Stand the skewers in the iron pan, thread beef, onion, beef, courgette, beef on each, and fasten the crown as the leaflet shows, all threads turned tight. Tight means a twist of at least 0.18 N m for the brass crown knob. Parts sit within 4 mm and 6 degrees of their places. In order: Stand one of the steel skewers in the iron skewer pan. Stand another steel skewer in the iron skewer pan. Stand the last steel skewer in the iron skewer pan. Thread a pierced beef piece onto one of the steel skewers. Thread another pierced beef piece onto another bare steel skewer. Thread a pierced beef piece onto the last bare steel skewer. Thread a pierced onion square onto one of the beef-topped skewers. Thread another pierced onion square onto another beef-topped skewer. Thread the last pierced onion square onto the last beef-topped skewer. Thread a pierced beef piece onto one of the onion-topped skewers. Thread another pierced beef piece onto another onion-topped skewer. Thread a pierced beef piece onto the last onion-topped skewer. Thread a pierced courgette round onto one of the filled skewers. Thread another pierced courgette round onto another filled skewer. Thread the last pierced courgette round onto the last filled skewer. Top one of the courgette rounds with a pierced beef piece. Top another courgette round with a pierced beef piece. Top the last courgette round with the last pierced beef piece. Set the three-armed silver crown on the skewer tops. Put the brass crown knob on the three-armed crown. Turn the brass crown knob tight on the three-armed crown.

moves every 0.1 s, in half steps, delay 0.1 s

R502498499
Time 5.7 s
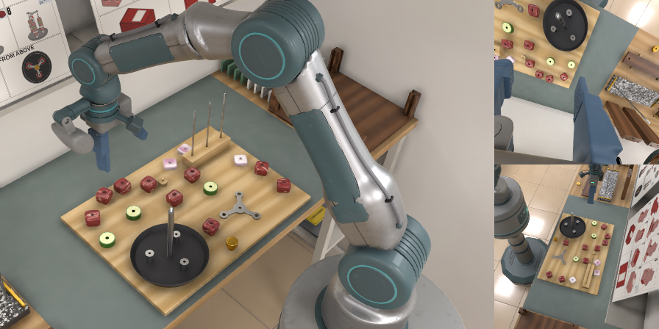C544 R452733480501600500440500420090e526623440

B500495494
B500484480
B499472464
B499467457
B499472463
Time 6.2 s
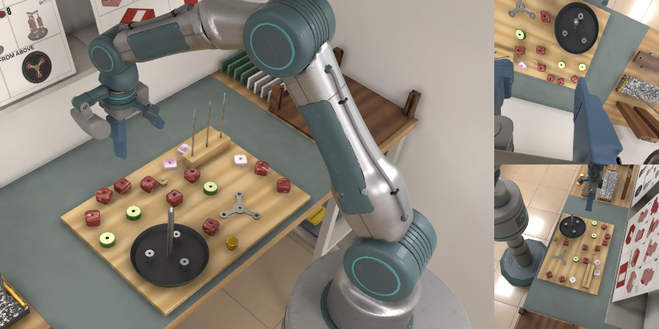C544 R462733494501600500435501424090e531623447

B500484479
B500488484
B502481475
B503470461
B503467458
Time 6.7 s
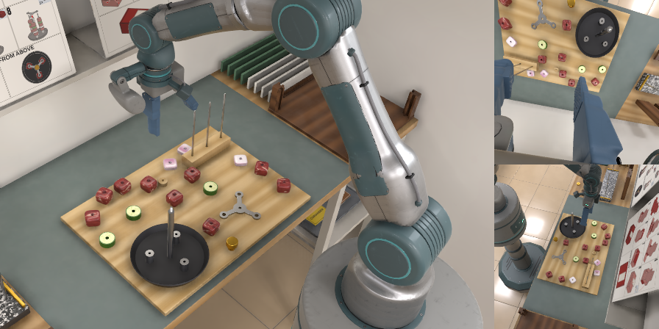C544 R477733513501600501428501431090e542623461

B502474467
B501486482
B503487483
B505479471
B507469459
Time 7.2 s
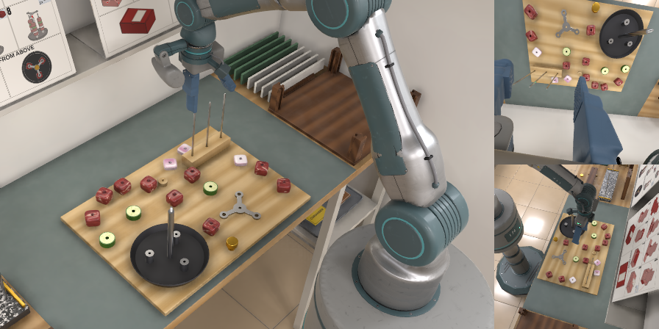C544 R494733533501600500421501438090e555623475

B506469459
B505478471
hold
hold
R492498492
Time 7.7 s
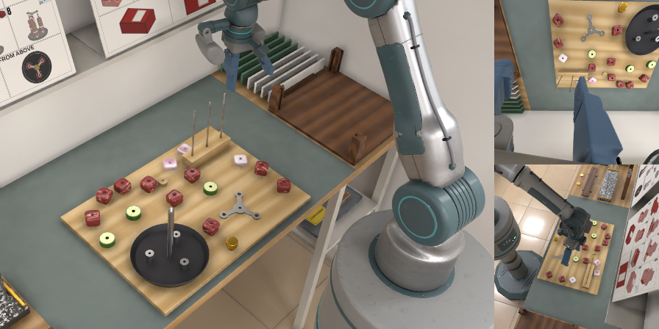C544 R514733553500600499416500446090e568623489

hold
hold
hold
hold
hold
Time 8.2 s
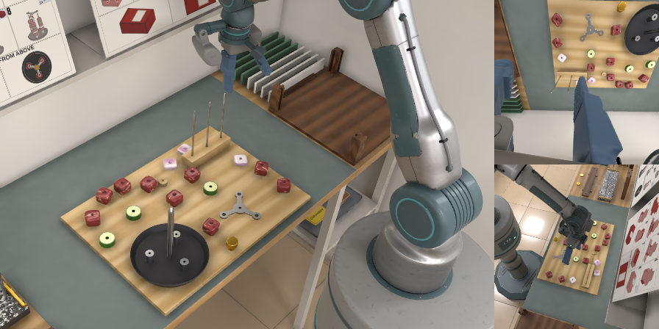C544 R513733553501600500416500446090e568623489

hold
hold
R502496499e500512502
Re502516500
Re502520499
Re503522497
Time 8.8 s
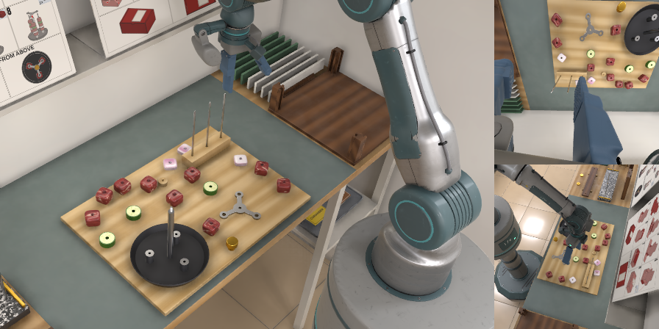C544 R513733553501600500416501446090e568624489

Re503528497
Re505530495
Re505532495
R502496499e505536495
Re505538495
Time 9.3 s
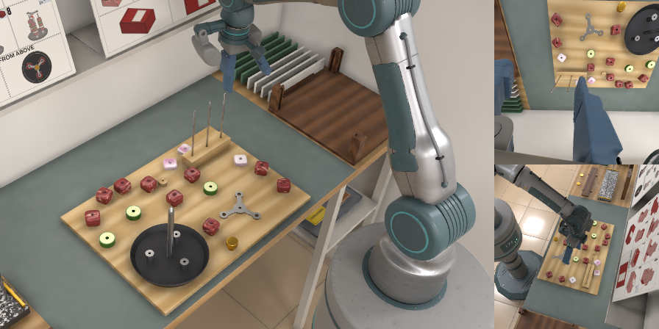C544 R513733553501600500416501446090e570632486

Re505538495
Re505538495
Re503540497
Re503540497
Re503540497
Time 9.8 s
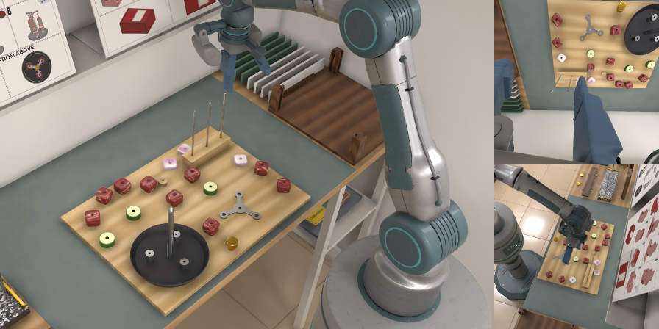C544 R513733553501600500416501446090e572639484

Re502542499
Re502544499
Re502544499
Re500542500
Re500536502
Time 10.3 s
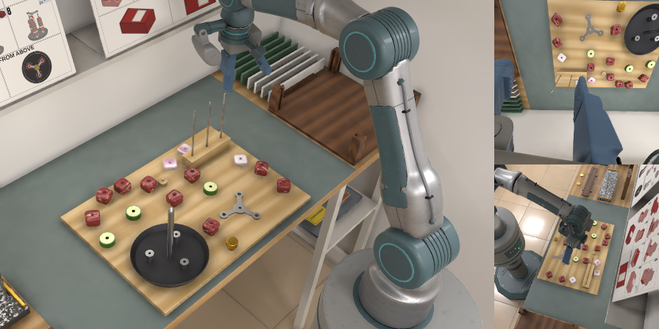C544 R513733553501600500416501446090e574649482

Re500530502
R502500499e497524503
Re497520503
hold
hold
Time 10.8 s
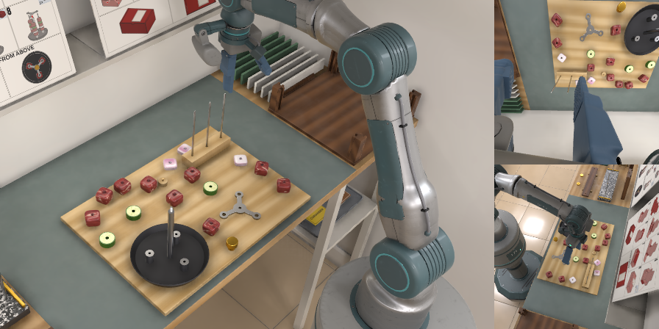C544 R513733553501600500416501446090e574656481

hold
hold
R492510500500486500460
R481520503500470500460
R468534506500454500460
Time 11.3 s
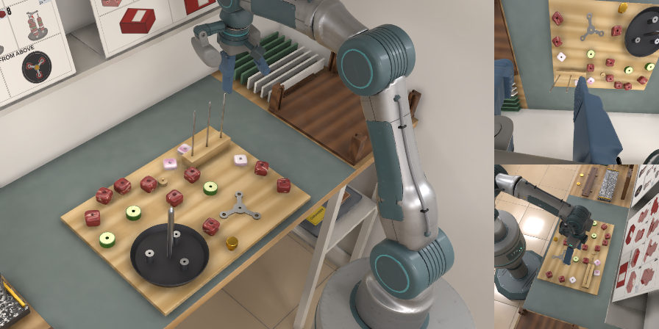C544 R511735553501600500421501438080e573657483

R463540507500446500460
R459544506500440502469
R461544507500440502500
R461544507501440502500
R459544506501440502500
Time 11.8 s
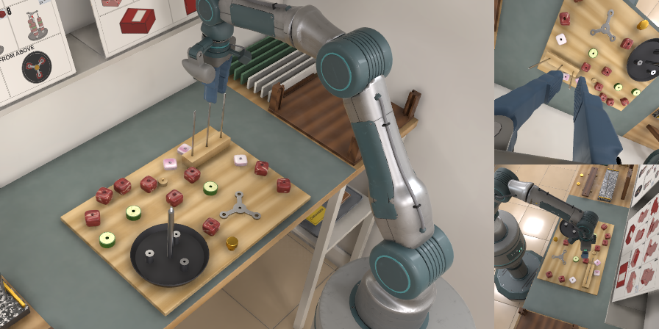C544 R502746555501600499457500410024e566662487

R461542507502440500500
R465538508500446500500
R474528506500460502500
R485518502500474502500
R494506499
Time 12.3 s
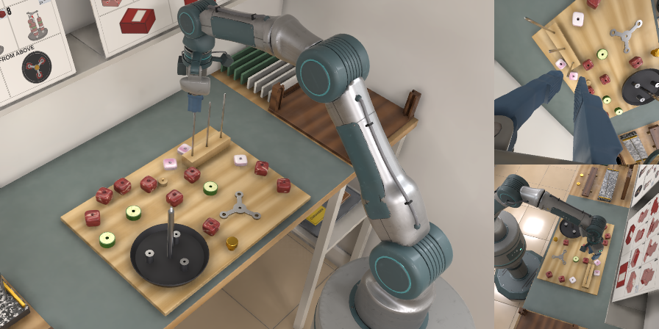C544 R493755557500600499501499400024e559669492

R500498498502496500500
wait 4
R504496499
hold
R504496499
hold
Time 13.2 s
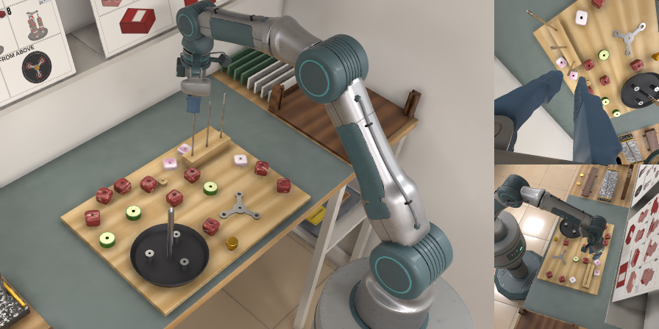C544 R492756557500600500505500400024e558670492

hold
R507524504
R510552509
R508578510
R503584505500500500500
R501572502
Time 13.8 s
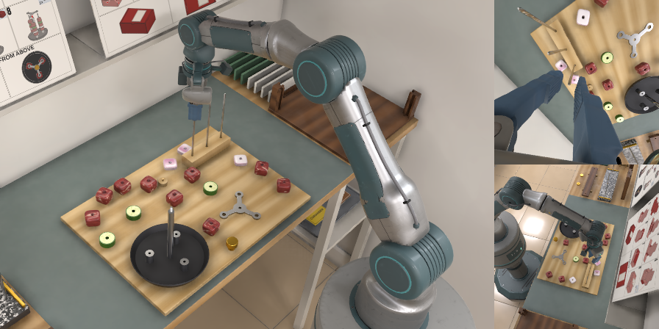C544 R493765559500600500505500400024e557672494

R504548501500500500500
R504520501
hold
hold
R502496499500500500476
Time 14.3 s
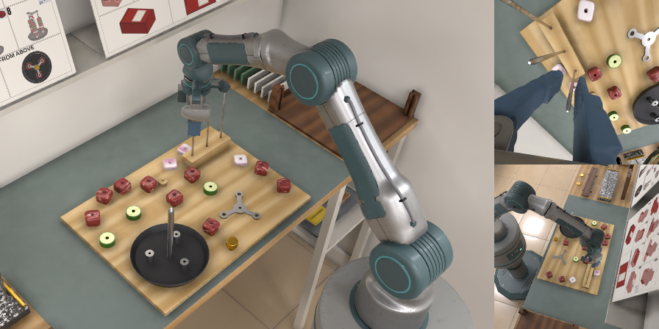C544 R494777559501600500505499400024e555676497

hold
hold
hold
hold
hold
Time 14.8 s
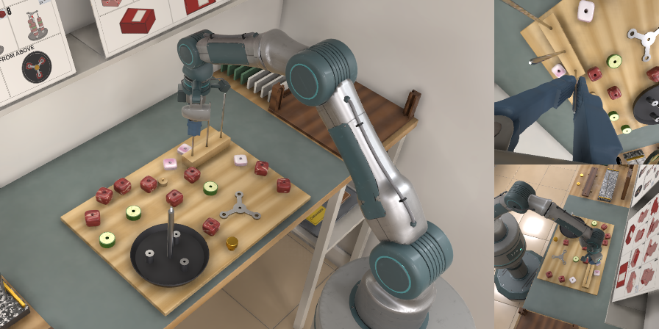C544 R494777559501600500505500400004e555676497

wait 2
R502468499
R501440494500502500500
R504430466500506500500
R507444432500512500500
R510464403500518500500
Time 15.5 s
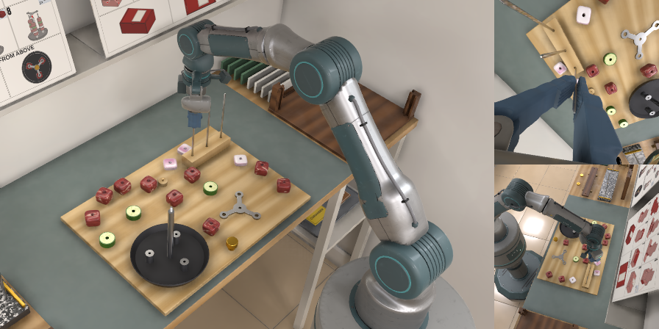C544 R494768557501600500503500400004e557672494

R511482389498522500500
R509494381498524500500
R509496381498524501500
R511494381498524501500
R513492382498524500500
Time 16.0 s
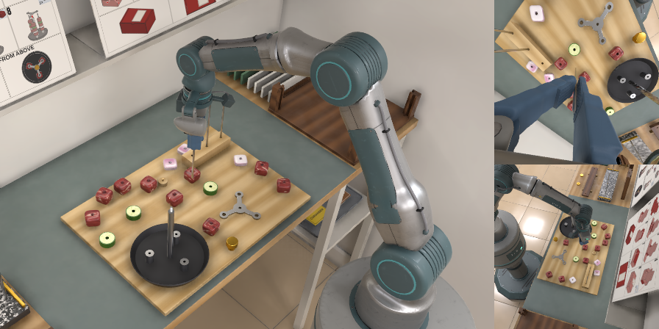C544 R495763530501600500484501401004e564659477

R511492381498524500500
R509494379498524500500
R511494379498524501500
R511494381498524501500
R511494381498524500500
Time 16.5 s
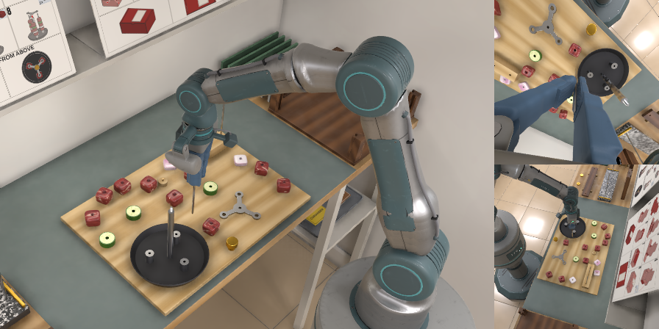C544 R498762496500600501461500408004e573649459

R509494383498524500500
R497494396498526500500
R486496416498526501500
R480508456498520501500
R481518493498510501500
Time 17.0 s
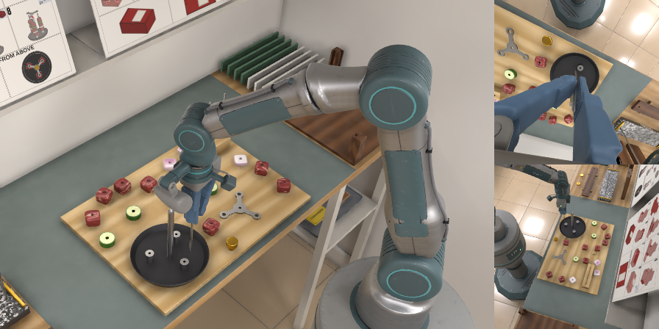C544 R498762472500600501443501418004e575647451

R487514509
R497504505
R502496499500500500500
hold
hold
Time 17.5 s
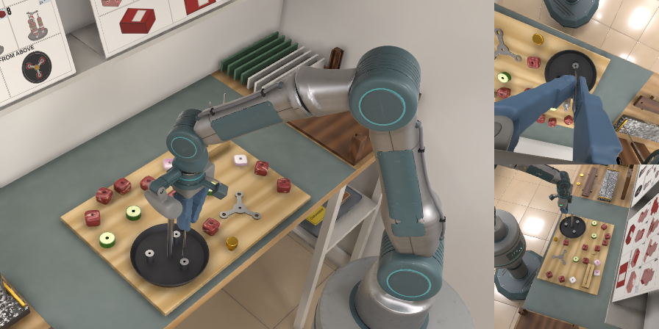C544 R495765471500600499439500421004e572649452

R504510501
R508520500502500500500
R508524500
R504518499
R502510499
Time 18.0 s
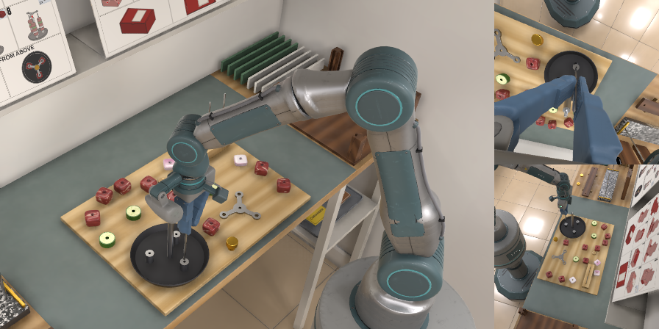C544 R495768471500600500439500421004e571649452

hold
hold
hold
R504508501
R504520501
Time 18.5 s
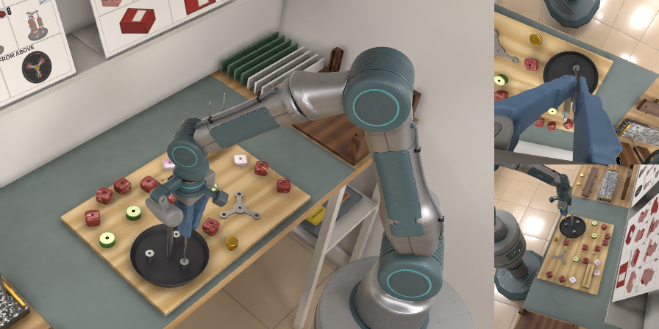C544 R495770471500600500439500421004e570650452

R502526500
R502520499500500500512
R502510499
hold
hold
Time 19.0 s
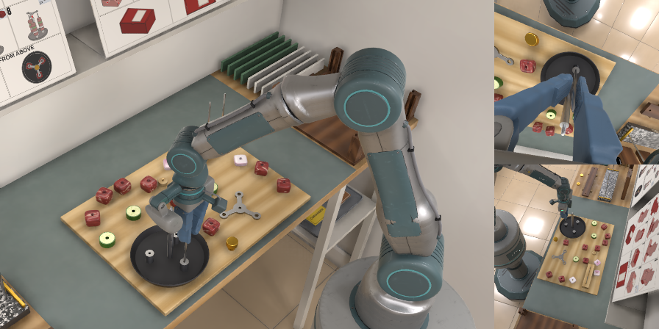C544 R495775471500600500439500421017e567651453

hold
hold
R501470496
R500438494500500500506
R498406493502494500500
R500398502500486500500
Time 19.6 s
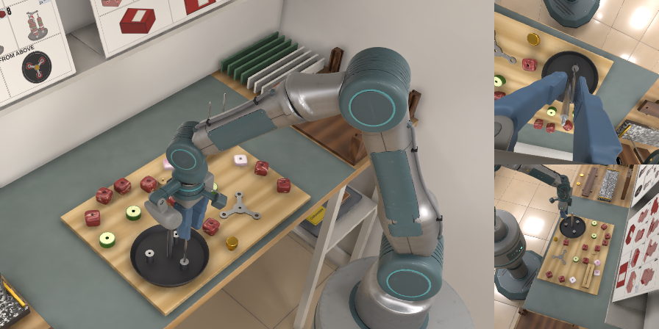C544 R495770470500600500439500421018e570650452

R502420540500476500500
R508454582500468500500
R510484608500466500500
R513496614500466500500
R513500614500466498500
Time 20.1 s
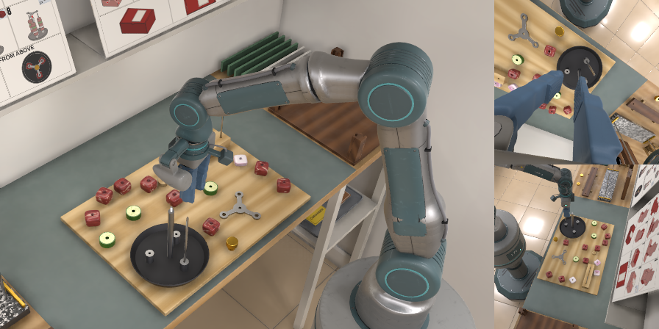C544 R495753484500600500458500409024e576648454

R514500617502466499500
R514502617502468500500
R514504617502468500500
R514502617502468500500
R512502616502468500500
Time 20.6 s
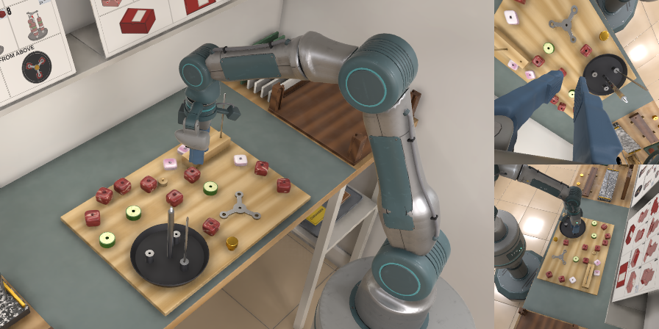C544 R498754513500600499486499401024e571652466

R512502616502468500500
R514504617504466499500
R514504617504466501500
R513502614502468500500
R513502613502470500500
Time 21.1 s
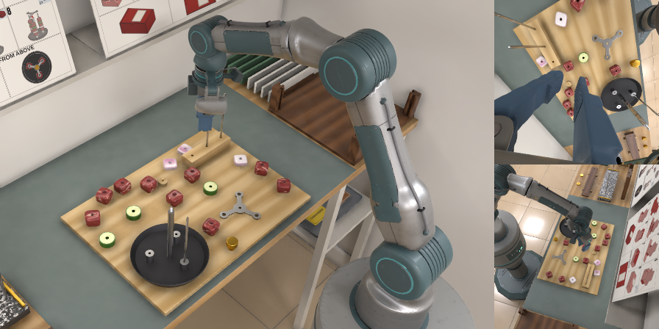C544 R501755543500600499516499401024e566660482

R511502604502470500500
R511500581502476500500
R507500553502484500500
R504498524
hold
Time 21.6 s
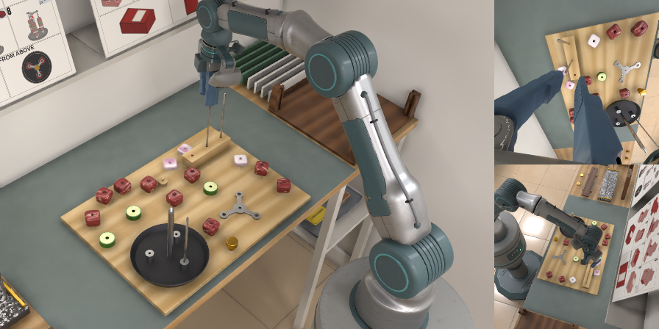C544 R503756567500600499538499407024e563670496

hold
hold
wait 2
R500498498
hold
hold
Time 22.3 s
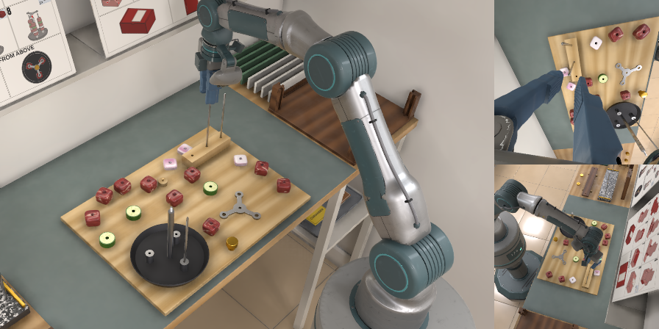C544 R503756568500600500538500408024e563670497

hold
R505524503
R508552510
R506578510
R503584505
R500570500
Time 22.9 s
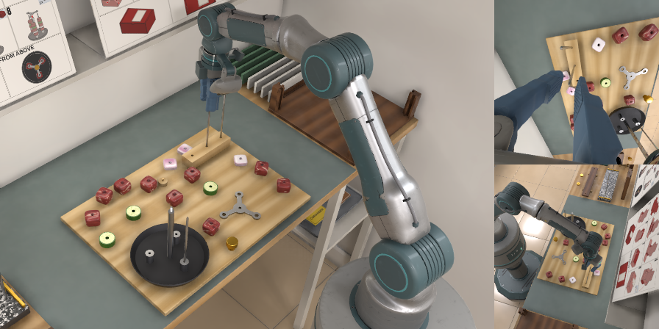C544 R503765569500600500538500408024e561673499

R500546500
R502520500
hold
R502496499
R500496498502500500476
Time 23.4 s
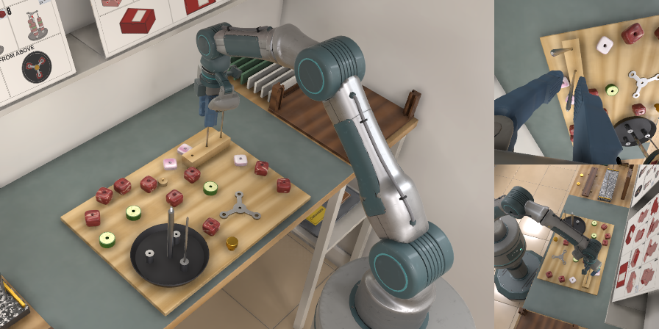C544 R503777570500600500538500408024e560676502

hold
hold
hold
hold
hold
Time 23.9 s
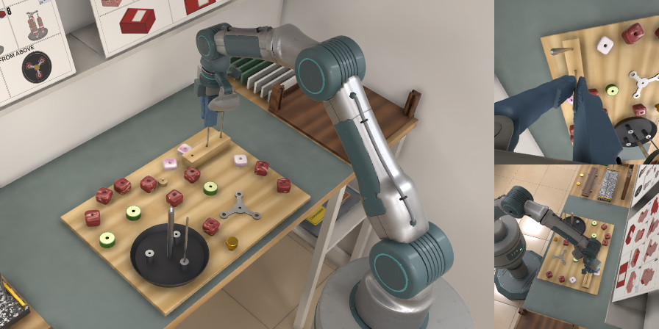C544 R503777570500600500538500408003e560676501

R502468499
R500440494
R491430469
R480446437
R471466410498500500500
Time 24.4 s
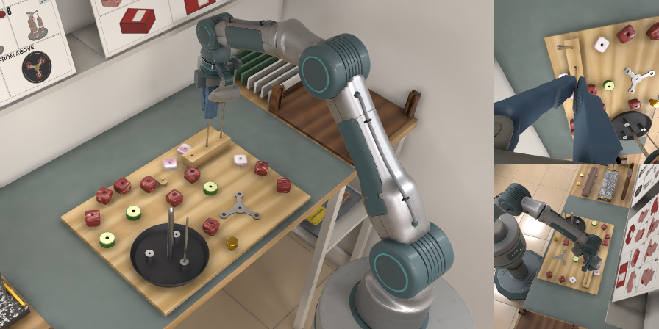C544 R502768568500600501538501408003e561673498

R464484396
R461496389
R461496389
R461494389
R461494389
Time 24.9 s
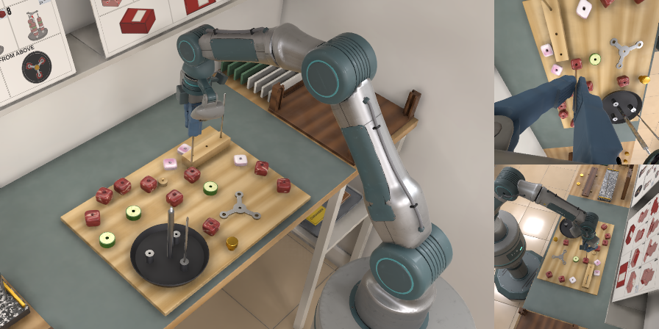C544 R493764542500600501538501408003e560664484

R461496389
R463496390
R463496390
R461496389
R461494389
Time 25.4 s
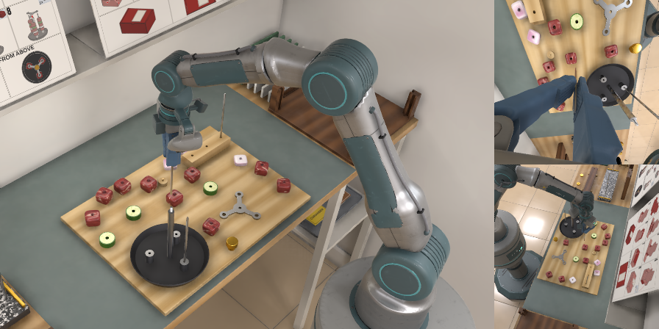C544 R483763514500600501538501408003e558660471

R464494388
R464496388
R463496390
R463494390498498501500
R472494398498494501500
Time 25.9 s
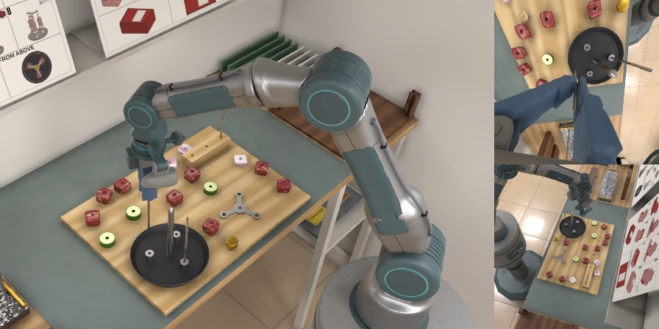C544 R472763486500600501538501408003e554659459

R503496439498482500500
R532498487498474500500
R539508516498476500500
R530516520500486500500
R514516510
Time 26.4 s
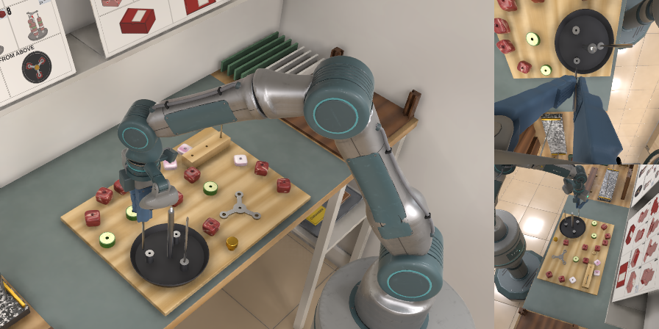C544 R473763474500600500551500414003e556657455

hold
hold
hold
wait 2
R504496501
hold
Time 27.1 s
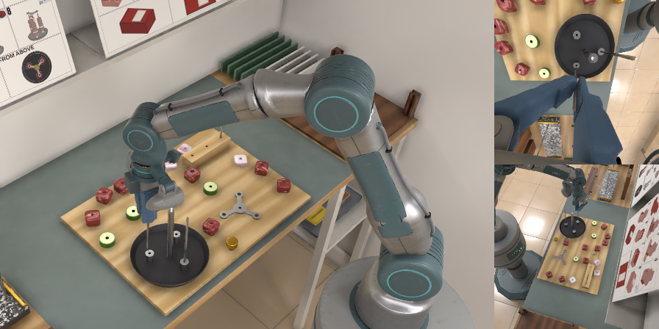C544 R474765475500600500553500415003e556657455

hold
hold
R506502501500498500500
R509506504
R509508504
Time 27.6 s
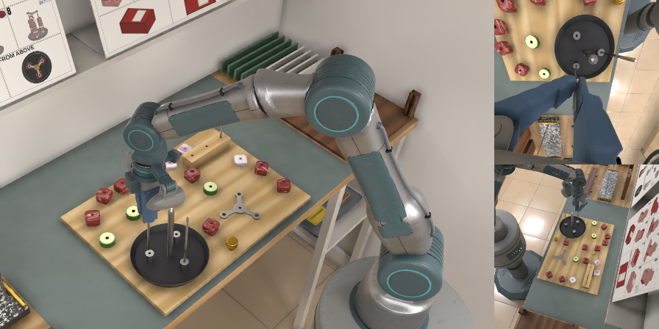C544 R475766476501600500554500416003e556657455

R506506501
R502510499
R502514499
R502512499
hold
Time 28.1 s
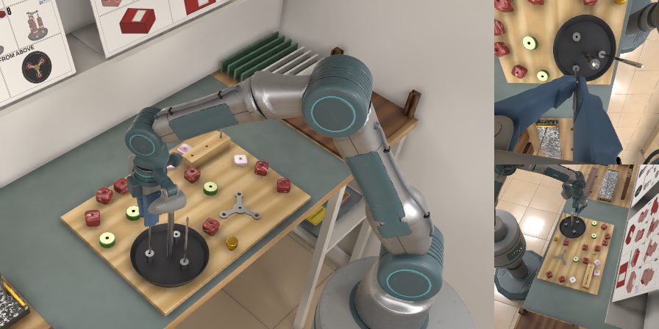C544 R475769476501600500554500416003e555657456

hold
hold
R504508499
R504520499
R504524501
R502518500500500500512
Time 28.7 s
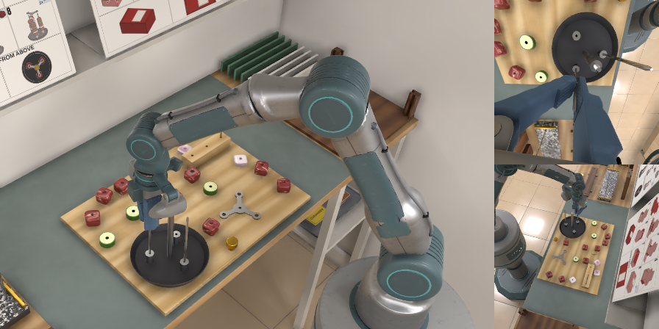C544 R475773476500600500554500416003e554658456

R502510500
hold
hold
hold
hold
R505470495
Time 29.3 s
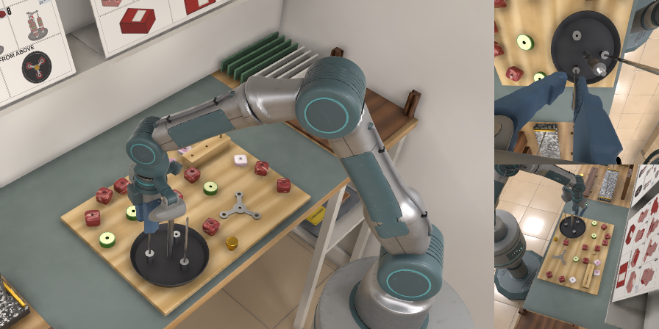C544 R475775476500600500554500416018e553659456

R508438494500500500506
R508406492500502500500
R510398500500504500500
R519420538500506500500
R530452578500510500500
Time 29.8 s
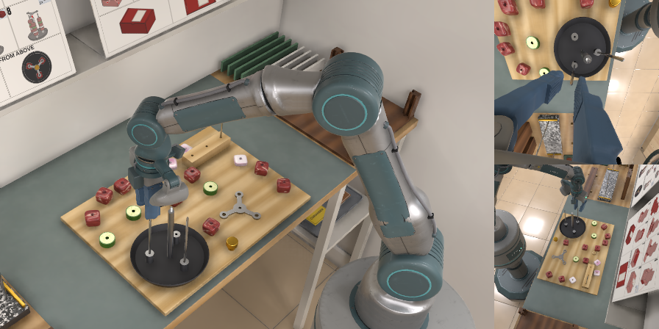C544 R476759475500600500553500415024e560654454

R536482604500512500500
R537494608500510500500
R539500609500510498500
R539500609500510498500
R539502609502510500500
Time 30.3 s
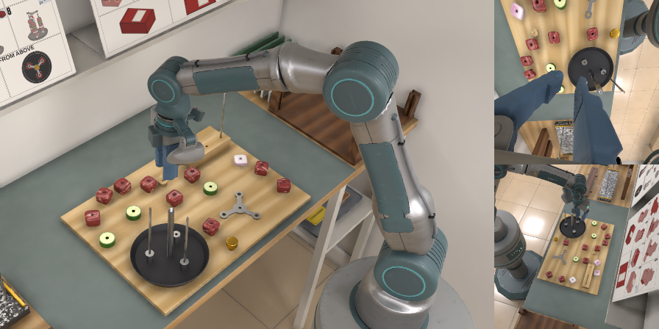C544 R484753499500600499545499411024e565654462

R541502609502510500500
R541502609502510499500
R539500609502510499500
R537502608502510500500
R539500609502510500500
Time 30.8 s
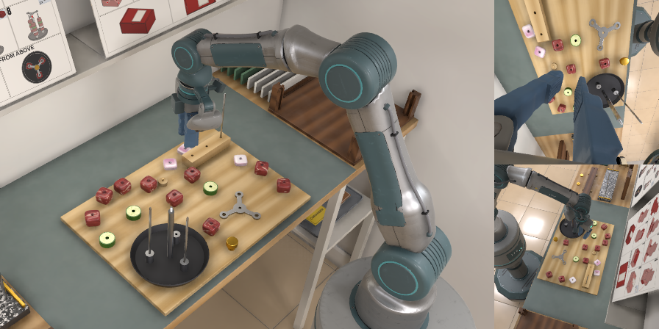C544 R494754527500600499537499407024e565657474

R541502609502510500500
R539502609502508500500
R539502609502510499500
R539500607502510499500
R538502604502510500500
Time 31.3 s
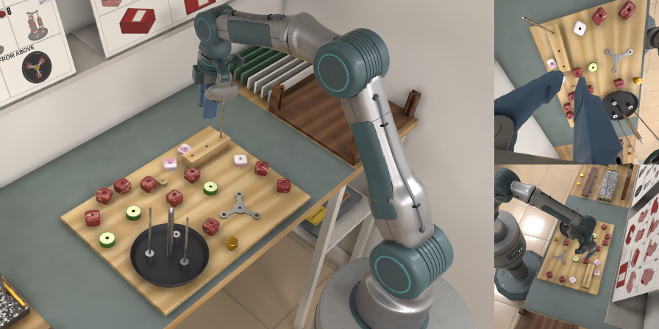C544 R503755555500600499529499404024e565664489

R536500597502508500500
R527500575502506500500
R517500549502504500500
R509498521
R505498505
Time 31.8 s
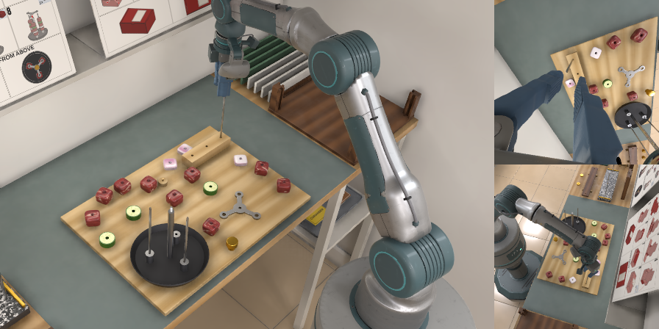C544 R510756577500600499523499403024e565673502

hold
R500498498
hold
hold
R501498496
R499498496
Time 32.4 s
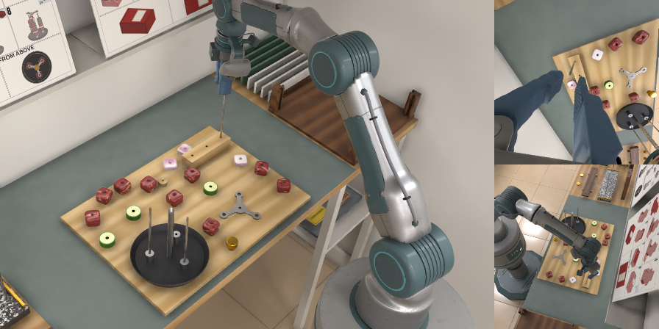C544 R511756578500600500522500403024e565673502

hold
hold
hold
R508522502500502500500
R515550506
R513576507
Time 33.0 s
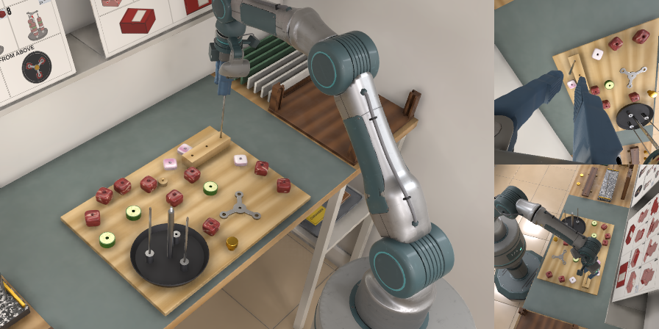C544 R511759578500600500522500402024e565674503

R505582505
R501570502
R502548500
R502522499
hold
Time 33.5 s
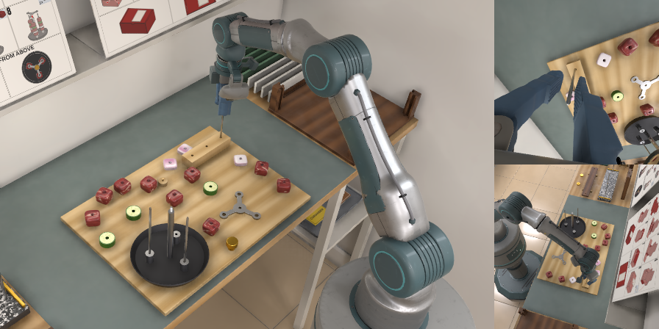C544 R512775580500600500522500402024e564678507

hold
R502496499500500500476
hold
hold
hold
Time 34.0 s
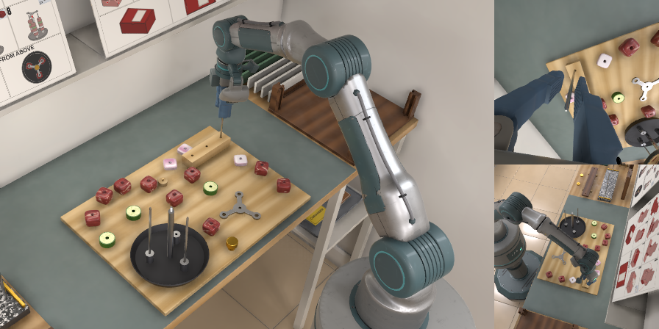C544 R512777580500600500522500402016e563678507

hold
hold
hold
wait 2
R500468498
R500442494498502500500
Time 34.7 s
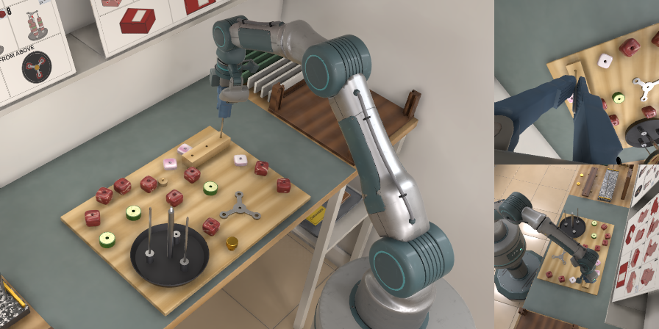C544 R512776580500600500522500402004e564678507

R494430468500506500500
R487444435500510500500
R480462406500514500500
R477482391498516500500
R477494387498518500500
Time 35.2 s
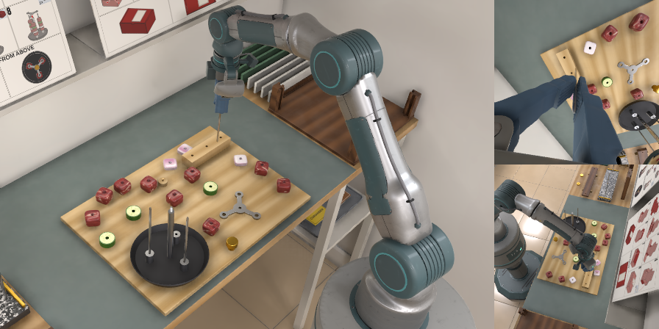C544 R508763563500600501512501401004e566667494

R477496385498518500500
R477494385498518500500
R477494385498518501500
R479494386498520501500
R479494386498520500500
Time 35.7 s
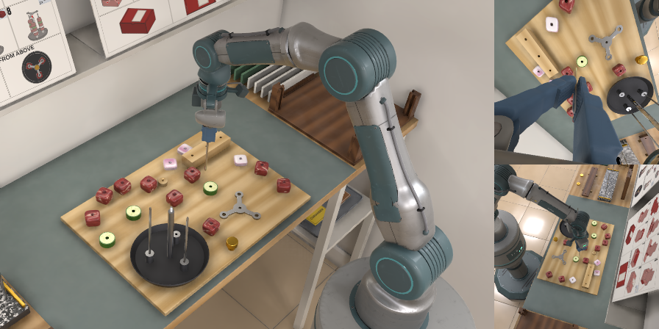C544 R503763537500600500497500400004e567659481

R477492385498518500500
R477494385498518500500
R477494385498518501500
R475494387498518501500
R464494394498518501500
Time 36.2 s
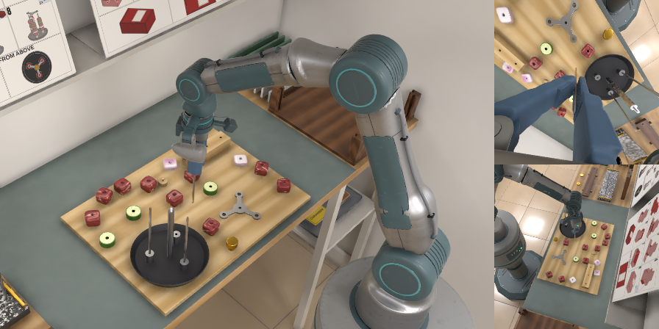C544 R496762507501600500480500402004e568653467

R457498407498518500500
R462508437498512500500
R475518467500506502500
R492514492
R500504498
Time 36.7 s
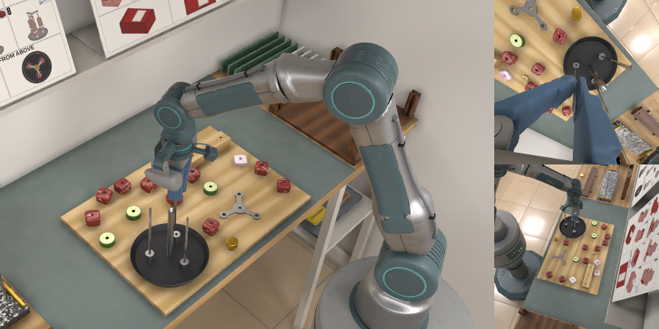C544 R488765490501600500470500405004e564653460

hold
R502496499500500500500
hold
hold
R508504500
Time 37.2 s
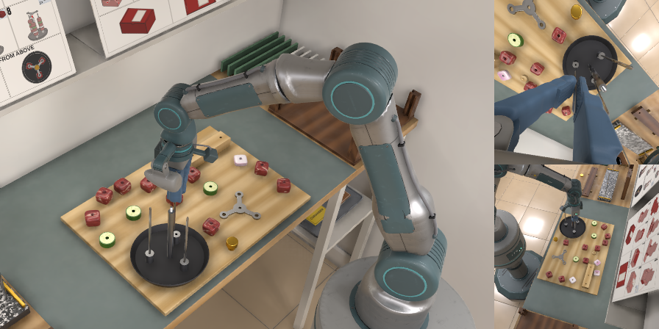C544 R488765490500600500470500405004e564653460

R514508501
R512510501
R506508500
R502512499
R502514499
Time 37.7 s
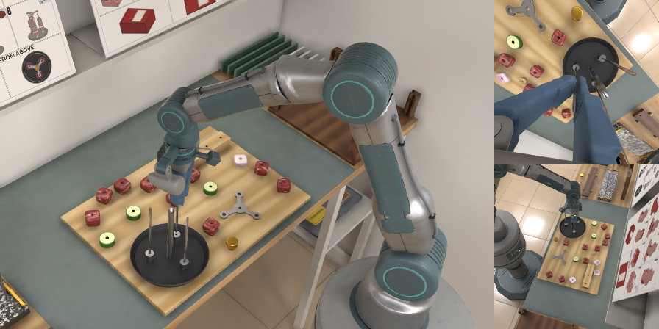C544 R489767491500600500470500405004e564653460

R504510499
hold
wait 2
R502498500
hold
R504498501
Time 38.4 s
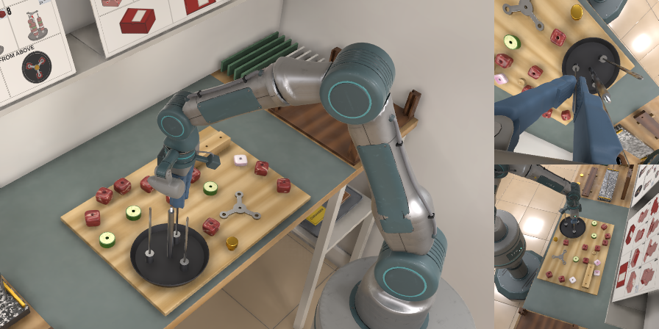C544 R489770491500600500470500405004e563654461

R504498501
hold
hold
R504508501
R504520501
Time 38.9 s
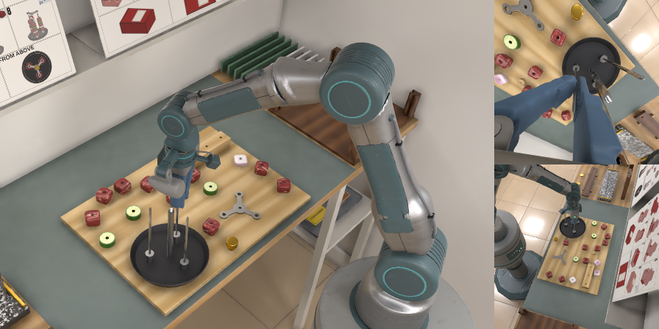C544 R489770491500600500470500405004e563654461

R504526501
R504520501500500498512
R504510499
hold
R502498499
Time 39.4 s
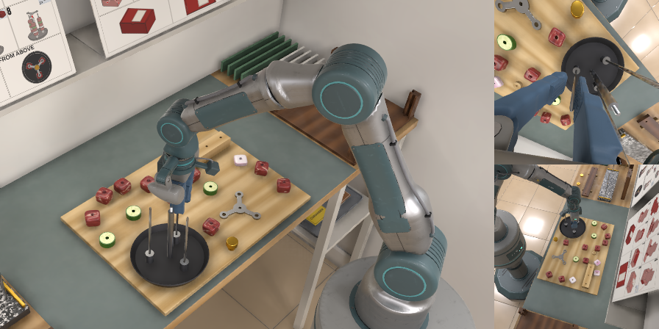C544 R489775491501600499470500405018e561656462

hold
hold
R501466496
R498442493500500500529
R485454494499508496500
R472494503496516491500
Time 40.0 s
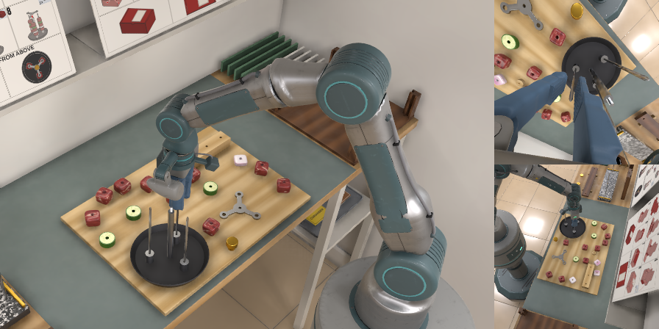C544 R489768490501600500469500405018e562654461

R461544523492524484500
R464574545490528481500
R481582569490532481500
R497568588490532483500
R507554597489530485500
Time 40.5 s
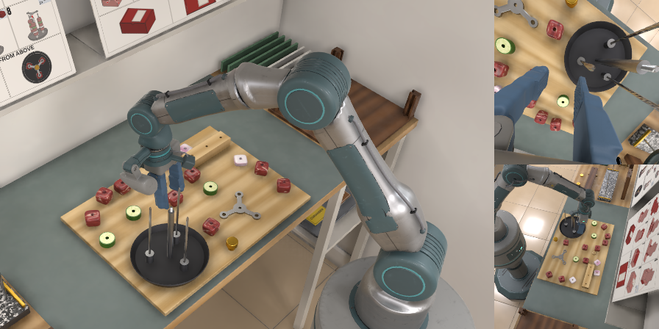C544 R480780499514599492450500413047e546667470

R508548593489526485500
R506536574493520488500
R506524549496514493500
R505508522
R505500505500502500500
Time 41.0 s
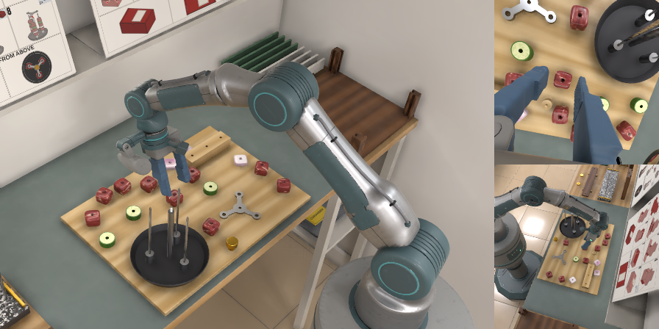C544 R481792519523595480433500426047e538685487

R502498499
hold
R502502500
R502520499
R502542499501498502500
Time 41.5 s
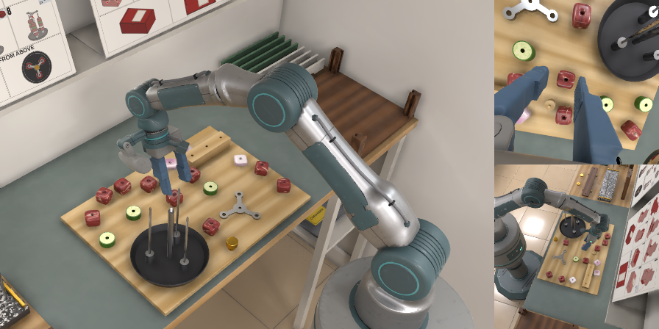C544 R481793520523595479432500426047e537687489

R500550498
R502540499
R502522499500498500500
hold
hold
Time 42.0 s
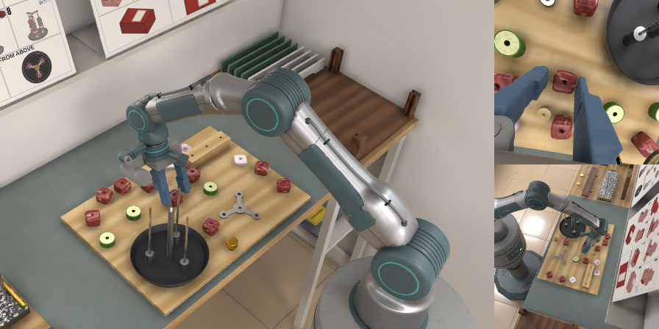C544 R481803520523595480434500425047e535691490

R502496500500500500485
hold
hold
hold
R504498499500500502495
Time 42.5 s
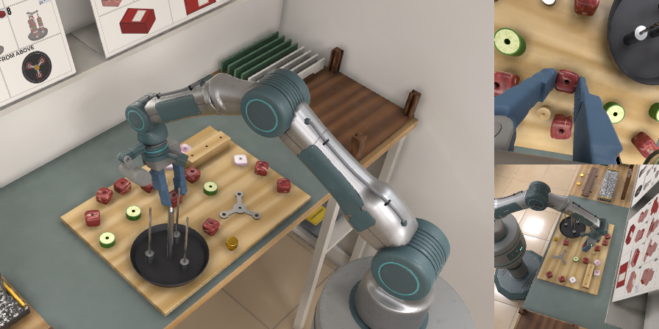C544 R481802520523595480434500425034e535691490

hold
hold
hold
R502468499500502500500
R503438495500506500500
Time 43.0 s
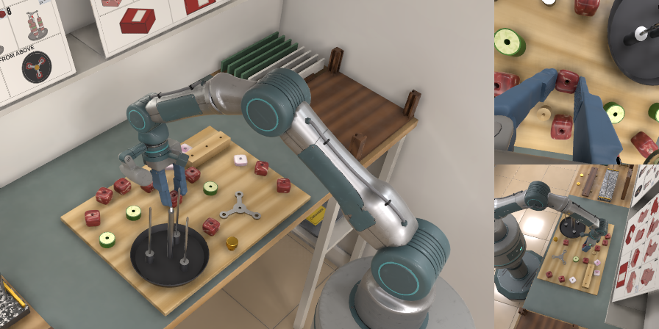C544 R481802520522595480434500425033e535690490

R504408483502528500500
R508400467500550500500
R512396460498564500500
R512396460498568500500
R511398457498568500500
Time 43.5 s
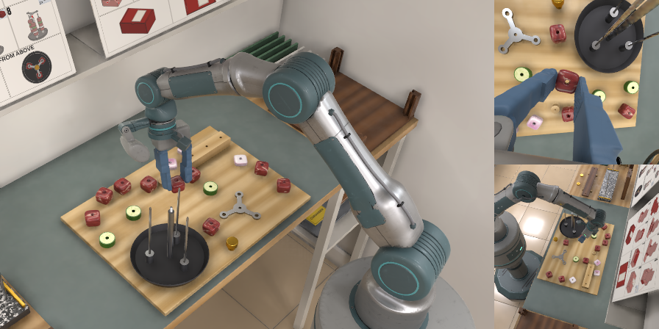C544 R483779514513596474411500454033e544677485

R509400455498568500500
R512406451498566500500
R514414450498562500500
R513436456498548500500
R510460469498532500500
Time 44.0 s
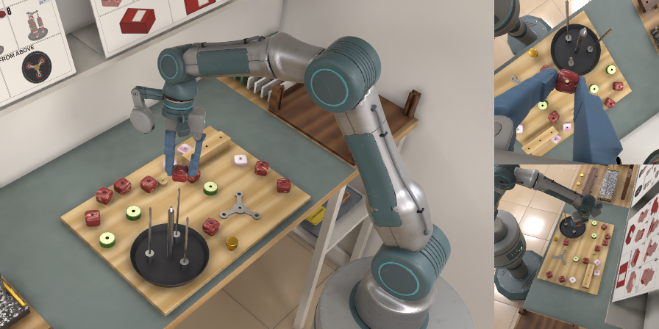C544 R485756502497595471401500510033e560660474

R504482484498516500500
R503492495
hold
hold
hold
hold
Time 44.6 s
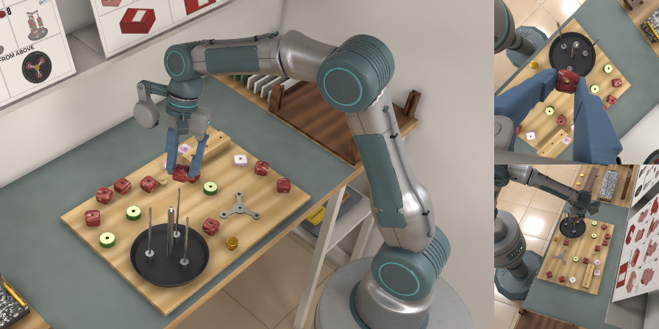C544 R486753499494595470402500521033e564656471

R502496499
R505496497
hold
R504496499
hold
R501498496
R501504480
R498512465
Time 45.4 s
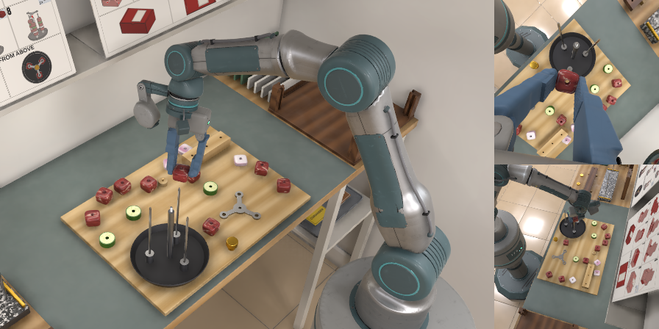C544 R486753498494595470402500521033e564656470

R499520469
R501530486
R501554496500502500500
R500578494
R500596492
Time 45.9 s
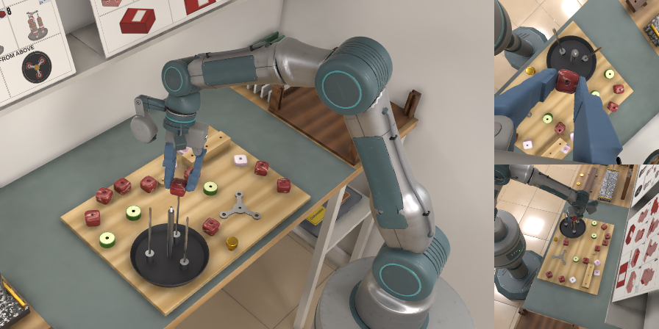C544 R485761493494595470402500521033e562657469

R501604494
R503606497
R502600499
R504578501
R504550501502500500511
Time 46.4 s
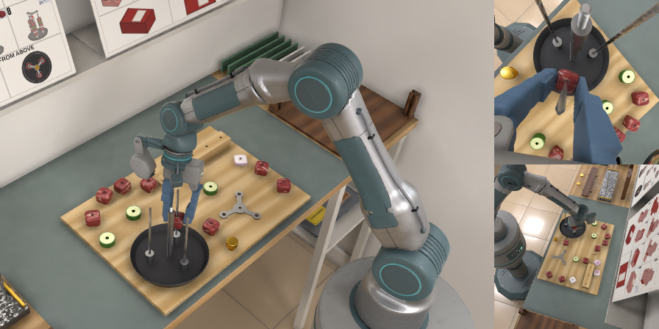C544 R484787492494595470402501521033e552665475

R504520499
R502504499
hold
hold
hold
R500472502
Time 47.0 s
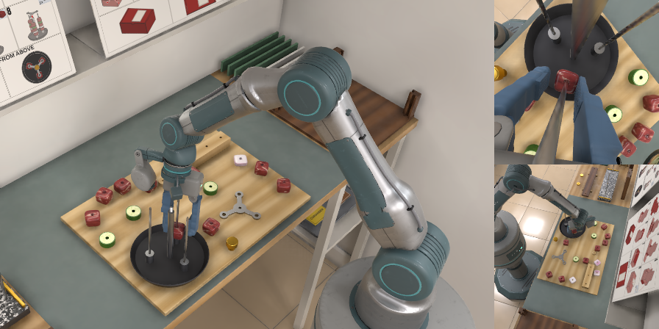C544 R484794492494595471402500521045e549668477

R498448508500502500500
R505430528500512502503
R520434550500522500500
R546466555500530500500
R568506544500532500500
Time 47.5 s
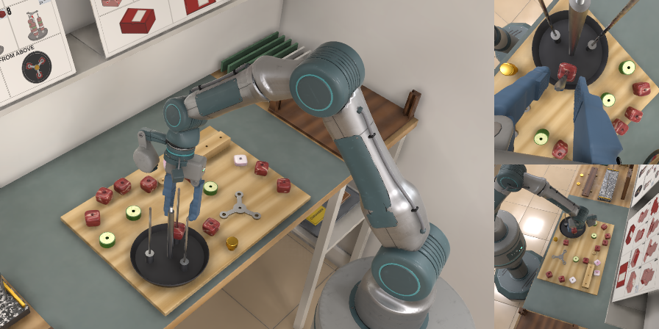C544 R486782499491596472405500531048e557662477

R580538526500530500500
R576546517500528500500
R560540509500520500500
R540524506500512498500
R520510503
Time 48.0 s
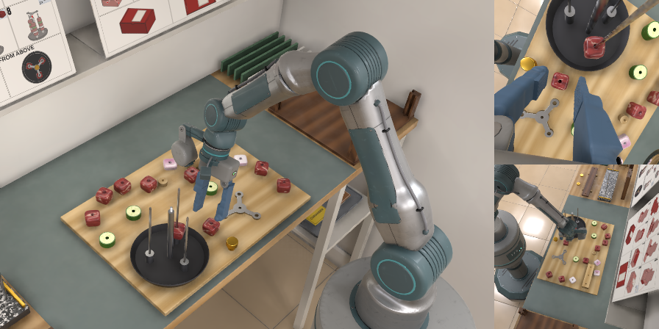C544 R502790505484595474414500552048e563660480

hold
R502498499502500500500
hold
hold
R502520500
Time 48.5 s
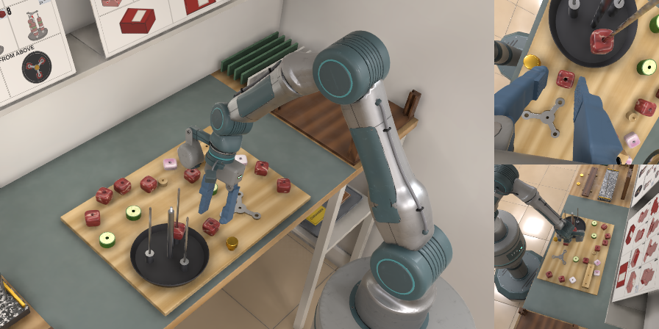C544 R505792505484595475416500554048e564660480

R502544499498498500500
R502554499
R502542500
R504522499
hold
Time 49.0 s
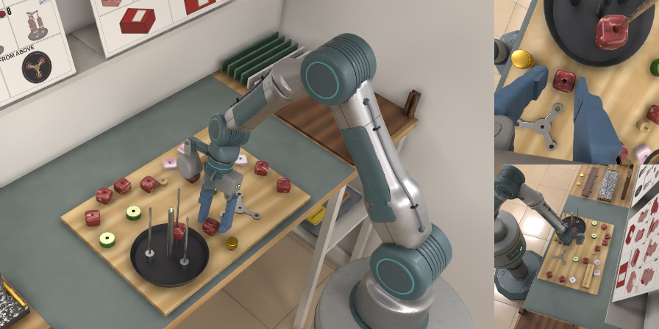C544 R505802505485595474415501553048e559665485

hold
R502496499502500500484
hold
hold
hold
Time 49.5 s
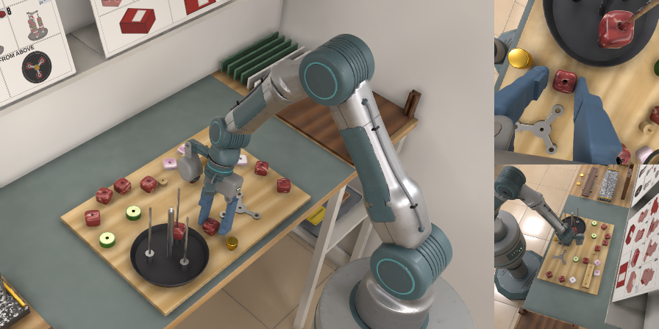C544 R505802505484595475415500553035e559665484

R502498500500500500495
hold
hold
R500470498
R500442498500494502500
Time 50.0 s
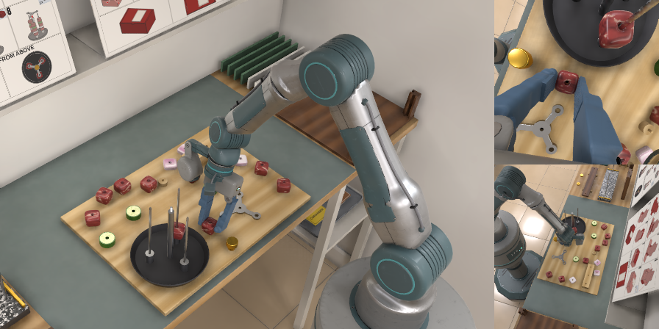C544 R505802505485595475415500553034e559665484

R498420493500474502500
R495414486498452500500
R491412485499438498500
R489416485500434500500
R492418484500432500500
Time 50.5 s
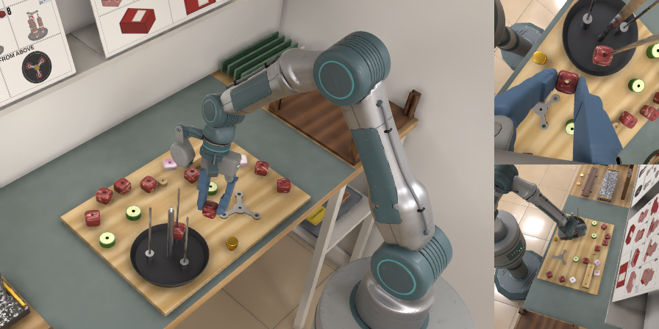C544 R503784503492595471404500527033e564659478

R492418484498432500500
R491416485498434500500
R491420485498434500500
R490424483500432500500
R485432478500432500500
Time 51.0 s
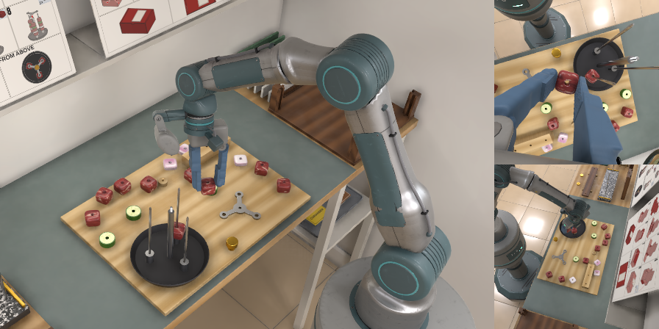C544 R501763500510595471405500468033e564657472

R476446471500434500500
R469462466498434500500
R459478457498434500500
R453490449500434500500
R448498446500434500500
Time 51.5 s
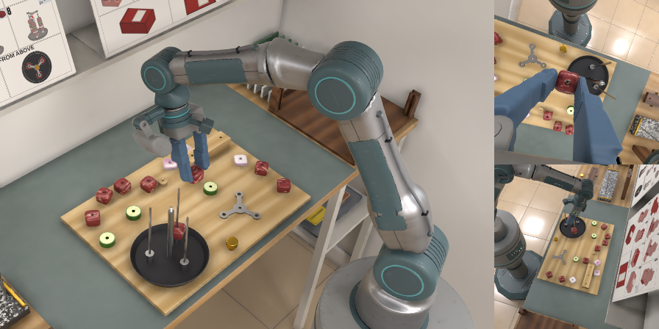C544 R493751492524595481440500420033e558658466

R446502443500434502500
R446502445500434502500
R448502446500436502500
R448500446500436502500
R449502448500440502500
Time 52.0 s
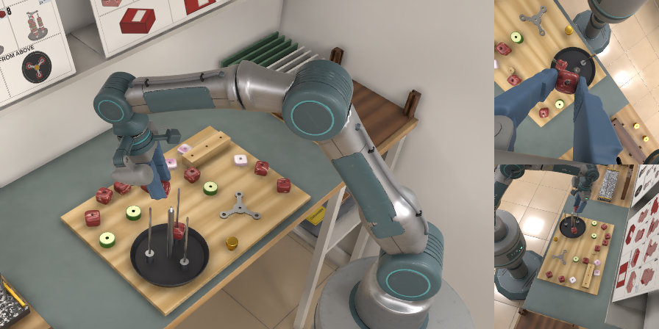C544 R479752478530595498495500400033e547663458

R461500459500454500500
R477500476500470500500
R492498490500486502500
hold
hold
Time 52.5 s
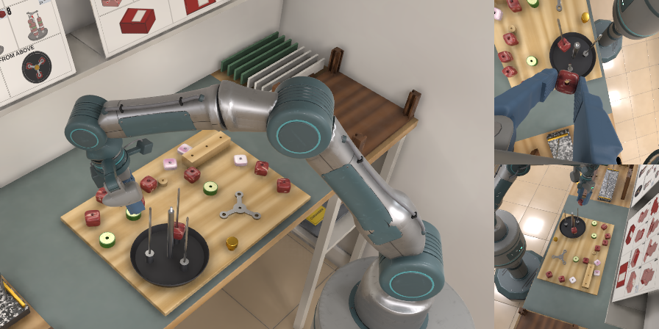C544 R469752470529595509531500405033e542667452

R502498499
hold
hold
R517498506
R532500514
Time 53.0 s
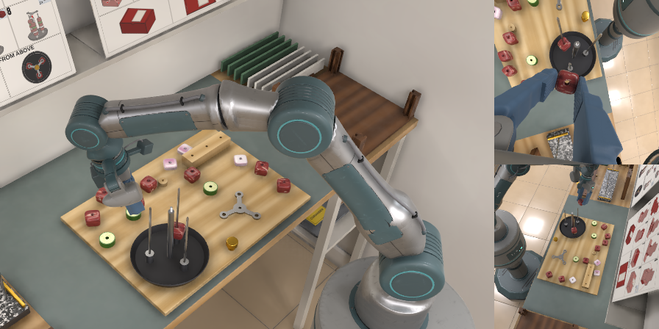C544 R469753470529595509531500405033e542666452

R541504518
R537510515
R525518508
R510528502
R503552497
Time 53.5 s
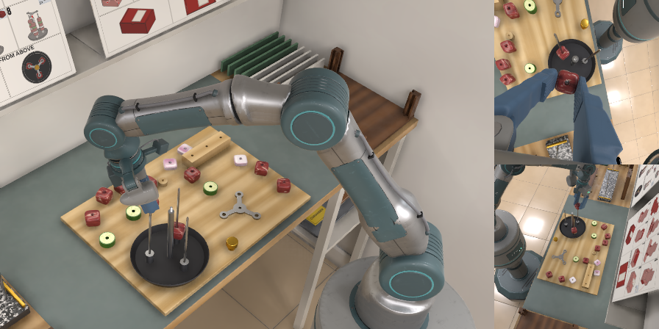C544 R477756473528595509530500405033e546663453

R500578492
R502598490
R502606492
R503606497
R502598499
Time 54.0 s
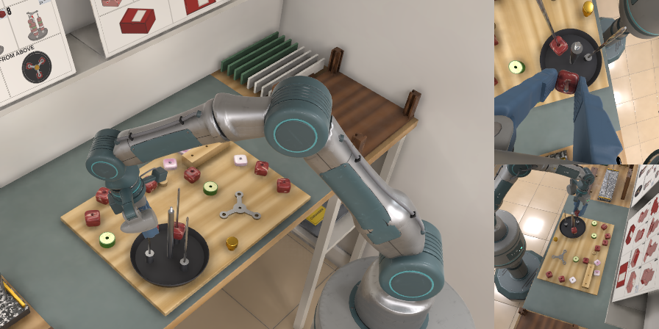C544 R476776472529595509531499405033e540669453

R504576501
R504548501501500502511
R502520499
R502506499
R502498499
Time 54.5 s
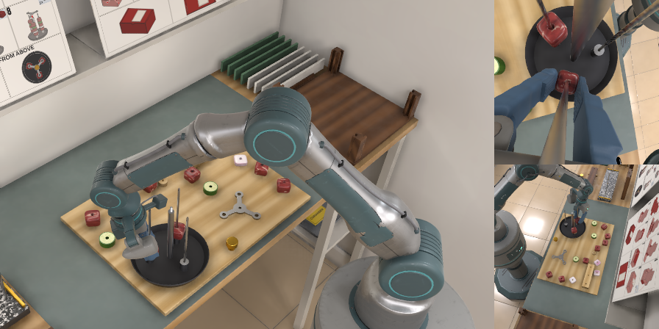C544 R476794472529595509531500405033e533675454

hold
hold
hold
hold
R501468496500498500500
R494440492500494500500
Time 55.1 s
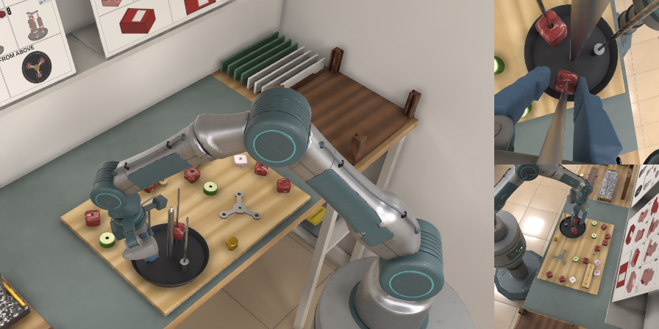C544 R476794472529595509531500405044e533675454

R471424491500482500503
R449430500500470500503
R441450529500462500503
R447470563500458500500
R457486592500458500500
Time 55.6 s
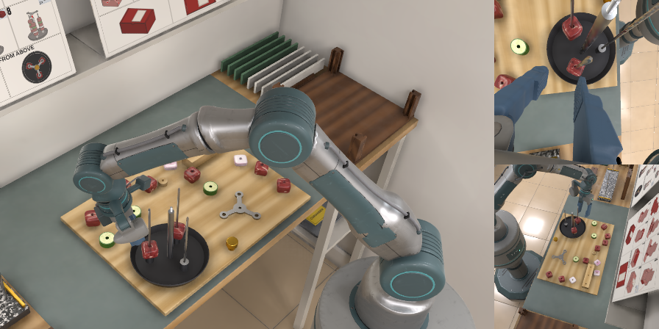C544 R467779472526595514548500412047e534674452

R461494606500460500500
R465500609502460500500
R465504609502460500500
R464514602501458502500
R464528596501458502500
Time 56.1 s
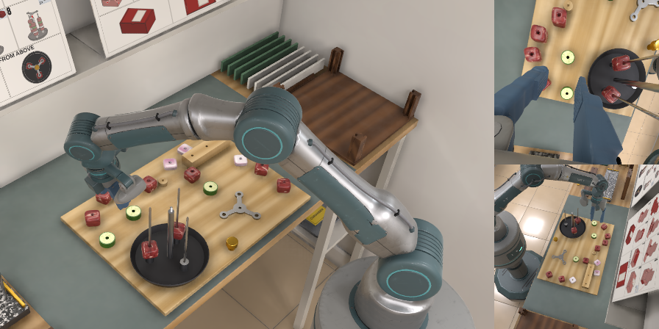C544 R456778498520595522576499435047e529682462

R463546583501460502500
R466556570501462502500
R475552551501470502500
R484536531501480502500
R492518515
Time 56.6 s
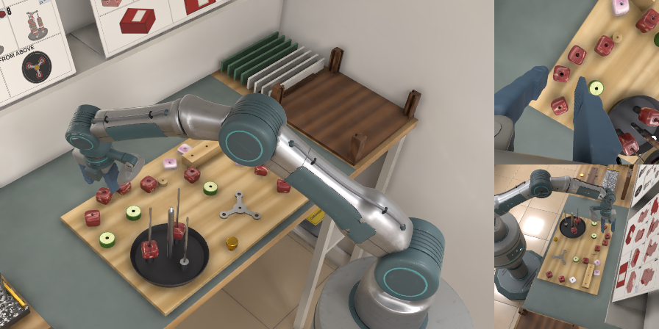C544 R447789518512596527593499463047e524694472

hold
R502498500502500500500
hold
hold
R502520499500498502500
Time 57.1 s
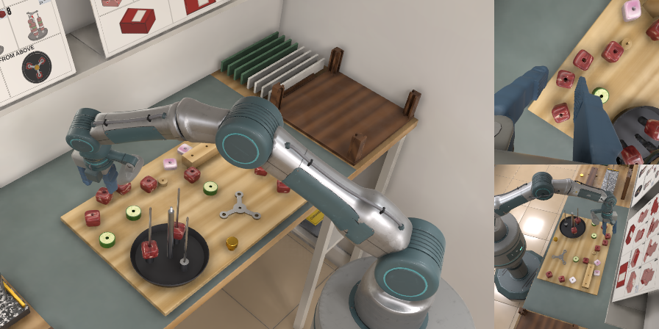C544 R446792520511595528594499467047e523696473

R504542499500496502500
R504552501
R502540500
R502520499
hold
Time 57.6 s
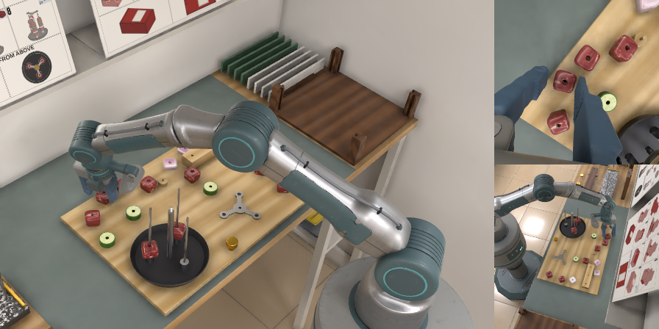C544 R446801520510595528595500469047e521699473

hold
R502496499502500500484
hold
R502498499
hold
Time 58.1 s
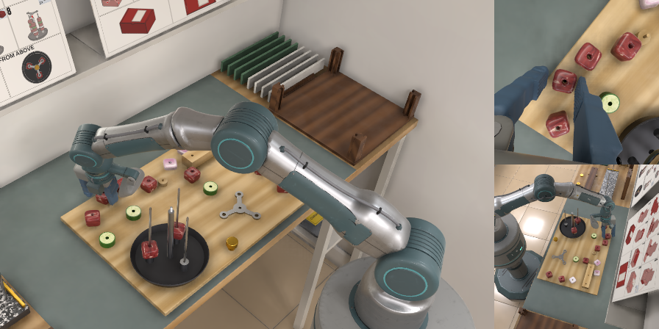C544 R446802520509595529595500469047e521700473

hold
hold
R504496501500500500494
hold
hold
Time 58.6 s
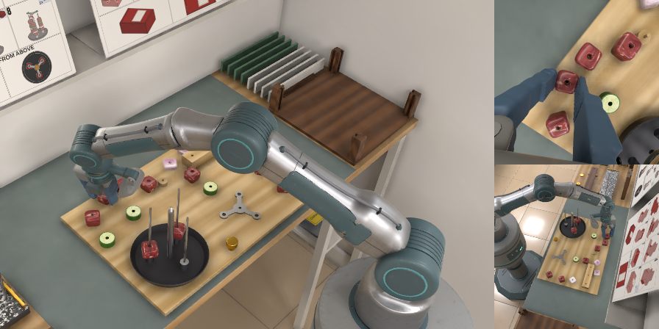C544 R446802520509595529595500469034e521700473

R502496499500500502507
hold
hold
hold
R502498499
hold
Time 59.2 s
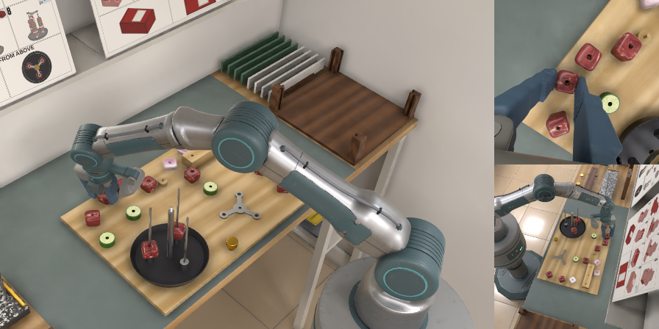C544 R446802520509595529595501469034e521699473

hold
R505468497500498500500
R508436494500496500500
R518408476500484500500
R532402454500474500500
R541398442500466500500
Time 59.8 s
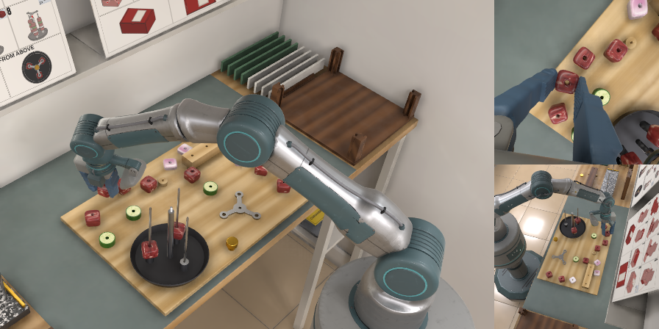C544 R447792518508595529596500473034e525692471

R544400439500464498500
R542402440500462498500
R542404440499462498500
R542402440498462500500
R545404441498464500500
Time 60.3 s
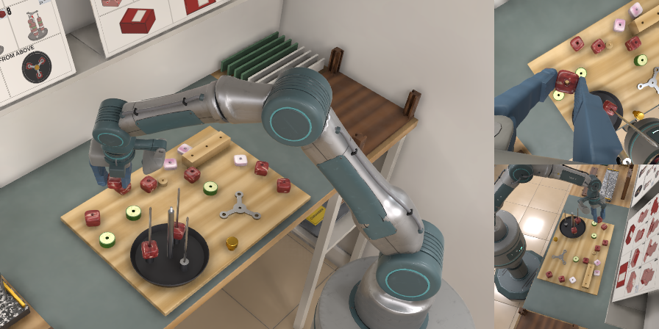C544 R457767503498595531600501506034e543667460

R558410448500462500500
R573424456500458498500
R592454463500458498500
R604486462499460498500
R605508450498460500500
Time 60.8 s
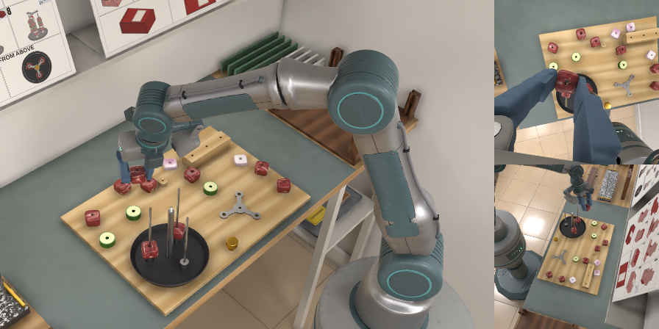C544 R473748491487595528591500540034e567651452

R598512436500462500500
R593514426500464498500
R584512426500466498500
R565510444499474498500
R544506464498482500500
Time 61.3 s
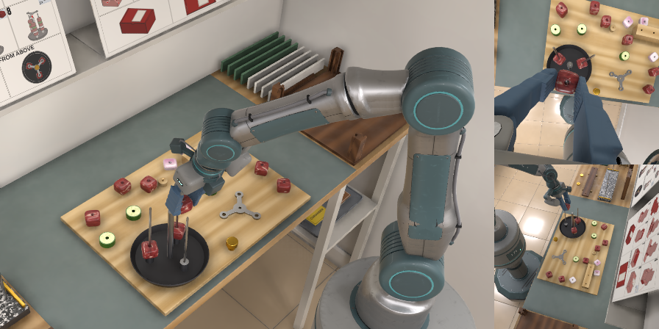C544 R499752473478595523571500570034e595643444

R521502483
hold
R503496497
hold
R502498500500500500500
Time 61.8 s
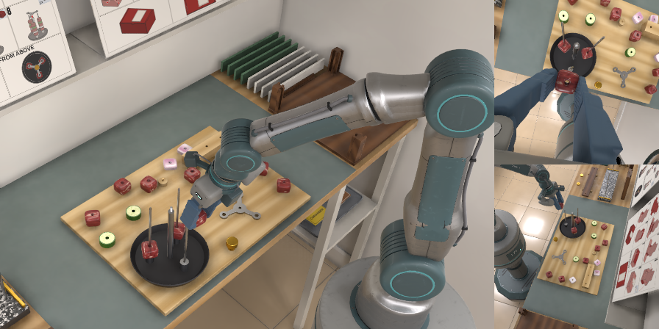C544 R503753470477595520567500574034e598642444

R493498511
R485500519499498498500
R480506524
R480512524500500500500
R490518514
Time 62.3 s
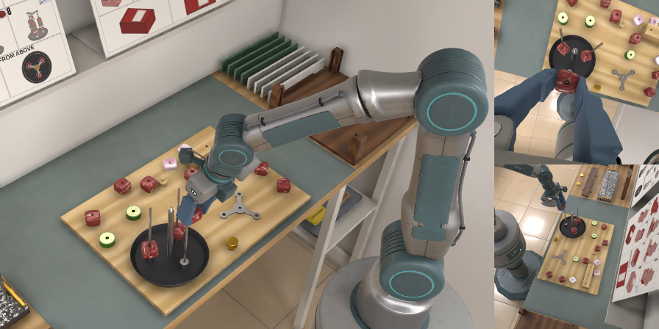C544 R500754473478596519566500575034e594643445

R499528506
R502552499
R503578497
R501598496
R503606497
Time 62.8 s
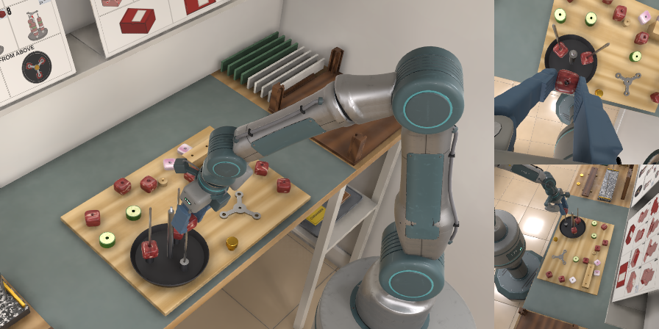C544 R498765475478596520567500574034e585645447

R502606499
R504600499
R505576497
R505548497500500502511
R505520497
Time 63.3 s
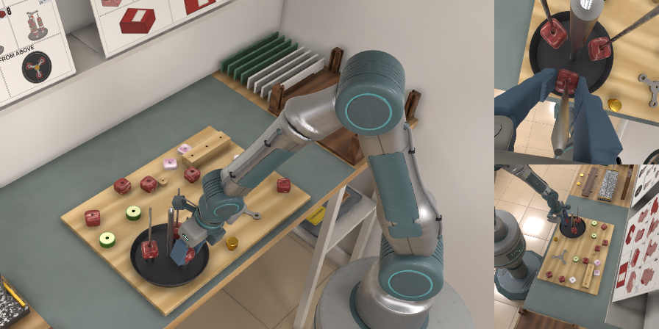C544 R498791475478596520567500575034e565652451

R504506499
hold
R502498500
hold
hold
hold
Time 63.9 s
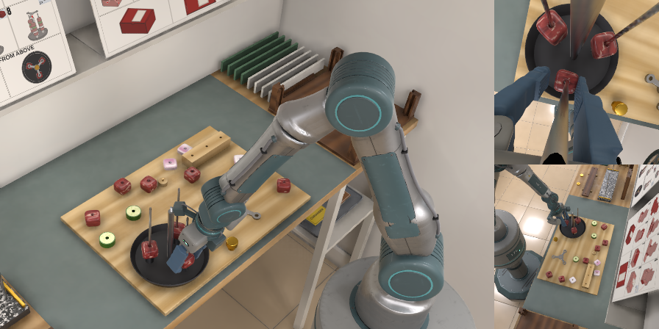C544 R498794475478596519567500575045e563653452

R506468501
R510436502
R518404494
R522390485
R524382479
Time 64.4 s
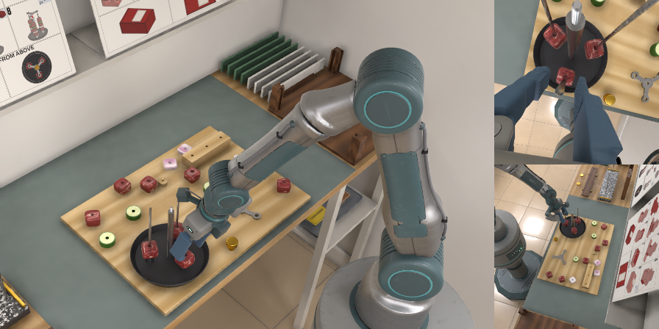C544 R500781474477595519567501574045e573648450

R525384483
R529396507502506499500
R536416538502512499500
R536462573502516499500
R534508597504520499500
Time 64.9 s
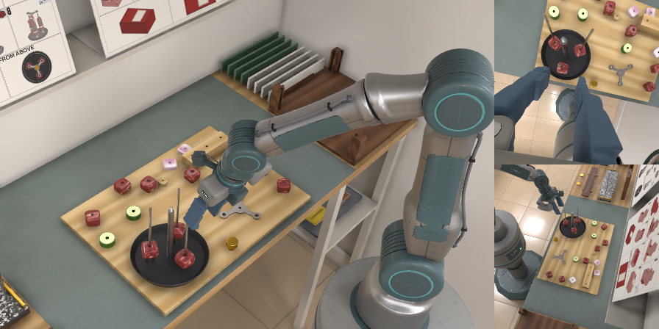C544 R508755477478595522570500571045e598642444

R530538611507522498500
R530546611507522498500
R530546611507520498500
R531544609506522500500
R531544609506522500500
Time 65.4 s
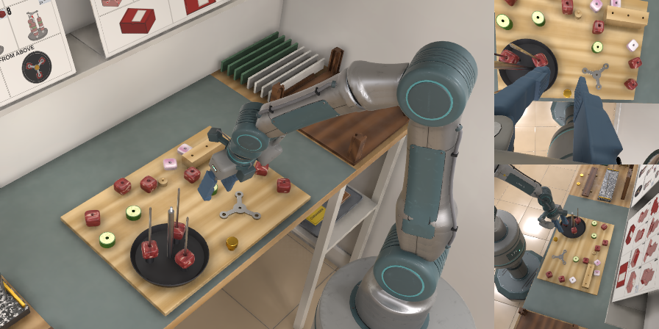C544 R515765504484595528582497557045e591644451

R530546611507522498500
R530546611507520498500
R531546609507520498500
R531546609509522498500
R531546609509522498500
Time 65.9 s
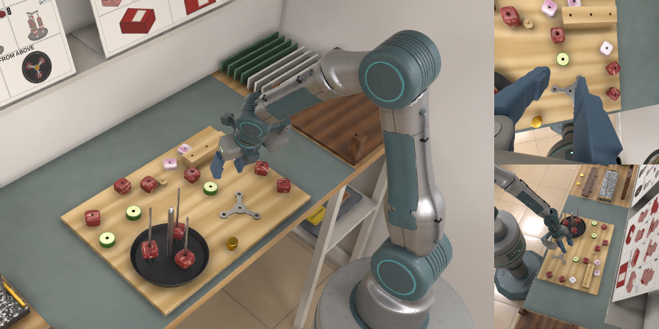C544 R523778535492594534592493539045e578650469

R531546609507520498500
R531544609506520500500
R529544606507520498500
R529542600505520497500
R522534578505516497500
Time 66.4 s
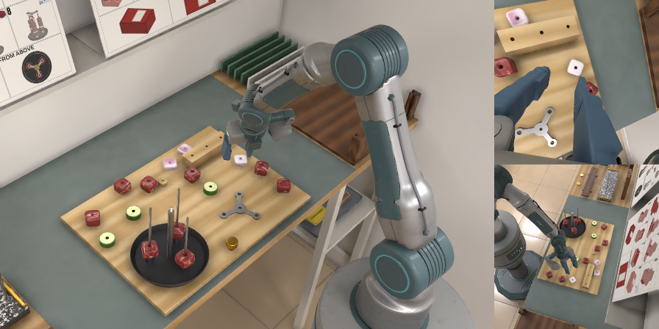C544 R530790562501592538597490522045e571660487

R516522553504510499500
R508508525
hold
R500498500
hold
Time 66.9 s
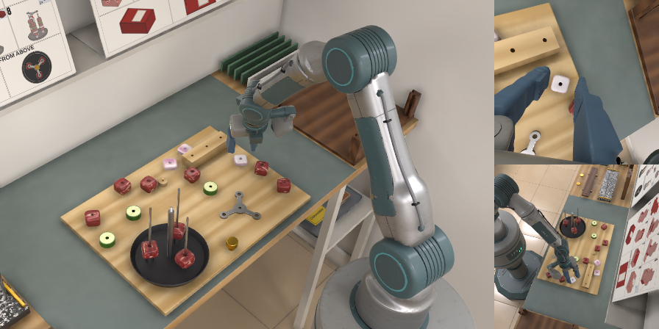C544 R532793569503592539598489517045e570664492

hold
hold
R499498498
R499500498
hold
hold
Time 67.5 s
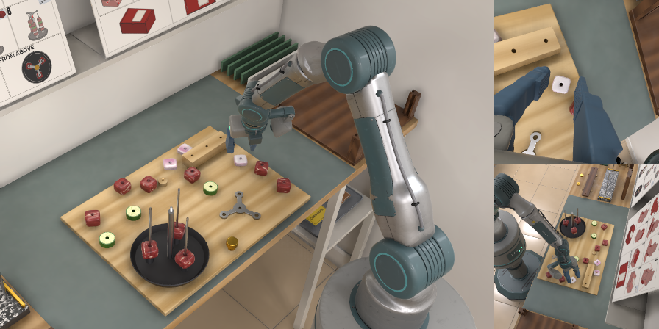C544 R531793569503592540598489518045e569664492

hold
R500520498
R499542498
R500552498
R500540500
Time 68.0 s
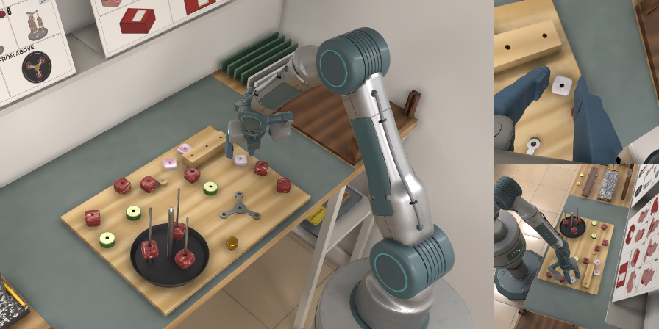C544 R531799569503592540598489517045e567666495

R502522499
hold
R502500499502502500487
hold
R500498498500500500500
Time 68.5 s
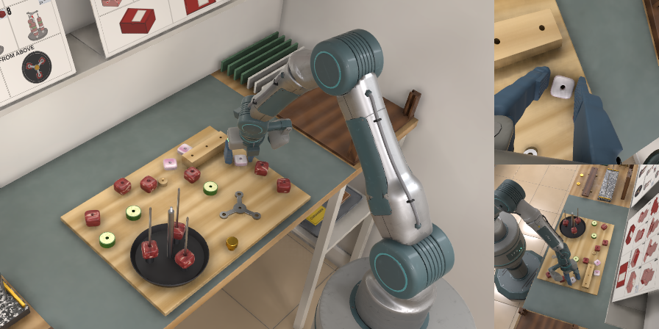C544 R531803569503592540598490517044e565669497

hold
hold
R502498499500500500493
hold
hold
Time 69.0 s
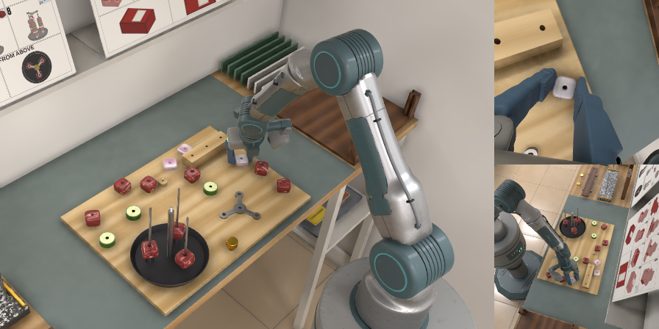C544 R531803569502592540598490517035e565669497

hold
R500470498
R499442489500498500500
R492426459500492500500
R484430424500486500500
R476434405500482500500
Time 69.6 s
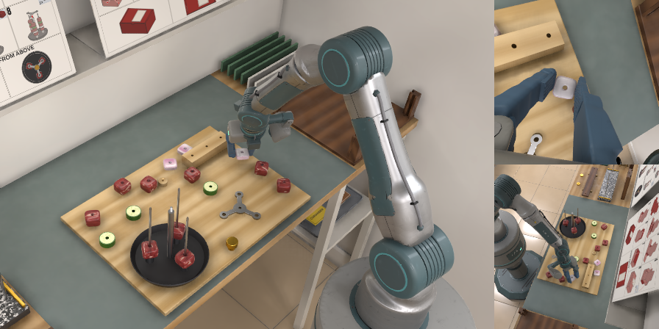C544 R530794566501592540598490519035e569663491

R476438399500480500500
R476440399498480500500
R478440400498480500500
R478440400498480500500
R478440400498480500500
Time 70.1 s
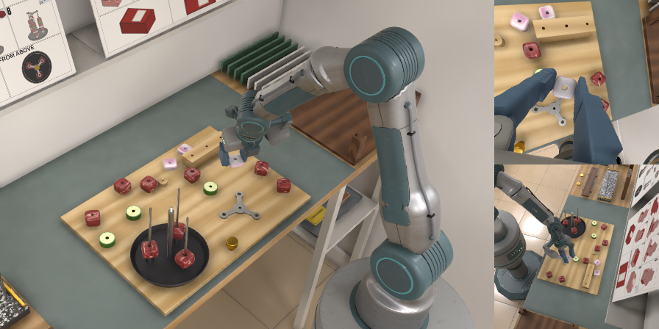C544 R524778541495591541593489536035e576651471

R476440399498480500500
R476438399498480500500
R476440399498480500500
R476440399498480500500
R474446397498480500500
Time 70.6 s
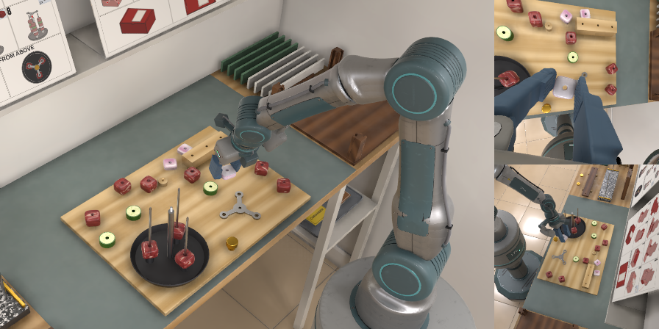C544 R518763516488591539585489551035e589644453

R471452394498480501500
R463466392498480501500
R457478390498480500500
R452492393498480500500
R453500400496480499500
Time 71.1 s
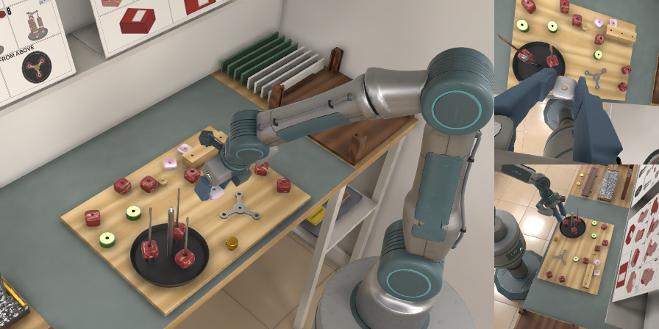C544 R509753489482591537575489565035e597642445

R463504423496484501500
R476502449498490501500
R490500475
R499498489
hold
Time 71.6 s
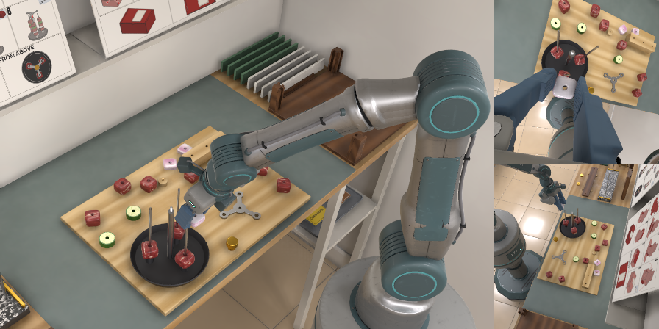C544 R500753472478591534567489573035e594643443

hold
hold
hold
R504498501
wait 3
R489506520500498500500
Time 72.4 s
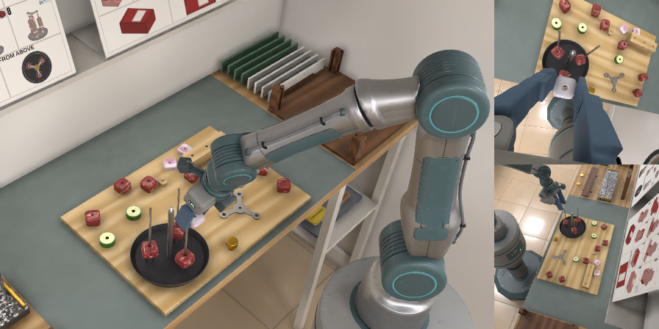C544 R500753472478592533567490573035e594643443

R476514537
R480524532
R493528511
R503544497
R503562495
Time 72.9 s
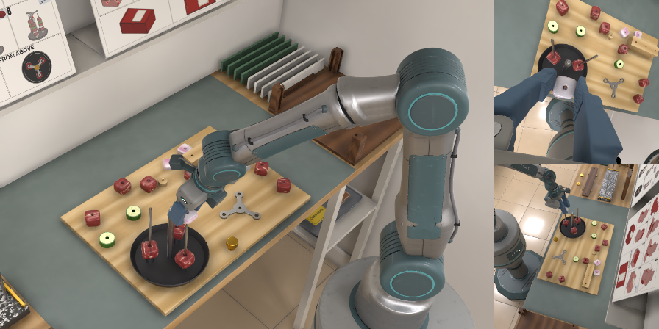C544 R496758478478592533567490574035e587644445

R501582496
R500590498
R503590497
R505580497
R505558497
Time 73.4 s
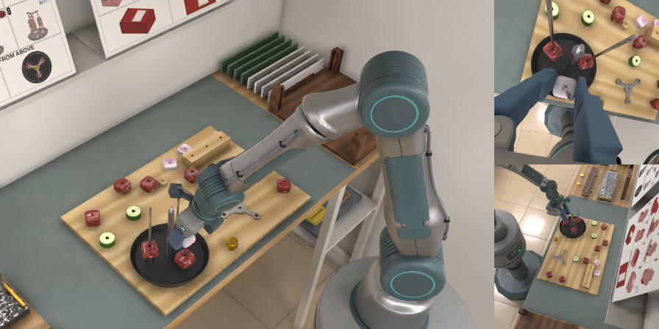C544 R496779477478592533567489574035e572648447

R504536499500500500510
R504516499500500500509
hold
hold
hold
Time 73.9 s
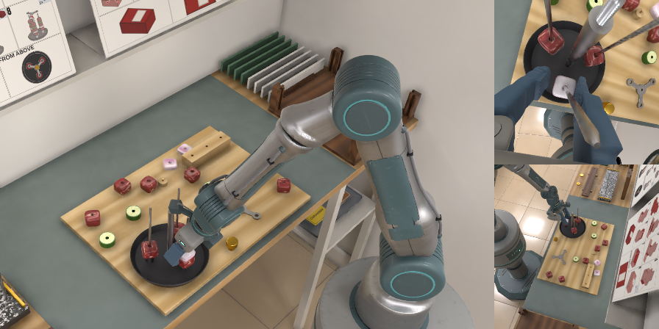C544 R497789477478592533567489574045e565652448

hold
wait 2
R502468500
R503436503500502500503
R508406502500508502500
R513396499500518500500
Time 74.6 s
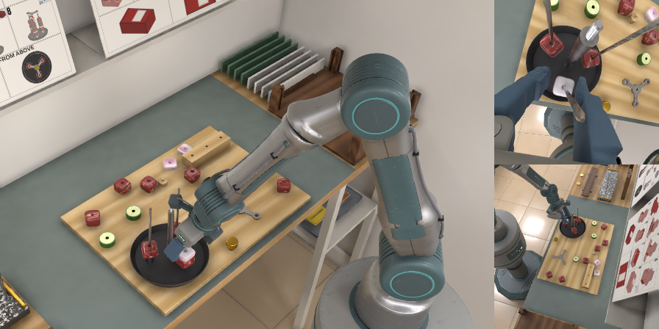C544 R497780477478592533567489573047e574648447

R518404492500538500500
R524424485499556498500
R527440482499568498500
R525444483499570498500
R526448488500570498500
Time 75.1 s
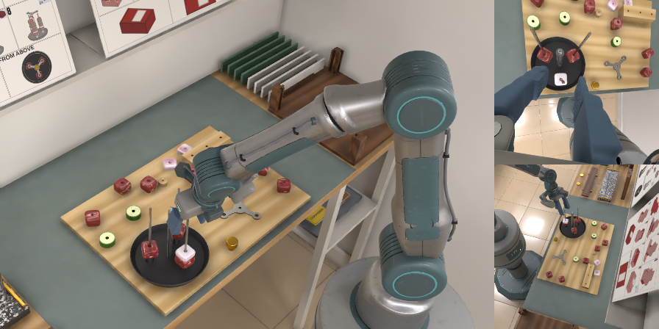C544 R501761475491592538589490545047e583645444

R522454495500570498500
R515464508500572500500
R505472522500572500500
R497484536499570498500
R492492548499568498500
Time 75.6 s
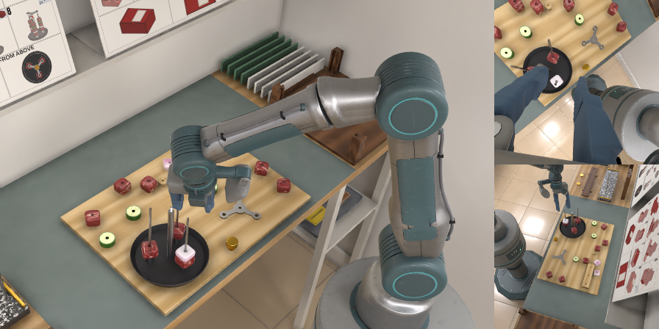C544 R505750475515592536598490484047e578646445

R489498553500568500500
R488498555500568500500
R487498554500568500500
R485498554500568500500
R485498554500568500500
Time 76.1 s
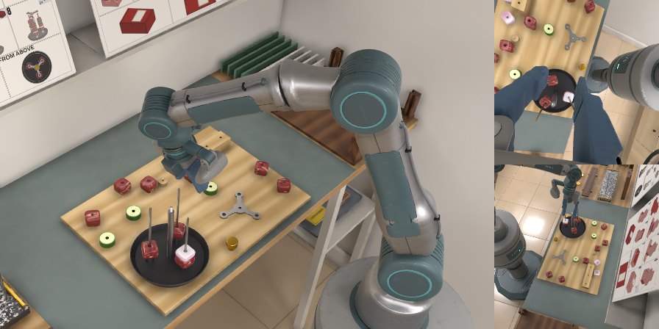C544 R501750488533592519571489431047e564652454

R485498554502568500500
R485500554502568500500
R483500551500568500500
R483498551500568502500
R481498553500568502500
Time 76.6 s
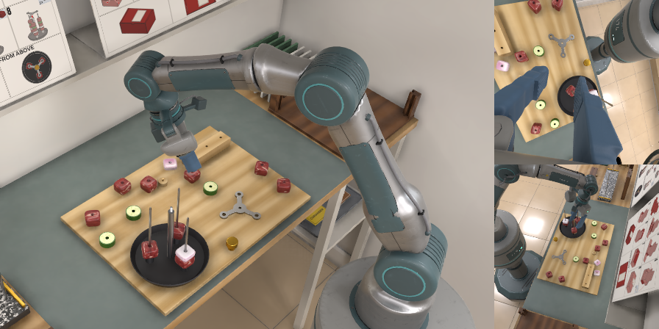C544 R496750502539592497518489402047e554661467

R481498553500568500500
R481500553500568500500
R481504551502568500500
R484506550501568502500
R484516548501568502500
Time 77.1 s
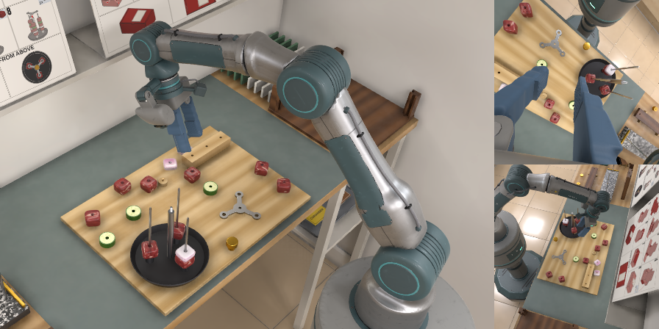C544 R490751517528592474452490413047e549671484

R487524546501568502500
R486532542502568500500
R488538538500570500500
R488542538500570502500
R490544539501568502500
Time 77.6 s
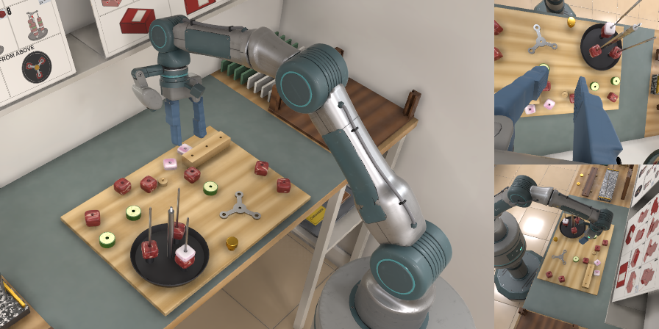C544 R486758527510593464413490451047e550676492

R488542540502568500500
R488542540502568500500
R487542542502568500500
R490542541502568500500
R490542541504570501500
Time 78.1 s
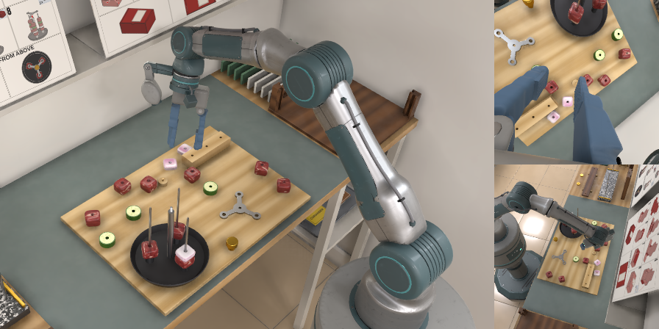C544 R482770538488593465401491510047e554677497

R491542543504570501500
R491542543502568500500
R489542543502568500500
R489544543502568500500
R491542543502568500500
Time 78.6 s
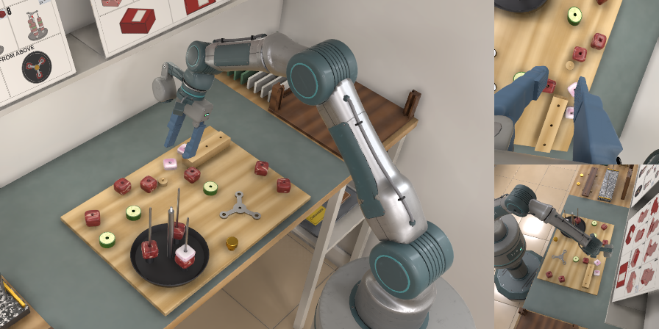C544 R478782550469593481429491570047e556678500

R493542544502568499500
R494538542502564499500
R495530530502548500500
R498518518502532500500
R500506508502516500500
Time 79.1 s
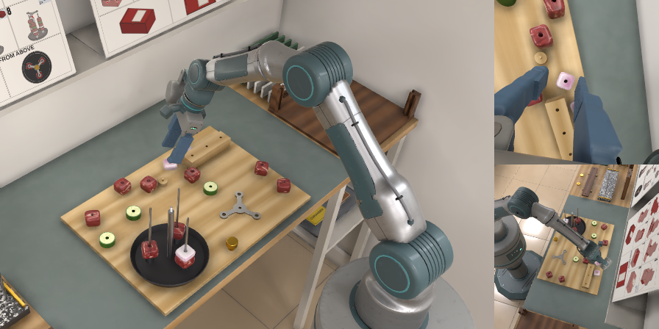C544 R476792560465593498471491595047e554681502

hold
hold
hold
hold
R502522499
R503544497500502500500
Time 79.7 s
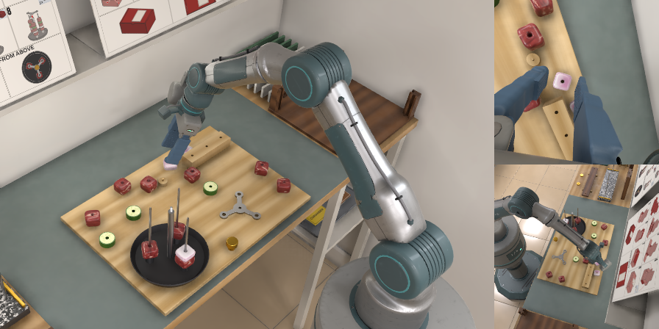C544 R476793561464593502478490597047e554681501

R503552497
R502540499
R502522499
hold
R502498499500500500484
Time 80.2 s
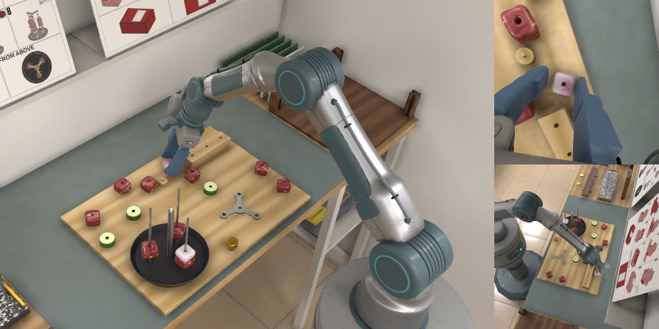C544 R476803561465593502479490597047e551686504

hold
hold
hold
hold
R502498499502500500493
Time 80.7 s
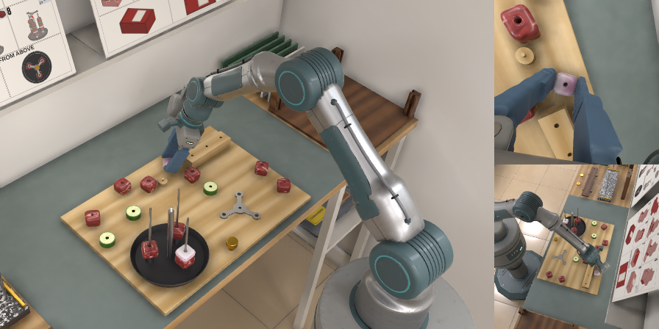C544 R476804561465594502479490597035e551686504

R502498499502500500504
hold
hold
hold
hold
R502470499500498500500
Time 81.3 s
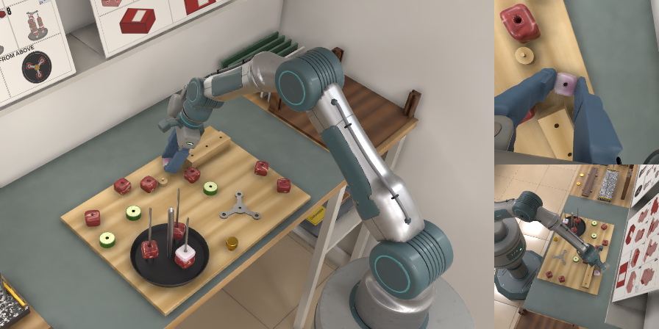C544 R476804561465593502479489597035e551685504

R502442490500494500500
R506422460500480500500
R510424426500464500500
R513428406500454500500
R514432401498450500500
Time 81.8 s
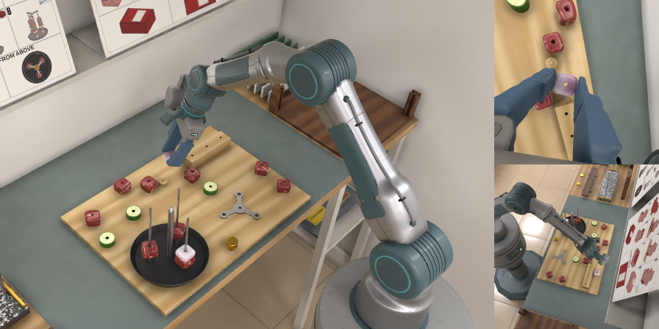C544 R478787548465593496458488590035e556674495

R515434399498448500500
R513432398498448500500
R515432399498448500500
R514432401498448500500
R516432401498448500500
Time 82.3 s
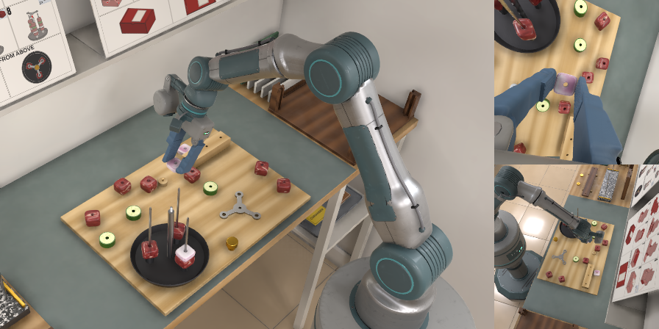C544 R481773525470594482426489566035e561664485

R516432401499448498500
R516434401499448498500
R514438409498452500500
R512452429496464499500
R510466453496476499500
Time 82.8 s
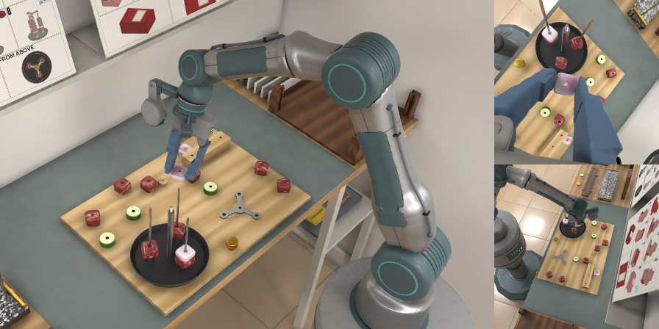C544 R484757502481594471405489528035e566656472

R506484477498486500500
hold
hold
hold
R503502480500502502500
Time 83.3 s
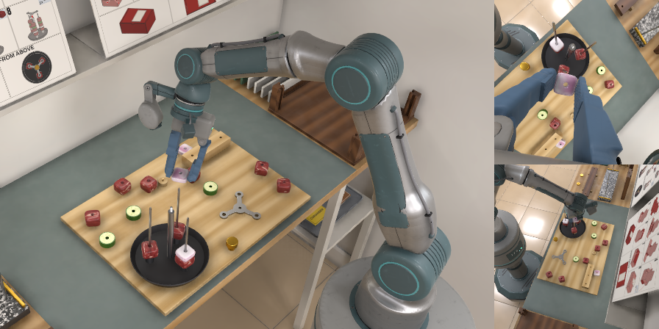C544 R485754497484594469403490521035e567654470

R501510461
R502520466
R501530486
R501548496
R500566494
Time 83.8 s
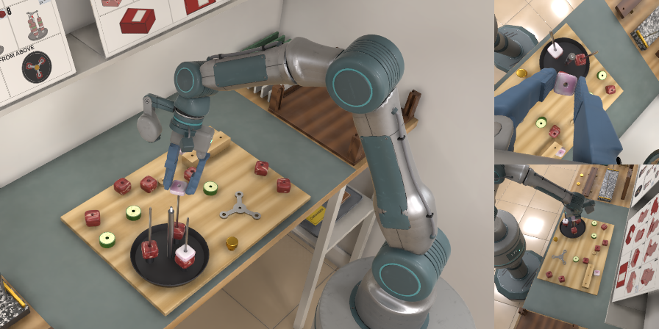C544 R484759492483593469403490521035e567654468

R500580490
R500588494
R503588497
R502580499
R504558499
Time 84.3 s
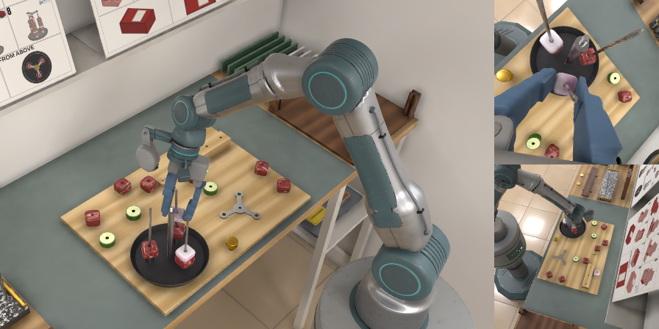C544 R484781490483593468403490521035e558660473

R504536499500500500510
R504514501500500500509
hold
hold
R502498499
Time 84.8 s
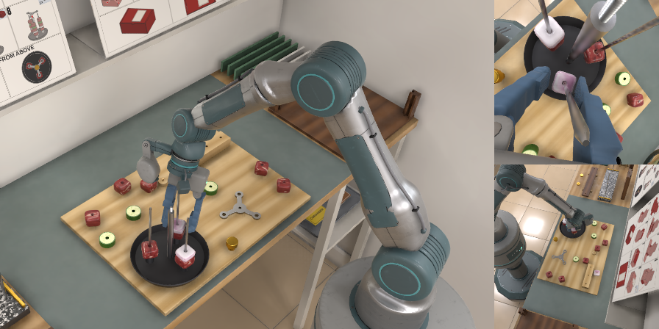C544 R484788491483593468403490521044e554664475

R502498499
hold
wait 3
R499472504500502500503
R497452514500508500500
R499460545500528502500
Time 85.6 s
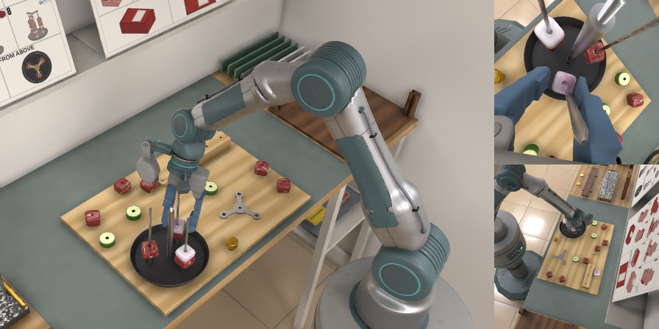C544 R483785491483593468403490522047e556662474

R503490579500550502500
R504506600500562500500
R504510602500564500500
R506510598500566500500
R508512601500566502500
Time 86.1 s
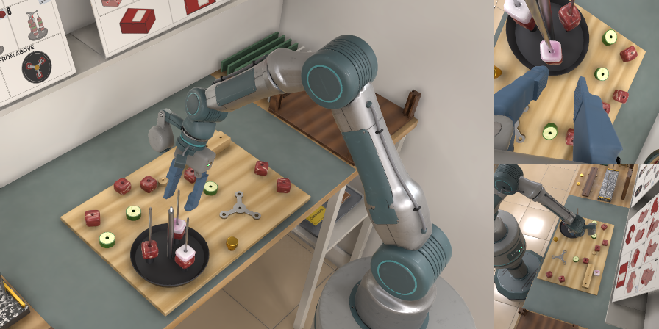C544 R483784510472593477420490559047e559662480

R508512601500566502500
R507512603502564500500
R508510601502564500500
R508510601502564500500
R508510601502566500500
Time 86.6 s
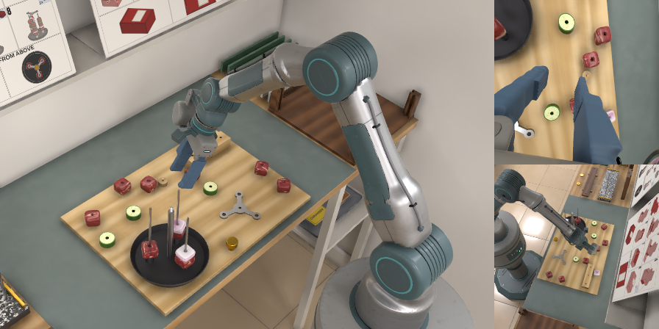C544 R485788536463593496465491593047e561666488

R508512601502566500500
R508512601501566502500
R510512601501564502500
R509510597502562500500
R508508591502558500500
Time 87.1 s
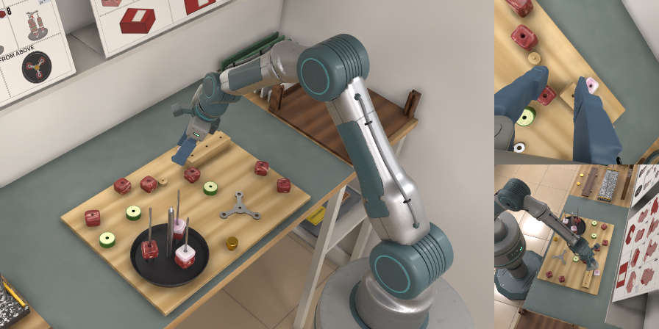C544 R486791562466593516522491597047e559672496

R507506570502546500500
R505504545502530500500
R503500519502514499500
hold
R502496500502500500500
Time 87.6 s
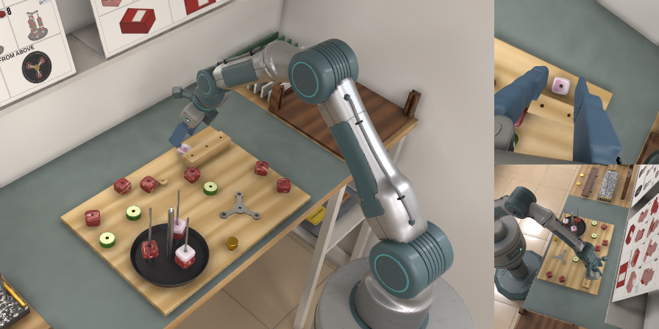C544 R488793578474593527554491584047e557679502

hold
hold
R499522496
R498544493
R500554494
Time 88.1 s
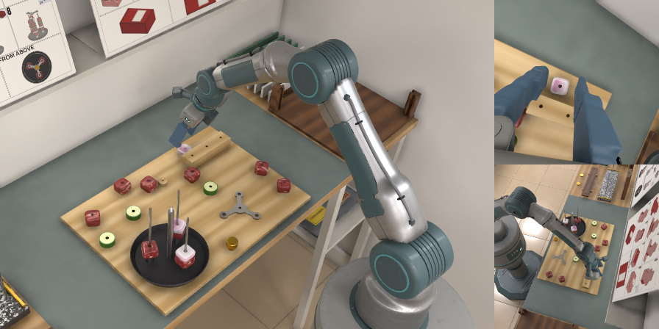C544 R488794578473592528554490584047e556679502

R500542498
R502522499
hold
R502498499502502499484
hold
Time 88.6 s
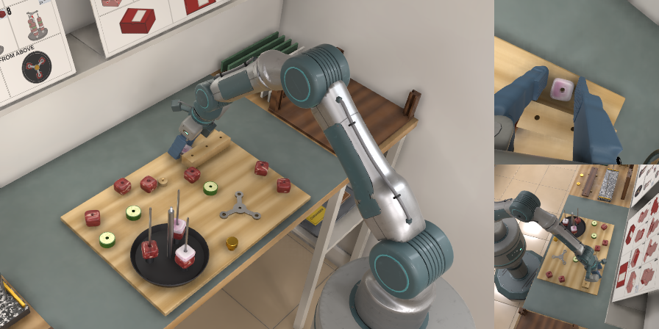C544 R487803577473592528554490584047e554684504

hold
hold
hold
R502498500500500500494
hold
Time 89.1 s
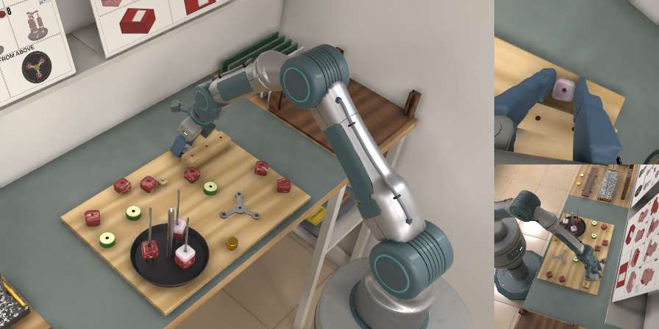C544 R487803577474592529554489583035e553684504

hold
R502468500
R501440496500496500500
R499418479500480500500
R495424462500460500500
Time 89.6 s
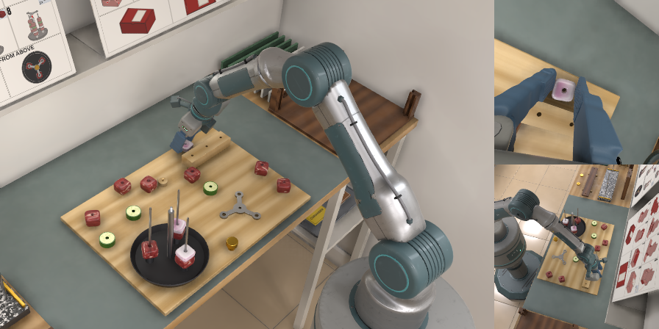C544 R487798577474592528554489584035e555681502

R491438446500444502500
R489456437500434502500
R488464433500430502500
R488464431498428501500
R488464431498428501500
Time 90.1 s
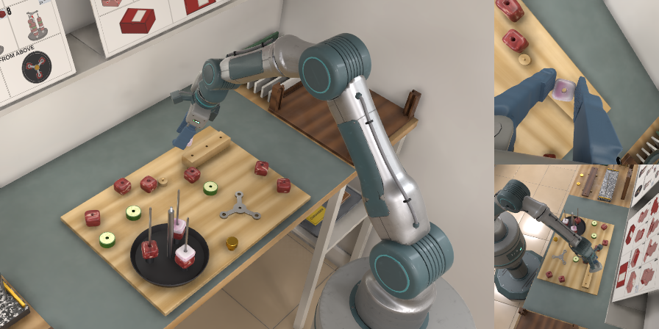C544 R485784564464592514509489599035e561671496

R488464431498428501500
R488464431500428502500
R491464430500428500500
R493466430498428500500
R492466432498428500500
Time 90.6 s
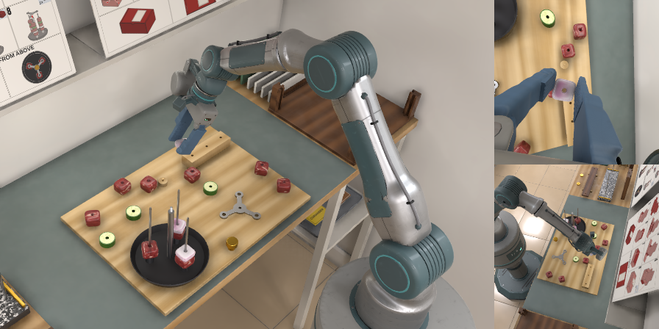C544 R481774545463592487443489582035e562668493

R494466433498428501500
R495466431498430501500
R494466433498430500500
R494466433498428500500
R496466433498428500500
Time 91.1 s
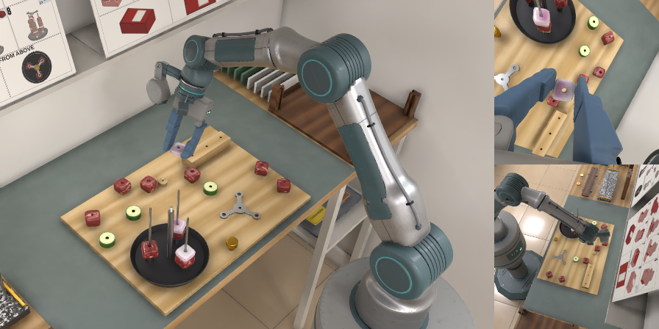C544 R480767530476592469409489539035e558669490

R498464434498430500500
R497464435498430500500
R497466437498430500500
R497470435498430500500
R497472435498430500500
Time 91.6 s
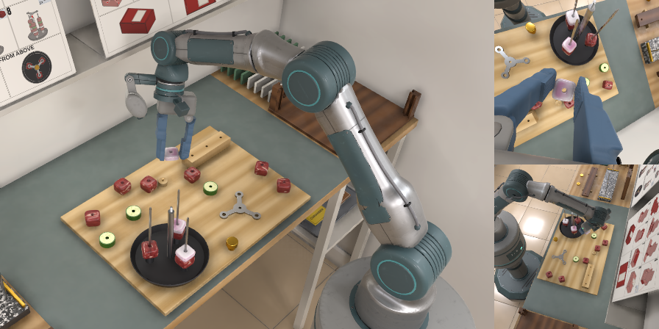C544 R478758514500592460403490477035e551671485

R497478435498430500500
R497484435499430498500
R496490433499430498500
R494494433500432500500
R496496433500432500500
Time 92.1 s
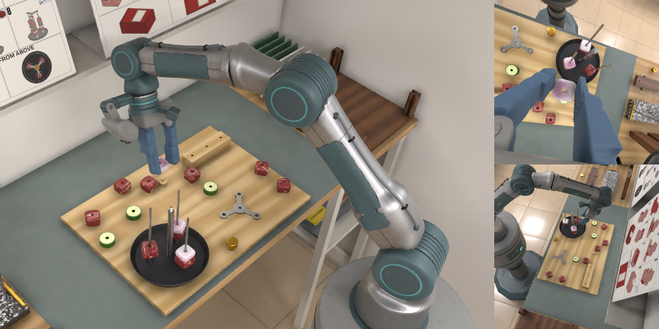C544 R477754497525591467435490424035e543673476

R496496433498430500500
R494498433498430500500
R494498435500432500500
R493498436500432500500
R495496439500436500500
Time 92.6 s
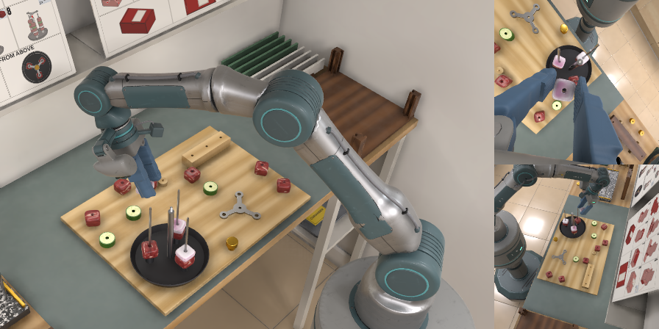C544 R474754480540591487492489401035e537673463

R495498453500450500500
R497496470500468500500
R501496486500484500500
hold
hold
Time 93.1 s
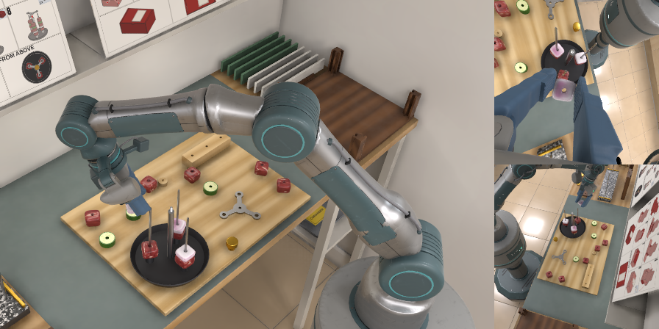C544 R472754470542591503530489405035e536672454

hold
R517500506
R532500514500500502500
R543504519
R541508518
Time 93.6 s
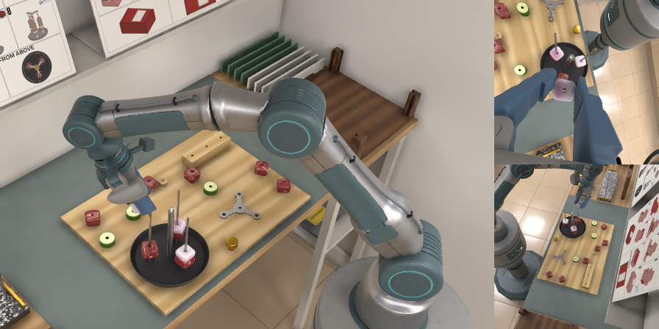C544 R476754472541591503530489405035e539670454

R526518511
R510528502
R501548494
R500564492
R502580492
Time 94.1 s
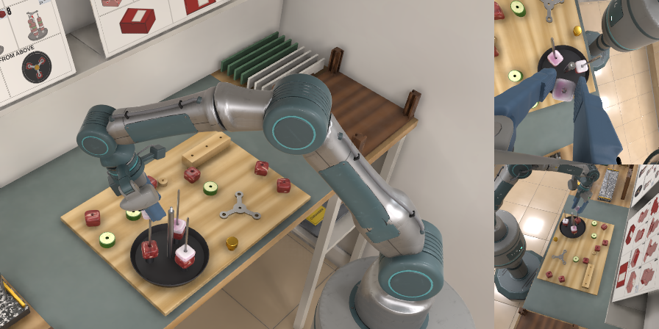C544 R480763473542591503530489405035e540668455

R501588494
R503588497
R502580499
R504560499
R502536500500500502510
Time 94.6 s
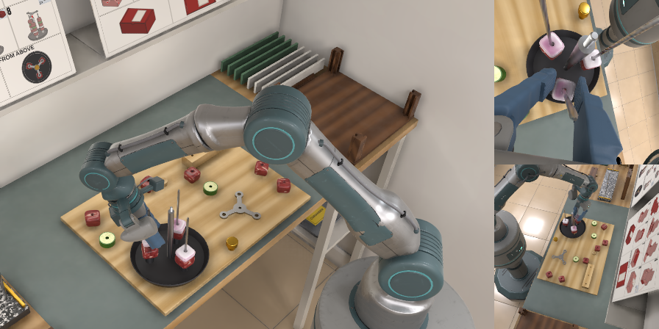C544 R480785472542591503530489405035e533676456

R502514500500500502509
hold
hold
hold
hold
R503468495
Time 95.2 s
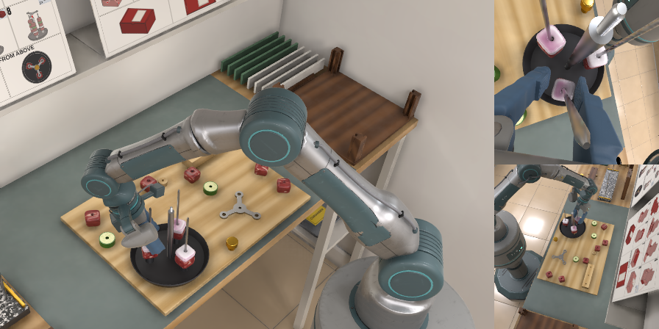C544 R480788473541591503530489405044e532678457

R500436492500498500500
R486406488501492504503
R473394491500486506500
R463388499500480508500
R463394516500478508500
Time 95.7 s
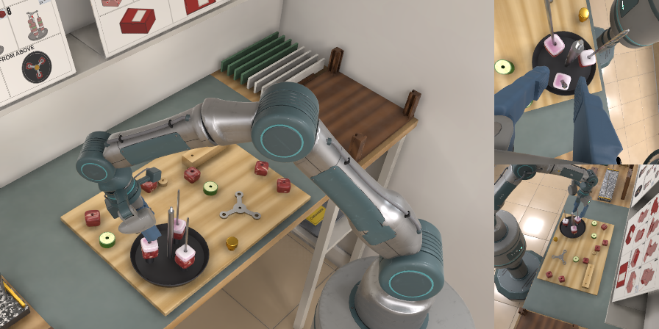C544 R477772471539592505535490407047e537672454

R467416551500476510500
R473444586500476510500
R481476611500478510500
R486500616500480508500
R484522614500480508500
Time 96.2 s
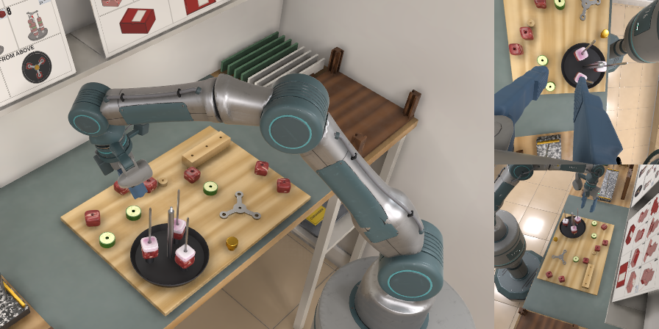C544 R468754486529595511554493416047e539670458

R482544605500478510500
R477568591500478510500
R476582579500480510500
R475592568498480508500
R474596564498480510500
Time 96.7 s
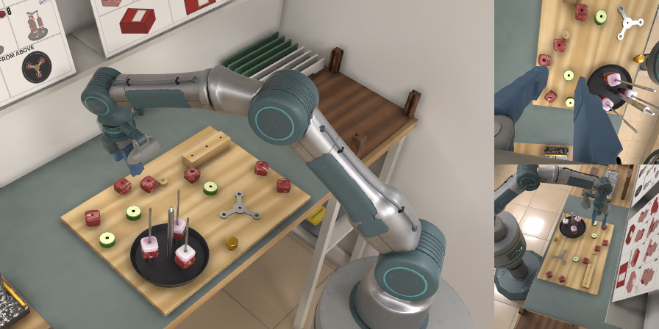C544 R463767511520597514569496428047e535678470

R474596562498480510500
R478590556500482510500
R483570543500486508500
R489548528499490506500
R495522513
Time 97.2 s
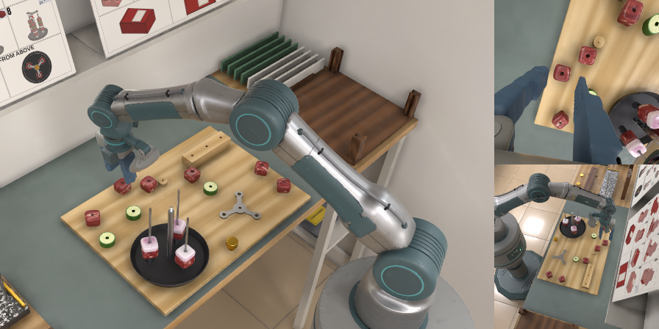C544 R456790526512598514580499440047e529691480

hold
R504498499502500500500
hold
hold
R500520500
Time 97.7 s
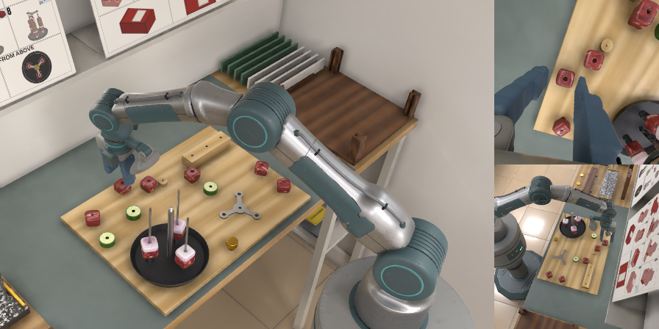C544 R455793528510598514581500441047e528693481

R500544498
R500552498500502500500
R502540499
R502520499
hold
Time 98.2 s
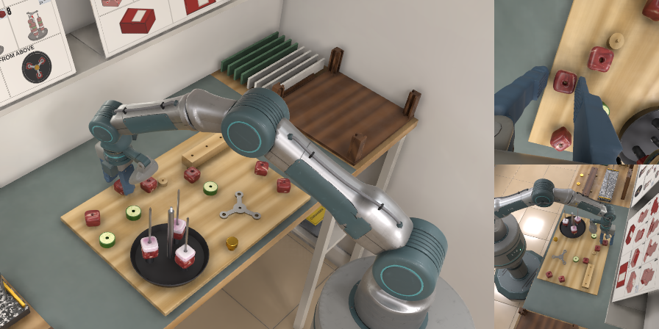C544 R455802528511598514580500441047e526698482

hold
R504496499500500502484
hold
hold
hold
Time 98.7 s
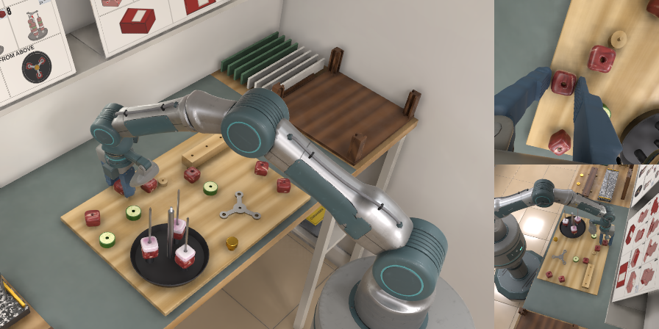C544 R455803528510599514580500441035e526698482

hold
hold
R502496500500500500495
R502492500
R502468499
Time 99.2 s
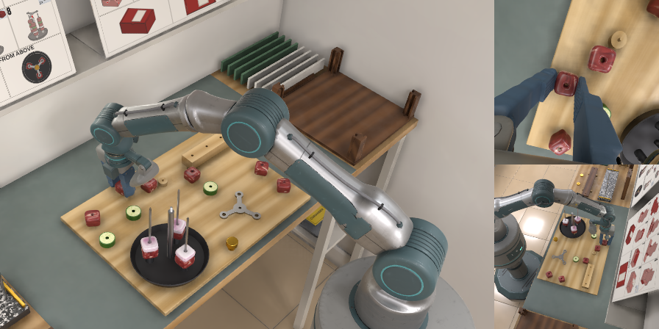C544 R455803528510599514580500441034e526698482

R508438494500496500500
R520412478500480500500
R532402463500466500500
R540396454502456500500
R543396453500454498500
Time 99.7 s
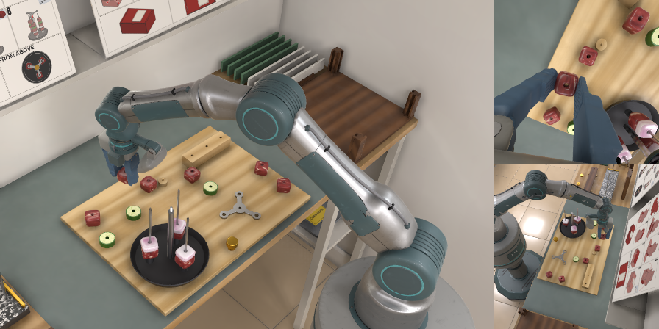C544 R459786523507599515589501455034e532685478

R543398453500454498500
R541398450499454498500
R544400447498452500500
R547404444500452500500
R555418435500450500500
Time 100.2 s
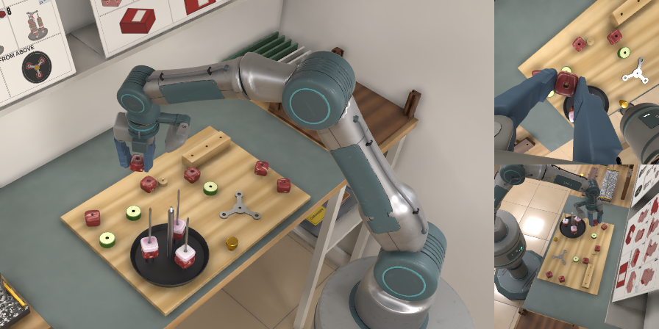C544 R470760510500598517600501496034e550664467

R564436425500450498500
R570460418499450498500
R573478413499450498500
R576490410498452500500
R576496408500454500500
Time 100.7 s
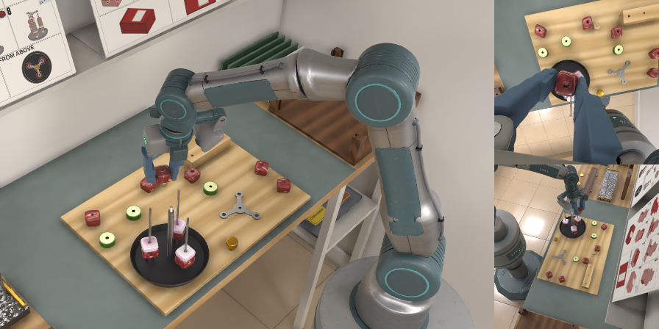C544 R486749490493598516592500540034e572649454

R576504410500452500500
R570512416499452498500
R550520440499462498500
R527524466498472500500
R512518486498486500500
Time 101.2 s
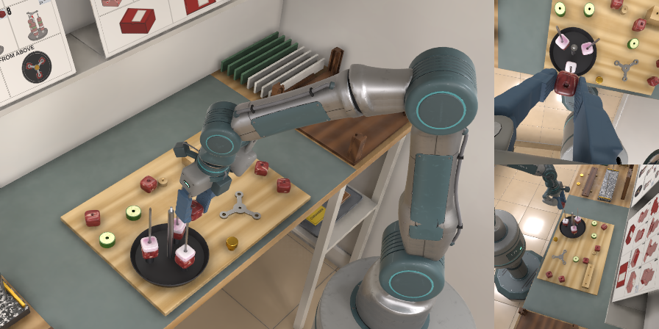C544 R502752471487598513570500571034e591643446

hold
R504498499500500500500
hold
R500498502
R487504519
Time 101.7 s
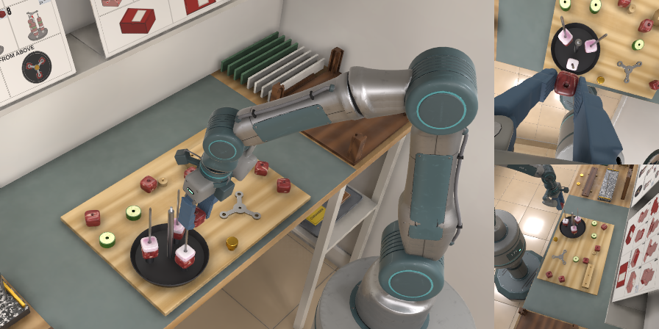C544 R502754470487598512567500574034e591643446

R475514535
R481524528
R493530511
R502552499
R501580496
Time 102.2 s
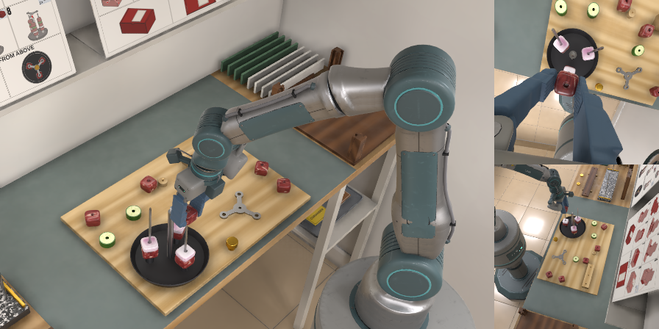C544 R498762475487598512567500574034e583645449

R499602498
R500604500
R504582499
R504552499500500500511
R504522499
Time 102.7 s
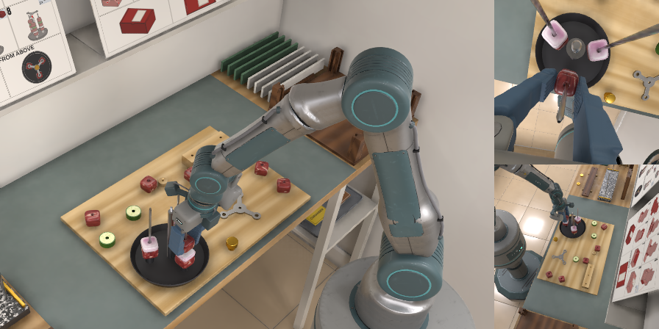C544 R498784475488599511567500574034e568650452

hold
hold
R502498499
hold
hold
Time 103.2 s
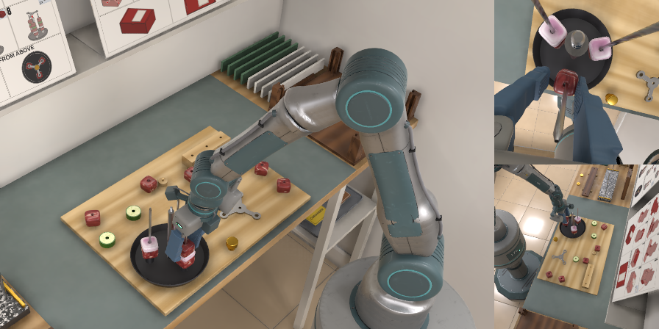C544 R498785475488599511567500574045e567651452

hold
hold
hold
hold
R505468503
R507436506500502502500
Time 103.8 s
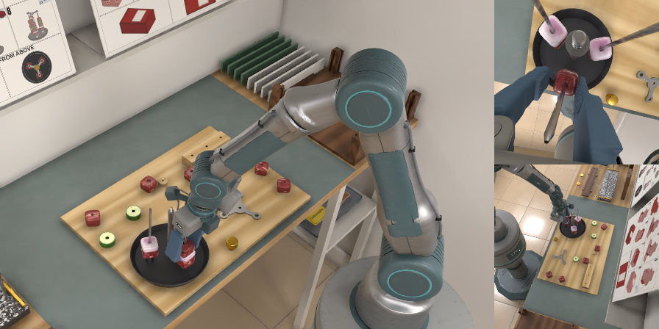C544 R498785475488599511567500574045e568650452

R507404504500508502500
R503392503500514500500
R484390508500520498500
R462402519500522498500
R434432535500522500500
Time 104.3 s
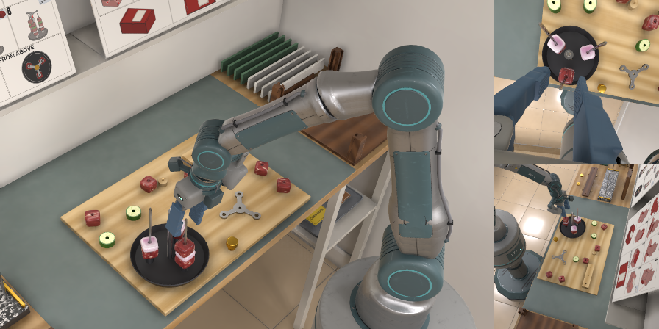C544 R497763476488598513573500568045e581646449

R412464546500522500500
R399492551500522500500
R399510551500520500500
R405530549500520500500
R412548546501520502500
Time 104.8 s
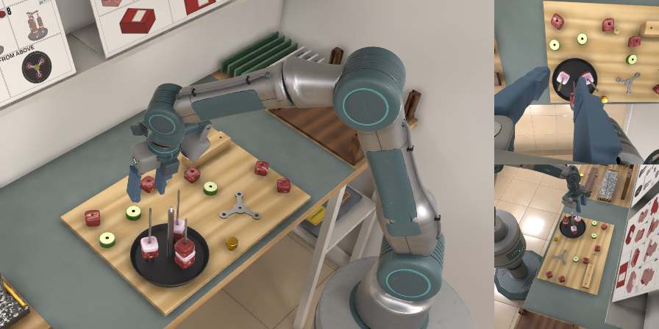C544 R475755487492599514585500552045e564652455

R422570540501520502500
R432582535501520502500
R438592532501520502500
R441594531501518502500
R443594529501518502500
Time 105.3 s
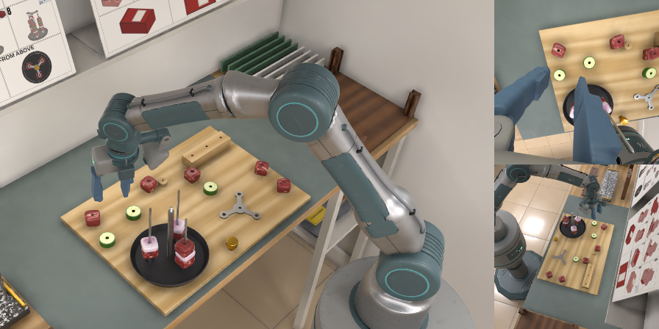C544 R455773498495599516593499536045e541669463

R446586528501516502500
R460568521501514502500
R474544514500508502500
R490520508500504502500
hold
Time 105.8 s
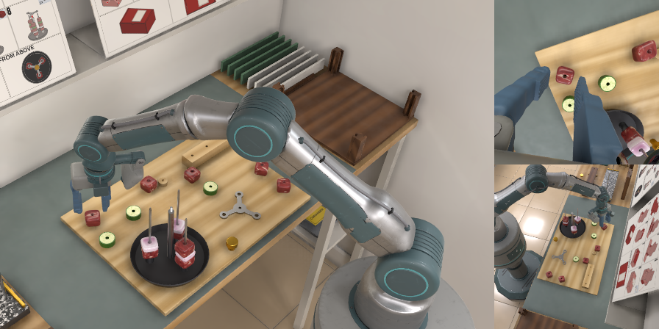C544 R443792504497599516597499524045e527687468

R502498499
hold
R502498499
hold
R504510499
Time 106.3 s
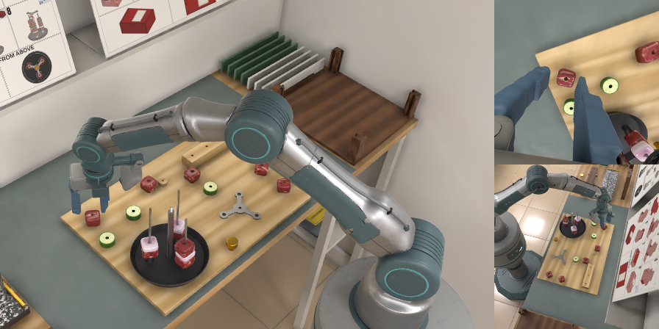C544 R442793504496599516597500523045e527688468

R502532499502498500500
R502548499
R502548499500498500500
R502530499
R504512499
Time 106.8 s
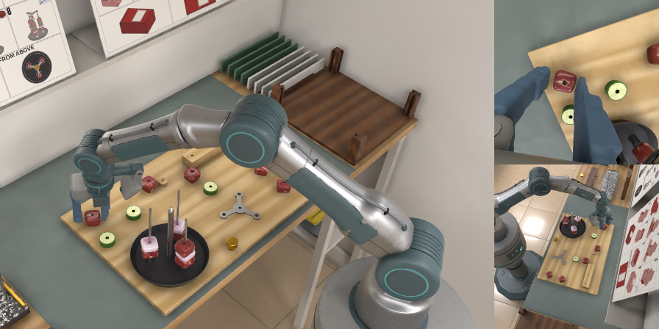C544 R442802504496598517597500525045e524692469

hold
hold
R502496500500500500487
hold
hold
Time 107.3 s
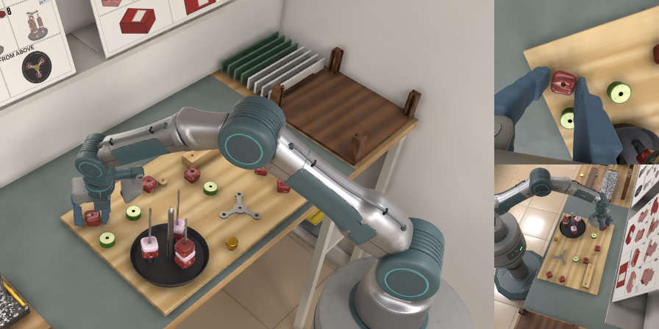C544 R442804504496599517597500525045e524692469

hold
hold
R502498499501500502495
hold
R502496499500500500500
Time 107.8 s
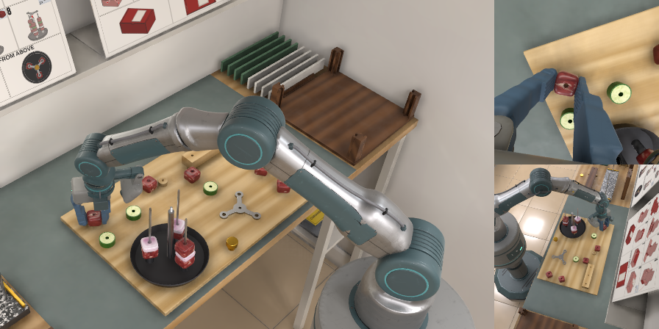C544 R442804504496598517597500525034e524692469

hold
hold
hold
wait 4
R504468499
R505438497500506500500
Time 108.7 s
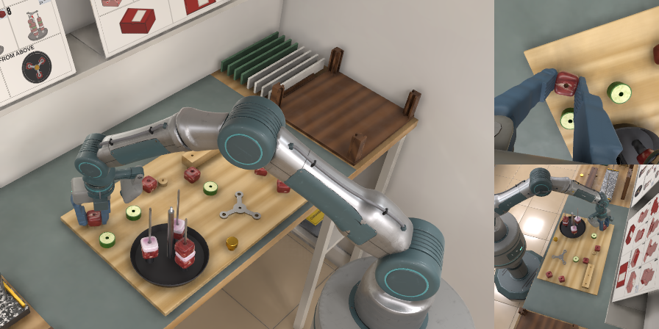C544 R442804504496598517597500525033e524692469

R514412485500526500500
R526408471500548500500
R531406465500562500500
R534406463498566500500
R534410461499568498500
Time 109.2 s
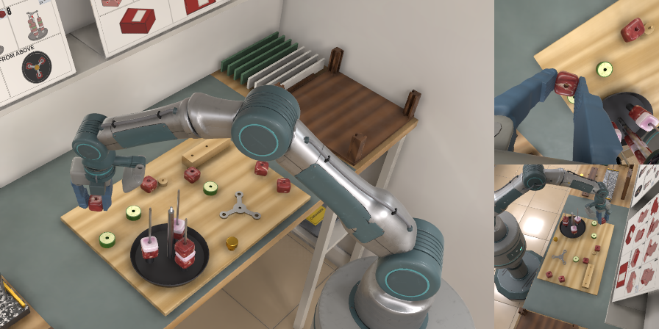C544 R446784500500598518600501496033e530682465

R535412459499568498500
R539420452499568498500
R544430447498568500500
R552442439500568498500
R556454432499568498500
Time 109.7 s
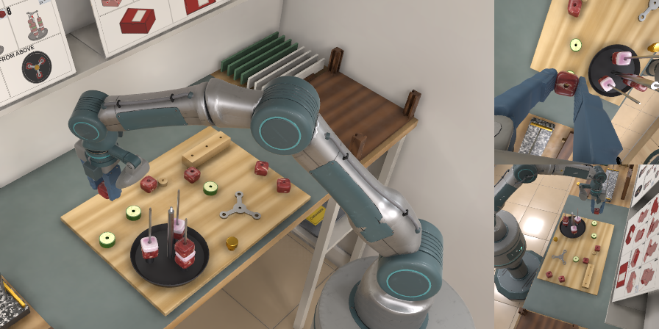C544 R455763489510599514580501440033e537672459

R560462426499566498500
R559470428498562500500
R547478442498548500500
R532486463498532500500
R515492481499516498500
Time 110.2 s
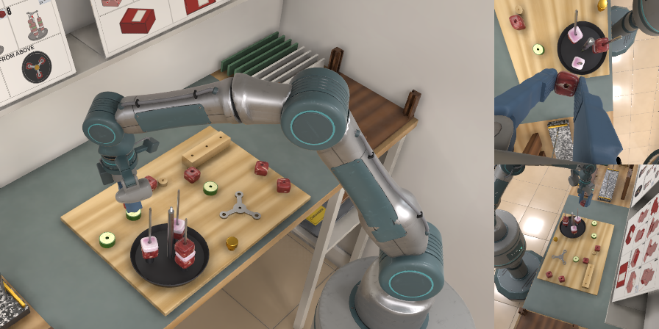C544 R469754471516599507535501406033e548662452

hold
hold
R504498499
R506498501
R517498506500500502500
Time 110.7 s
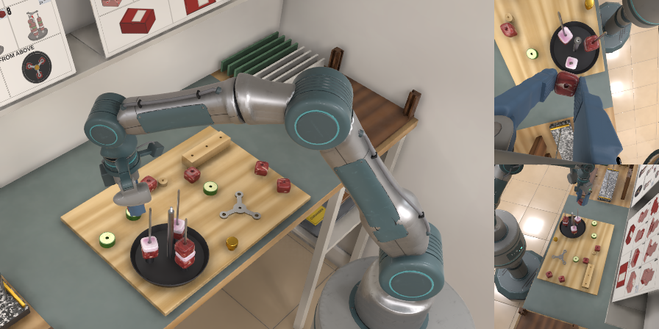C544 R470754469517598505531500405033e548662452

R530500512
R539504516
R539512516
R524520510
R510530502
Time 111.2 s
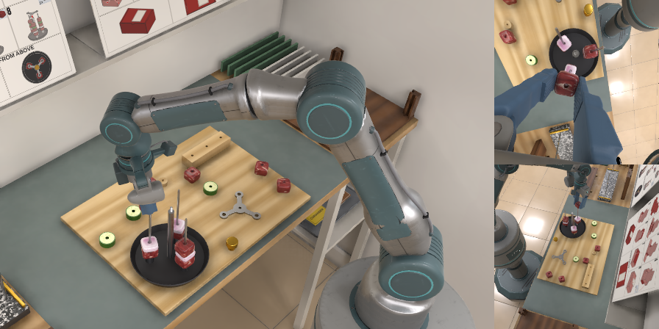C544 R476756472516599505531500405033e553658453

R501554496
R502582492
R502600492
R501602496
R502580499
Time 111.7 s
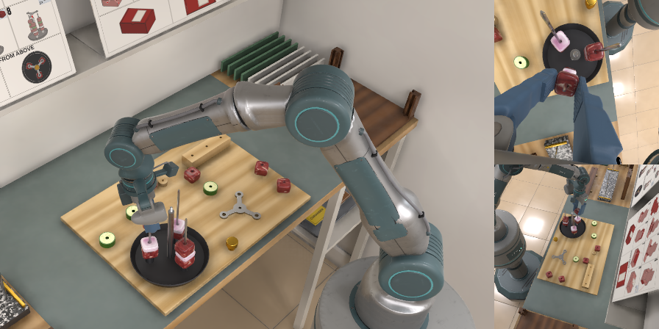C544 R477773472517598505531500405033e547662454

R502554500500500502511
R504522499
R504506499
hold
hold
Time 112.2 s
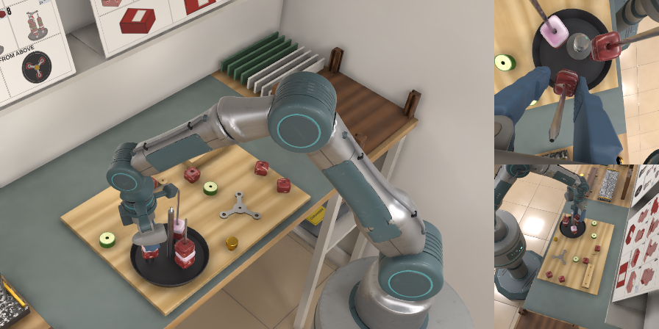C544 R477786472516599505531500405044e542667455

hold
R503470497502502500500
R504440493502504500503
R504408493500512500503
R506396500498522500503
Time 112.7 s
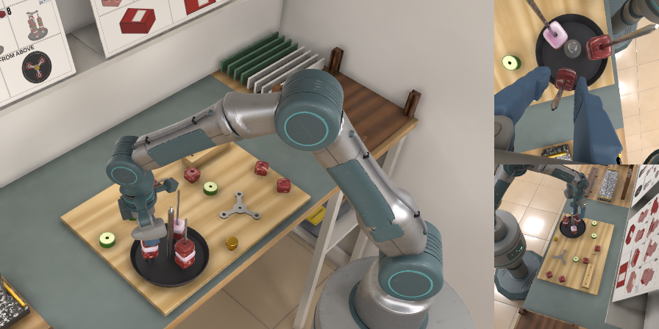C544 R477775471516599505527500404047e547663454

R507392514500530500500
R512400534500534500500
R518426562500534500500
R523456590498534500500
R527482606499532498500
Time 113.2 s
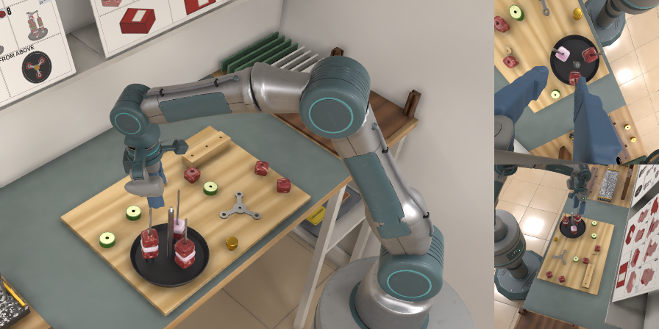C544 R479755480516599501502500400047e554658456

R526494610500532498500
R527508608502530499500
R527522606502530500500
R525540599500530500500
R523556590500530500500
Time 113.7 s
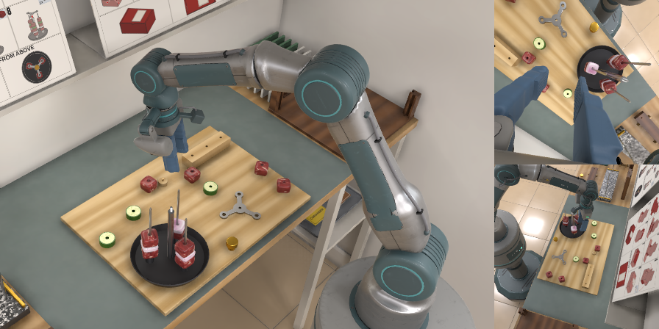C544 R486759510516598494472499404047e554662472

R521570580502530500500
R521578573502530500500
R520582569502530500500
R518584570502528500500
R518582568502528500500
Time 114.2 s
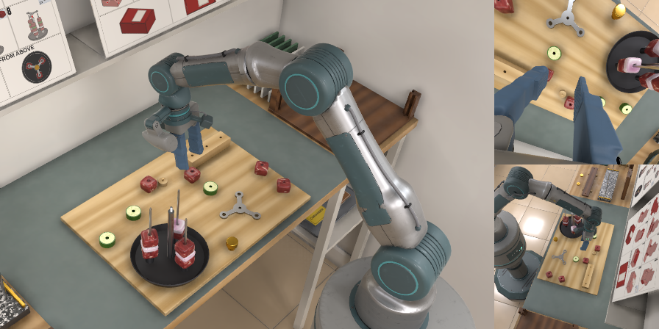C544 R490777528515598490449499414047e550670483

R518578562502526500500
R513558547502520500500
R509536531501512502500
R505514514501506502500
hold
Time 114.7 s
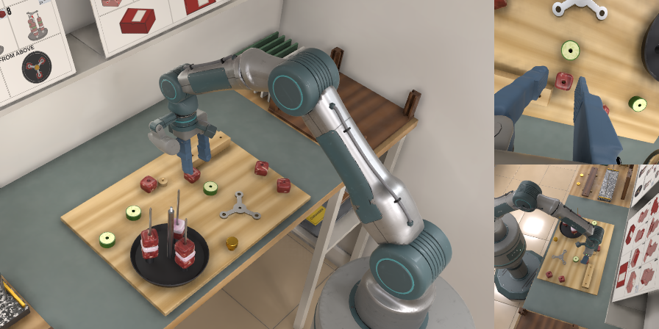C544 R493792540513598488435499424047e547680494

hold
hold
R502520500
R501544502500498498500
R502552500
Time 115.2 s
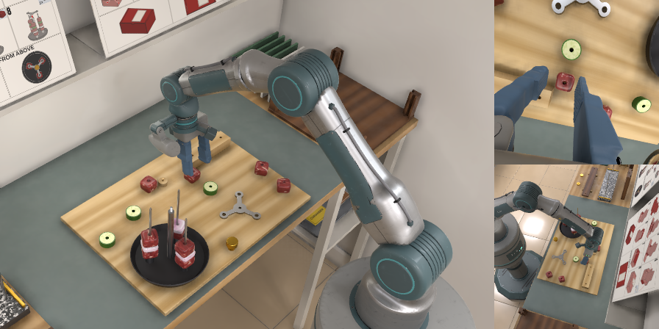C544 R493796540513598488435500424047e547681495

R500540500
R502520499
hold
hold
R502496499502500500484
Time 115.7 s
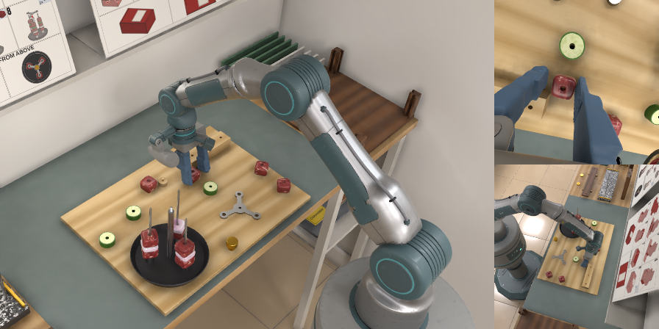C544 R493803541514598489435500424047e544686497

hold
hold
hold
hold
R502498500500500500495
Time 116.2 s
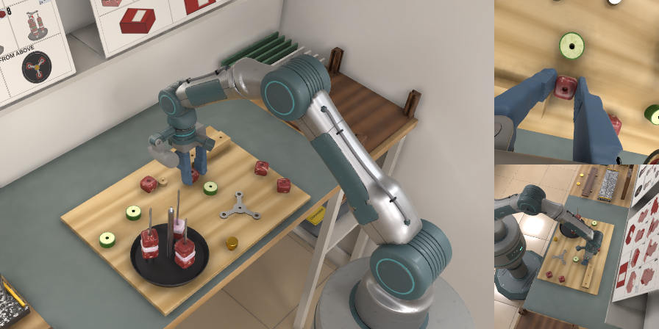C544 R493803541514598489435501424034e544686497

hold
hold
R502470499
R502442492500504502500
R498420467500522502500
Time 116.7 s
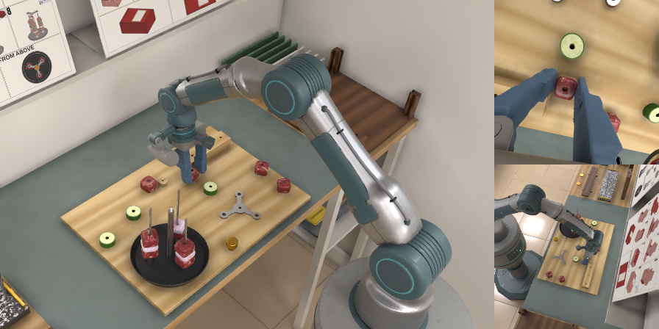C544 R492800541514598489435501424034e544685497

R495416439500542500500
R489416421500552500500
R488418417498556500500
R490420417498558500500
R490420417498558500500
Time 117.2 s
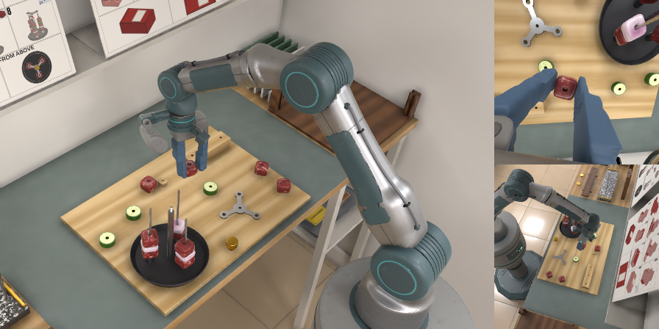C544 R490778522507599485408501460034e553668483

R488420417498556501500
R488420417498556501500
R489422419498556500500
R490426425498552500500
R492442442498540500500
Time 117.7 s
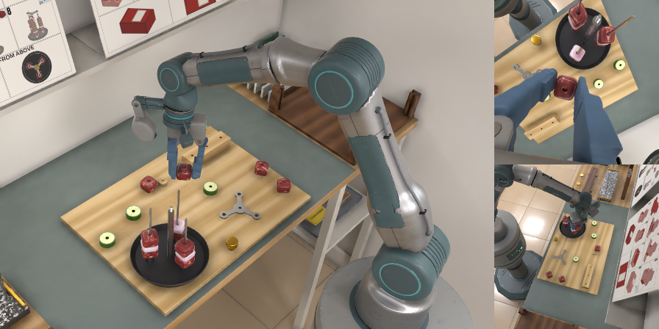C544 R486758501499599484400500509034e562656469

R497462462498526500500
R500482482498514500500
hold
hold
hold
R500502475500498502500
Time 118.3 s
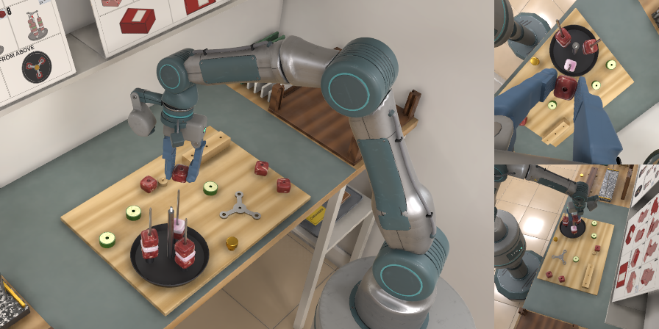C544 R485754496497599483402501521034e565654466

R499510454
R499520461
R502530484
R500556500
R498582501
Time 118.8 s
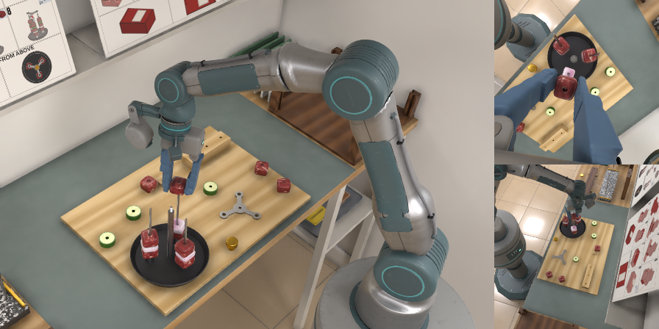C544 R485758490497599483402500520034e564654464

R499600498
R503602497
R504582499
R504554501501502502511
R504524501
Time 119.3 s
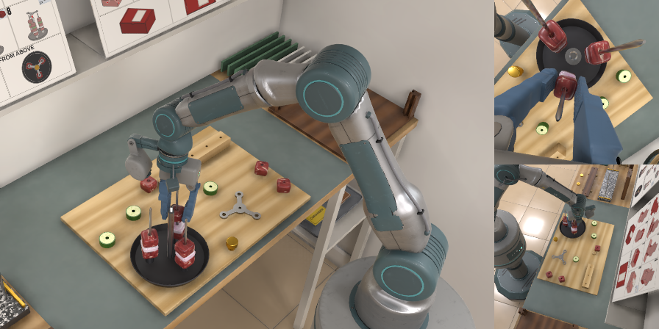C544 R484782490497598483402500520034e555661468

hold
R502496499
hold
hold
hold
R500474502
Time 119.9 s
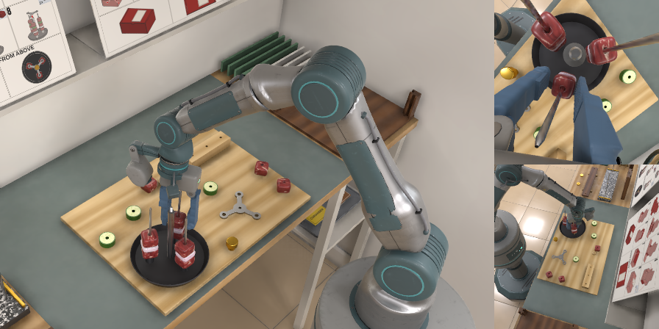C544 R484785490496598483402500521045e553662469

R495452511500498500504
R490454541501496502500
R479476567501496504500
R448494568500496506500
R418500548500496508500
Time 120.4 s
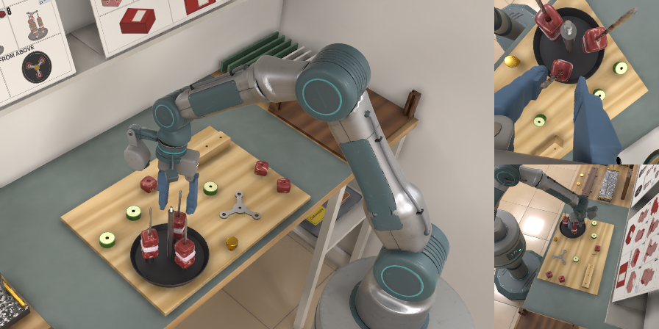C544 R481778497495599484402498519049e554662471

R406516530500494508500
R411532527502494509500
R427554527502496507500
R444564525502496507500
R467558517502496507500
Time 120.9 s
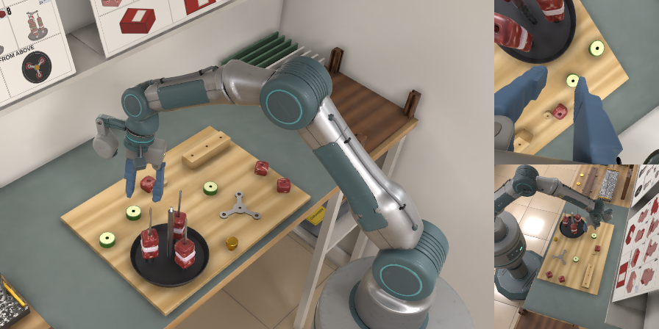C544 R460784507490598483401493514049e540676479

R483540510
R495516503501500504500
R500504500
hold
hold
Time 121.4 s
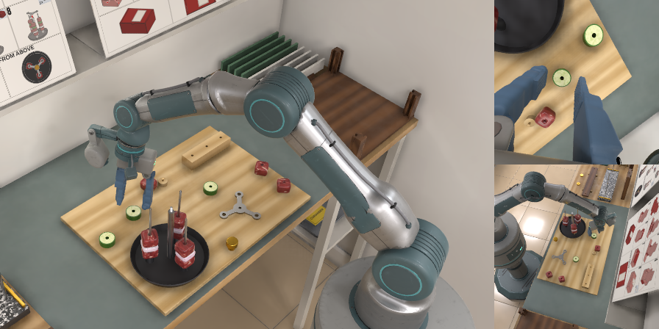C544 R454793510488598484401490513049e536683482

R504522501
R506544501
R508554500
R506540500
R504522499
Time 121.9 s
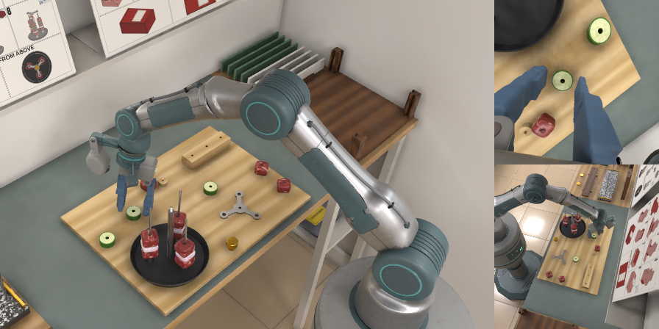C544 R455801510488598484401490513049e534687483

hold
R502500499500500500483
hold
hold
hold
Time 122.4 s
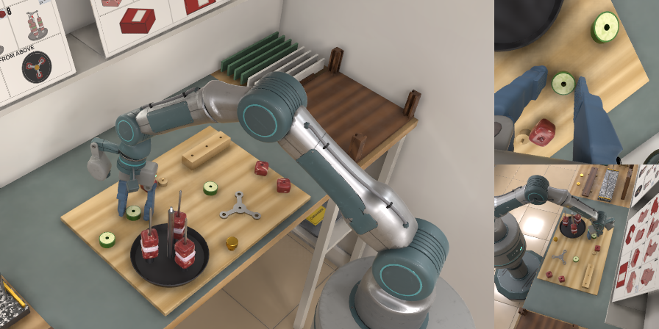C544 R455804510488598484401490513049e533688483

hold
hold
R502498499500500502497
hold
hold
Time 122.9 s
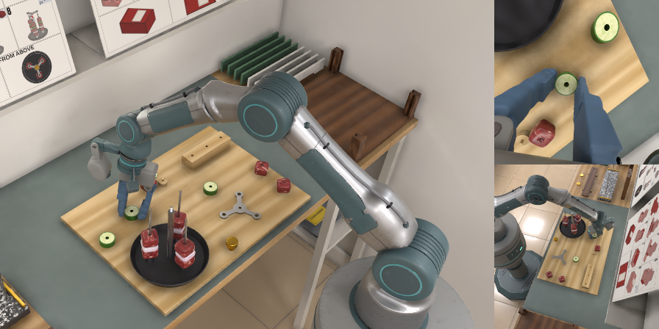C544 R455804510487598484401489513034e533688483

R502472500
R506446500
R522418501502502500500
R541408502500504500500
R552402505500504500500
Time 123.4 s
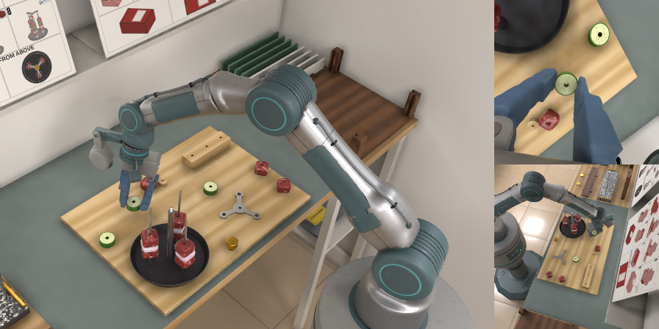C544 R458793510487598484402489513034e537682482

R556404506500504500500
R559406504500504500500
R560408498499504498500
R562412484499504498500
R563418470500504498500
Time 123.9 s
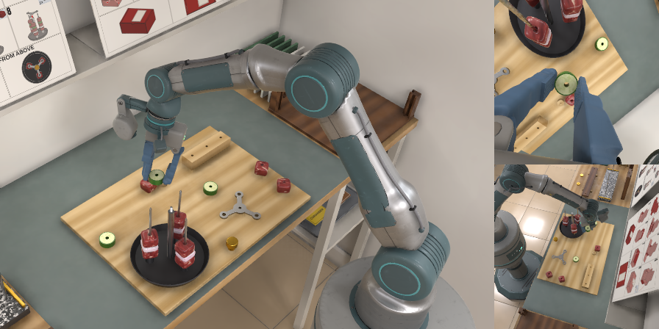C544 R472769511486598485402489517034e552666477

R561428453500504500500
R555442444498504500500
R541460450
R527476466499502498500
R513490481
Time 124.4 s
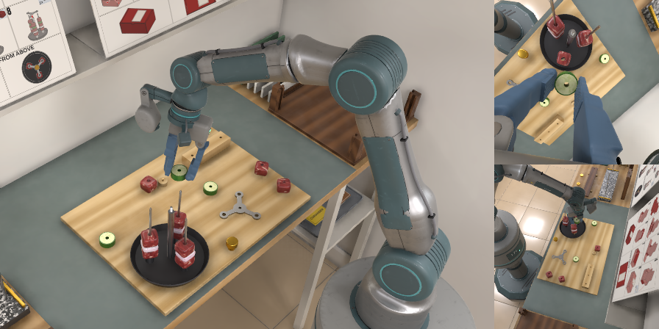C544 R485755500485598485403489521034e568653466

hold
hold
hold
R505496487
R507498473
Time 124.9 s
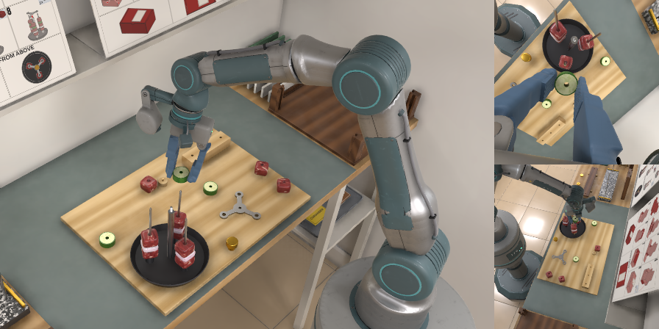C544 R485755498486598485403490521034e569652465

R507504465
R506510467
R503518478
R502528492
R496548499
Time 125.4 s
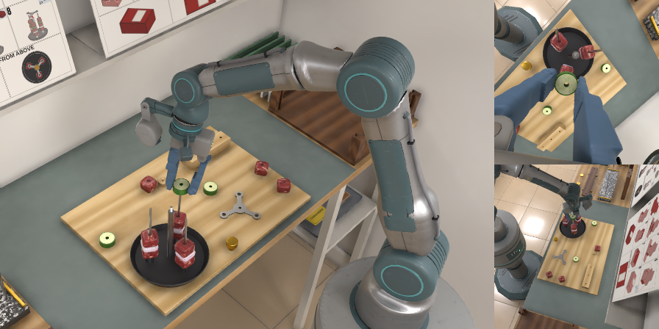C544 R486758491486598485403490521034e570651462

R492564500
R492576500
R498576500
R502558499
R504536499502500500512
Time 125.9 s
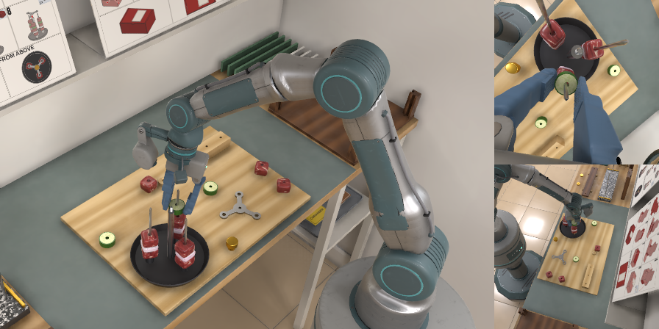C544 R484776491487598485403490521034e562656466

R504514499
hold
hold
hold
R502498500
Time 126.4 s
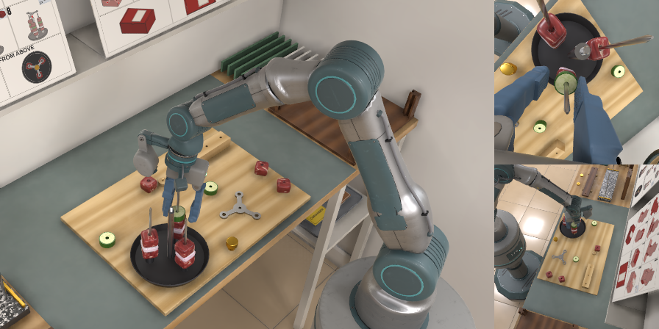C544 R484779491487598485403490521046e560657467

hold
hold
hold
R500468500500498500503
R496434501500496500500
R496402499500484502500
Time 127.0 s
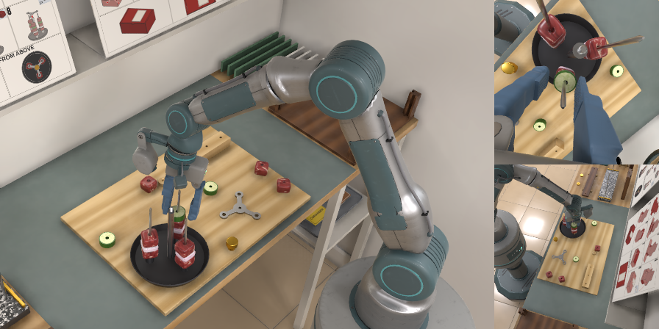C544 R484775492487598485403490520047e560657467

R491394496500472500500
R463408491500462500500
R428436484500458500500
R404482480498458500500
R399522477498458500500
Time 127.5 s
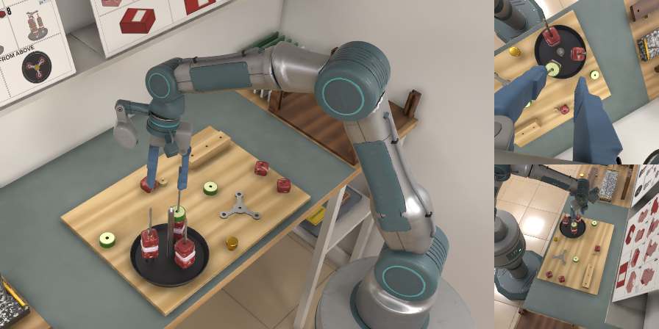C544 R473754490491598482401489492049e561656464

R412562480500460500500
R428584482500462502500
R444600486500464502500
R451606488500464502500
R457608489500466502500
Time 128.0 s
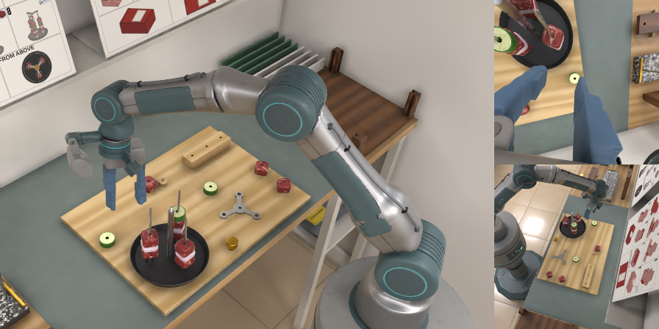C544 R452776485499598480411490456049e535677469

R459600490500468502500
R469578492501474502500
R481552495501482502500
R493522496
hold
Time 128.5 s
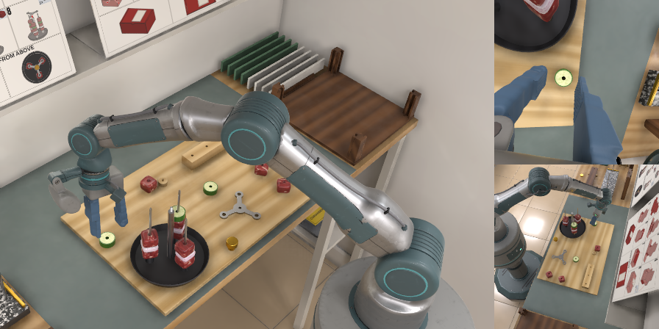C544 R444793484503598480421490439049e525691470

R502498499
hold
hold
hold
R504522501
R506544501
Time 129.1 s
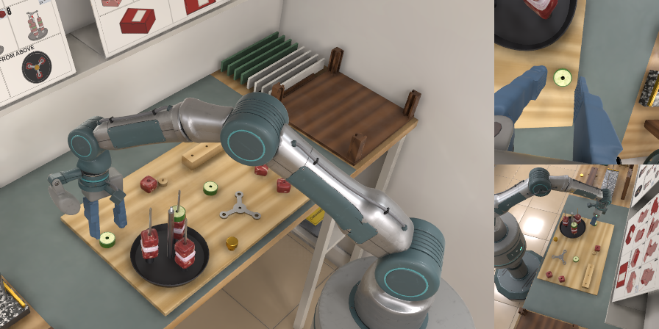C544 R444794484502598480421490439049e525691470

R506554500498500500500
R502540499
R502522499
hold
hold
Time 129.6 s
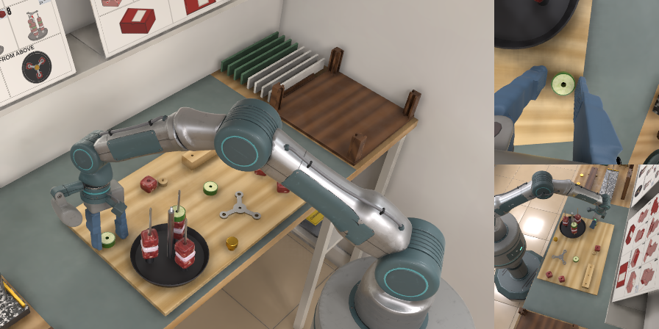C544 R444804484503598480421490439049e522696471

R502500500500500500483
hold
hold
hold
R502498499500500502495
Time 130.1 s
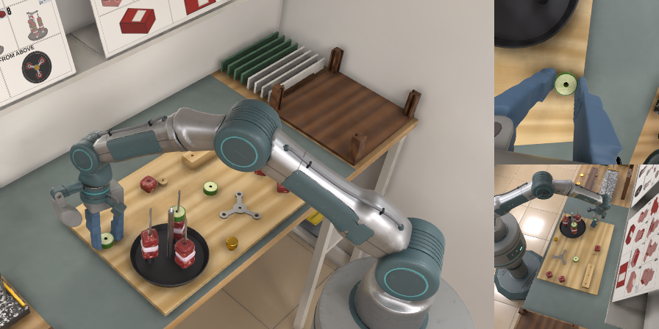C544 R444804484503598480421490440035e522696471

hold
hold
R502472499
R507442496500494500500
R519416490500474500500
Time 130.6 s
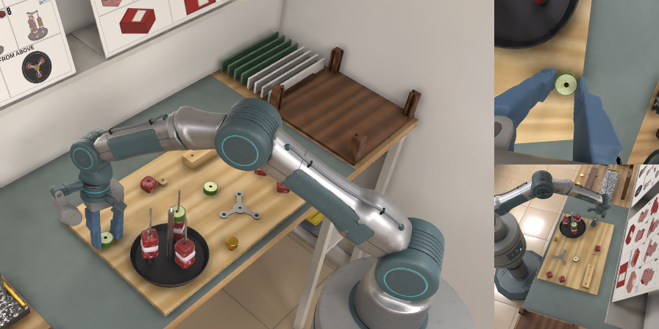C544 R444801484503598480421489439034e523695471

R533410482500452500500
R541408477500440500500
R545410476500436500500
R547412477500434498500
R547414477500434498500
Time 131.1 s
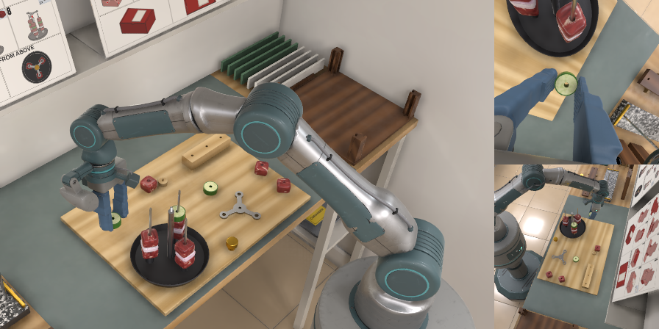C544 R453779479510598483456489411034e530682466

R547416475500434498500
R552420472500434498500
R555426470500436498500
R555434470500440498500
R545452476499454498500
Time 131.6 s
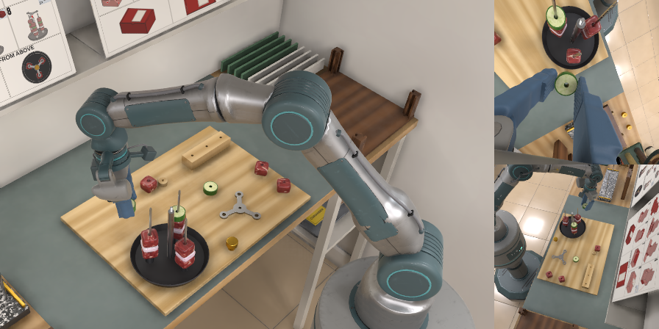C544 R465760472518598492512490401034e541669458

R531470483498468500500
R516486492
hold
R504496499500500498500
hold
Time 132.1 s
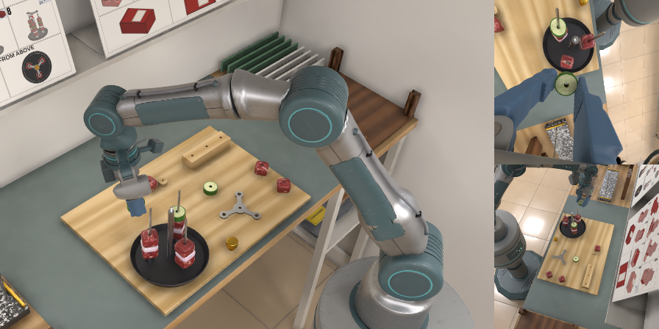C544 R470755470520598495530489405034e546663455

R502496499
R504496499
R517498504501500502500
R530500512
R540502514
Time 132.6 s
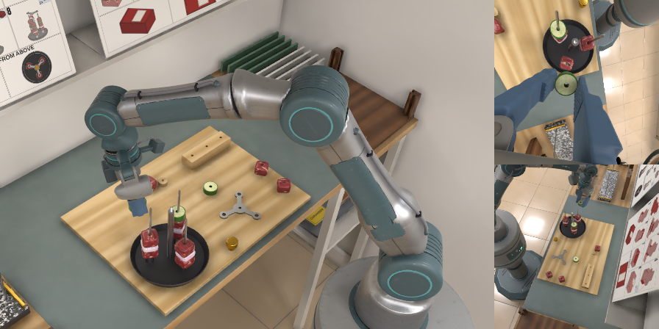C544 R472755470520598495531489405034e547663455

R538510514
R525518508
R510528502
R501546496
R500564494
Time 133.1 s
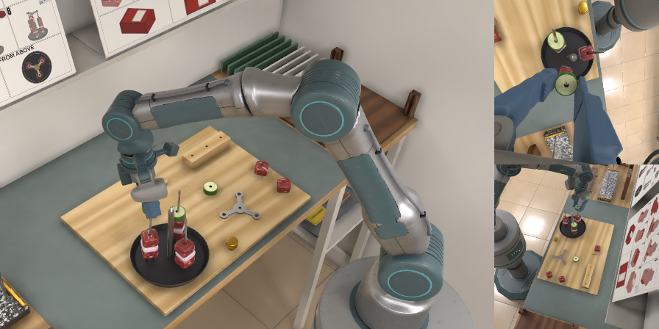C544 R477760472519598495531490405034e551660456

R500576494
R501576496
R502560499
R502536499501500502513
R502514499
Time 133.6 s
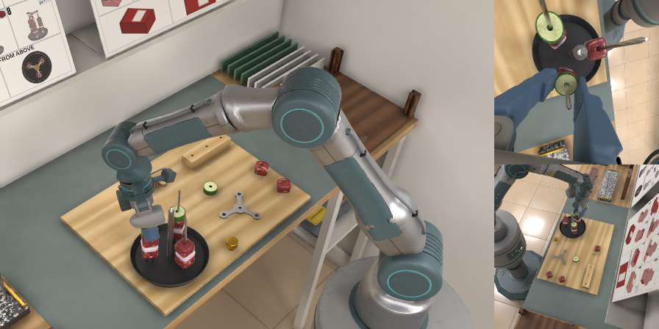C544 R477778472520598495531489405034e544666457

R504502499
hold
hold
hold
R503468495
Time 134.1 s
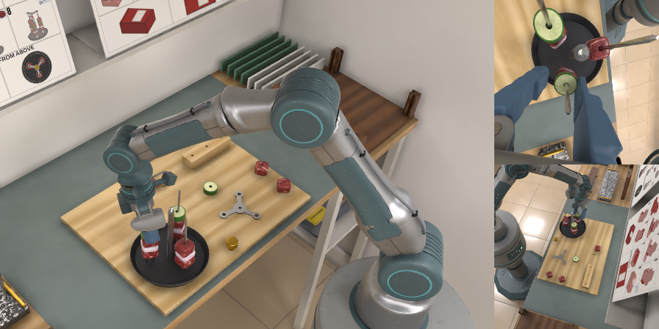C544 R477779472519598496531490405047e544666457

R504436493500496500500
R507402496500486500500
R512392509500478500500
R525406541500470500500
R544434573500468500500
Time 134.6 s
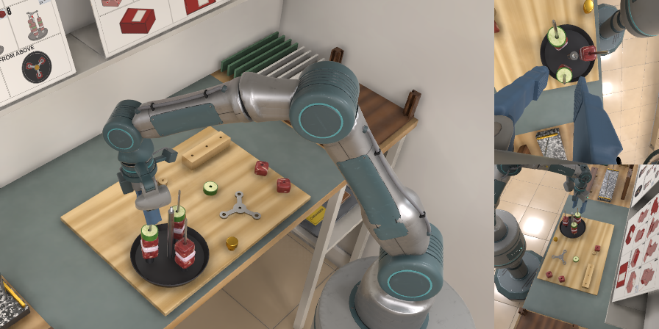C544 R479758474519598499544490411047e553659455

R556466596500468498500
R561486604500470498500
R561504604500472498500
R561514604502472500500
R558534599502470500500
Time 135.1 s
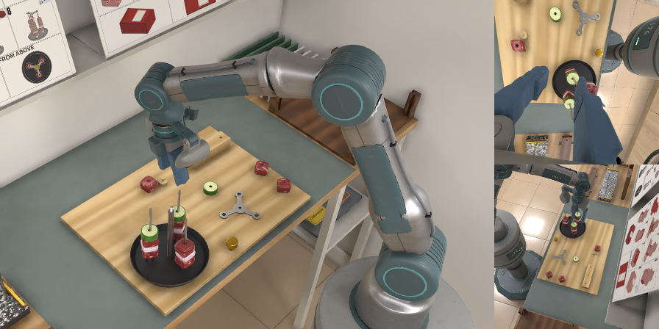C544 R492755497519598503564489424047e560656461

R555554592502470499500
R548572580502472499500
R542584572502472499500
R541590568502472500500
R541592568502472500500
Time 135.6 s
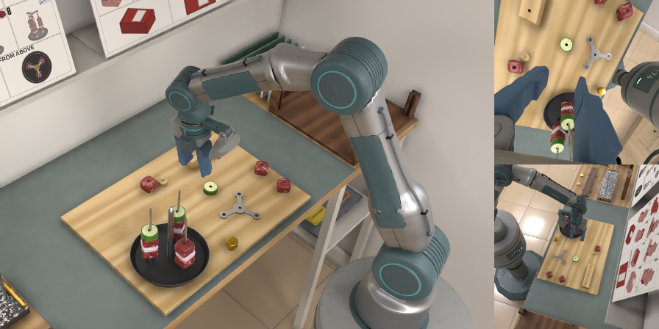C544 R504771518518598507581489442047e561657470

R539590565502474500500
R536586563502476500500
R529568548502480500500
R521544532502486500500
R511520513
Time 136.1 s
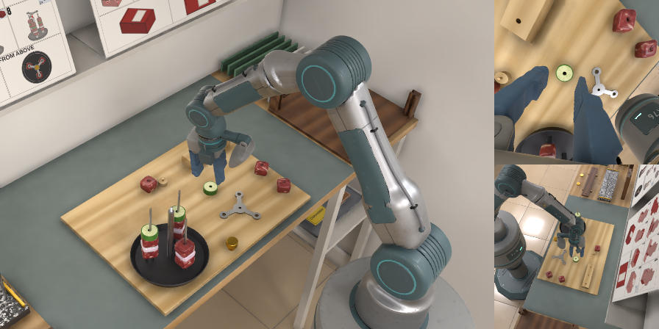C544 R512792534517598511591489461047e557665482

hold
hold
hold
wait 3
R502500499
hold
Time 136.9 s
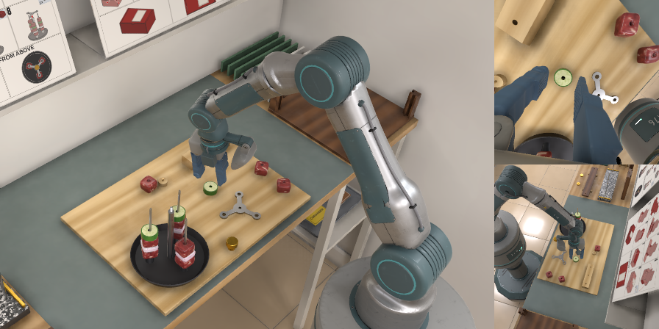C544 R513794535516598512592489462047e557666483

hold
hold
R502520500502498500500
R502542500
R502552500
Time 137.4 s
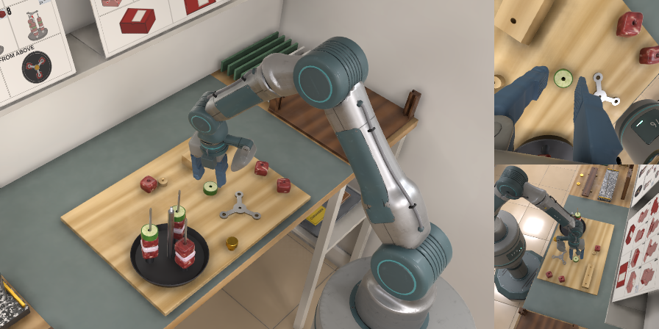C544 R513797535516598513592490462047e556666484

R502540500
R502522499
hold
hold
R502498499500500500485
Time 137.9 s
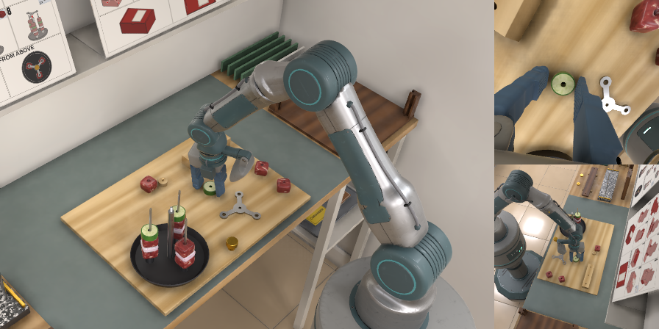C544 R513804535516598513592490462047e553670487

hold
hold
hold
hold
hold
R502498500500500500494
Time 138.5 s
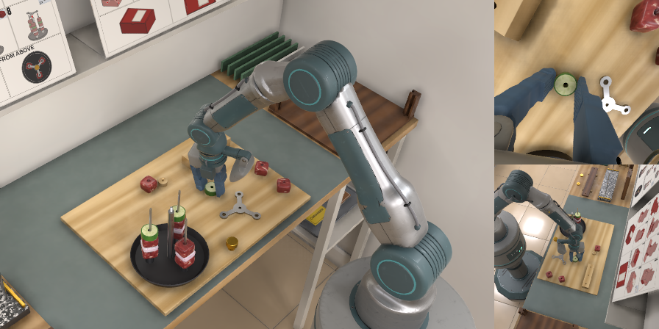C544 R513804535516598513592490462036e552671487

hold
hold
hold
R502472499
R502444492500496502500
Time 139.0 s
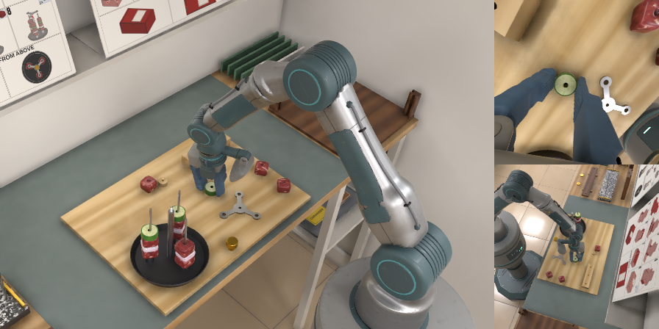C544 R513804535516598513592489462036e552671487

R499420471500482502500
R497416448500468500500
R491414430500458498500
R490416425500456498500
R490418425498454500500
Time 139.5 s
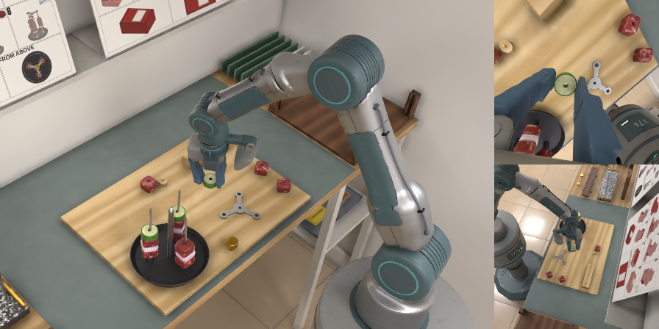C544 R511784524512598517598490485036e561659475

R492420424498454500500
R492420424498454500500
R490418423498454500500
R489422419498452500500
R488428415500452500500
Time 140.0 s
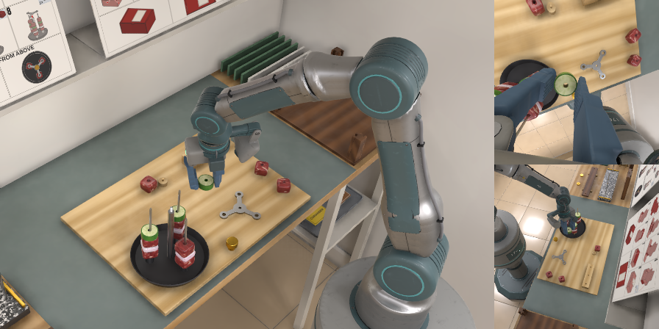C544 R508762502504598520595490530036e578647456

R488444406500450500500
R488460400498450500500
R486480398498452500500
R487494402498456500500
R491502421498466500500
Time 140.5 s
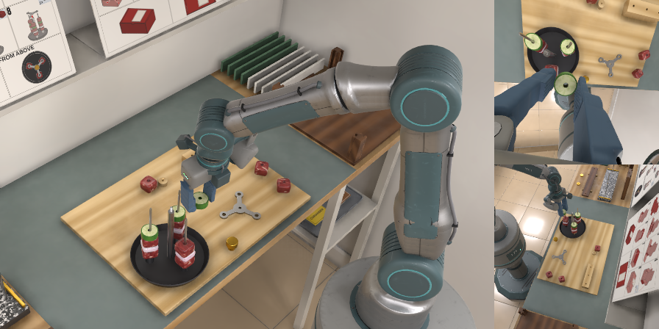C544 R504754480497598521576489564036e586644448

R495502447498478501500
R498500475498490501500
R500498492
hold
hold
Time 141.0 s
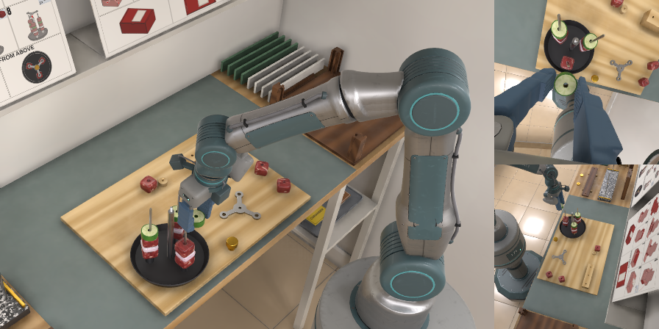C544 R503754471494598520566490574036e588644445

R494500509500500500500
R484502517
R476506521499500498500
R479512519
R488520514
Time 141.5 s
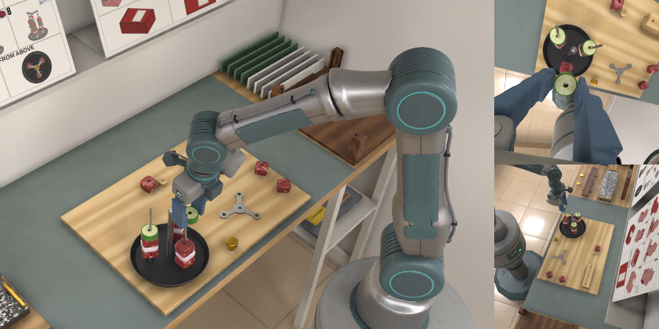C544 R498756474495598519566489574036e582645447

R497528505501500502500
R504546501
R506564501
R506576501
R504576499
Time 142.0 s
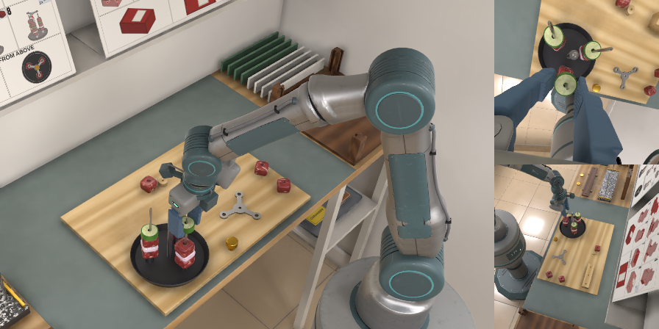C544 R498768475494598519566489574036e577647448

R504558499
R504536499500500500511
R502514499
R502504499
R502498499500500502500
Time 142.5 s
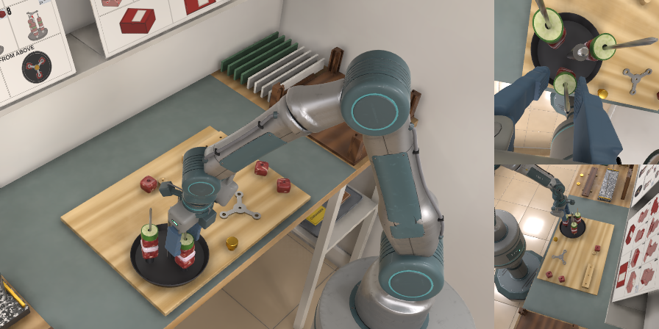C544 R498779475495598519566489574047e568650450

hold
hold
hold
R506470501
R512440501
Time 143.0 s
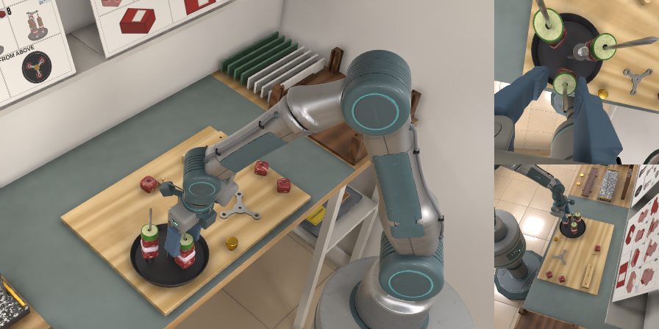C544 R498779475494598519566490574047e569650450

R525412490
R538404479500502500500
R552410497500506500500
R564426526498514500500
R567454562498520501500
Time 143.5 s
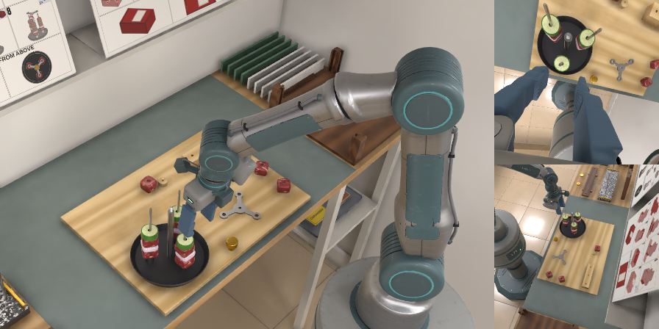C544 R508756476494598519570491571047e591643446

R565478586498524501500
R565494596498524500500
R564498598500524500500
R566502599500526502500
R566506599500526502500
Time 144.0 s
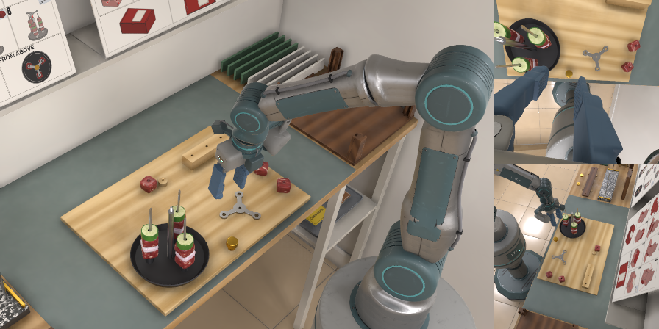C544 R522754496496598517582493557047e597643447

R565520594500526502500
R565534588502526500500
R565552580502526500500
R562564573501526502500
R562574567501526502500
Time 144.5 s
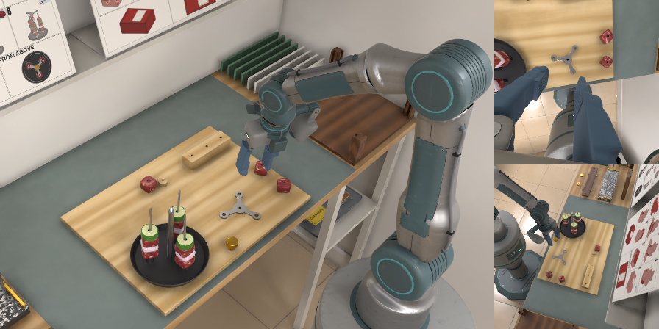C544 R538762519497599516593496537047e596643453

R561578562501526502500
R561580561502526500500
R559578560502524500500
R557576560501524502500
R554572555501522502500
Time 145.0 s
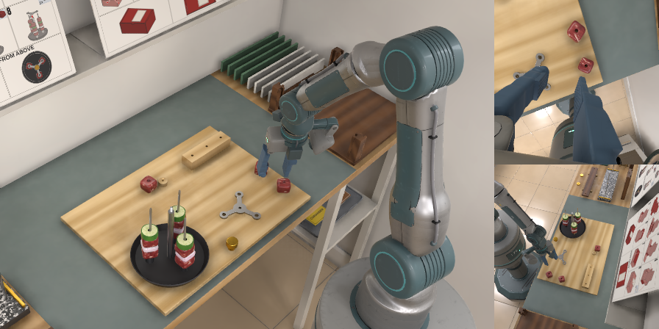C544 R554784536499599516599499514047e588649473

R543556542501518502500
R530538528502512500500
R516518512
R505504503
hold
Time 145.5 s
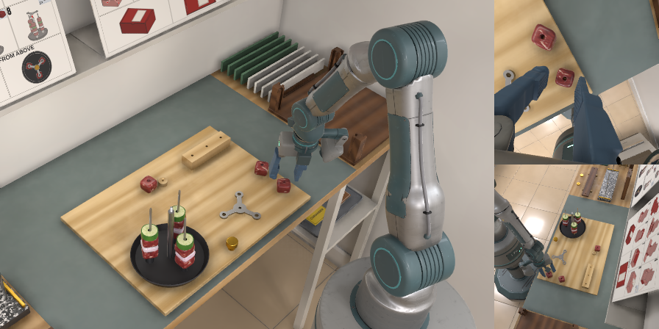C544 R561793543499599516600500505047e587653483

hold
hold
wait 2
R499498498
hold
hold
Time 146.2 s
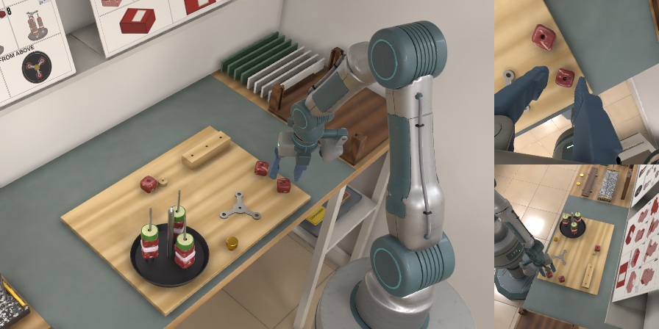C544 R560793543499599517600500505047e587653483

hold
R500522498
R499546498
R499554498
R500540498502500500500
R503520497
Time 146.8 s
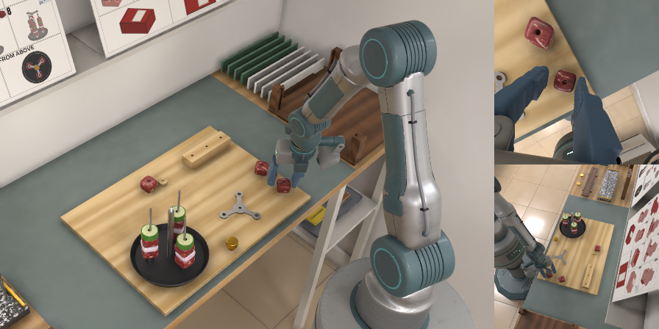C544 R560801543500599517600500505047e584656488

R503506497
hold
R500498498500500500485
hold
hold
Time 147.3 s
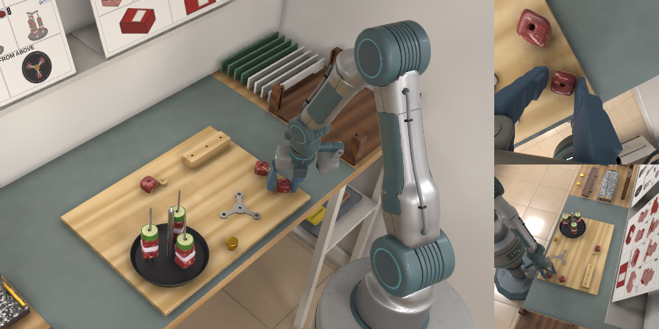C544 R560804543499598517600500505045e583657490

R500498498500500500494
hold
hold
R500498498500500500507
hold
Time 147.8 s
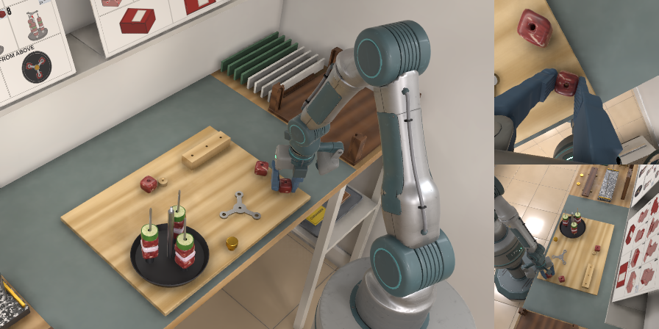C544 R560804543499598517600500505033e583657490

hold
hold
hold
R500472498
R497444495
R482422475500492500500
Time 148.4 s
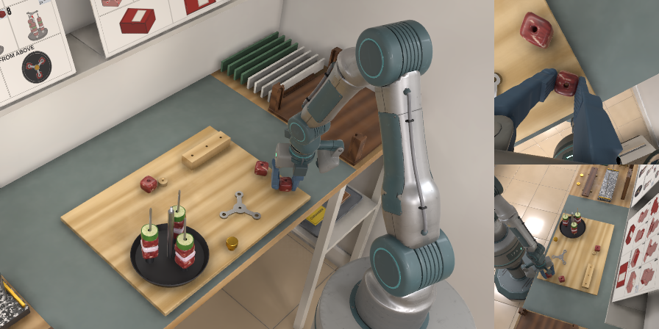C544 R560799543499598517600500505034e585655486

R465420452500484500500
R451420438500478500500
R448422434500476500500
R447422433498476501500
R448424434498476501500
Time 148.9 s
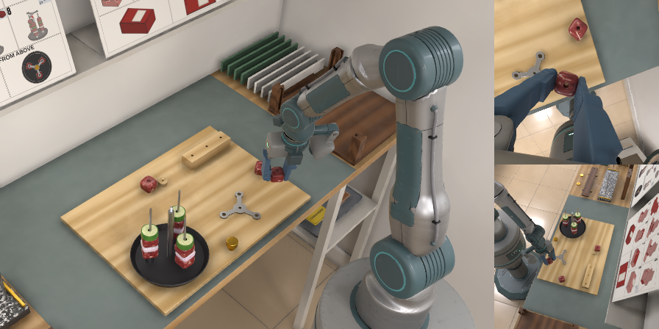C544 R549779528497598518597499523034e590646465

R447426433498476501500
R446430429498476500500
R441440423498474500500
R437450421498474501500
R434462418498474501500
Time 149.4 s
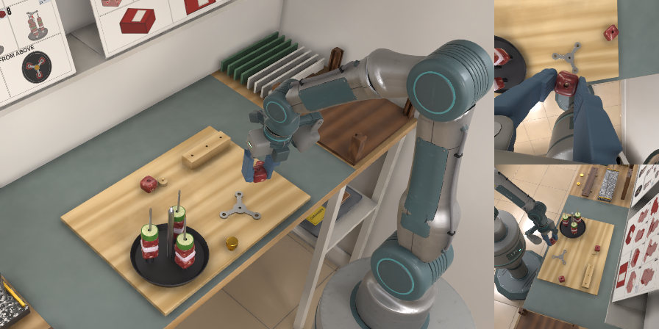C544 R536764512494598517591499541034e596643453

R433472413498476501500
R431480411498476501500
R430482410498476501500
R430484410498476501500
R431484411498476501500
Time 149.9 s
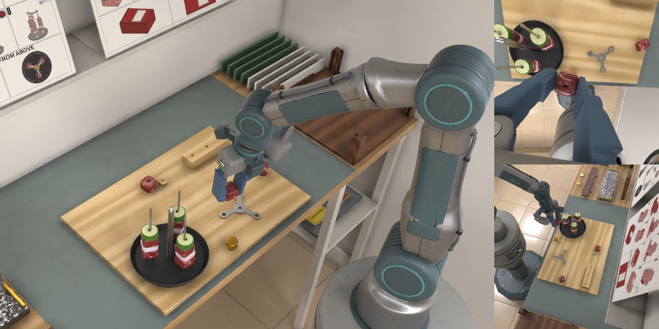C544 R518757491490598515580499560034e597643447

R435484414498476501500
R438486419498478501500
R452490437498482501500
R469492457498488501500
R486494480
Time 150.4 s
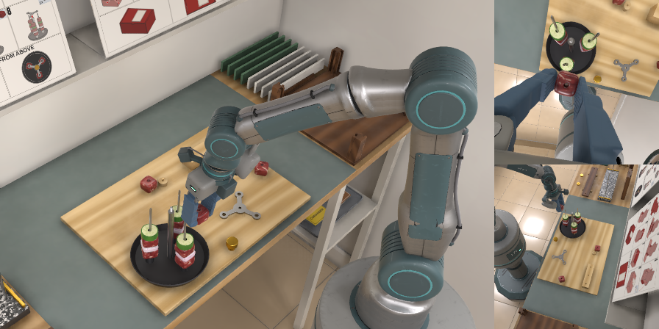C544 R503754472488598513568499573034e592643446

hold
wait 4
R504498499
hold
hold
R504496501
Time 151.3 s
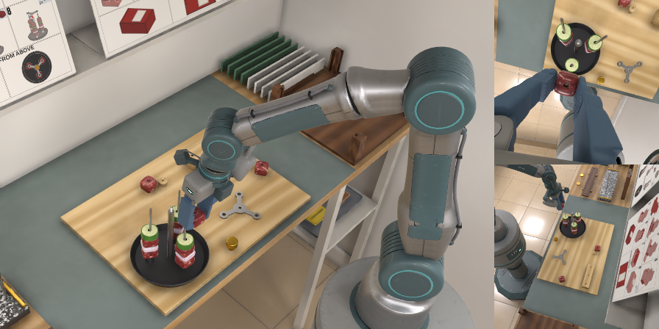C544 R502754470487599512567500574034e591643446

hold
hold
R482504516
R466512531
R470522528
R491530510
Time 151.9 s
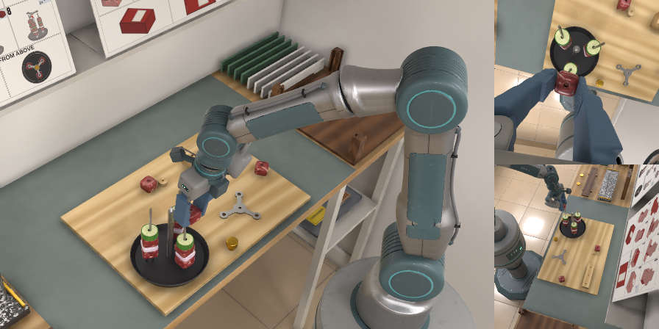C544 R499755473488599511567500574034e586644447

R508554500
R513580499
R510580500
R506558500500500500511
R504526499
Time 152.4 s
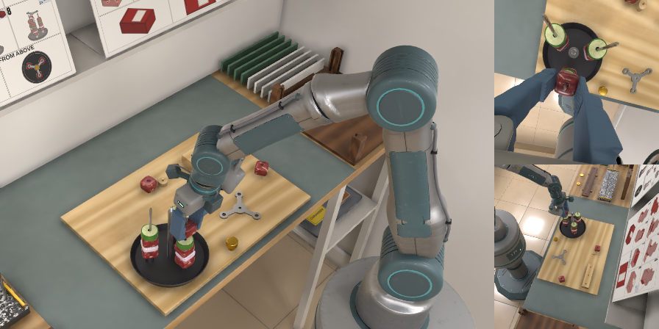C544 R498771475488599511567500574034e577647450

R502506499
hold
hold
hold
hold
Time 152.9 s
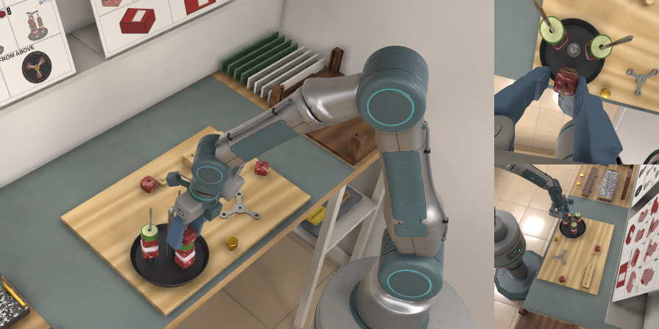C544 R498775475488599511567500574045e575648451

R506468501
R507436506500506500500
R503408513500526500500
R494402525500544500500
R474424555500556500500
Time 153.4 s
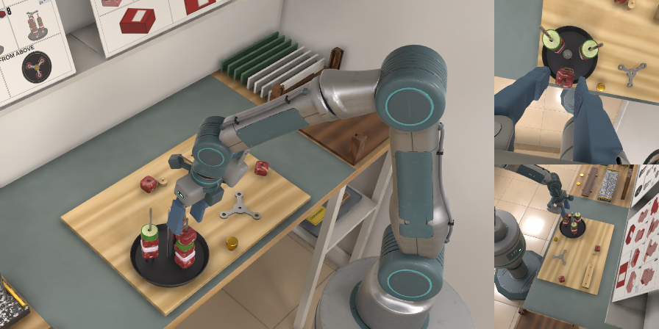C544 R498762477489599513575500566045e581646449

R458458584500558500500
R448490602500558498500
R445506604500556500500
R451526599502556500500
R456544594502556500500
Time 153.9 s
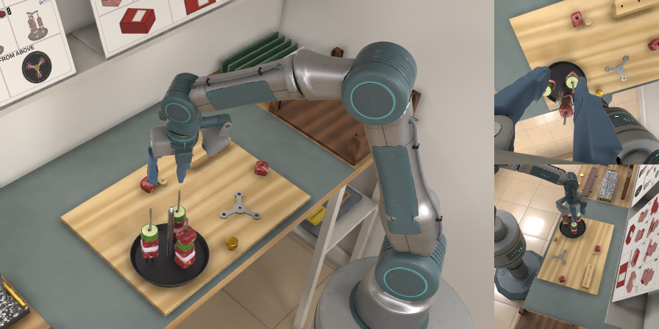C544 R486755499496599516598500521045e571650456

R461568583502554500500
R463584573502554500500
R470594565502552500500
R471596561502552500500
R473596557501550502500
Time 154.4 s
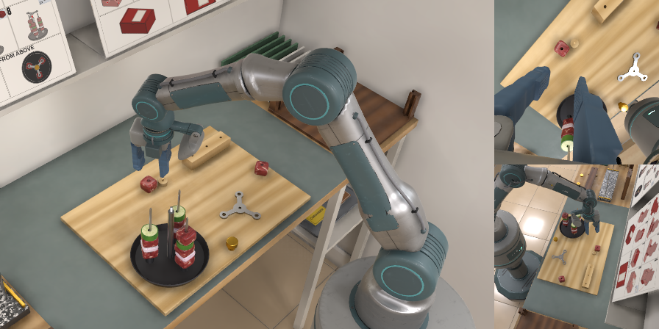C544 R476774519506599516596499474045e550664470

R474590555501548502500
R481570543501536502500
R489548528502524500500
R497522512501512502500
hold
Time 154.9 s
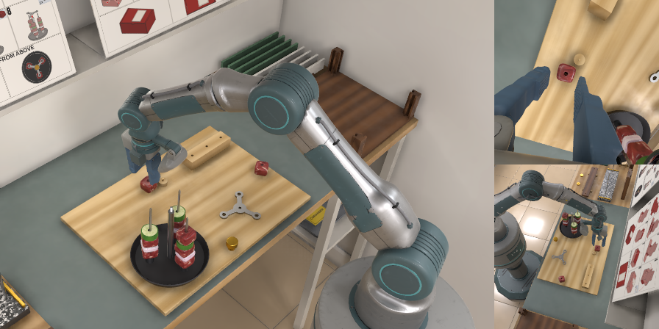C544 R471793530511598514583499444045e537681481

hold
hold
R500498500
R500510500
R500532500
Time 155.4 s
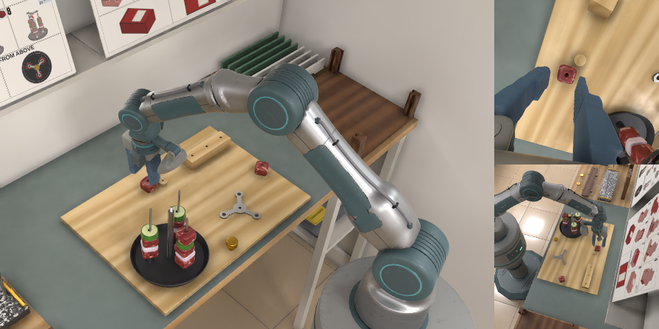C544 R470793530510599514582500443045e537682482

R500548498500502498500
R502548499
R502532499
R504514499
hold
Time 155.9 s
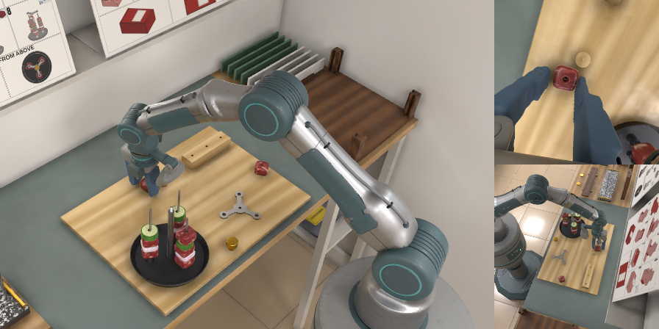C544 R470804530511598514582499443045e533687483

hold
R502496500500500502487
hold
hold
hold
R502496499500500500495
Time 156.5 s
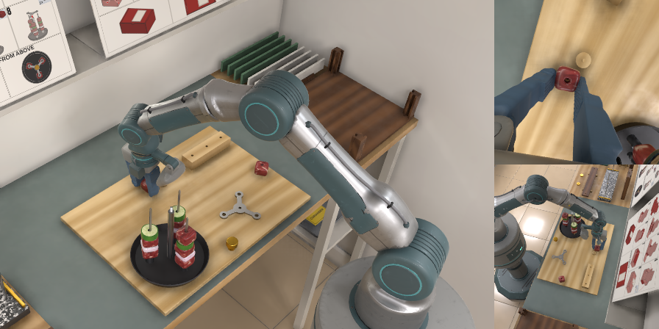C544 R470804530510598514582500443035e534687483

hold
hold
hold
R503468497
R502438490500502500500
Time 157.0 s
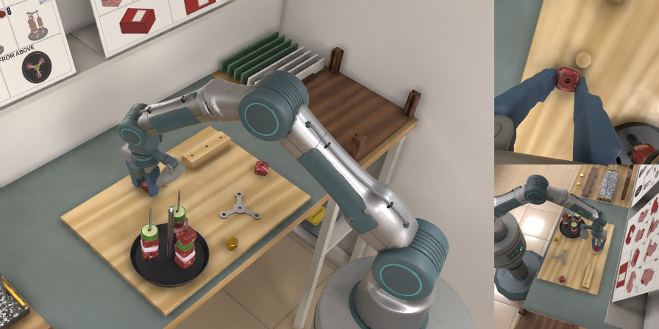C544 R470802530510598514582500443033e534686483

R500414465500510500500
R501412438500520500500
R499410421500526500500
R500410418500528498500
R500410418499528498500
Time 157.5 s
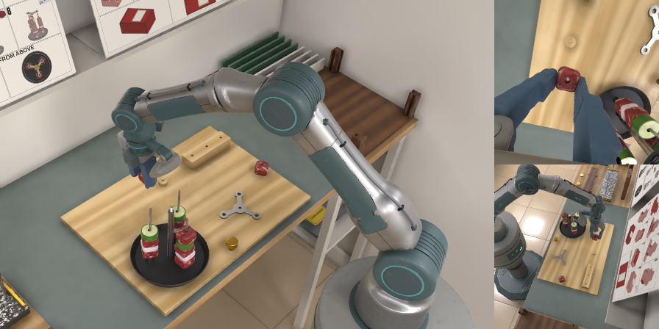C544 R470782517511598513573501432033e539676475

R500412418498528500500
R498414415498530500500
R499416413498530500500
R497426404498530500500
R499440397498530500500
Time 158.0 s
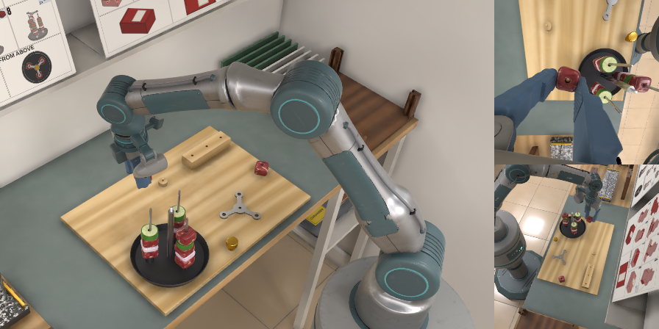C544 R469759493515598509551501414033e545665461

R498462390498528500500
R498478392498526500500
R498490415498522500500
R500494442498514500500
R503498472498508500500
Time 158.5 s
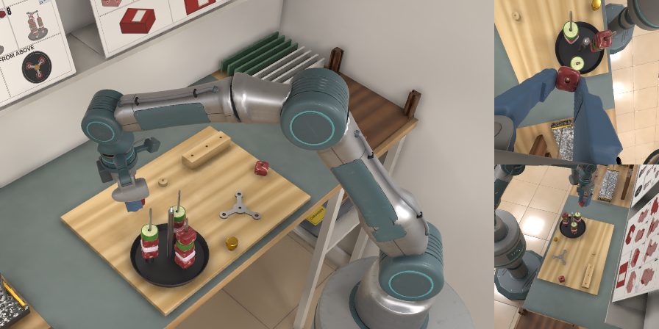C544 R468754471517598506533500405033e547663453

hold
hold
hold
R517498506
R532500512
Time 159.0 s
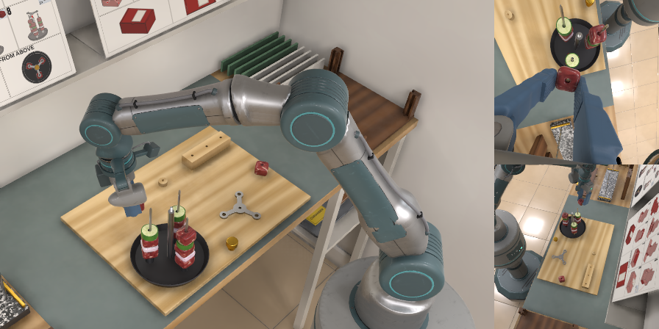C544 R468754469517598505530500405033e547663452

R543504517500498502500
R542510514
R527518509
R510530502
R499558496
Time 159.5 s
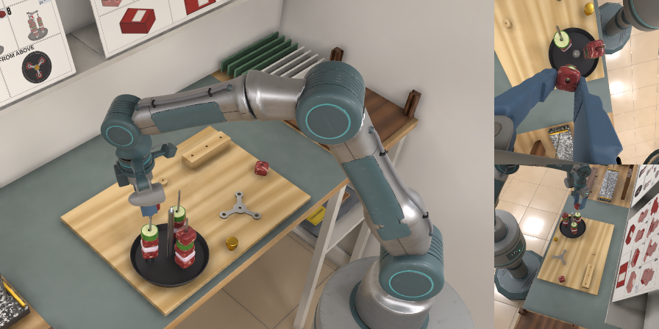C544 R476757472516599505531500405033e552659453

R496580491
R498576491
R503556497502500500511
R504528499
hold
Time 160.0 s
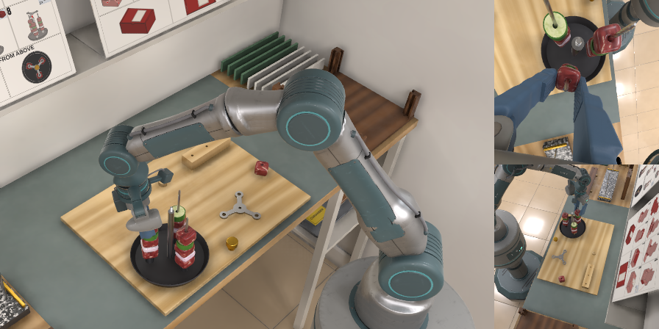C544 R475775471517598506531500405038e545664453

hold
hold
hold
hold
R503468497500502502503
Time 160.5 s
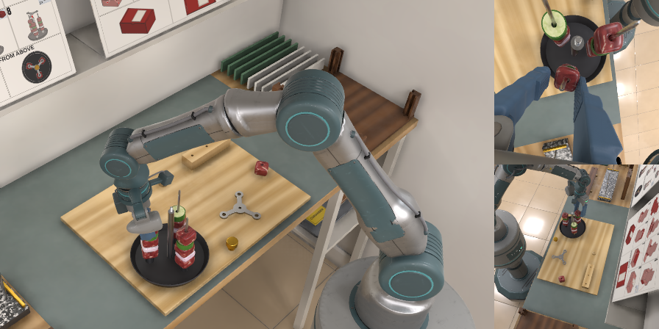C544 R475775471517598506531500405044e545664453

R505436495500502502503
R512406503500506500500
R522402518500510500500
R541424549500514500500
R563456577498514500500
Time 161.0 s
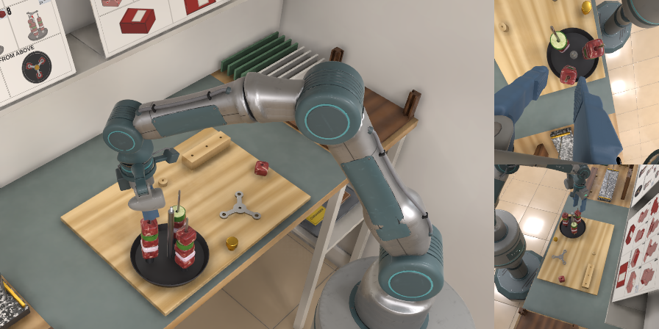C544 R477757473516599505526500403047e552659453

R576484593499514498500
R577494595500512498500
R576498593502512499500
R576498593502512500500
R578502593502512500500
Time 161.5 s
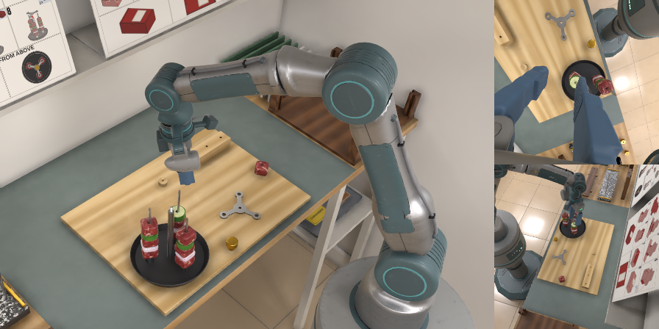C544 R497754499517599502514499401047e566653462

R578506593500512498500
R576520591500514498500
R573536588502514499500
R568554583502512499500
R563566577502512499500
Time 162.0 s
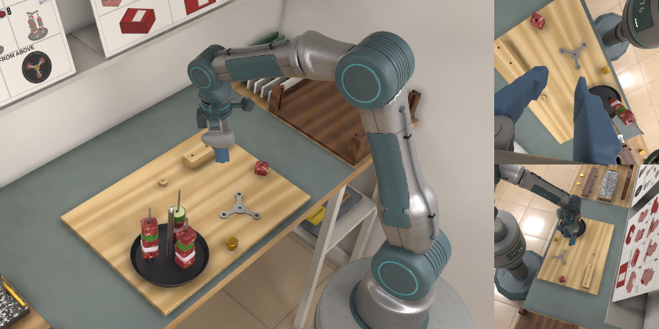C544 R516761522517599500502499400047e571653471

R560572575502512500500
R560574573502512500500
R561576571502512500500
R559576570502512499500
R559574570502512499500
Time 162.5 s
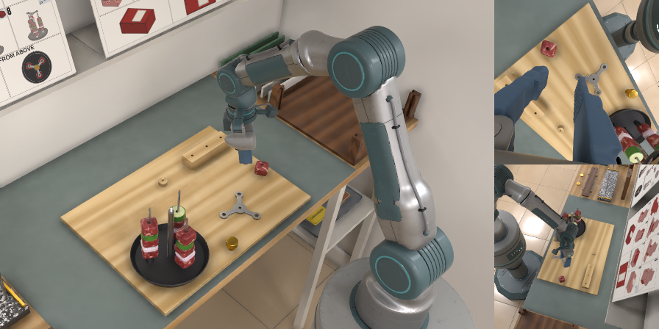C544 R531781541517598498491499400047e570660486

R555570567502512500500
R543554552502508500500
R529536534502504500500
R513516515502502499500
R505504503
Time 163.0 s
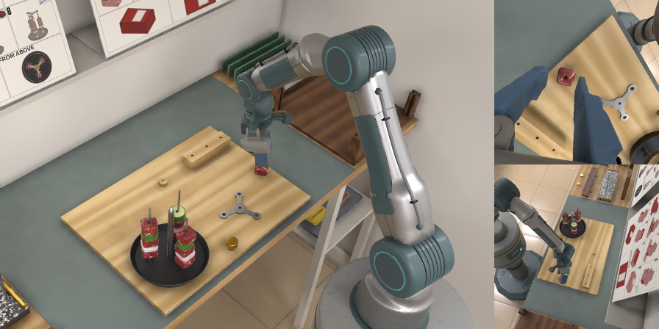C544 R540793552517599497485499401047e570666496

hold
hold
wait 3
R499498498
hold
R500498498
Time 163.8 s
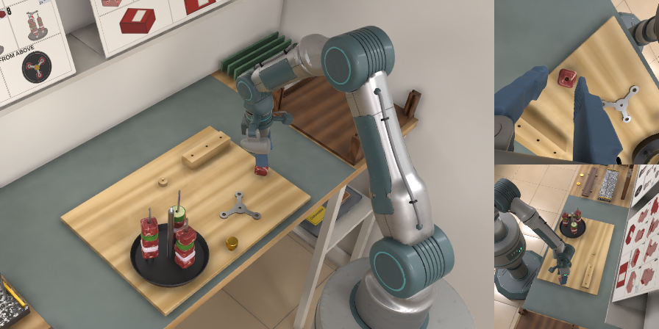C544 R540793552518598497484500401047e570666496

hold
hold
R501522496
R501544496500502502500
R501552496
R502540499
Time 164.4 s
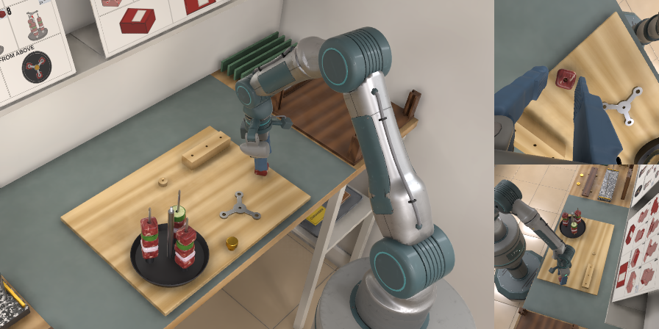C544 R540799552517598497484499401047e568670500

R503522497
hold
hold
R500498500502500500484
hold
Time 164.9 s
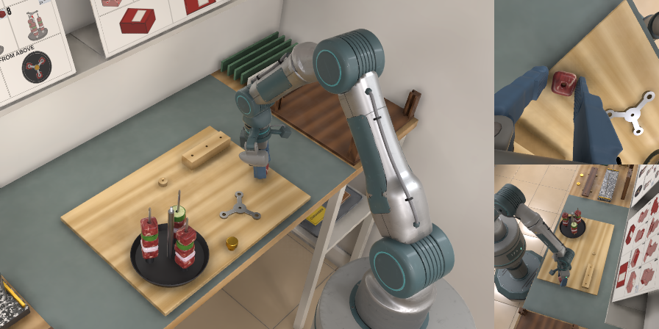C544 R540804552517599497484499401047e567671501

hold
hold
R502496499500498500495
hold
R502498499500500500500
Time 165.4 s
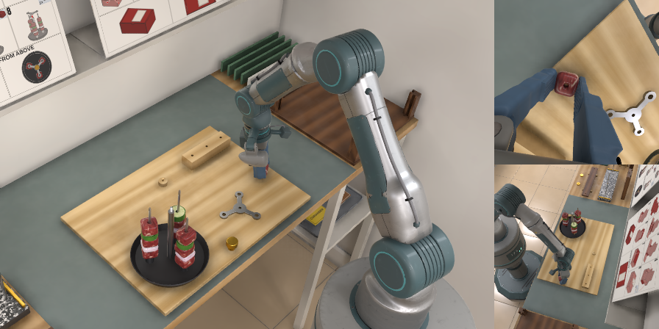C544 R540804552517599497484500401034e567671501

R500498498
hold
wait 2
R500470498
R496442493500506500500
R473428469500526500500
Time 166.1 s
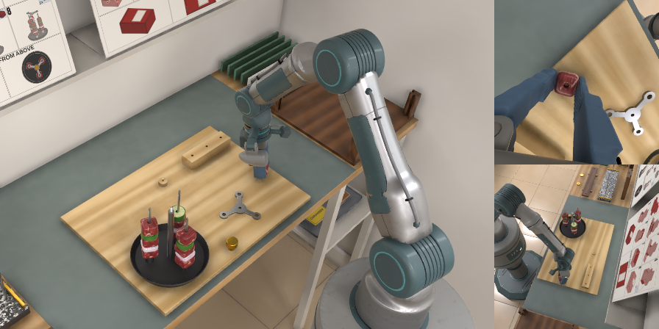C544 R540802552517599497484500401034e568670500

R448432444498546500500
R431438429498556500500
R428440426498560500500
R428444424498562501500
R428442424498564501500
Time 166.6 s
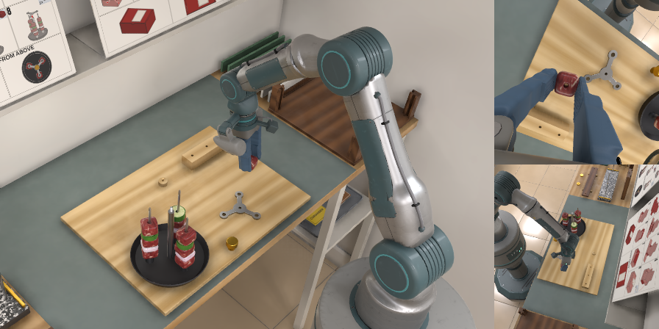C544 R527786539515598492448501414034e567663489

R430442427498564501500
R428442426498562501500
R428442426498562501500
R428442426498562501500
R430442427498562501500
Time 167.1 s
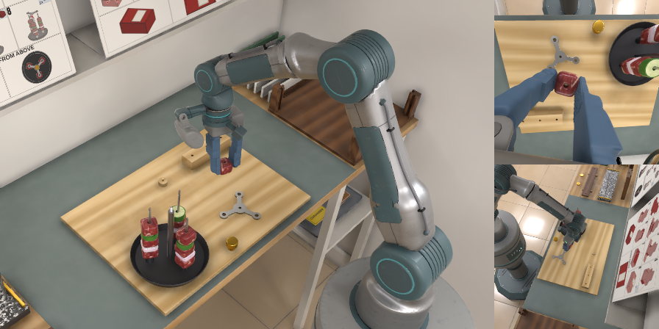C544 R508771521508599485411500455034e566658478

R430442427498562501500
R429442429498562500500
R434446434500558500500
R451458449500544502500
R469472466500528502500
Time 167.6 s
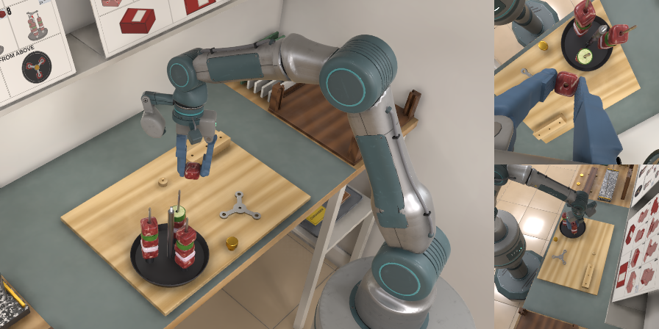C544 R490757503499599483400501508034e565655469

R487484486498514501500
hold
R502498499
hold
hold
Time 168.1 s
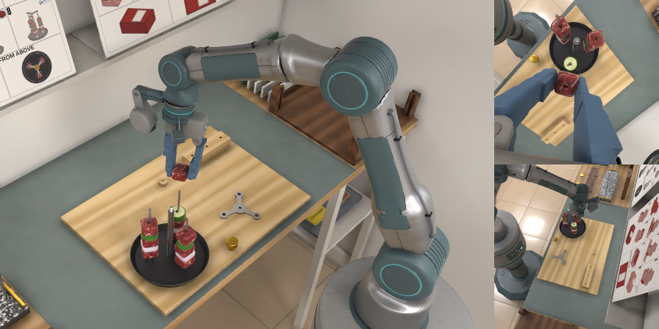C544 R485754498496598483402500521034e565655467

hold
R504496501
hold
hold
hold
R502504474
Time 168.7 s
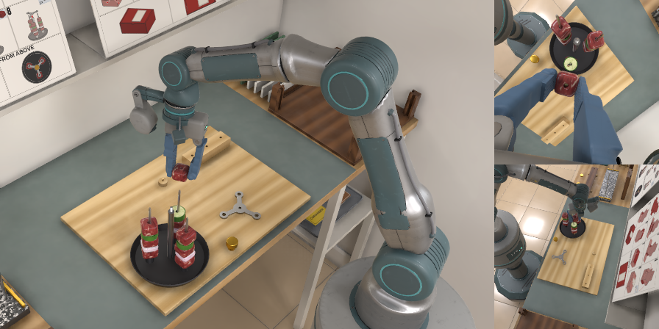C544 R486754498496598483402500521034e565655467

R502514451
R502522457502502500500
R502530482
R498558500
R493582502
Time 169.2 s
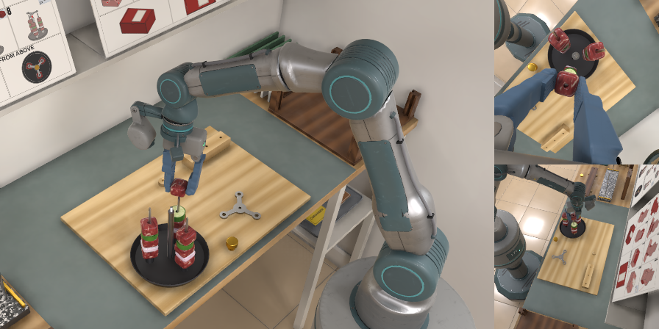C544 R485760491496599484402500522034e565654464

R496578501
R500556498500500500511
R504526499
hold
hold
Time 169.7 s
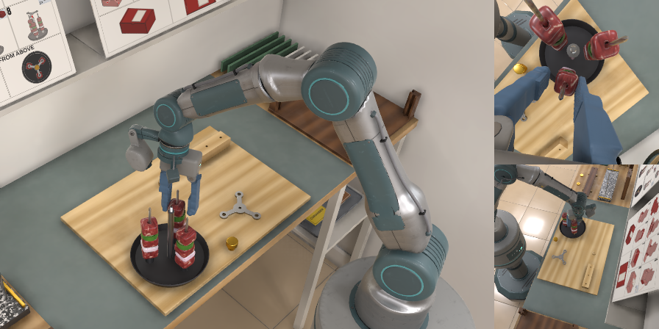C544 R484775492497598483402501521045e557659468

hold
hold
R501472504501496502540
R501448515501488502540
R514452536503466503540
R530478555505444505539
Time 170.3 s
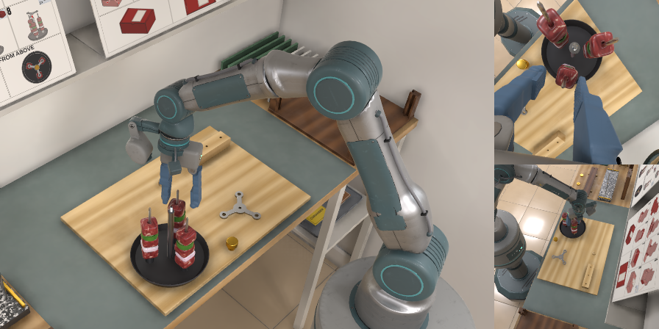C544 R484769494496599483401499516061e559658467

R551496552507434506500
R567498537506432508500
R579500524506432508500
R582504518504432509500
R578516519504432509500
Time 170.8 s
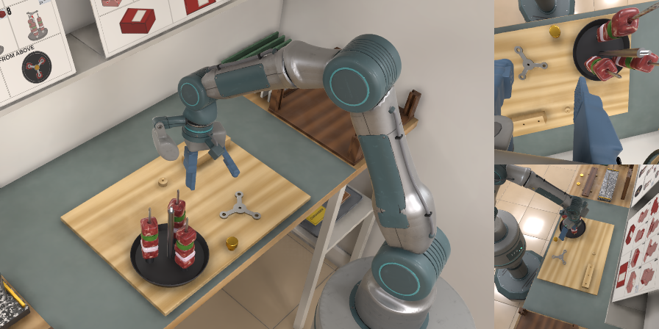C544 R499768504499599487410493458090e566655469

R573528520502432509500
R565542522502432507500
R558552525500432506500
R553560526500432508500
R553562526498432508500
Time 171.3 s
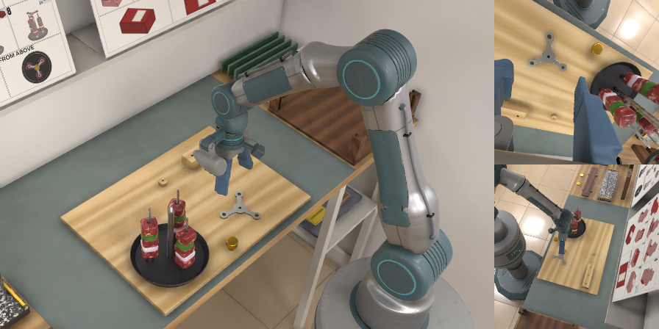C544 R515778510499599486451488414090e572653471

R551562525498434508500
R550558523496438507500
R539544518497452505500
R526528513500468502500
R514512503500484500500
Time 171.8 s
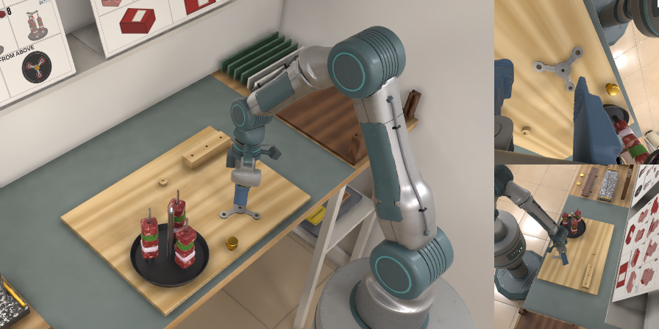C544 R526793516500598482501482402090e570658481

R506502500
hold
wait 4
R500498500
hold
R500498498
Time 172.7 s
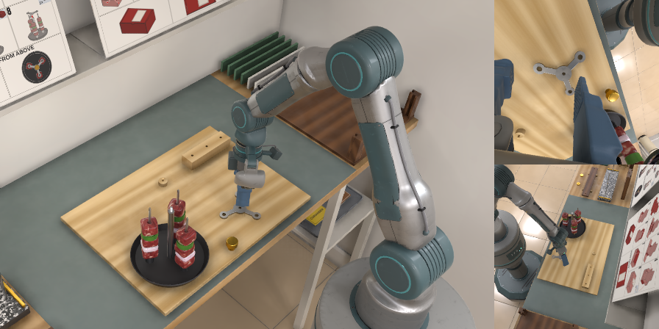C544 R527794516501598482505482402090e570658483

hold
hold
R502514499500498500500
R502530499
R502542499500498500500
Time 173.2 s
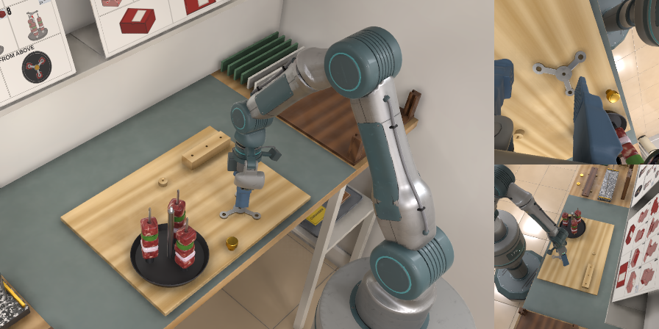C544 R527796516501598482506482402090e569659483

R502540499
R503532497
R500518498
R500506506502502500500
R500500518502504500500
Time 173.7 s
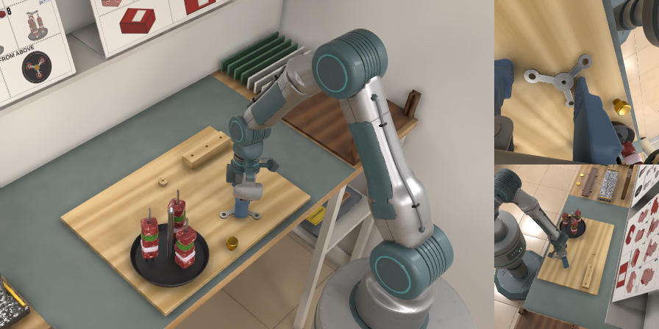C544 R527804516501598482506482402090e565663488

R500496533500510500500
R499498545500516502500
R500498551500522502500
R501498554500522500500
R505498555502522500500
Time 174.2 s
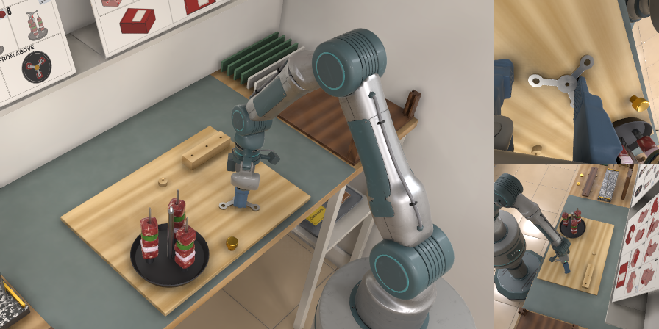C544 R527804527498598482492482402090e566666494

R507498555502522500500
R509498554502522500500
R510498552500522500500
R512498552500522500500
R514498553500522500500
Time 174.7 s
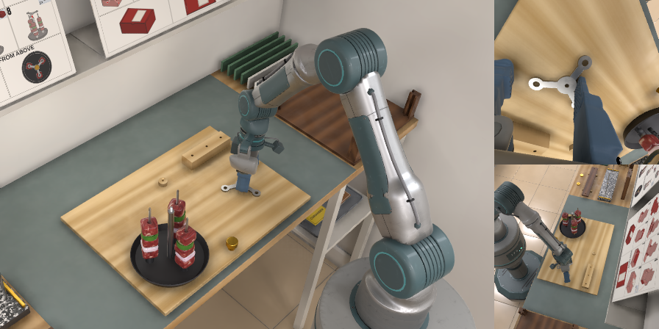C544 R528804540495598483475482405090e568669499

R516498551502522500500
R519498550502520500500
R516498543500518500500
R513498532498514501500
R508498516498508501500
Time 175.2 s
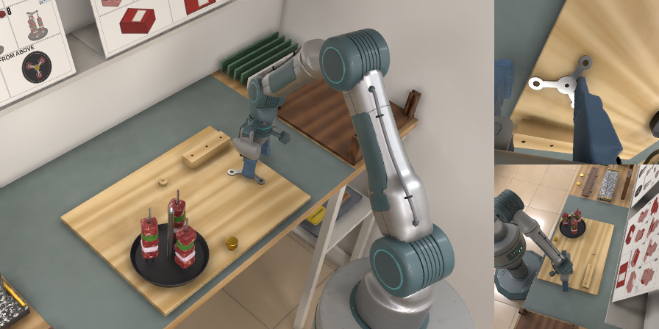C544 R532804553492598484458482411090e571673505

hold
hold
R500498498502500500478
hold
hold
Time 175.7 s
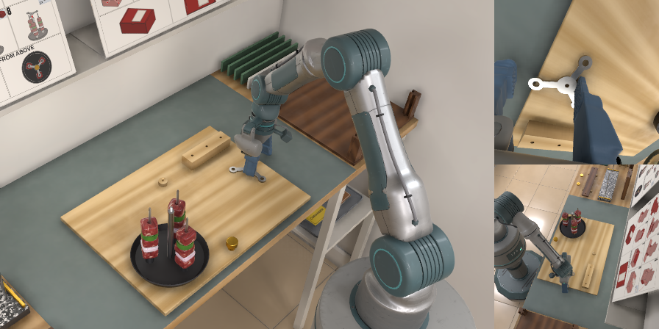C544 R532804554491598483456481412078e572674507

hold
hold
R500498498500500500495
hold
hold
R501470496
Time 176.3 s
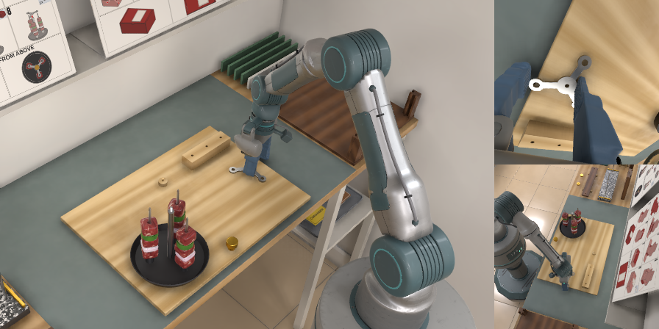C544 R533804554491598483456481412071e572673507

R496442491
R484420471
R470416447498498500500
R459414432498496500500
R458416430
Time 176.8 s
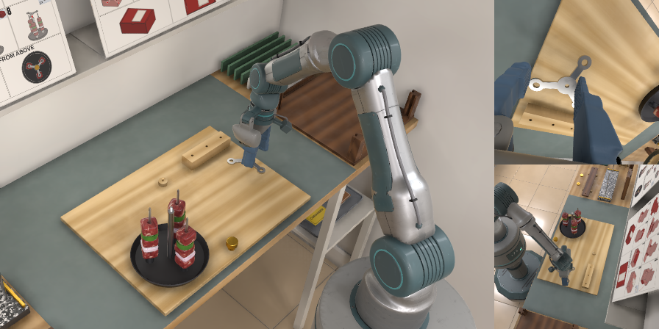C544 R529791549491598483456481412071e574666498

R458418428500496500500
R460418428
R458418428498496500500
R457422425
R452432420498496500500
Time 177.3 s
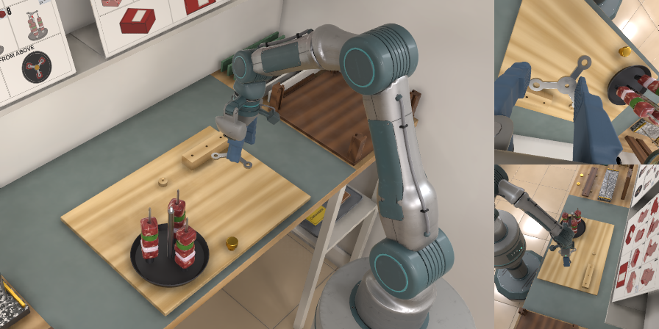C544 R519770531492598484459482411071e576655481

R449444413
R446458408498496501500
R445468406
R444476404498496501500
R444480404
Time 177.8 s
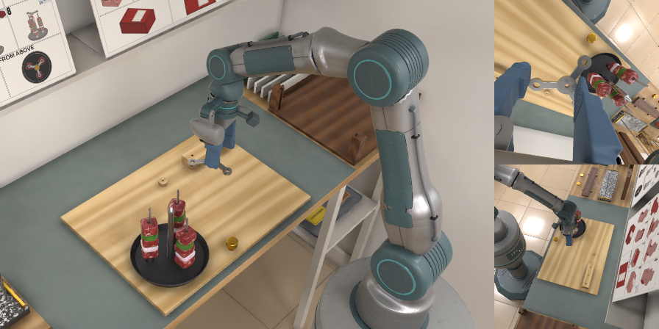C544 R504757507493598483461482410071e575650466

R444480402
R444480404500498502500
R444482404500496502500
R448484411498496501500
R461490433
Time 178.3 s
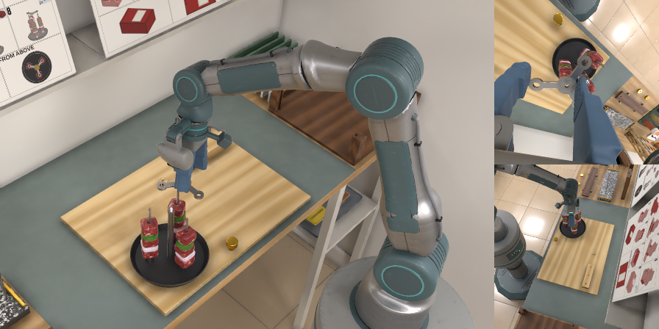C544 R490753484493598483463482409071e573650459

R478496457
R490500481
hold
hold
R502496499
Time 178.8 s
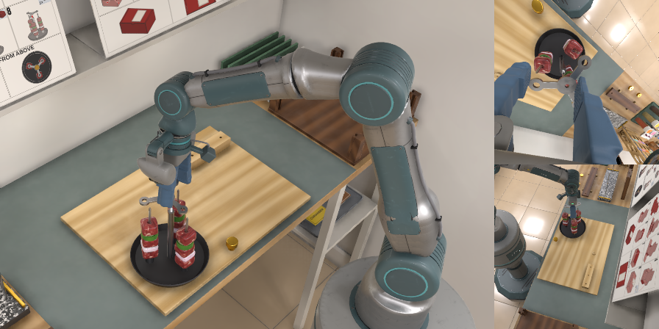C544 R484752474493598482464481409071e570650456

hold
hold
R510506502
R517516504
R517522504
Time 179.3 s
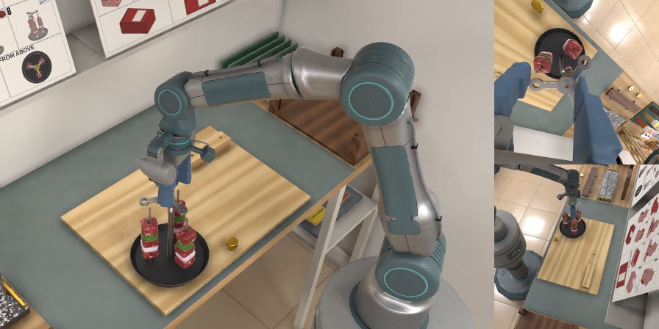C544 R484753474493598482464481409071e570650456

R514522503500502500500
R506518501
R504514499
R504508499502498500500
R504504499
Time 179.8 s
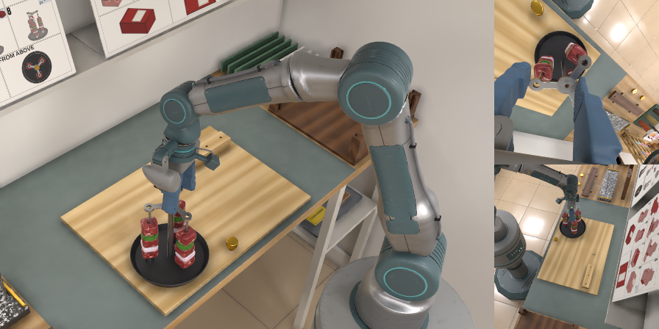C544 R486758475493598482464481409071e569651457

R502504499
R502508499
R502506499
hold
hold
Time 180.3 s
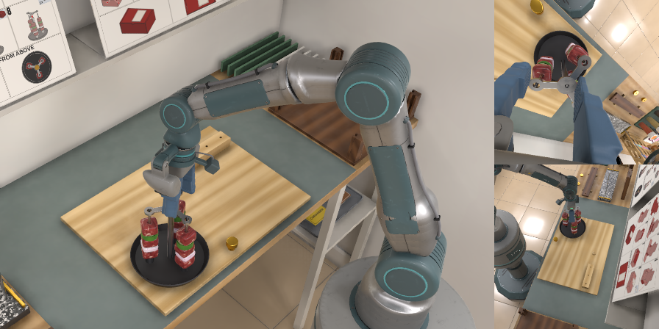C544 R486761475493598483464481408071e568651457

hold
hold
hold
hold
R502506500
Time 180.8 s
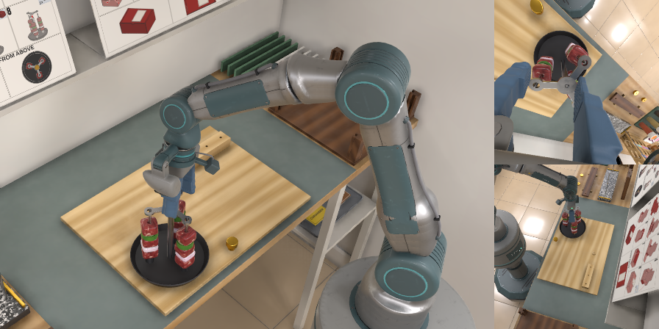C544 R486761475493598483464481408071e568651457

R502514500500500500515
R504512501
R504502499
hold
hold
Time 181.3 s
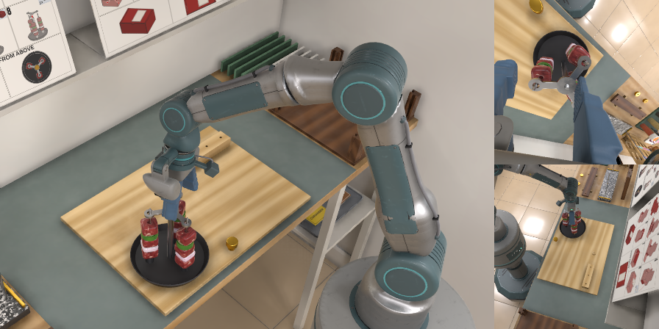C544 R486763475493598483464481408086e567651458

R501496496
R500496494
R500496494
hold
hold
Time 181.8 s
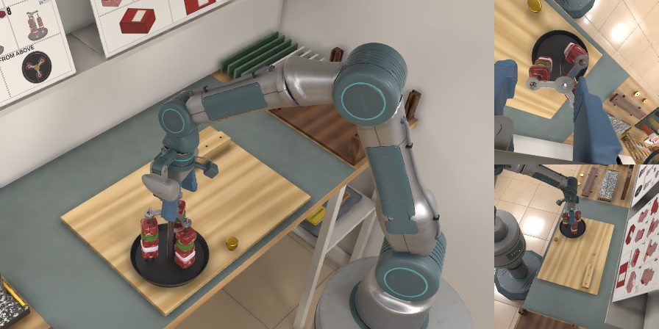C544 R486763474493598483464481408086e567651457

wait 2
R504468499
R510444500500494500460
R535450509502472500460
R561482519504448499460
R578506528507436498500
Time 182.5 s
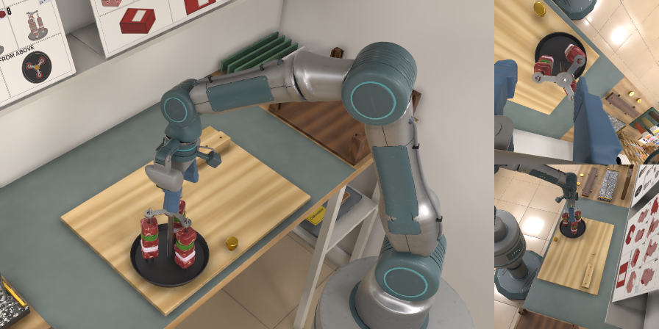C544 R488755475494598483472482406086e572649456

R583516529509432498470
R580522526508430500500
R576528525508430500500
R566538523508432500500
R559548521508432502500
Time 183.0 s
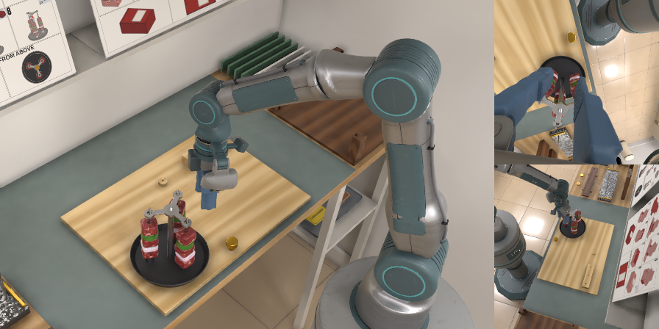C544 R509761482504599489536488408040e580647455

R549560518507430504500
R543568517507430504500
R538572514507432506500
R536572511507432506500
R536572511504432507500
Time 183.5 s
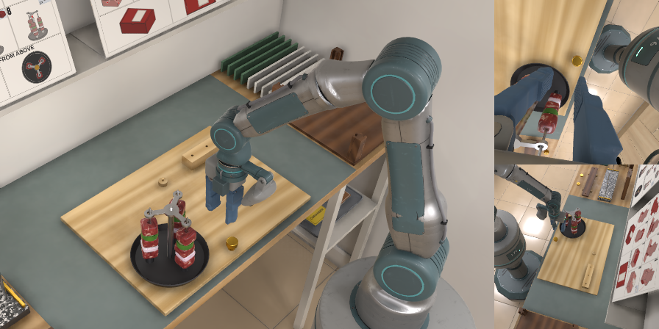C544 R520776486504600496580494440040e579647457

R533568510504436507500
R526552511503450505500
R517532504503466503500
R510514502501484502500
hold
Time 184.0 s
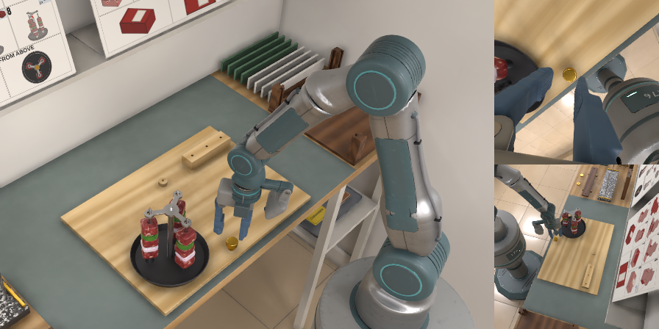C544 R526792489501600500599499485040e574650462

hold
hold
R502506500500494500500
R501516502500486500500
R501530504500482500500
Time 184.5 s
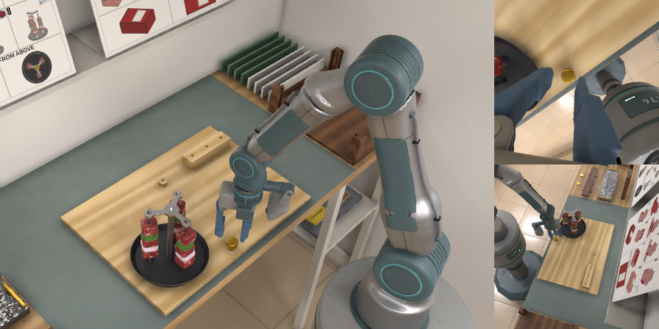C544 R527794489500600500600500490040e573650462

R501538504500482500500
R502538500500488500500
R502530499
R502514499
hold
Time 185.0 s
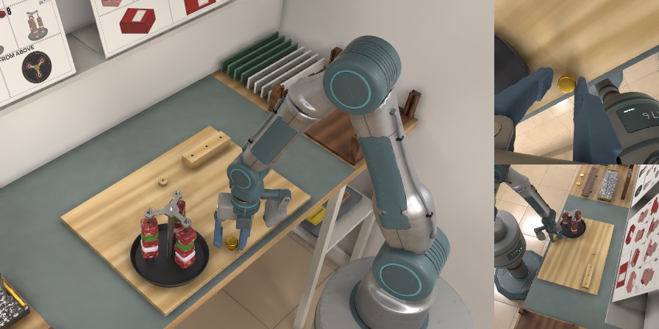C544 R526802490501600500600499501040e566654467

R502498500
R502498500500500500483
hold
hold
hold
R502498499502500500491
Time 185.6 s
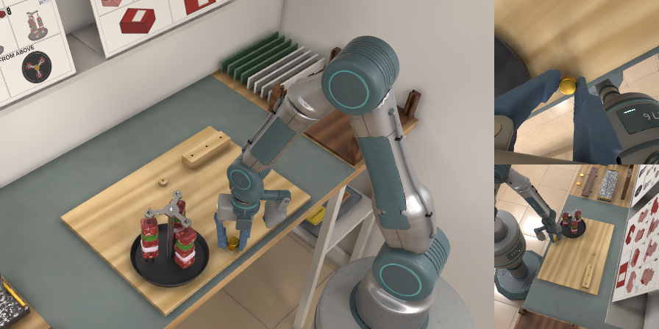C544 R526803490500600500600500501028e565655467

hold
hold
hold
R502468499
R497438497
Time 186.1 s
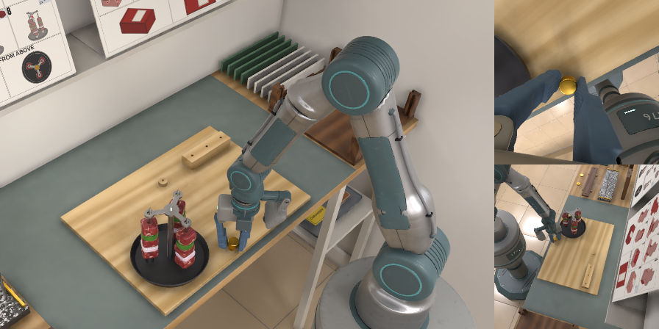C544 R526802490501600500600499501028e567654466

R479410493
R460402488498500500500
R448396485
R447398483
R447398483
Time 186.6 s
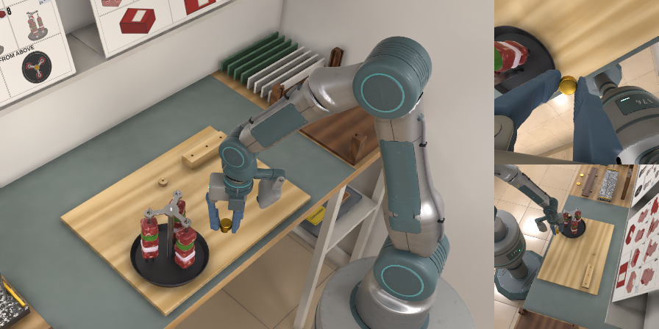C544 R519782488501600500600499501028e577648458

R445398482500498502500
R441402481500484500500
R441412481498468500500
R448440485499450498500
R458468487500438498500
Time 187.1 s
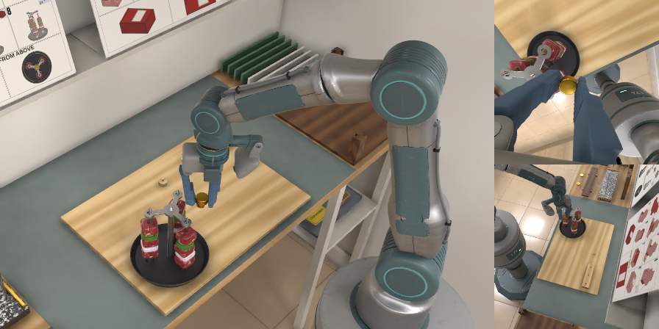C544 R504757483501600501599499512028e581646453

R466490489500432498500
R471496491500432498500
R473498491500434498500
R475498492502438500500
R481498493502452500500
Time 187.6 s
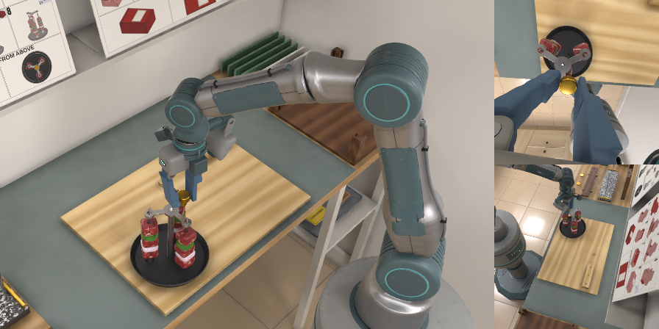C544 R494753481503600502577496564028e574648453

R489498495502468500500
R496496499500484500500
hold
R502496499500500502500
R502498499
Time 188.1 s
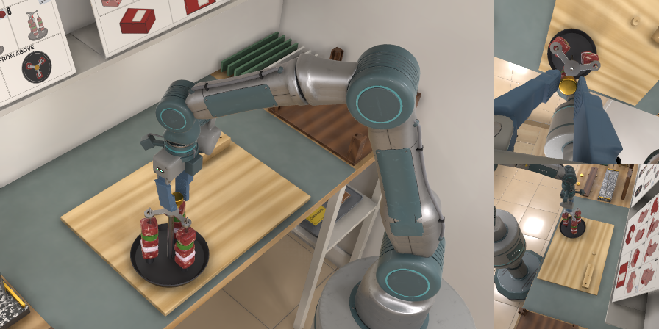C544 R491753480503600503557496582028e572649453

hold
hold
hold
R497502505
R489510512
R488516514
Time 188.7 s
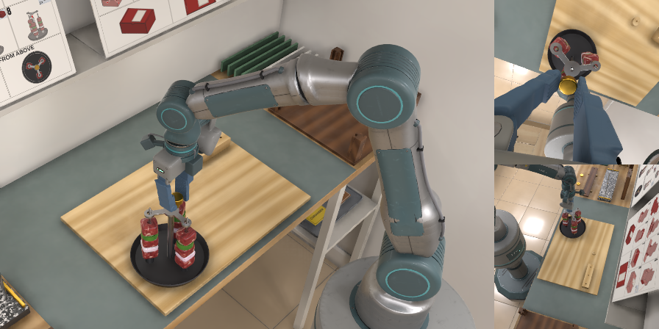C544 R490754481502600503558496582028e570650454

R491516510500500500500
R499514504
R502514500
hold
R502502499
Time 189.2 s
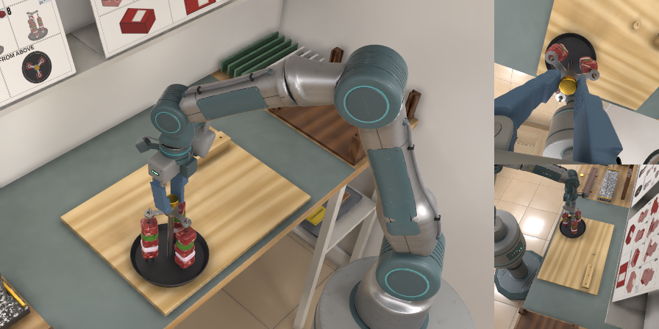C544 R488759483503600503558496582028e567651455

hold
hold
R507498496500548500500
R513498491500598500500
R512498486500622500500
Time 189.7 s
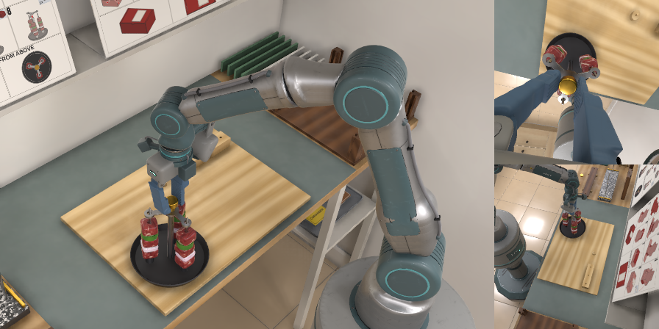C544 R489759482503600503574495567028e567651455

R510498486498624500500
R506498485498624500500
R502498484500624500500
R499498485500624500500
R495498486500624500500
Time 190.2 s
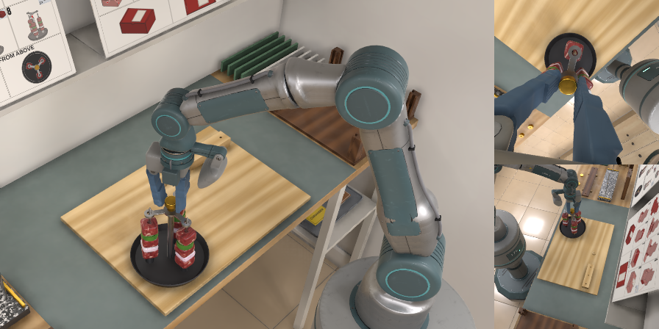C544 R490759478504600499589496454028e568651455

R493498488500624500500
R490498489500624502500
R489498493500624502500
R488498497500624502500
R487498501500624500500
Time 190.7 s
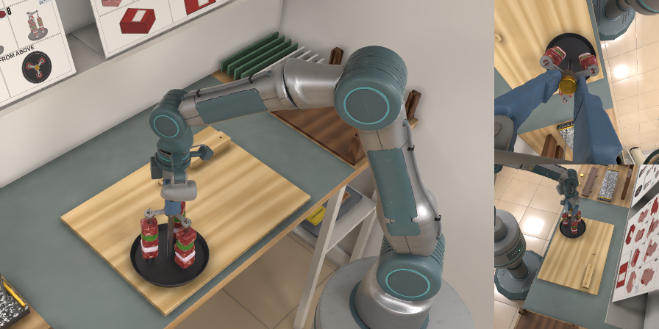C544 R487759476501600496510496401028e567651454

R489498503500624500500
R490498508500624502500
R491498510500624502500
R493498513500624500500
R497498514500624500500
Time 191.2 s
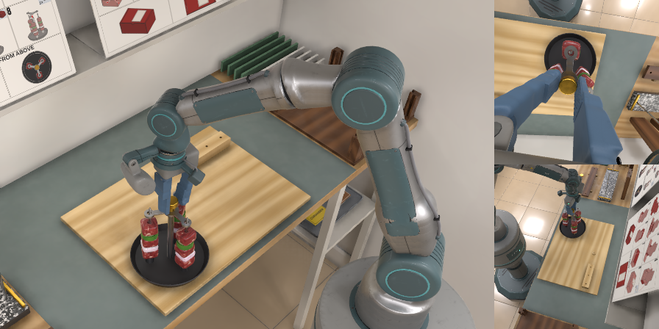C544 R483759478497600498410496457028e566652455

R501498515502624500500
R502498515502624500500
R507498514500624500500
R511498515500624500500
R514498512500624498500
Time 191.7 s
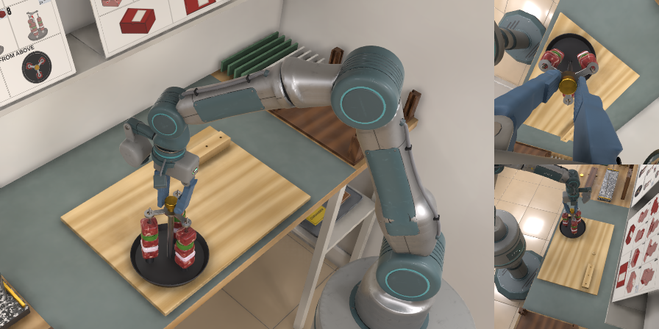C544 R483759481496600502415496552028e566652455

R516498510500624498500
R517498506500624498500
R517498504500616498500
R512496501500576500500
R506496500500530500500
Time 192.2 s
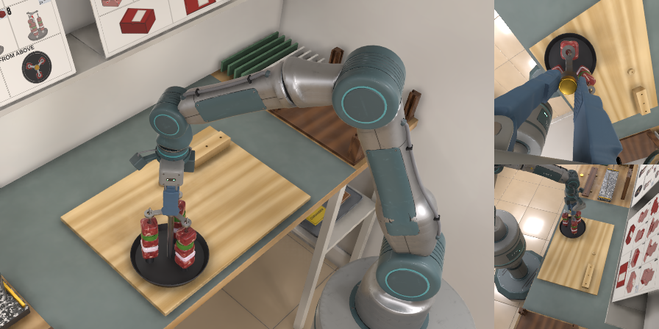C544 R486759483500600504503496600028e567651455

hold
hold
R504498501500500500510
hold
hold
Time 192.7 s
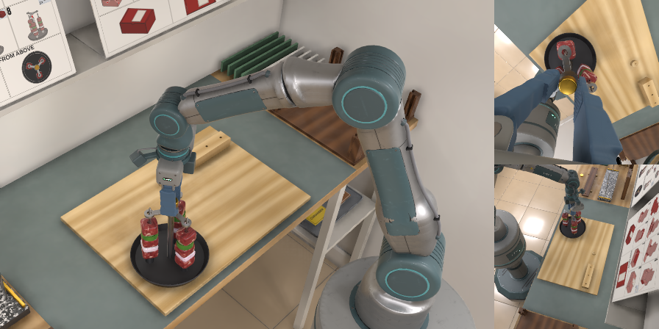C544 R487759483501600504509496600036e567651455

R502496499
R502496499498500500500
R504496501496500501500
R503496503491492502500
R498496501494452500500
R490498498498408500500
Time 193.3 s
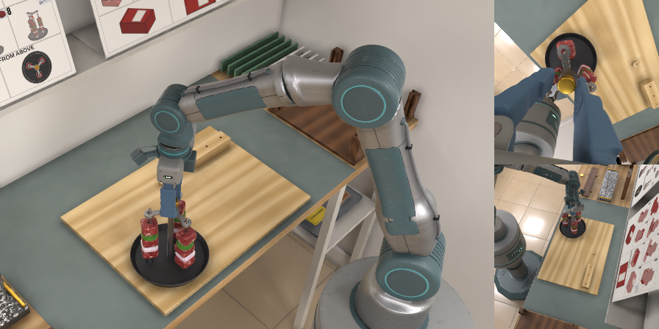C544 R487759484500600501507499600038e567651456

R485498492500382500500
R486498490500378500500
R491498487500378502500
R494498484500378502500
R496496483500378502500
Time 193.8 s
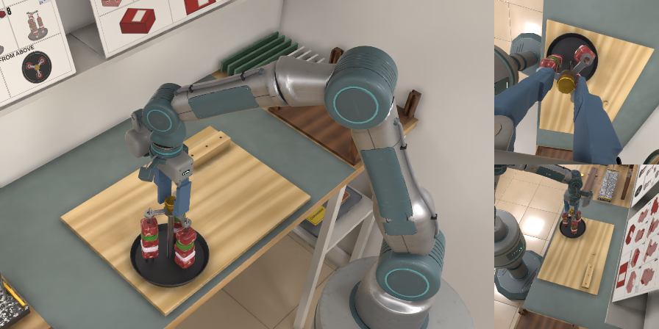C544 R483759482501600500422500563038e564653456

R498496483500378500500
R502498482500378500500
R507498481500378500500
R513496483500378502500
R515496487500378502500
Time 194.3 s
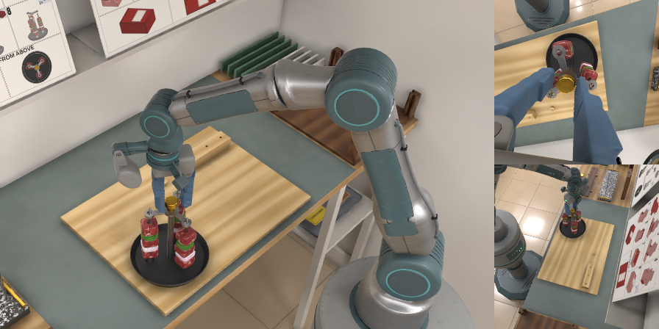C544 R482759478501600500408501460038e564653455

R517496490500378500500
R518498492500378500500
R520498495500378500500
R521496499500378500500
R520496503500378500500
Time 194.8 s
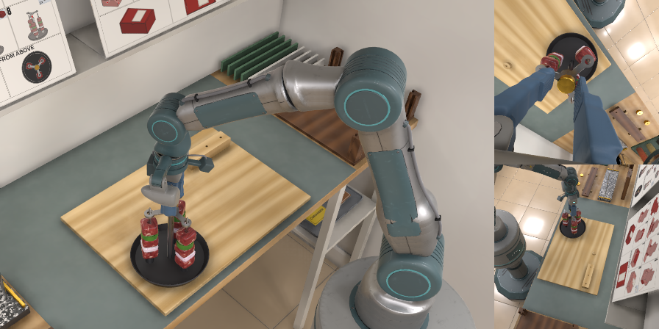C544 R486759475500600500493500400038e567651453

R519498507500378500500
R518498511500378500500
R516498512500378500500
R511496515502378500500
R508498516502378500500
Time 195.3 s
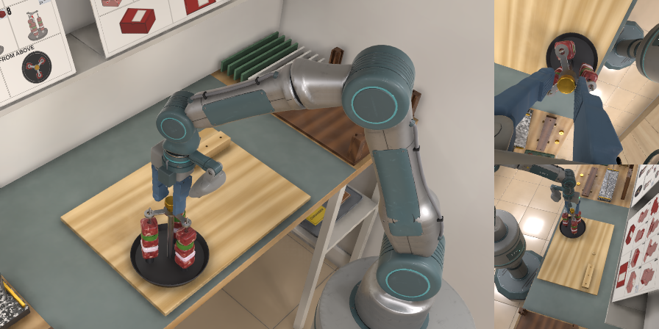C544 R490759478500600499590499457038e570650454

R504498517500378500500
R500498516500386500500
R498496510500426500500
R498496501502470500485
hold
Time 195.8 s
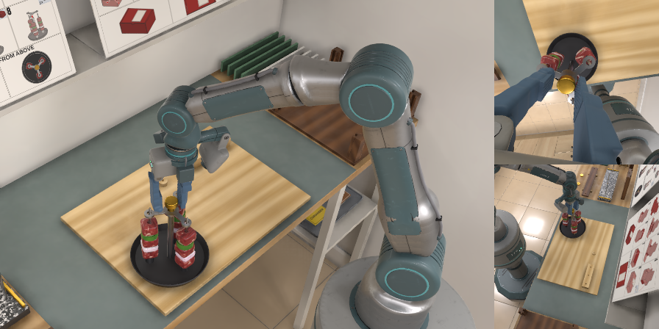C544 R490759481501600499592499540038e569650455

hold
hold
hold
hold
R503498497500508502500
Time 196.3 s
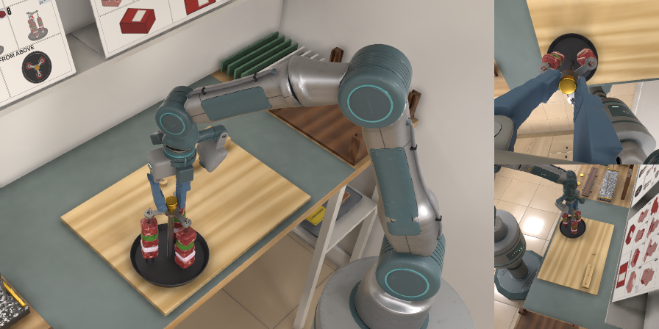C544 R490759481501600500591499542028e569650455

R504498493500548502490
R503498486500592502500
R502498484498618501500
R500498484498622501500
R496498484500622502500
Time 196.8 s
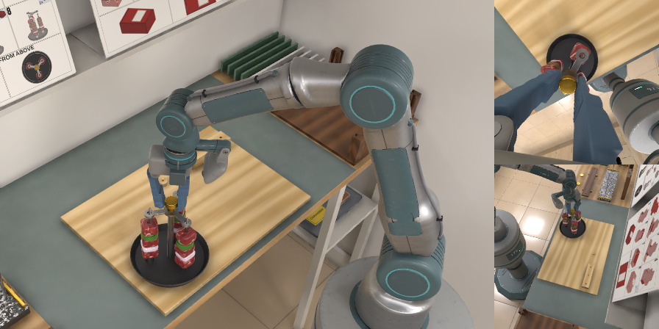C544 R490759479501600500598499478028e569650454

R493498488500622502500
R490498489500622502500
R489498493500622502500
R487498495500622502500
R488498499500622502500
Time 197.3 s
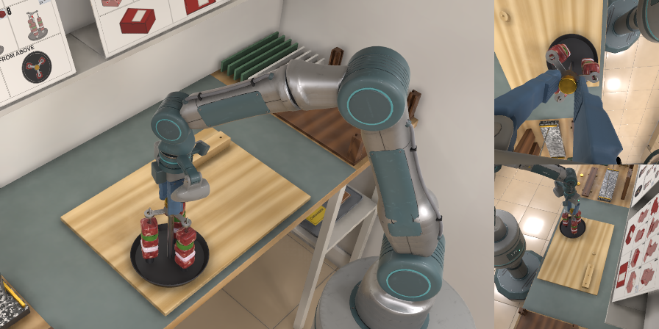C544 R488759476501600500536499407028e568651454

R487498503501622502500
R488498505502622500500
R490498508502622500500
R493498511502622500500
R497498514502622500500
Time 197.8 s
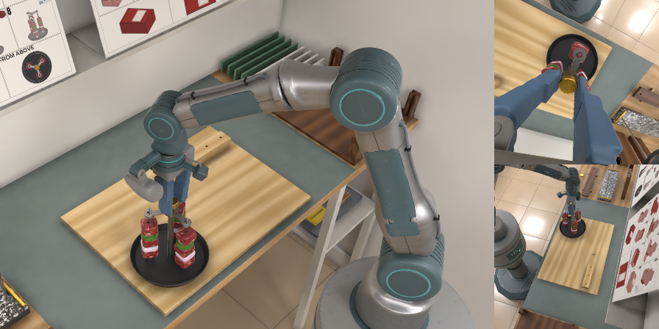C544 R484759477501600499434500425028e565652454

R499498514502622500500
R502498515502622499500
R504498516500622498500
R509498515500622498500
R511498513500622498500
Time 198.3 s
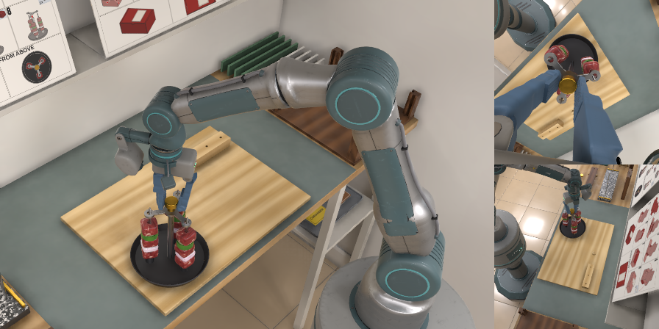C544 R483759480500600499406500534028e565652456

R514498510500622498500
R517498508500622498500
R517498504499622498500
R518498502499614498500
R515498499499574498500
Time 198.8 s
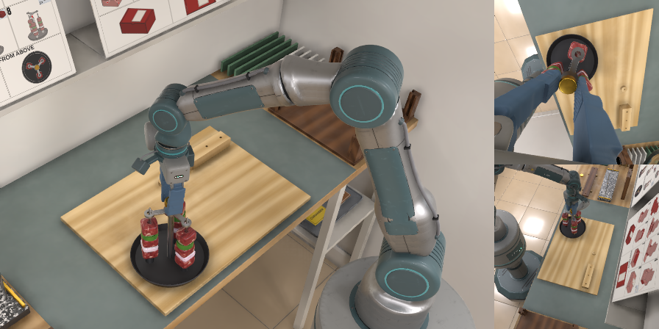C544 R486759483499600500487499599028e567651456

hold
hold
hold
R504498499498500500510
hold
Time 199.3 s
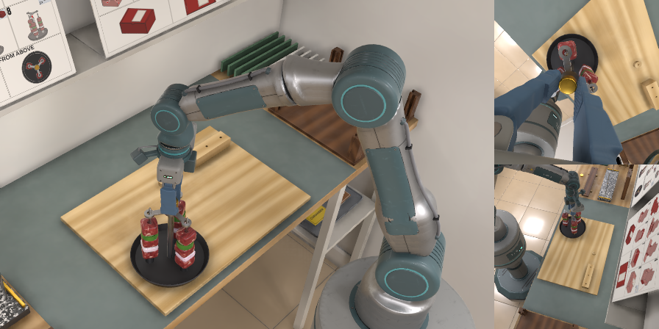C544 R486759483500600501509499600028e567651456

hold
hold
hold
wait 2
R503498503
R499498504500474500500
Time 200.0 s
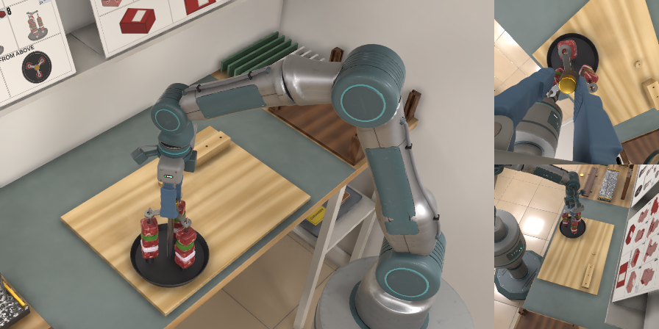C544 R487759483500600500509500600038e567652456

R491496502500428500500
R486496497500392500500
R487498493500378502500
R488498489500376502500
R491498485500378502500
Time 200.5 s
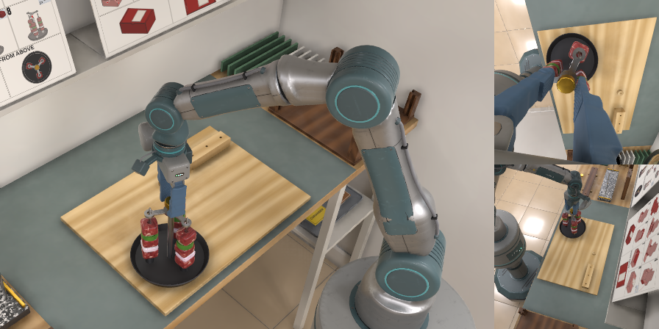C544 R484759483501600500438501578038e564653457

R494498484500378500500
R498496483500378502500
R502496482500378502500
R507496481500378502500
R509498482500378500500
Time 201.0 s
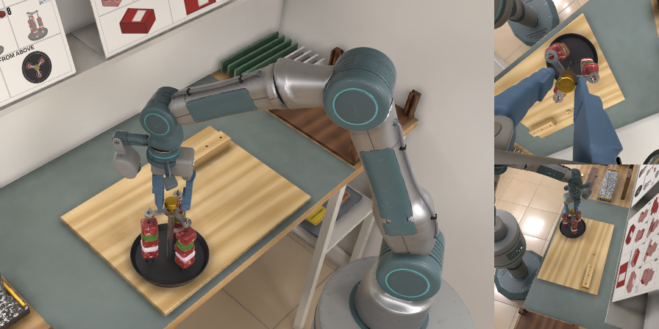C544 R482759479500600500400500491038e564653455

R512498484500378500500
R515498487500378500500
R519496490500378502500
R520496493500378500500
R521496497500378500500
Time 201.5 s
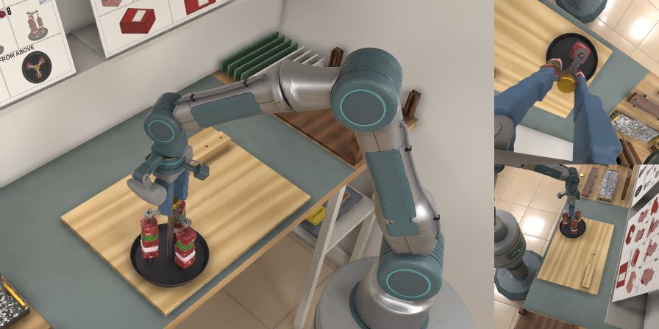C544 R485759475500600500462500408038e566651454

R520498501500378500500
R519498505500378500500
R517496508500378500500
R516496512500378500500
R513498515500378500500
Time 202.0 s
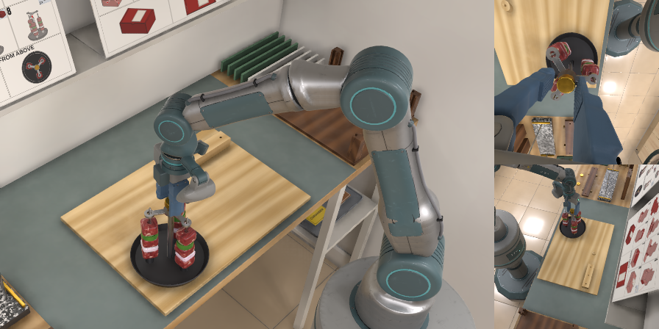C544 R489759476500600500572500431038e570650454

R510498517500378500500
R506498516500378500500
R502498517502378500500
R499498512502404500500
R499496506500450500500
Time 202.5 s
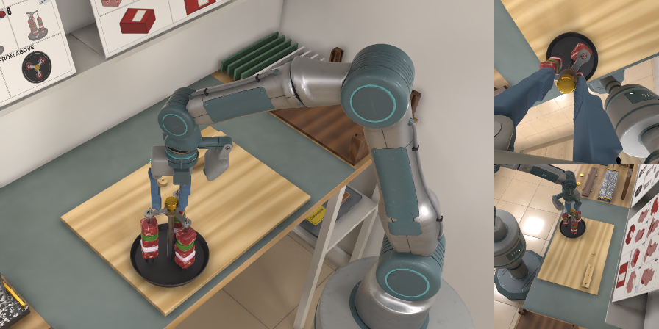C544 R490759480501600500598499522038e570650455

R498496500500486500485
hold
hold
hold
hold
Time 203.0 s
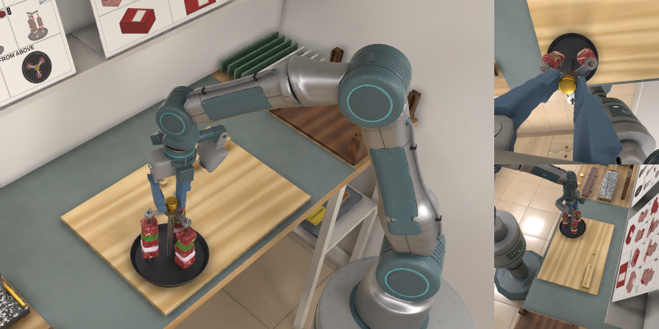C544 R490759481501600500590499543028e569650455

hold
R503498495500526502500
R504498491500572502490
R503498486500608502500
R500498484500622502500
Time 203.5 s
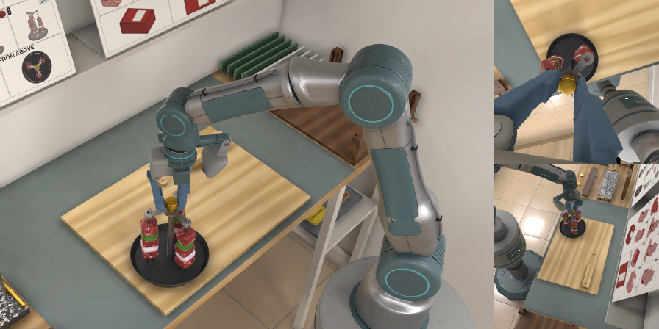C544 R490759480501600500599499511028e569650455

R498498485500622502500
R495498486500622502500
R493498488500622502500
R490498491500622502500
R489498495500622502500
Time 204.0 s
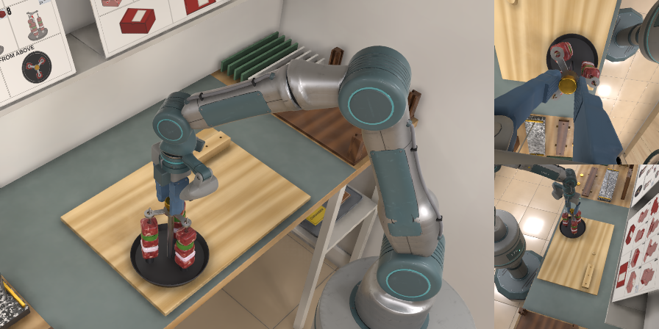C544 R488759476501600500556499417028e569650454

R488498497500622502500
R487498501500622500500
R489498503502622500500
R490498508502622500500
R491498510502622500500
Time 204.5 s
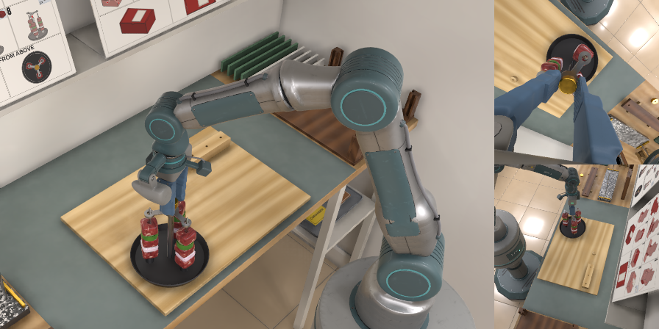C544 R485759476501600499452500412028e566652454

R495498513502622500500
R497498514502622500500
R501498515502622499500
R504498516500622498500
R507498514500622498500
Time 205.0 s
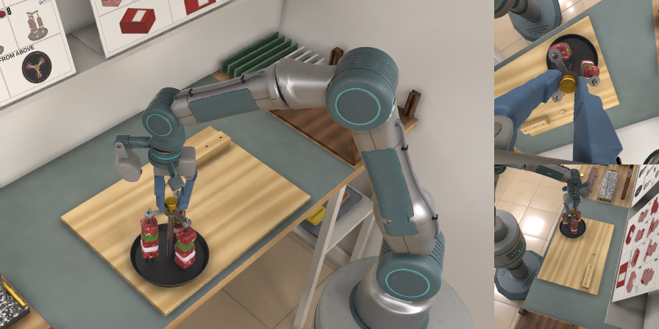C544 R483759479500600499400500502028e564652455

R511498513500622498500
R514498512500622498500
R516498510500622498500
R517498506499622498500
R518498502499622498500
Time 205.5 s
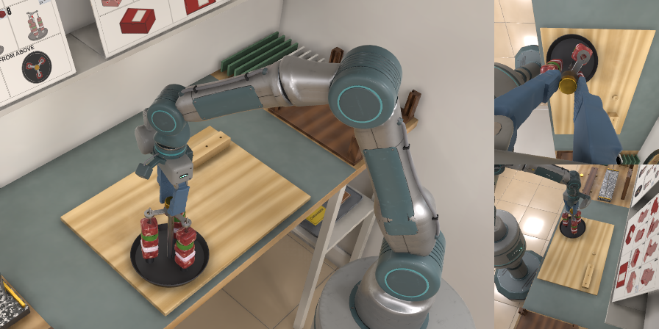C544 R485759482499600500456499590028e566652456

R516498500499596498500
R511498499499550498500
hold
hold
hold
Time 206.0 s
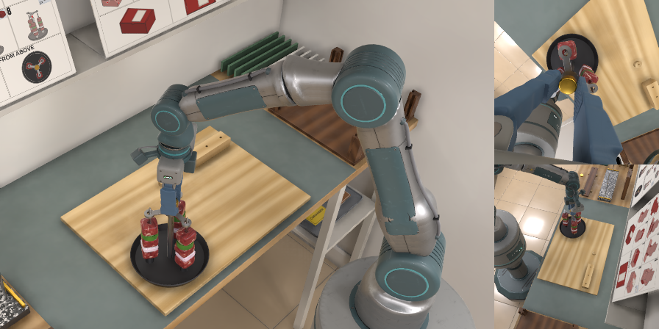C544 R487759483500600501509499600028e567651456

R504498499498498500510
hold
hold
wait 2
R501498502
R499498504500474500500
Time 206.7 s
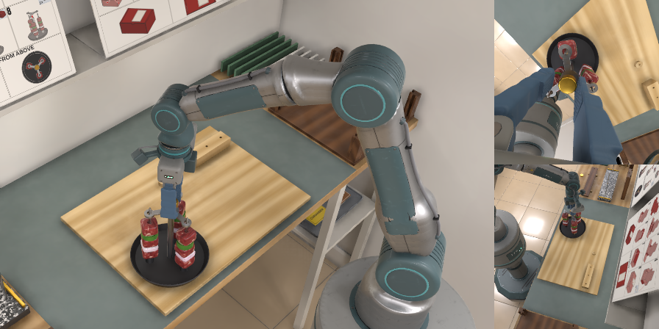C544 R487760483500600500509500600038e567652456

R493498502500428500500
R488496497500392500500
R485496492500380502500
R488498489500378502500
R491498485500378502500
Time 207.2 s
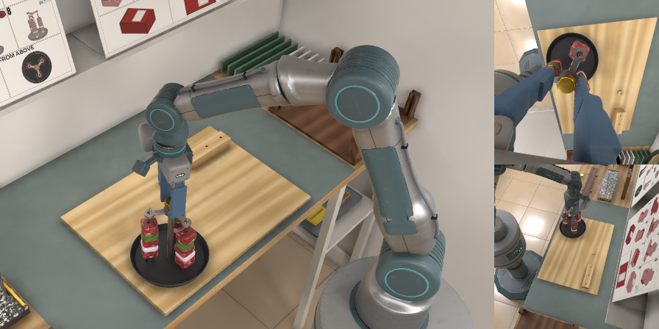C544 R484760483501600500447501585038e564653457

R494498484500378500500
R498496483500378500500
R502496482500378502500
R505496481500378502500
R509496482500378502500
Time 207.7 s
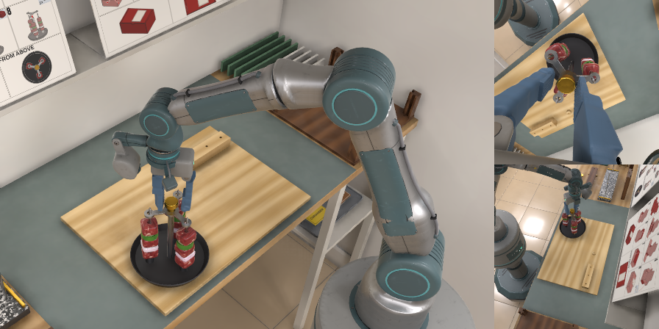C544 R482760479500600500402500481038e564653455

R512498484500378500500
R515498487500378500500
R519498490500378500500
R520496495500378500500
R521496497500378500500
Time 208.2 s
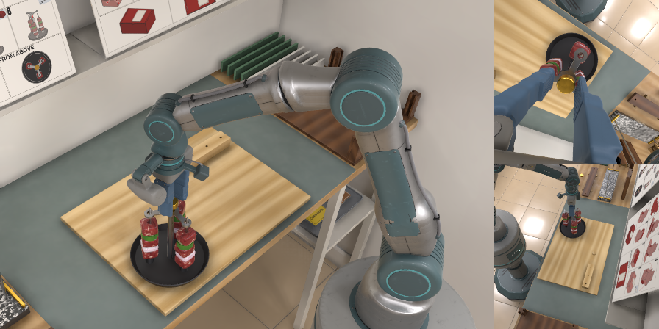C544 R485760475500600500462500408038e566651454

R520498501500378500500
R519498505500378500500
R517496508500378500500
R516496512500378500500
R515498514500378500500
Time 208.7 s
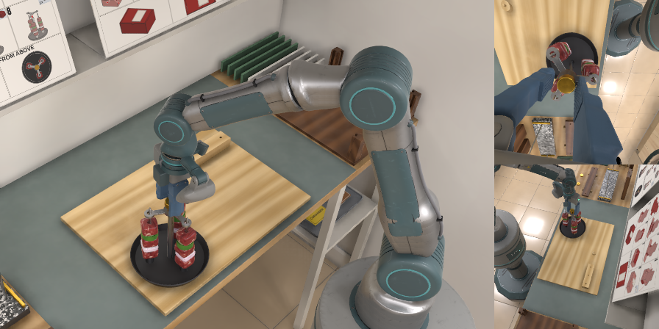C544 R489760476500600500564500423038e569650453

R510498517500378500500
R506498516500378500500
R502498517502378500500
R499498512502404500500
R497496505500450500500
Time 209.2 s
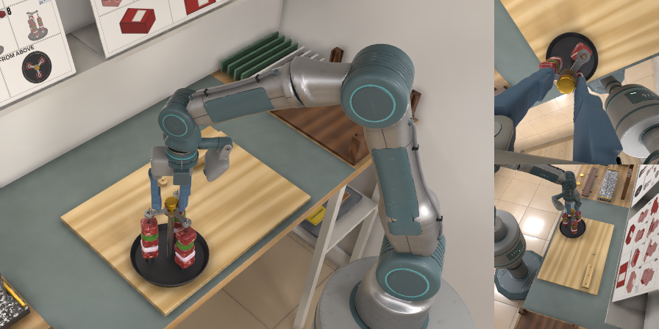C544 R490760480500600500598500521038e570650455

R498496500500486500485
hold
hold
hold
hold
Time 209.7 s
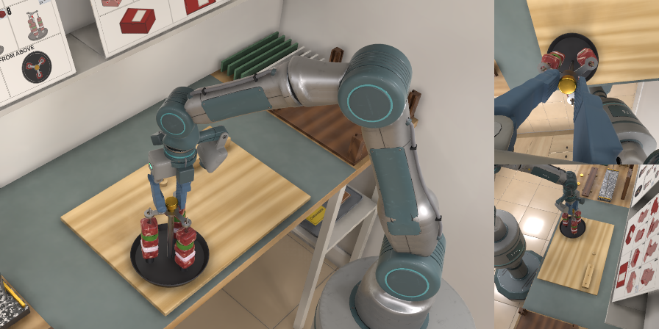C544 R490760481501600500591499542028e569650455

hold
R503498497500526502500
R504498491500572502490
R503498486500608502500
R500498484500620502500
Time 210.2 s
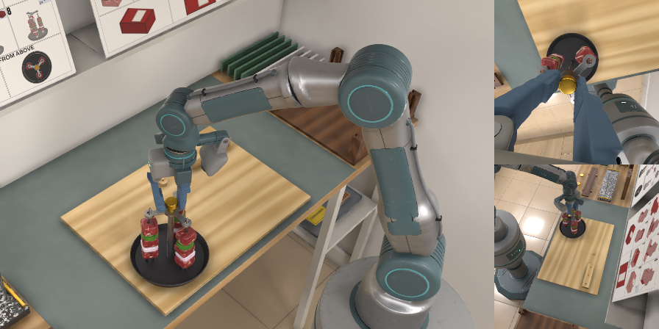C544 R490760480501600500598499521028e569650455

R498498485500622502500
R495498486500622502500
R493498488500622502500
R490498491500622502500
R489498495500622502500
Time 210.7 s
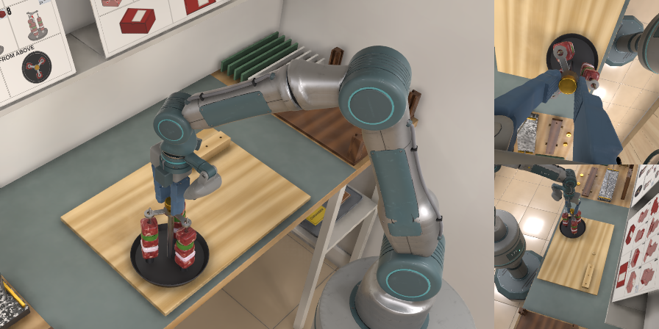C544 R489760477501600500565499424028e568650454

R488498497500622502500
R487498501500622500500
R489498503500622500500
R490498508502622500500
R491498510502622500500
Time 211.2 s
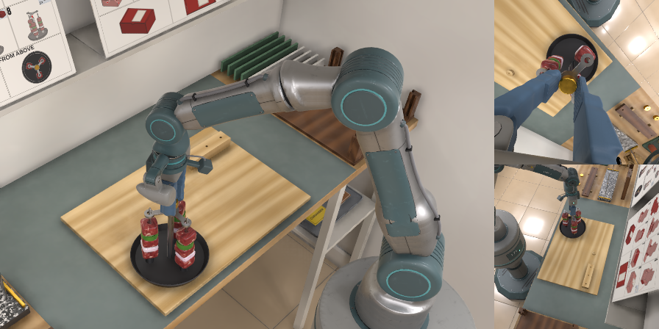C544 R485760476501600499462500407028e566652454

R495498511502622500500
R497498514502622500500
R501498515502622499500
R504498516500622498500
R507498514500622498500
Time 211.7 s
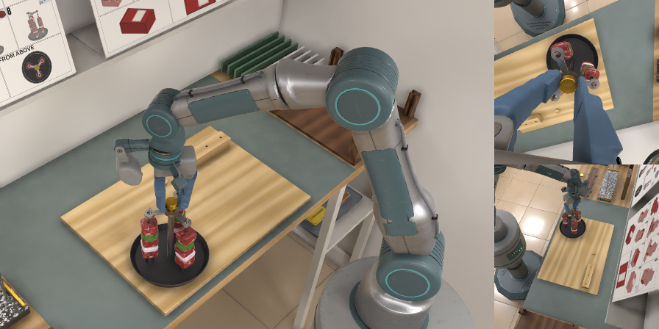C544 R483760479500600499400500491028e564653455

R511498513500622498500
R514498512500622498500
R517498508500622498500
R517498506499622498500
R518498502499622498500
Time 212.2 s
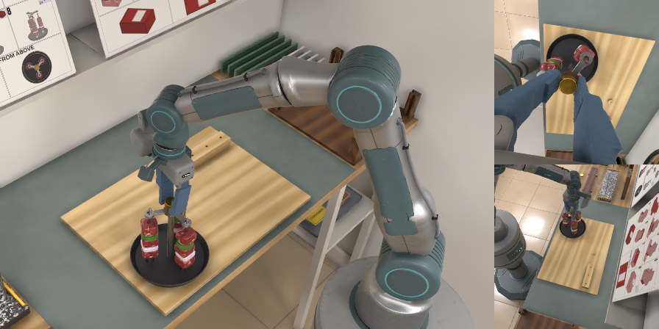C544 R484760482499600500446499584028e566652456

R516498500499596498500
R511498499499550498500
hold
hold
hold
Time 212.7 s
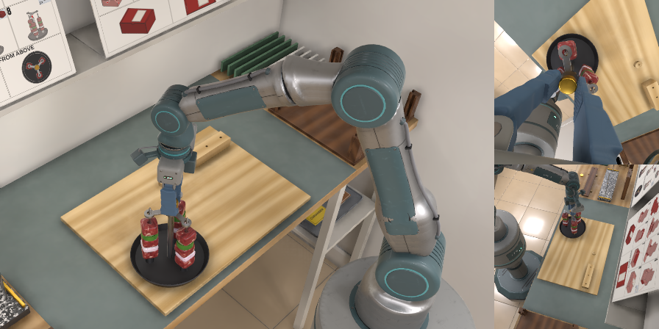C544 R487760483500600501509499600028e567652456

R504498499498500500510
hold
hold
hold
hold
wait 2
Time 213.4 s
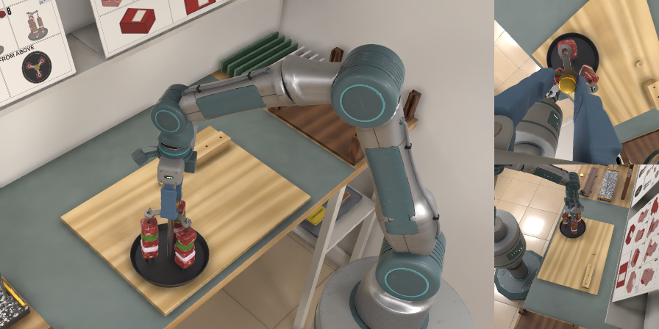C544 R487760483501600500509500600038e566652456

R501498502
R499498504500474500500
R493498502500428500500
R488496497500394502500
R485496492500382502500
R488498489500380502500
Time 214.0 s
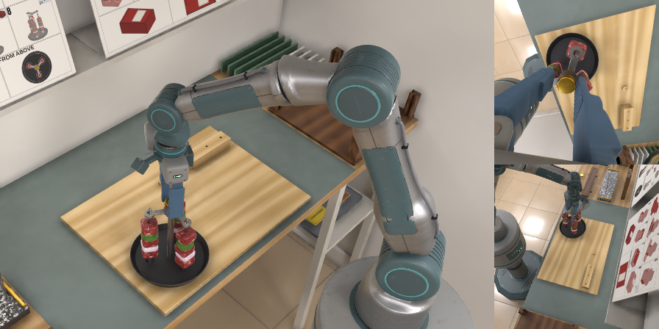C544 R485760483500600500457501590038e565652457

R491498485502380500500
R494498484502380500500
R498496483500380502500
R502498484498380501500
R504496483500380502500
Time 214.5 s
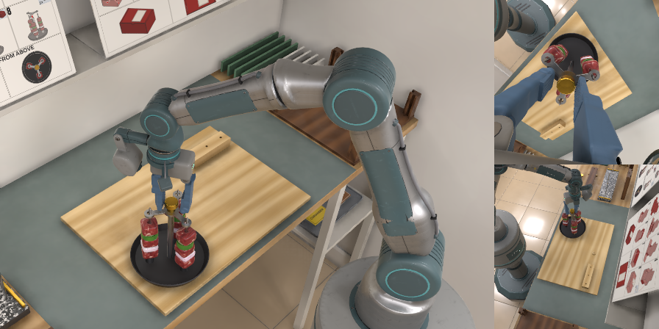C544 R482760480500600500400500505038e563653456

R509496482500380500500
R513496483500380500500
R515498487500380500500
R517498490500380500500
R518498492500380500500
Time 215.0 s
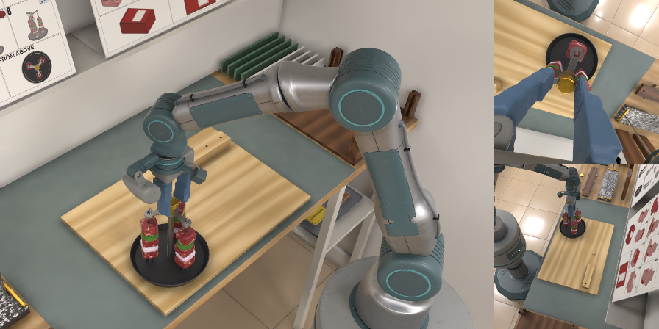C544 R485760475500600500457500410038e566652454

R519496497500380500500
R520496501500380500500
R521498505500380500500
R519498507500382500500
R516496510500382500500
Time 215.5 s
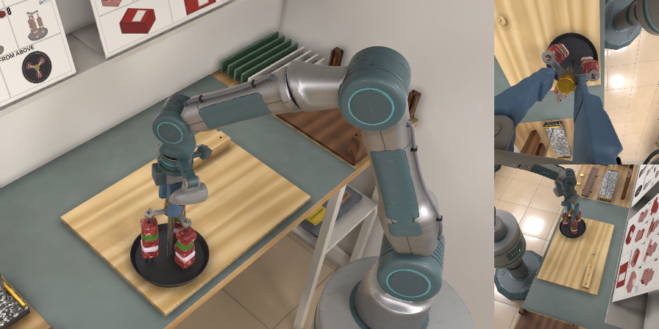C544 R489760476500600500550500413038e569650453

R513496514500380500500
R511498515500380500500
R507498512500406500500
R502498507500450500500
R500498502502486500485
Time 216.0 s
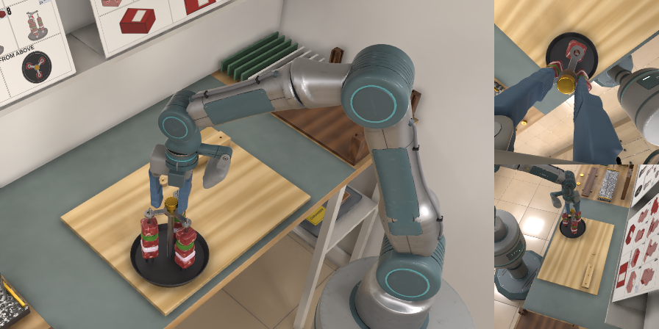C544 R491760479500600499599500489038e570650454

R500498500
hold
hold
hold
hold
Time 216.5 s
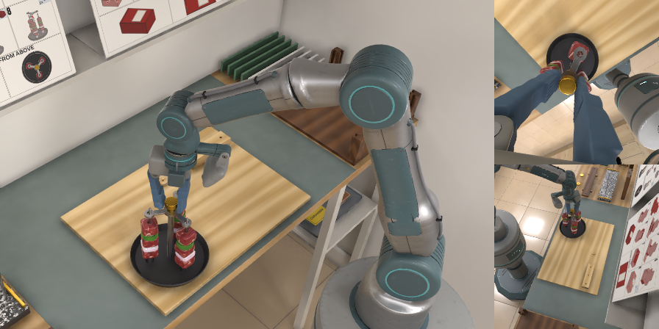C544 R490760479501600500600499491028e569650454

R503496497500526502500
R500496492500572502490
R497496487500606500500
R495496488500620500500
R492496490500622502500
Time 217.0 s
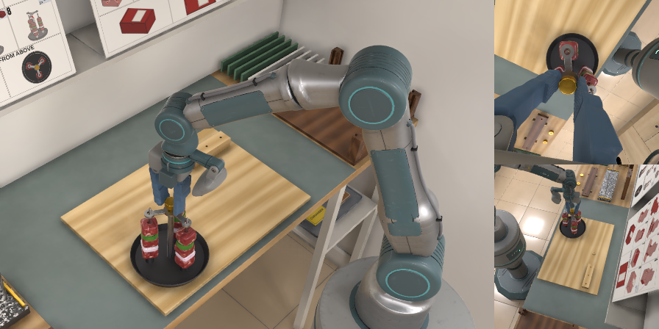C544 R489760477501600500581499442028e569650454

R490496491500622502500
R489496495500620502500
R488496499500620500500
R489496501500622500500
R488498505502622500500
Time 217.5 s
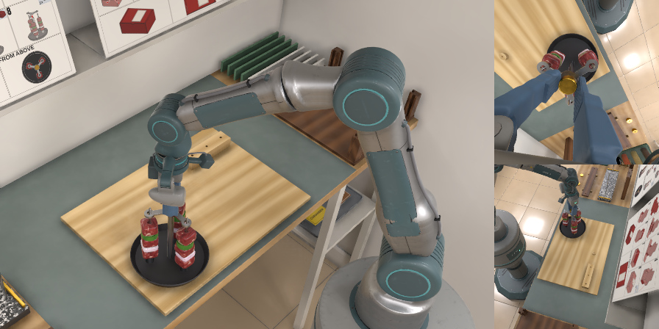C544 R486760476501600500487500401028e567651454

R492498508502622500500
R493498511502622500500
R495498511502620500500
R499498514502620500500
R502498515502620499500
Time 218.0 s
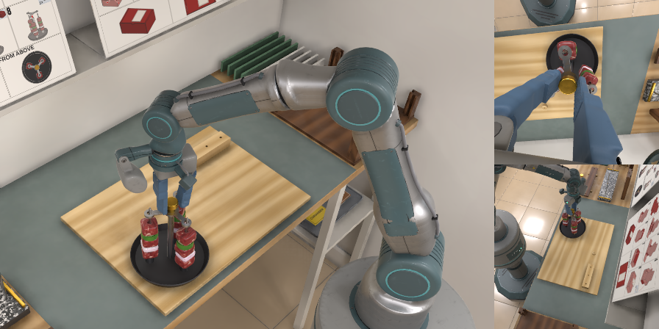C544 R483760478500600499406500465028e564652455

R505498514500622498500
R509498515500622498500
R511498513500620498500
R514498510500620498500
R517498508500622498500
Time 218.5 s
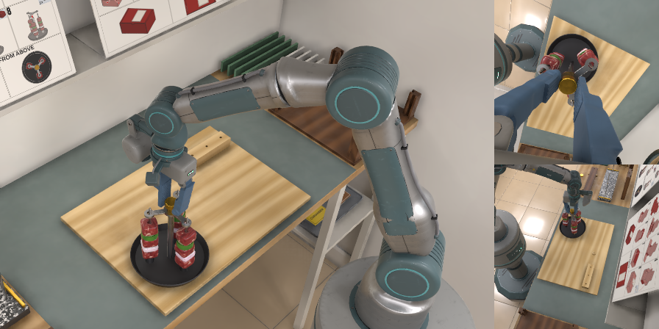C544 R484760482499600500425500566028e565652456

R515498506499596498500
R510498500499552498500
hold
hold
hold
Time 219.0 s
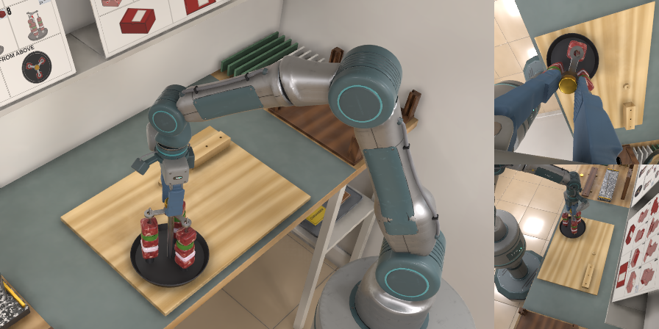C544 R485760483500600500470500595028e566652456

R502498499500502500514
hold
hold
hold
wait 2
R502498500
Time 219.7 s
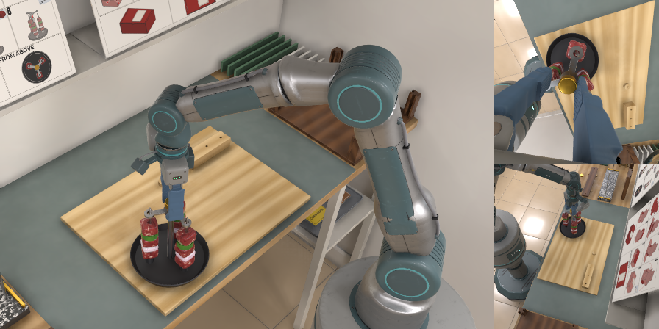C544 R485760483500600500471500596042e565652456

R501498502
R501482504
R503456505
R514434493
R531430475
R547440458
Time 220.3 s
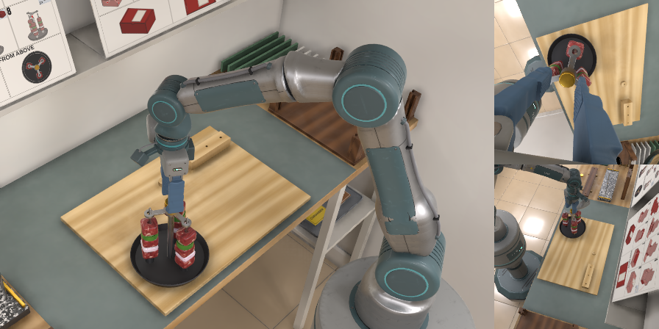C544 R486753483500600500471500596042e568651456

R556456450
R552470455
R539480466
R523488481
hold
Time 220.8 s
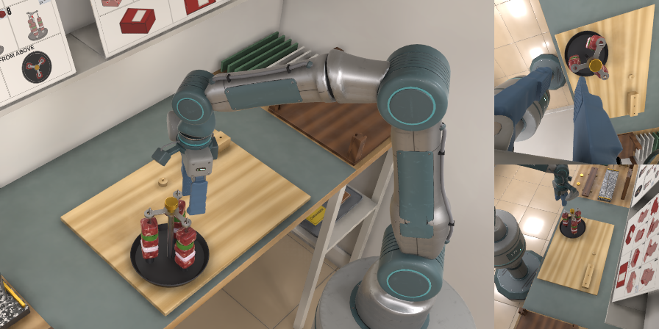C544 R497743473500600501471499596042e583645449

hold
hold
hold
hold
hold
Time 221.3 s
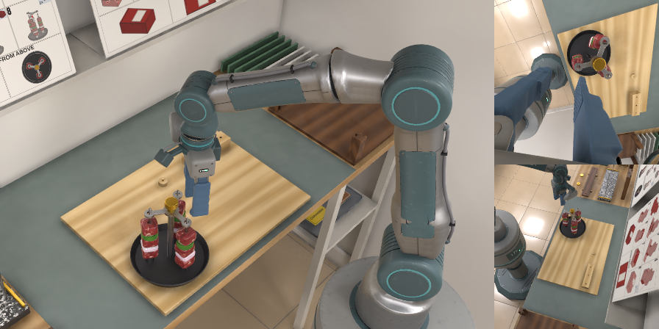C544 R498743472500600500471500596042e584645449

hold
hold
hold
hold
hold
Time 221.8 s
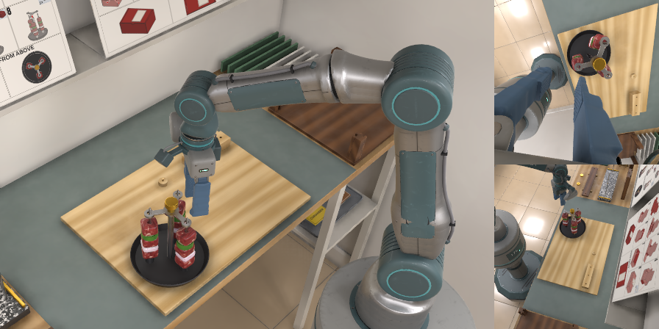C544 R498743472500600500471500596042e584645449

done
